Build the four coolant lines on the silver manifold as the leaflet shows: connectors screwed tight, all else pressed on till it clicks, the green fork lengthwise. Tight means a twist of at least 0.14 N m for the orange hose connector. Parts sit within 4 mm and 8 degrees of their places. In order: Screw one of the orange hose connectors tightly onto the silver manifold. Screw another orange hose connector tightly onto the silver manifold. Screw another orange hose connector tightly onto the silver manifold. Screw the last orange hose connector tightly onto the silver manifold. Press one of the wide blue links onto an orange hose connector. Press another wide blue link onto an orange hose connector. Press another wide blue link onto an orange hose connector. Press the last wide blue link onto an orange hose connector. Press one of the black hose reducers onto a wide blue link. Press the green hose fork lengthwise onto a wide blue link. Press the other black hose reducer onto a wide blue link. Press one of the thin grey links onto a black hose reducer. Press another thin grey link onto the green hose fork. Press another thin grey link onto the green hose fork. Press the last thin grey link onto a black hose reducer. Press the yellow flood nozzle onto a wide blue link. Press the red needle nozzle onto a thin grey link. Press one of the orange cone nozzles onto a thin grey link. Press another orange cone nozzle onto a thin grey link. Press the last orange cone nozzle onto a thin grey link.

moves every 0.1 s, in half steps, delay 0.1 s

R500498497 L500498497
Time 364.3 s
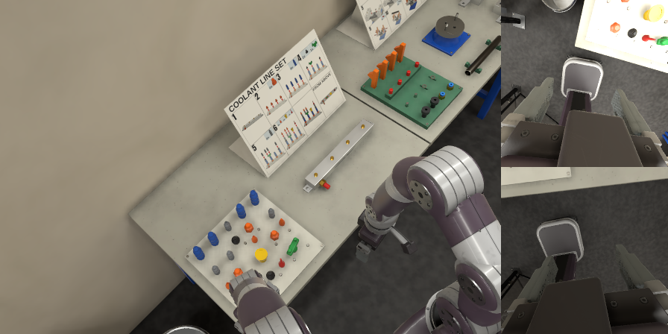C559 R545788355500600500563500577094e557665333 L474785310500600499563500577094e492671275

B501497504
B505490515
B511482530
B516473544
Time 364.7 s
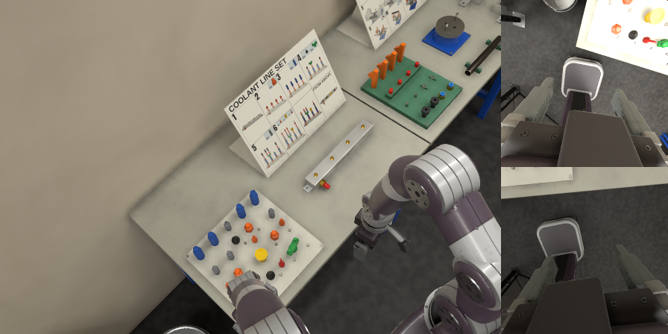C559 R542787357500600501561500579094e556665335 L473785310500600499561500579094e492671275

B520466555
B523461563
B526458568
B527457571
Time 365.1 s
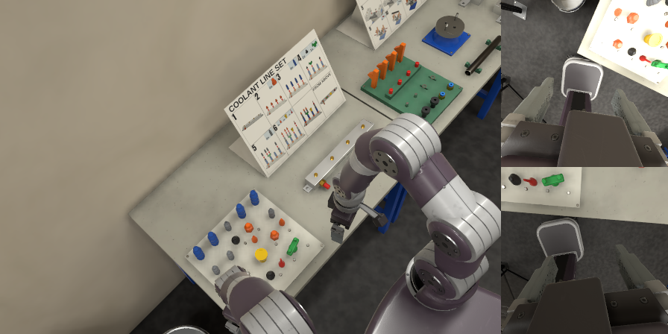C559 R526788371500600500546500589094e545665350 L466785313500600499546500589094e491671281

B526458570
R500498497 L500500497 B524461565
B521465557
B517471546
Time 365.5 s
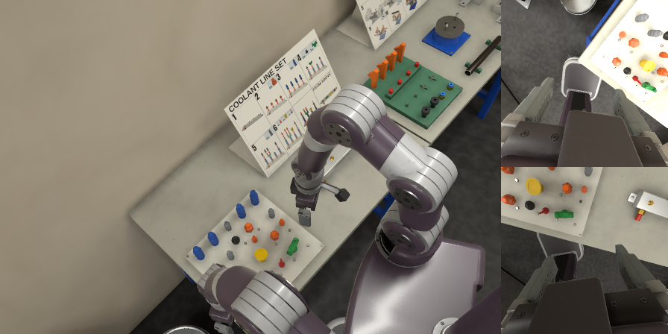C559 R504788384500600500527500596094e527665366 L457785314501600499527501596094e488671287

B512479534
B506489519
hold
hold
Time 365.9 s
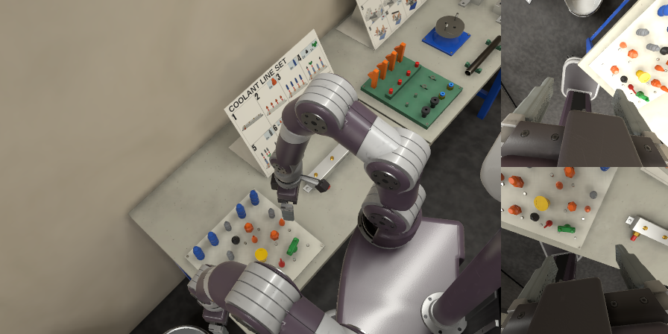C559 R494788387500600500518500598094e516665373 L454785314501600499518501598094e487670290

hold
hold
hold
R494514501500484500460 L506498477
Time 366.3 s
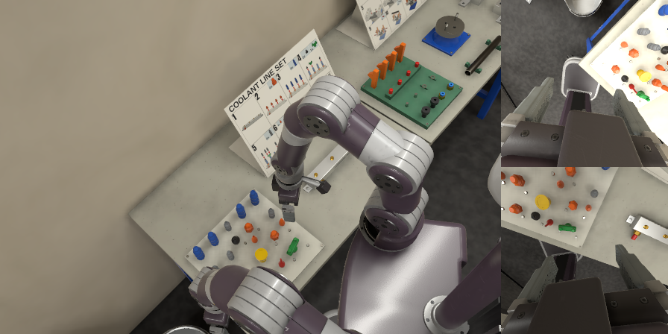C559 R495788387500600500519500598094e516665373 L454785313501600499519500598094e486671290

R491526495500468500460 L514498447
R488530493500464500460 L519498425
R488532493502464501486 L522498412
R487532497502462501500 L522498405
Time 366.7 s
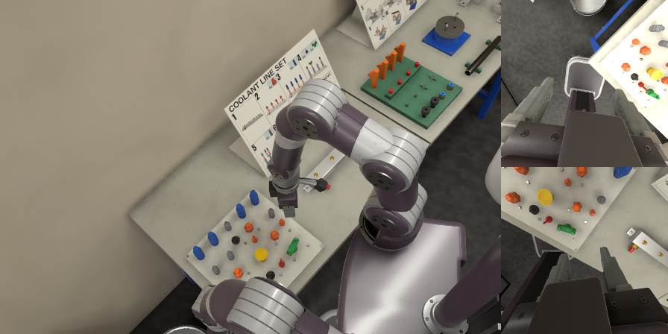C559 R492794386500600500496500600044e512669375 L457785301501600500519500598094e487668285

R488532498500462500500 L525498402
R488532498500464500500 L524498406
R487530497500464503500 L522498415
R487530497500462503500 L518498430
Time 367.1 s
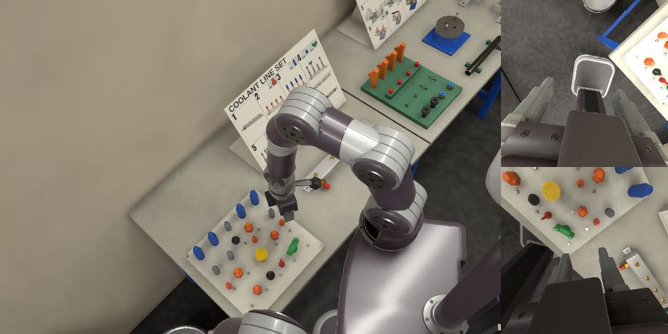C559 R489802386500600500468500595044e506676377 L462785281501600501519499598094e488664273

R487532497502464501500 L514500447
R488532496500464500500 L508500471
R488532498500464500500 L503498490
R487532500502464501500
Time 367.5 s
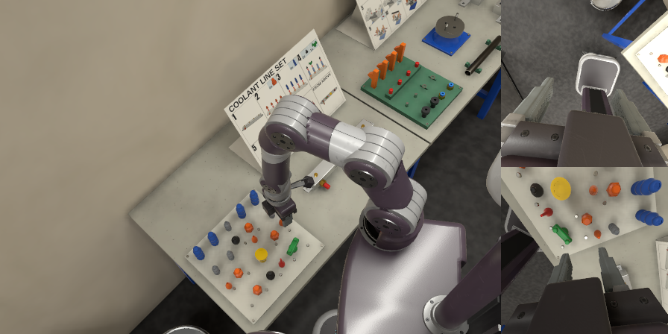C559 R486809385500600500443500582044e501683378 L464785272501600500518500598094e489663267

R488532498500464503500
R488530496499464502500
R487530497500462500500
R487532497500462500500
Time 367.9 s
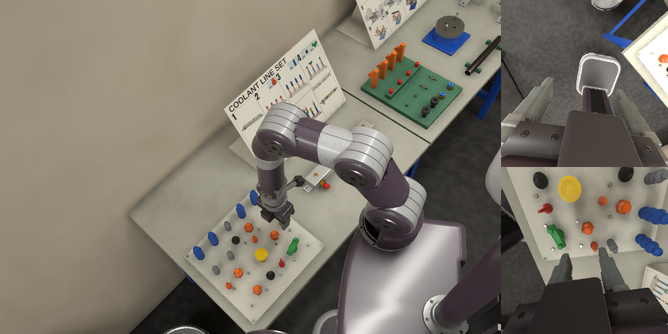C559 R483817385500600500422500563044e496690379 L464785272501600500519500598094e489663267

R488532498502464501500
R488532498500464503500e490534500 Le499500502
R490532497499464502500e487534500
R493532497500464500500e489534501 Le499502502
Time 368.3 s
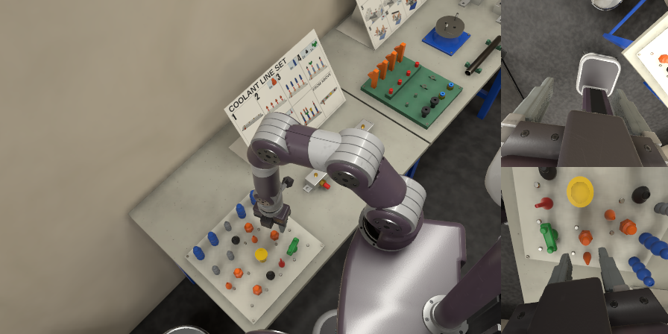C559 R480824385500600500407500538044e492697379 L464785272501600500519500598094e489663267

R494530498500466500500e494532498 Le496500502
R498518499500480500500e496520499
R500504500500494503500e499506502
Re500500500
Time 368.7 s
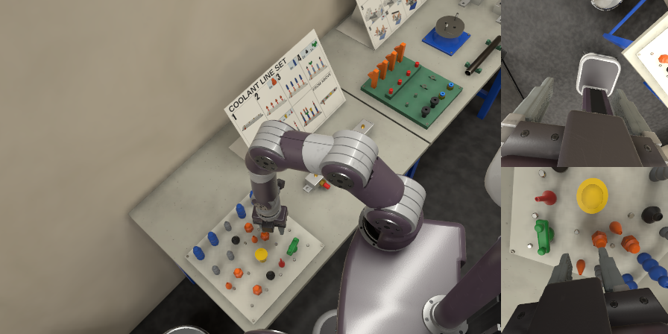C559 R478830384500600500402500519044e490704379 L464785272501600500519500598094e489662267

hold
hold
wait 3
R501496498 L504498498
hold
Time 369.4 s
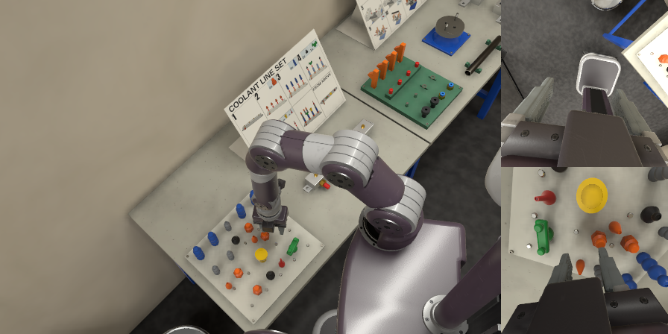C559 R478830384499600500402499519044e490704379 L464785272501600500519500598094e489662267

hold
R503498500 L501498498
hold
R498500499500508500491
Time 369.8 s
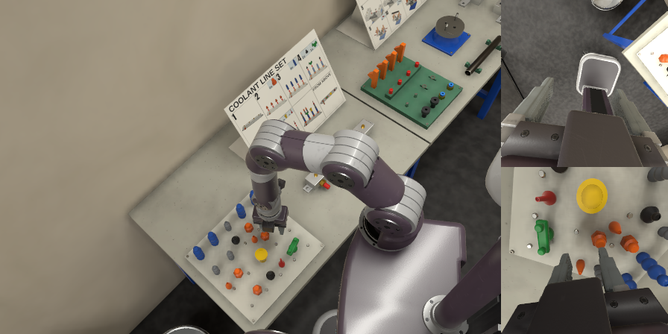C559 R478829384499600500402499519044e490703379 L464785272501600500519500598094e489662267

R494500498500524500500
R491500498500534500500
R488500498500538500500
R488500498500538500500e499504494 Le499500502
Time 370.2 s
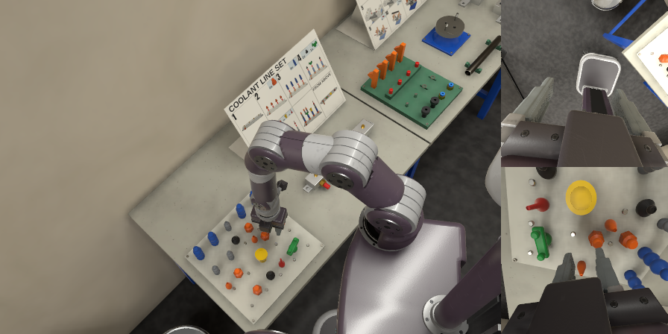C559 R477830384499600500406499534035e490704379 L464785272501600500519500598094e489662267

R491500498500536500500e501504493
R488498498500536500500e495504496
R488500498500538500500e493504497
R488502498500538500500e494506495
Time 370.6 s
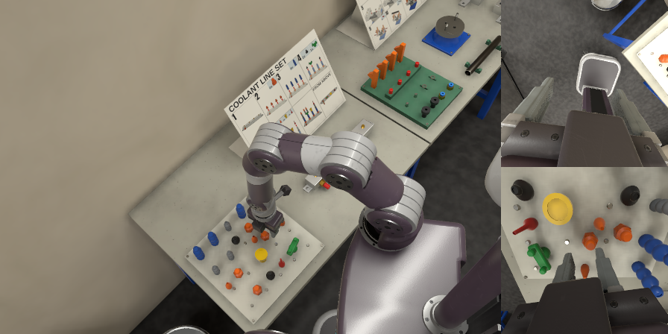C559 R474830384500600500420500559035e489705378 L464785272501600500519500598094e489662267

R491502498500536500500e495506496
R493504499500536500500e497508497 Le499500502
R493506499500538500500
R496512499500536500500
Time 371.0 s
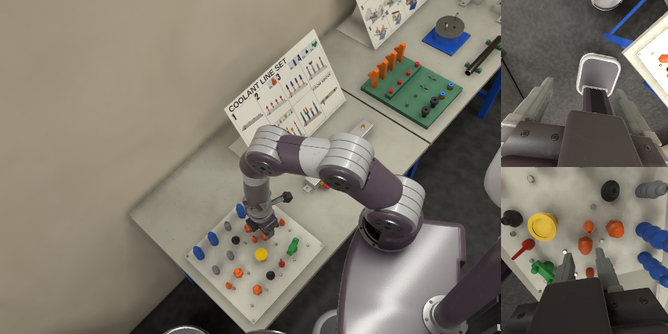C559 R472831384500600500440500580035e488706377 L464785272501600500519500598094e489662267

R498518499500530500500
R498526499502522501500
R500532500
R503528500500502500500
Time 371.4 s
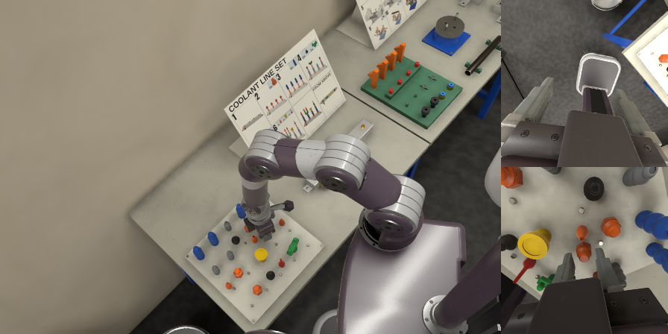C559 R471835384500600500460500592035e487710377 L464785272501600500519500598094e489662267

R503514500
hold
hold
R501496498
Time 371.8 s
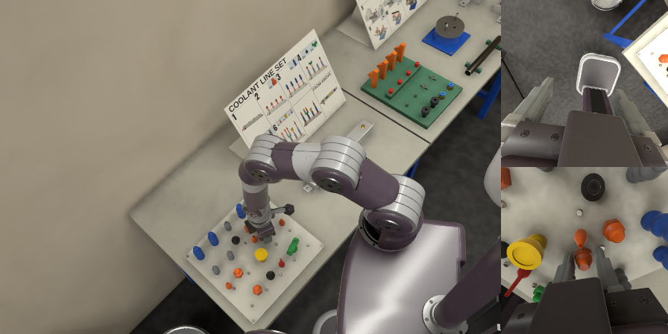C559 R471839384500600500461500592035e486714378 L464785272501600500519500598094e489662267

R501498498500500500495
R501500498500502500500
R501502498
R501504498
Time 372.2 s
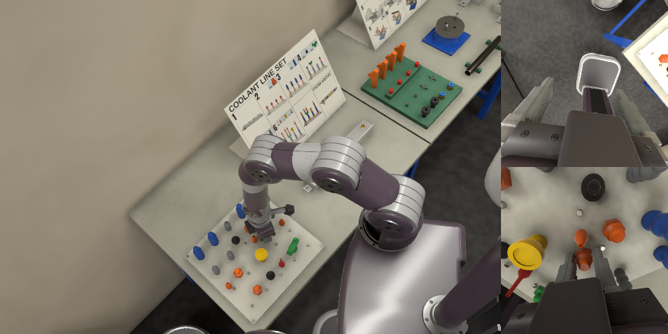C559 R471840384500600500462500592030e486714378 L464785272501600500519500598094e489662267

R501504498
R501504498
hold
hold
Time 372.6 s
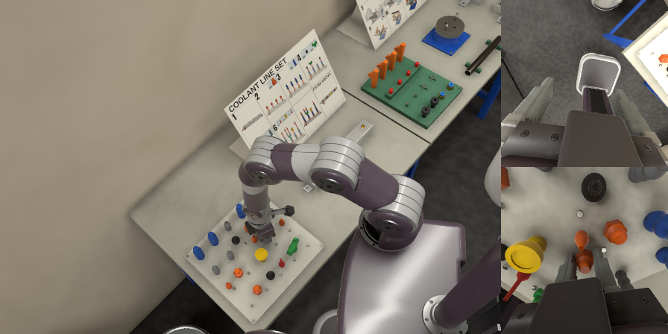C559 R471841384500600500462500592030e486715378 L464785272501600500519500598094e489662267

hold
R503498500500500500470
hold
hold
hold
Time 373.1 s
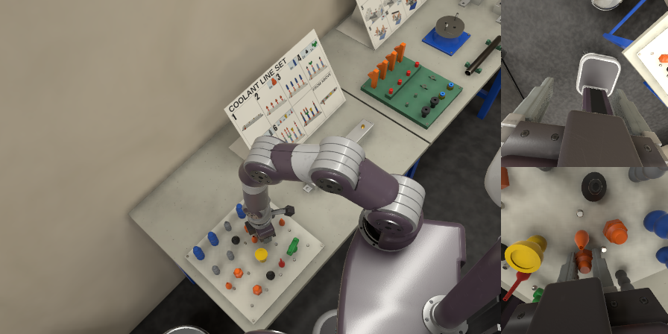C559 R471841384500600500462500592025e486715378 L464785272501600500519500598094e489662267

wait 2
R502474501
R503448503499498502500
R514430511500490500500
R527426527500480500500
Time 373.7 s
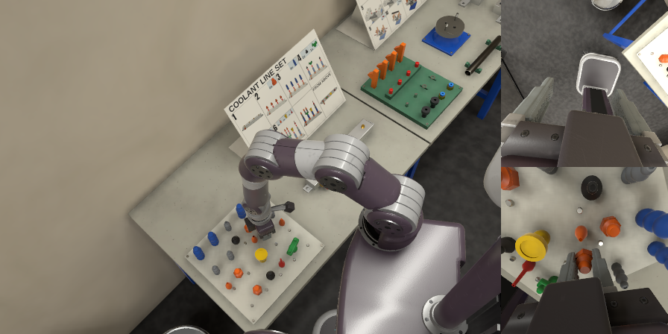C559 R471834384499600500460500592025e487710378 L464785272501600500519500598094e489662267

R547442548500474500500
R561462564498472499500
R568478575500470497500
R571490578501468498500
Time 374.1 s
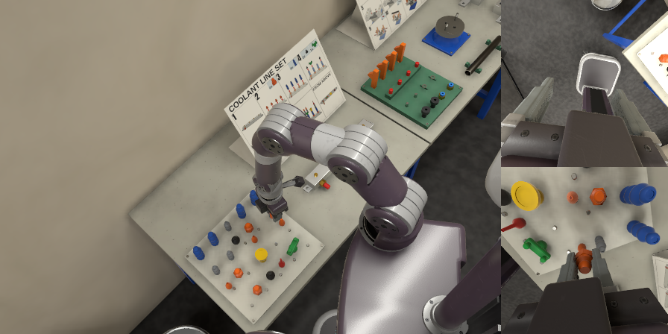C559 R482822396499600500443500582025e495698385 L464785272501600500519500598094e489662267

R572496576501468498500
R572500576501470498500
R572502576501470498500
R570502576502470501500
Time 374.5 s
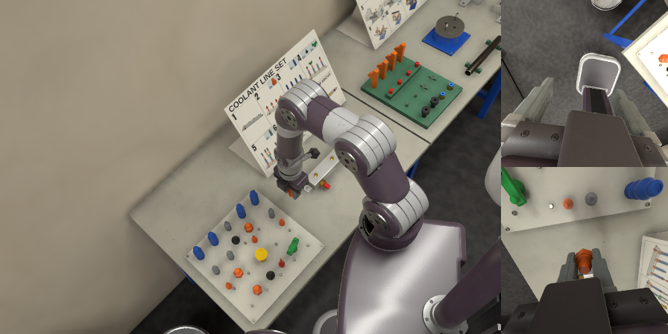C559 R497822413500600500425500566025e507697399 L464785272501600500519500598094e489662267

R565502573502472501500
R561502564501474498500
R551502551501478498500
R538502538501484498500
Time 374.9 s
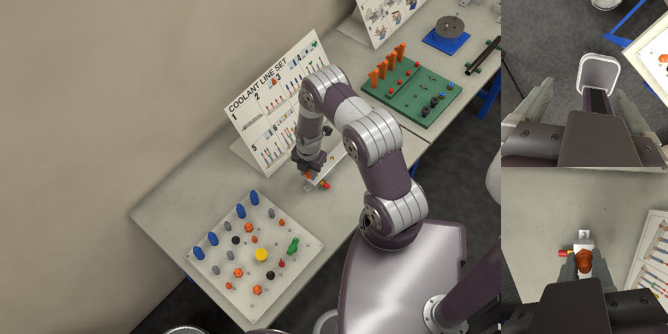C559 R510823428499600499413500550025e519699409 L464785272501600500519500598094e489662267

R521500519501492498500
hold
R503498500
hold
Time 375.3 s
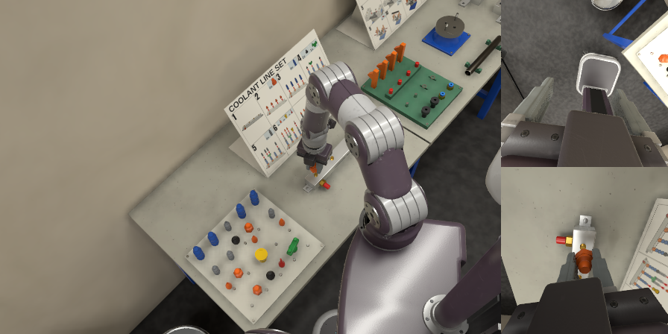C559 R513823433500600500411500545025e523700412 L464785272501600500519500598094e489662267

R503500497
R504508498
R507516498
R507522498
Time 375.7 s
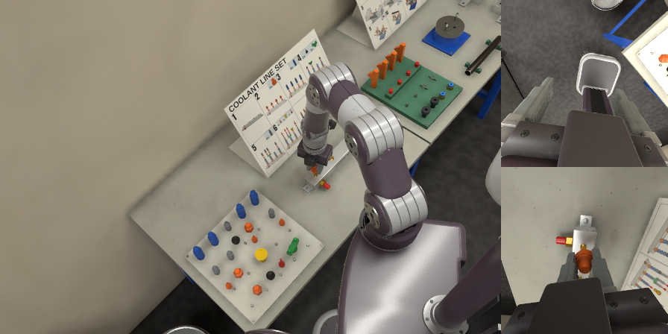C559 R514825433500600500411500545025e523701413 L464785272501600500519500598094e489662267

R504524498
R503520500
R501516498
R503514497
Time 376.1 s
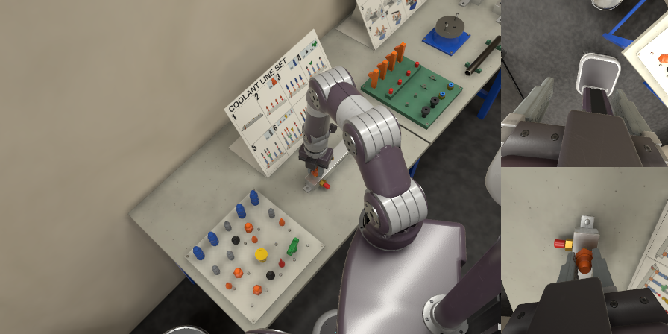C559 R514830433500600500411500545025e523706414 L464785272501600500519500598094e489662267

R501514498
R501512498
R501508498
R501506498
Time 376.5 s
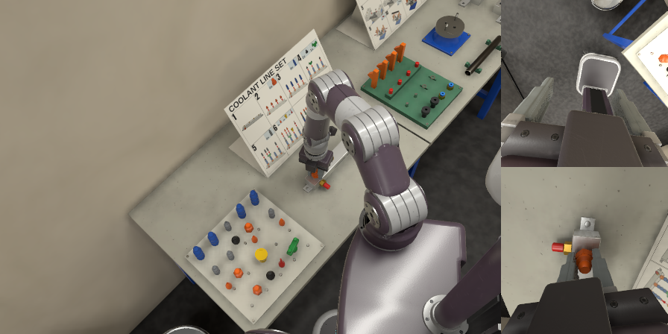C559 R514834433500600500411500545025e523709415 L464785272501600500519500598094e489662267

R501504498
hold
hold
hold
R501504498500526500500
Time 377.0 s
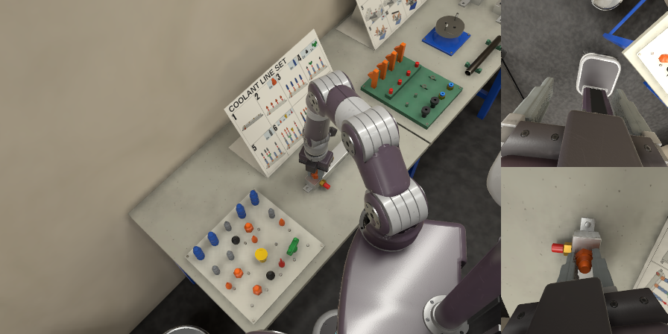C559 R514834433500600500411500545025e522710415 L464785272501600500519500598094e489662267

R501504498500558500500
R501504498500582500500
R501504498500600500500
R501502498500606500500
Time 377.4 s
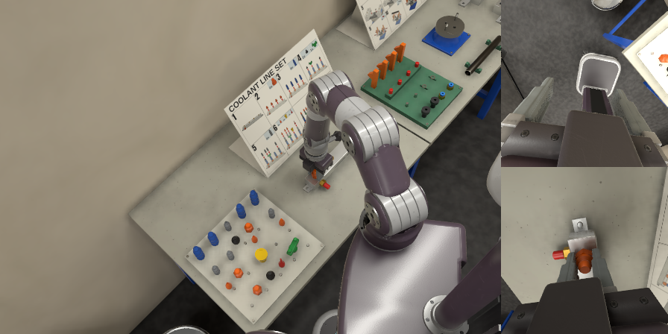C559 R514834433500600500434500575025e523710415 L464785272501600500519500598094e489662267

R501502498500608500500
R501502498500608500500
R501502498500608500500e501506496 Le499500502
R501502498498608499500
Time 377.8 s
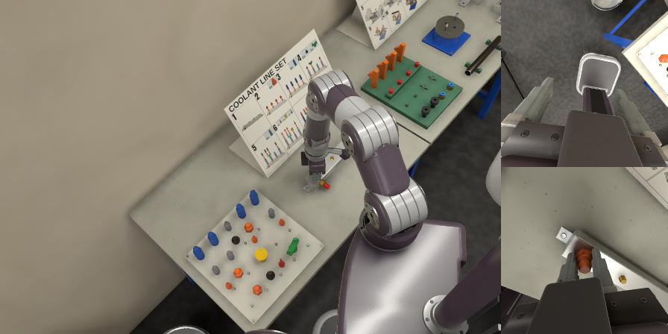C559 R514834433499600500509500600025e522709416 L464785272501600500519500598094e489662267

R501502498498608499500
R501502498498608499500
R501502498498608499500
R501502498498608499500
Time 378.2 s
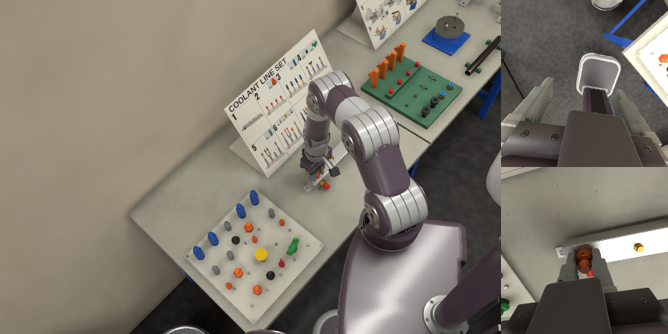C559 R514834433499600501579500562025e523710415 L464785272501600500519500598094e489662267

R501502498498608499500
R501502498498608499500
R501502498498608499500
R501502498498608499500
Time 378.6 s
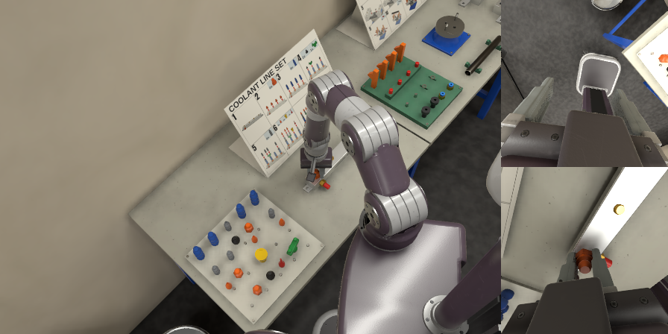C559 R514834433500600501599501485025e522710415 L464785272501600500519500598094e489662267

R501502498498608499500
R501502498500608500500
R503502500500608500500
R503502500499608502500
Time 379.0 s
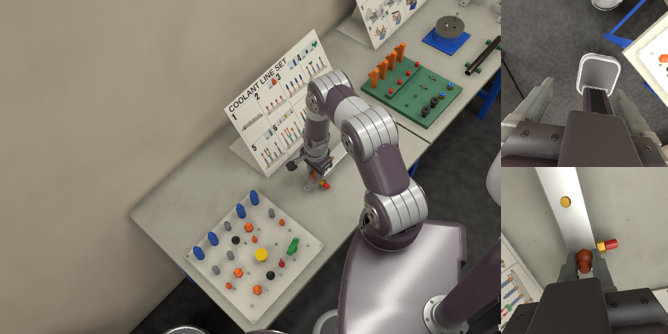C559 R514834433500600501557501418025e522710415 L464785272501600500519500598094e489662267

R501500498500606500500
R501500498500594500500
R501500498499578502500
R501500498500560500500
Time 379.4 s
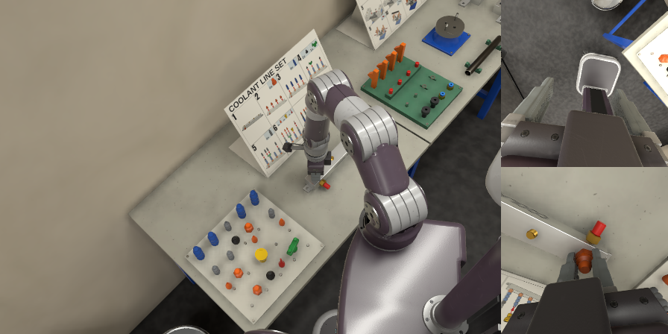C559 R514834433500600501484501401025e522710416 L464785272501600500519500598094e489662267

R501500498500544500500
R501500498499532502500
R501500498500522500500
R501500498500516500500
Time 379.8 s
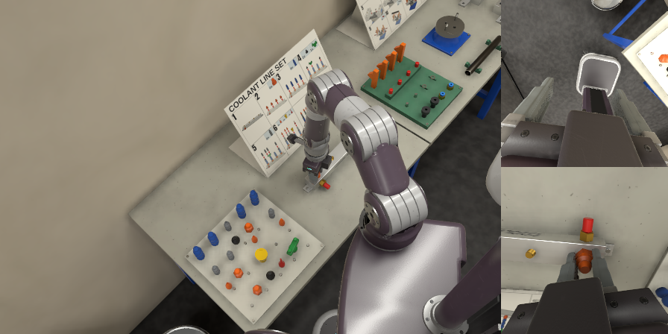C559 R514834433500600500453500412025e522710416 L464785272501600500519500598094e489662267

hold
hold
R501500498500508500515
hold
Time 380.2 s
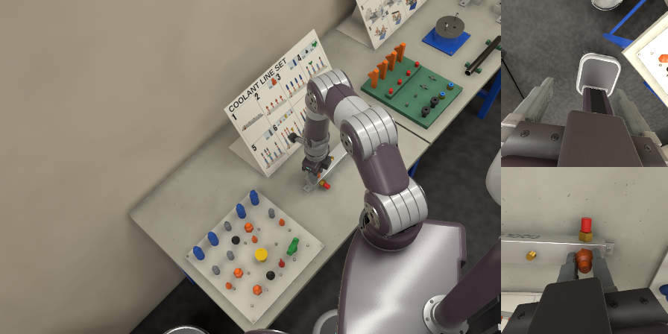C559 R514834433500600501449500414026e522710416 L464785272501600500519500598094e489662267

hold
hold
hold
R503498497
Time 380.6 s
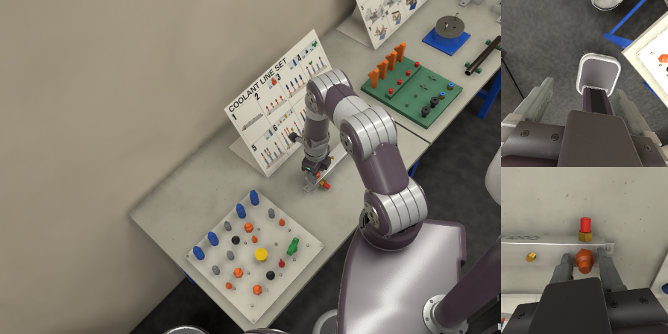C559 R514835433500600500447500415041e522710416 L464785272501600500519500598094e489662267

hold
hold
hold
R500474497
R499450494500496500500
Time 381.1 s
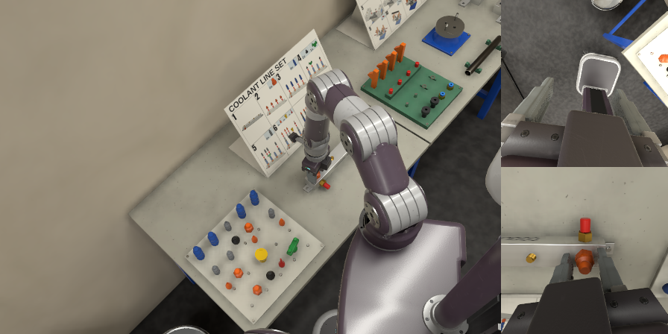C559 R514834433500600500446500416041e522710416 L464785272501600500519500598094e489662267

R496446489500482500500
R490456484500468500500
R483464476500458500500
R478470470499452502500
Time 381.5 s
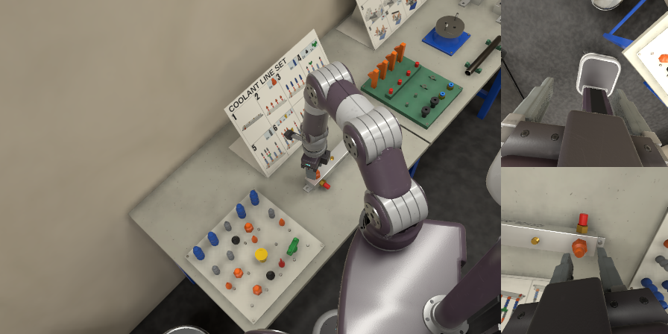C559 R512824430500600501461501408041e522700413 L464785272501600500519500598094e489662267

R472476462497444500500
R465484454498438499500
R458490446500430500500
R454492440499424502500
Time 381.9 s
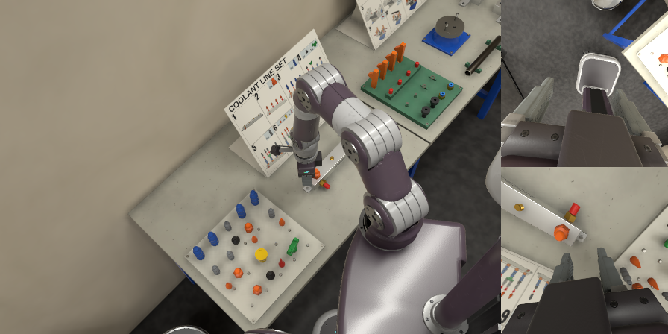C559 R505820422500600500505500400041e516695407 L464785272501600500519500598094e489662267

R450494437499420502500
R450498434500416500500
R449500436500416500500
R447502435499416502500
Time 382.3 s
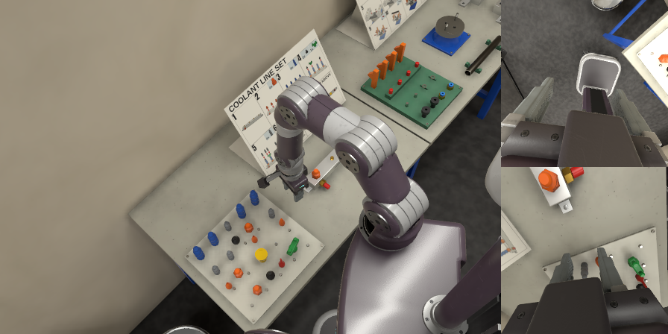C559 R494819408500600501563500422041e506694398 L464785272501600500519500598094e489662267

R447504435499416502500
R449504436499416502500
R447502435499416502500
R447502435500416500500
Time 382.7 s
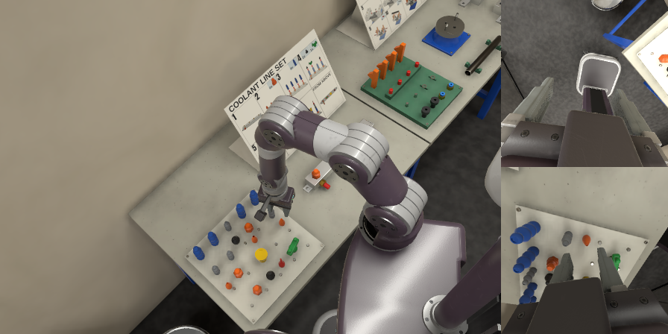C559 R482820394500600501597500476041e497694387 L464785272501600500519500598094e489662267

R447502435500416500500
R447504435497414500500
R447504435497414500500
R449506436499416502500
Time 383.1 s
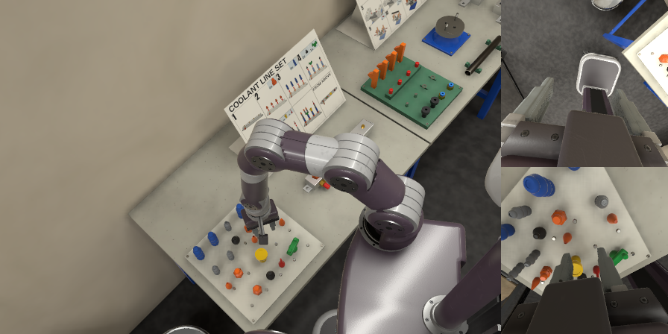C559 R471821379500600501592499539041e489696375 L464785272501600500519500598094e489662267

R449508439499418502500
R452512441499422502500
R456514447499430502500
R462514452499436502500
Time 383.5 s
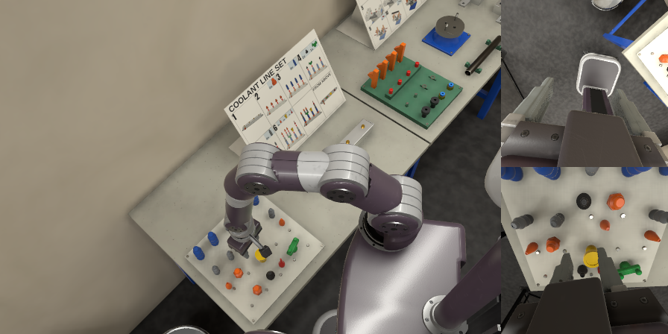C559 R460823366500600501552499585041e483699363 L464785272501600500519500598094e489662267

R467514458499442502500
R470516463499448502500
R475518470498456499500
R482518478500462500500
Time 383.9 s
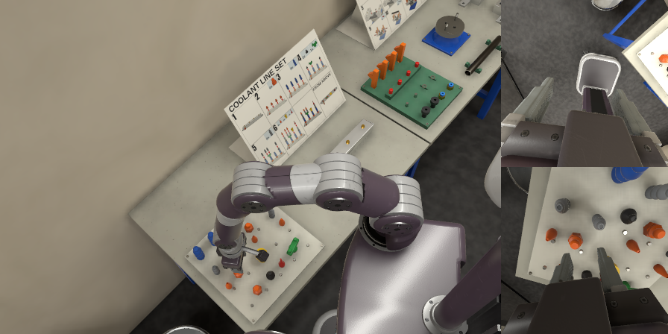C559 R453827357500600500512500599041e480704356 L464785272501600500519500598094e489662267

R492512488499478502500
hold
hold
hold
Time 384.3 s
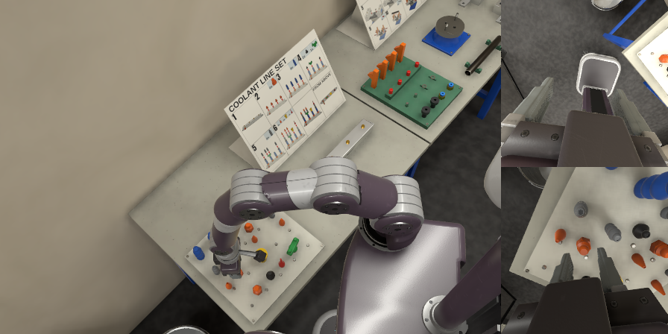C559 R451829355500600500498500600041e478708354 L464785272501600500519500598094e489662267

hold
R500514497500500500500
R500530497500498500500
R498538499
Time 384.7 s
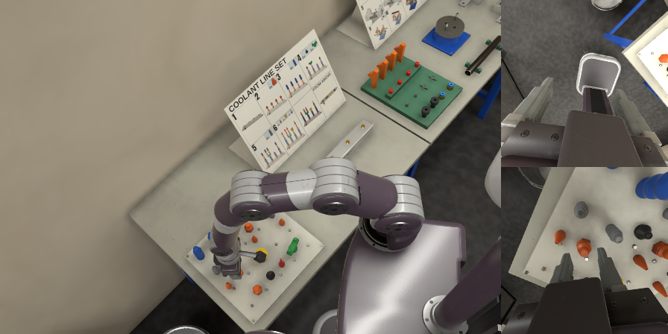C559 R450832354500600500498500600041e478709354 L464785272501600500519500598094e489662267

R500540500
R503534500
R503524500
R500512500
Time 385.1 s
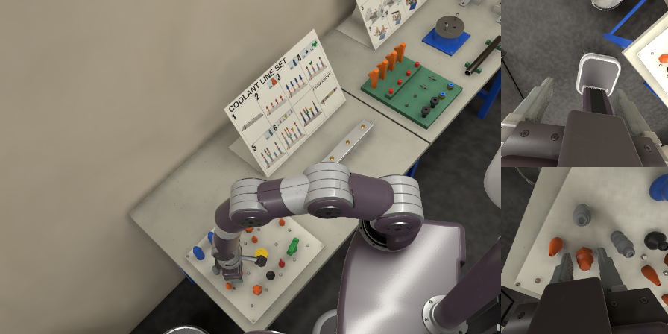C559 R450840354500600500498500600041e477717354 L464785272501600500519500598094e489662267

hold
hold
R503498500
R503498500500500500460
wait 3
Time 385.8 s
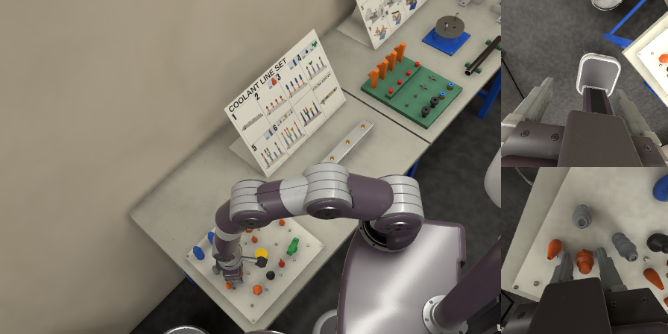C559 R450841354500600500498500600041e476719354 L464785272501600500519500598094e489662267

hold
hold
hold
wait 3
R503474503
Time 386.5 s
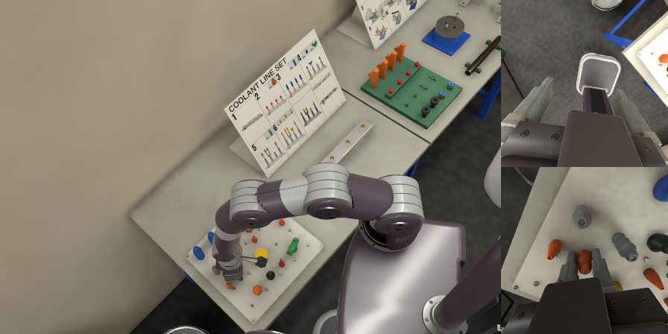C559 R450841354500600500498500600025e476719354 L464785272501600500519500598094e489662267

R506448505
R519434518500492500500
R532432533500486500500
R549444554501482498500
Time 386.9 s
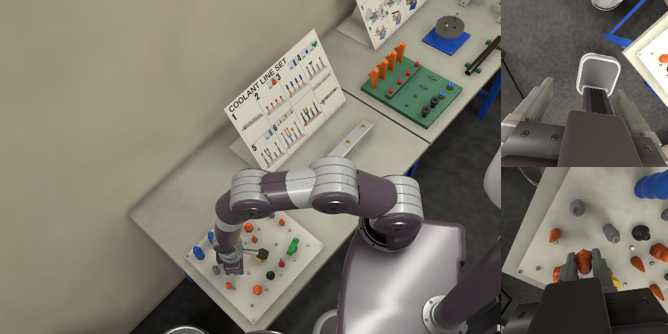C559 R453830357499600500494500600025e478710355 L464785272501600500519500598094e489662267

R560460569501480498500
R568472575500480497500
R570480576500480497500
R568486578501478498500
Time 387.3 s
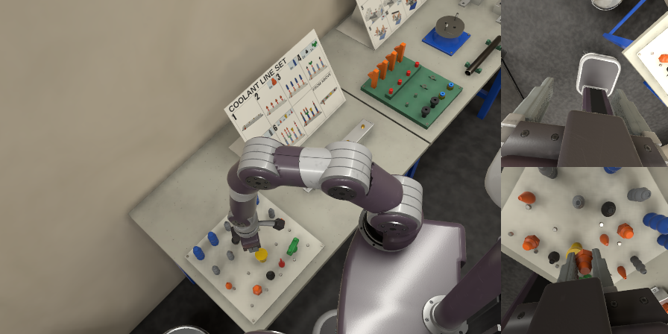C559 R465822372499600500479500598025e484698366 L464785272501600500519500598094e489662267

R570490576501478498500
R570490576501480498500
R570492579501480498500
R570494579500480500500e553496565 Le499500502
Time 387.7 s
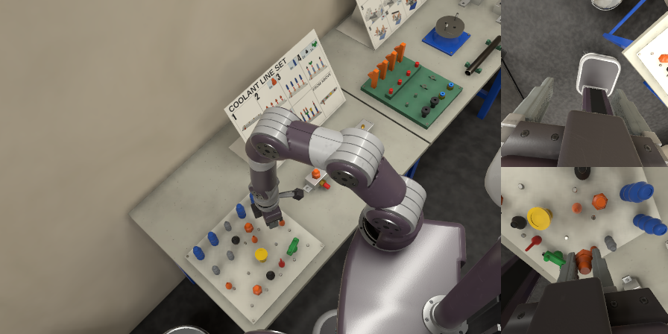C559 R480820389499600500464500593025e492695381 L464785272501600500519500598094e489662267

R570494579500478500500
R570494576501478498500
R571494575501480498500
R570494576501480498500
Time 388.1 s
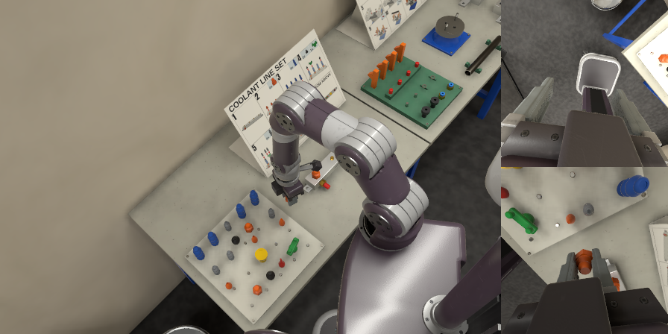C559 R494819407500600500449500586025e504693395 L464785272501600500519500598094e489662267

R570496579501480498500
R570498579502480501500
R568500578502478501500
R570506576501478498500
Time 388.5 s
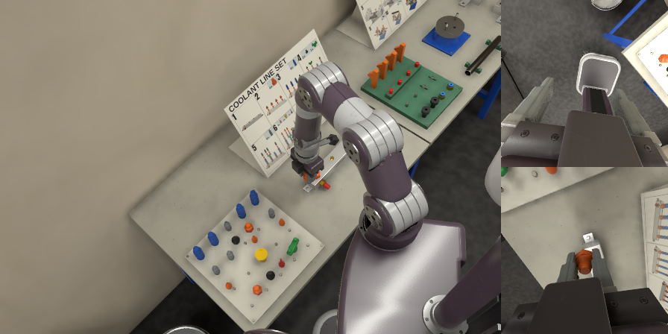C559 R509818424499600500437500578025e517694407 L464785272501600500519500598094e489662267

R570512576501480498500
R563516571501482498500
R558518562501482498500
R547514550503486500500
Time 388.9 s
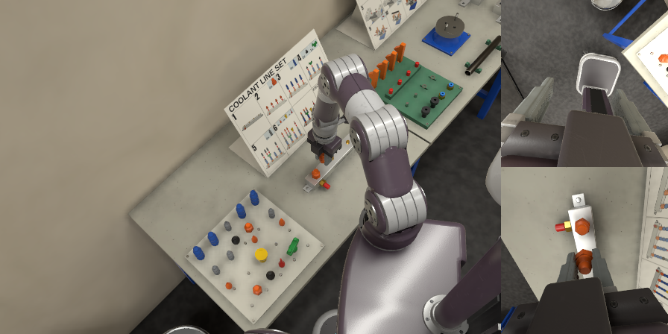C559 R523821441499600499426500567025e529698416 L464785272501600500519500598094e488662267

R535510536503490500500
R521504519
R508500506501498498500
hold
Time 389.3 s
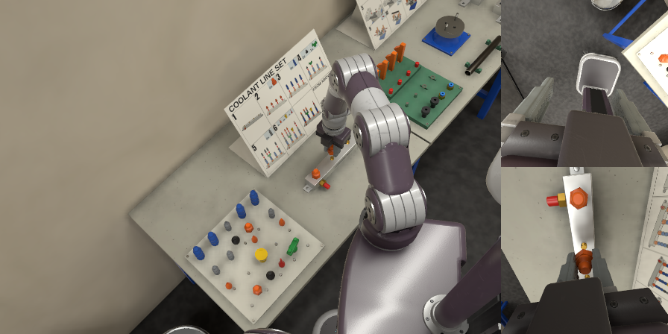C559 R529824448499600500422500563025e535702420 L464785272501600500519500598094e488662267

hold
R501508496
R503520497
R501524498
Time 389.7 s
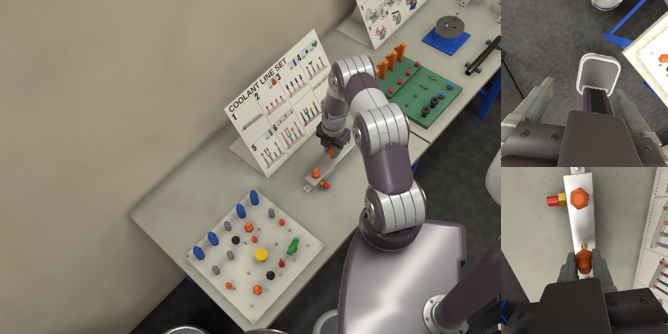C559 R529825447500600500422500562025e535703420 L464785272501600500519500598094e488662267

R501524498
R500520497
R501516496
R503514497
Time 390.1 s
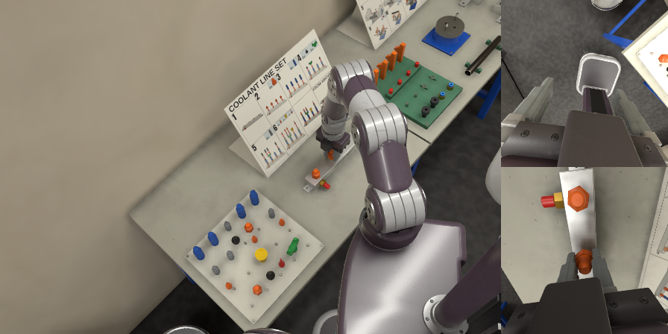C559 R529831447500600500422500562025e535708421 L464785272501600500519500598094e488662267

R501514498
R500510500
R501508498
R501506498
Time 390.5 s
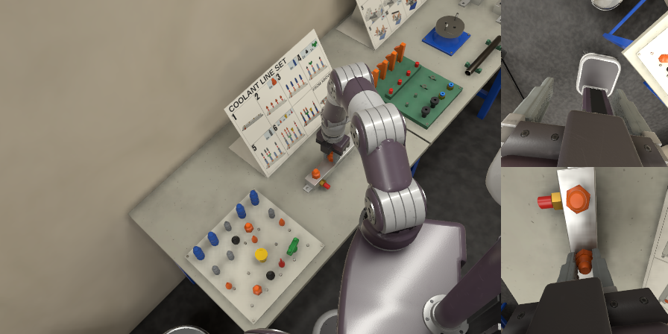C559 R529834447500600500422500562025e535711422 L464785272501600500519500598094e488662267

R501504498
hold
hold
R501504498500528500500
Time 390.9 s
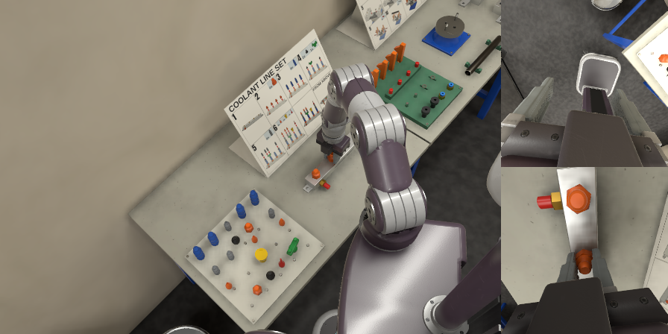C559 R529834447500600500422500562025e535712422 L464785272501600500519500598094e488662267

R501504498500558500500
R501504498500582500500
R501504498500598500500
R501504498500606500500
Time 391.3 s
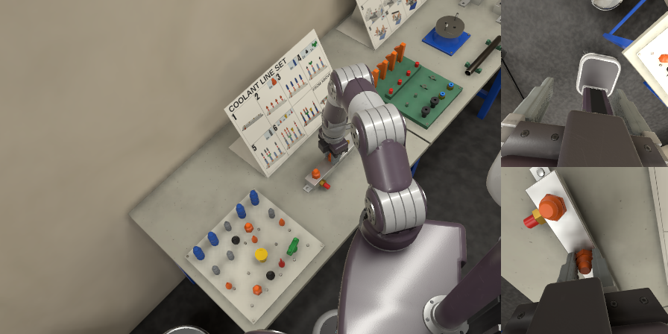C559 R529834447500600500459500591025e535712422 L464785272501600500519500598094e488662267

R501504498500608500500
R501504498500608500500
R501504498500608500500
R501504498500608500500
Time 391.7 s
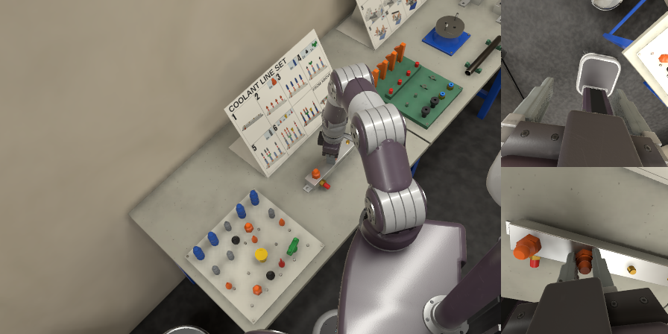C559 R529834447499600501538500592025e535712422 L464785272501600500519500598094e488662267

R501502498498608499500
R501502498498608499500
R500502497500608500500
R500502497500608500500
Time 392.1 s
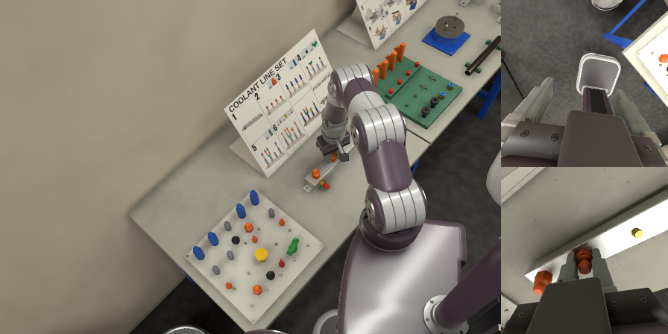C559 R529834447500600501594500535025e535712422 L464785272501600500519500598094e488662267

R500502497498608499500
R500502497498608499500
R500502497498608499500
R500502497500608500500
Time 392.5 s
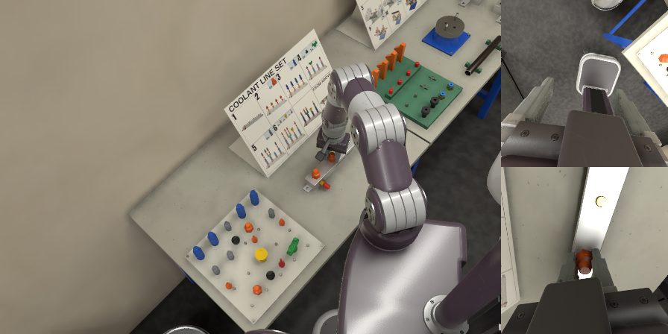C559 R529834447500600501590501456025e535712422 L464785272501600500519500598094e488662267

R500502497500608500500
R500502497499606502500
R500502497499608502500
R500502497498608499500
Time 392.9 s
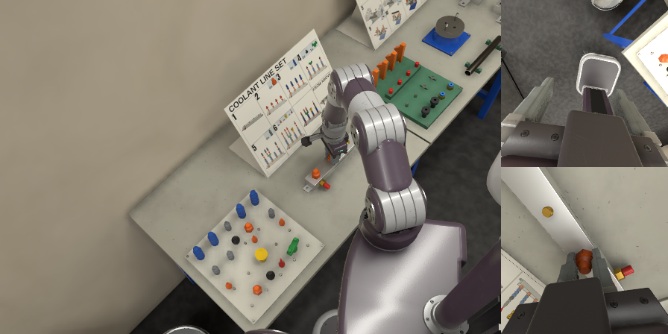C559 R529834447500600501529501404025e535712422 L464785272501600500519500598094e488662267

R500502497499604502500
R498502499499594502500
R498502499500580500500
R498502499500560500500
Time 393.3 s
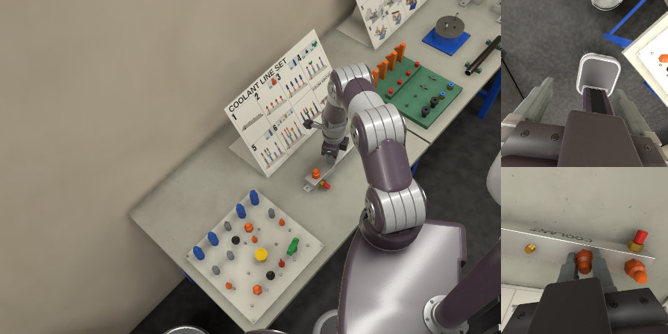C559 R529835447500600501457501410025e535712422 L464785272501600500519500598094e488662267

R498502499499544502500
R498502499499532502500
R498502499500520500500
R501502498500516500500
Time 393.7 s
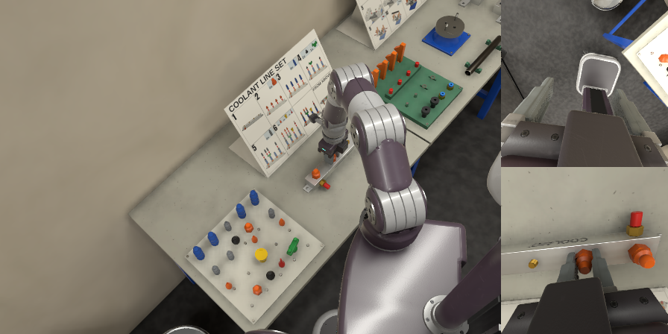C559 R529835447500600501435500424025e535712422 L464785272501600500519500598094e489662267

hold
hold
R500502497499508502515
hold
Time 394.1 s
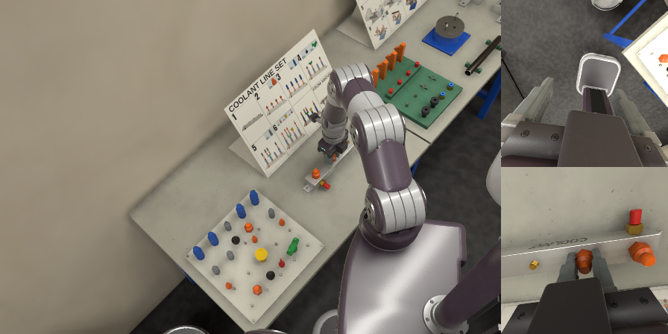C559 R529835447500600500433500426026e535712422 L464785272501600500519500598094e488662267

R501500498500506500500
hold
hold
hold
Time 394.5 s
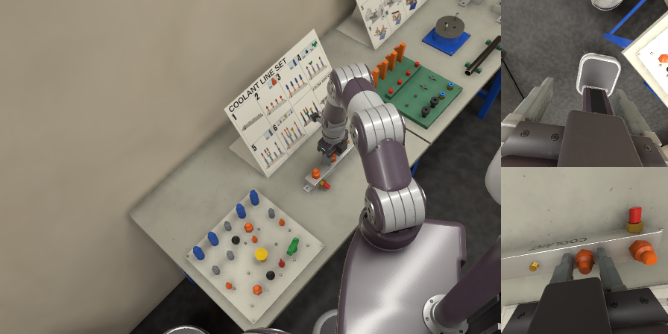C559 R529835448500600500431500428041e535713423 L464785272501600500519500598094e489662267

hold
hold
R500474497
R498452493500498500500
R494446485500486500500
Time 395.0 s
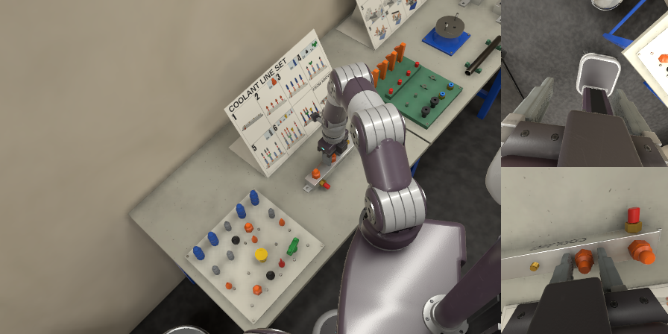C559 R529833447500600500430500428041e535711422 L464785272501600500519500598094e488662267

R489450476500470500500
R482456468500460500500
R475466457500454500500
R468476447499446502500
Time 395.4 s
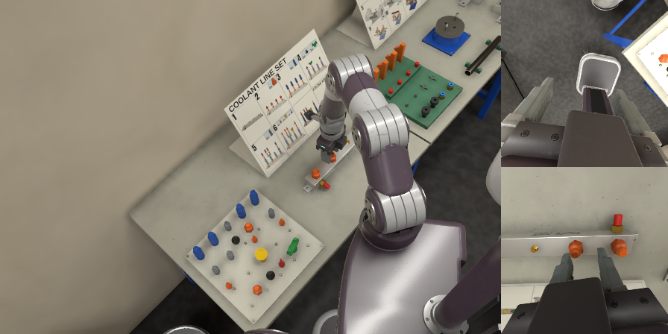C559 R526822443500600501446501416041e533700418 L464785272501600500519500598094e488662267

R463484437499440502500
R459488426500434500500
R454490420498428499500
R451494414497422500500
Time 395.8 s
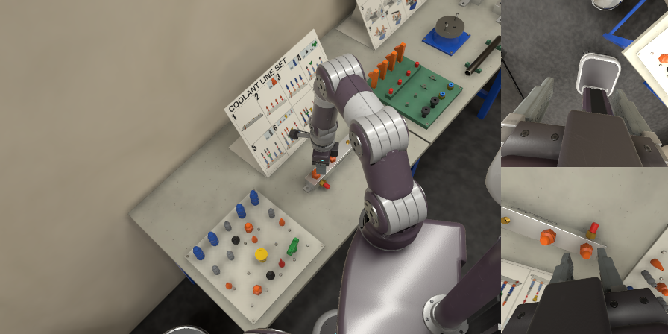C559 R518819429500600501488501401041e525694411 L464785272501600499519500598094e489662267

R449498410499418502500
R449498410500418500500e453498437 Le499500502
R449498413500420500500
R448500412500420500500
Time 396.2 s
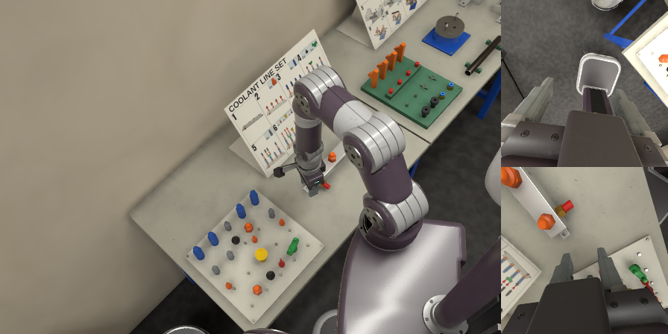C559 R507818411500600501547501412041e514692400 L464785272501600499519500598094e488662267

R449500410499418502500
R449502410499418502500
R452504410500420500500
R453504411500420500500
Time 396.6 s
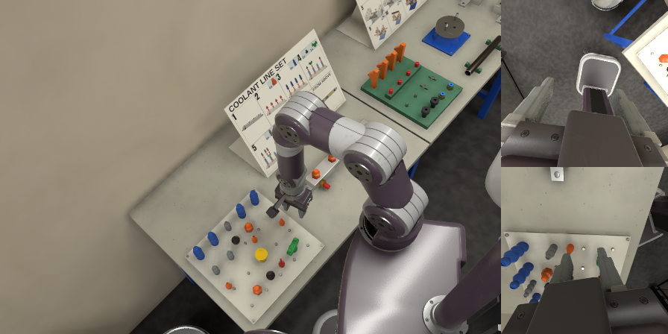C559 R494818392500600501589500455041e504692385 L464785272501600500519500598094e488662267

R453502411499418502500
R452504410497418500500
R452510410497418500500
R454518414499422502500
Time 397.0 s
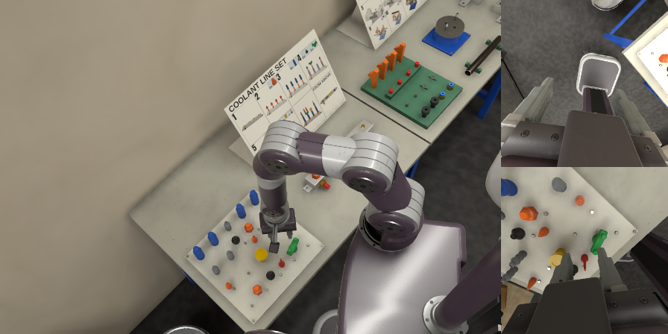C559 R483818372500600501599499515041e494692368 L464785272501600500519500598094e488662267

R457522419499426502500
R462524429497430500500
R466526437497436500500
R470528445499444502500
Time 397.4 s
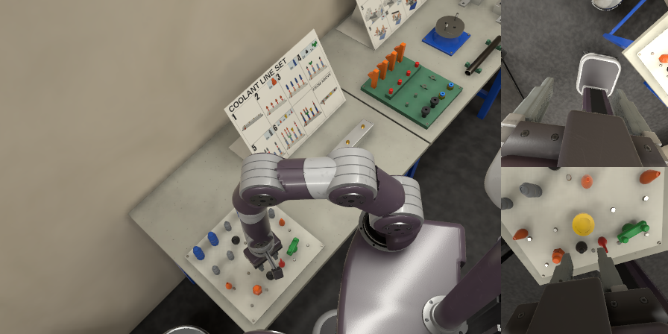C559 R473822355501600501575499566041e483696354 L464785272501600500519500598094e488662267

R472526452499450502500
R475522457497456500500
R482518465497466500500
R491510480499480502500
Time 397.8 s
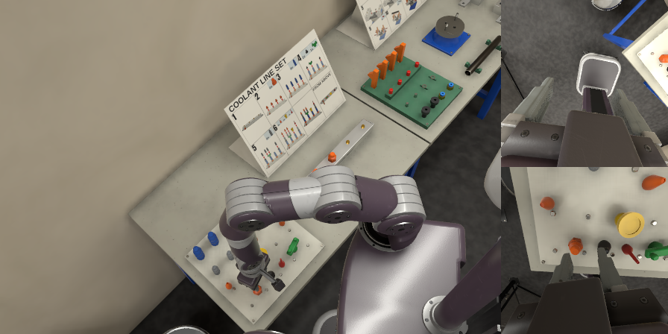C559 R466828343500600501544499590041e476702344 L464785272501600500519500598094e489662267

Re515506497
R500498500e516502503
Re517504504
hold
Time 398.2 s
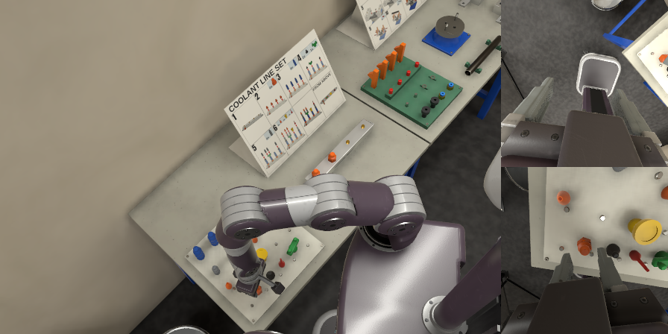C559 R465829341500600501536500593041e475703342 L464785272501600500519500598094e489662267

hold
R502514501500502500500
R503532500500506500500
R503540500
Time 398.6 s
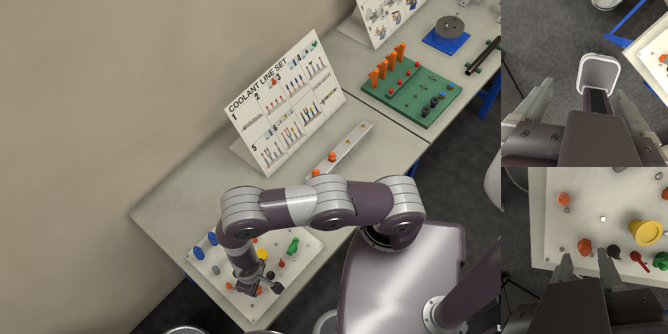C559 R464831341500600500536500593041e475704342 L464785272501600500519500598094e488662267

R503538500499504502500
R502532501
R502524501
R503512500
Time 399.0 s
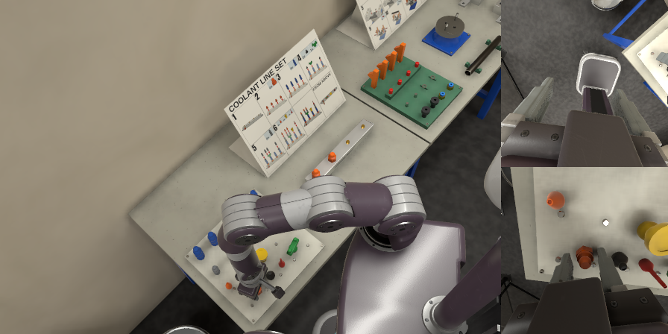C559 R465839341500600500539500592041e474713342 L464785272501600500519500598094e489662267

hold
hold
R502498501
R502498501500500500460
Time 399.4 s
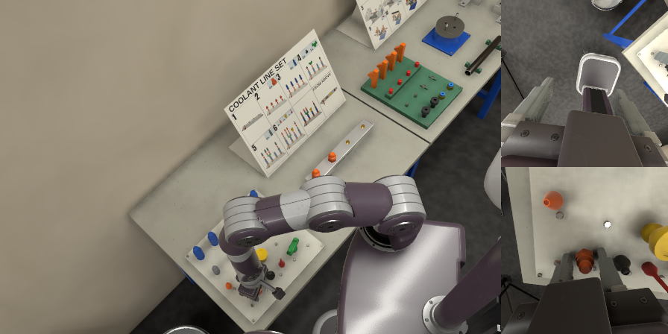C559 R465841341500600500539500592041e474715342 L464785272501600500519500598094e488662267

hold
hold
hold
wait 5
Re510502500
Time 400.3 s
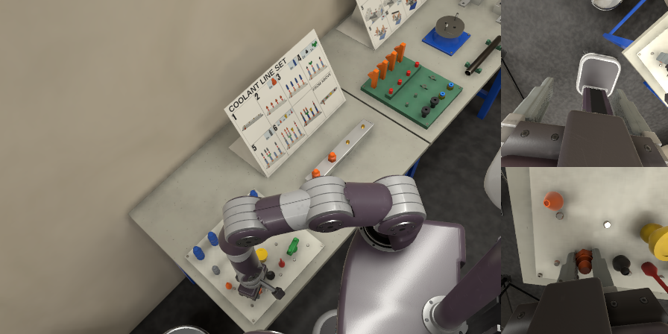C559 R465841341500600500539500592025e474715342 L464785272501600500519500598094e488662267

Re522504502
Re533506503
Re522504502
Re522506502
R502500501e523506500
Re523506500
Re524506502
Re524506502
R503482503500498500500
R505460504
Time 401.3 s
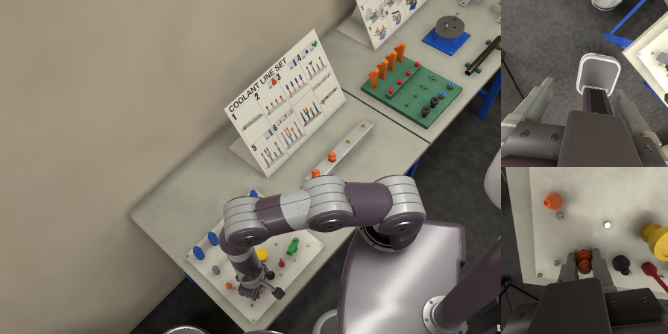C559 R465841341500600500539500592025e474715342 L464785272501600500519500598094e488662267

R516442518500492500500
R528434535500484500500
R542442557501480498500
R552454573501478498500
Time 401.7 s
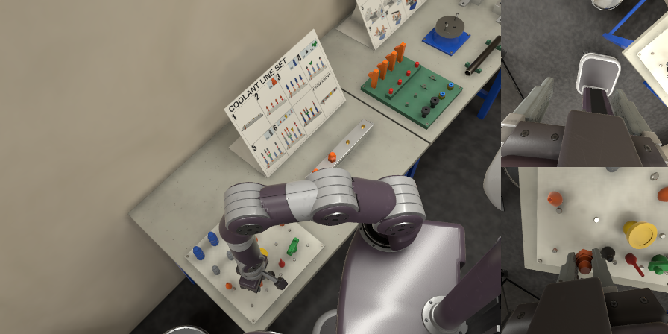C559 R467830345499600500533501594025e477703346 L464785272501600500519500598094e488662267

R559462580501478498500
R557466582501478498500e552468570
R559472583501478498500
R558480585501478498500
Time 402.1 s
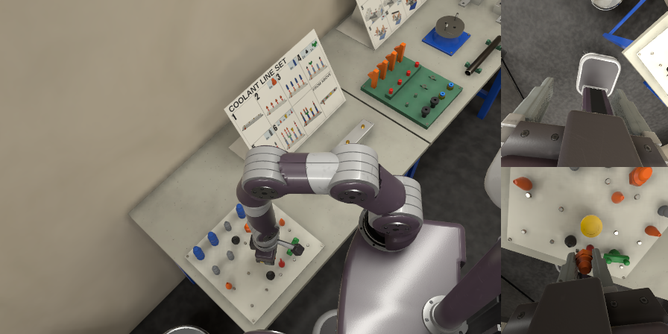C559 R478821362499600499517501599025e488694361 L464785272501600500519500598094e489662267

R558488585501478498500
R558496585501478498500
R559498586501476498500
R559498586503476500500
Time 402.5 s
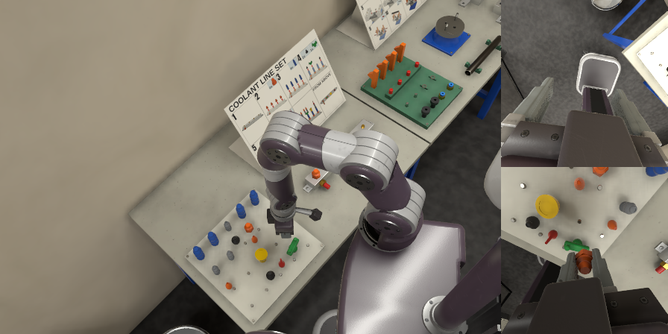C559 R490818380499600499500501600025e498691377 L464785272501600500519500598094e489662267

R556496586503478500500e551500567
R556496586503478500500
R556498586501478498500
R556498586501478498500
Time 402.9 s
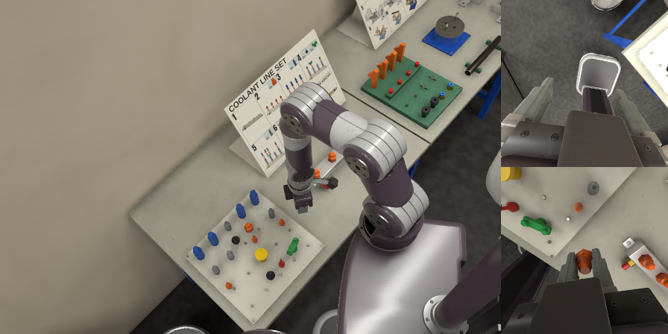C559 R502818399499600499482501598025e509691394 L464785272501600500519500598094e488662267

R558498588503478500500e602524479 Le499500502
R558498588503478500500
R566490594497472500500
R570488602493468505500
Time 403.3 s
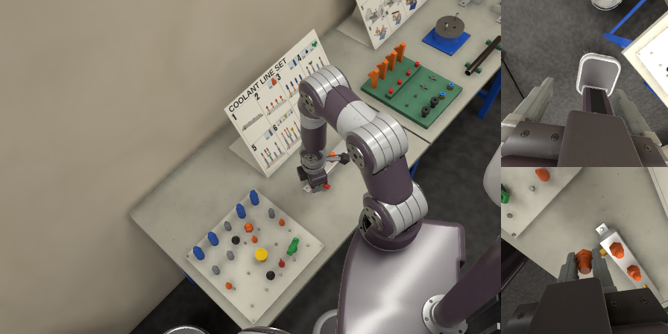C559 R513819417502600503470497595025e519693403 L464785272501600500519500598094e488662267

R566496607495468506500
R562506596499474502500
R558512588501478498500
R556514583504478498500
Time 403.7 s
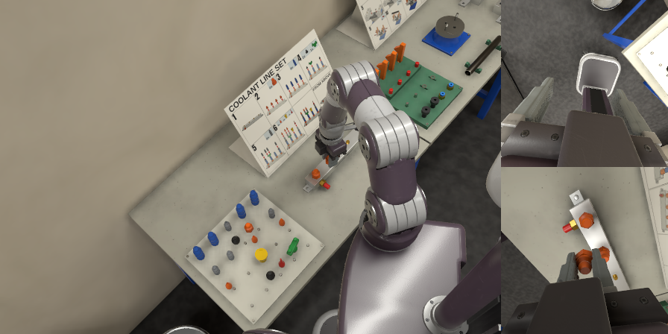C559 R527818438499600499450500587025e535697410 L464784272501600500519500598094e488662267

R553516578504478498500
R551518571503480500500
R544516561501484498500
R534512548501488498500
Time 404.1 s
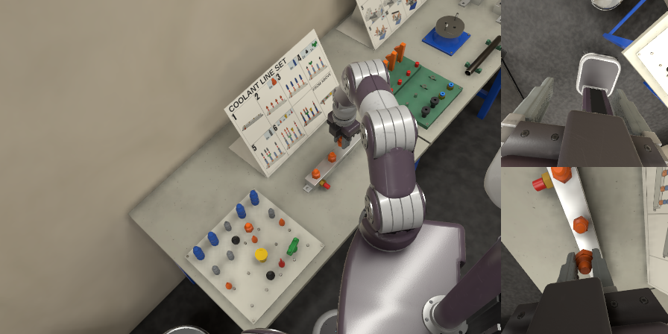C559 R538822455499600500437500578025e543706418 L464785272501600500519500598094e488662267

R520506529503492500500
R508502509
hold
hold
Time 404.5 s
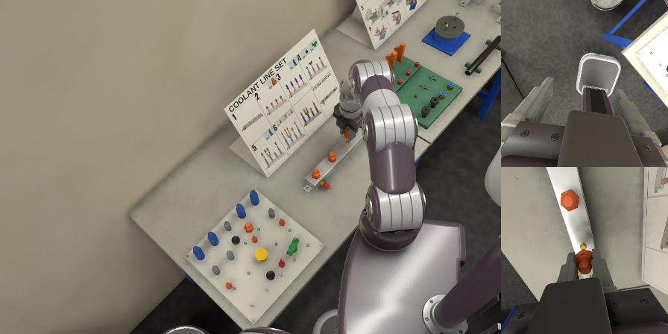C559 R543824463500600500432500574025e546710421 L464785272501600500519500598094e488662267

hold
hold
hold
R503508497
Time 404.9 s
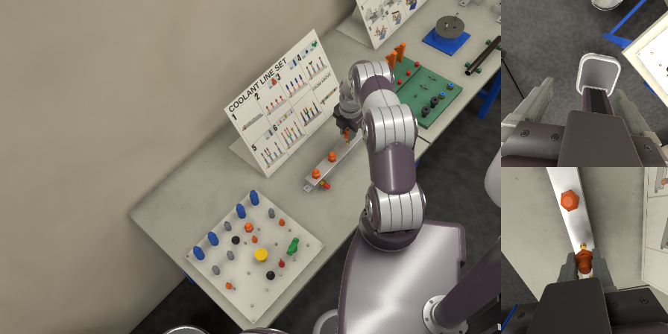C559 R543824462500600500432500574025e546710421 L464785272501600500519500598094e488662267

R504518495
R503522497
R501522498
R501520498500500500500
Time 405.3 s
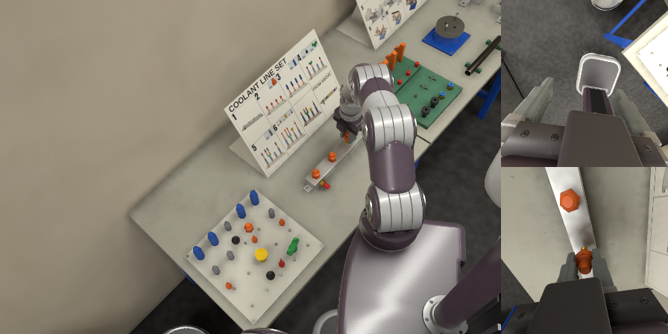C559 R543828462500600500432500574025e546713422 L464785272501600500519500598094e488662267

R501518496
R500514497
R500514497
R501512498
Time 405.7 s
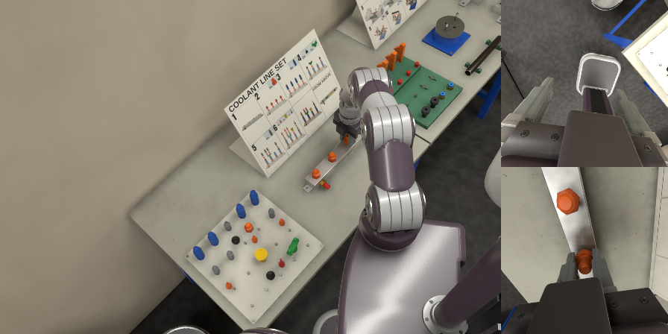C559 R543832462500600500432500574025e546717422 L464785272501600500519500598094e488662267

R501510498
R501506498
R500504500
R500506500
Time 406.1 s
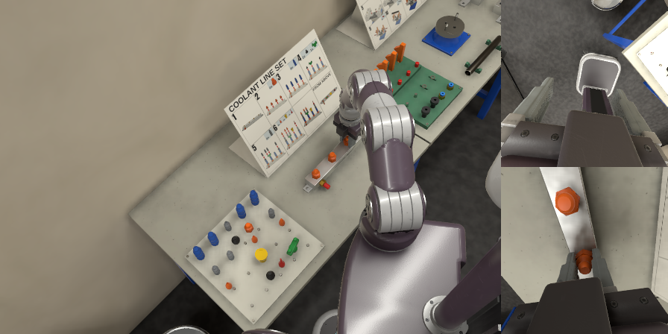C559 R543834462500600500432500574025e546719423 L464785272501600500519500598094e488662267

hold
hold
R500506500500528500500
R500506500500558500500
R500506500500582500500
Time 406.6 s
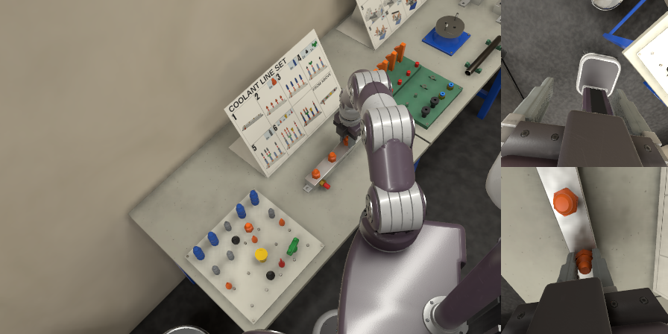C559 R543834462500600500439500579025e546719423 L464785272501600500519500598094e488662267

R501506498500600500500
R501506498500606500500
R500506497500606500500
R500506497498608499500
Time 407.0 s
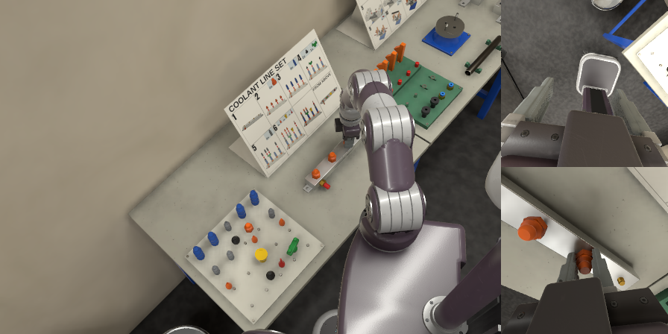C559 R543834462500600500504500600025e546719423 L464785272501600500519500598094e488662267

R500504497498608499500
R500504497498608499500
R500504497498608499500
R500504497498608499500
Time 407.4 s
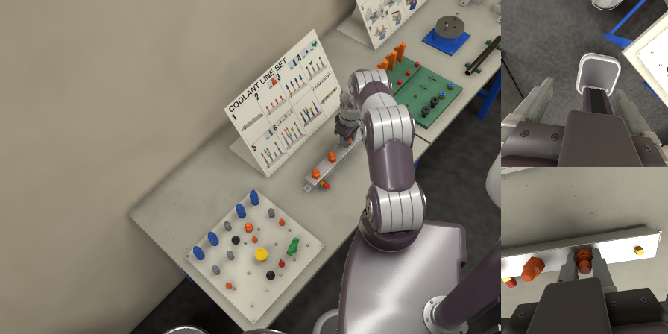C559 R543834462500600501576500566025e546719423 L464785272501600500519500598094e488662267

R500504497498608499500
R500504497498608499500
R500504497498608499500
R500504497498608499500
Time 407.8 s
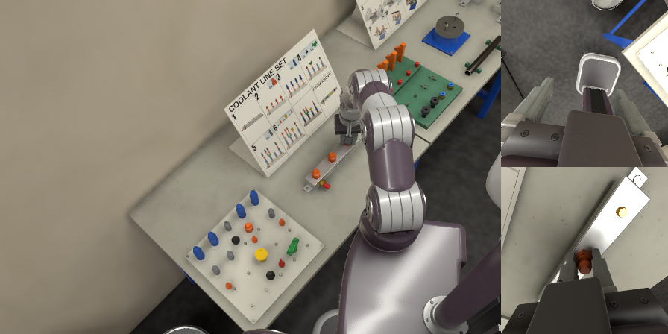C559 R543834462500600501599500490025e546719423 L464785272501600500519500598094e488662267

R500504497498608499500
R500504497498608499500
R498504496499608502500
R497504497499608502500
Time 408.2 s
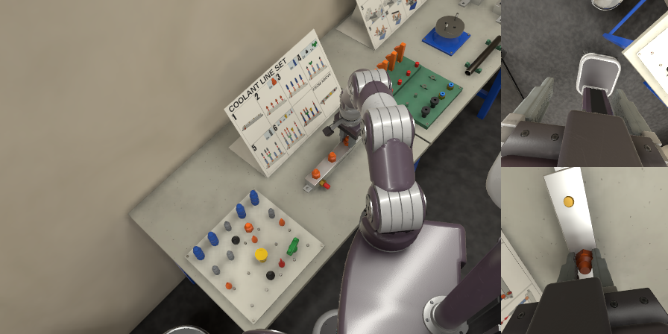C559 R543834462500600501561501421025e546719423 L464785272501600500519500598094e488662267

R497504497498608499500
R498504499499608502500
R498504499499606502500
R498504499500594500500
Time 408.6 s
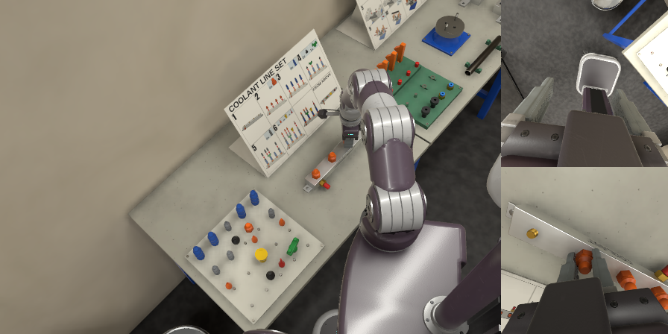C559 R543834462500600501484501401025e546719423 L464785272501600500519500598094e488662267

R498504499500578500500
R498502499499560502500
R498502499499544502500
R498502499500532500500
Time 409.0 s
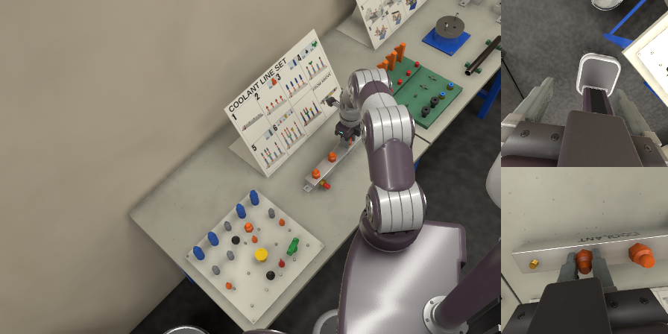C559 R543834462500600501432500427025e546719423 L464785272501600500519500598094e488662267

R498502499500522500500
R498502499499516502500
hold
hold
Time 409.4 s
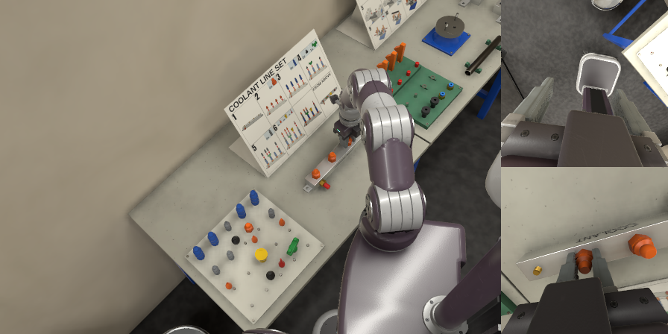C559 R543834462500600500422500437026e546719424 L464785272501600500519500598094e488662267

R498502499500508500515
hold
hold
hold
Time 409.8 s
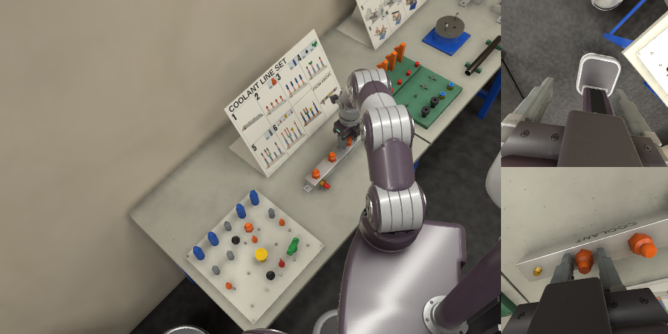C559 R543835462500600500421500438041e546720424 L464785272501600500519500598094e488662267

hold
hold
R503498497
hold
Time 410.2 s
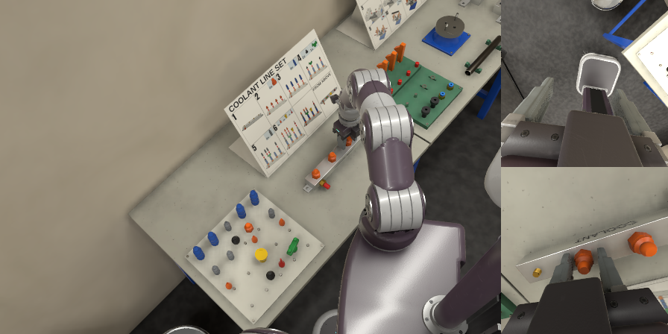C559 R543835462500600500420500440041e546719424 L464785272501600500519500598094e488662267

hold
R500474497
R497450495502498501500
R492446491500486500500
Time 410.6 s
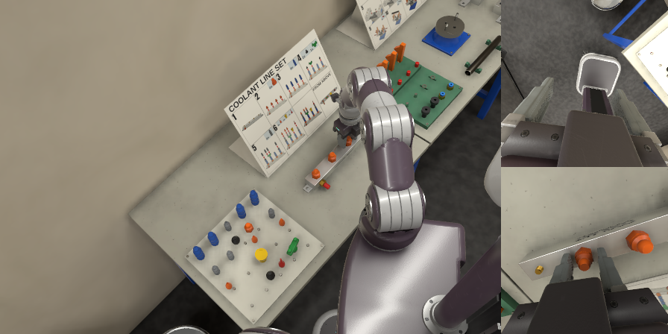C559 R543831462500600500420500440041e546718423 L464785272501600500519500598094e488662267

R488454486500472500500
R482462481499460502500
R473466476499454502500
R465474470498446499500
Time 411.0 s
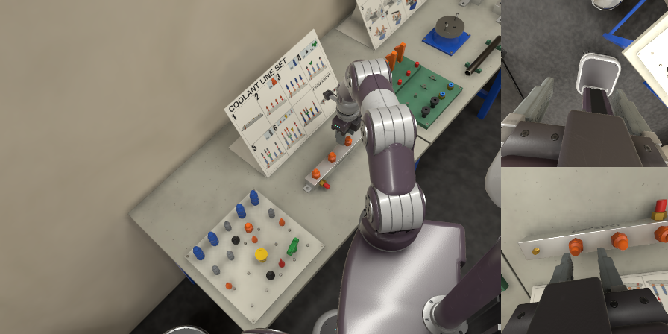C559 R539822459500600501437500423041e544708421 L464785272501600500519500598094e488662267

R459482462498440499500
R450486457499434502500e469482475 Le500498500
R445490451499426502500
R442492448499420502500
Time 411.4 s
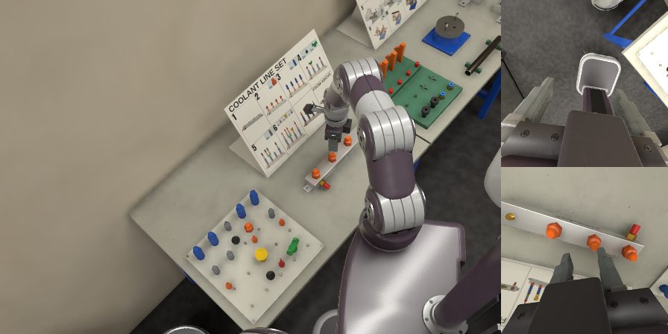C559 R529818451500600500480500402041e538702416 L464785272501600500519500598094e488662267

R439494446499418502500
R437496447499418502500
R437496444499416502500
R437498444499416502500
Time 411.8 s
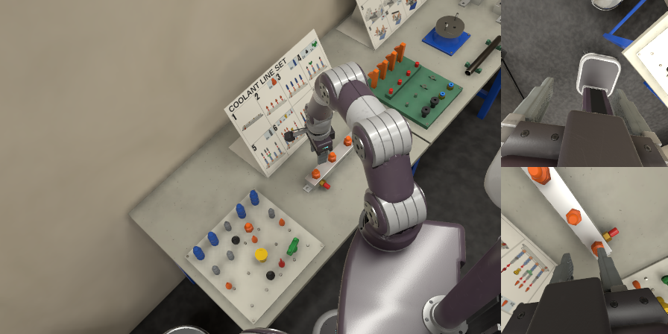C559 R515818439500600500541500409041e528698410 L464785272501600500519500598094e488662267

R437498444499416502500
R437498444499416502500
R439496446499416502500
R439498446499416502500
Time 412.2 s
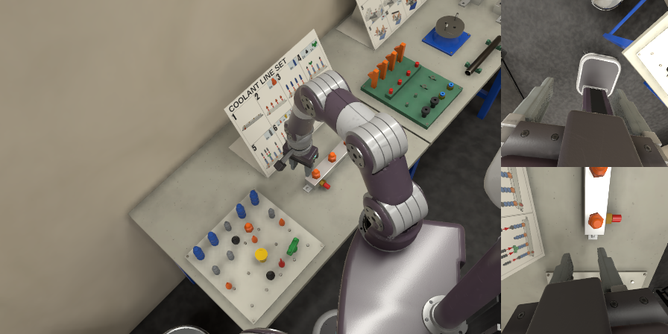C559 R501817427500600500588500452041e518697404 L464785272501600500519500598094e488662267

R436498446499418502500
R436498446499418502500
R436498446499416502500
R436498446499416502500
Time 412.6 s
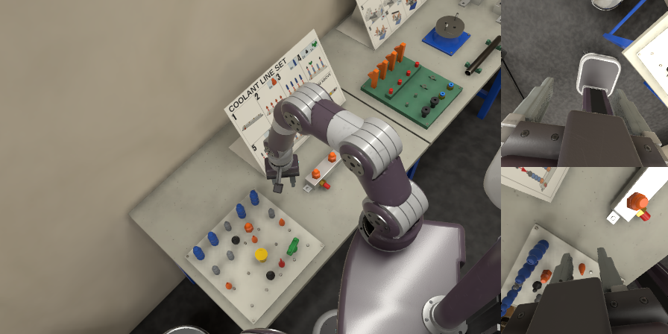C559 R487817415501600500599499514041e508696396 L464785272501600500519500598094e488662267

R437498447499416502500
R439500448499418502500
R442504451499424502500
R445504456499430502500
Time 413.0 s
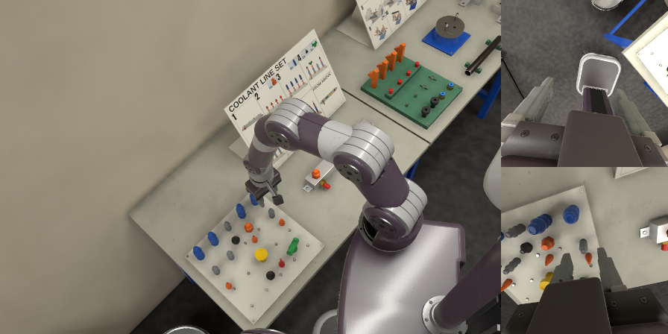C559 R473818404500600501571499570041e500697387 L464785272501600500519500598094e488662267

R451504458499436502500
R456504462499444502500
R462506467499450502500
R468508472499454502500
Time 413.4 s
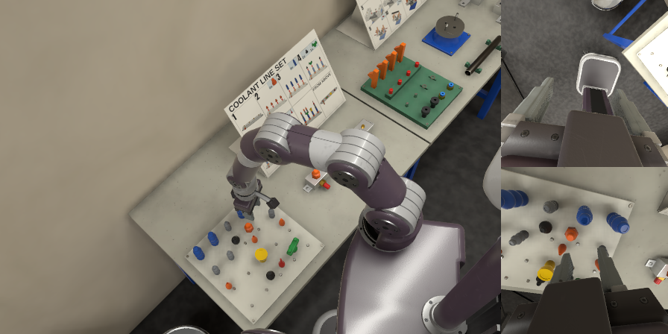C559 R463819395500600500532500595041e493700381 L464785272501600500519500598094e488662267

R475508477499462502500
R484504487500478500500
hold
R501498498
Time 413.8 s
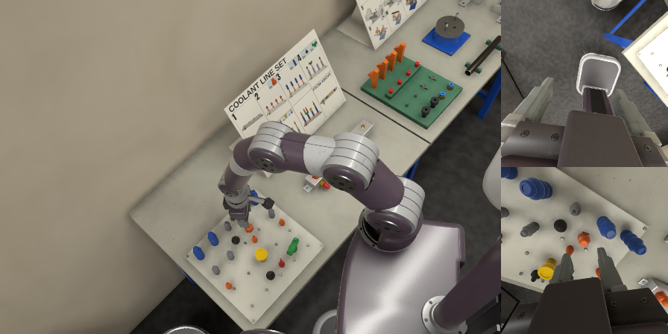C559 R458821391501600500509500600041e490702377 L464785272501600500519500598094e488662267

hold
R503502500499500502493
R503518500
R501534498
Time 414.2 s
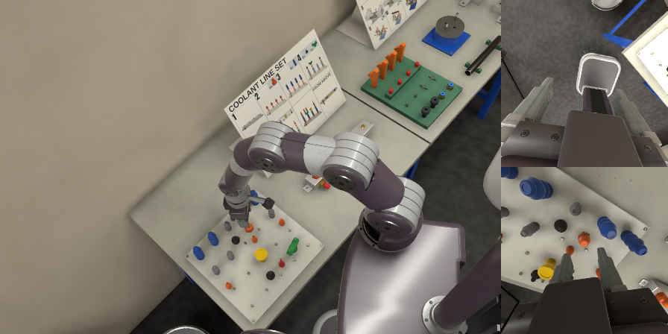C559 R458821391500600500509500600041e490703378 L464785272501600500519500598094e488662267

R500546500502502501500
R503552500
R504554498
R501550498
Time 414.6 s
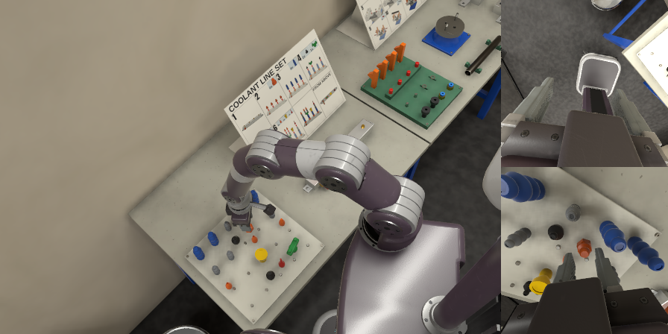C559 R458832391500600500510500599034e488711379 L464785272501600500519500598094e488662267

R501540498
R500528500
R500514500
hold
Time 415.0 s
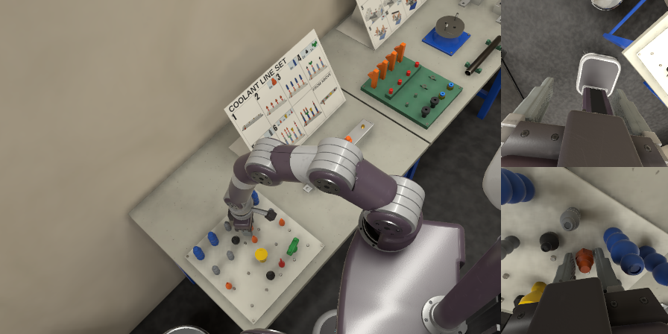C559 R458841391500600500510500599034e486720379 L464785272501600500519500598094e488662267

hold
R503498500
R503498500500500500466
hold
R501498498
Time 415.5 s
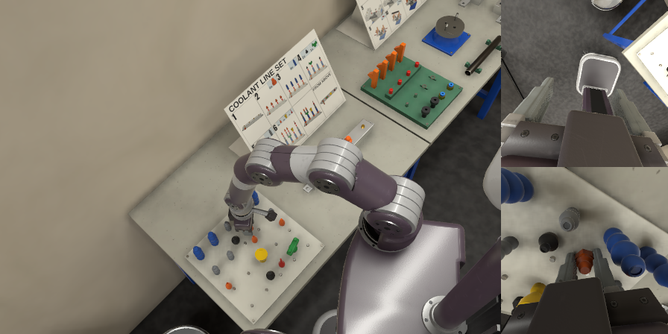C559 R458841391500600500510500599025e486721379 L464785272501600500519500598094e488662267

hold
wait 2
R501474498
R503446500
R507424503500498500500
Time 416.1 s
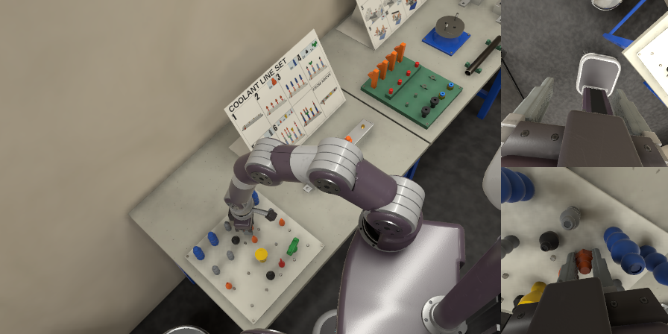C559 R458839391500600500510500599025e486719379 L464785272501600500519500598094e488662267

R517414511498496499500
R537426530498492499500
R560446550500486497500
R575470563500484497500
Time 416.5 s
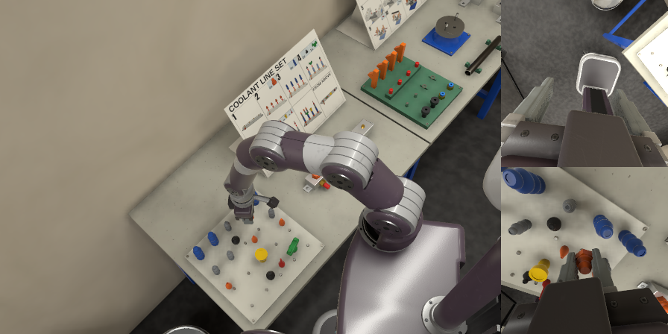C559 R462823394499600500507500600025e492703381 L464785272501600500519500598094e488662267

R583488566501484498500
R581494568500484500500
R583496566501484498500
R584496568501484498500
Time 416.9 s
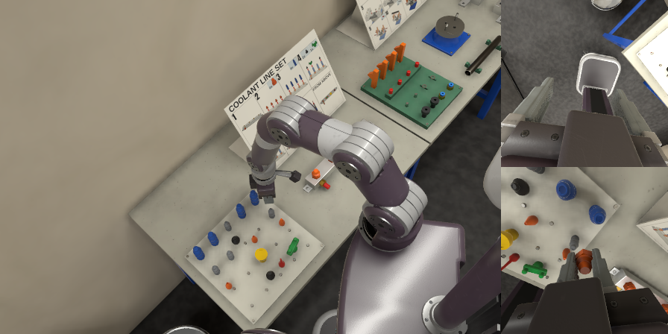C559 R478818409499600499494501600025e502698391 L464785272501600500519500598094e488662267

R584496568501484498500
R583496569501484498500
R583498569501482498500
R581498568501482498500e559508535 Le499500502
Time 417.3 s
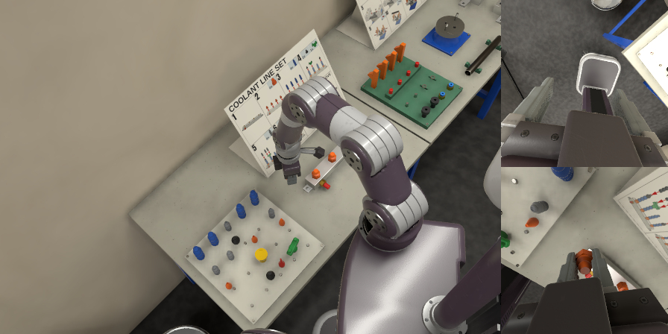C559 R496818424499600499482501598025e514697402 L464785272501600500519500598094e488662267

R583498566503484500500
R584496568503484500500
R584496568501484498500
R583498569501484498500
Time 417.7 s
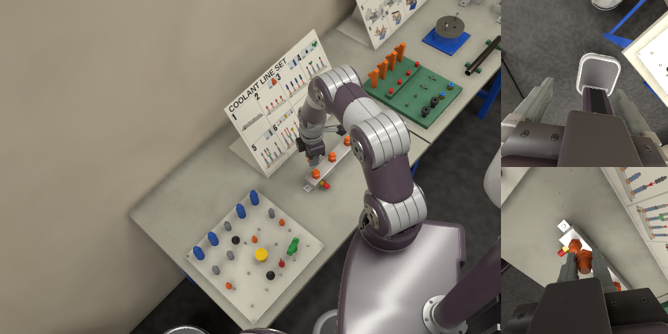C559 R514818439499600500469500595025e527699410 L464785272501600500519500598094e488662267

R583500566501484498500
R584500568501484498500
R584504568501484498500
R583510566503484500500
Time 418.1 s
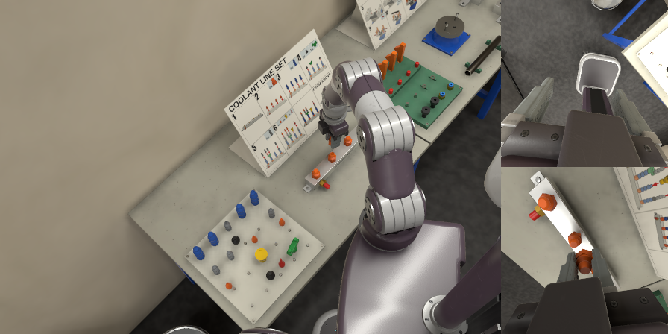C559 R531818455499600499458500591025e539703417 L464785272501600500519500598094e488662267

R580512567503484500500
R575516563501484498500
R570518556501486498500
R557514543503488500500
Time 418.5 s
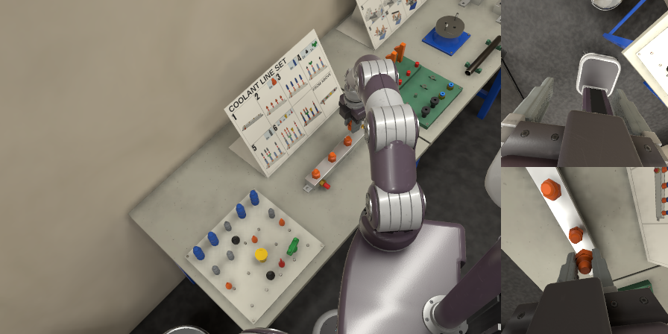C559 R548821469499600499447500585025e549712423 L464785272501600500519500598094e488662267

R543510532503490500500
R525504517
hold
hold
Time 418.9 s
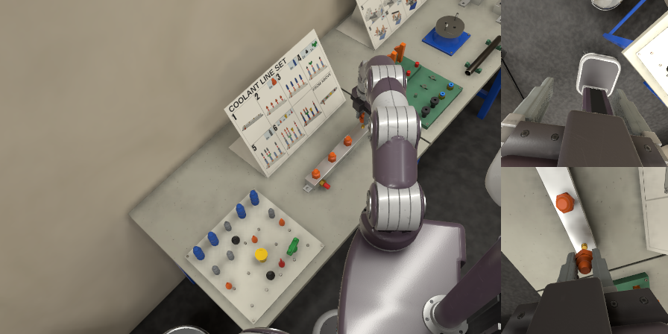C559 R558824477499600499442500581025e555719426 L464785272501600500519500598094e488662267

hold
hold
R501508498
R500518497
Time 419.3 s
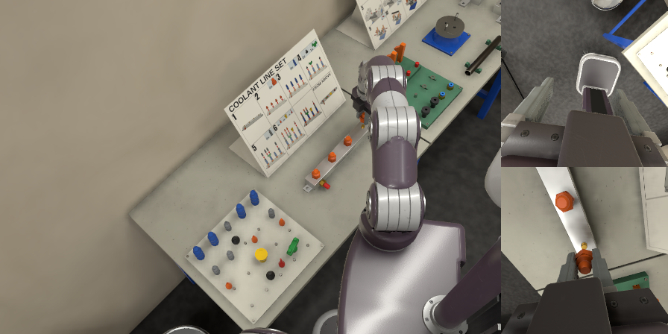C559 R558824477500600500442500581025e555719426 L464785272501600500519500598094e488662267

R500522497
R501522498
R501522498
R501518498
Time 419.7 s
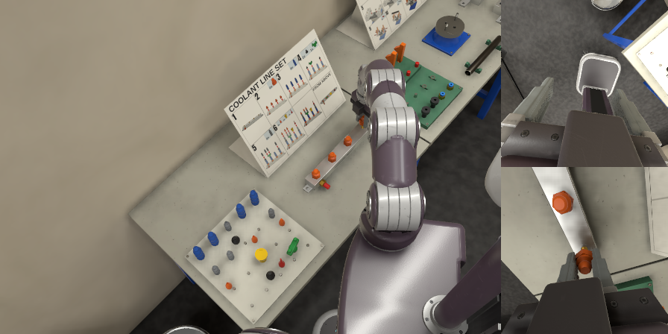C559 R558829477500600499442500581025e555724426 L464785272501600500519500598094e488662267

R500514497
R500512497
R501512498
R501510498
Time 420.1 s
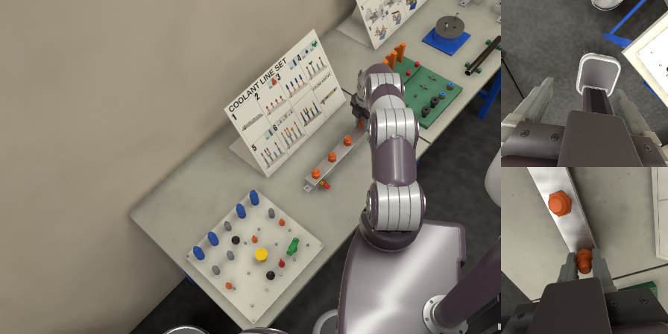C559 R557833477500600500442500581025e555727427 L464785272501600500519500598094e488662267

R501506498
R500504500
hold
hold
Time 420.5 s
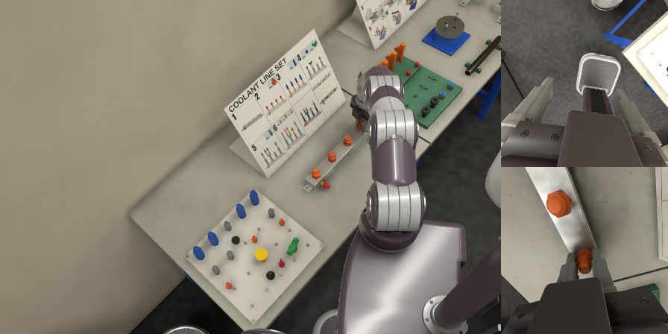C559 R558834477500600500442500581025e555729427 L464785272501600500519500598094e487662267

R500504500501528498500
R500504500501558498500
R500504500501582498500
R500504500501600498500
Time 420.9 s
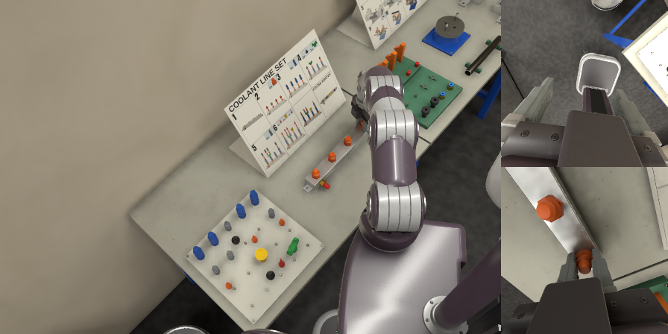C559 R558834477499600500460500592025e555729427 L464785272501600500519500598094e488662267

R500504500501606498500
R500504500500608497500
R500504500498608499500
R500504500498608499500
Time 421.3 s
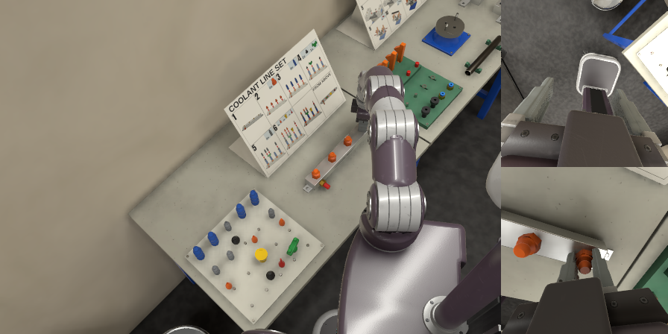C559 R558834477499600500536500593025e555729427 L464785272501600500519500598094e488662267

R500504500498608499500
R500504500498608499500
R500502500498608499500
R500502500498608499500
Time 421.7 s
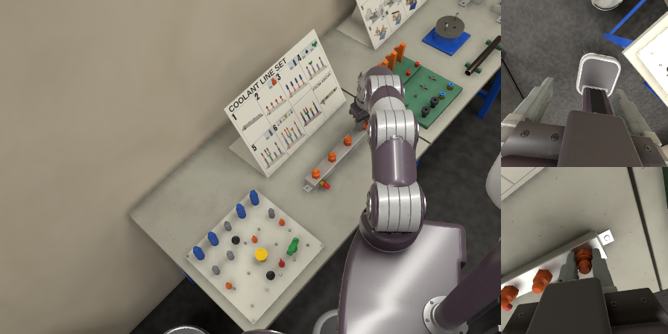C559 R558834477499600501593500538025e555729427 L464785272501600500519500598094e488662267

R500502500498608499500
R500502500498608499500
R500502500498608499500
R500502500498606499500
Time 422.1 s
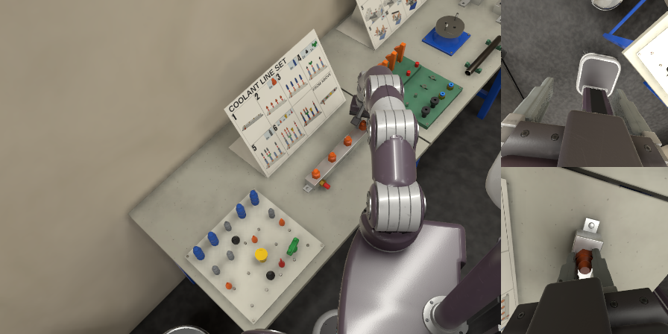C559 R558834477500600501591501458025e555729427 L464785272501600500519500598094e488662267

R500502500498606499500
R500502500498608499500
R500502500498608499500
R500502500498608499500
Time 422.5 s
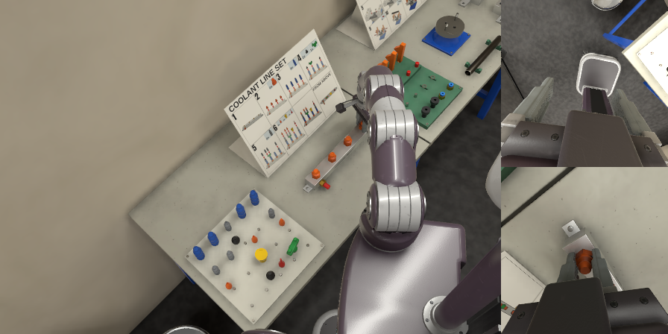C559 R558834477500600500532501405025e555729427 L464785272501600500519500598094e488662267

R500502500500608500500
R500502500500606500500
R500502500498594499500
R500502500498578499500
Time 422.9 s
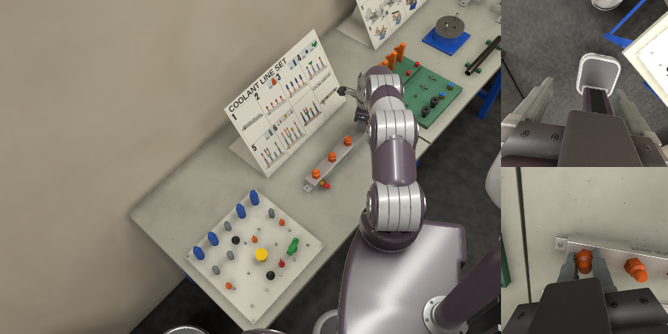C559 R558834477500600501454500411025e555728427 L464785272501600500519500598094e488662267

R500502500500560500500
R500502500500546500500
R500502500500532500500
R500502500500520500500
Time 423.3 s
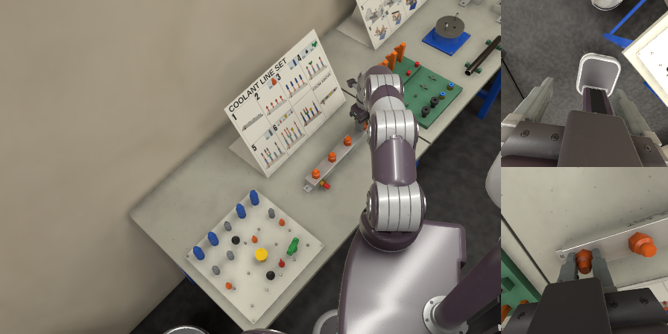C559 R558834477500600500419500442025e555728427 L464785272501600500519500598094e488662267

R500502500500516500500
hold
hold
R501502498500508500515
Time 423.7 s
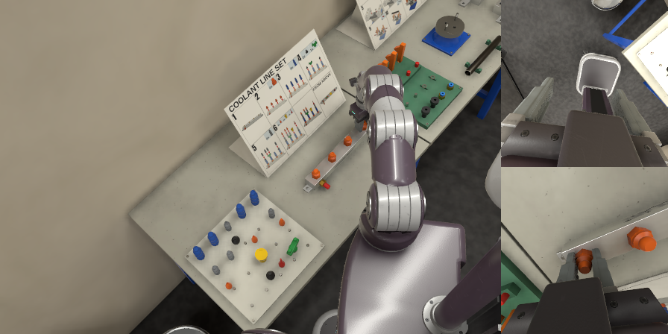C559 R558834477500600500415500447026e555729427 L464785272501600500519500598094e488662267

hold
hold
hold
hold
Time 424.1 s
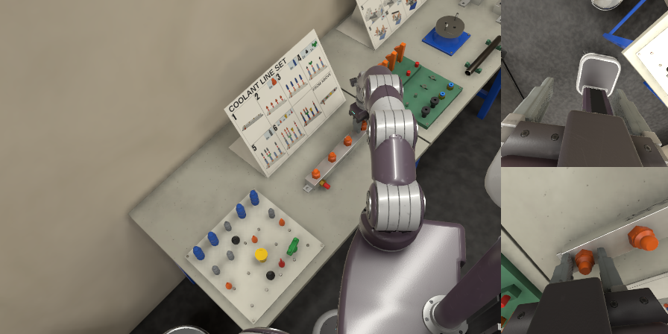C559 R558835477500600500414500449041e555729427 L464785272501600500519500598094e488662267

R500496497
hold
hold
hold
R498472496e499482494 Le500502500
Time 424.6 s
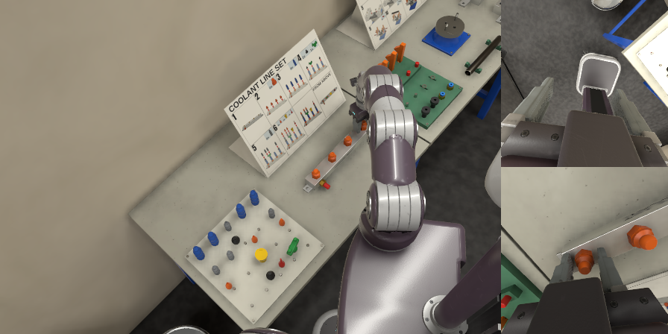C559 R558835477500600500413500450041e555729427 L464785272501600500519500598094e488662267

R493448492500498500500
R478432482500490500500
R460432470499482502500
R437446457499476502500
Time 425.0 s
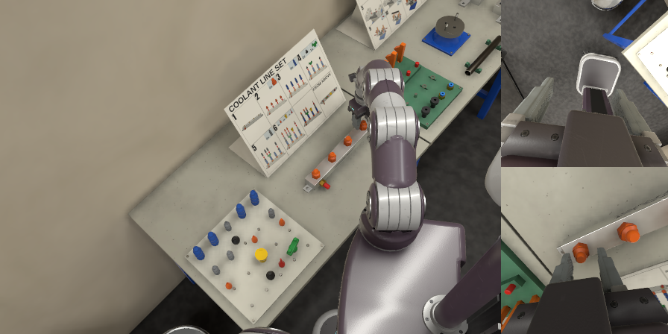C559 R555826475500600500415500447041e553720425 L464785272501600500519500598094e488662267

R421466445500474500500
R415480442500472500500
R414486441497472500500
R412488440497472500500
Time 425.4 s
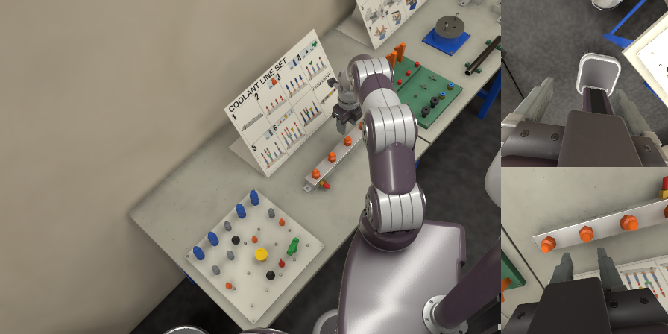C559 R539818465500600501427501432041e544706420 L464785272501600500519500598094e488662267

R414492438499472502500
R415494440499474502500
R415494440499474502500
R414494438499472502500
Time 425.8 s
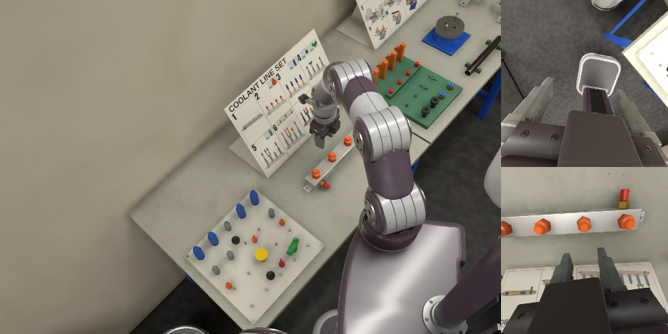C559 R520816452500600501442501419041e531701414 L464785272501600500519500598094e488662267

R412494440499472502500
R414494441499472502500
R415492440499472502500
R415494440499472502500
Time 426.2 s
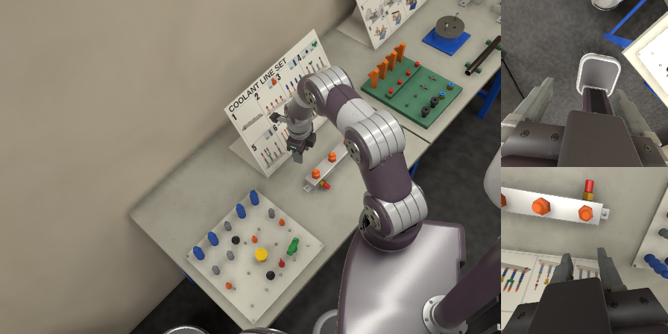C559 R501816439500600501460501408041e519699407 L464785272501600500519500598094e488662267

R414496441499472502500
R411502442499472502500
R414506441499474502500
R421510445499476502500
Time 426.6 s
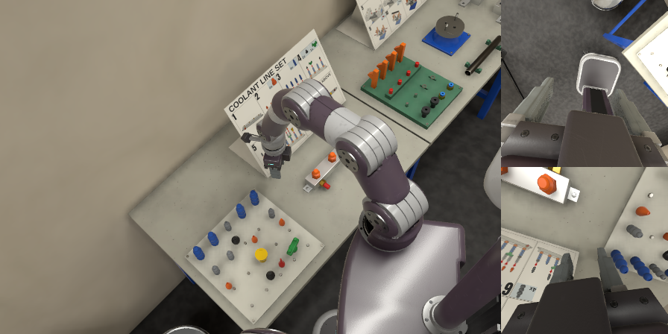C559 R482815427501600500480501402041e507699399 L464785272501600500519500598094e488662267

R428512452500476503500
R443510459500480503500
R458508469499486502500
R475504483
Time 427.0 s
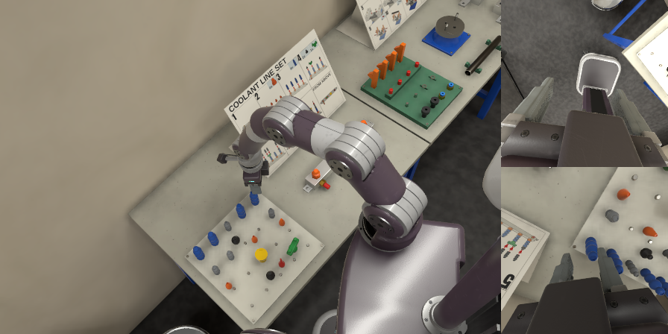C559 R467818416500600501497501400041e497703392 L464785272501600500519500598094e488662267

R492500494
hold
hold
R503518500
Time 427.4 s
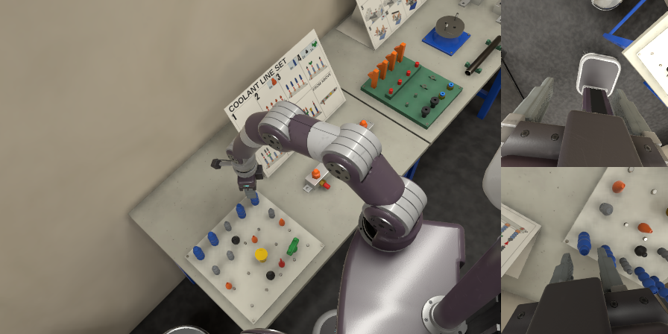C559 R463819414500600500500500400041e496704391 L464785272501600500519500598094e488662267

R503538500
R501550498
R501556498
R503556497
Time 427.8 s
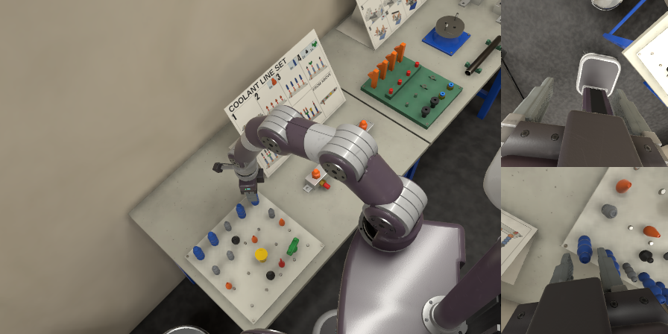C559 R463826414500600500500500400041e494710392 L464785272501600500519500598094e488662267

R504552498
R501542498
R500530500
R501516498
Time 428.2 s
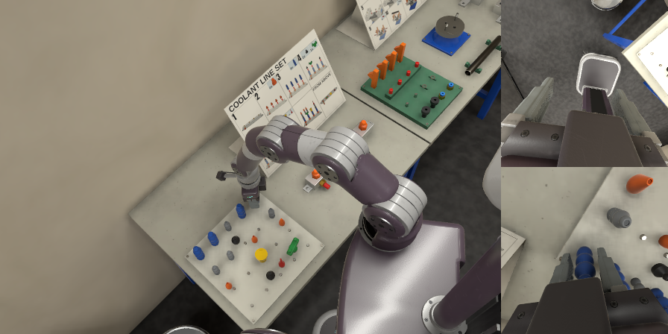C559 R464838414500600500500500400041e493721393 L464785272501600500519500598094e488662267

hold
hold
hold
hold
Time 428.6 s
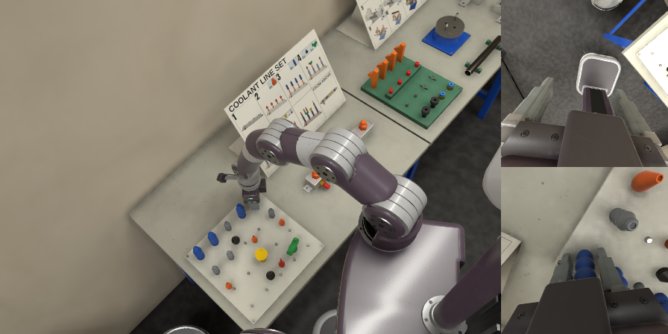C559 R464840414500600500500500400041e492723394 L464785272501600500519500598094e488662267

hold
R501498498500498500460
hold
hold
hold
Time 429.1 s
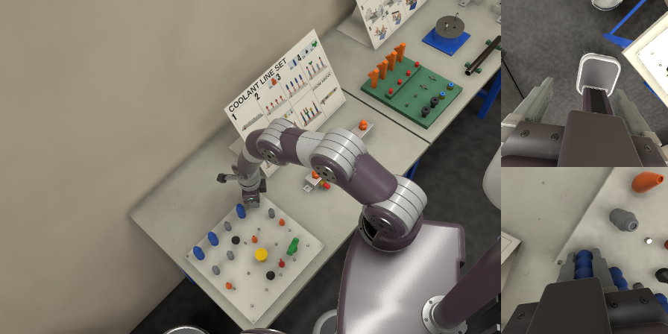C559 R463840414500600500500500400026e492723393 L464785272501600500519500598094e488662267

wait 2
R504474501
R511452506
R532448521500496500500
R558458533500494500500
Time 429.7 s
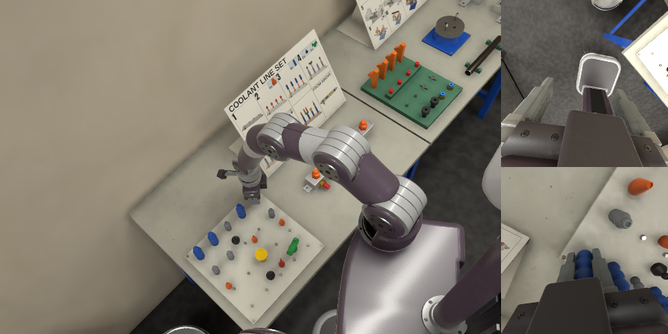C559 R465834415499600500501500400026e494718394 L464785272501600500519500598094e488662267

R573470546500494500500
R583478553501494498500
R586480553500494497500
R586480553500494497500
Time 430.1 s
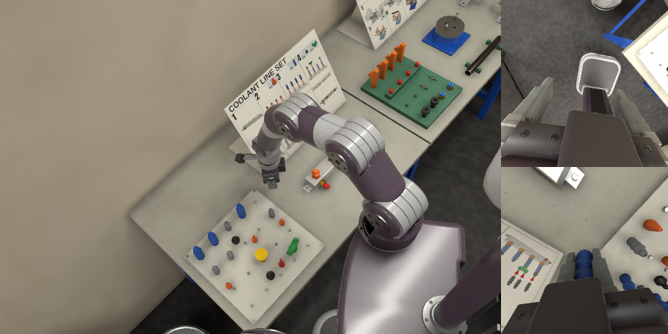C559 R481828426499600500506500400026e503710401 L464785272501600500519500598094e488662267

R586482553501494498500
R586482553500492500500
R587482554500492500500
R586480556501494498500
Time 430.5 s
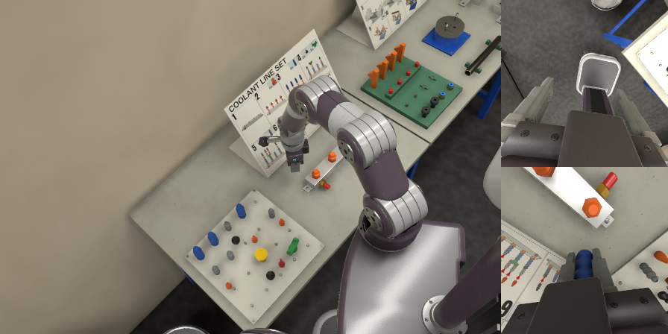C559 R500824438499600500511500401026e515706409 L464785272501600500519500598094e488662267

R586480553501494498500
R586482553501494498500
R586484556501494498500
R586486556501494498500
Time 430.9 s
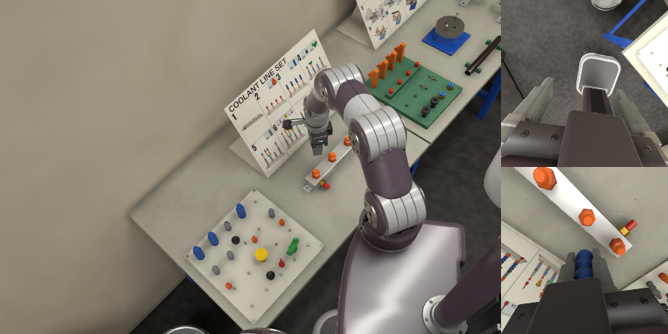C559 R518821451499600500516500401026e529704415 L464785272501600500519500598094e488662267

R587488554501494498500
R587492554501492498500
R587494557501492498500
R586494556501494498500
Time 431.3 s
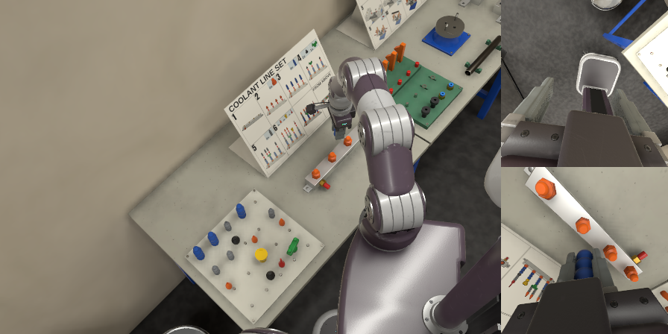C559 R537819463499600500521500402026e541706420 L464785272501600500519500598094e488662267

R581496549501494498500
R572498545501494498500
R560498538
R544498528503498500500
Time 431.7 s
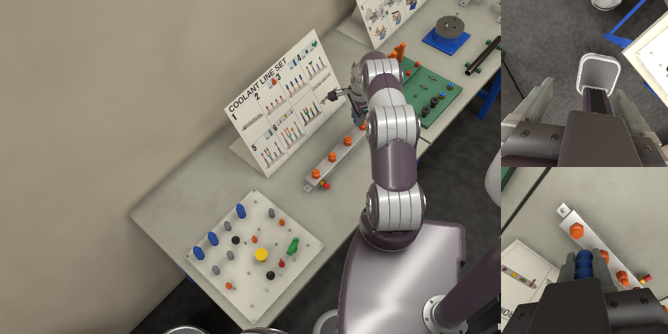C559 R553819474500600499525500403026e551712424 L464785272501600500519500598094e488662267

R524498514
R509498502500498500500
R501496498
hold
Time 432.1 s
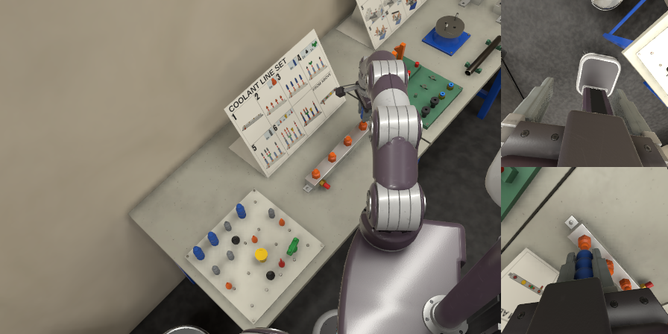C559 R558819477500600500526500403026e555715425 L464785272501600500519500598094e488662267

hold
hold
R501510498
R501522498
R500526497
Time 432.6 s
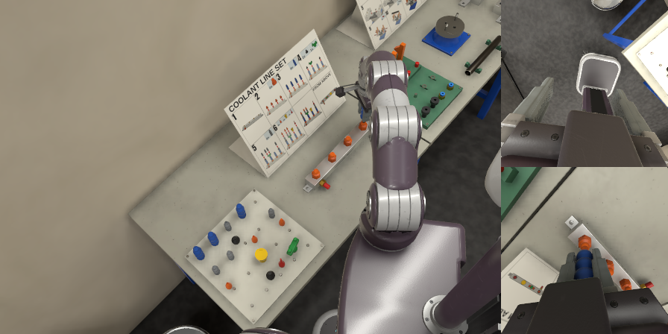C559 R558820477500600500526500403026e555716426 L464785272501600500519500598094e488662267

R500524497
R500522497
R501520498
R501518498
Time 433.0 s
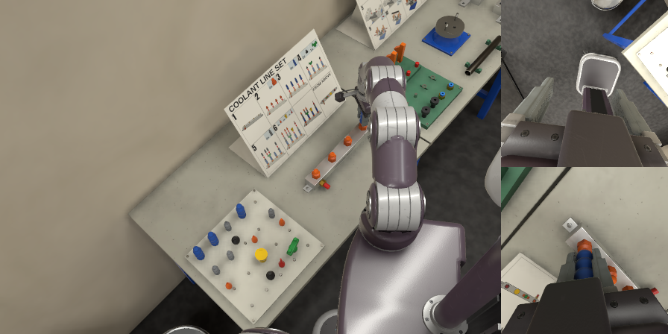C559 R557826477500600499526500403026e555721426 L464785272501600500519500598094e488662267

R501518498
R500522500
R498528499
hold
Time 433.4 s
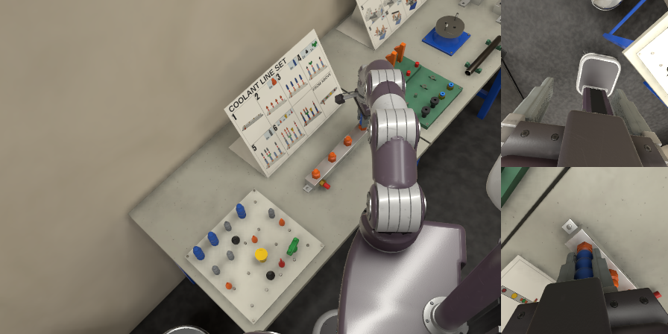C559 R558828477500600500526500403026e555724427 L464785271501600500519500598094e488662267

hold
hold
hold
R500516500
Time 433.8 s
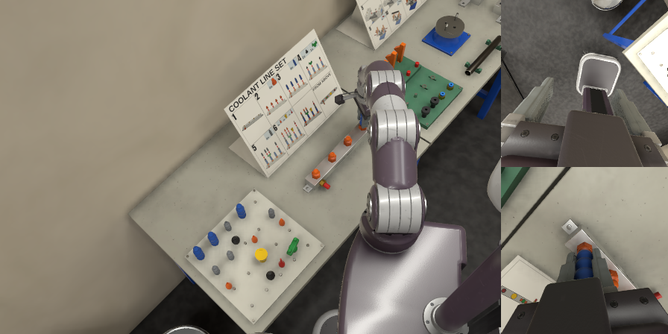C559 R558828477500600501526500403026e555724427 L464785271501600500519500598094e487662267

R501504498
R501498498
R500494500
R500492500
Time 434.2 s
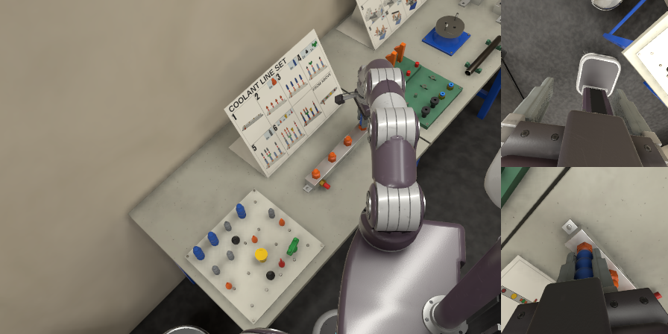C559 R558828477500600500526500403026e555722426 L464785272501600500519500598094e488662267

hold
hold
R500492500499500502516
hold
hold
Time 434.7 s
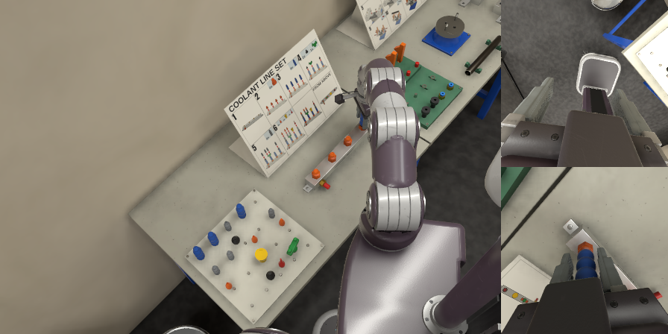C559 R558827477500600501526500404042e555722426 L464784272501600500519500598094e488662267

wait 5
R500498497
hold
hold
hold
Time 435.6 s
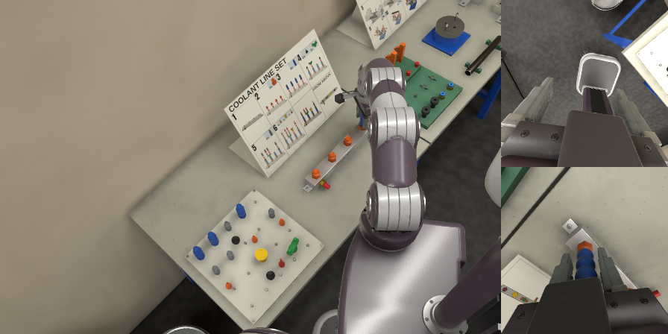C559 R557827477500600500526500403042e555722427 L464785272501600500519500598094e488662267

R501474496
R501446496
R495424493
R486416489
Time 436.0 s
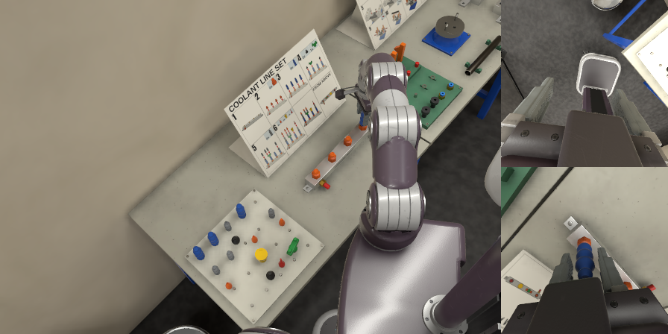C559 R557820477500600500526500403042e555717426 L464785272501600500519500598094e488662267

R461428472
R438450453
R424474444
R417494441e451474471 Le500498500
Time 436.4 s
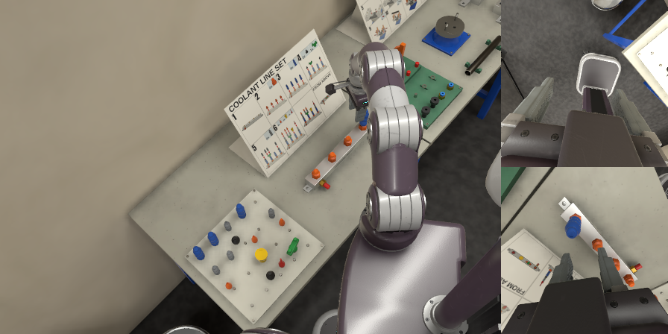C559 R547806470500600501526501403042e550701421 L464785272501600500519500598094e488662267

R414502438
R415504437
R416508438
R416510438
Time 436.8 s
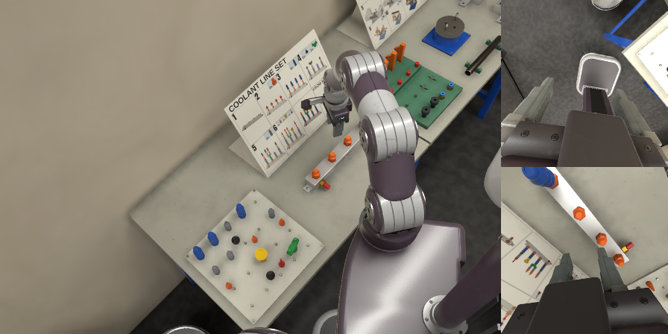C559 R529807457500600500526500403042e539696415 L464785272501600500519500598094e488662267

R416508438
R416508438500500500500
R415510437
R416510438
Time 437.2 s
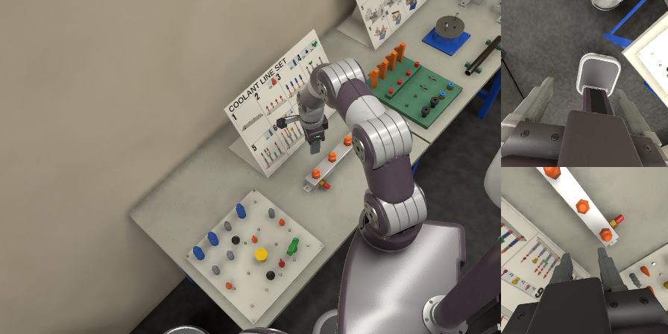C559 R510810444501600500526500403042e527694409 L464785272501600500519500598094e488662267

R416508438
R416508438
R416510438
R416510438
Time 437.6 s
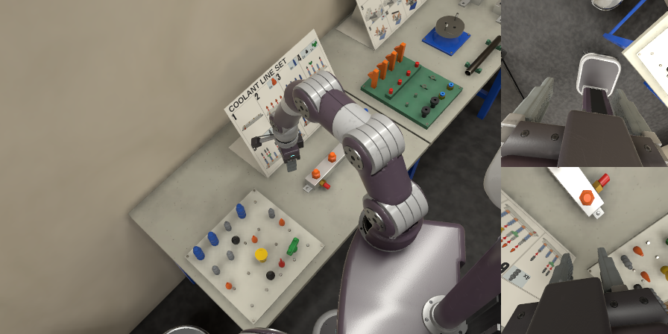C559 R491812430501600500526500403042e515695402 L464785272501600500519500598094e488662267

R416510438
R416510438
R418512439
R417512441
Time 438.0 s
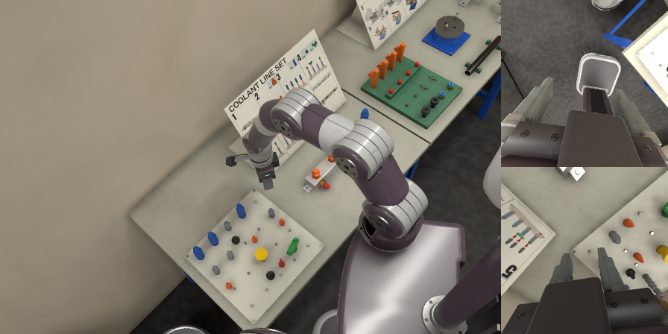C559 R473815417501600500526500403042e503698394 L464785272501600500519500598094e488662267

R421514445
R430512449
R444510458
R458508469
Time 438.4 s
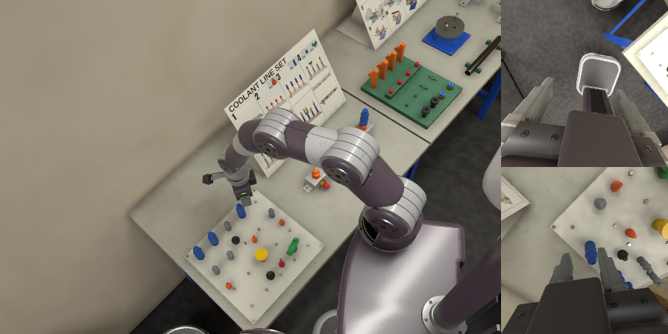C559 R457818406501600500526500403042e493703386 L464785272501600500519500598094e488662267

R478504482
hold
R501498498
hold
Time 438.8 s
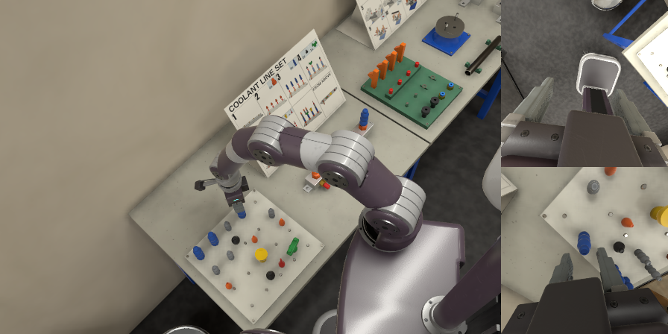C559 R452819403500600500526500403042e490706383 L464785272501600500519500598094e488662267

hold
hold
R503518500
R503540500
R503552500
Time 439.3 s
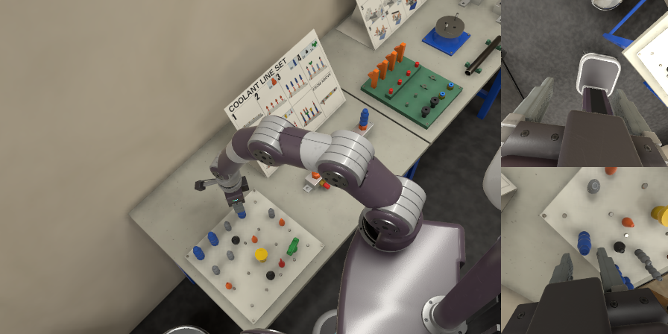C559 R452820403500600500526500403042e489707384 L464785272501600500519500598094e488662267

R503554500
R501556498
R501552498
R501542498
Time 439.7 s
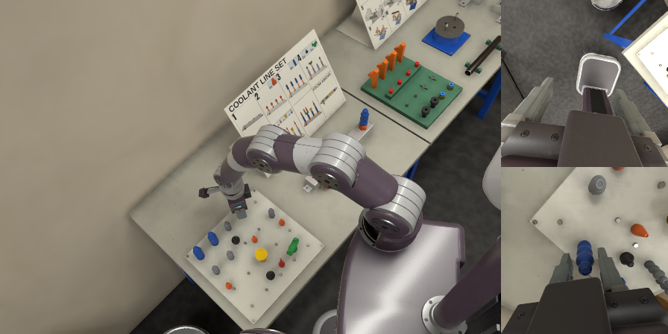C559 R453833403500600499526499403042e487718385 L464785272501600500519500598094e488662267

R503532500
R503518500
R501504498
hold
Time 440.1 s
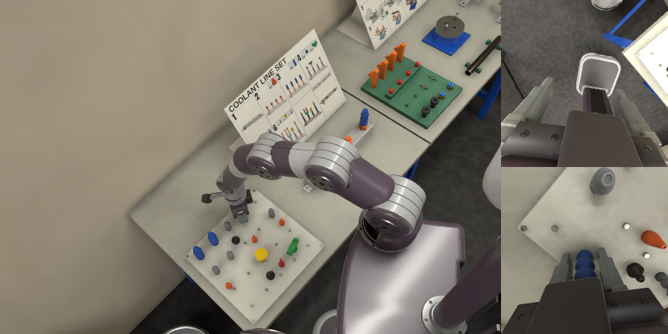C559 R453841403500600500526500403042e486725385 L464785272501600500519500598094e488662267

hold
R501498498500500500460
R501498498500500500460
R503498500500500500473
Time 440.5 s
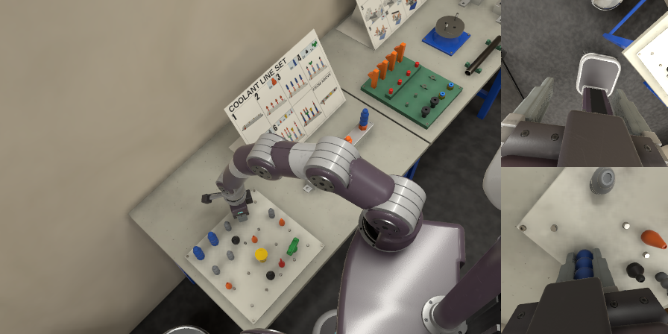C559 R453841403500600500526500403026e486725385 L464785272501600500519500598094e488662267

hold
hold
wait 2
R504472501
R512448507
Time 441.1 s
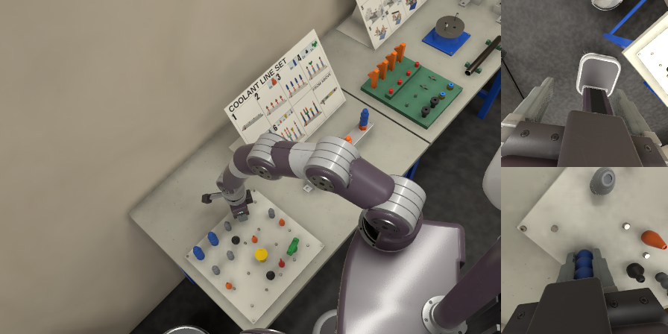C559 R453840403500600500526500403026e486725385 L464785272501600500519500598094e488662267

R539448521500498500500
R565460537
R579470548501496498500
R587476554
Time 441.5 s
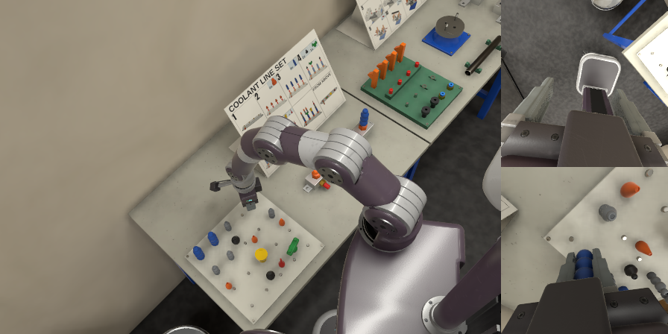C559 R462830409499600500527500404026e491714389 L464785272501600500519500598094e488662267

R591480555500496497500
R591480555498496499500
R590480557500496500500
R591480555501496498500
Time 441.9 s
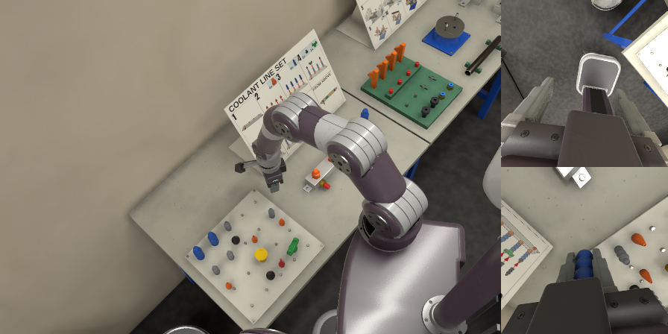C559 R482826422499600500531500405026e503707398 L464785272501600500519500598094e488662267

R590480554
R590480554501498498500
R590482557501496498500
R591484555501496498500
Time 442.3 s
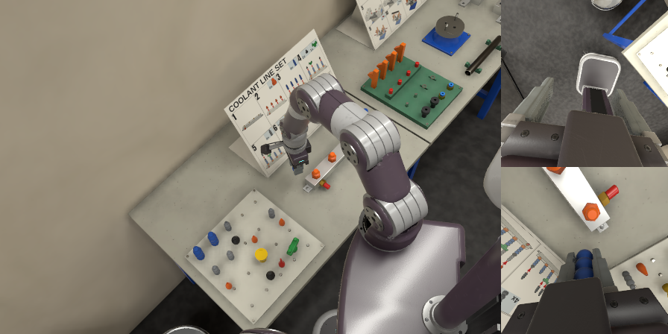C559 R501822435499600500533500405026e516702407 L464785272501600500519500598094e488662267

R591486555500496497500
R591488555500496497500
R592492558501496498500
R590494557
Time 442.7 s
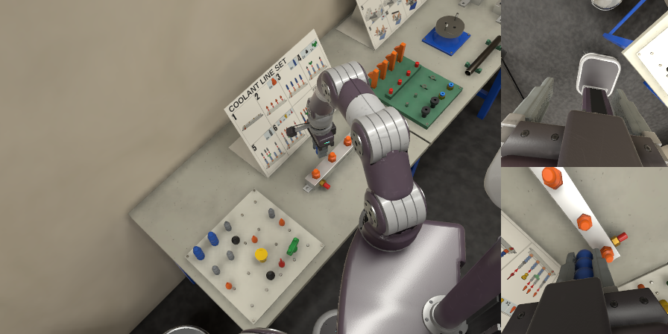C559 R521819448499600500536500407026e530701414 L464785272501600500519500598094e488662267

R587494552501498498500
R579494548501496498500
R566496540
R549498529501498498500
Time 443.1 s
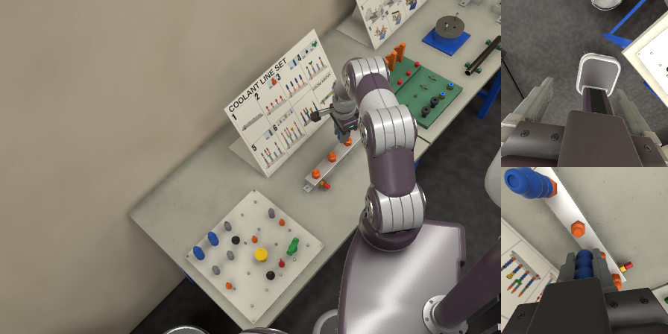C559 R539819459499600500538500407026e542704419 L464785272501600500519500598094e488662267

R526498516
hold
hold
hold
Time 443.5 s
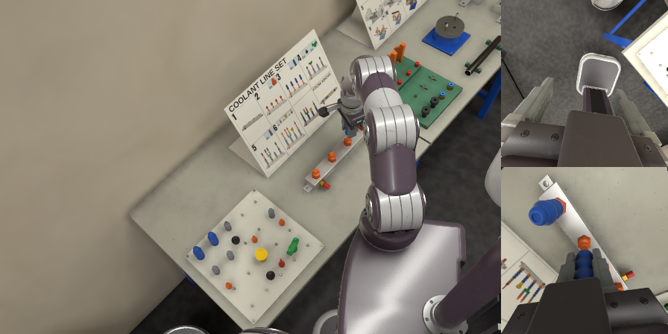C559 R543819462500600500538500408026e546706420 L464785272501600500519500598094e488662267

R501510498
R500522500
R498526499
R500524497
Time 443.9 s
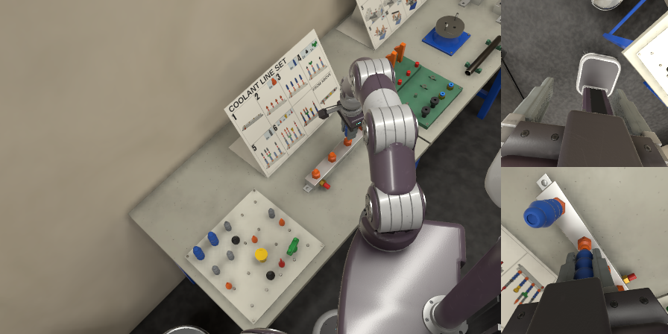C559 R543822462500600500538500408026e546708421 L464785272501600500519500598094e488662267

R500522497
R501518498
R503518497
R501518498
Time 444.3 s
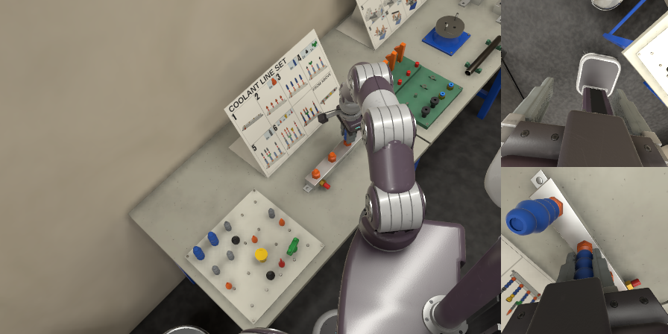C559 R543827462500600500538500408026e546712422 L464785272501600500519500598094e488662267

R500518497
R500524497
R498524499
hold
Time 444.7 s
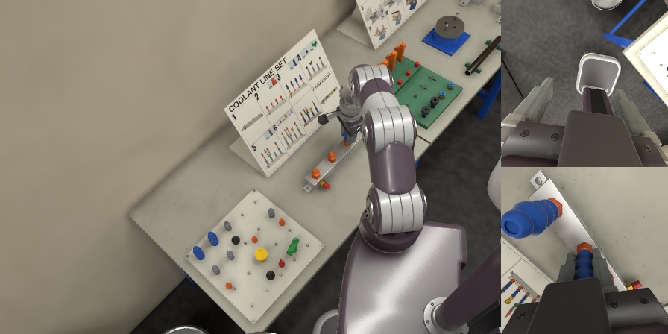C559 R543828462500600501538501408026e546714423 L464785271501600500519500598094e487662267

hold
R500514497
R500502497
R500496497
R500492497
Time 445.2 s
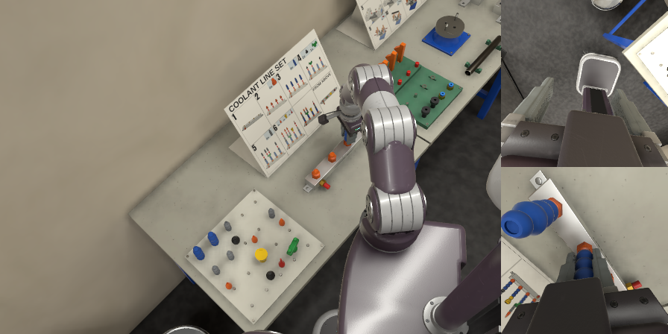C559 R543828462500600501538500408026e546714422 L464785272501600500519500598094e488662267

hold
hold
R500492497499500502516
hold
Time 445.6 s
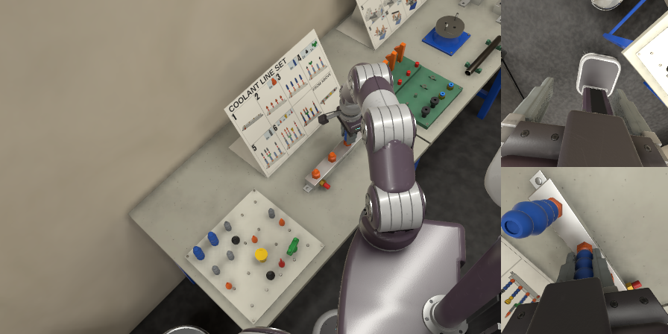C559 R543828462500600501538500408026e546713422 L464784272501600500519500598094e488662267

hold
R501498498
hold
hold
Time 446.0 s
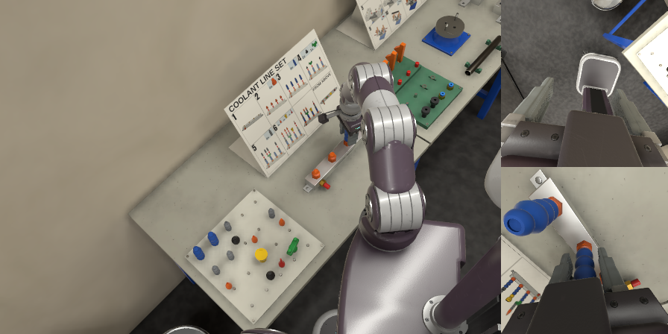C559 R543827462500600500538500408042e546713422 L464785272501600500519500598094e488662267

hold
R501474496
R500448497e500460484
R495426493e499448476
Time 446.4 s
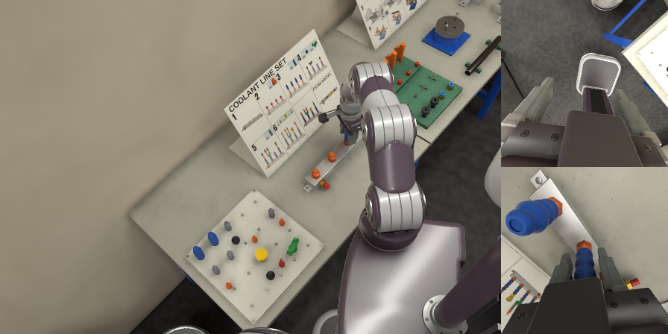C559 R543825462500600500538500408042e546711422 L464785272501600500519500598094e488662267

R487418487e493436474 Le500500500
R463430470
R439452454
R424476444
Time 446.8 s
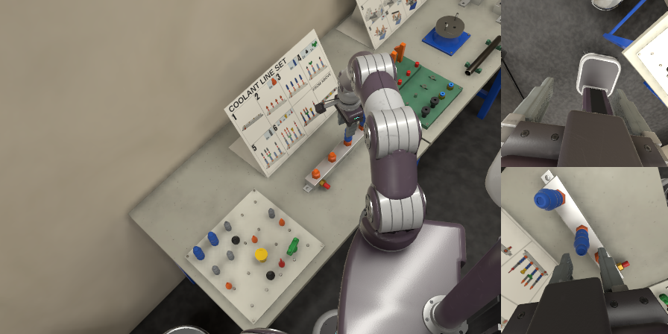C559 R539810459500600501538501408042e544698416 L464785272501600500519500598094e488662267

R418496439
R418504437
R418506437
R418506437
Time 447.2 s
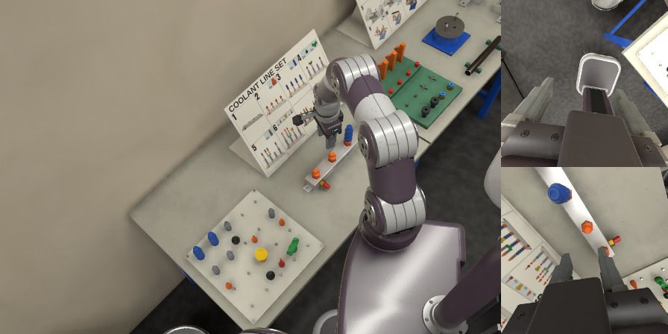C559 R521807447500600501538501408042e533692409 L464785272501600500519500598094e488662267

R418506439
R418508437
R418508437
R419508438500500500500
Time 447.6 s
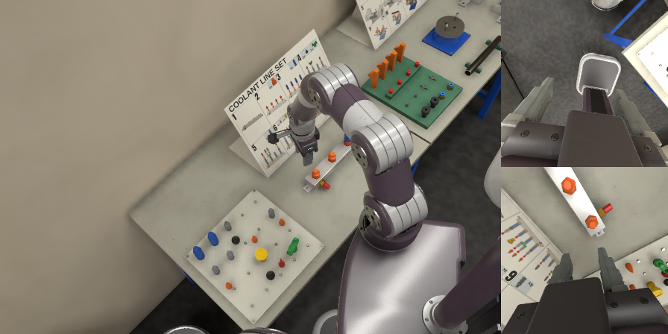C559 R503809433500600500538500408042e521692403 L464785272501600500519500598094e488662267

R419508438
R419508438
R416506438
R416506438
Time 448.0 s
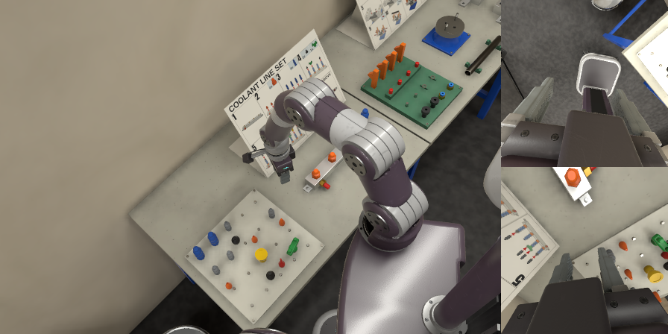C559 R485812420501600501538500408042e509693395 L464785272501600500519500598094e488662267

R419508438
R418508439
R415508440
R416510438
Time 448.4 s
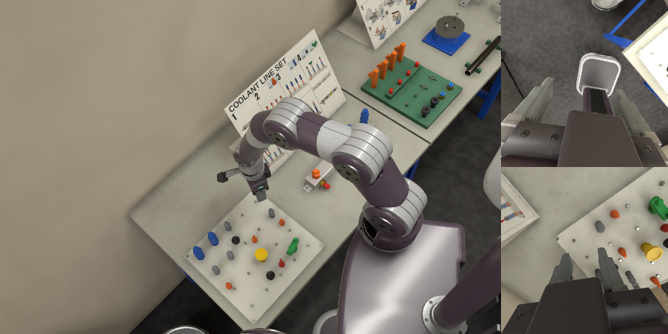C559 R467813407501600501538500408042e498697386 L464785272501600500519500598094e488662267

R418510439
R418510439
R418510439
R423510443
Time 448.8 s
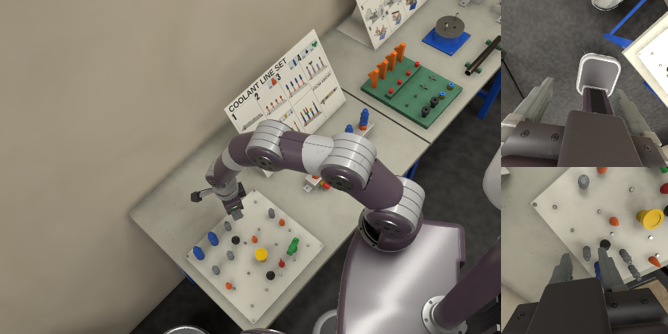C559 R449816394501600500538500408042e488703377 L464785272501600500519500598094e488662267

R432510448
R446508459
R460506470
R478502482
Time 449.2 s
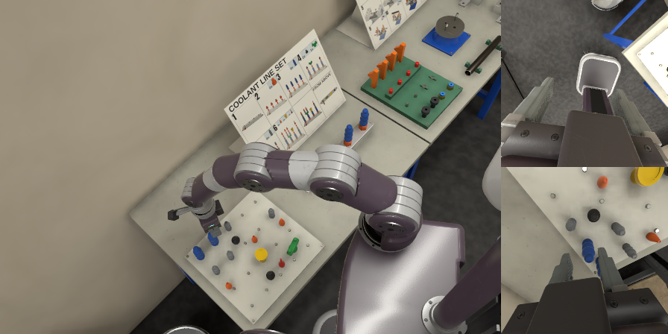C559 R434818383501600500538500408042e481711370 L464785272501600500519500598094e488662267

hold
hold
hold
hold
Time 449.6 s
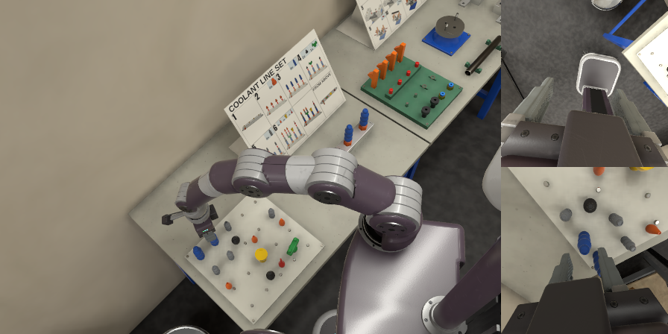C559 R431819380500600500538500408042e479713369 L464785272501600500519500598094e488662267

hold
R502500501
hold
R503498500
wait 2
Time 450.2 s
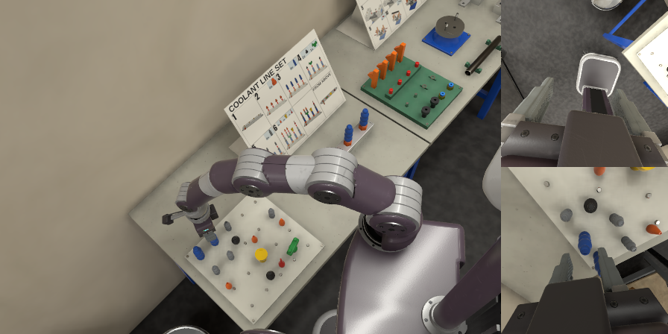C559 R431819381500600500538500408042e479713369 L464785272501600500519500598094e488662267

R503518500
R506540499
R503552500
R503554500
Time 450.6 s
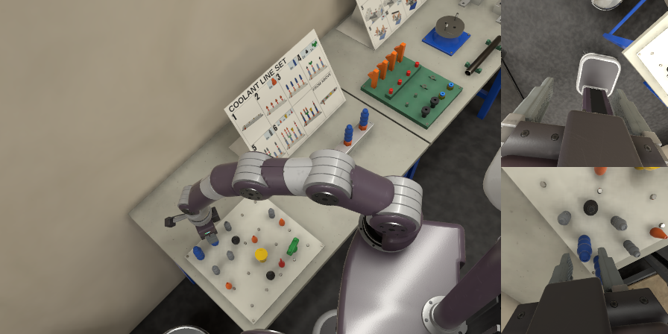C559 R431825380500600500538500408042e479717369 L464785272501600500519500598094e488662267

R503556500
R503554500
R501544498
R501532498
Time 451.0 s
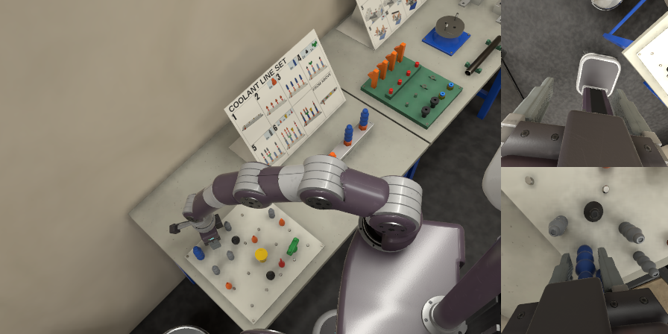C559 R431837381501600500538500408042e478728369 L464785272501600500519500598094e488662267

R501516498
hold
hold
hold
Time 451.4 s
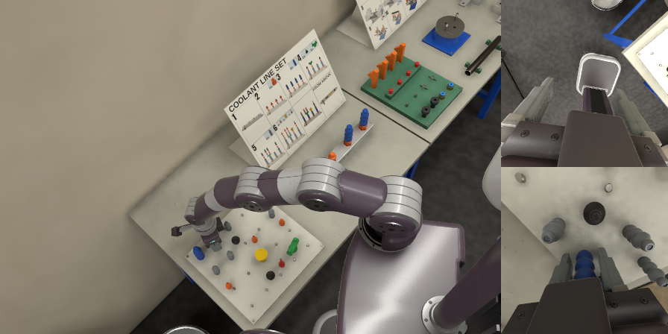C559 R431841380500600500538500408042e478732369 L464785272501600500519500598094e488662267

R502498501500500500460
R502498501500500500460
R503498500500500500470
hold
hold
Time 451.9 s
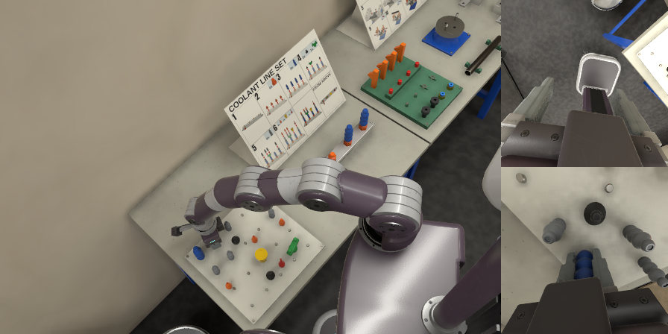C559 R431841381500600500538500408026e478732369 L464785272501600500519500598094e488662267

hold
R502474501
R503446503
R517428508500498500500
R532422518
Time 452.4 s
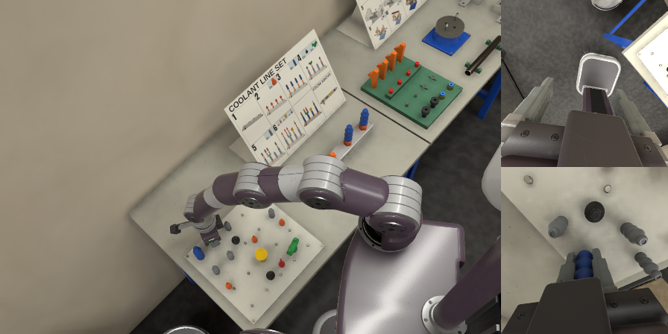C559 R431835381500600500538500408026e478727370 L464785272501600500519500598094e488662267

R552426531
R569436542500498497500
R578450550500496497500
R581462552500496497500
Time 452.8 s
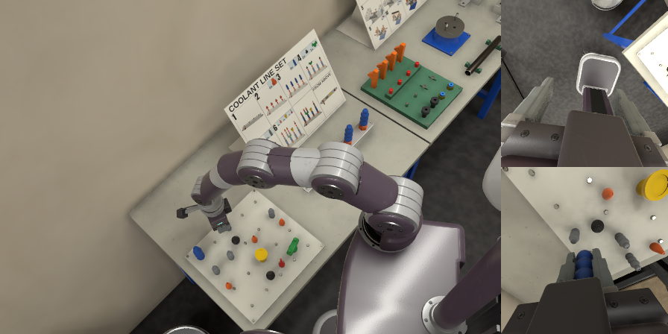C559 R441820387499600500540501408026e484708374 L464785272501600500519500598094e488662267

R584474555501496498500
R587482557501496498500
R589490556
R589494556500498497500
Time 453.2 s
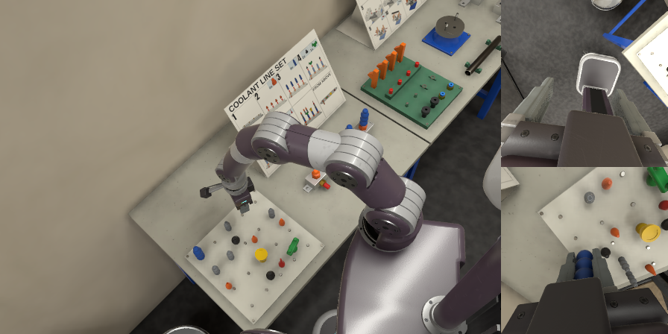C559 R459814400499600500542501409026e494698382 L464785272501600500519500598094e488662267

R590496557501496498500
R587496557501496498500e551490538
R587496557e553492540
R590496557501496498500e553492540
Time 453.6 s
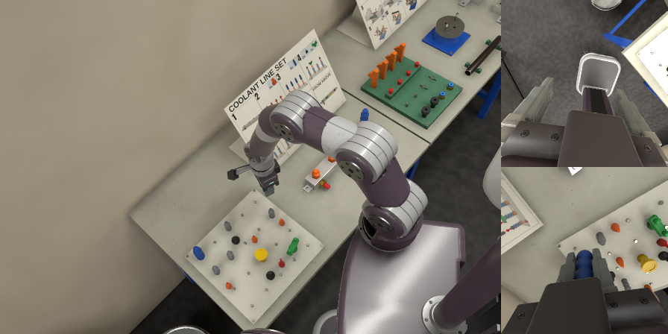C559 R478813413499600500544501410026e504695391 L464785272501600500519500598094e488662267

R589496556e553494540
R589496556501496498500e554496538
R587498557e554500538
R587502557500498497500e554506538
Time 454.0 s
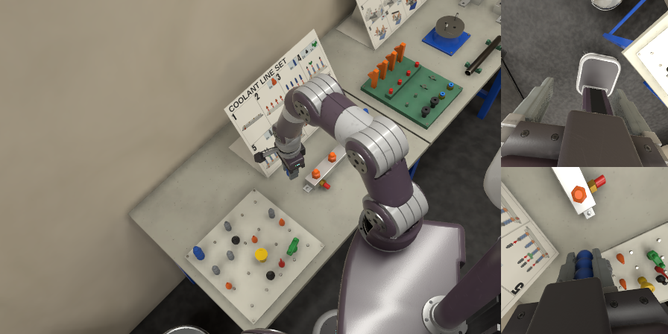C559 R497813426499600500547501412026e516693400 L464785272501600500519500598094e488662267

R589508556500496497500e555514537
R587512554501496498500
R580518551
R571518546501498498500
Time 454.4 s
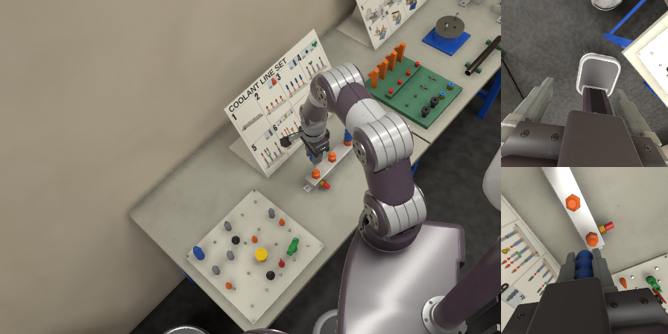C559 R515815438499600500549500413026e528696408 L464785272501600500519500598094e488662267

R558516536
R546512526501498498500
R526506513
hold
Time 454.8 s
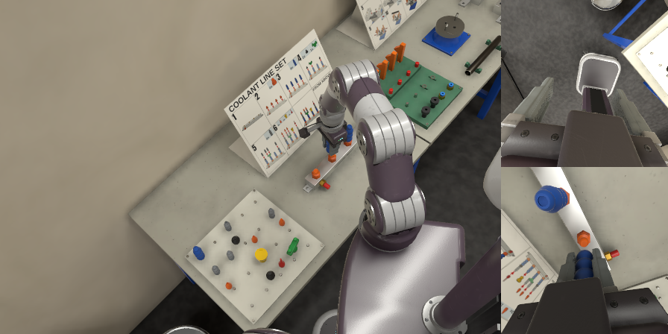C559 R528819447500600499550500413026e536701414 L464785272501600500519500598094e488662267

hold
hold
hold
hold
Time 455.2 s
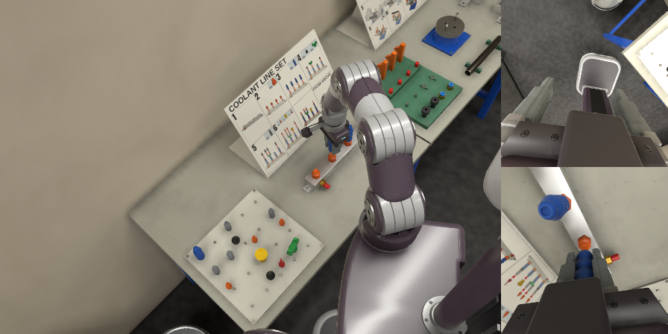C559 R529819448500600500550500413026e536701414 L464785272501600500519500598094e488662267

R501510498
R501522498
R503526497502500501500
R501524498
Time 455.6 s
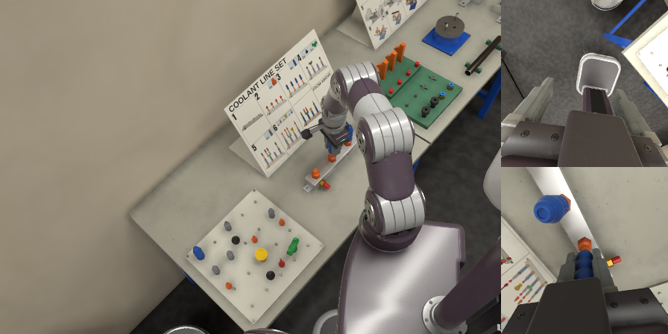C559 R529823448500600500550500413026e536703415 L464785272501600500519500598094e488662267

R501520498
R501518496
R501518498
R501518498
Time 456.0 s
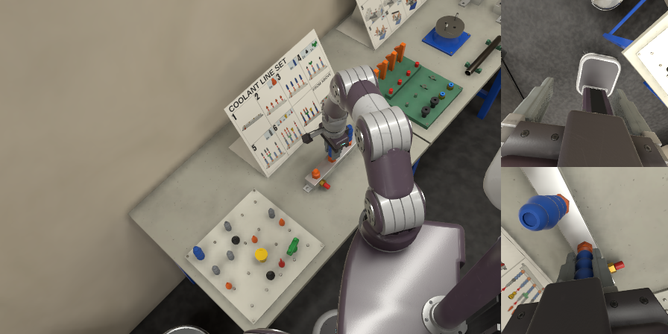C559 R529828448500600500550500413026e536708416 L464785272501600500519500598094e488662267

R501520498
R500526500
hold
hold
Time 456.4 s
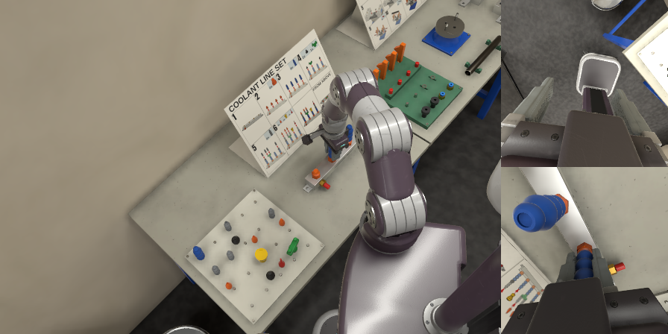C559 R529828447500600501550501413026e536710417 L464785271501600500519500598094e488662267

hold
R501514498
R501504498
R501498498
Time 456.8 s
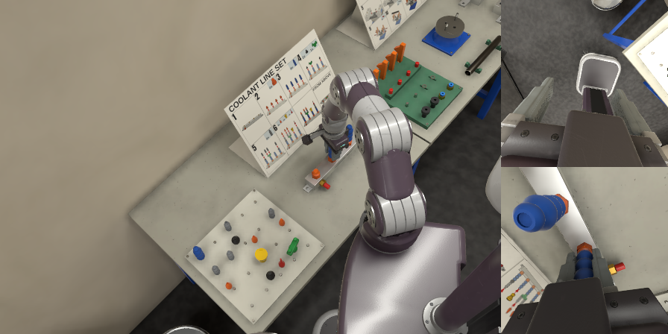C559 R529828447500600501550501413026e536709417 L464785271501600500519500598094e488662267

R501492498
hold
hold
R503492500499500502516
hold
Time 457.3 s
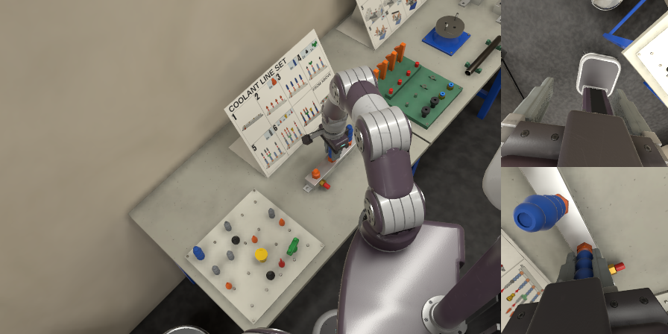C559 R529828447500600501550501413026e536708416 L464785272501600500519500598094e489662267

hold
R501498496
hold
hold
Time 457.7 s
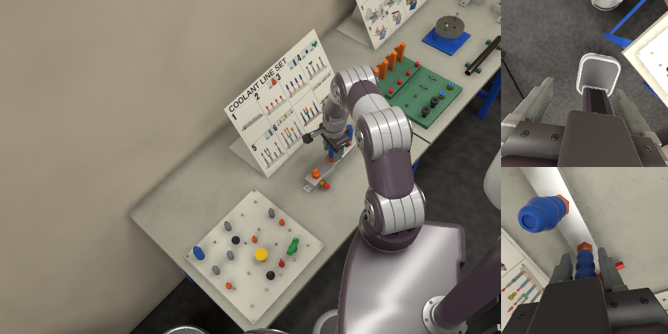C559 R529827448500600500550500413042e536708416 L464785272501600500519500598094e488662267

hold
hold
R501498496
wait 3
R501472498
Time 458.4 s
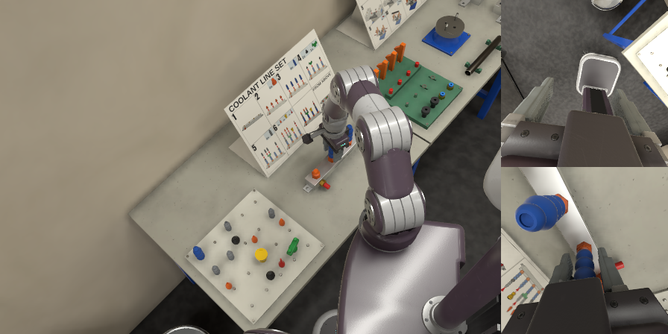C559 R529827447500600500550500413042e536708416 L464785272501600500519500598094e488662267

R500444497
R492424491
R481418482
R456436465
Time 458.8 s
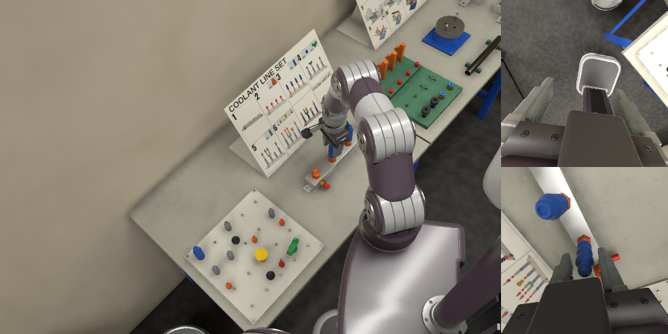C559 R528817447500600501550501413042e536699413 L464785272501600500519500598094e488662267

R433460449
R419484441
R415500437
R415506437
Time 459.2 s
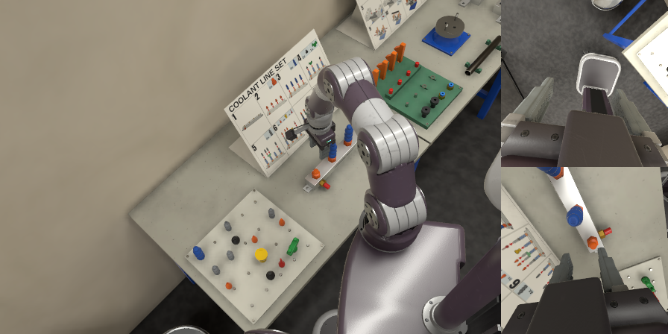C559 R515808437500600501550501413042e528690405 L464785272501600500519500598094e488662267

R416508435
R414508434
R415508437
R415508437
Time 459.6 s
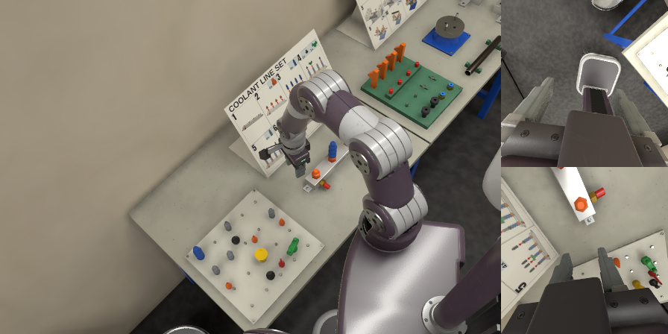C559 R496810424500600500550500413042e515691398 L464785272501600500519500598094e488662267

R415508437
R415508437
R415508437
R413508436
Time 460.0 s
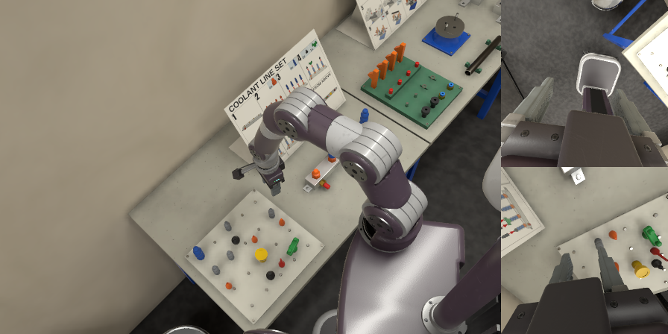C559 R477812410500600500550500413042e503693389 L464785272501600500519500598094e488662267

R413508436500500500500
R415508437
R415508437
R415508437
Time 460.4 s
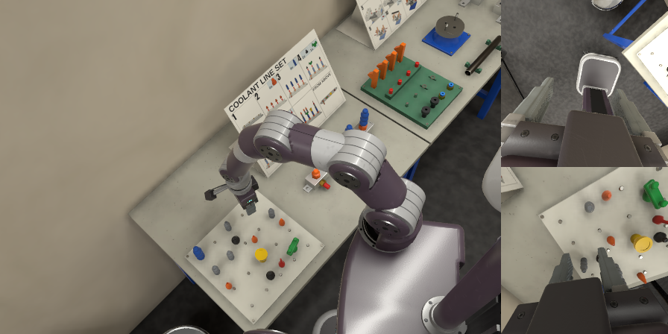C559 R458814396501600501550500413042e492698379 L464785272501600500519500598094e489662267

R415510437
R415510437
R414510438
R418510442
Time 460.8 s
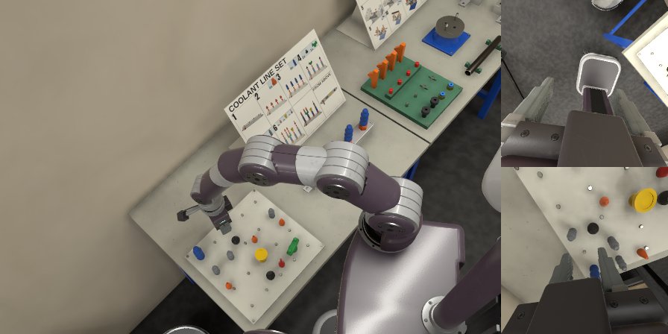C559 R439816383501600500550500413042e483706370 L464785272501600500519500598094e489662267

R427510447
R443508457
R458506466
R477502481
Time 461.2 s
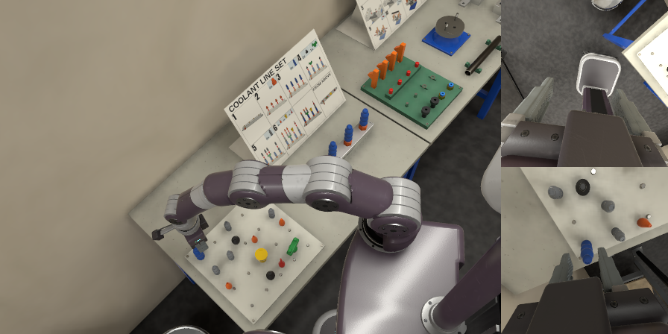C559 R423818371501600500550500413042e476717363 L464785272501600500519500598094e489662267

hold
hold
hold
hold
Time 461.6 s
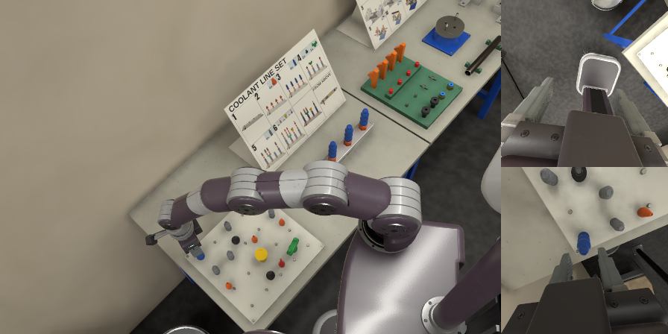C559 R420819369500600500550500413042e475719362 L464785272501600500519500598094e489662267

hold
R502500501
hold
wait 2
R504518501
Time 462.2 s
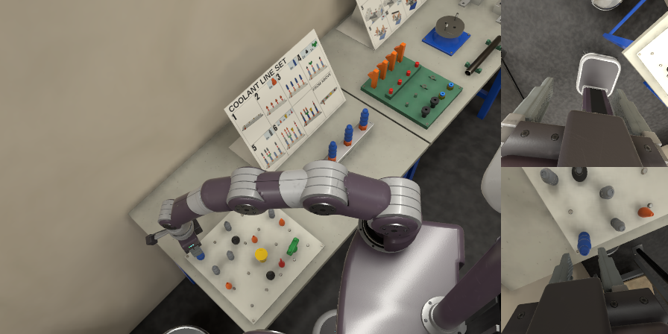C559 R420819369500600500550500413042e475720362 L464785272501600500519500598094e489662267

R504538501
R503550500
R502554501
R502556501
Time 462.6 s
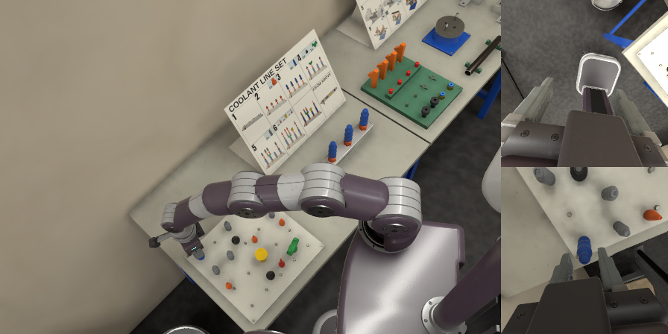C559 R420826369501600500550500413042e475726362 L464785272501600500519500598094e489662267

R503554500
R503544500
R500532500
R500516500
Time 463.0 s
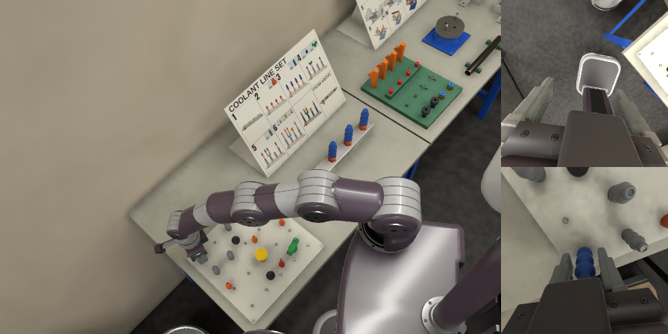C559 R421838369501600500550500413042e475738362 L464785272501600500519500598094e489662267

R503504500
R503498500
hold
hold
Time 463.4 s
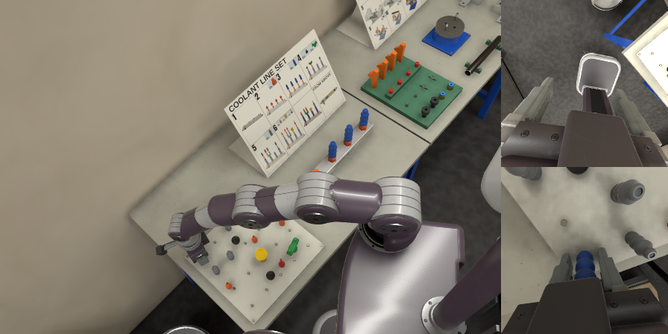C559 R420840369500600500550500413042e475740362 L464785272501600500519500598094e489662267

hold
R503498500500500500460
R503498500500500500460
R503498500502500501475
hold
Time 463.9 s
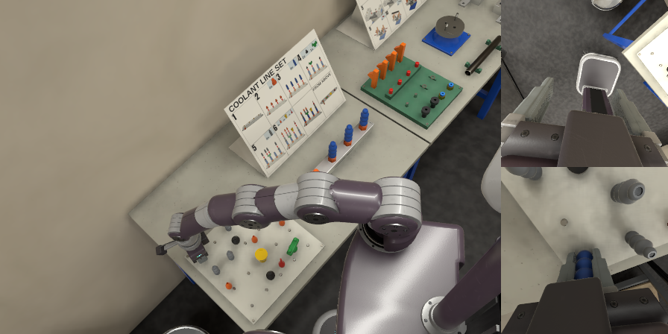C559 R420840369500600500550500413025e475740362 L464785272501600500519500598094e489662267

hold
hold
R504474501500498500500
R511450506
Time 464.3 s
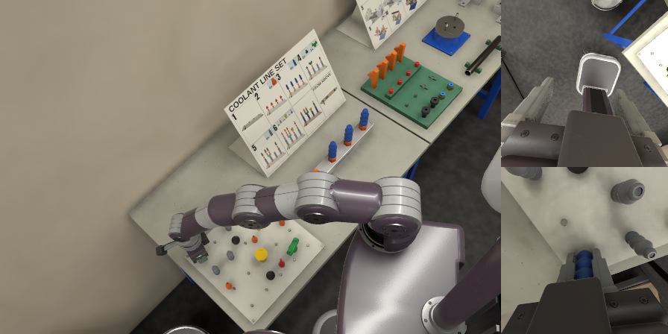C559 R420840369500600501550501413026e475740362 L464785272501600500519500598094e489662267

R532440518498496499500
R553442533498494499500
R570450543498494499500
R582460551500494497500e535434533
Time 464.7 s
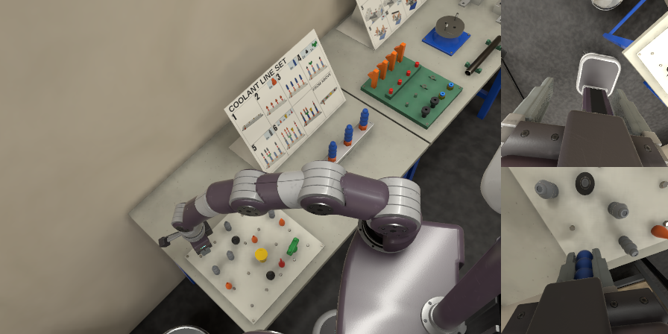C559 R426829373499600500553501415026e476723365 L464785272501600500519500598094e489662267

R587470554500494497500
R587476557501494498500
R589484556501494498500
R589486556500494497500
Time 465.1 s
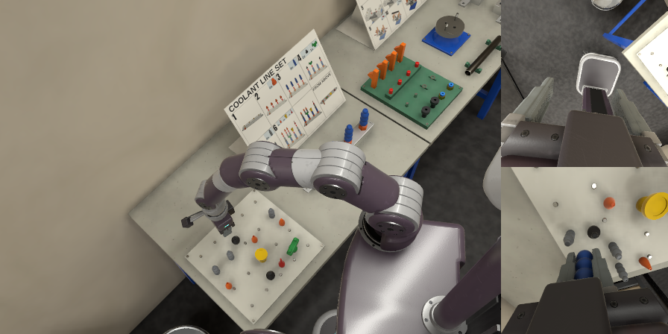C559 R444823385499600500556501417026e485710373 L464785272501600500519500598094e488662267

R589490556500494497500
R590492557501494498500
R590492557501494498500
R589492556501492498500
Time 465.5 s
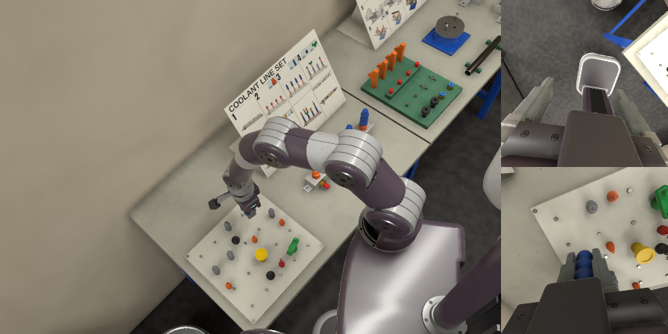C559 R463821398499600500560501420026e494703382 L464785272501600500519500598094e488662267

R589494556501492498500
R589494556501494498500
R589494556500494500500
R590496557500494497500
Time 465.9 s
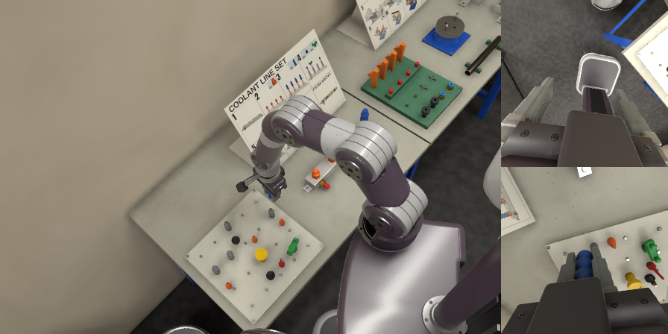C559 R481819411499600500565501424026e504699391 L464785272501600500519500598094e488662267

R589496556500494497500
R587496554501494498500
R582496551501494498500
R576498546501494498500
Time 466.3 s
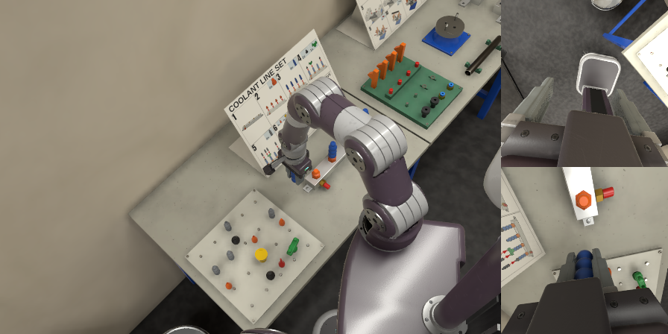C559 R500819424499600500568500427026e517697401 L464785272501600500519500598094e488662267

R562498537501496498500
R546498526501498498500
R527498514
hold
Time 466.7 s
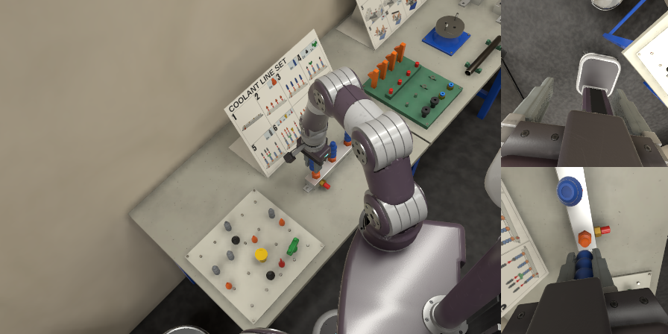C559 R513819432499600500570500429026e526698406 L464785272501600500519500598094e488662267

hold
hold
hold
R501508498
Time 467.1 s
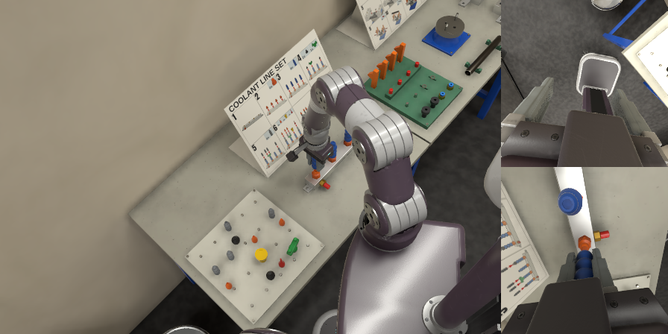C559 R515819433500600500570500429026e526698407 L464785272501600500519500598094e488662267

R500520497
R500526497
R501526498
R501522498
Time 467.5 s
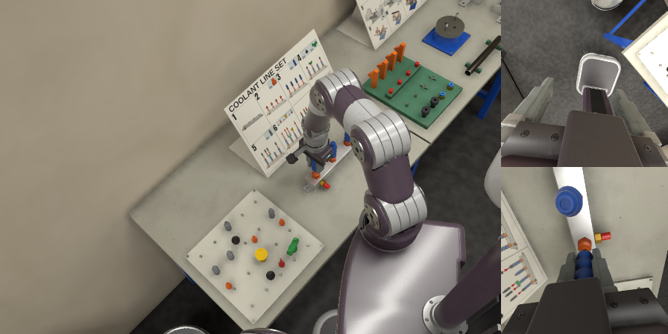C559 R514823433500600500570500429026e525701408 L464785272501600500519500598094e488662267

R503518497
R503516497
R503518497
R501518498
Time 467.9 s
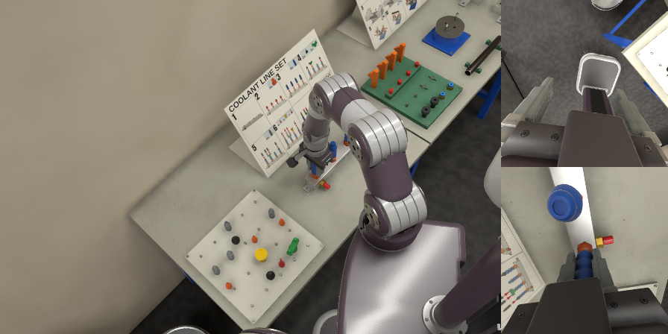C559 R514828433500600500570500429026e525706409 L464785272501600500519500598094e488662267

R500524500
R498524499
hold
hold
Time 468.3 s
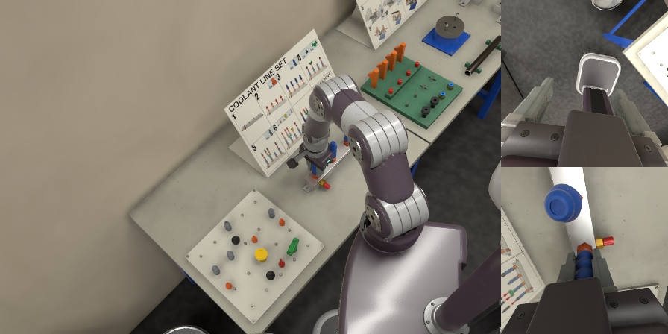C559 R515828433500600501570501429026e525706410 L464785271501600500519500598094e487662267

R501514498
R501504498
R501498498
R501492498
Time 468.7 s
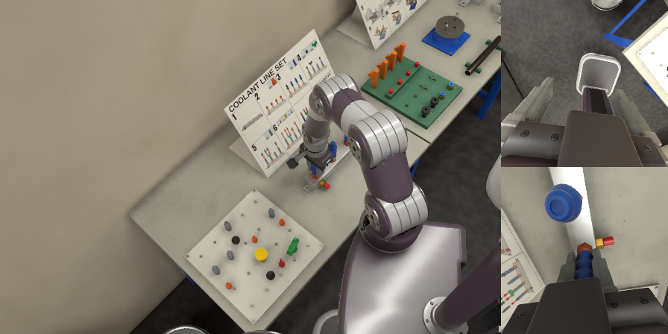C559 R515828433500600501570500429026e525706409 L464785272501600500519500598094e488662267

hold
hold
hold
R501492498499500502516
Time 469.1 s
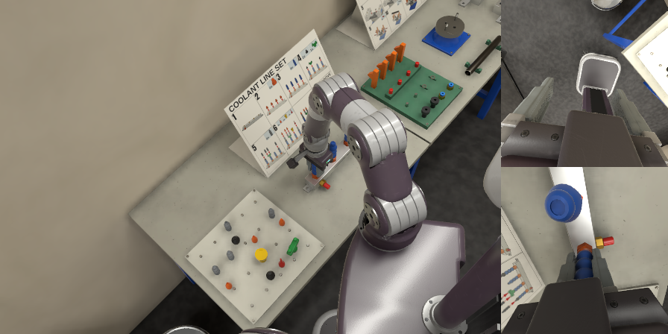C559 R515828433500600501571501429026e525706409 L464785272501600500519500598094e488662267

hold
hold
R501498496
hold
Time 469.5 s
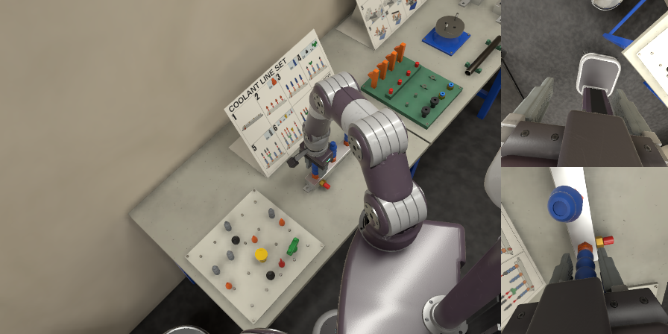C559 R515827433500600501570501429042e525705409 L464785272501600500519500598094e488662267

hold
hold
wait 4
R501498496
hold
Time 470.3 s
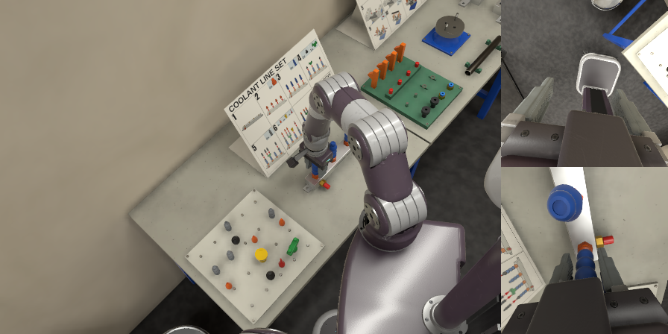C559 R514827433500600500570500429042e525705409 L464785272501600500519500598094e488662267

hold
hold
R501474498
R501446498
R500426497500498500500
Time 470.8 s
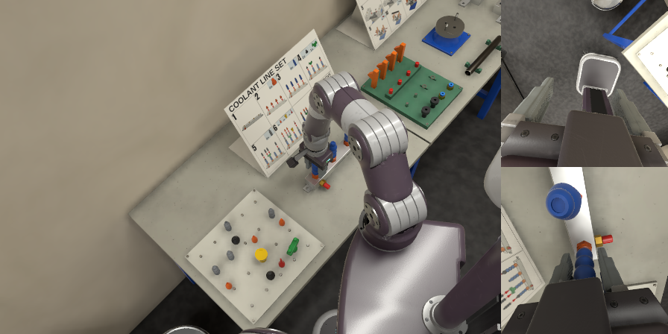C559 R514825433500600500571500429042e525703409 L464785272501600500519500598094e488662267

R495418491500496500500
R479428481498484499500
R463446470498470499500
R450472460500466500500
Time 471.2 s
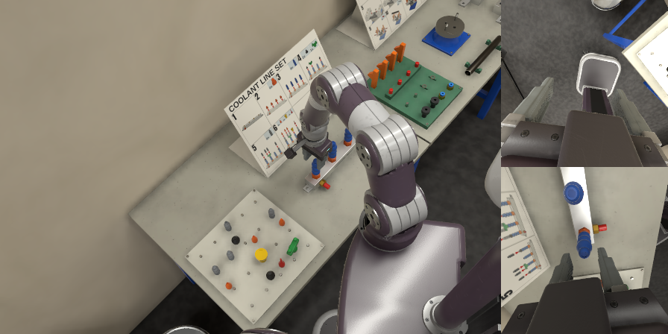C559 R512810431500600501574501433042e526690402 L464785272501600500519500598094e488662267

R442496454499464502500
R441508452497464500500
R441512452498464499500
R442516451499464502500
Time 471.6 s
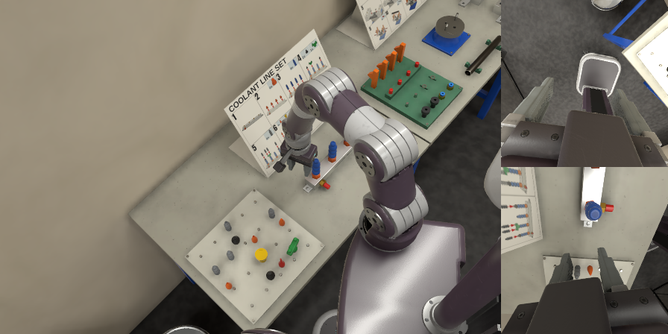C559 R500807421500600500589500455042e518687396 L464785272501600500519500598094e488662267

R440518450499464502500
R441518452499464502500
R439520454500464503500
R441520452500464503500e464526468 Le499500502
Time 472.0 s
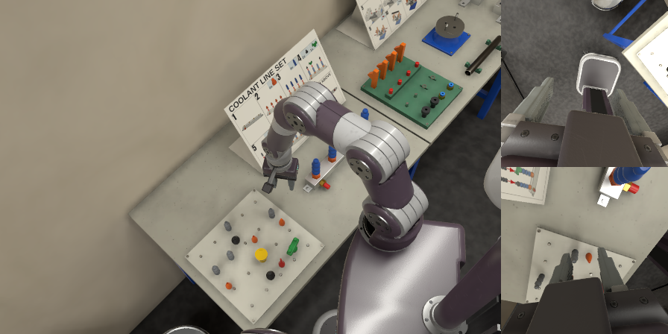C559 R487811411501600500598499481042e509691391 L464785272501600500519500598094e488662267

R441520452499464502500
R441518452499464502500
R441518452499464502500
R441520452499464502500
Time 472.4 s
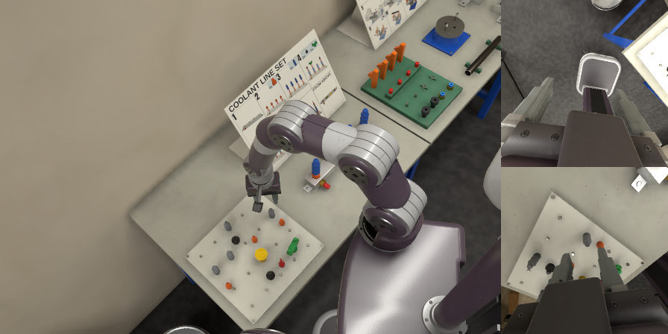C559 R474816401501600500600499508042e500696384 L464785272501600500519500598094e488662267

R441522452500464503500
R441524452500464503500
R441524455499464502500
R444526455499464502500
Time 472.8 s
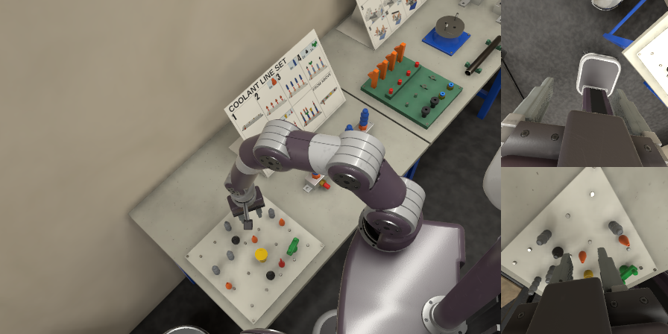C559 R461821391500600501594500534042e492703377 L464785272501600500519500598094e488662267

R447530457499466502500
R458532466499472502500
R472530477500478503500
R486518489500486503500
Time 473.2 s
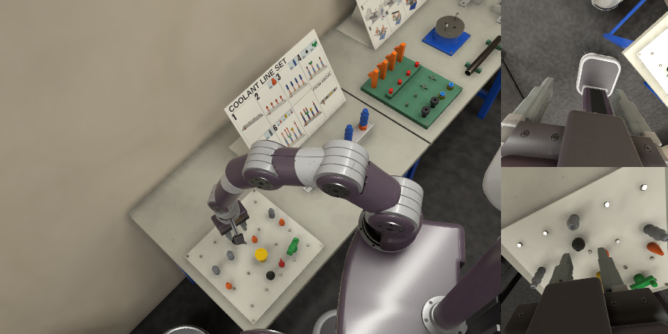C559 R449828382501600500583499556042e485712371 L464785272501600500519500598094e488662267

hold
hold
hold
hold
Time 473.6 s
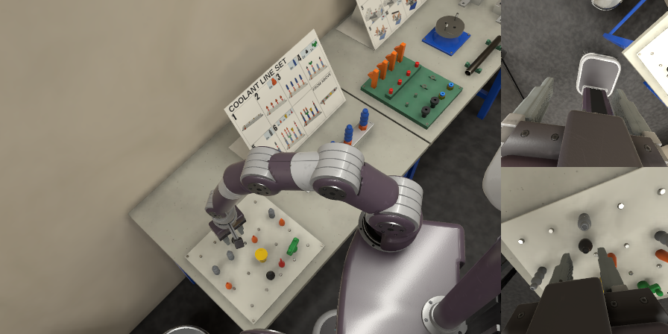C559 R448830380500600500579500561042e484714370 L464785272501600500519500598094e488662267

hold
hold
R502500501
hold
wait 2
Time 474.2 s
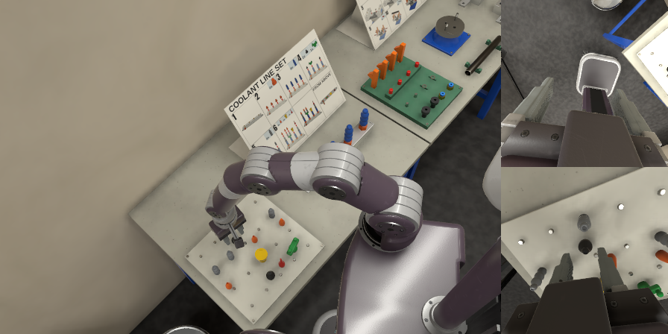C559 R447831381500600500579500561042e484714370 L464785272501600500519500598094e488662267

R502522501
R503546503
R503550503
R502538501
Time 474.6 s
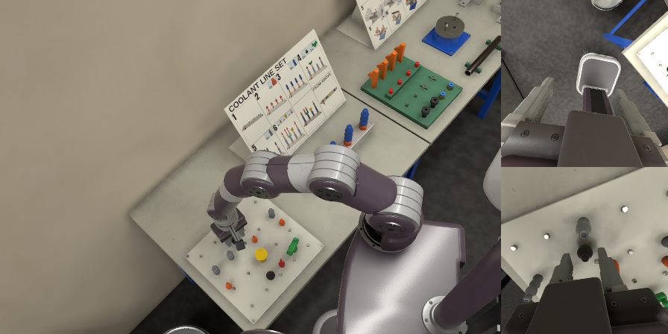C559 R448837381500600500579500561042e483719371 L464785272501600500519500598094e488662267

R503522497
R503506497
hold
hold
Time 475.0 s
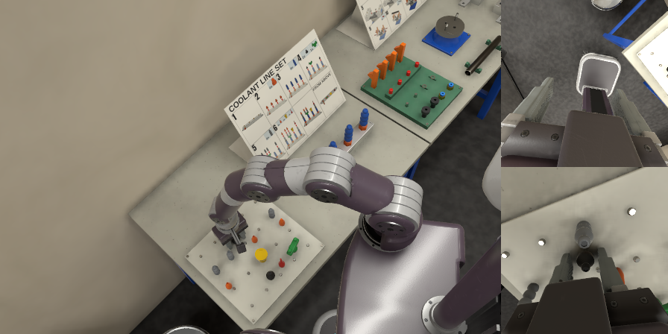C559 R448841381500600500579500561042e482724371 L464785272501600500519500598094e488662267

R502498501500500500460
R502498501500500500460
R501498498500500500460
R501498498
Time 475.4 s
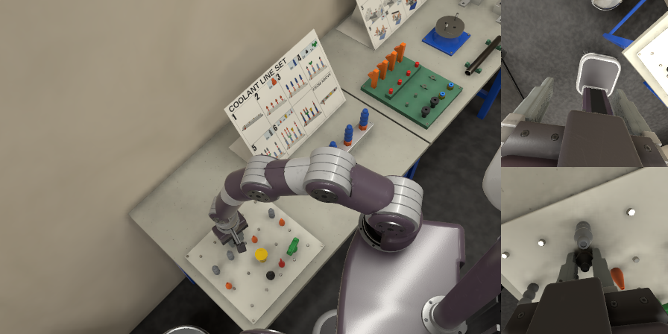C559 R448841381500600500579500561026e483724371 L464785272501600500519500598094e488662267

hold
hold
R504474501
R507446503
R523432516
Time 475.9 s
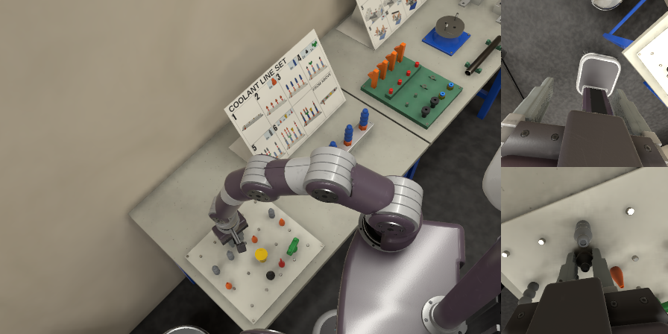C559 R448839381500600500579500561026e483722371 L464785272501600500519500598094e488662267

R539430531
R558440546
R572454558
R577462564
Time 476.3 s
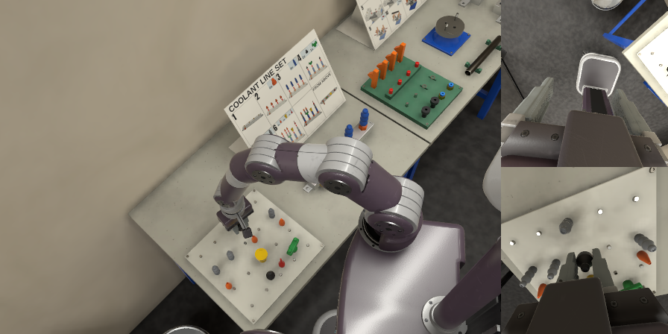C559 R455825388499600500579501561026e489708375 L464785272501600500519500598094e488662267

R578464565
R580464564
R578464565
R580464564
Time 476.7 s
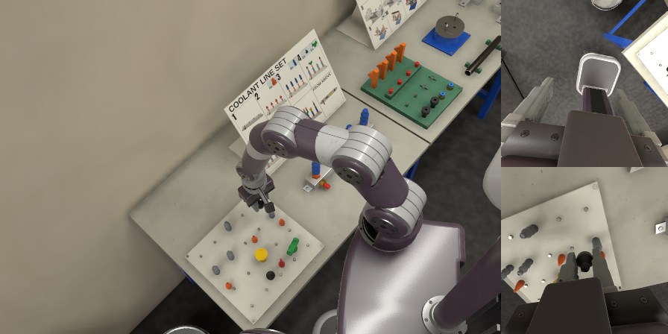C559 R472817402499600500579501561026e499698385 L464785272501600500519500598094e488662267

R580466564
R578466565
R578468565
R578470565
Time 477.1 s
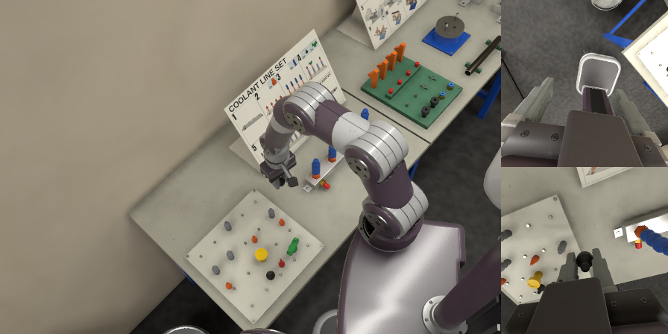C559 R488810417499600500579501561026e511691393 L464785272501600500519500598094e488662267

R581472565
R581474565
R581476565
R583482566500500500500
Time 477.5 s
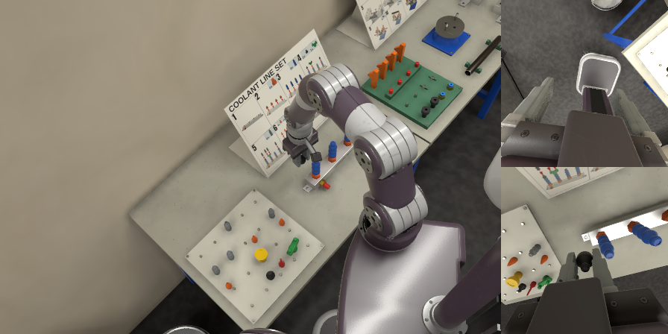C559 R505804432499600500579501561026e523687400 L464785272501600500519500598094e488662267

R581488568
R581492568
R583494569
R583498569
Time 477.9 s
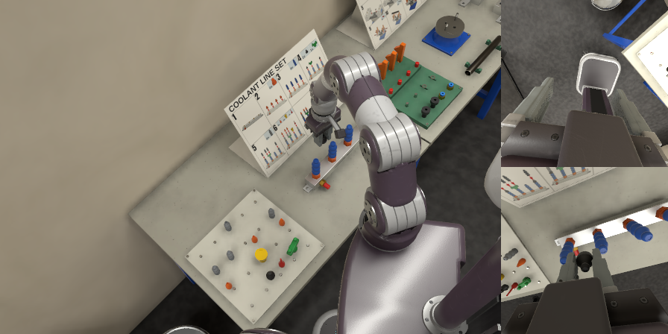C559 R522802447499600499579501561026e535688408 L464785272501600500519500598094e488662267

R581500568
R583502566
R583502566
R578502563
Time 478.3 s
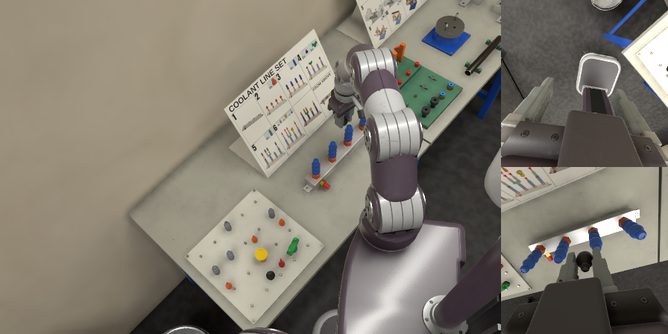C559 R540802462499600499579501561026e545694415 L464785272501600500519500598094e488662267

R569502558
R558502546
R545502533
R525500517
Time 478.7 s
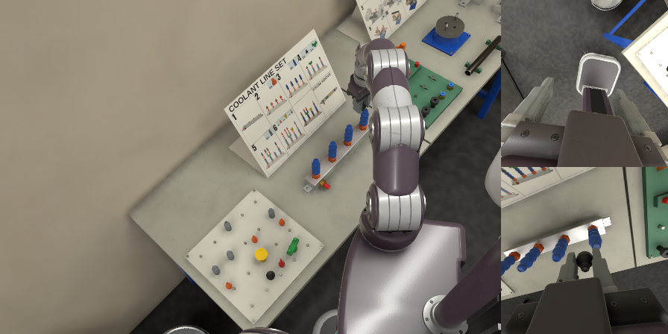C559 R555803475499600499579501561026e553701421 L464785272501600500519500598094e488662267

hold
R501498498
hold
R501500498
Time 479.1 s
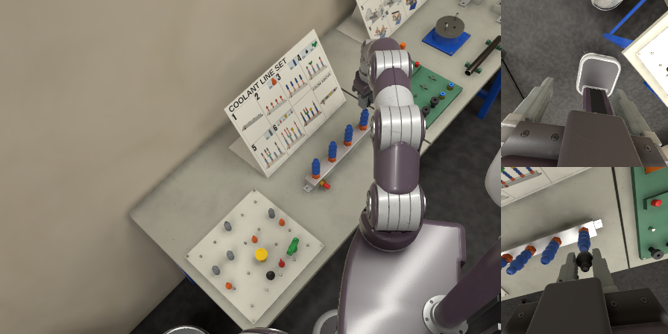C559 R558803477500600500579500561026e555703422 L464785272501600500519500598094e487662267

R500512497
R500522497
R498526499
R500524497
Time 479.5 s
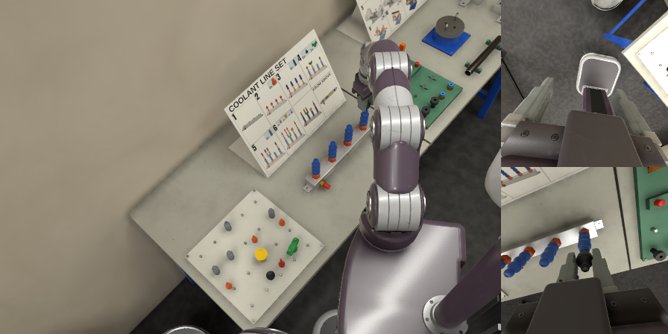C559 R558806477500600500579500561026e555705423 L464785272501600500519500598094e488662267

R501522498
R501520498
R501518498
R501520498
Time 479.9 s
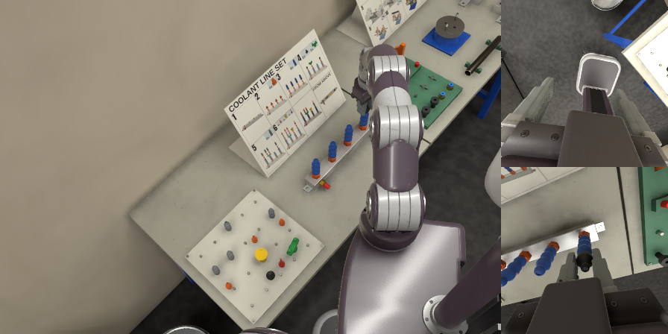C559 R557812477500600500579500561026e555710424 L464785272501600500519500598094e488662267

R501524498
R501532498
hold
hold
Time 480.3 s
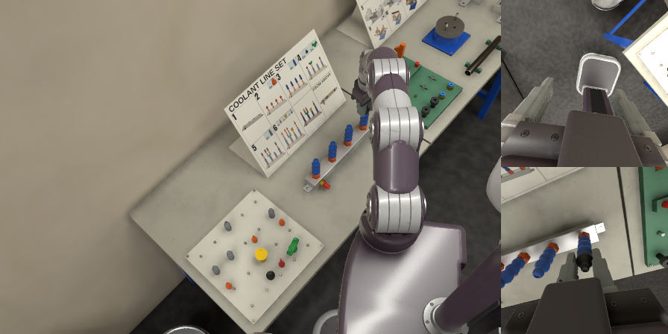C559 R557813477500600501579500561026e555711425 L464785271501600500519500598094e487662267

R501526498
hold
R501522498
R501514498
R501504498
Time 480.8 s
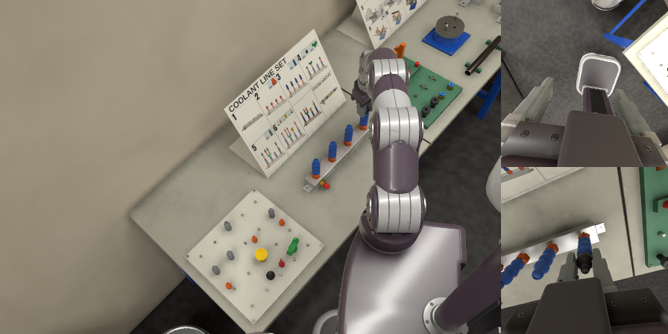C559 R557813477500600501579500561026e555712425 L464785271501600500519500598094e487662267

R501498498
R500494500
R500492500
hold
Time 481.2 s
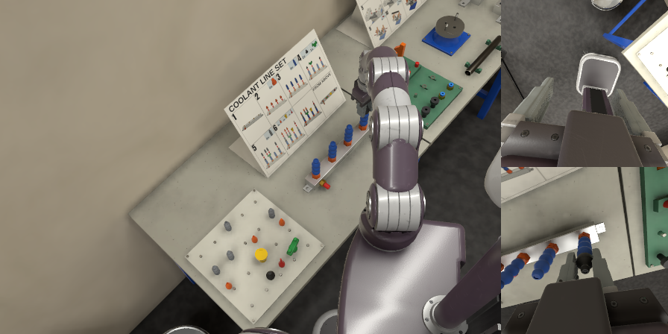C559 R557813477500600500579500561026e555711424 L464785272501600500519500598094e488662267

hold
R500492500500500500516
hold
hold
hold
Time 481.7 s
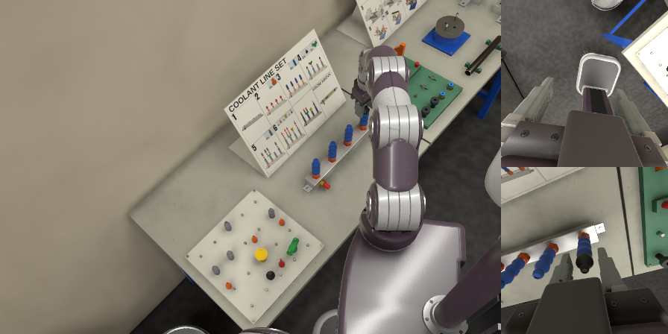C559 R557812477500600500579500561042e554710424 L464784272501600500519500598094e488662267

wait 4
R501498496
hold
hold
hold
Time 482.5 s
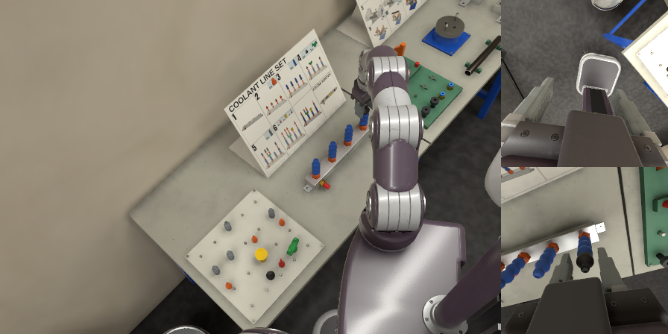C559 R557812477500600500579500561042e554710424 L464785272501600500519500598094e488662267

R498474493
R494448488500502500500
R482438468500510500500
R468442444500520500500
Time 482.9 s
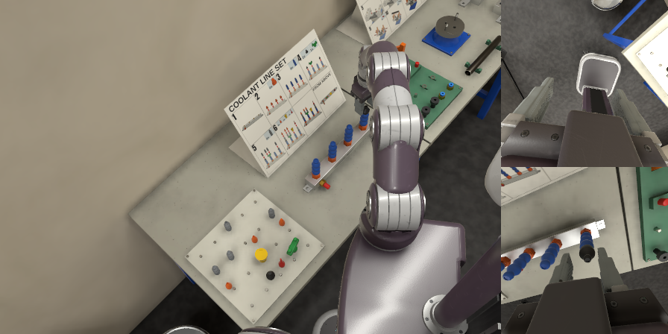C559 R556806475500600500580500559042e554705423 L464785272501600500519500598094e487662267

R456460427500524500500
R448480415497526500500e471452453
R444494409497526500500
R446502408499526502500
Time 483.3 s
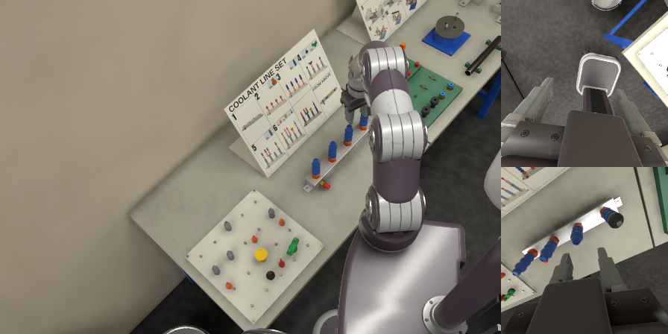C559 R546799459500600501590499544042e549691413 L464785272501600500518500598094e488662267

R446508408499528502500
R446512408497528500500
R444514409497526500500
R444518409499526502500
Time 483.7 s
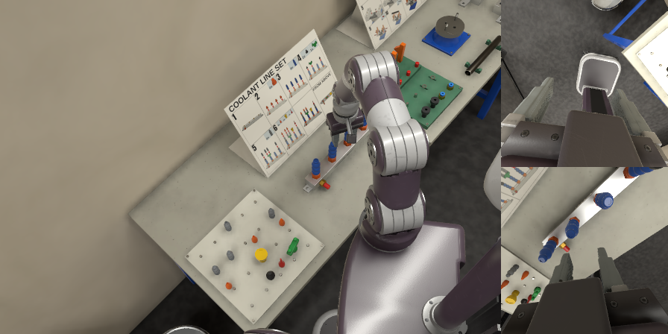C559 R534801440500600501597499525042e542685404 L464785272501600500519500598094e488662267

R446520408499526502500
R447522409499526502500
R446524411499526502500
R448526412499526502500
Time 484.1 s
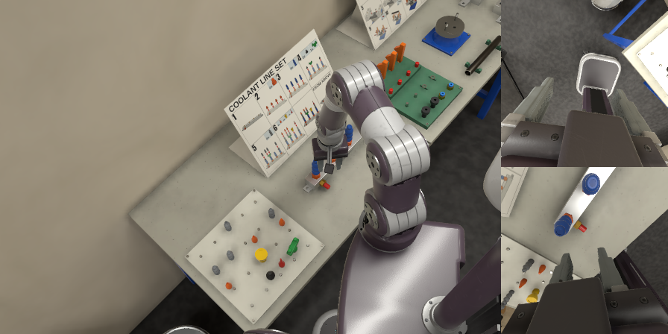C559 R522806420500600501600500505042e533683397 L464785272501600500519500598094e488662267

R448528412499526502500
R448530412499528502500e449520462 Le499500502
R449532413500528500500e448526456 Le496500502
R451534414500526500500e446530452 Le496500502
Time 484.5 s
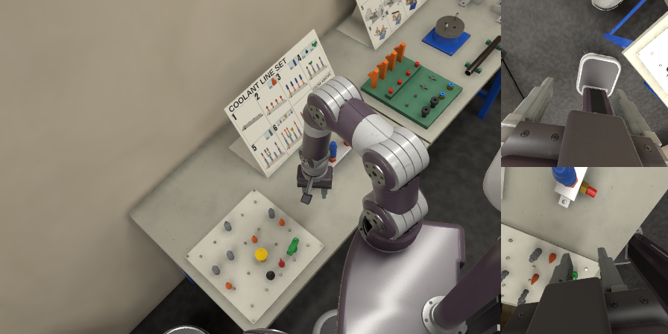C559 R510813402500600500599500484042e522687390 L464785272501600500519500598094e488662267

R449538416499526502500e444534452 Le496500502
R449540416500526503500e433536456
R454540423500524503500e442538451 Le496498502
R459536433500522500500
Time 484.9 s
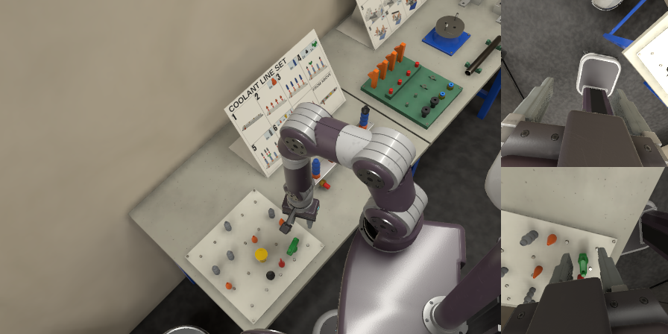C559 R499821383500600500594500466042e507694381 L464785272501600500519500598094e487662267

R463528447499518502500
R473518460499514502500
R485508477499508502500
hold
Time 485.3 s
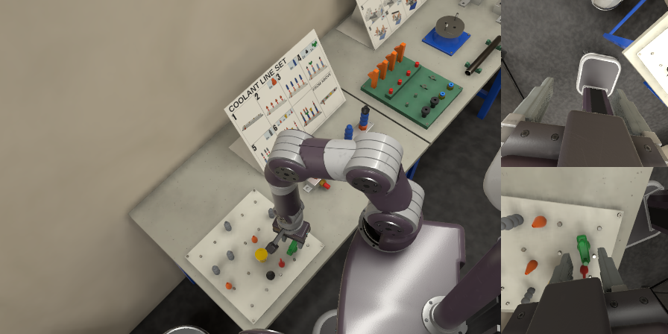C559 R493828373501600500589500454042e500701371 L464785272501600500519500598094e487662267

hold
hold
hold
hold
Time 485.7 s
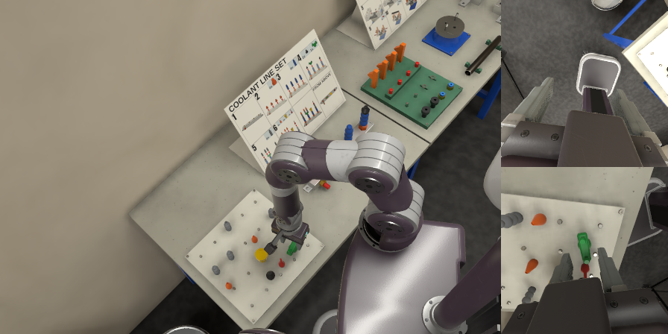C559 R492828372500600500589500454042e501701369 L464785272501600500519500598094e487662267

hold
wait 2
R502520501500502500491
R503542500
R503544500
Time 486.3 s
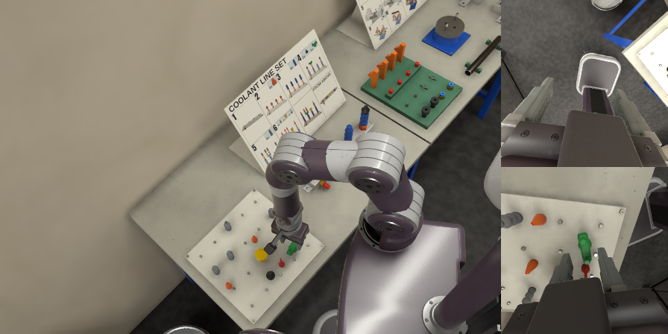C559 R492829373500600500588500453033e501703370 L464785272501600500519500598094e487662267

R501534498
R501520498
hold
R503498500
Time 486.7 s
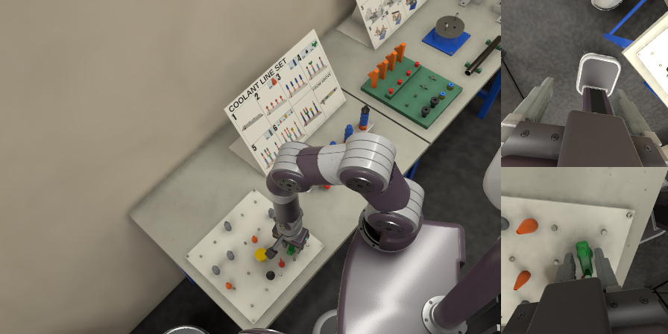C559 R492838373500600500588500453033e500711370 L464785272501600500519500598094e487662267

hold
R501498498502500501467
hold
hold
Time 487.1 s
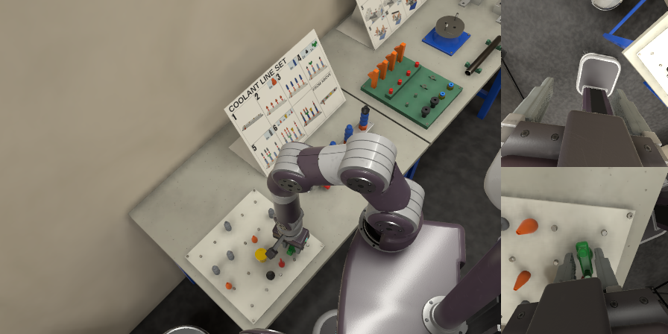C559 R492837372500600500588500453027e501711369 L464785272501600500519500598094e487662267

hold
hold
hold
R503476503500502500500
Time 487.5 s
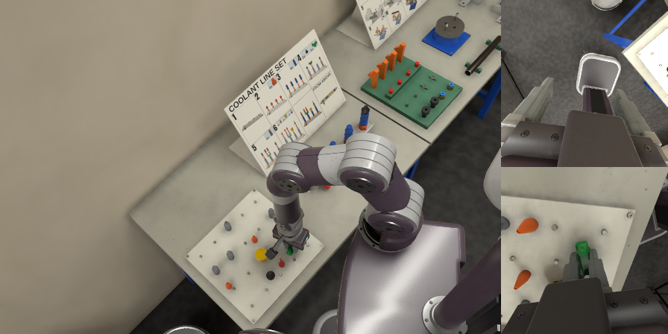C559 R492837372500600501588501453017e501711369 L464785272501600500519500598094e487662267

R507452508
R514440527500504500500
R525440546498508499500
R534446563498508499500
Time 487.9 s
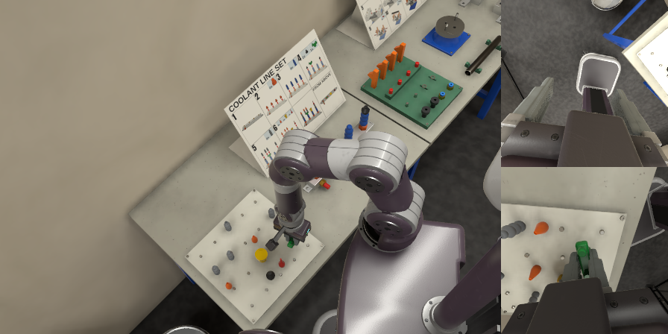C559 R494827377499600500587501451017e503702372 L464785272501600500519500598094e487662267

R542452575500508500500
R544456579501510498500
R544456579501510498500e506454585 Le501500498
R546458577501508498500e510454587 Le501500498
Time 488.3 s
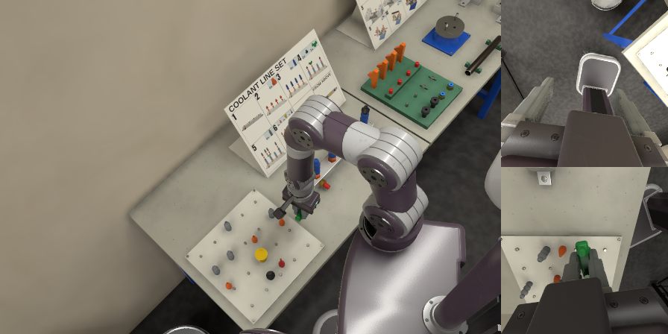C559 R502816394499600500583500445017e512692383 L464785272501600500519500598094e487662267

R546458577501508498500e516456585 Le501500498
R546460577500508500500e531460571 Le501500498
R546460577500508500500e547468548 Le501500498
R546462580500510500500
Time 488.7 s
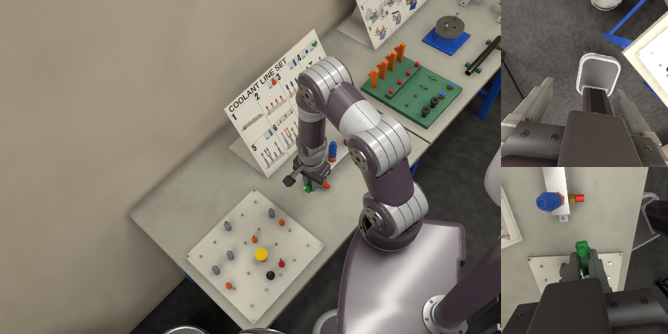C559 R511807412499600500580500440017e517682399 L464785272501600500519500598094e487662267

R545464585501510498500
R545472587501508498500
R547480589501508498500
R545488585501508498500
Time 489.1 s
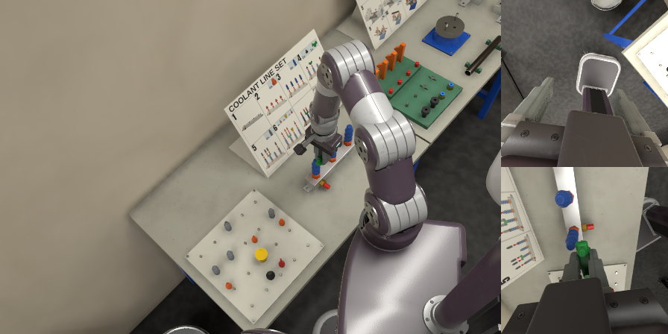C559 R520800430499600499576500435017e529678406 L464785272501600500519500598094e487662267

R540492575501508498500
R534496560503506500500
R526498544503504500500
R514498524
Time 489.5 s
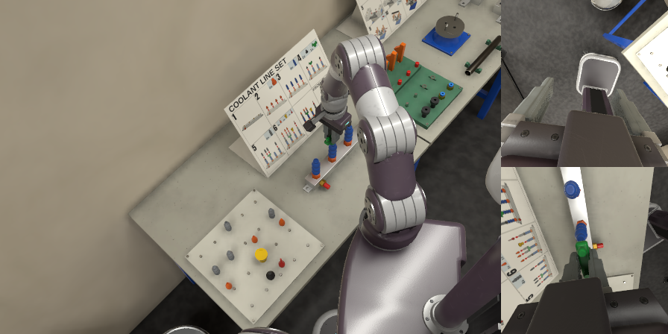C559 R528799446499600499572500431017e536681412 L464785272501600500519500598094e487662267

hold
hold
hold
hold
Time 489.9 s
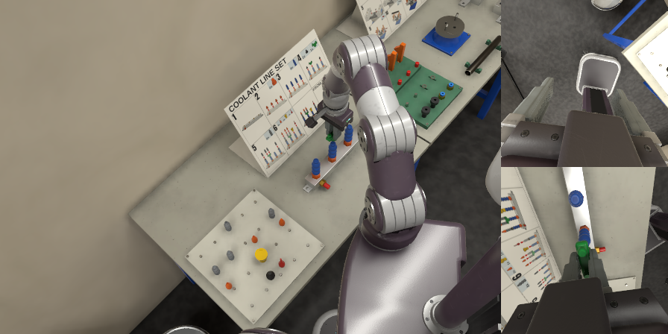C559 R529799448500600500572500430017e537682413 L464785272501600500519500598094e487662267

R501510498
R501522498
R500526497
R500524497
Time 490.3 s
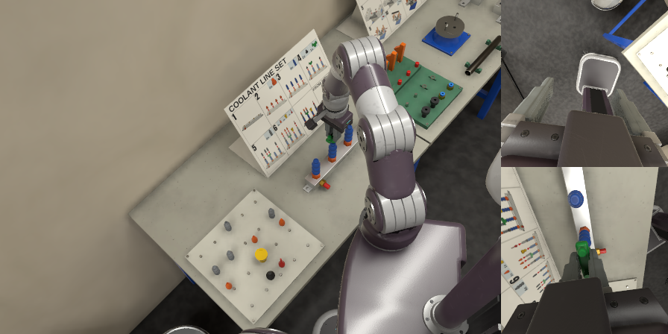C559 R529803448500600500572500430017e537684414 L464785272501600500519500598094e487662267

R503522497
R503518497
R501518498
R501516498
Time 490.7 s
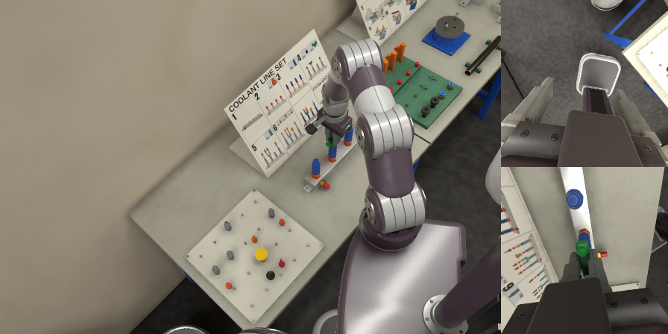C559 R529808447500600500572500430017e536688416 L464785272501600500519500598094e487662267

R501522498
R501528498
hold
hold
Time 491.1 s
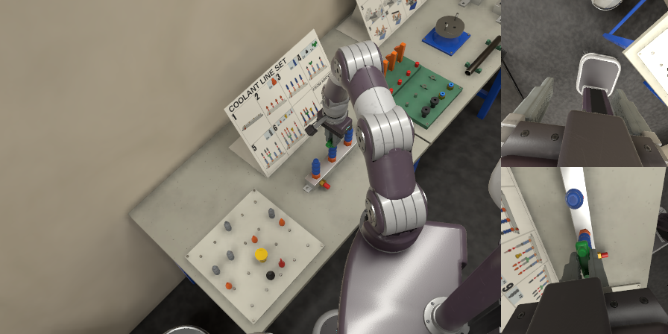C559 R529808447500600501572501430017e536689417 L464785271501600500519500598094e487662267

R501516498
R501504498
R501498498
R501494498
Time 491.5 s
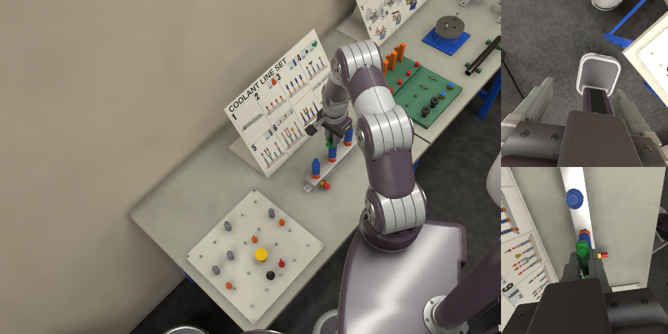C559 R529808447500600501572501430017e536689417 L464785272501600500519500598094e487662267

R501492498
hold
hold
R501492498500502500516
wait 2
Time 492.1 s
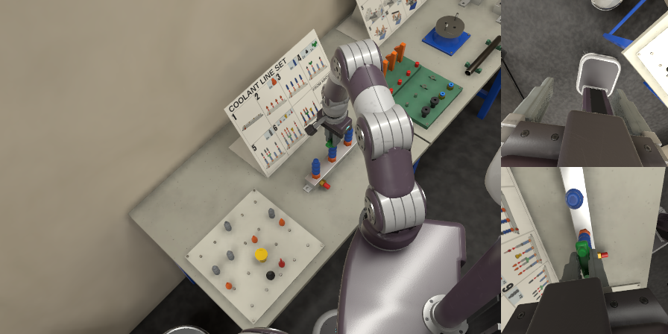C559 R529808448500600501571501430029e536688416 L464784272501600500519500598094e488662267

hold
hold
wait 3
R501498496
hold
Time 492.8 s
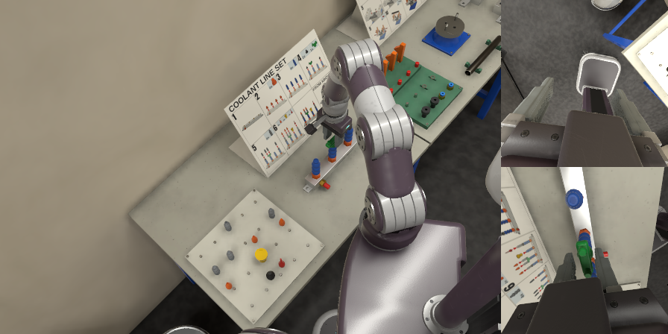C559 R529807447500600500571500430033e536688416 L464785272501600500519500598094e488662267

hold
hold
R501474493500496500505
R496454486500490500500
R487452474500478500500
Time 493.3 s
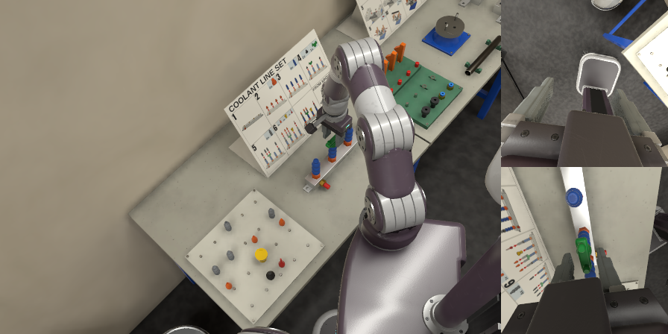C559 R529804447500600500573500431038e536686415 L464785272501600500519500598094e488662267

R480462461500464500500
R473480448499456502500
R466496437499450502500
R459506426500442500500
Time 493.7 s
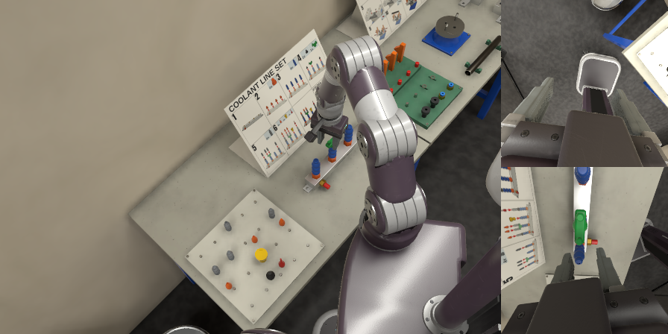C559 R523798437500600501589501454038e534678409 L464785272501600500519500598094e487662267

R457512419500438500500
R455518415497434500500
R453522411497432500500
R453524411499432502500
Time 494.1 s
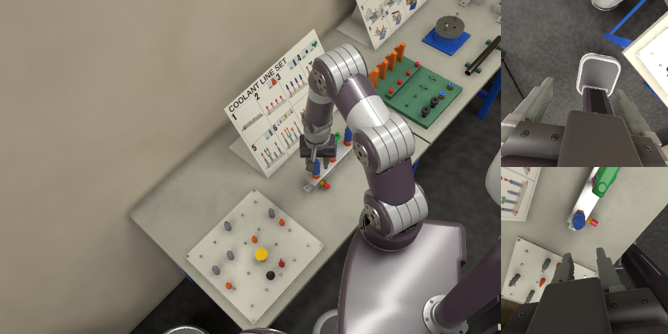C559 R513801420500600500600500501038e525677402 L464785272501600500519500598094e488662267

R454524414499430502500
R454524414500430500500
R454526414500432500500e444520448
R452526413500432500500e448524437 Le503502500
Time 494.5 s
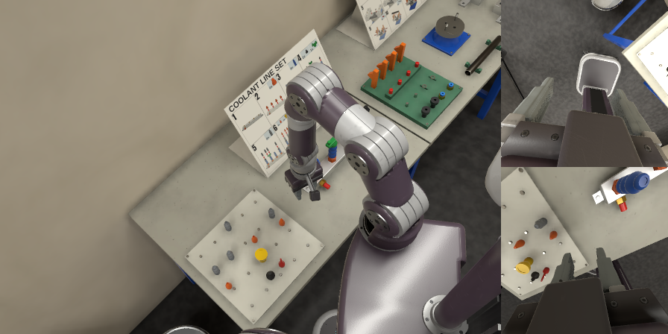C559 R503807401500600500586500552038e512680394 L464785272501600500519500598094e488662267

R455524413500432500500e451526433 Le497498500
R455526413500430503500e451526433 Le493498502
R455530413500430503500e446528436
R456530414499432502500
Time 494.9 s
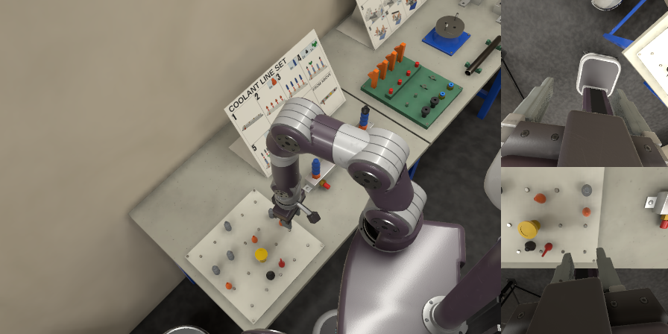C559 R492813382500600500548499588038e503686378 L464785272501600500519500598094e488662267

R459534416500432500500
R460536422499436502500
R464536427499440502500
R467534435499446502500
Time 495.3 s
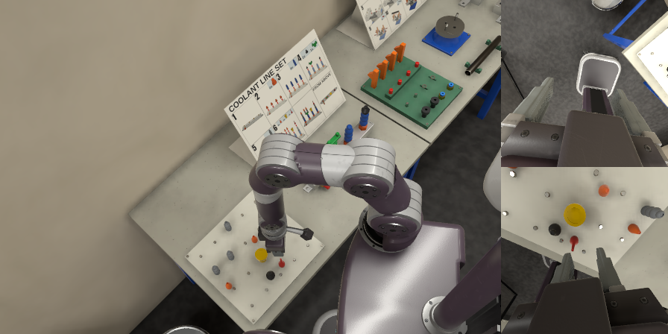C559 R482820364501600501500499600038e494693363 L464785272501600500519500598094e488662267

R471532443499452502500
R478530454499458502500
R482526465497466500500
R491514480497480500500
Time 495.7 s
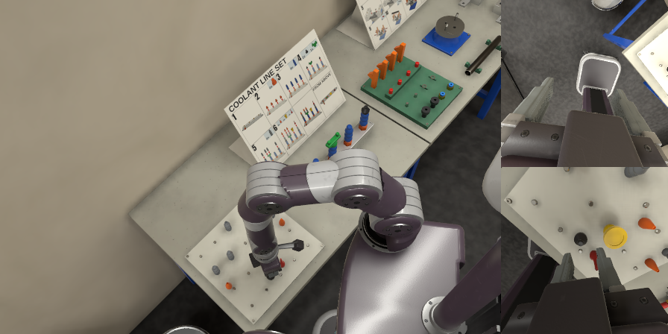C559 R475827353500600501466499594038e487700353 L464785272501600500519500598094e488662267

R499506494499494502500
R503500500
hold
R503502500
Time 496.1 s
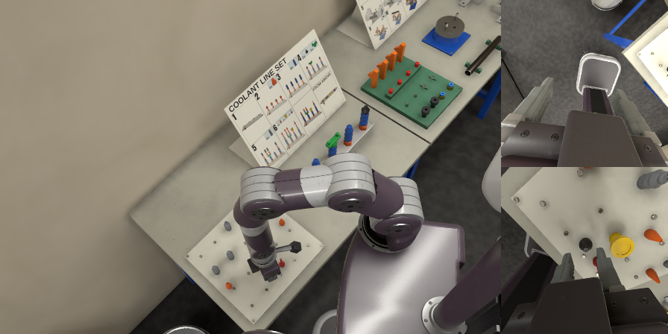C559 R475828351500600500460500592038e484702351 L464785272501600500519500598094e488662267

R500518503
R502534504
R500542503
R502544501
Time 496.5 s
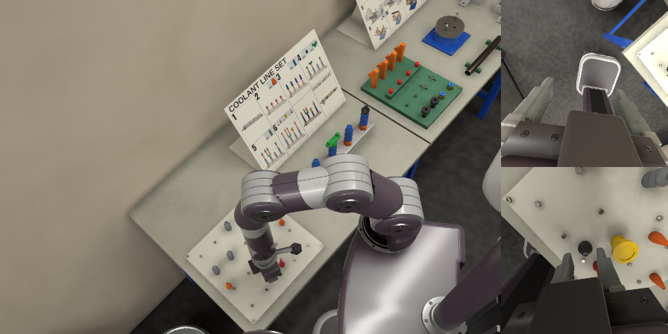C559 R475833351500600500461500592038e484706351 L464785272501600500519500598094e488662267

R502538501
R502528501
R500514500
hold
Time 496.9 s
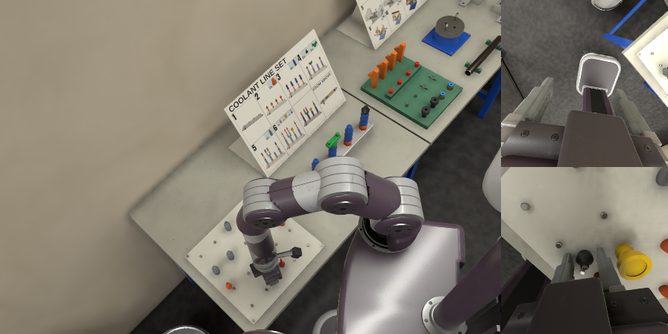C559 R475841352500600500461500592038e484714352 L464785272501600500519500598094e488662267

hold
hold
R503498500
R503498500500500500462
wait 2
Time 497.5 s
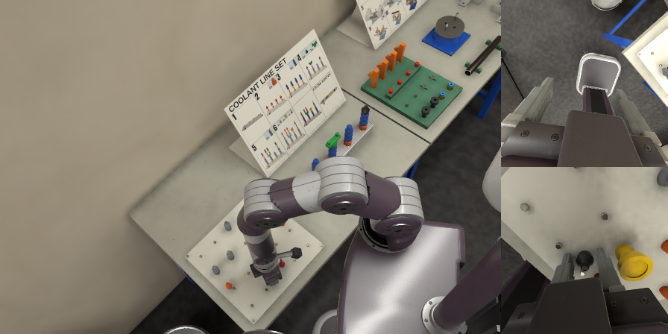C559 R474841351500600500461500592026e484715351 L464785272501600500519500598094e488662267

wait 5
R503500503
hold
hold
hold
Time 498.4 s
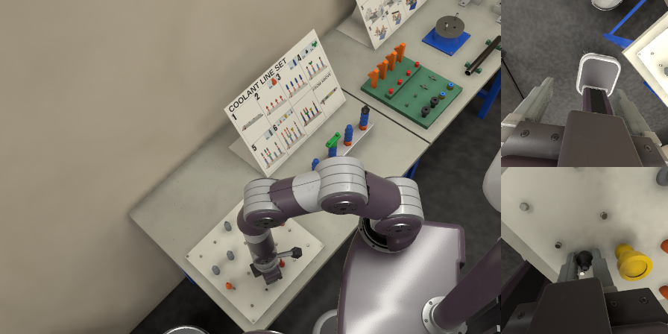C559 R475841352500600500461500592025e484715352 L464785272501600500519500598094e488662267

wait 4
Re513504500
Re523506500
Re548510500 Le499500502
R502490501e557502502
R506468499e534476502
R505444507e515448504 Le494498501
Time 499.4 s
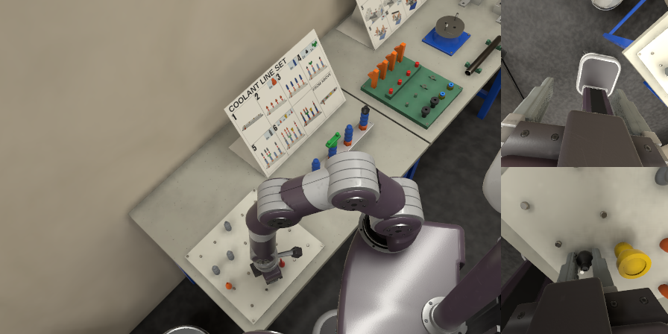C559 R475840352500600500461500592025e491715352 L464785272501600500519500598094e488662267

R506426515500504500500e516430513 Le498500499
R516422531500506500500
R528426551500506500500
R537438566501508498500
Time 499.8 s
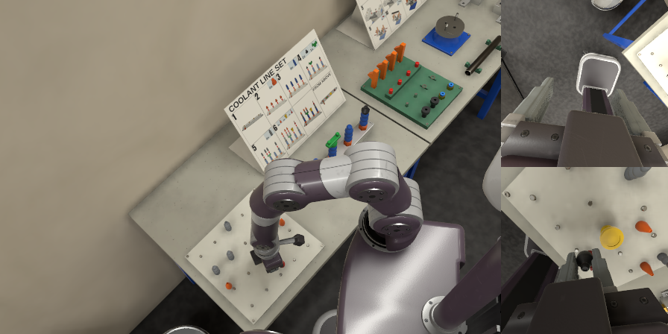C559 R477824357499600500463500593025e496701355 L464785272501600500519500598094e488662267

R541448577500508497500
R543458583500508497500
R544468586501508498500
R545474587503508500500
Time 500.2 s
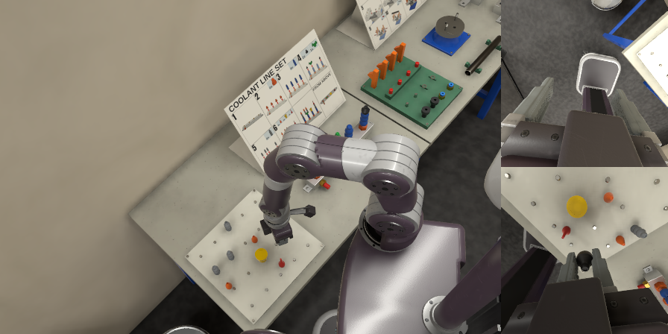C559 R486813374499600499469501595025e504690366 L464785272501600500519500598094e488662267

R547474589503508500500
R547474589501508498500
R547476589503508497500
R547476589503508497500
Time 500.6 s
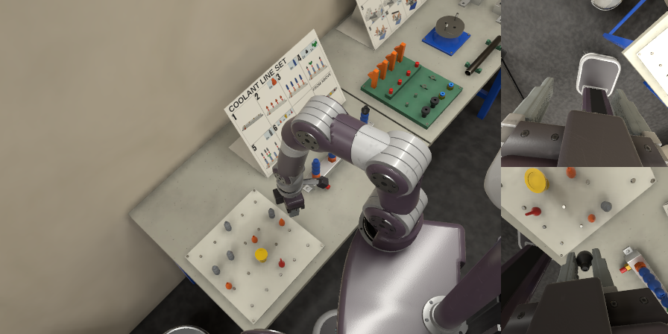C559 R495808393499600499474501597025e513686378 L464785272501600500519500598094e488662267

R547476589501508498500
R548478590503508500500
R548484590503508497500
R546490586503508497500
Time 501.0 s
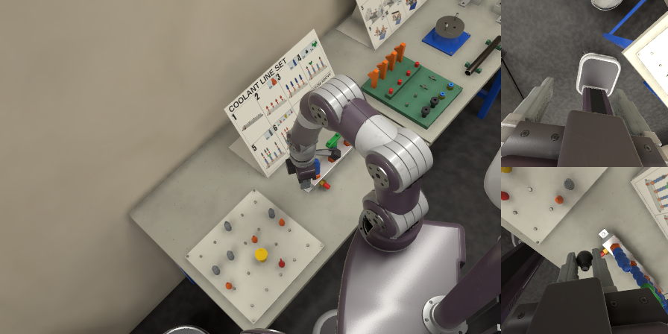C559 R505804413499600499480501598025e522683388 L464785272501600500519500598094e488662267

R543496581503508500500
R538500571503506500500
R530500555501504498500
R521500537501504498500
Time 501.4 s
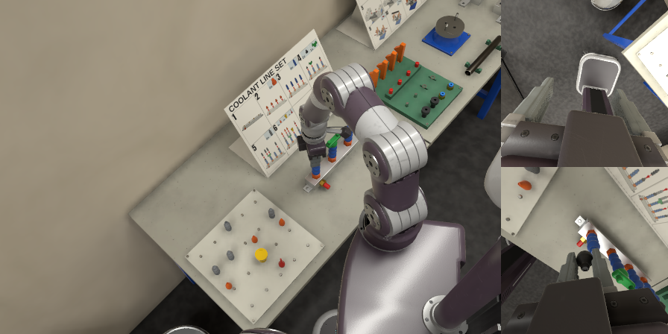C559 R513803430499600499485500599025e528685397 L464785272501600500519500598094e488662267

R512500517
hold
hold
hold
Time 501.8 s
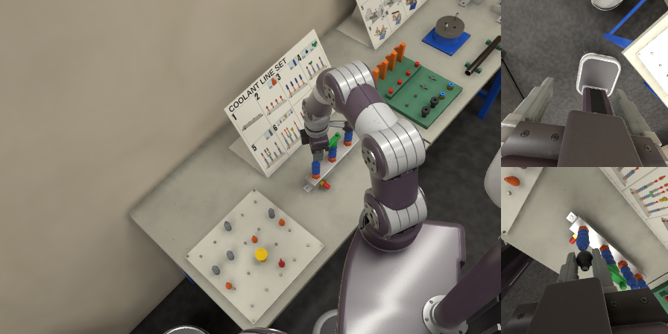C559 R515803433500600500486500599025e530687400 L464785272501600500519500598094e488662267

hold
hold
R500498497
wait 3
R501508496
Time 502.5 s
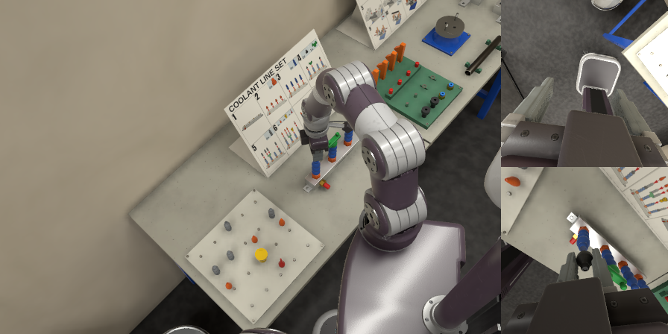C559 R515803433500600500486500599025e530687400 L464785272501600500519500598094e488662267

R497520495
R498526496e496524502 Le500498500
R500524497
R500522497
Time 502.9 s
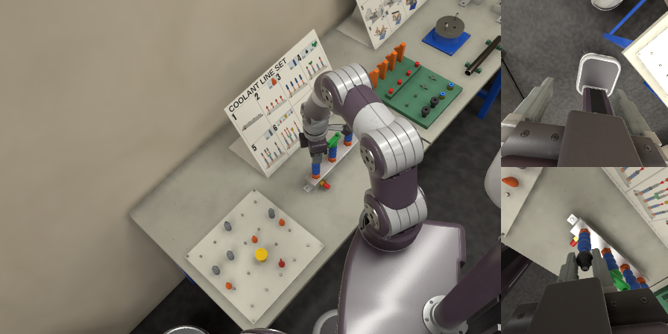C559 R514807433500600500486500599025e529690401 L464785272501600500519500598094e488662267

R501520498
R501518498
R501518498
R501524498
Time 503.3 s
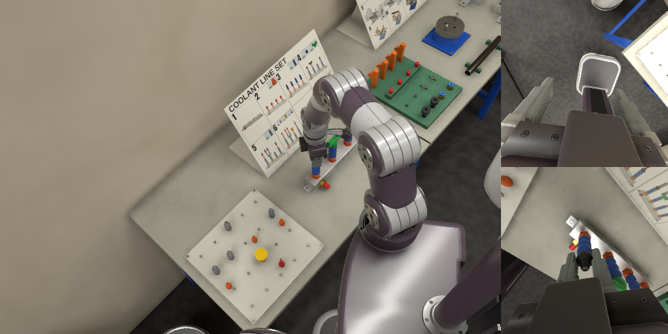C559 R514812433500600500486500599025e528694402 L464785272501600500519500598094e487662267

R501532498
R501530498
hold
hold
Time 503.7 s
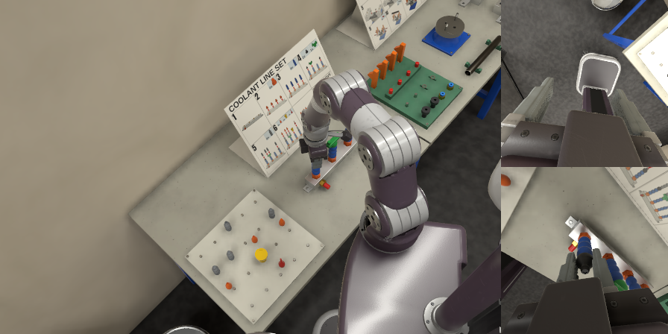C559 R514814433500600501485499599026e528695403 L464785271501600500519500598094e487662267

hold
R501510498
R503502497
R503496497
R501492498
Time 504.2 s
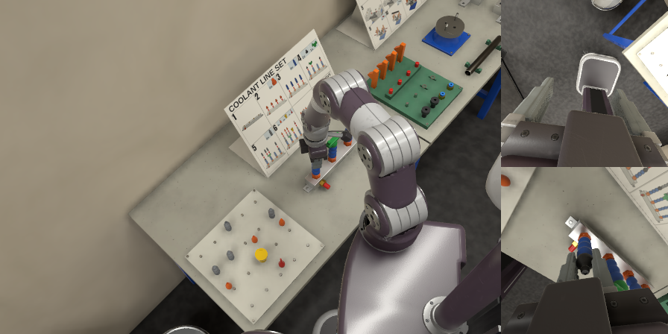C559 R514814433500600500485499599025e528695403 L464785272501600500519500598094e487662267

hold
hold
R501492498500502500517
hold
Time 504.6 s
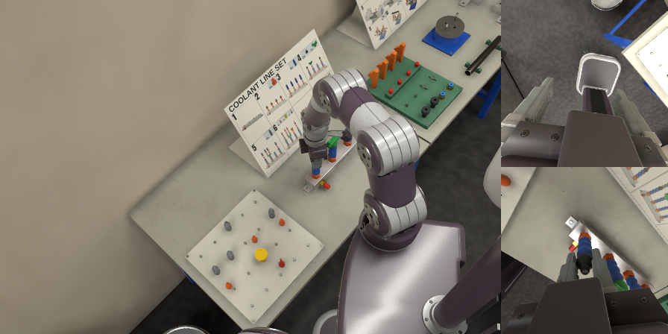C559 R514814433500600500485500599025e528695403 L464784272501600500519500598094e488662267

hold
R504498495
R503498497
hold
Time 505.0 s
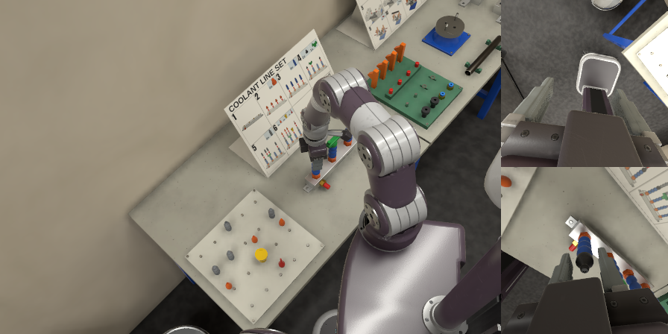C559 R514813433500600500486500599042e528694402 L464785272501600500519500598094e487662267

hold
hold
R501474496
R496450492
R479442481500502500500
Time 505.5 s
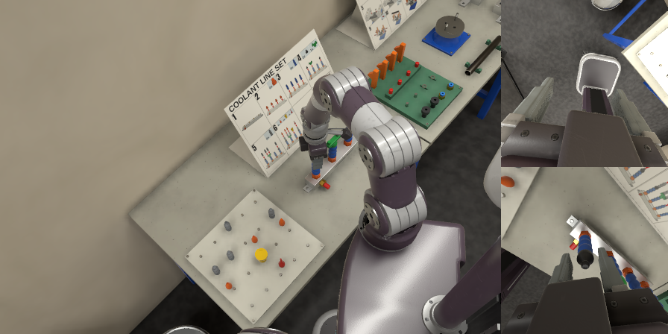C559 R514809432500600500486500599042e528692402 L464785272501600500519500598094e487662267

R462450464500504500500
R445484451500506500500
R432518441500506500500
R428540440500506500500
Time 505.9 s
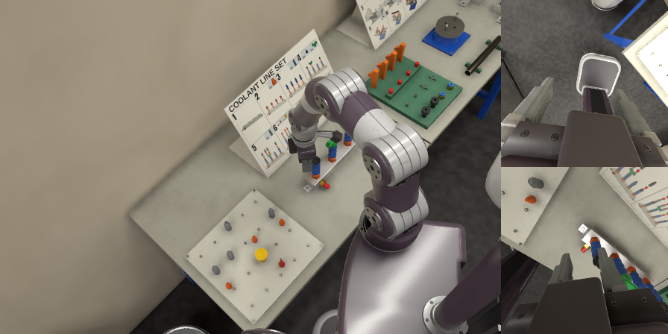C559 R504803424500600501490499599042e525685394 L464785272501600500519500598094e487662267

R429546441499506502500
R432548441499506502500
R435550440499506502500
R440550447500506503500
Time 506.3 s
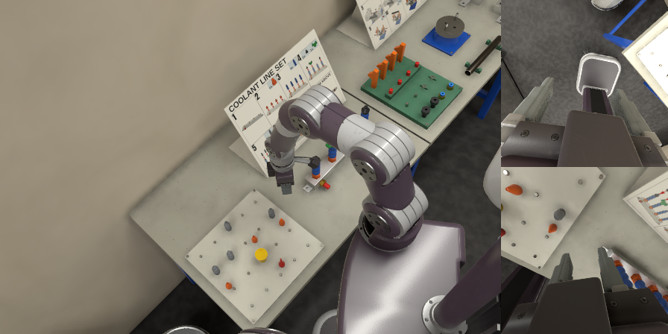C559 R489813411501600500494500600042e512692390 L464785272501600500519500598094e487662267

R448548453500506503500
R459540462
R468530472499504502500
R483516483
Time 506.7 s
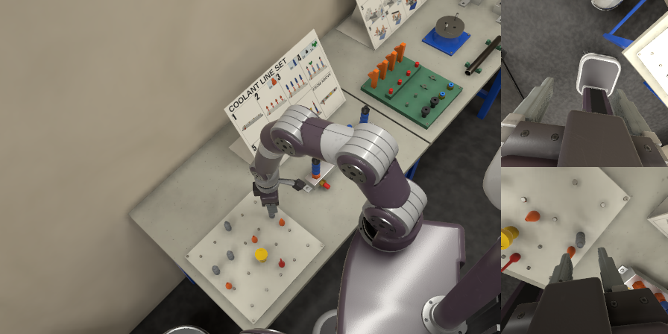C559 R478823402501600500498500600042e502701386 L464785272501600500519500598094e488662267

hold
hold
hold
R502520501502500501493
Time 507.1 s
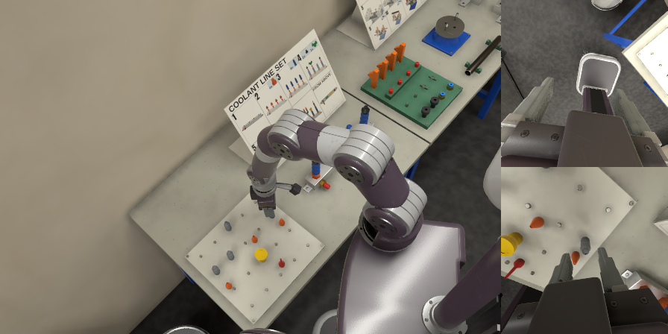C559 R477825401500600500499500600042e500704385 L464785272501600500519500598094e488662267

R503544503
R502556501
R503556500
R503548500
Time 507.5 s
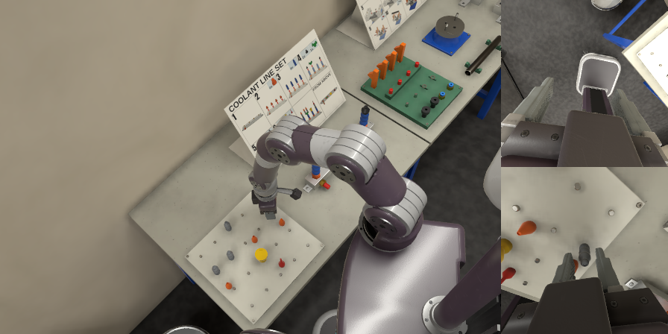C559 R477835401500600500499500600035e499711386 L464785272501600500519500598094e488662267

R503536500499500502500
R503518497
hold
hold
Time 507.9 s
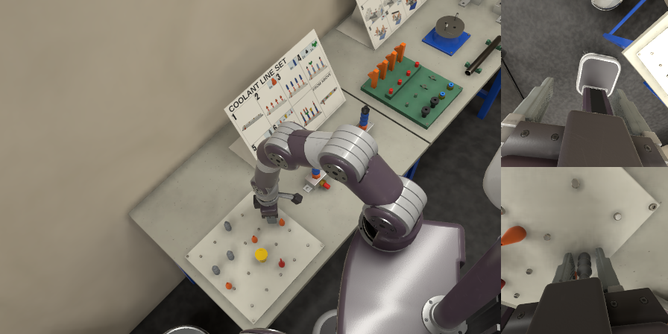C559 R477841401500600500499500600035e497719388 L464785272501600500519500598094e488662267

hold
R500498500500500500465
hold
hold
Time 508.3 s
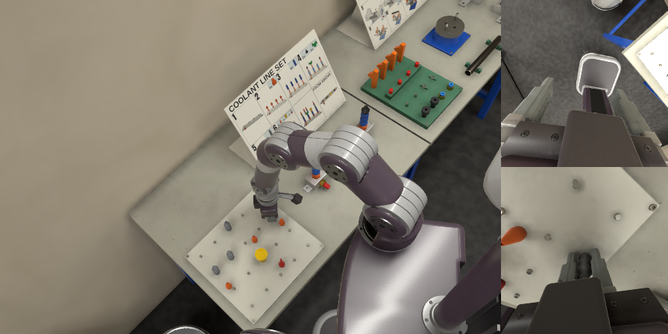C559 R477841401500600500499500600018e497718388 L464785272501600500519500598094e488662267

hold
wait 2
R503474500
R506448502
R515432510500502500500
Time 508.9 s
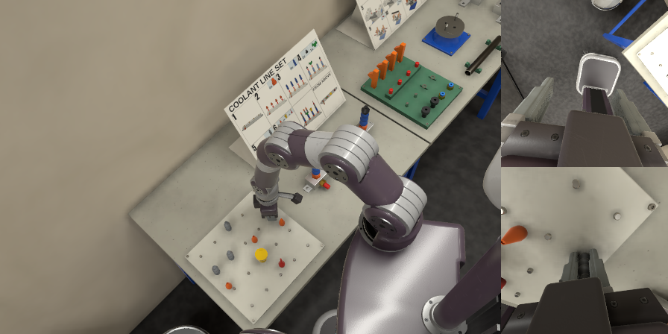C559 R477839401500600500499500600018e498716388 L464785272501600500519500598094e488662267

R528424520500506500500
R542424534500508497500
R552430547500510497500
R560436553498510499500
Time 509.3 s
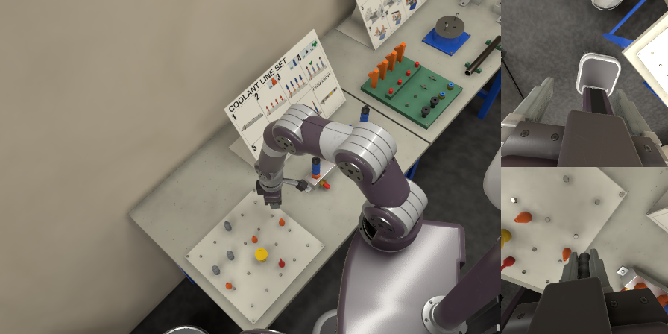C559 R482824406499600500503500600018e504702389 L464785272501600500519500598094e488662267

R563440556500510500500
R565442557501510498500
R565442557500510497500
R566444555500510497500
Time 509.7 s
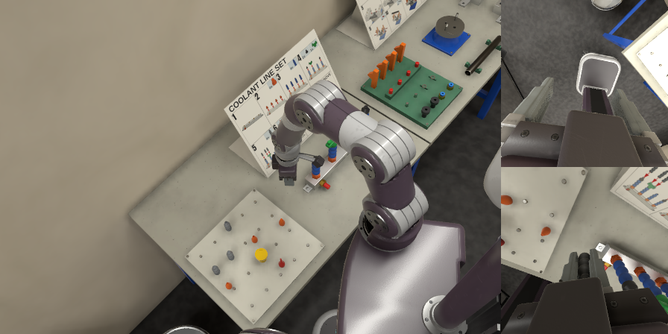C559 R495810419498600500510500599018e516691394 L464785272501600500519500598094e487662267

R566446558500510497500
R569454561500510497500e548480513
R572462563501510498500e546488516
R576474566501508498500e542496524
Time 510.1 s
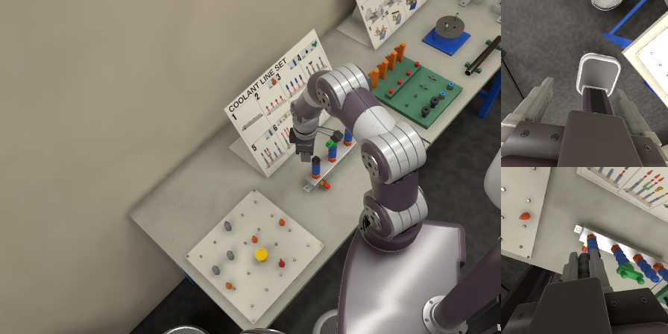C559 R509799432499600500517501599018e527684397 L464785272501600500519500598094e488662267

R576482568501508498500e540504530
R577490567501510498500e542514531 Le499500502
R577494567501510498500
R577498567501510498500
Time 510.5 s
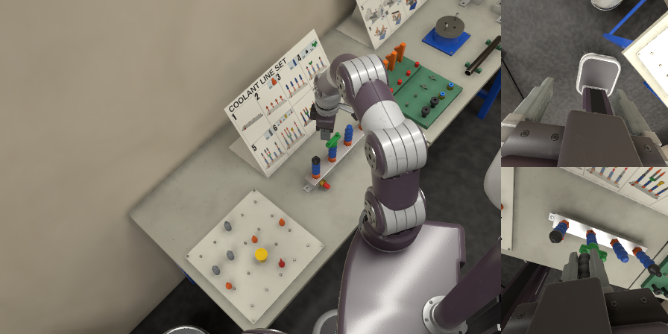C559 R525795447499600500524500597018e537685403 L464785272501600500519500598094e488662267

R577502570501510498500
R577506570501510498500
R576510566501510498500
R571510562501508498500
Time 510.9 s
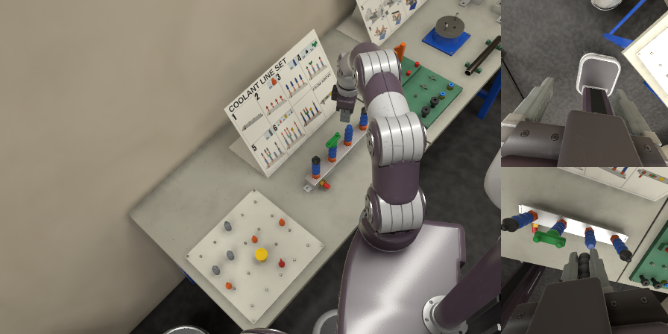C559 R541796462499600499531501595018e546691412 L464785272501600500519500598094e488662267

R566510555503508500500
R552508544503506500500
R539506531501506498500
R522502518
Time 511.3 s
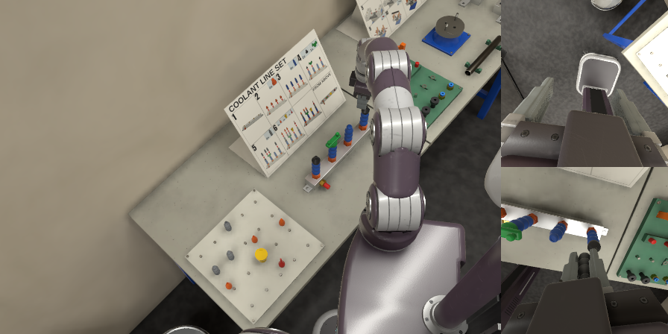C559 R555798475499600499536501593018e553700419 L464785272501600500519500598094e488662267

hold
hold
hold
hold
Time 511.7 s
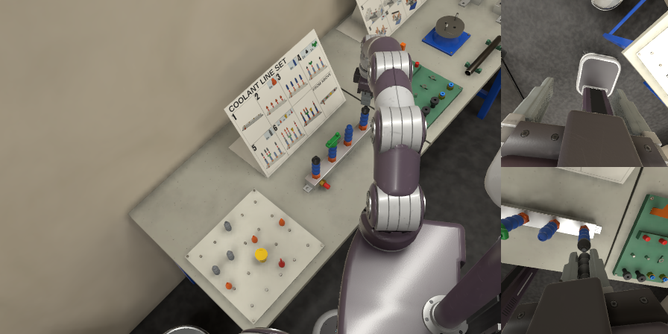C559 R557799477500600500537500593018e554702420 L464785272501600500519500598094e488662267

R501506498
R503514497
R503520497
R501524498
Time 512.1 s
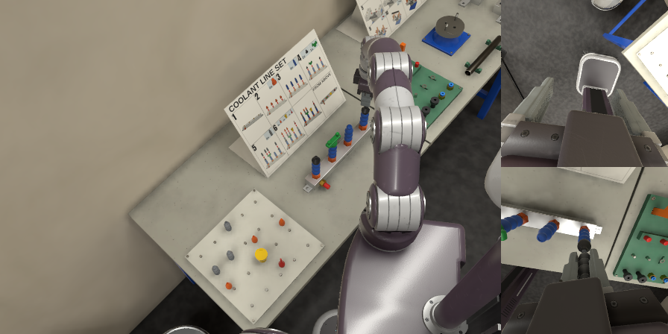C559 R558801477500600500537500593018e554703421 L464785272501600500519500598094e488662267

R501522498
R500518497
R500516497
R500516497
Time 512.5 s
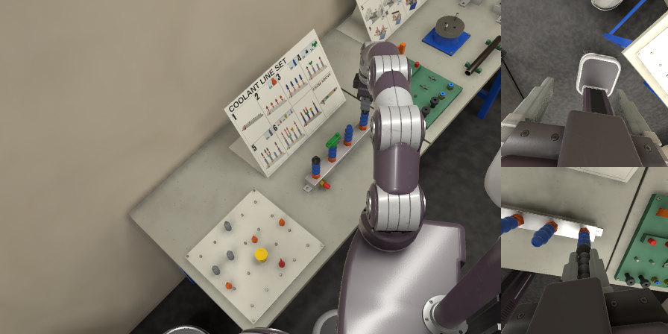C559 R558806477500600500537500593018e555707422 L464785272501600500519500598094e488662267

R501518498
R501524498
hold
hold
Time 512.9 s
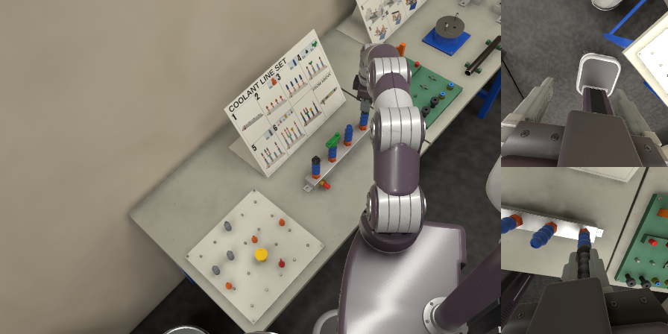C559 R558807477500600500537500593018e555708422 L464785271501600500519500598094e488662267

hold
R501512498
R501504498
R501498498
R501494498
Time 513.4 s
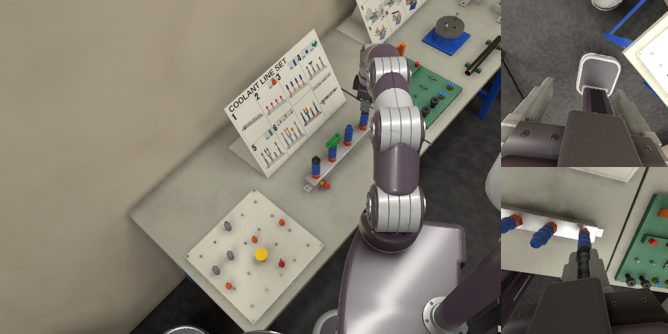C559 R558807477500600500538500593018e555707422 L464785272501600500519500598094e488662267

R501492498
hold
hold
R501492498502500501517
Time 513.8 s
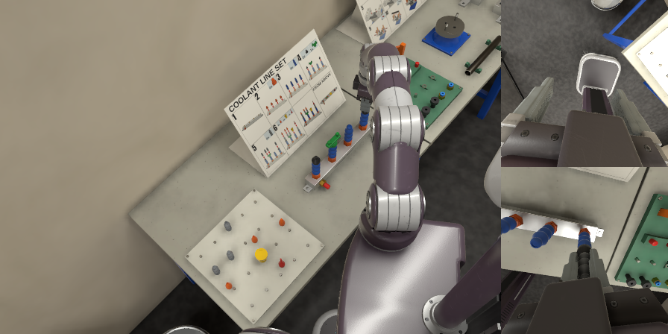C559 R558807477500600500537500593018e555707422 L464784272501600500519500598094e488662267

hold
hold
hold
hold
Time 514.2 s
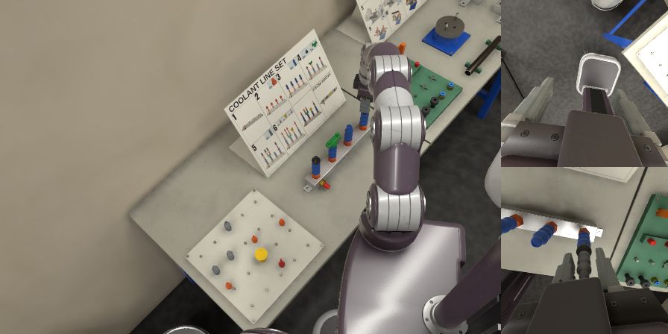C559 R558806477500600501538500593035e555706421 L464785272501600500519500598094e488662267

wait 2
R503472497
R498446496
R487428487
R472424475
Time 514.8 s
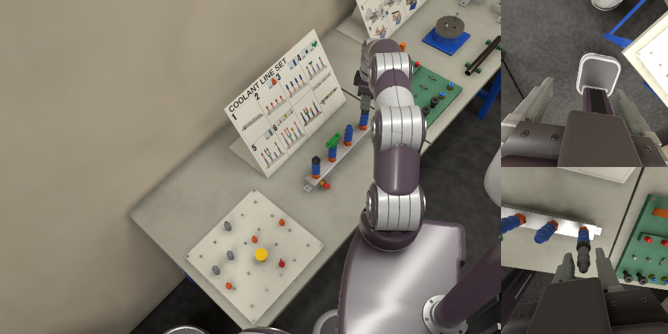C559 R558800477500600501538500593035e555702420 L464785272501600500519500598094e488662267

R447444457
R425472443
R416494438e454462474 Le500498500
R415506437
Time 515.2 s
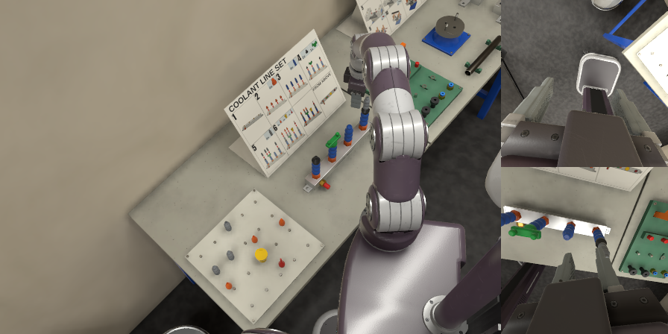C559 R547789469500600501537499593035e548689413 L464785272501600500519500598094e488662267

R414512434
R416516432497500500500
R416520435
R418524437
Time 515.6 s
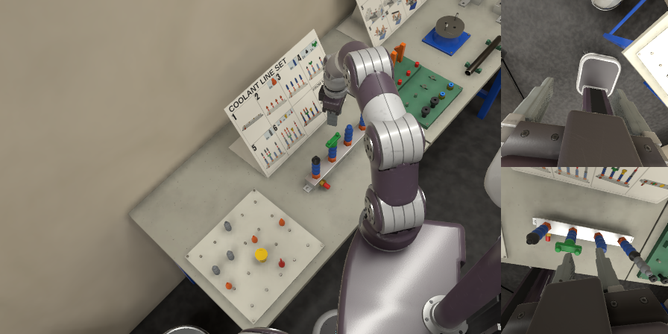C559 R528791455500600501537499593035e538684407 L464785272501600500519500598094e488662267

R416526435
R416526435
R418526437
R418526437
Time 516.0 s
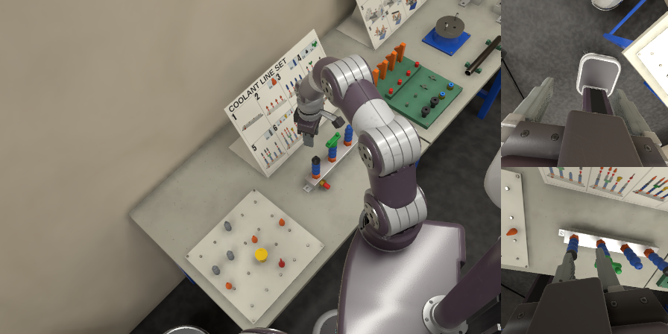C559 R509797441500600500537500593035e527685402 L464785272501600500519500598094e488662267

R418526437
R418526437
R418526437
R418526437
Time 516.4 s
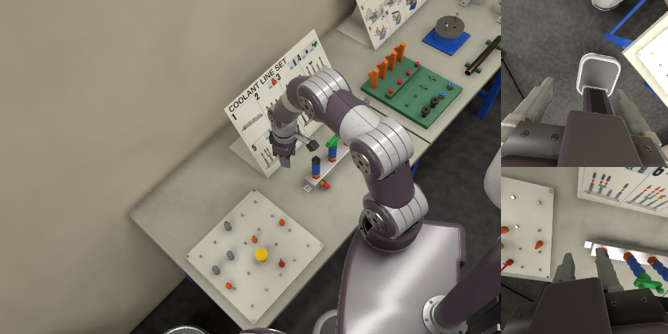C559 R491803428500600500538500593035e515689397 L464785272501600500519500598094e488662267

R416526438
R416528438
R419530438
R419534438502500501500
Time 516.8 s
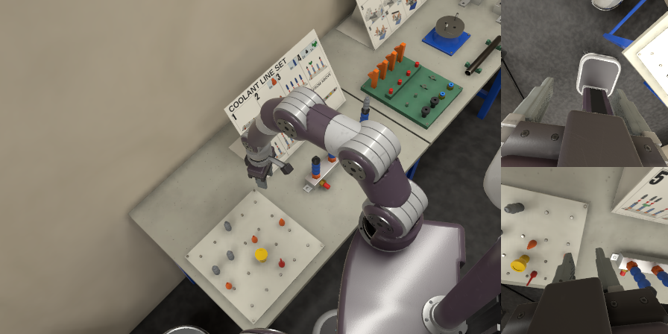C559 R473809415500600500537500593035e503694390 L464785272501600500519500598094e488662267

R419536441
R422538440
R427538444
R433536449
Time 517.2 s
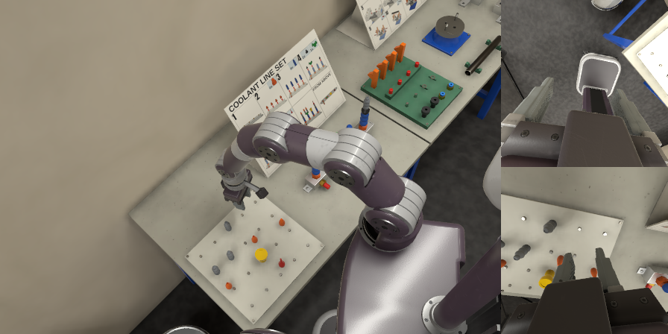C559 R455817401501600501537499593035e491704382 L464785272501600500519500598094e488662267

R446530459
R461522469
R478512482
hold
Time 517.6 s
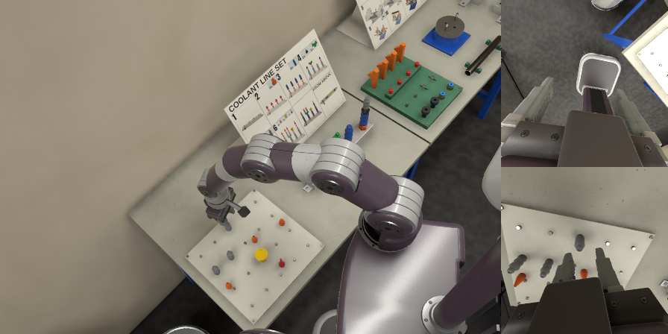C559 R443824392501600501538499593035e484713376 L464785272501600500519500598094e488662267

R501498498
hold
R501502498
R500520500
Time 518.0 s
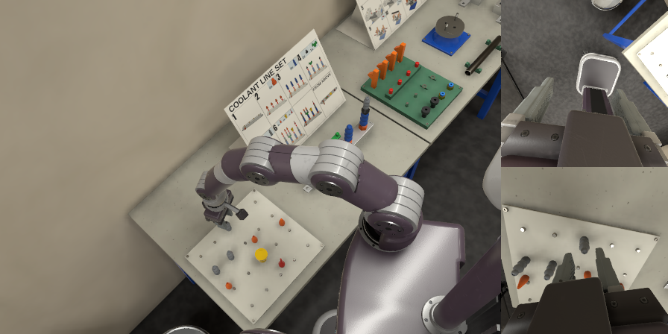C559 R442825392500600500537500593035e484714376 L464785272501600500519500598094e488662267

R499540502
R500554500
R503556500
R503548500
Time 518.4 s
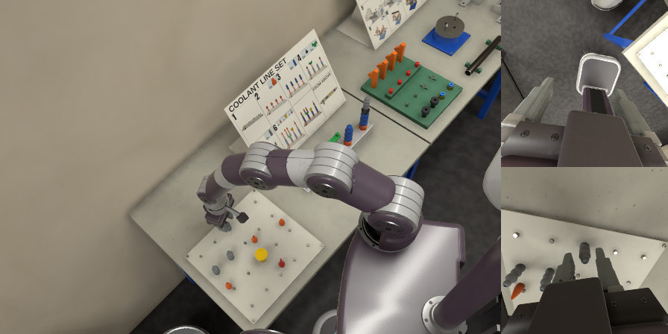C559 R442833392500600500537500593035e483721377 L464785272501600500519500598094e488662267

R501536498
R501518498
R501504498
hold
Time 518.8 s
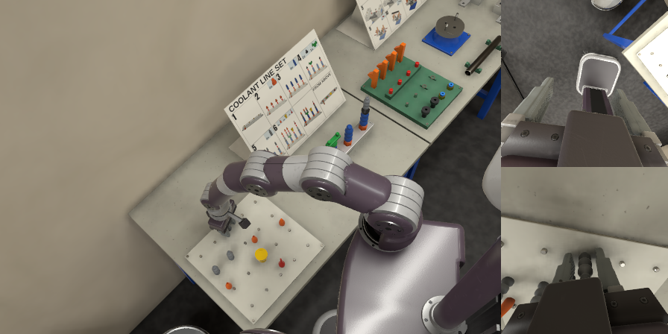C559 R442841392500600500537500593035e482729377 L464785272501600500519500598094e488662267

hold
R503498500500500500465
hold
hold
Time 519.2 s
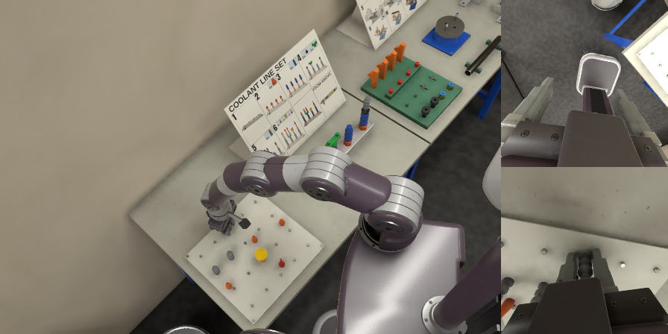C559 R442841392500600500537500593018e482729377 L464785272501600500519500598094e488662267

hold
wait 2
R503474500
R509448505
R530438517
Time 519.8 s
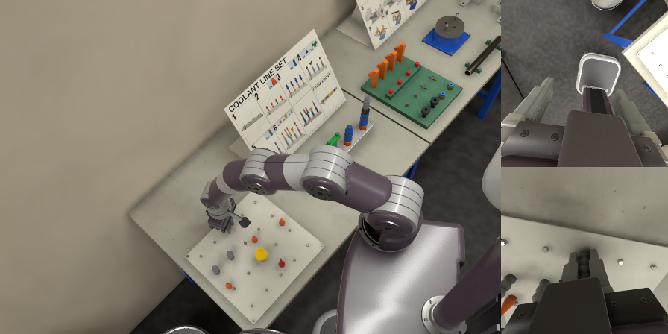C559 R442838392499600501537500593018e482727377 L464785272501600500519500598094e488662267

R550440530
R569446542498500499500
R579454548
R582458551
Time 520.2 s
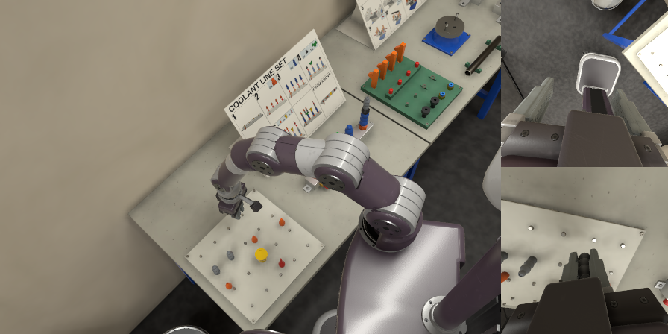C559 R453826400499600500537500593018e488712381 L464785272501600500519500598094e488662267

R582460551
R585458550
R585458550
R584458552
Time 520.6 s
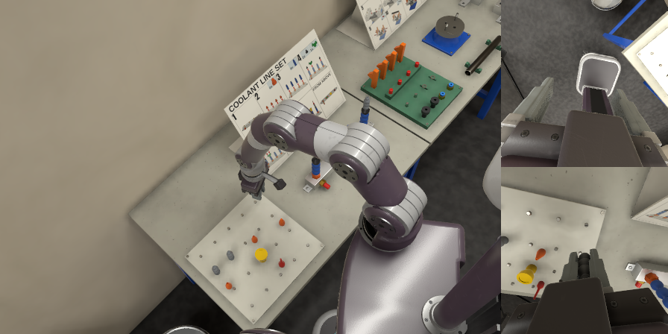C559 R471817411499600500537500593018e499701389 L464785272501600500519500598094e488662267

R582460551
R582460551e559466522
R585460550e561470520
R585458550e559470519
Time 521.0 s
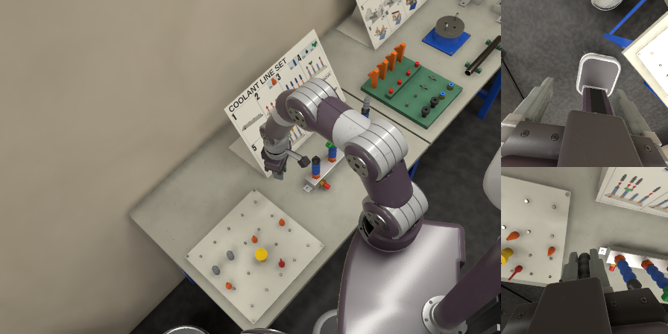C559 R489808423499600500537500593018e511692395 L464785272501600500519500598094e488662267

R582458551
R584462549
R584464552
R587470552
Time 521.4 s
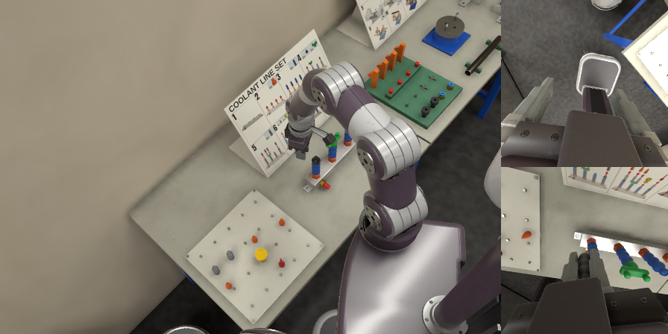C559 R507800434499600500537500593018e524686399 L464785272501600500519500598094e487662267

R588478553500500500500
R584486549
R575492547
R562496537
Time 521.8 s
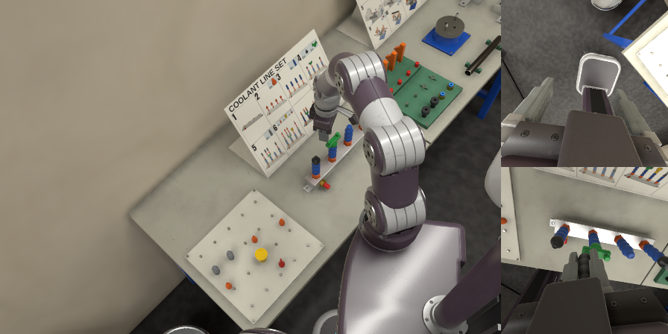C559 R524796446499600500537501593018e535684404 L464785272501600500519500598094e487662267

R547496528
R527496514
hold
hold
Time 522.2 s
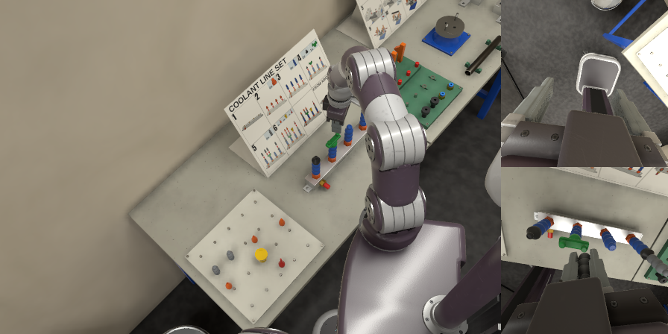C559 R533796451499600500537500593018e541685407 L464785272501600500519500598094e487662267

hold
R500506497
R500516497
R500522497
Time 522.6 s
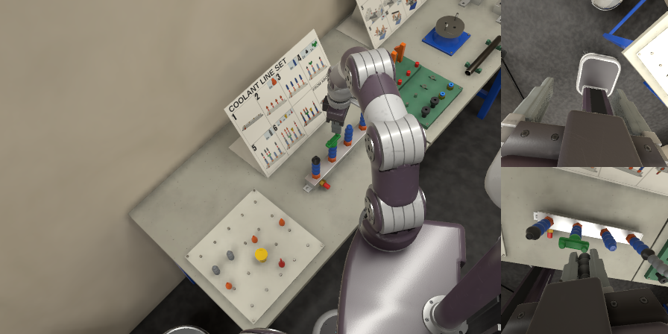C559 R532797451500600500537500593018e541686407 L464785272501600500519500598094e487662267

R500524497
R500520497
R501518496
R501516498
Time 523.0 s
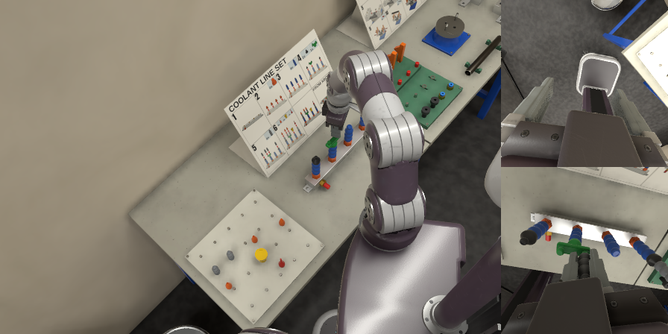C559 R532802451500600500537500593018e540689409 L464785272501600500519500598094e487662267

R501514498
R500516497
R500520497
R500522497
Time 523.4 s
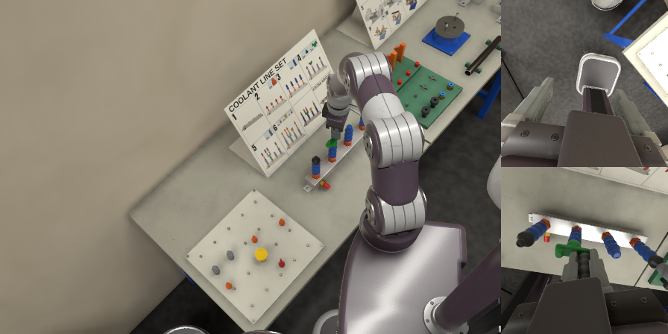C559 R532804451500600501537500593018e540691410 L464785271501600500519500598094e487662267

hold
hold
R500512497
R501504498
R501498498
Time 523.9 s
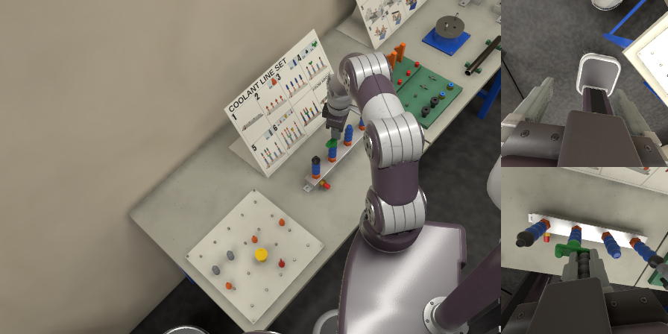C559 R532804451500600500537500593018e540691410 L464785272501600500519500598094e487662267

R500494497
R500492497
hold
hold
R501492498500500500517
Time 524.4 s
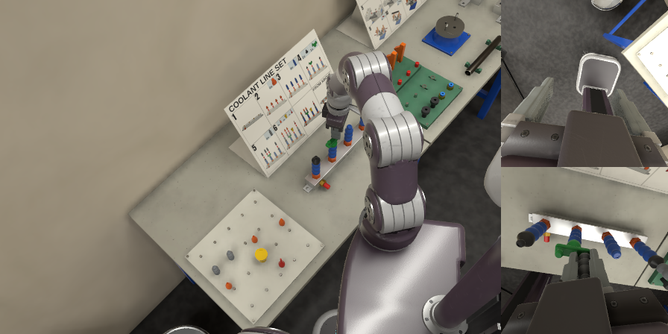C559 R532804451500600500537500593018e540690410 L464784272501600500519500598094e488662267

hold
hold
hold
hold
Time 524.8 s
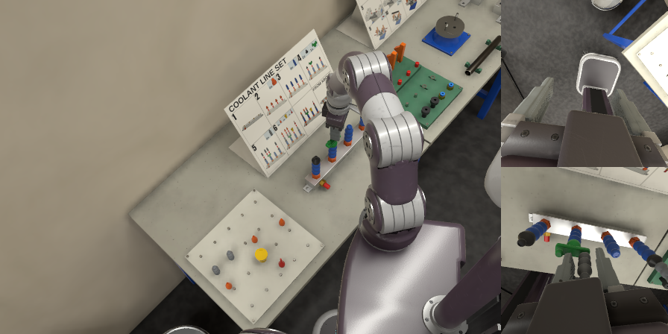C559 R532803451500600500537500593035e540690410 L464785272501600500519500598094e487662267

hold
hold
R501474496
R499448494
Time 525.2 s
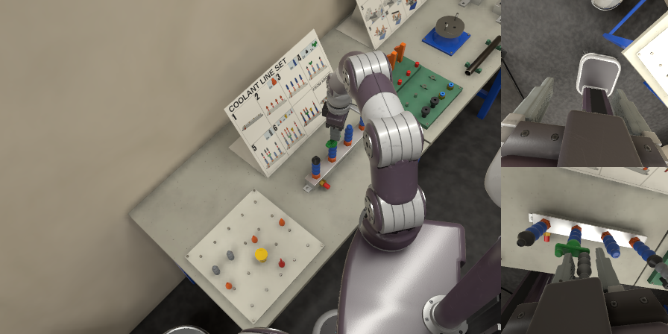C559 R532803451500600500537500593035e540690410 L464785272501600500519500598094e487662267

R492430491
R481426479
R461442459
R442468441
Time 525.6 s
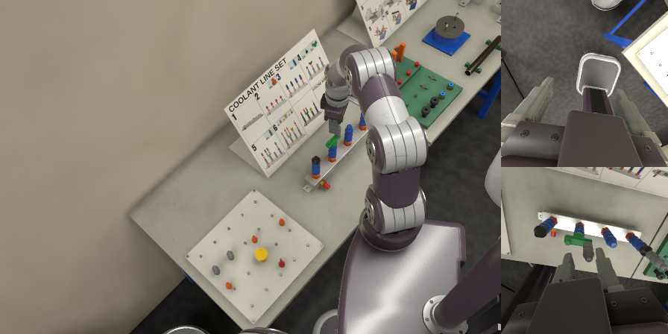C559 R530790449500600501537499593035e540680403 L464785272501600500519500598094e487662267

R431492432
R428508430
R428518430
R428524430
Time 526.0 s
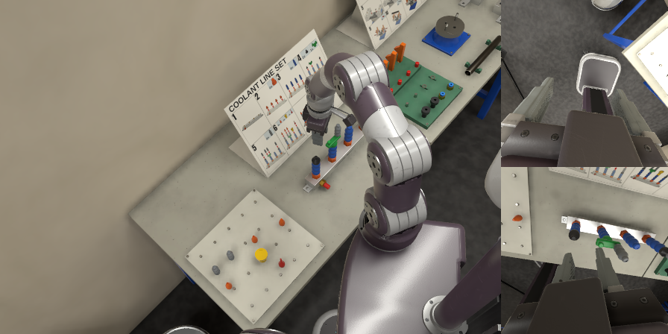C559 R516787436500600501537499593035e533675395 L464785272501600500519500598094e487662267

R430528431
R433530431
R433532431
R431532432
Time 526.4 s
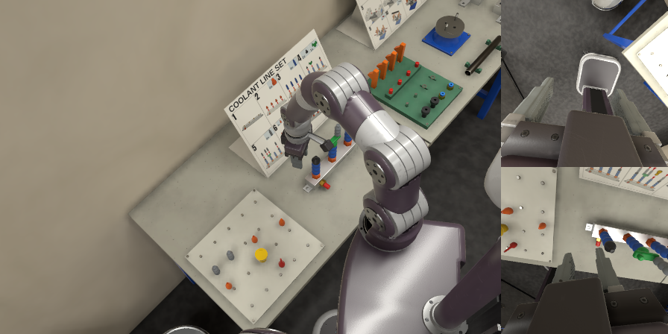C559 R500793421501600501537499593035e523677390 L464785272501600500519500598094e487662267

R431532432
R431532432e453530470 Le500498500
R431532432
R433532431
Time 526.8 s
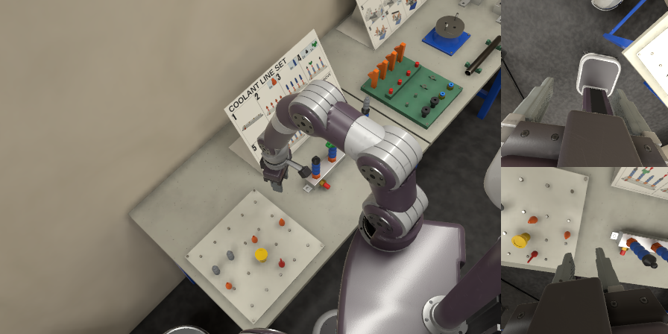C559 R485800406501600500537499593035e512683384 L464785272501600500519500598094e487662267

R431532432
R431532432
R431534432
R433538433
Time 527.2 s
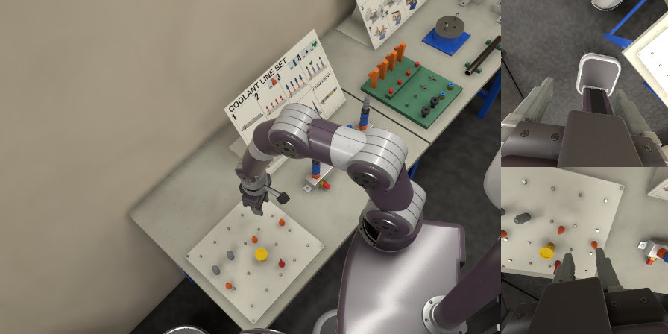C559 R470808391501600500537500593035e500690376 L464785272501600500519500598094e487662267

R434542435
R435544437
R439542441
R447538447
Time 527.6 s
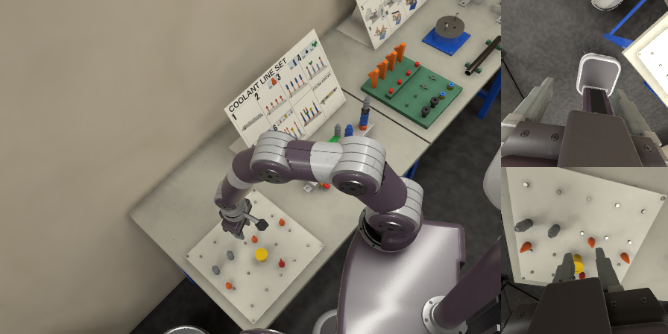C559 R455817377501600500537500593035e490700368 L464785272501600500519500598094e488662267

R458532459
R468524469
R484512482
R496504492
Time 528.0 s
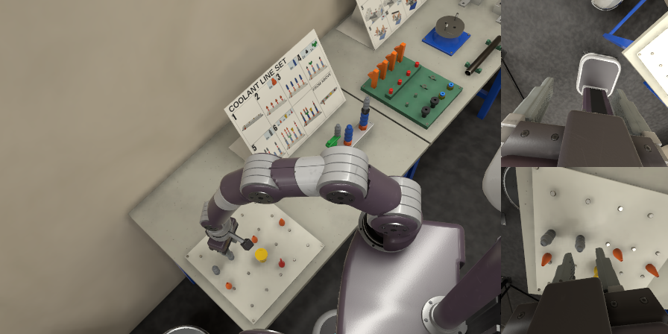C559 R445824368500600500537500593035e484709362 L464785272501600500519500598094e488662267

hold
R502498501500500500500
R502498501
hold
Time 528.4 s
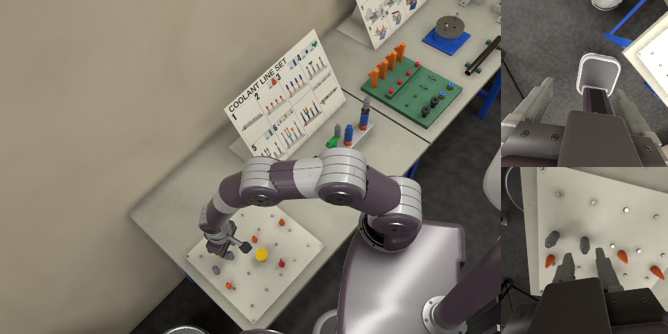C559 R444825367500600500537500593035e483710362 L464785272501600500519500598094e488662267

R501502498
R501520498
R500540500
R502554501
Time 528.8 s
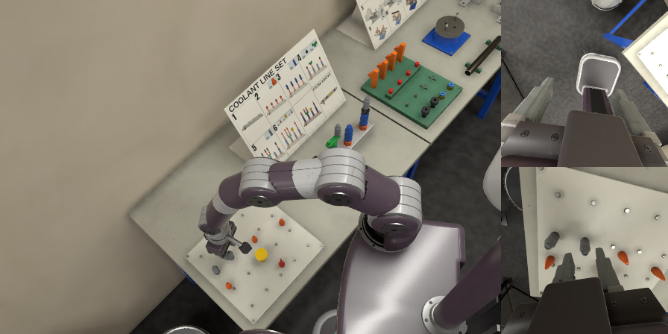C559 R444827367500600500537500593035e483712362 L464785272501600500519500598094e488662267

R502556501
R503548500
R503536500
R503518500
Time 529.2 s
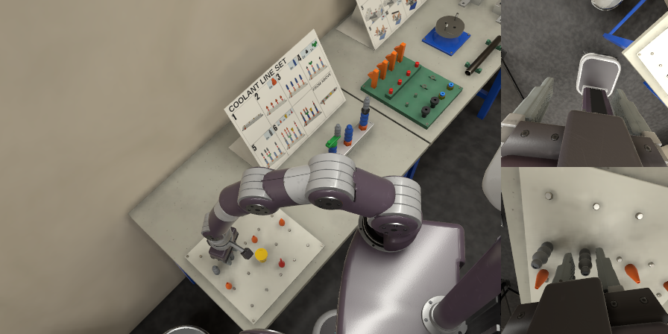C559 R444839367501600500537500593035e481722362 L464785272501600500519500598094e488662267

R503504500
hold
hold
R501498498502500501465
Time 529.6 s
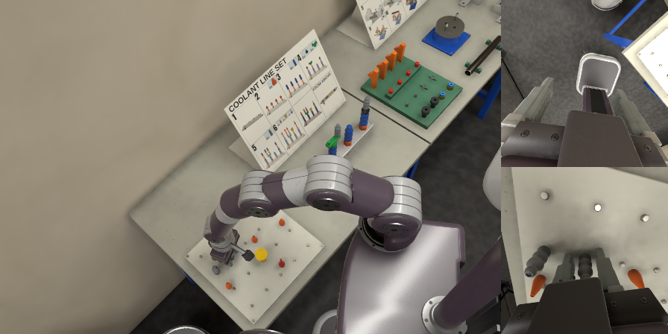C559 R444841367500600500537500593035e481725362 L464785272501600500519500598094e488662267

hold
R503498500500500500500
R502498501
hold
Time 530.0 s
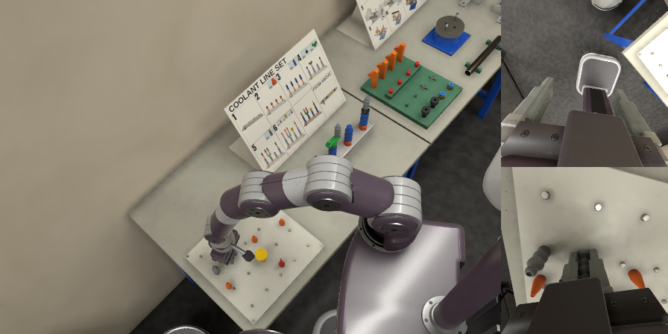C559 R444841367500600500537500593018e481724362 L464785272501600500519500598094e488662267

hold
hold
R504476501500498500500
R511452506500494500500
R527442521500490500500
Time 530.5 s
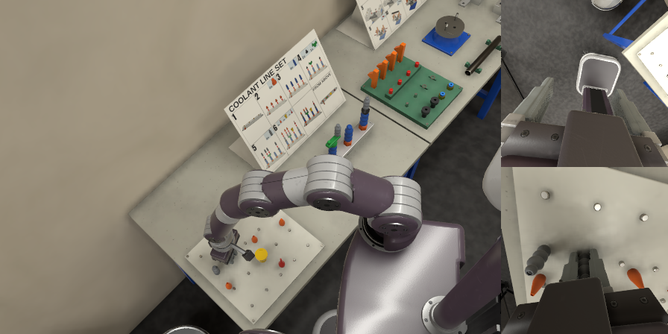C559 R444840367500600500537500593018e481723362 L464785272501600500519500598094e488662267

R544444538500486500500
R558452552498482499500
R566458561500482497500
R570460563501482498500
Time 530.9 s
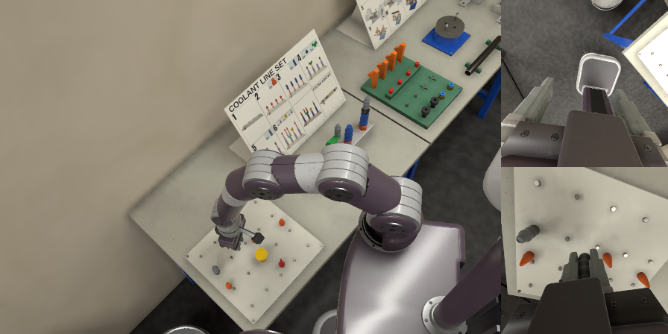C559 R453828375499600500527501596018e486709367 L464785272501600500519500598094e487662267

R570460563501482498500
R572460563501482498500
R572460563501482498500
R571462562501482498500
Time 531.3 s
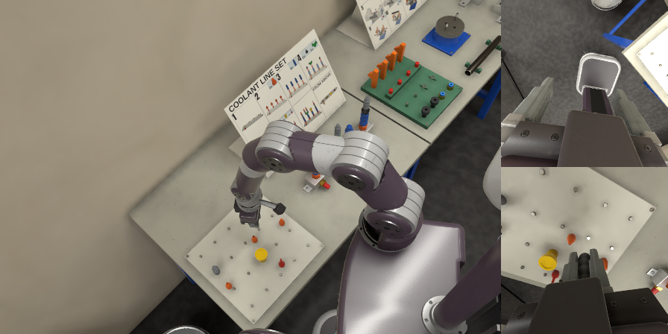C559 R467819389499600500514500599018e495699377 L464785272501600500519500598094e487662267

R570462563500482497500
R570462563500480497500
R571462562501480498500
R571460562501482498500
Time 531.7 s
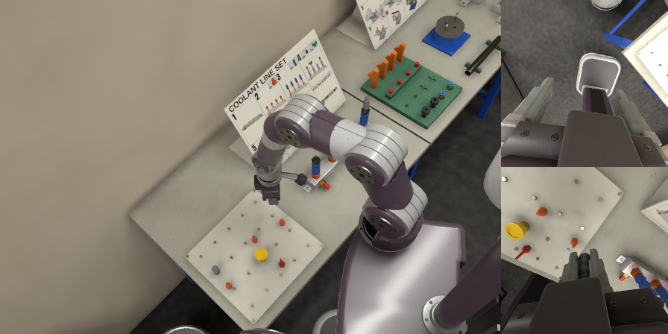C559 R482811404499600499499501600018e506691386 L464785272501600500519500598094e487662267

R571460562501482498500
R572462563501482498500
R571462565501482498500e553478520
R570460563501482498500e552480516
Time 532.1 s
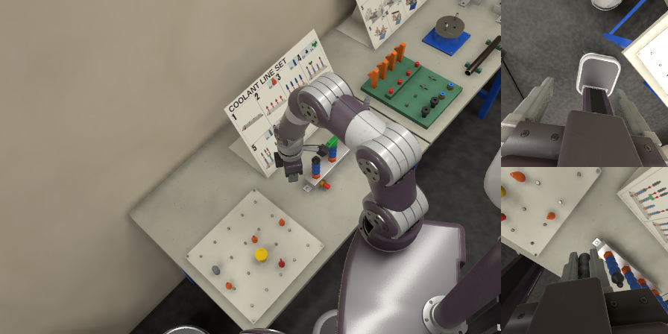C559 R498803418499600499485500599018e519684392 L464785272501600500519500598094e487662267

R571460562501482498500e547482518
R571460562501482498500e546484516
R570464563501482498500
R565474560501482498500
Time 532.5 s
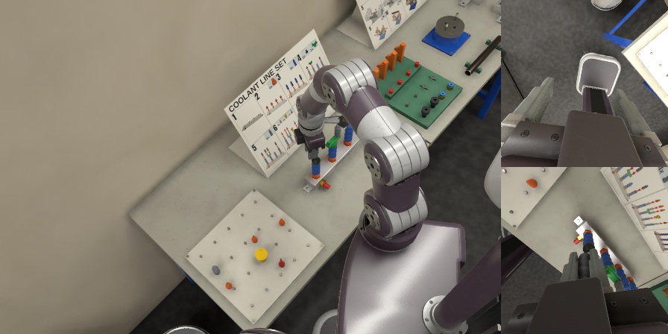C559 R513795432499600500472500596018e530680396 L464785272501600500519500598094e487662267

R558488552501484498500
R541510535501490498500
R522526518501494498500
R508520506
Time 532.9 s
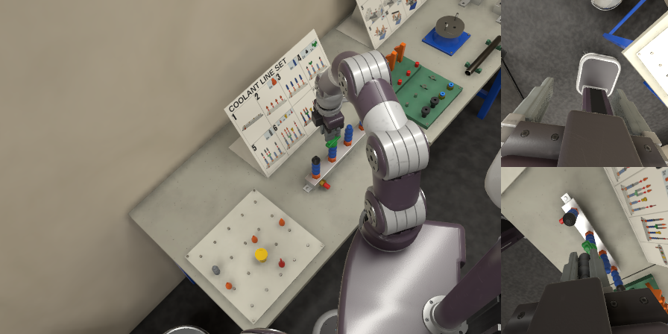C559 R524793443499600499462500592018e537681401 L464785272501600500519500598094e488662267

R503506500
hold
hold
R501506498
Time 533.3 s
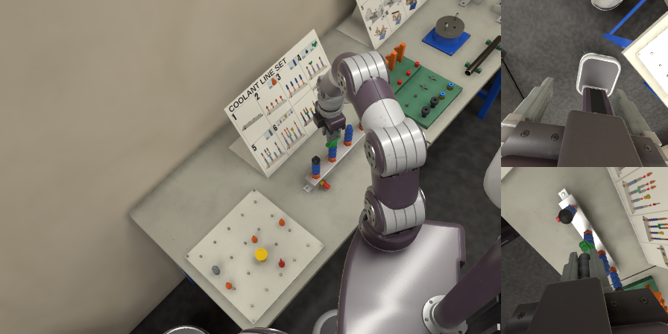C559 R525796444500600500461500592018e537683403 L464785272501600500519500598094e488662267

R501514498
R501520498
R501522498
R503522497
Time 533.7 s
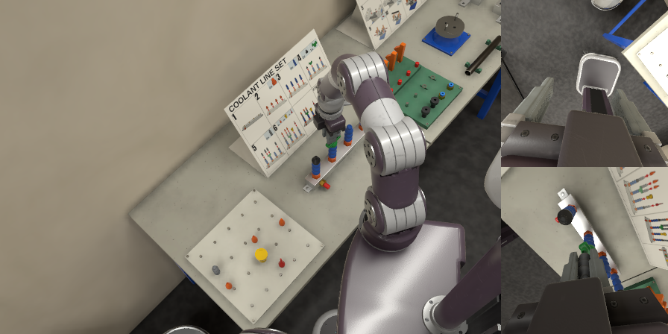C559 R525799444500600500461500592018e536685404 L464785272501600500519500598094e488662267

R503520497
R501516498
R501514498
R501514498
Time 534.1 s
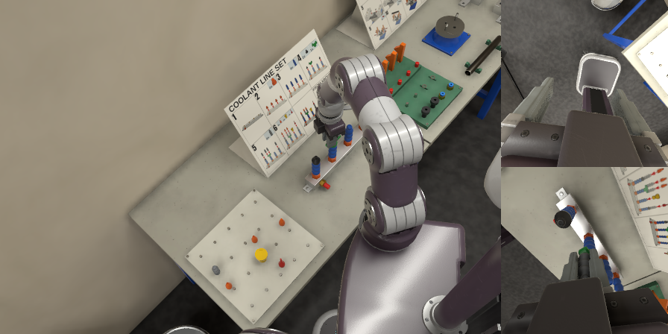C559 R525804444500600500461500592018e536689406 L464785272501600500519500598094e488662267

R501520498
hold
hold
hold
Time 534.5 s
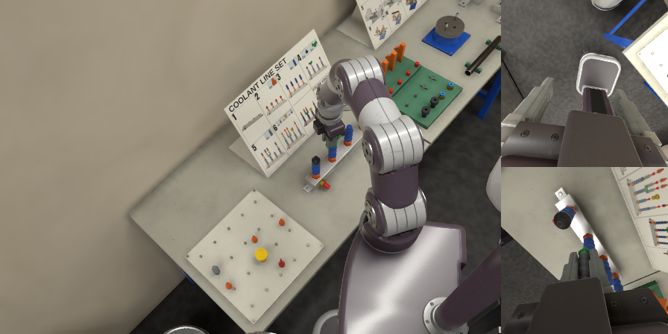C559 R525804444500600501461499592018e535689407 L464785271501600500519500598094e487662267

R501510498
R501502498
R501496498
R501494498
R501492498
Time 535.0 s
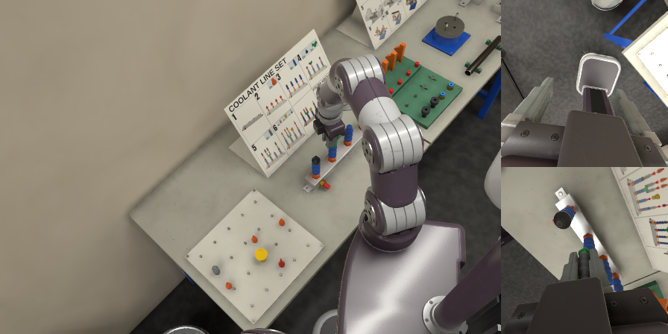C559 R525804444500600500461500592018e536689406 L464785272501600500519500598094e488662267

hold
R501492498500500500500
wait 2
R501492498500500500517
hold
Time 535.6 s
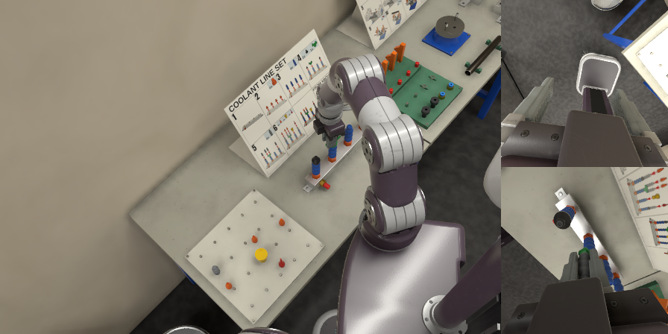C559 R525804444500600500461500592019e536689406 L464785272501600500519500598094e488662267

hold
hold
hold
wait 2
R501474496
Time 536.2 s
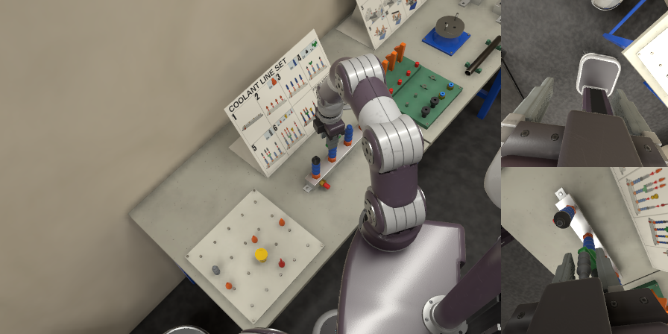C559 R525803444500600500461500592035e536688406 L464785272501600500519500598094e488662267

R499448494
R488434483
R473434470
R452458451
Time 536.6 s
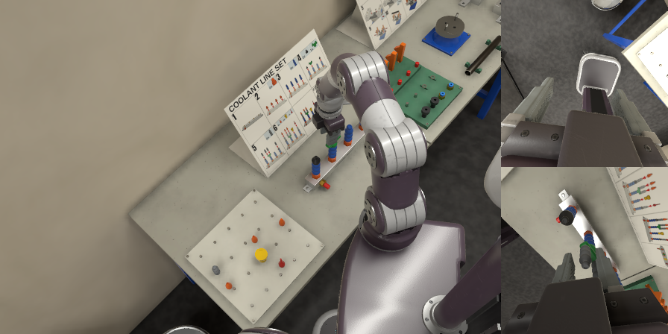C559 R524794443500600501461499592035e536681401 L464785272501600500519500598094e487662267

R436488436
R428508430
R428518430
R428524430
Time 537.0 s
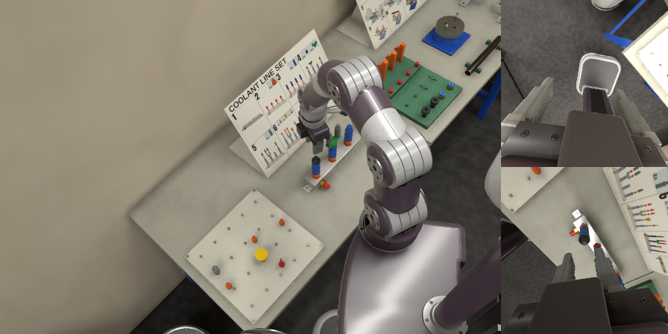C559 R511790430500600501461499592035e530676393 L464785272501600500519500598094e488662267

R429528428
R431530429
R431528429
R430528431
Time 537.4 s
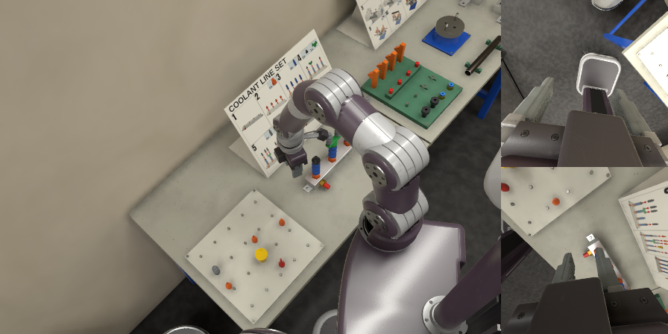C559 R495796415501600501461500592035e519679388 L464785272501600500519500598094e488662267

R430530431
R431530429
R431530429
R430530431
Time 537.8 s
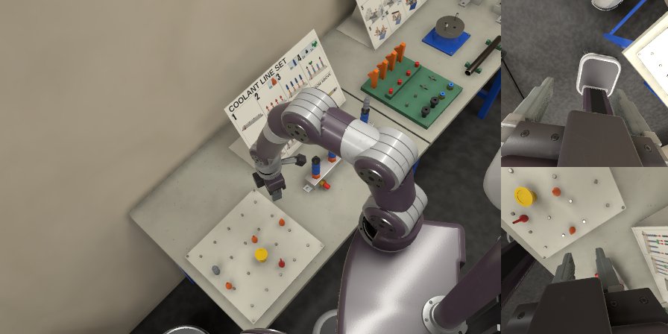C559 R480803400501600500461500592035e507684381 L464785272501600500519500598094e488662267

R430528431
R430528431
R430530431
R430532431
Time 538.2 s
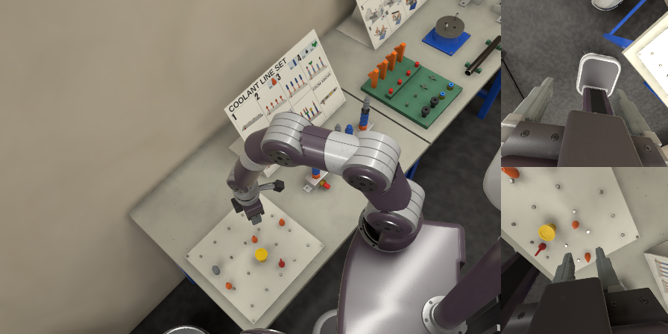C559 R464809385500600500461500592035e496691373 L464785272501600500519500598094e488662267

R429532432
R430534434
R433536433
R438534437
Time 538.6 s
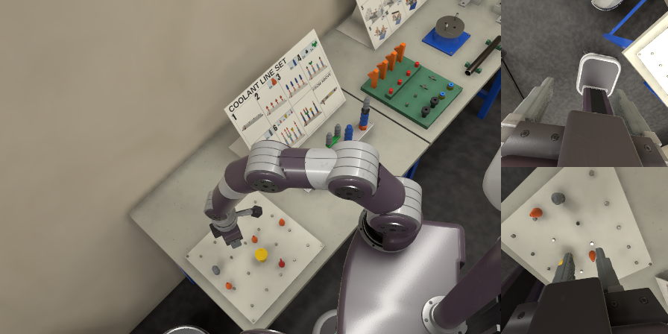C559 R448817371500600500461500592035e487701364 L464785272501600500519500598094e488662267

R444530445
R455524454
R466518465
R482510481502500501500
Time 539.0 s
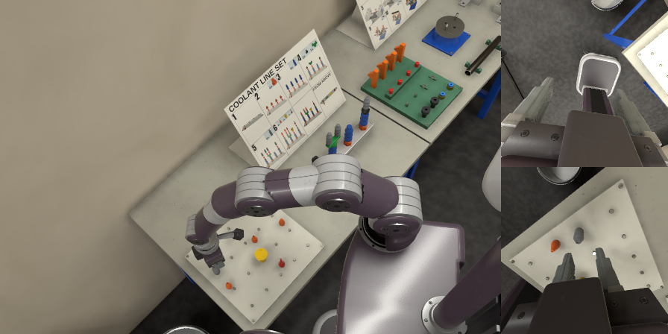C559 R436823359500600500461500592035e480712356 L464785272501600500519500598094e488662267

hold
hold
hold
hold
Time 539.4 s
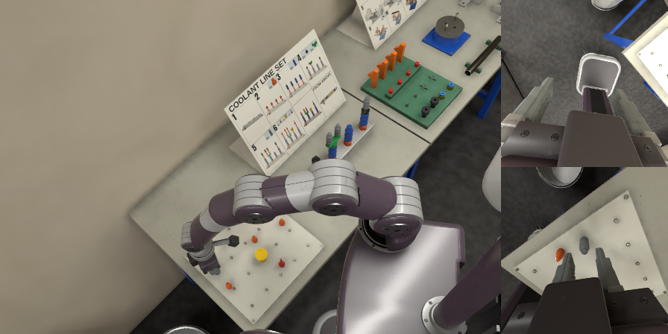C559 R434825356500600501461499592035e479714354 L464785272501600500519500598094e488662267

hold
R502500501
hold
hold
hold
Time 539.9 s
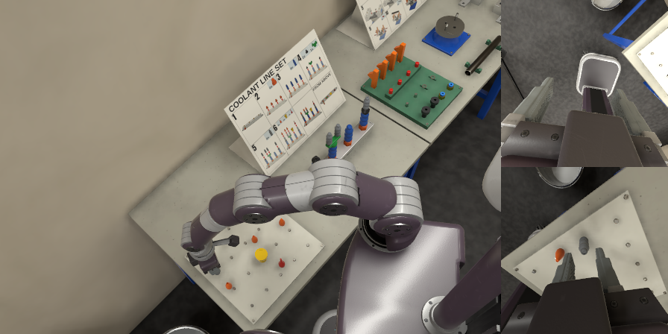C559 R434825356500600501461499592035e479715354 L464785272501600500519500598094e488662267

R503520500
R501542498
R501554498
R500554500499500502500
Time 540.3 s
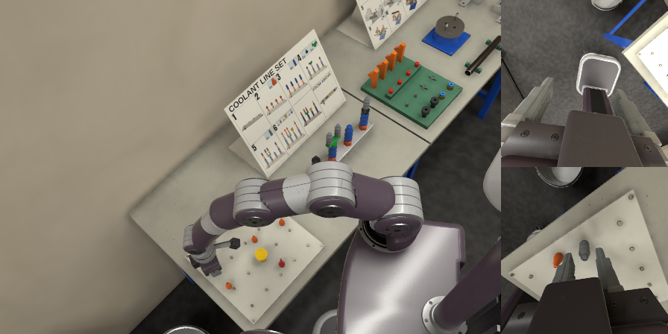C559 R434831356500600501461500592035e478719354 L464785272501600500519500598094e488662267

R502548501
R503536500
R503518500
hold
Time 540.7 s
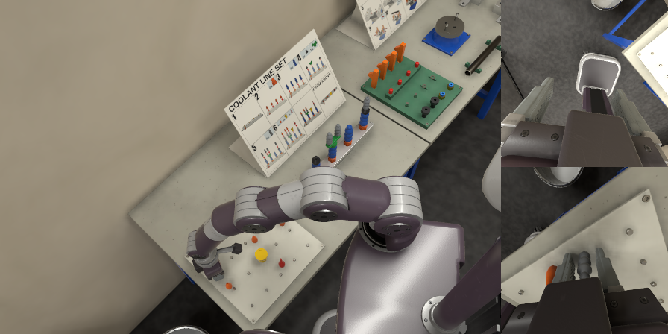C559 R434841356500600500461500592035e477729355 L464785272501600500519500598094e488662267

hold
R501498498500500500465
hold
hold
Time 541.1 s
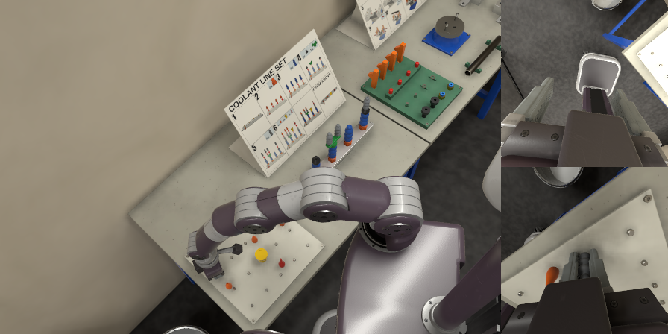C559 R434841356500600500461500592019e477729355 L464785272501600500519500598094e488662267

R502498501
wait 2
R504474501
R509450508
R527440524500504500500e519440515 Le499500502
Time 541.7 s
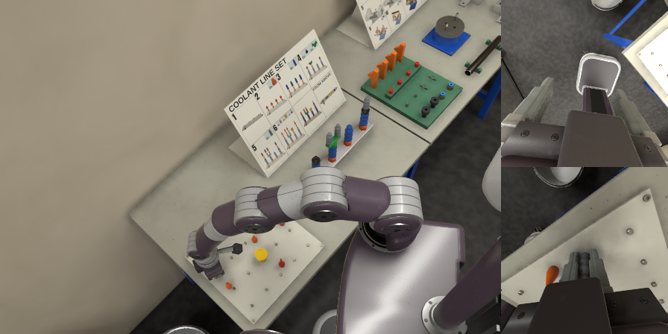C559 R434839356500600500461500592018e477727355 L464785272501600500519500598094e488662267

R549442542500506500500
R563452556500506497500
R571462565500506497500
R576468568501508498500
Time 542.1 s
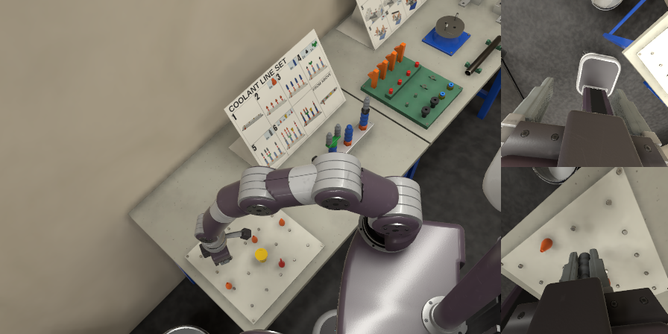C559 R442827365499600500464500593018e483713360 L464785272501600500519500598094e488662267

R576468568501508498500
R576466566501506498500
R577466567501506498500
R576466568501506498500
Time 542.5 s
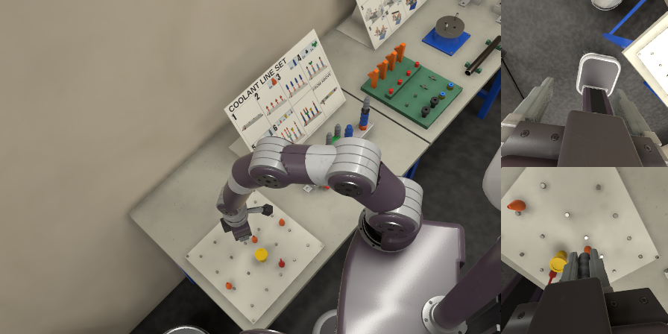C559 R458821380499600500469500595018e491702370 L464785272501600500519500598094e488662267

R576466568500506497500
R576468568500506497500
R574468567501508498500
R576466566501508498500
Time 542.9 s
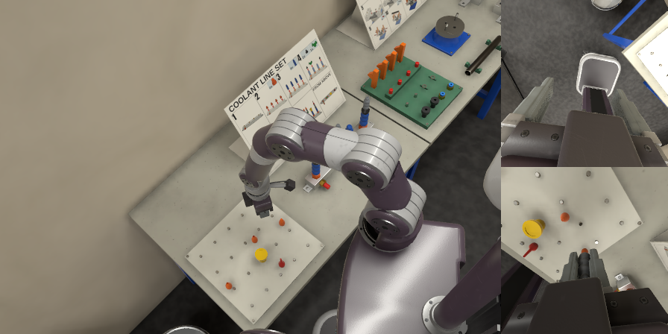C559 R474813395499600499473501596018e501693380 L464785272501600500519500598094e488662267

R576466566501506498500
R576468568501506498500
R576470568501506498500
R576470568501506498500
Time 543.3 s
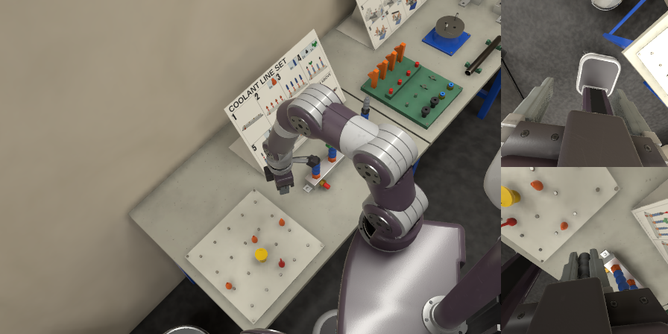C559 R490807410499600499478500598018e513687388 L464785272501600500519500598094e488662267

R574472567503508497500
R572478563503508497500
R566482558501506498500
R554484548
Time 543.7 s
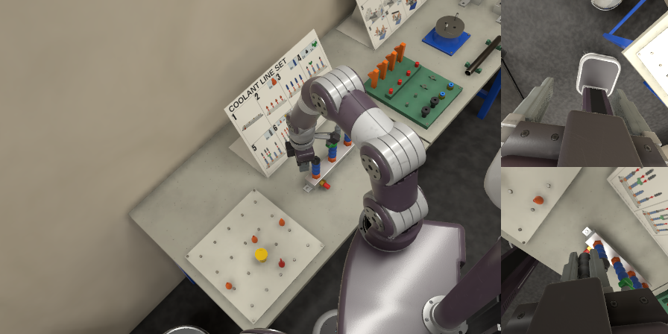C559 R506801425499600500484500599018e524683395 L464785272501600500519500598094e487662267

R541488535501502498500
R523492519501502498500
hold
hold
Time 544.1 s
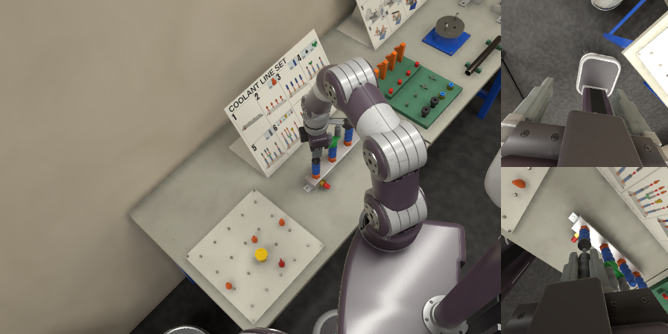C559 R515799433499600500486500599018e530683399 L464785272501600500519500598094e487662267

hold
hold
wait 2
R501498496
hold
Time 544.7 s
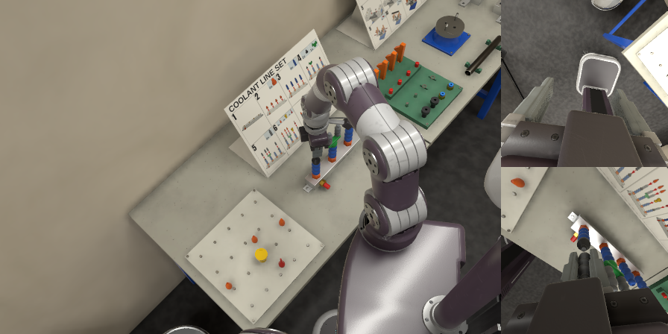C559 R515799433500600500486500599018e530683398 L464785272501600500519500598094e487662267

hold
hold
R501506498
R501514498
R501520498
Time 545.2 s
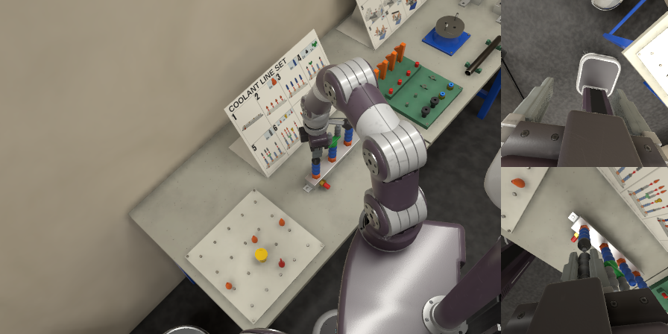C559 R514800433500600500486500599018e530683399 L464785272501600500519500598094e487662267

R501524498
R501522498
R501518498
R503516497
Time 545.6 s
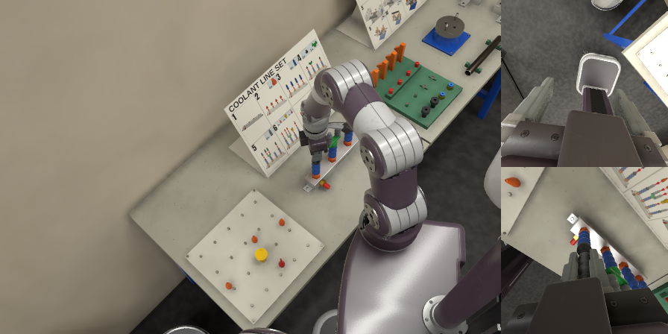C559 R514805433500600500486500599018e529687401 L464785272501600500519500598094e487662267

R503516497
R501518498
R501522498
R501522498
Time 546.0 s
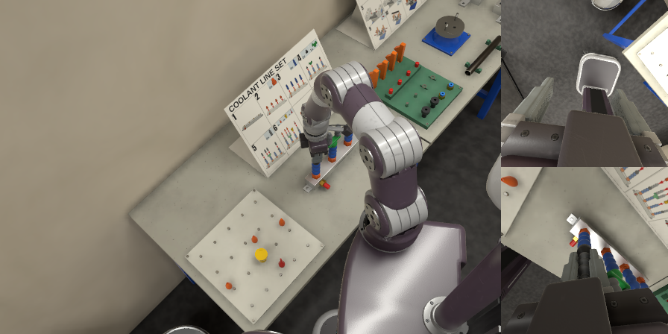C559 R514807433500600501486499599018e528689402 L464785271501600500519500598094e487662267

hold
hold
R501512498
R501502498
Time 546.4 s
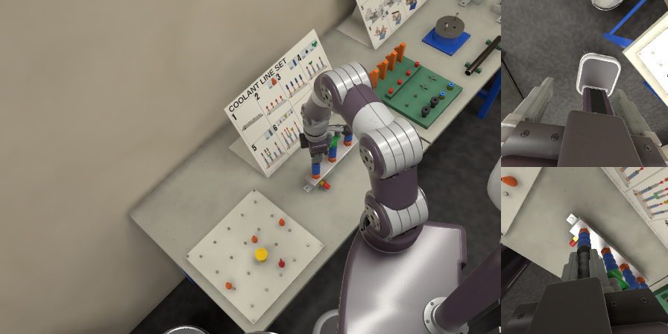C559 R514807433500600501486499599018e528689402 L464785271501600500519500598094e487662267

R501496498
R501492498
hold
hold
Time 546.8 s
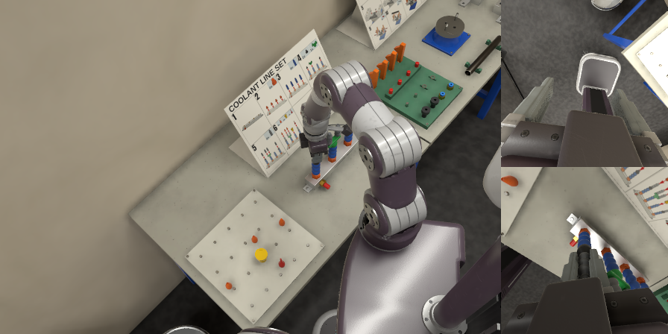C559 R514807433500600500486500599018e528688402 L464785272501600500519500598094e488662267

R501492498500500500516
hold
hold
hold
hold
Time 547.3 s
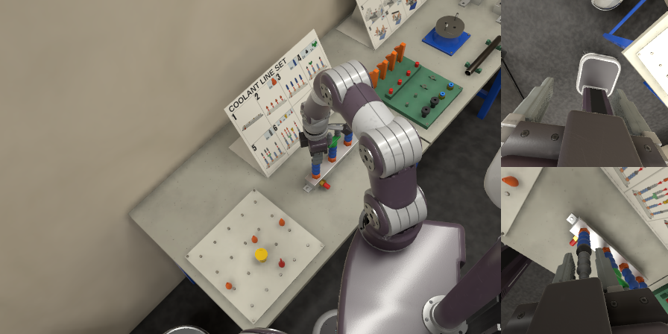C559 R514806433500600500485500599034e528688401 L464785272501600500519500598094e487662267

hold
hold
R501472496500500500519
R499444494
R491426483
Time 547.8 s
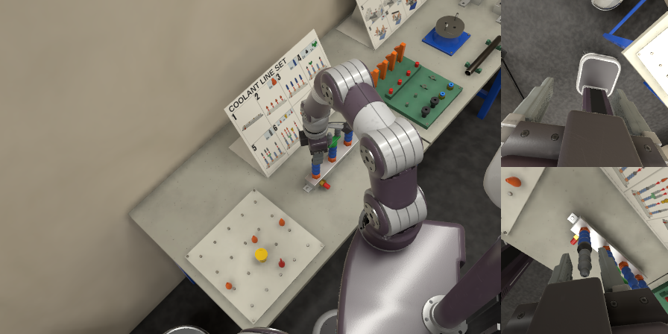C559 R514802433500600500486500599054e529686400 L464785272501600500519500598094e487662267

R481422467
R462446442
R447480422
R442512415e470502458 Le499500502
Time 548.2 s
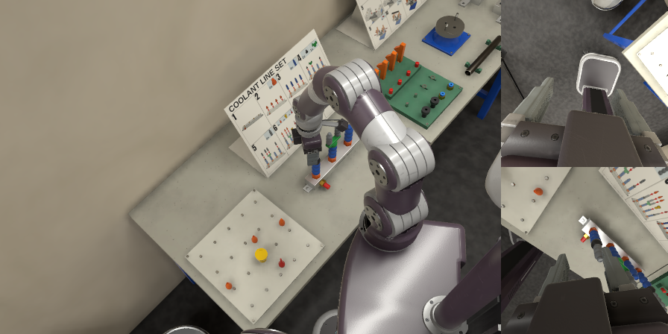C559 R508789423500600501486499599053e529675390 L464785272501600500519500598094e487662267

R445532415
R445542418
R445546418
R445546418
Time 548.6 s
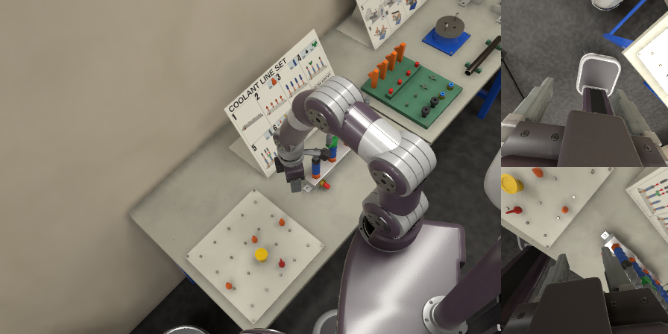C559 R495797405501600500486500599053e520677383 L464785272501600500519500598094e487662267

R447546419
R447548419
R447548419
R449552420
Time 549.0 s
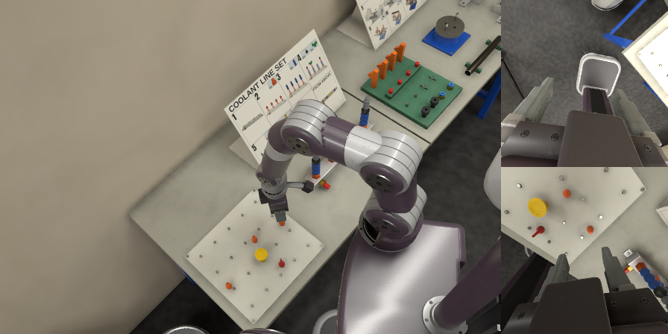C559 R483808388501600500486500599053e508685376 L464785272501600500519500598094e487662267

R449556423
R454556430
R460554437
R468546451
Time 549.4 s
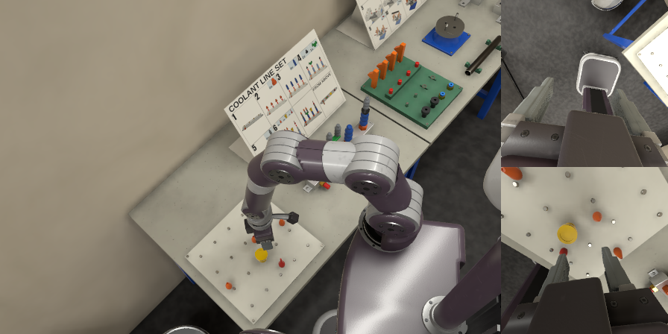C559 R473820372501600500486500599053e496696367 L464785272501600500519500598094e487662267

R476536463500500503500
R488518480
hold
hold
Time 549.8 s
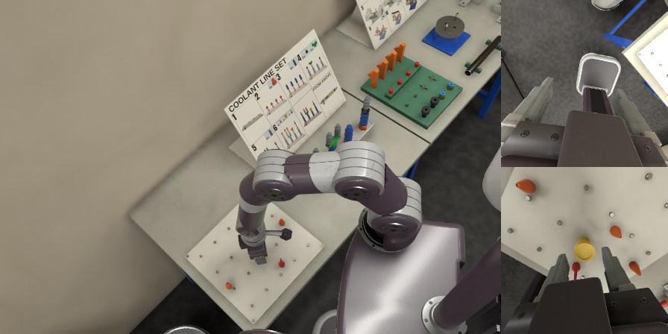C559 R468827365500600501486499599053e491703361 L464785272501600500519500598094e487662267

hold
hold
hold
R501518498
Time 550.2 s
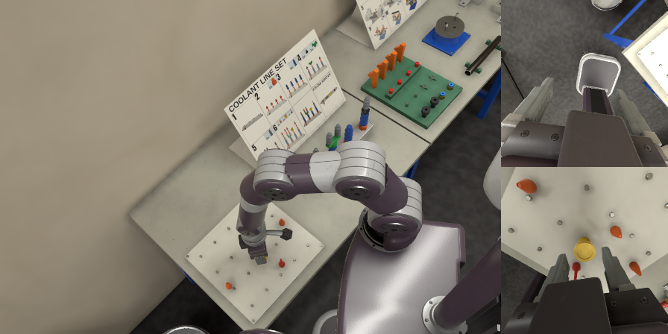C559 R468827365500600500486500599053e491703361 L464785272501600500519500598094e487662267

R503536500
R502536501
R502528501
R501514498
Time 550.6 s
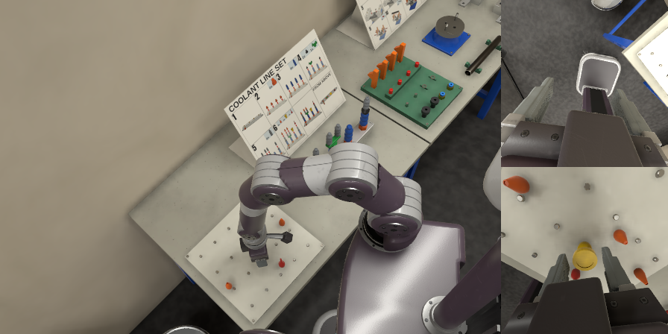C559 R468833365500600500486500599053e490709362 L464785272501600500519500598094e487662267

R501504498
hold
hold
R502498501500500500460
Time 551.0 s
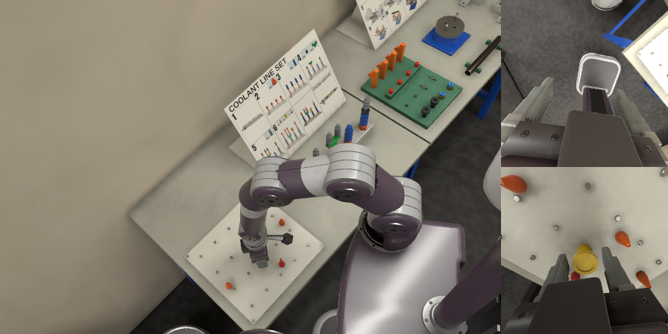C559 R468835365500600500486500599053e489711362 L464785272501600500519500598094e487662267

R502498501500500500460
R501498498500500500461
R501498498
hold
hold
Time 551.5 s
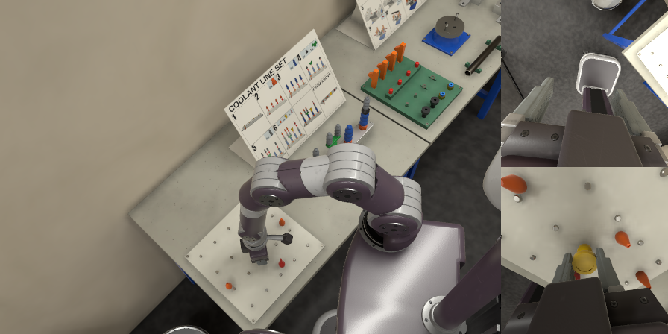C559 R468835365500600500486500599036e489711362 L464785272501600500519500598094e487662267

R504474501
R509450505500502500500
R526440516500504500500
R549442529498504499500
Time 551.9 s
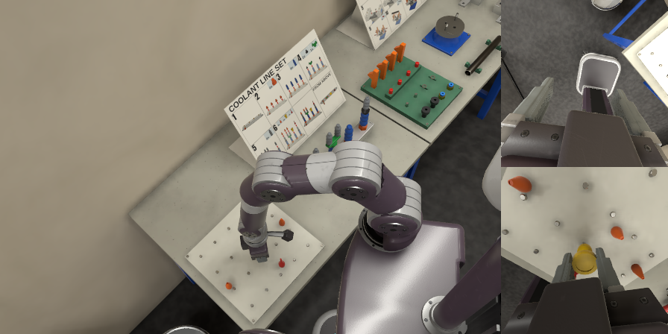C559 R469828366499600500487500599036e491706362 L464785272501600500519500598094e487662267

R567454541498504499500
R579466548501506498500
R587472552501506498500e553468540
R586474553501506498500
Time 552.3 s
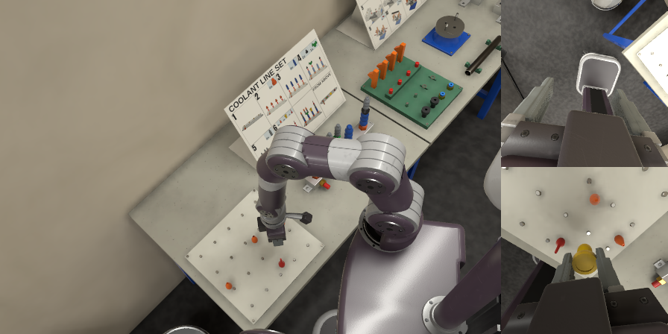C559 R484819376499600500490500600036e499695369 L464785272501600500519500598094e487662267

R586474553501506498500
R584474555500506497500
R580474557498506499500e563474543
R579474561500506500500e571478536
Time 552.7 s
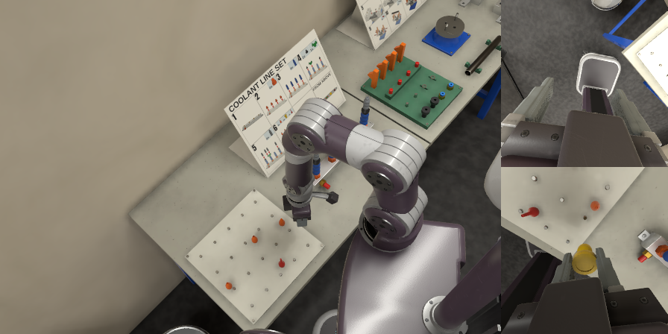C559 R502813388500600500495500600036e511688379 L464785272501600500519500598094e487662267

R579474561501506498500e568482534
R579476561501506498500
R576476566501506498500
R574474567
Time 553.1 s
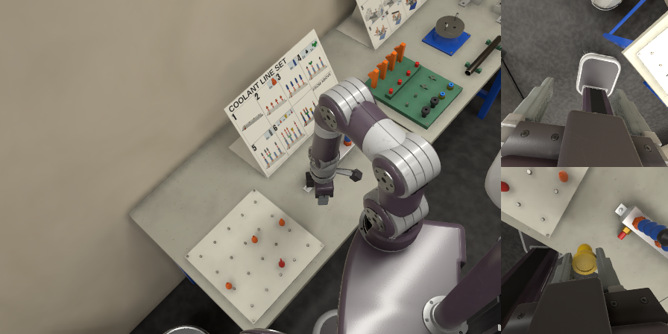C559 R518808402498600499499501600036e527684387 L464785272501600500519500598094e487662267

R571474572503506497500
R568474575501506498500
R563474578500506497500
R557474582500506497500
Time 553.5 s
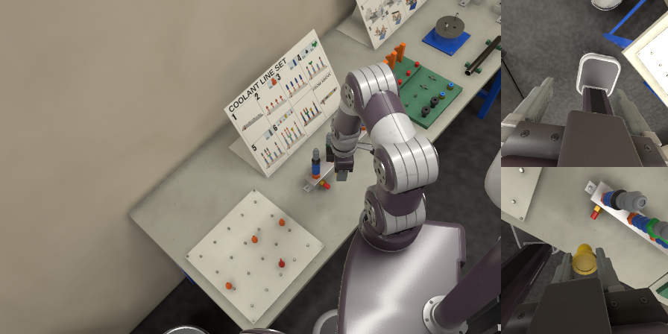C559 R533803418498600499503501600036e539681393 L464785272501600500519500598094e487662267

R549474586501506498500
R541476589501506498500
R530480593501506498500
R519484597501506498500
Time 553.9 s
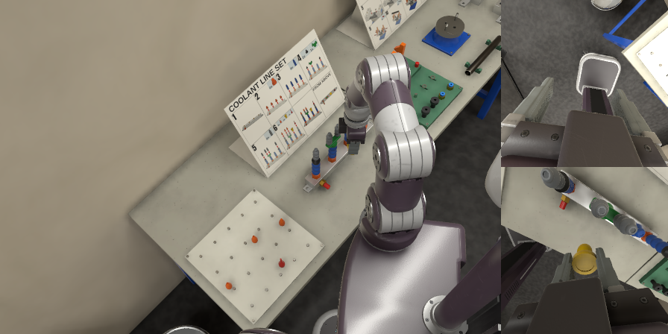C559 R543798438499600499507501600036e546681400 L464785272501600500519500598094e487662267

R507492593
R499498584503504500500
R496500569503504500500
R496500550503504500500
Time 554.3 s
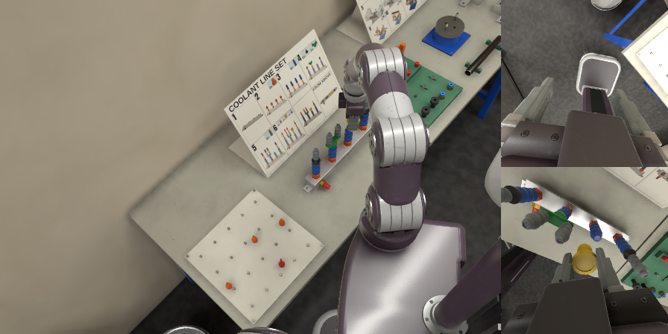C559 R544797457500600499511501599036e547688409 L464785272501600500519500598094e487662267

R497498526
hold
hold
hold
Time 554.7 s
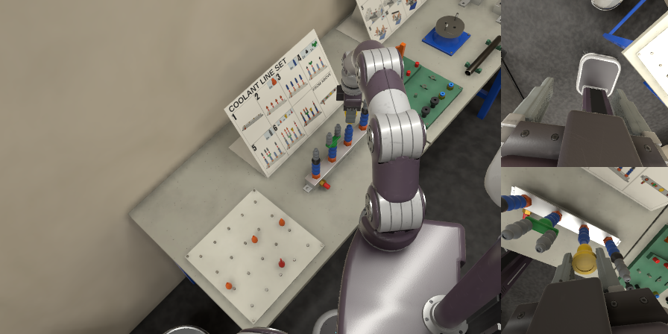C559 R543797462500600500512500599036e546691413 L464785272501600500519500598094e487662267

R500512497
R500524497
R500526497
R501524498
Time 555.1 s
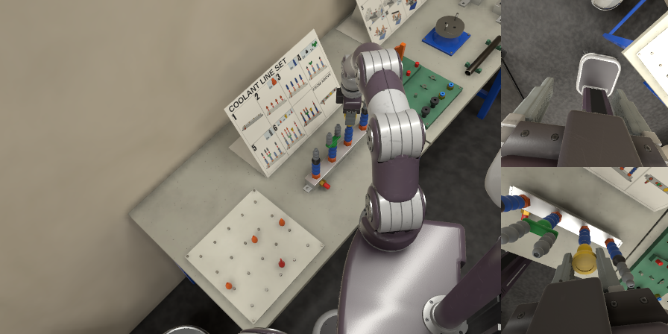C559 R543800462500600500512500599036e546693414 L464785272501600500519500598094e487662267

R501522496
R500518497
R501516498
R501520498
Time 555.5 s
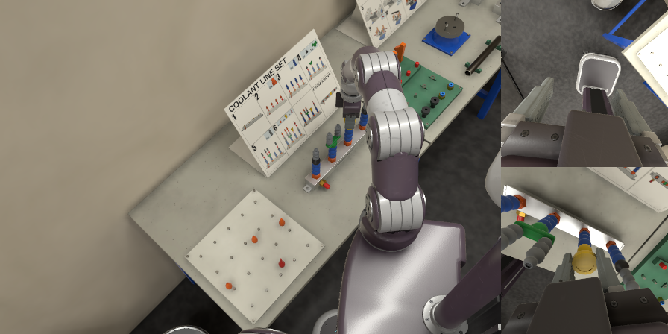C559 R543805462500600500512500599036e546696415 L464785272501600500519500598094e487662267

R501524498
R500528497
hold
hold
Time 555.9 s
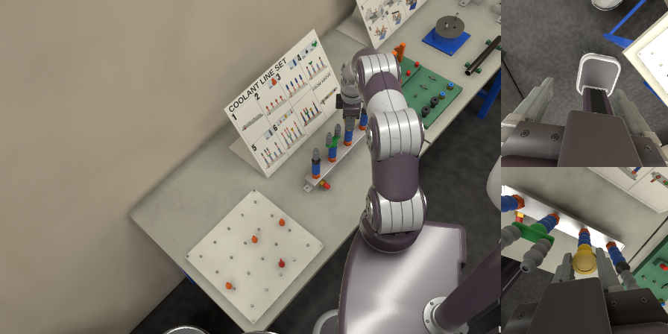C559 R543806462500600501512499599036e546698416 L464785271501600500519500598094e487662267

hold
R501514498
R501504498
R500498497
R500494497
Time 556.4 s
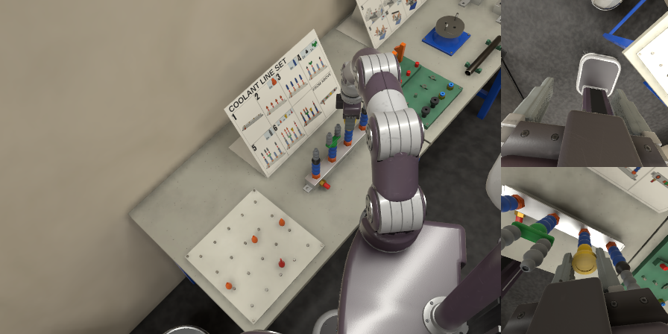C559 R543806462500600500512500599036e546697416 L464785272501600500519500598094e487662267

hold
R501494498
hold
hold
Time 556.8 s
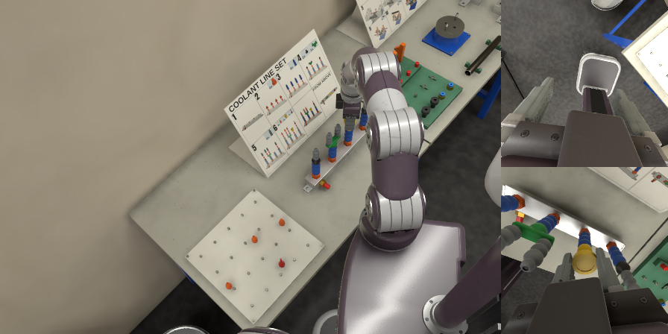C559 R543806462500600500512500599036e546697415 L464784272501600500519500598094e487662267

R501494498500500500517
hold
hold
hold
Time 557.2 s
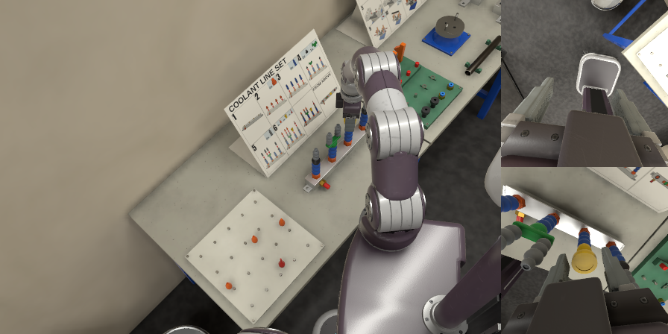C559 R543805462500600500512500599053e546697415 L464785272501600500519500598094e487662267

hold
hold
R500472497
R499444494
R501426480500506500500
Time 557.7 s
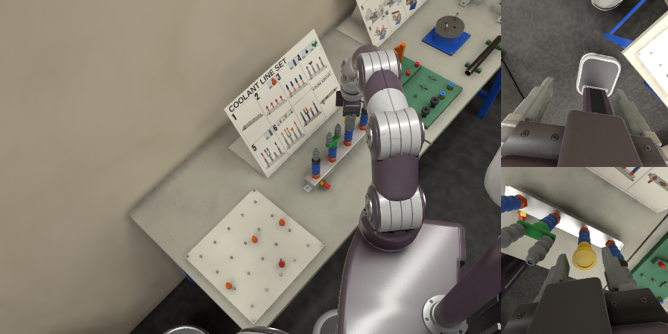C559 R543801462500600500512500599053e546695415 L464785272501600500519500598094e487662267

R498424460500514500500
R494450431500520500500
R487484405498522499500
R479504396497524500500
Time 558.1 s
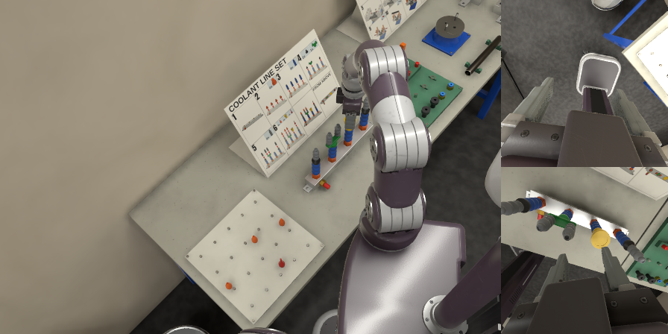C559 R542789451500600501523499597053e546682405 L464785272501600500519500598094e487662267

R469514398499526502500
R460522399497526500500
R456526401497524500500e472496462
R453530406499524502500e470504463 Le503502500
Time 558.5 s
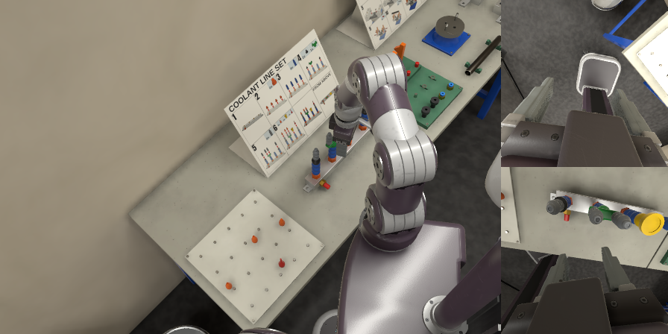C559 R534793430500600500541500591053e542676395 L464785272501600500519500598094e487662267

R451532407499526502500
R449534410497526500500
R445536412497524500500
R444534414499524502500
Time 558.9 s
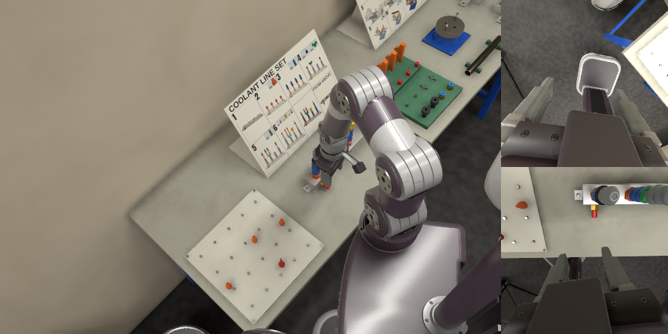C559 R523800410501600500558500581053e535678388 L464785272501600500519500598094e488662267

R442534415499526502500
R441534417499526502500e442526467 Le499500502
R441534417499524502500e440528460
R438534417499524502500e445534451 Le499500502
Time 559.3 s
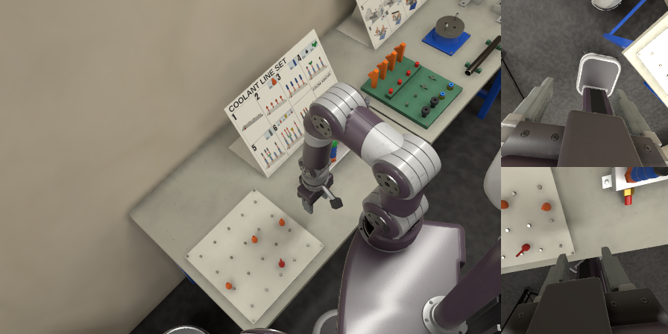C559 R510808392501600500572499569053e522682382 L464785272501600500519500598094e488662267

R439536420500526500500e452538441 Le496500502
R436536423502526501500
R436536423500524503500
R441534427497522503500
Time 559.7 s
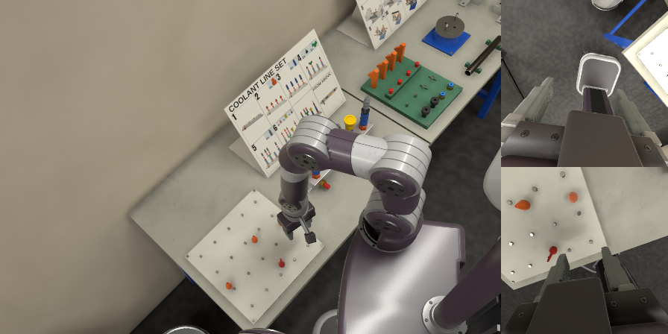C559 R496816375501600501584498554053e510690370 L464785272501600500519500598094e487662267

R447532432497522503500
R457526445499518502500
R466518460499512502500
R482510475499508502500
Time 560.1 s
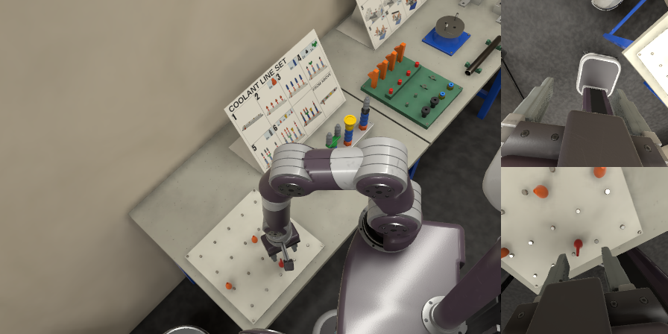C559 R485823362501600500591499541053e500697360 L464785272501600500519500598094e487662267

R495502491
hold
hold
hold
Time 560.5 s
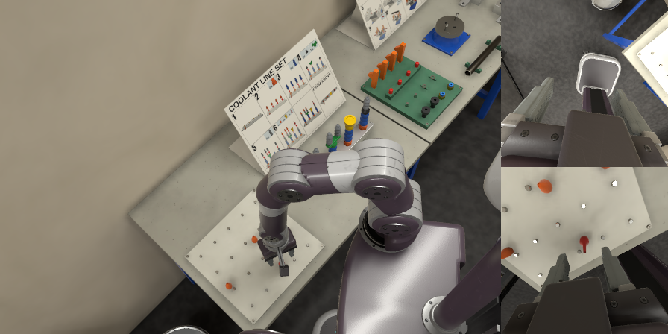C559 R483824360501600500592500539053e498699358 L464785272501600500519500598094e487662267

hold
R503522500500500500482
R502546501
R502558501e496558502 Le499500502
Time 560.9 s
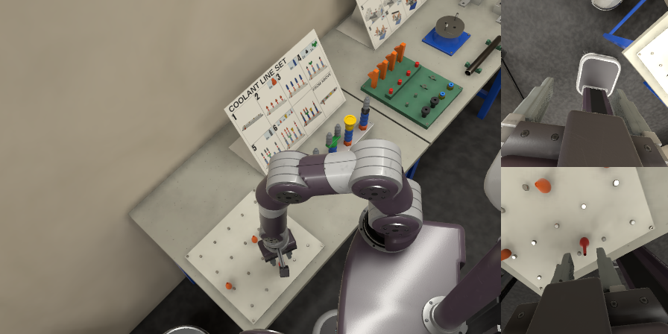C559 R483828360501600500592499539035e498701358 L464785272501600500519500598094e487662267

R503558500e503560500 Le497500503
R503550500500500503500e504552498 Le496500502
R503538500
R503520500
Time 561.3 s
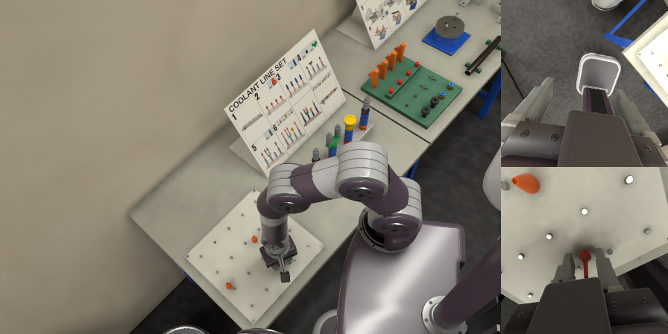C559 R483840360500600500592500539035e497713359 L464785272501600500519500598094e487661267

hold
hold
hold
R501498498500498500465
hold
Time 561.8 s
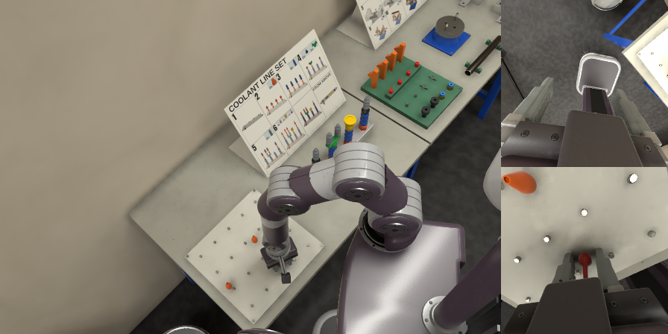C559 R483841360500600500592500539035e497716359 L464785272501600500519500598094e487661267

R503498500500500500500
hold
hold
hold
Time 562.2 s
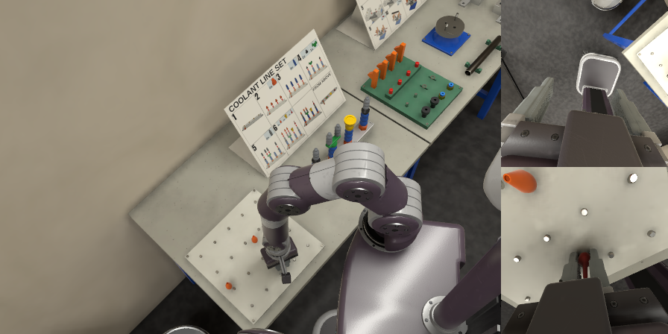C559 R483841360500600500592500539018e497716359 L464785272501600500519500598094e487661267

R502476501
R505450507
R517436524
R530434542
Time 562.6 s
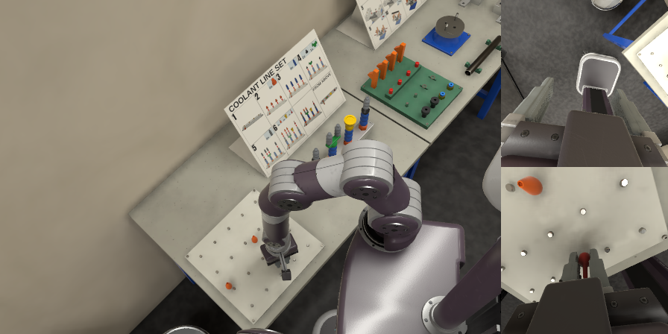C559 R484834361499600500592501539018e498710359 L464785272501600500519500598094e487661267

R541440561
R549448573
R551452577
R553452578
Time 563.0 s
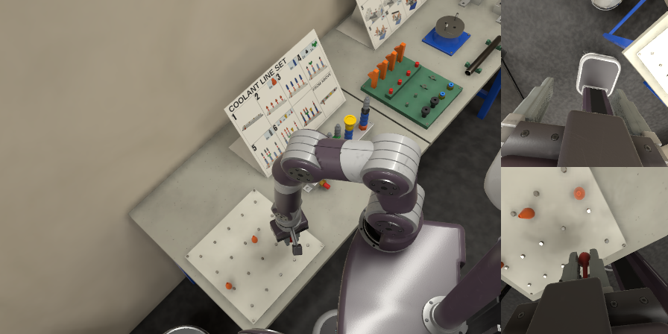C559 R493822375499600500592501539018e507698368 L464785272501600500519500598094e487662267

R553452578e559462542
R553452578
R553452578
R553454578
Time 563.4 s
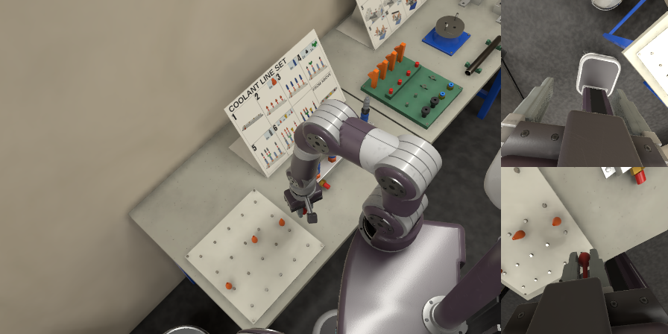C559 R504811392499600499592501539018e519689378 L464785272501600500519500598094e487662267

R553454578
R553452578501500498500
R554452579
R554452579
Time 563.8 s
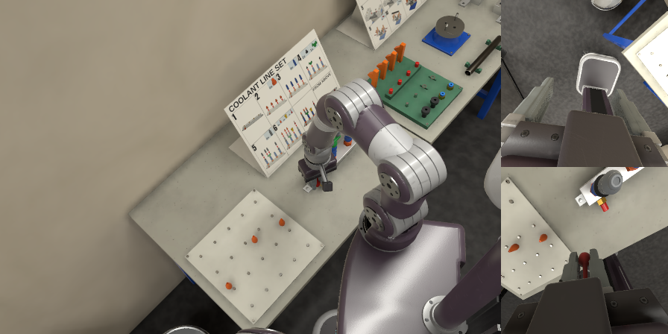C559 R515801410499600500592501539018e530682384 L464785272501600500519500598094e487662267

R553452581
R553454581
R553458581
R555462582
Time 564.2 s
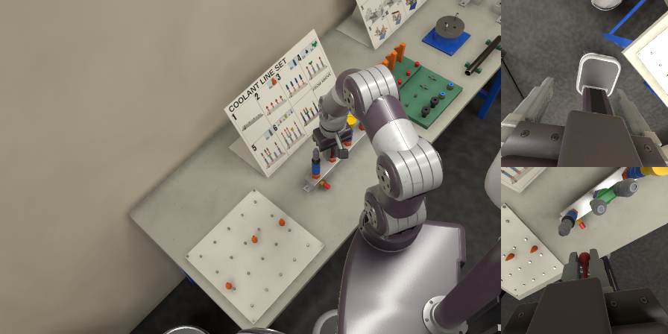C559 R526791427499600500592501539018e538678388 L464785272501600500519500598094e487662267

R556468583
R558472585
R558478588
R558486588
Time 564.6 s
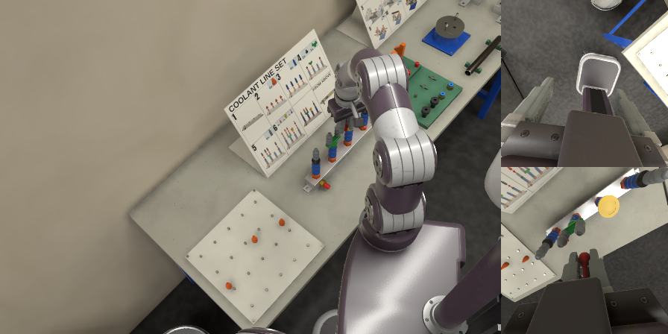C559 R538785446499600500592501539018e544678396 L464785272501600500519500598094e487662267

R559496586
R559504586
R556510581
R549512573e525538556 Le501500498
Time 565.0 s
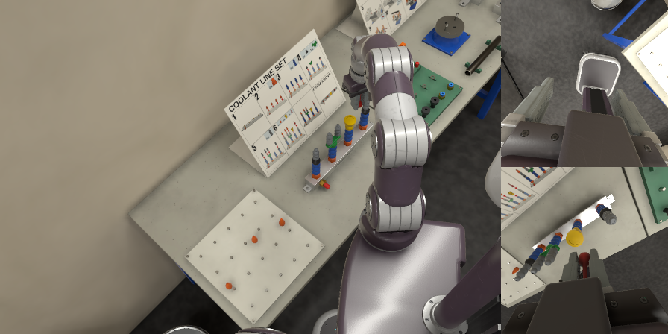C559 R550785465500600499592501539018e550685408 L464785272501600500519500598094e487662267

R539510557e521528547
R530508542e515524535 Le497498500
R517504524e511516519
Re505508507
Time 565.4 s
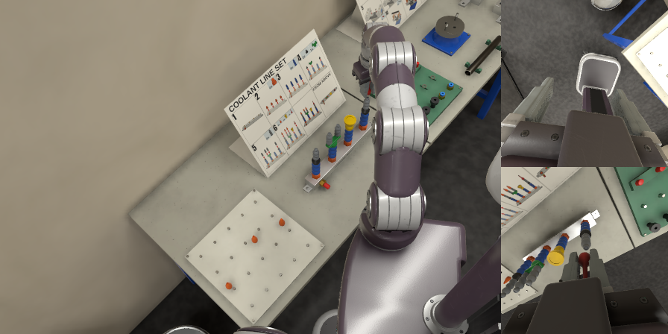C559 R558788477500600499592500539018e554692418 L464785272501600500519500598094e486661267

hold
hold
R501506498
R501514498
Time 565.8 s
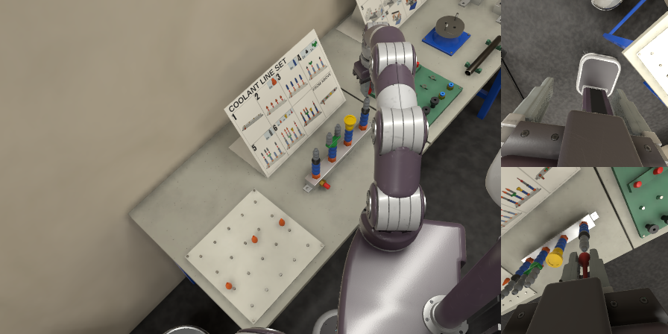C559 R558788477500600500592500539018e554693418 L464785272501600500519500598094e486661267

R501520496
R501524496
R500522497
R501518498
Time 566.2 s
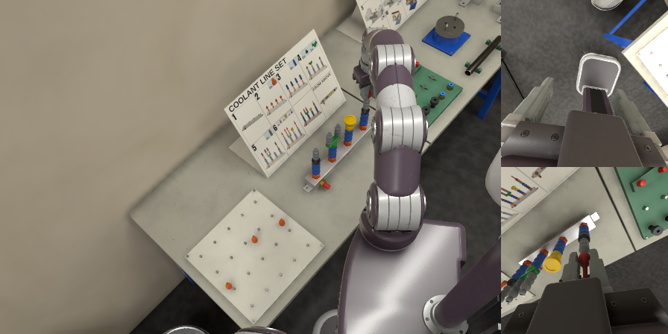C559 R558793477500600500592500539018e554696419 L464785272501600500519500598094e486661267

R501516498
R501518498
R501522498
R501524498
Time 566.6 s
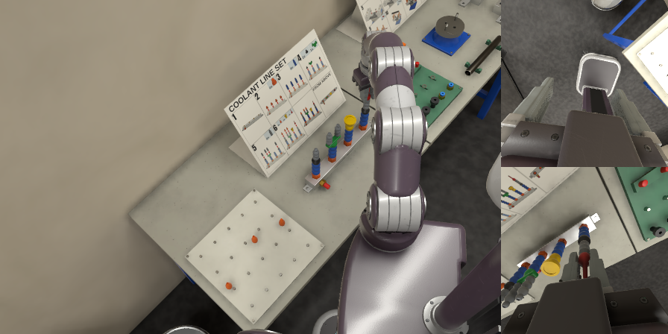C559 R558795477500600501592500539018e554698420 L464785271501600500519500598094e486661267

R501520498
hold
hold
hold
R500510497
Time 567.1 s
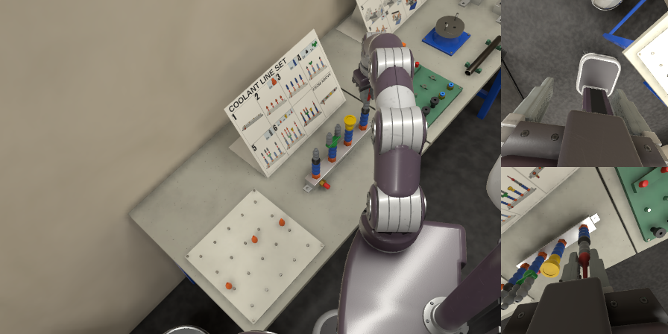C559 R558796477500600501592499539018e554699421 L464785271501600500519500598094e486661267

R501502496
R501496498
R501494498
R501492498
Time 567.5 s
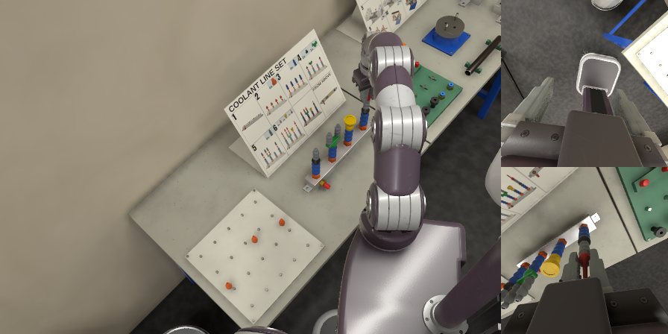C559 R558796477500600500592500539018e554698420 L464785272501600500519500598094e486662267

hold
hold
R501494498500500500517
hold
R501496496
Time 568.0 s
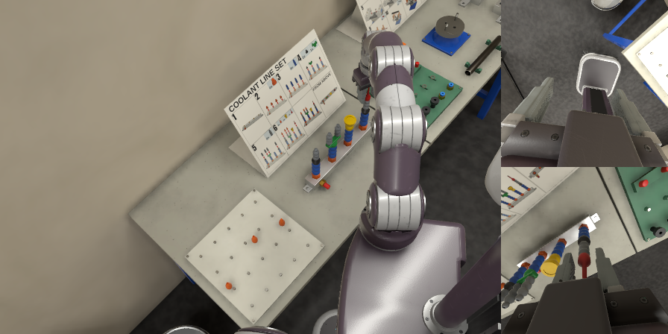C559 R558795477500600500592500539035e554698420 L464784272501600500519500598094e486661267

hold
hold
hold
R501472498
R501446493
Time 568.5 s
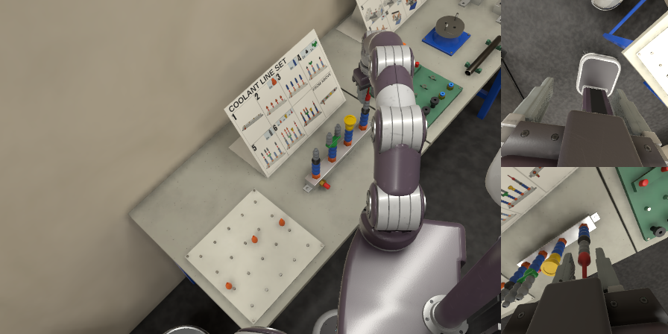C559 R558794477500600500592500539035e554697420 L464785272501600500519500598094e486661267

R504432473
R506436448
R504470421
R499510402
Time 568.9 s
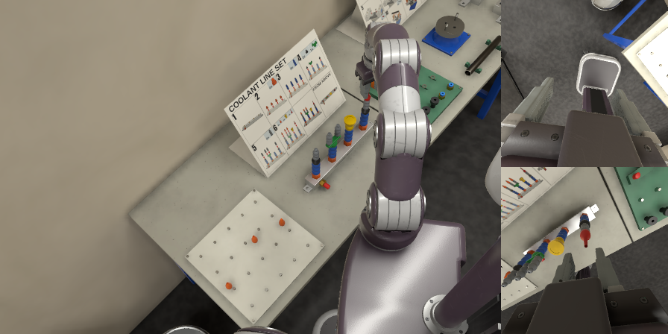C559 R558781470500600501592499539035e555686414 L464785272501600500519500598094e486661267

R490532397
R476538402
R461540405
R452540410
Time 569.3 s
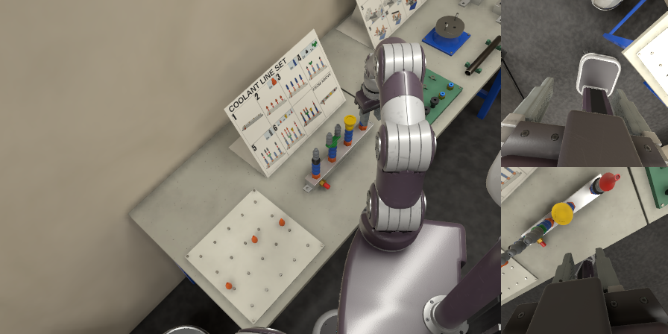C559 R555789448500600501592500539035e553679404 L464784272501600500518500598094e486661267

R444538414
R439538420
R432540425
R427540431
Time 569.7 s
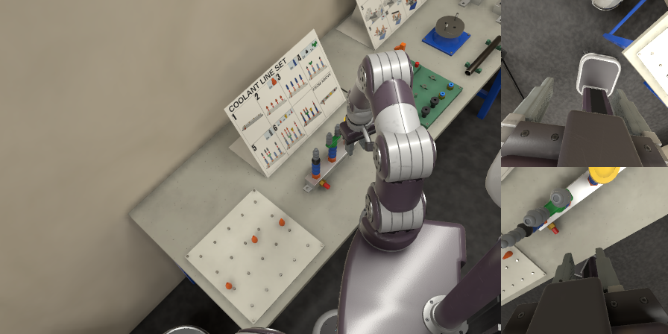C559 R542798430501600500592499539035e546678399 L464785272501600500519500598094e486661267

R423540436
R421540439
R419540441
R420540443
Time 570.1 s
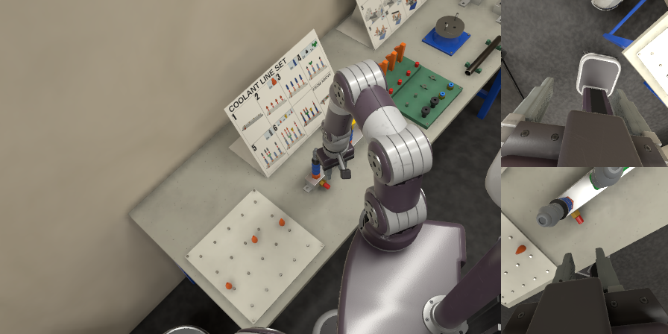C559 R525807416501600500592499539035e534683397 L464785272501600500519500598094e486661267

R417542447
R415544450
R412544453
R413544456
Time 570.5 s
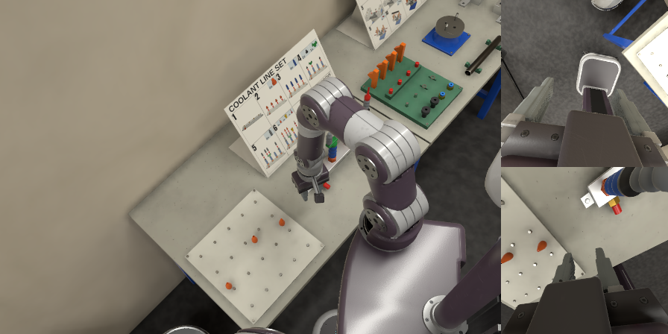C559 R506817405501600500592499539035e518691394 L464785272501600500519500598094e486661267

R419542458
R425536463
R438528468
R452522477
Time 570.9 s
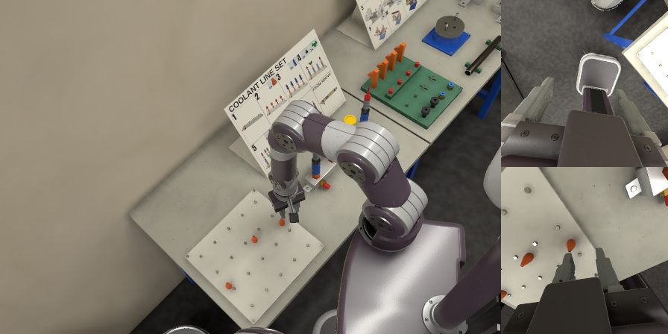C559 R489826396501600500592499539035e503700388 L464785272501600500519500598094e487661267

R474512487
R493502497
hold
hold
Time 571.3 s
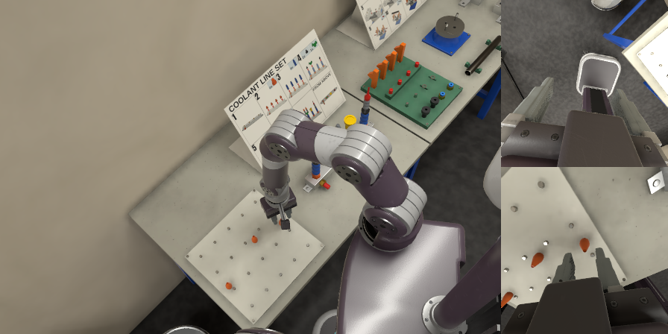C559 R485829394500600500592500539035e499703385 L464785272501600500519500598094e487661267

R500516500
R502534501
R502542501
R500542500
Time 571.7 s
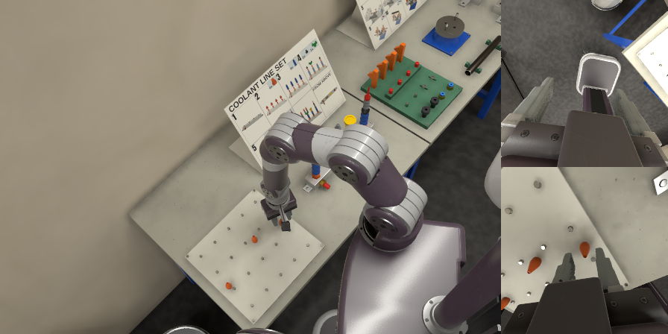C559 R485834394500600499592500539035e498707386 L464785272501600500519500598094e486661267

R501536498
R503526500
R503512500
R501502498
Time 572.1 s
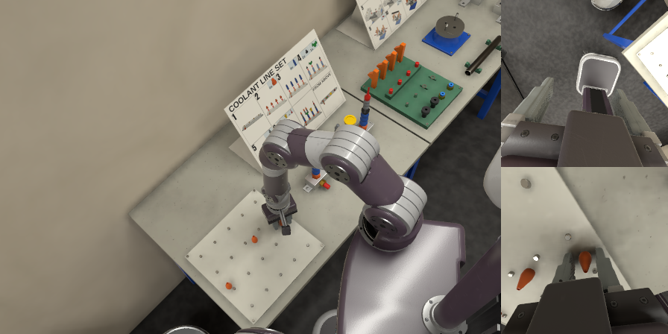C559 R485841394500600499592500539035e497715387 L464785272501600500519500598094e487661267

hold
hold
R501498498501500498465
hold
hold
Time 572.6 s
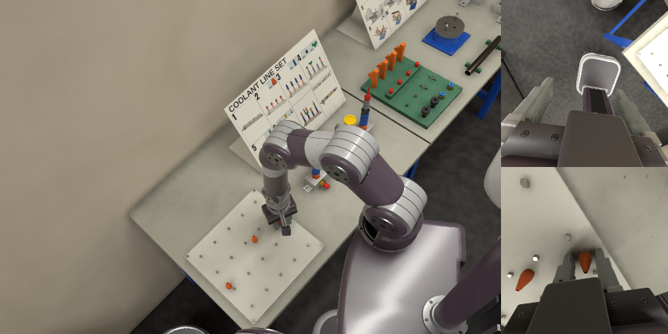C559 R484841394500600500592500539021e496716387 L464785272501600500519500598094e487661267

hold
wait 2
R503474503502504501500
R506446505502506501500
R516428515500510500500e530436504 Le501500498
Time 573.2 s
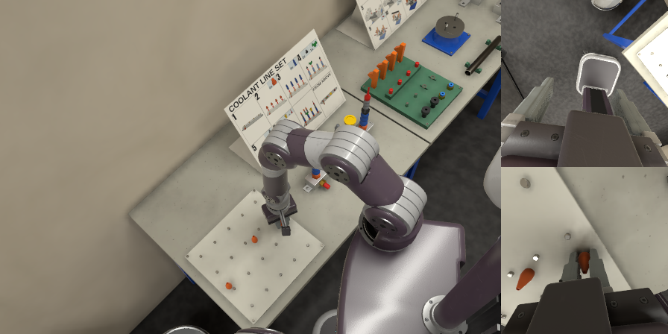C559 R485839394500600500592500538018e497713386 L464785272501600500519500598094e487661267

R530422529498516499500e542430511 Le503502497
R540418543498520499500
R545420549498520499500
R546420552500520497500
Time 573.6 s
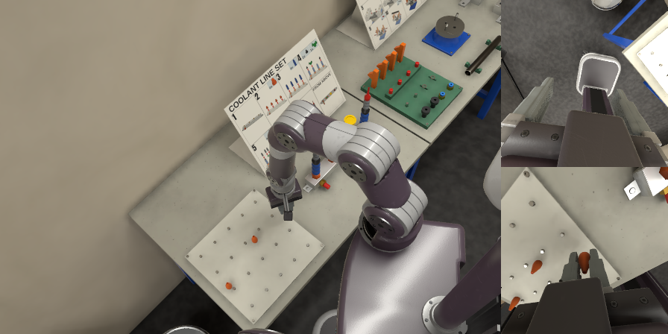C559 R490823400499600500596501528018e505698388 L464785272501600500519500598094e487662267

R547420553500520497500
R550420553500520497500
R549420554500520497500
R550422556501520498500
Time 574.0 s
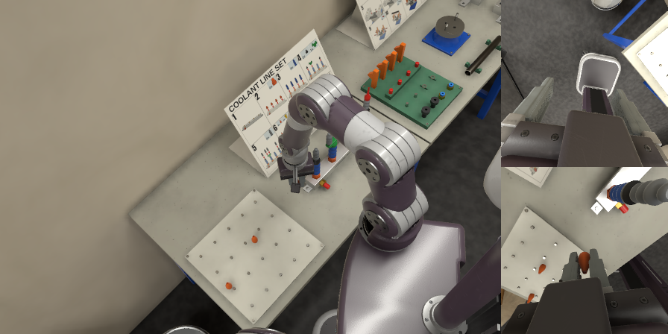C559 R500805412499600500599501513018e518684391 L464785272501600500519500598094e487662267

R552426557501520498500
R554432561498522499500
R558440565498522499500
R565456573500520497500
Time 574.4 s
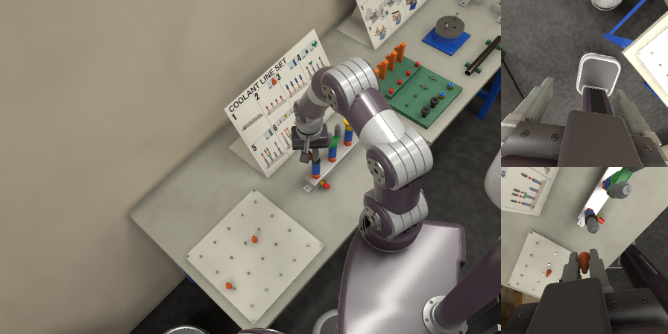C559 R511789425499600500600501498018e529674391 L464785272501600500519500598094e487662267

R567474577500520497500
R565490575501518498500
R560500569501516498500
R550506556501514498500
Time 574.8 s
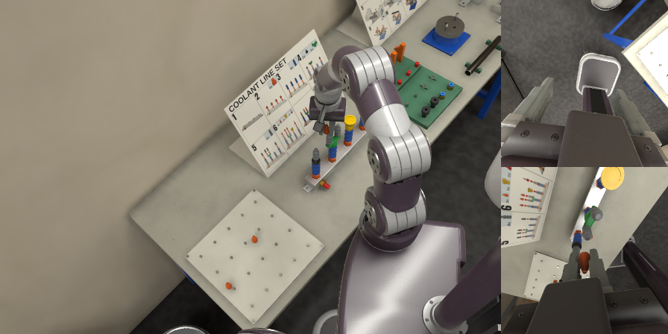C559 R524783442499600499599501483018e537674398 L464785272501600500519500598094e487662267

R538506538501510498500
R522502520503506500500
hold
hold
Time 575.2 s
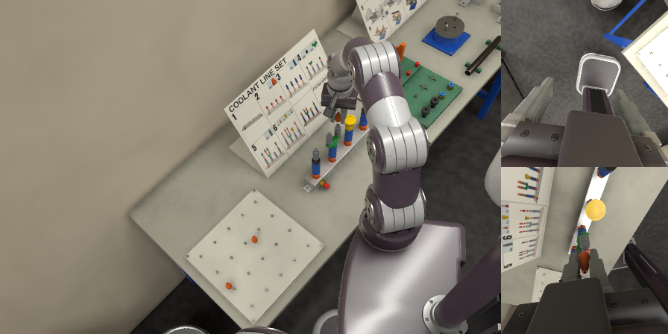C559 R532784451500600500597500475018e541677403 L464785272501600500519500598094e487662267

hold
R501506496
R501516496
R500522497
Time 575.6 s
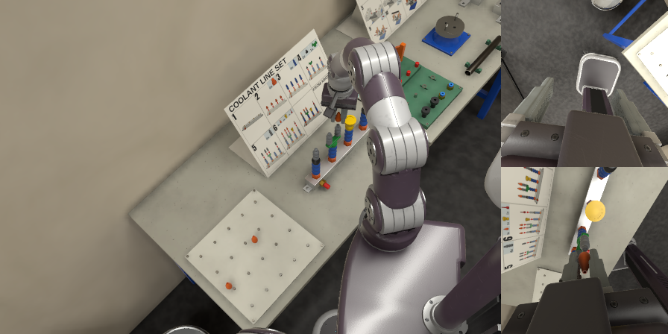C559 R532785451500600500597500475018e541677403 L464785272501600500519500598094e487662267

R501522498
R503522497
R503518497
R501516496
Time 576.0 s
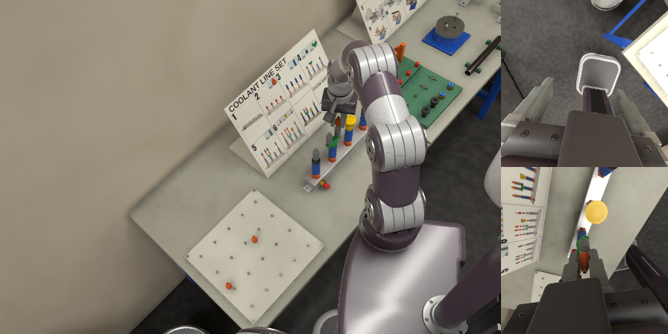C559 R532790451500600500597500475018e541681406 L464785272501600500519500598094e487662267

R501518496
R501522498
R500524497
hold
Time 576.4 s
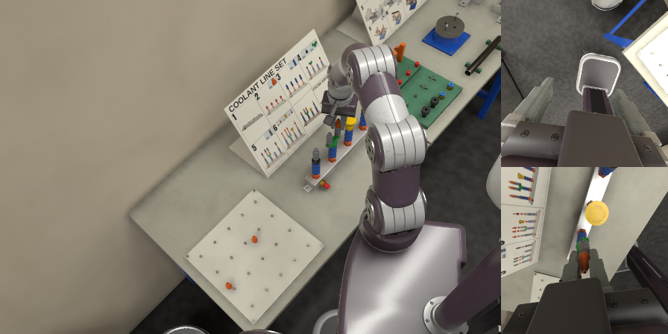C559 R532793451500600501597501475018e541682407 L464785272501600500519500598094e487662267

R501518496
hold
hold
R500510497
R501502498
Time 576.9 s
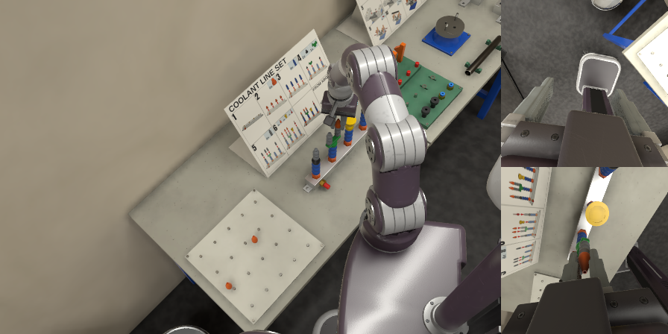C559 R532793451500600501597501475018e540682407 L464785271501600500519500598094e487662267

R501498498
R501494498
hold
hold
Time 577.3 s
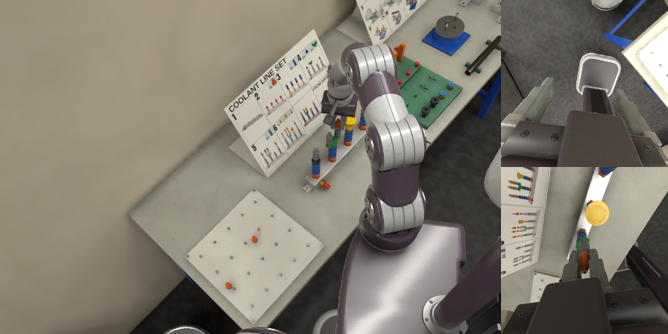C559 R532793451500600500597500475018e541682406 L464785272501600500519500598094e487662267

R501494498500500500517
hold
hold
hold
hold
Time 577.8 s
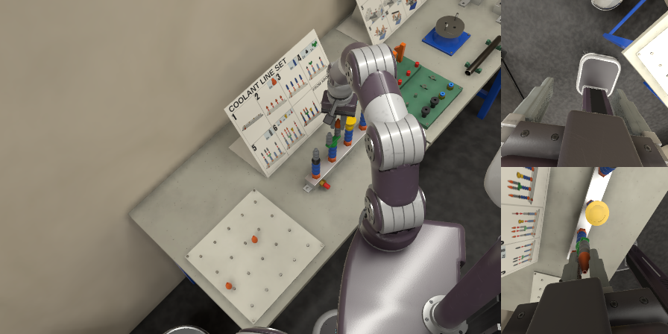C559 R532793451500600500597500475018e541682407 L464784272501600500519500598094e487662267

hold
hold
hold
hold
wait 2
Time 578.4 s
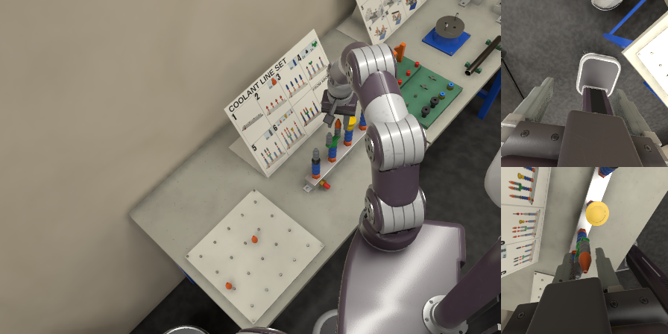C559 R532792451500600500597500475035e541682406 L464785272501600500519500598094e487662267

R501498496
hold
R501498496
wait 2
R501472496
R498446493500498500500
R485436480500488500500
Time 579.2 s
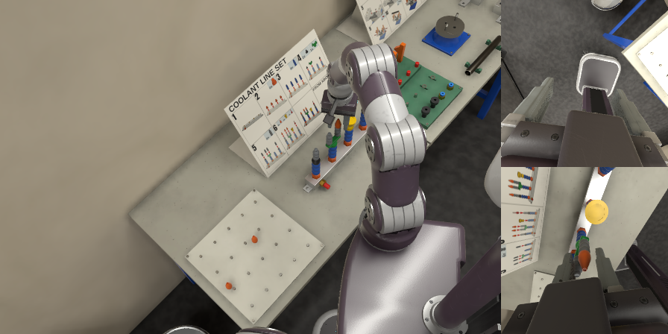C559 R532790451500600500597500475035e541680405 L464785272501600500519500598094e487662267

R469440465500476500500
R450462450500470500500
R439492438500466500500
R437512434500464500500
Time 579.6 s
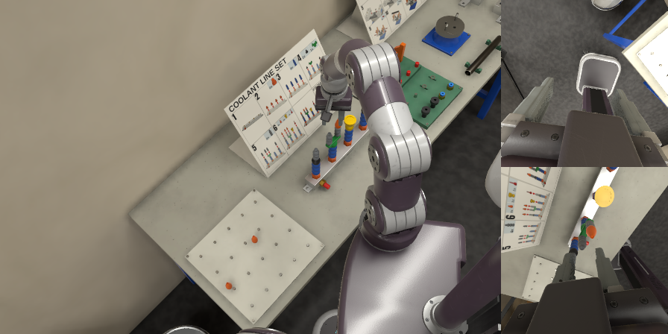C559 R526779444500600501600500490035e538672396 L464785272501600500518500598094e487662267

R437522434497462500500
R439530436497462500500
R440536437499462502500
R444538439500464503500
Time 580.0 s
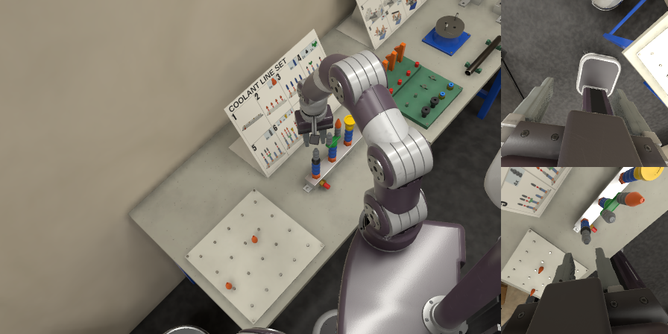C559 R512783430501600500598499518035e531671391 L464785272501600500519500598094e487662267

R444542439499464502500
R444544439499462502500
R445546441499462502500
R445548443499464502500
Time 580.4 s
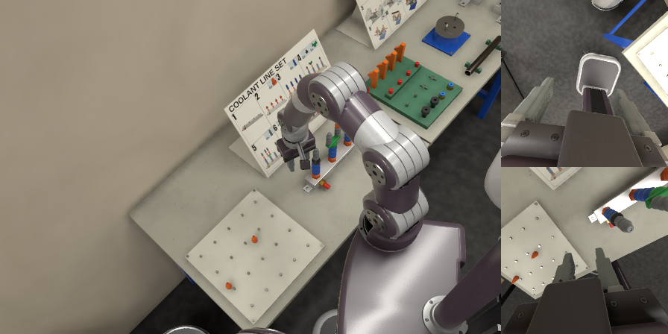C559 R499793417501600500590499544035e521676388 L464785272501600500519500598094e487662267

R445548443500464503500
R445548443500462503500
R447548442499462502500
R447550442499464502500
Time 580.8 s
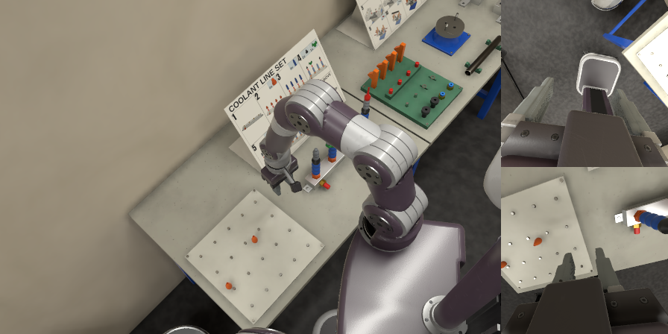C559 R487804405501600501574499568035e509683385 L464785272501600500519500598094e487662267

R445550443499464504500
R446552446499462504500
R447554447499464502500
R452554448499464502500
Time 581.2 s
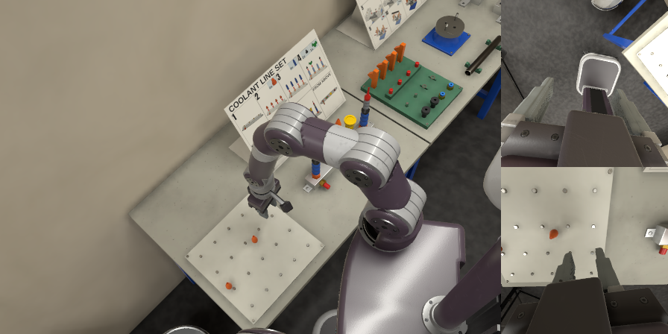C559 R475815392501600500552499585035e498693380 L464785272501600500519500598094e487662267

R456552452500466503500
R463544460500472503500
R471534469499478502500
R484518482499488502500
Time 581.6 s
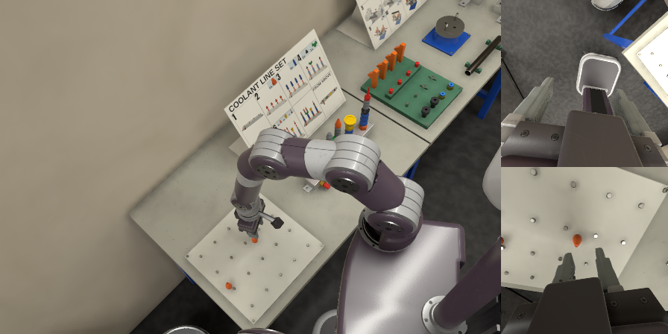C559 R465826382501600501530499595035e489704373 L464785272501600500519500598094e487662267

hold
hold
hold
hold
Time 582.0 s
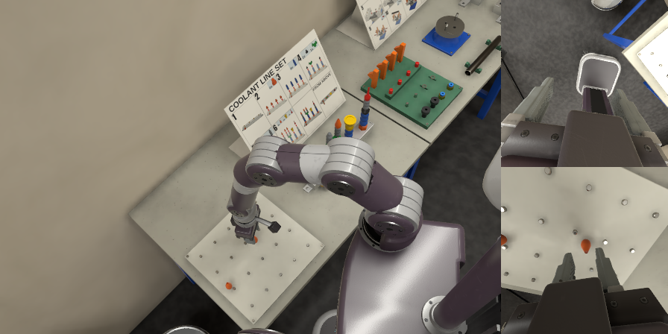C559 R463829380500600500525500597035e488707372 L464785272501600500519500598094e487661267

hold
R502500501
hold
R502498501
hold
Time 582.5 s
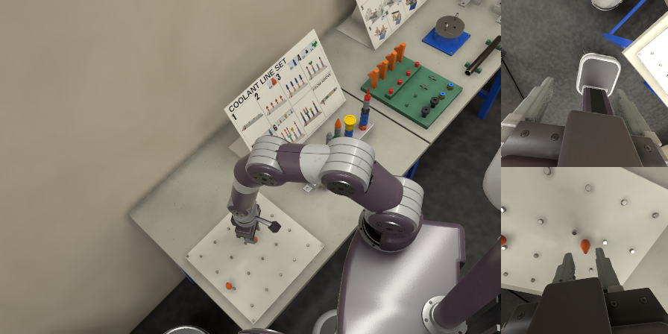C559 R463829380500600500525500597035e488707372 L464785272501600500519500598094e487662267

hold
R503516500
R503532500
R502540501
R502542501
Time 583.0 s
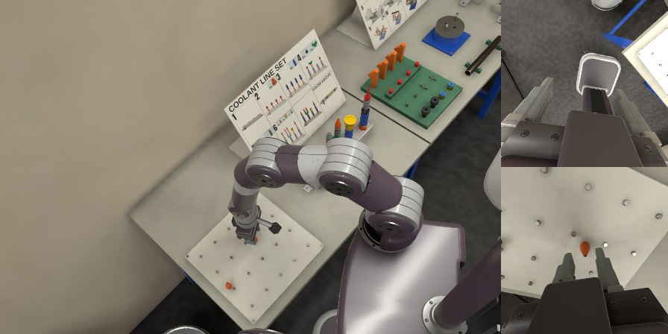C559 R463833380500600500525500597035e487710373 L464785272501600500519500598094e487662267

R503536500
R504526498
R503514500
hold
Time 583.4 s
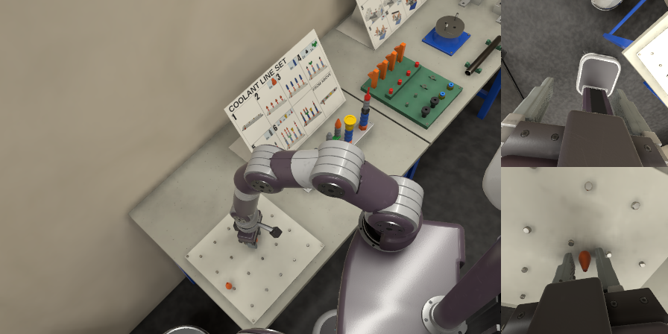C559 R463841381500600500525500597035e486718373 L464785272501600500519500598094e487661267

hold
hold
R501498498500500500465
hold
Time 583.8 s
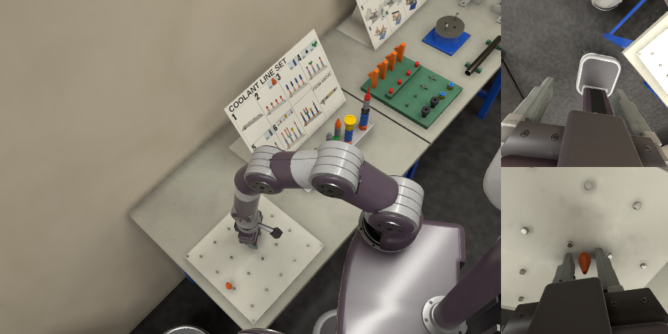C559 R463841381500600500525500597035e486719373 L464785272501600500519500598094e487662267

hold
hold
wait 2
R503472503500496500500
R508448506500494500500e520456501
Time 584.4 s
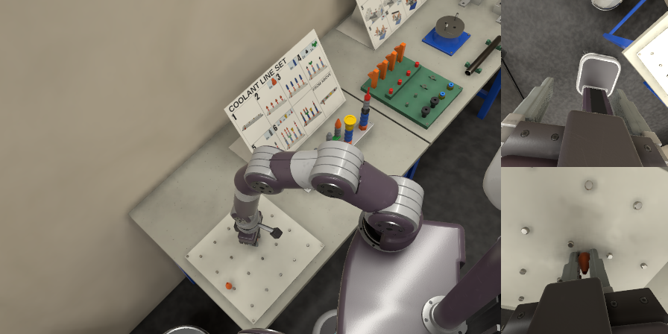C559 R463841381500600500525500597018e486719373 L464785272501600500519500598094e487662267

R525436520500490500500e530444511 Le498500499
R541434538500486500500
R552436550498484499500
R560438556500482497500
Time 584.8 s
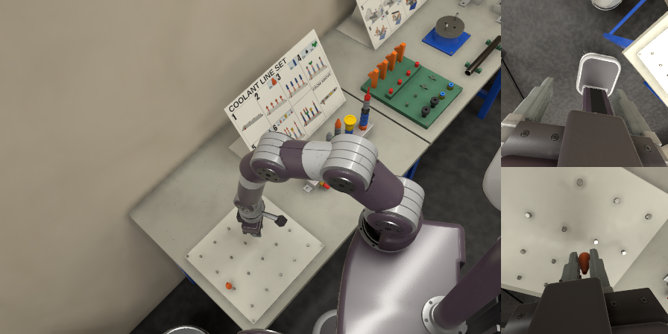C559 R467829385499600500517500598018e491706376 L464785272501600500519500598094e487662267

R563438558501482498500
R564438561501482498500
R565440560500482497500
R563440558500482497500
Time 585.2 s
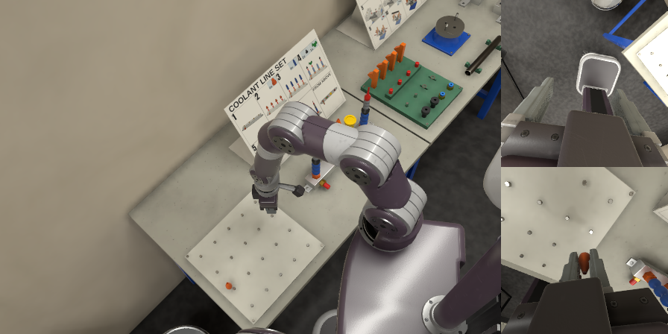C559 R480815399499600500504500600018e503693384 L464785272501600500519500598094e487662267

R562438560501482498500
R564438561501482498500
R565440560501482498500
R564440561501482498500
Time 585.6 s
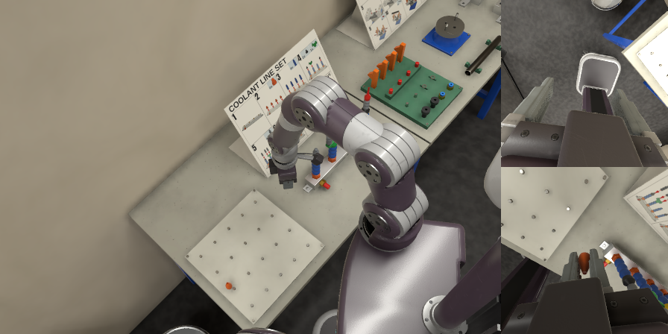C559 R494802412499600500490500599018e516682389 L464785272501600500519500598094e487662267

R564442561500484497500
R565444563500484497500
R568450565501482498500
R568456565501482498500
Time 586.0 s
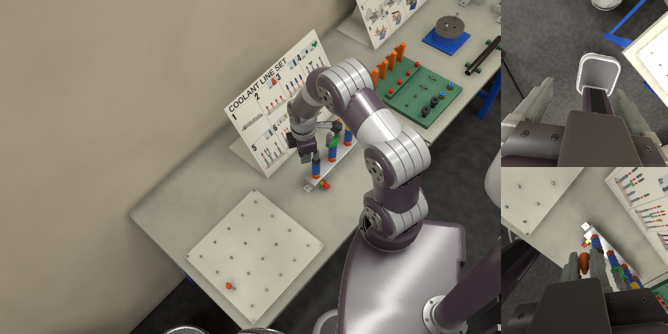C559 R507790426499600500477500597018e527675392 L464785272501600500519500598094e487662267

R567464564501482498500
R562476557501484498500
R549496544501488498500
R533512529501492498500
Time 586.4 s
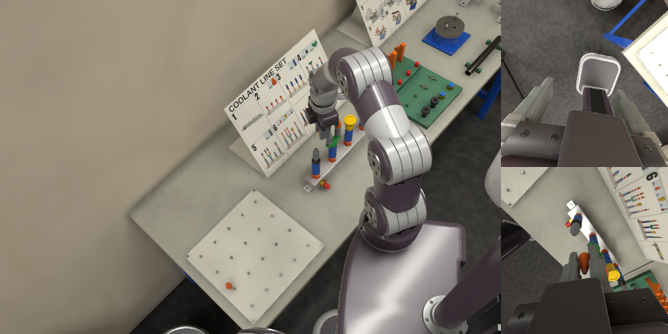C559 R521782440499600500465500594018e536673396 L464785272501600500519500598094e487662267

R517512514501496498500
hold
hold
hold
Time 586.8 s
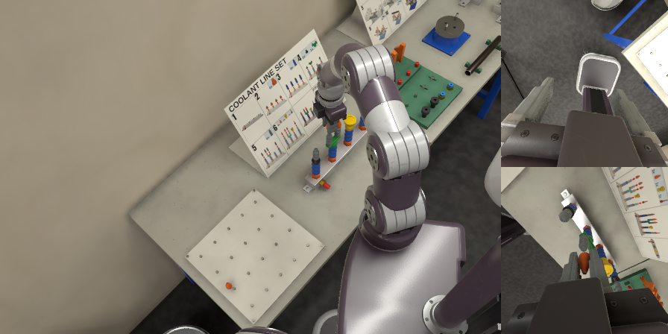C559 R525784444500600500461500592018e538675399 L464785272501600500519500598094e487662267

hold
hold
R503498497
hold
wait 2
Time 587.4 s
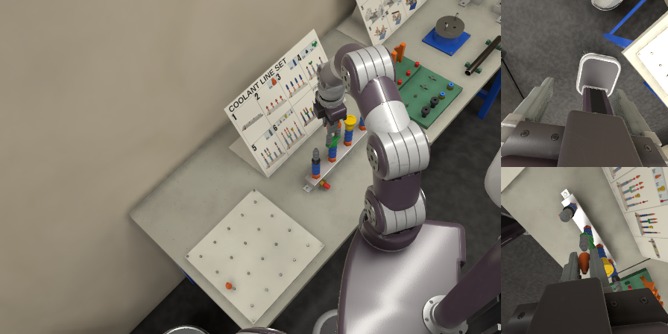C559 R525784444500600500461500592018e538675399 L464785272501600500519500598094e487662267

R501506498
R501516498
R501522498
R501524498
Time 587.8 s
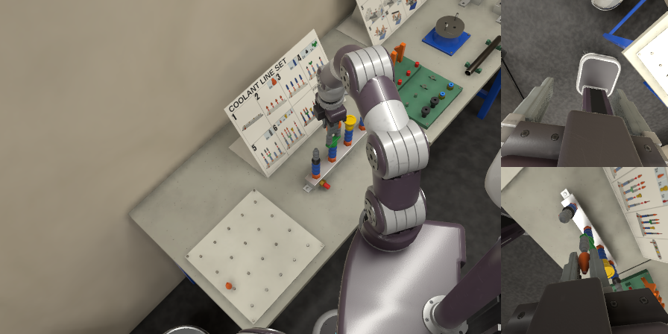C559 R525787444500600500461500592018e537676400 L464785272501600500519500598094e487662267

R503522497
R503518497
R501516498
R501518498
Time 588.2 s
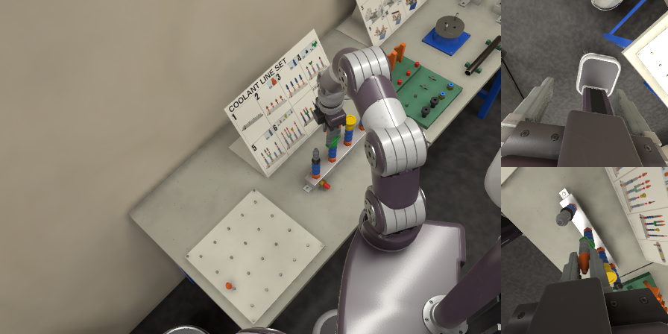C559 R525792444500600500461500592018e537679402 L464785272501600500519500598094e487662267

R501520498
R501522498
R501518498
hold
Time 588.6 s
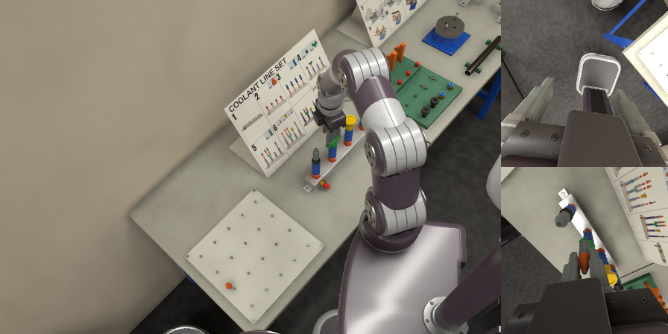C559 R525793444500600501461499592018e536681403 L464785271501600500519500598094e487662267

hold
R501510498
R503502497
R503498497
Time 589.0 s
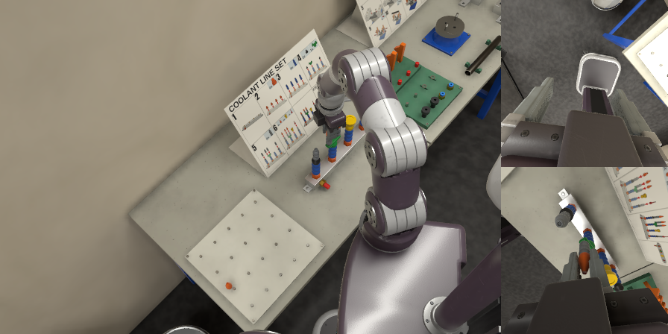C559 R525793444500600501461499592018e536680403 L464785272501600500519500598094e487662267

R501494498
hold
R500494497
hold
hold
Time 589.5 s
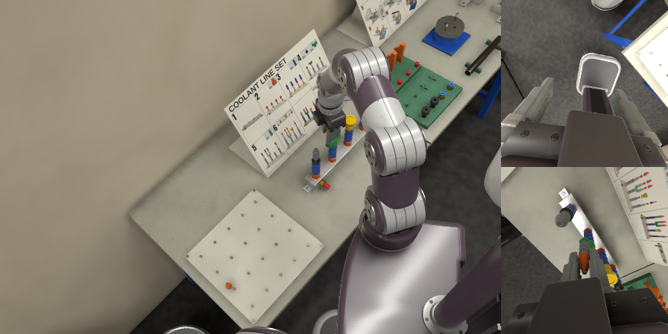C559 R525793444500600500461500592018e537680403 L464784272501600500519500598094e487662267

R503494497500500500517
hold
hold
R500498497
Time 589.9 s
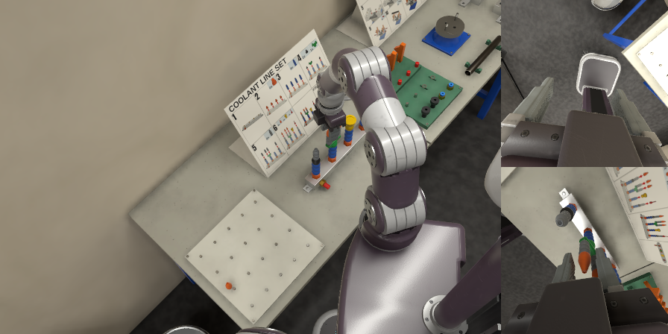C559 R525792444500600500461500592035e537680403 L464785272501600500519500598094e487662267

hold
hold
hold
R501474496
R498448493
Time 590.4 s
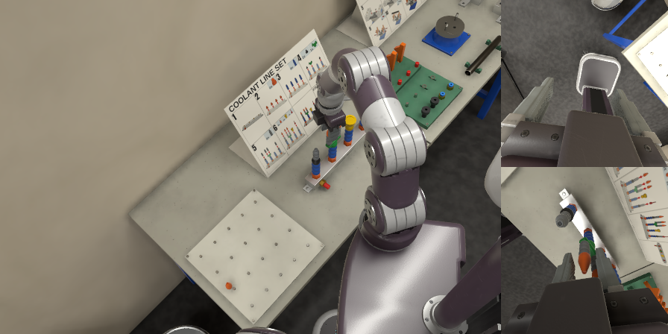C559 R525792444500600500461500592035e536680403 L464785272501600500519500598094e487662267

R483438476500502500500
R466444452500504500500
R450470434500506500500
R439500423499508502500
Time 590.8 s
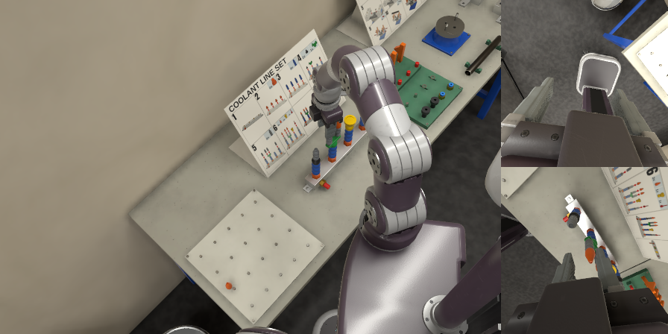C559 R521781439500600501463499593035e536671394 L464785272501600500519500598094e487662267

R436520420497508500500
R436528420497508500500
R437532422499508502500
R439534423499508502500
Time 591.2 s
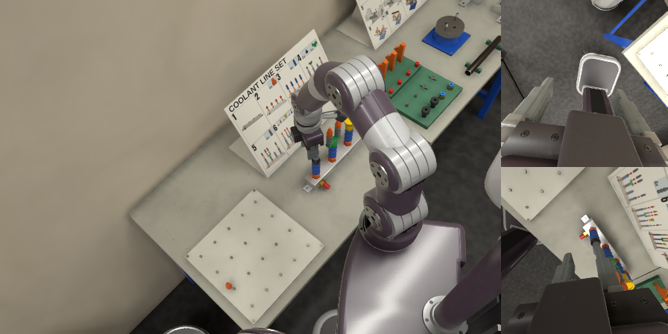C559 R507784422501600500469500595035e529670387 L464785272501600500519500598094e487662267

R437538422499508502500
R439540420499508502500
R439538423499508502500
R439538423499510502500e454530468 Le500502500
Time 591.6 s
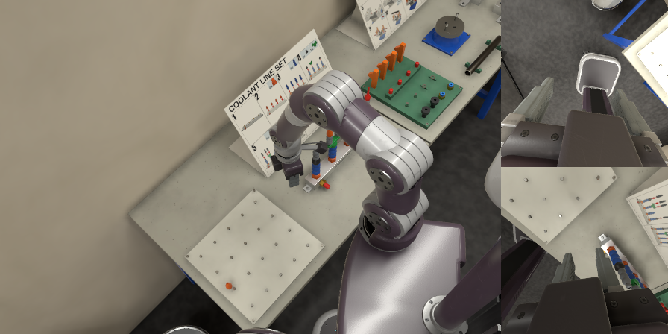C559 R493792405501600500475500597035e518674382 L464785272501600500519500598094e487662267

R439540423500510503500
R440538421500508503500
R439538423499508502500
R439540423497508503500
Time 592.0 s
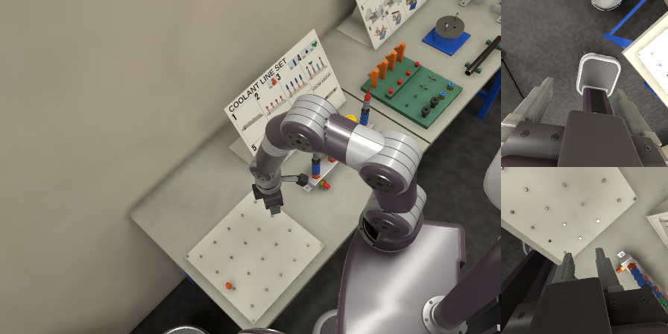C559 R480801389501600501481499598035e507681374 L464785272501600500519500598094e487662267

R439540423497508503500
R439540423499508502500
R439540426499508502500
R439542426499508502500
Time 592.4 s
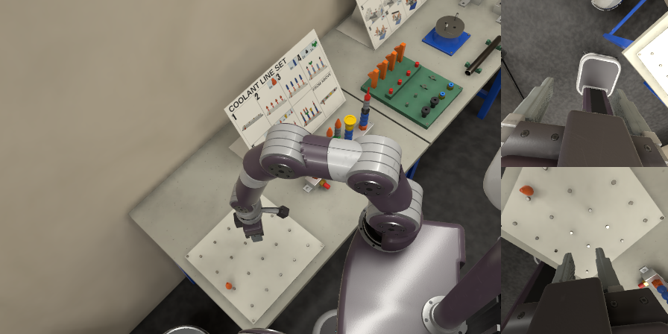C559 R466810372501600501488499599035e495690365 L464785272501600500519500598094e487662267

R442546425499508502500
R442550428497508503500
R446548433497508503500
R451544440499508502500
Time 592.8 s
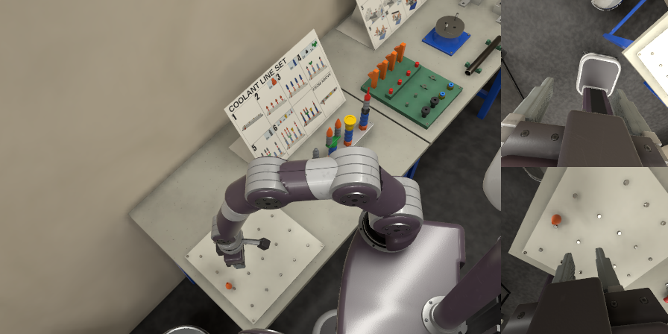C559 R453820356501600501494500600035e486702354 L464785272501600500519500598094e487662267

R460536450500506503500
R472526462499504504500
R485512480
R497504495499500502500
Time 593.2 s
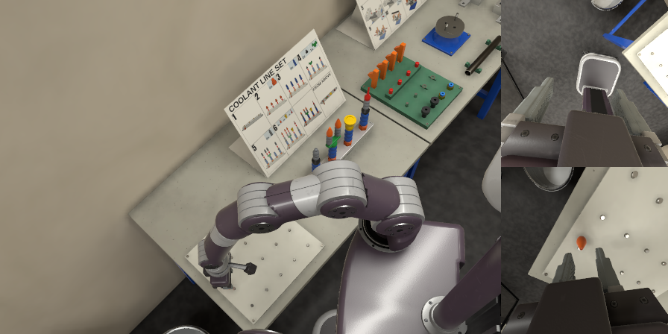C559 R444828345500600501499499600035e481712347 L464785272501600500519500598094e487662267

R501500498
hold
R500500500
R500516503
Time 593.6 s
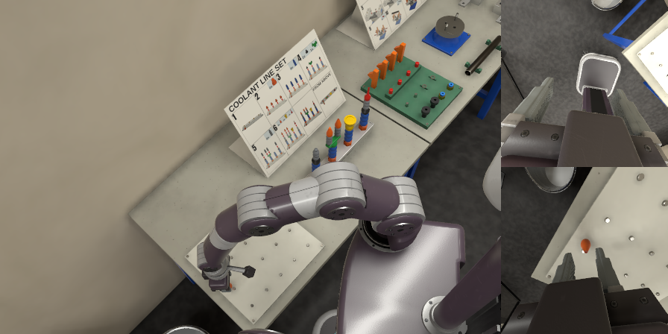C559 R443829344500600500499500600035e481713347 L464785272501600500519500598094e487662267

R500532503
R502542501
R502542501
R504536501
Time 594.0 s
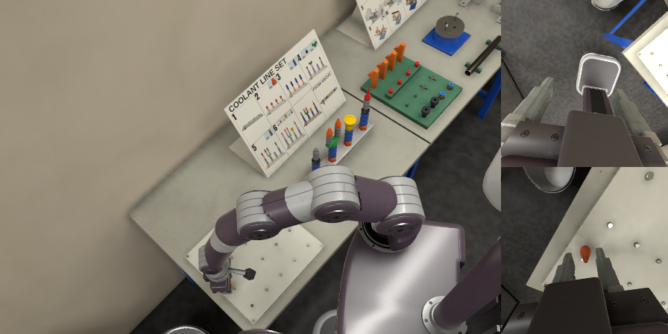C559 R443836344500600500499500600035e480718347 L464785272501600500519500598094e487662267

R504526501
R503514500
hold
hold
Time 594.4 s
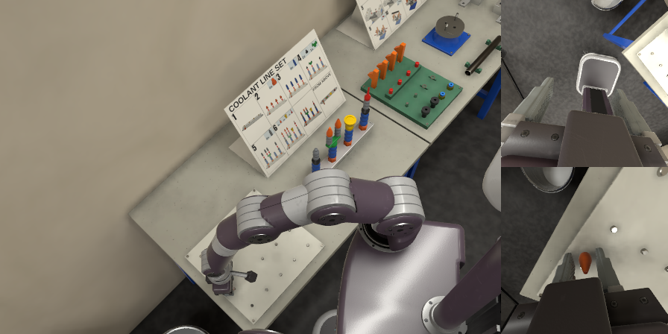C559 R443841344500600500499500600035e479724347 L464785272501600500519500598094e487662267

hold
R502498501
hold
R500498503
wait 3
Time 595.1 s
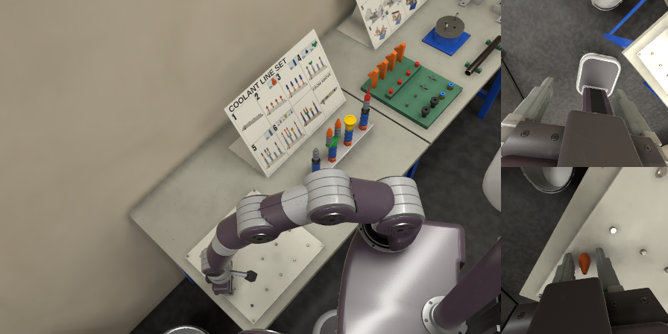C559 R443841345500600500499500600035e479724347 L464785272501600500519500598094e487662267

R503498500500500500465
hold
hold
hold
hold
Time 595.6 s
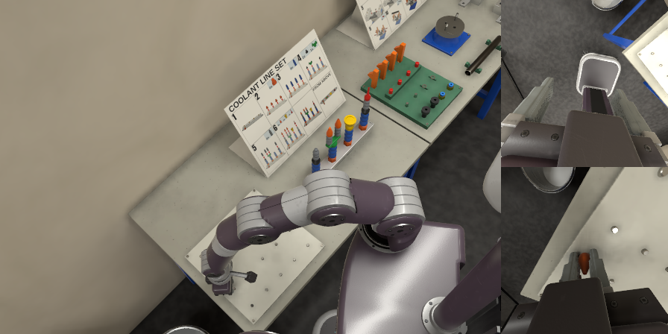C559 R443841344500600500499500600018e479724347 L464785271501600500519500598094e487662267

hold
R505472507
R510446513
R525434530
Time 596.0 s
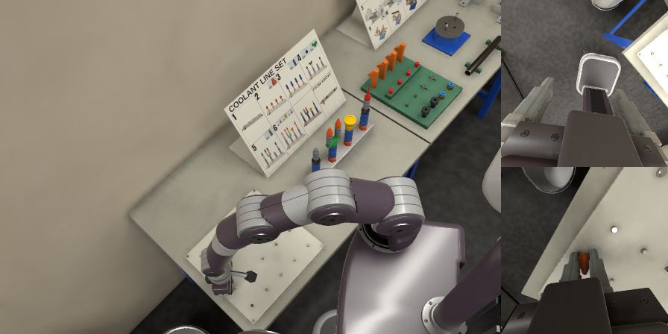C559 R443839345500600500499500600018e480722347 L464785271501600500519500598094e487662267

R541436548
R556444565
R564452574
R567456577
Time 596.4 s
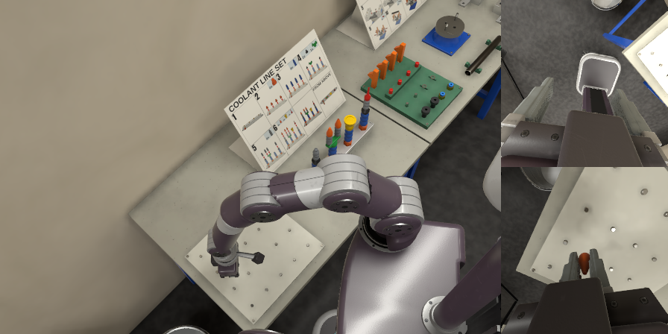C559 R451826355499600500499500600018e484707354 L464785272501600500519500598094e487662267

R567458577
R568458578
R566456578
R567456577
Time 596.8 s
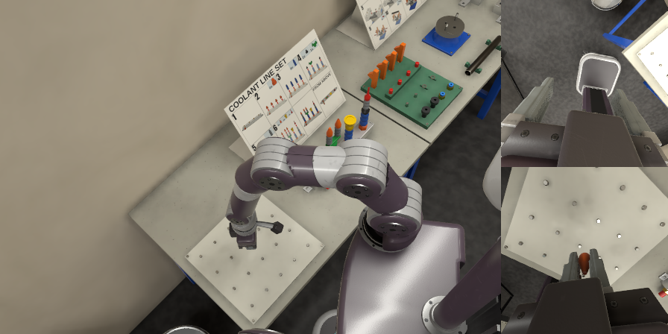C559 R465817372499600500499500600018e492695365 L464785272501600500519500598094e487662267

R567456577
R567458577
R566458578
R567456577
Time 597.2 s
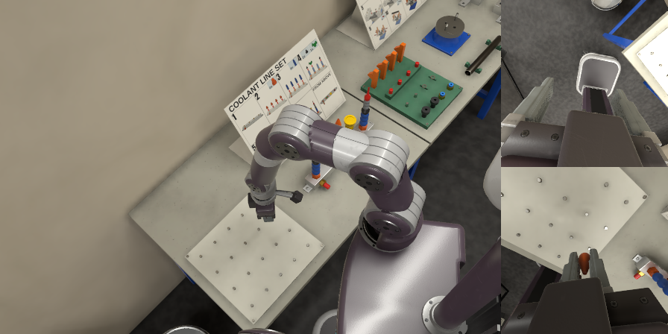C559 R478807389499600500499500600018e503686376 L464785272501600500519500598094e487662267

R567456577
R566456578501500498500
R568458578
R567462579e553482527
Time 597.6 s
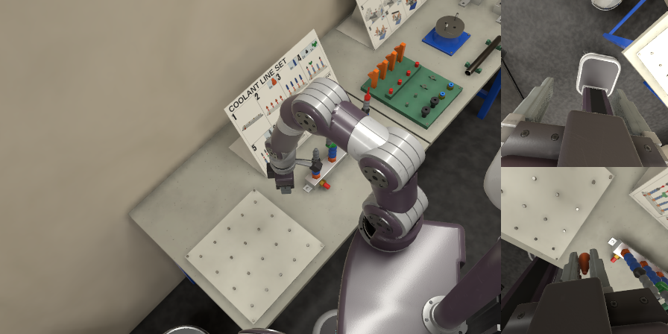C559 R492798406499600500499500600018e516678385 L464785272501600500519500598094e487662267

R567466579e548488526
R564470574500500497500e543492527
R559474570e536494526
R550480556e528498523
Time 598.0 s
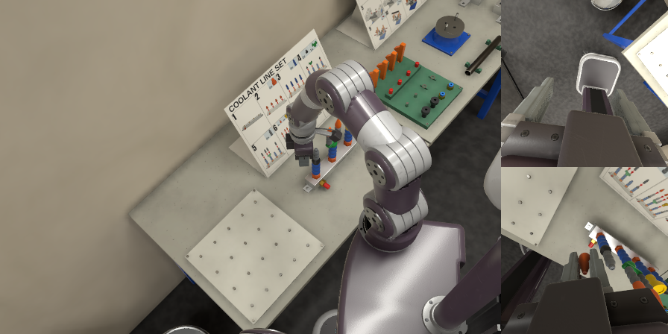C559 R506791423499600499499501600018e527675391 L464785272501600500519500598094e487662267

R537484540e522498515
R521490522e511500509
R508496506e503500503
Re500500500
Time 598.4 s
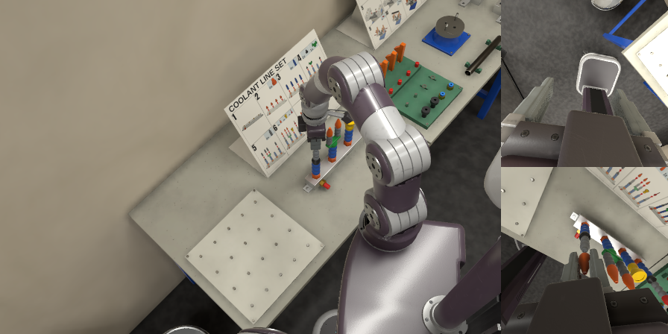C559 R514788433500600499499501600018e531675394 L464785272501600500519500598094e487662267

R501498498
hold
hold
R503498497
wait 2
R501506496
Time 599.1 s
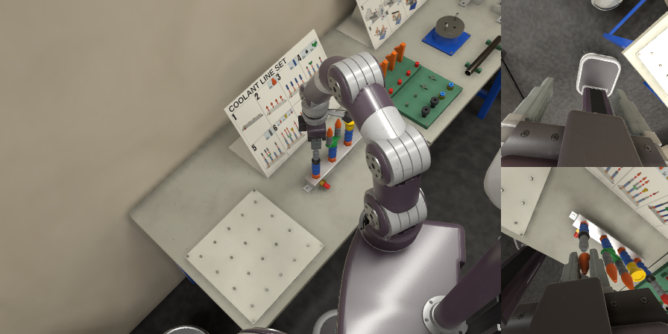C559 R514788433500600500499500600018e531675394 L464785272501600500519500598094e487662267

R502514494
R503520497
R503522497
R503522497
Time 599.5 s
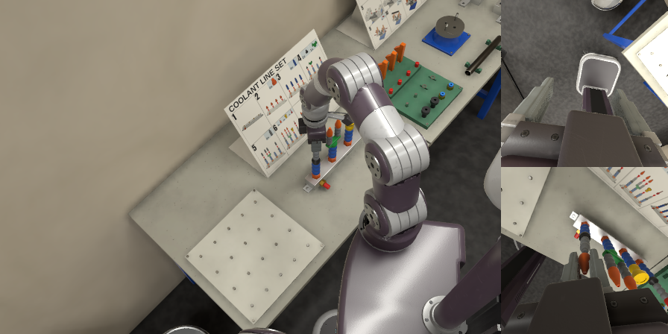C559 R514791432500600500499500600018e531677396 L464785272501600500519500598094e487662267

R501520498
R501516498502500501500
R503516497
R503520497
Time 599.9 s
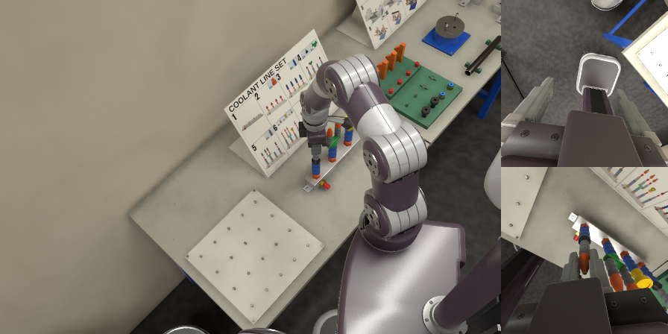C559 R514795433500600500499500600018e530679398 L464785272501600500519500598094e487662267

R503522497
R501518498
hold
hold
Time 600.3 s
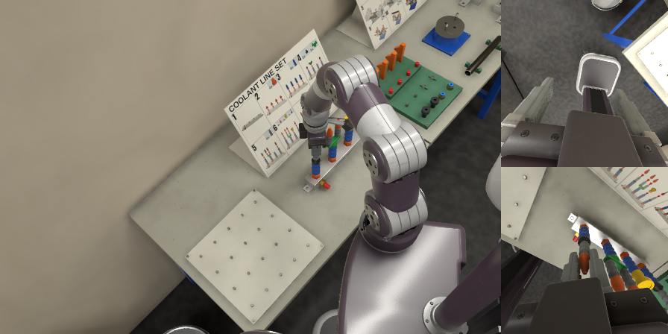C559 R514796433500600501499499600018e530680398 L464785271501600500519500598094e487662267

hold
R503510497
R503502497
R503496497
R501494498
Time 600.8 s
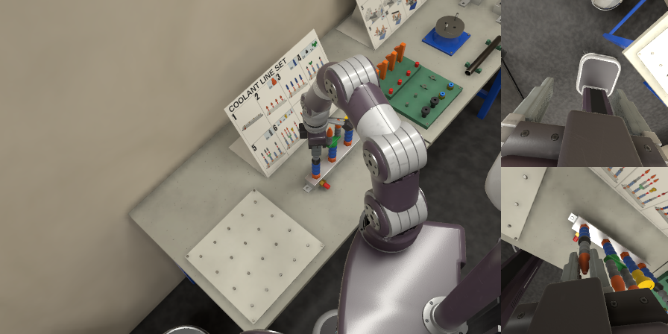C559 R514796432500600500499500600018e530680398 L464785272501600500519500598094e487662267

R500492497
hold
hold
R503494497500500500517
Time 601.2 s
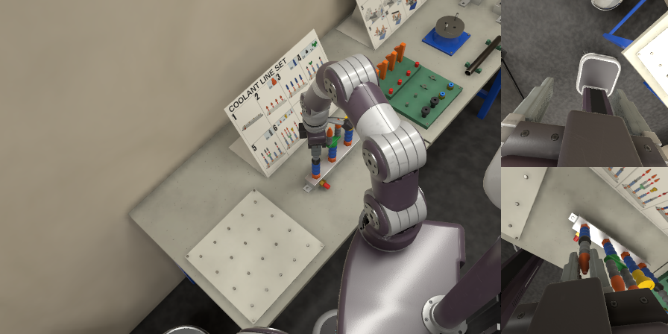C559 R514796432500600500499500600018e530680398 L464785272501600500519500598094e487662267

hold
R503496497
hold
hold
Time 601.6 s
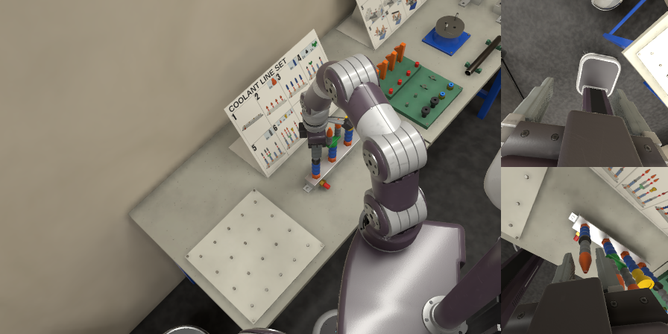C559 R514795432500600500499500600035e530679398 L464785272501600500519500598094e487662267

hold
R501472498
R501444496
R498422490
R493414479
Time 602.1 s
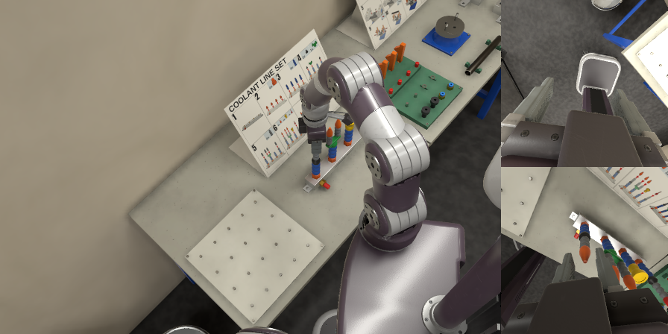C559 R514787432500600500499500600035e531676395 L464785272501600500519500598094e487662267

R479432453
R464460423
R458478412
R461486415
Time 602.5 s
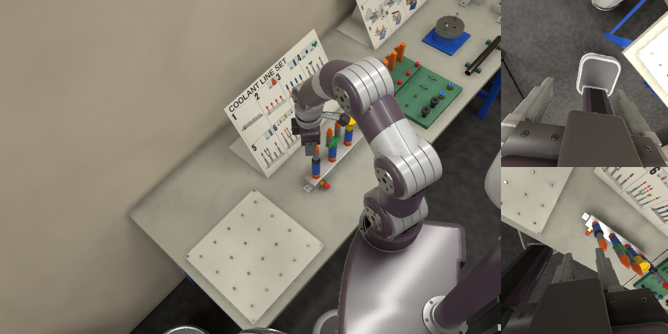C559 R508775420500600501499499600035e532666383 L464785272501600500519500598094e487662267

R469492429
R478496447
R490498471
R498498490
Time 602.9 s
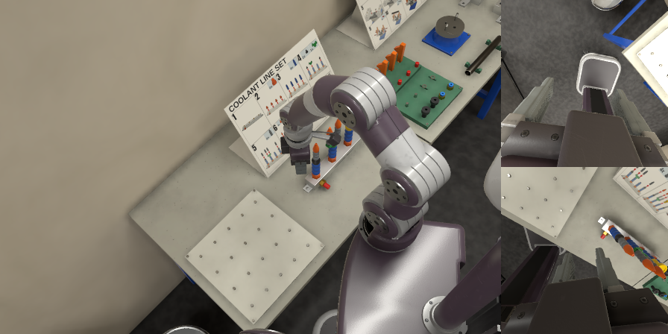C559 R502774407500600501499499600035e531663374 L464785272501600500519500598094e487662267

hold
hold
hold
hold
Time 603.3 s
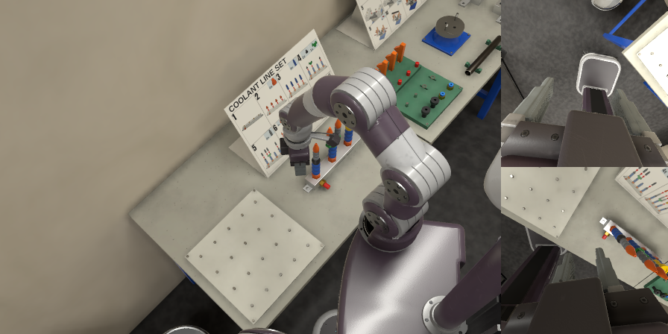C559 R502774406500600500499500600035e531663373 L464785272501600500519500598094e487662267

hold
R501498498
hold
hold
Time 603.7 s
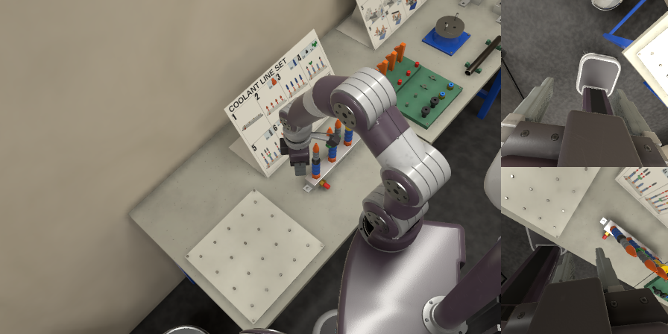C559 R502774406500600500499500600035e531663373 L464785272501600500519500598094e487662267

hold
hold
hold
hold
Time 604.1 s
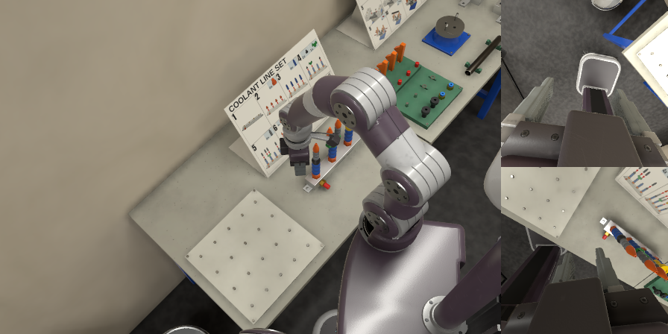C559 R502774406500600500499500600035e531663373 L464785272501600500519500598094e487662267

done
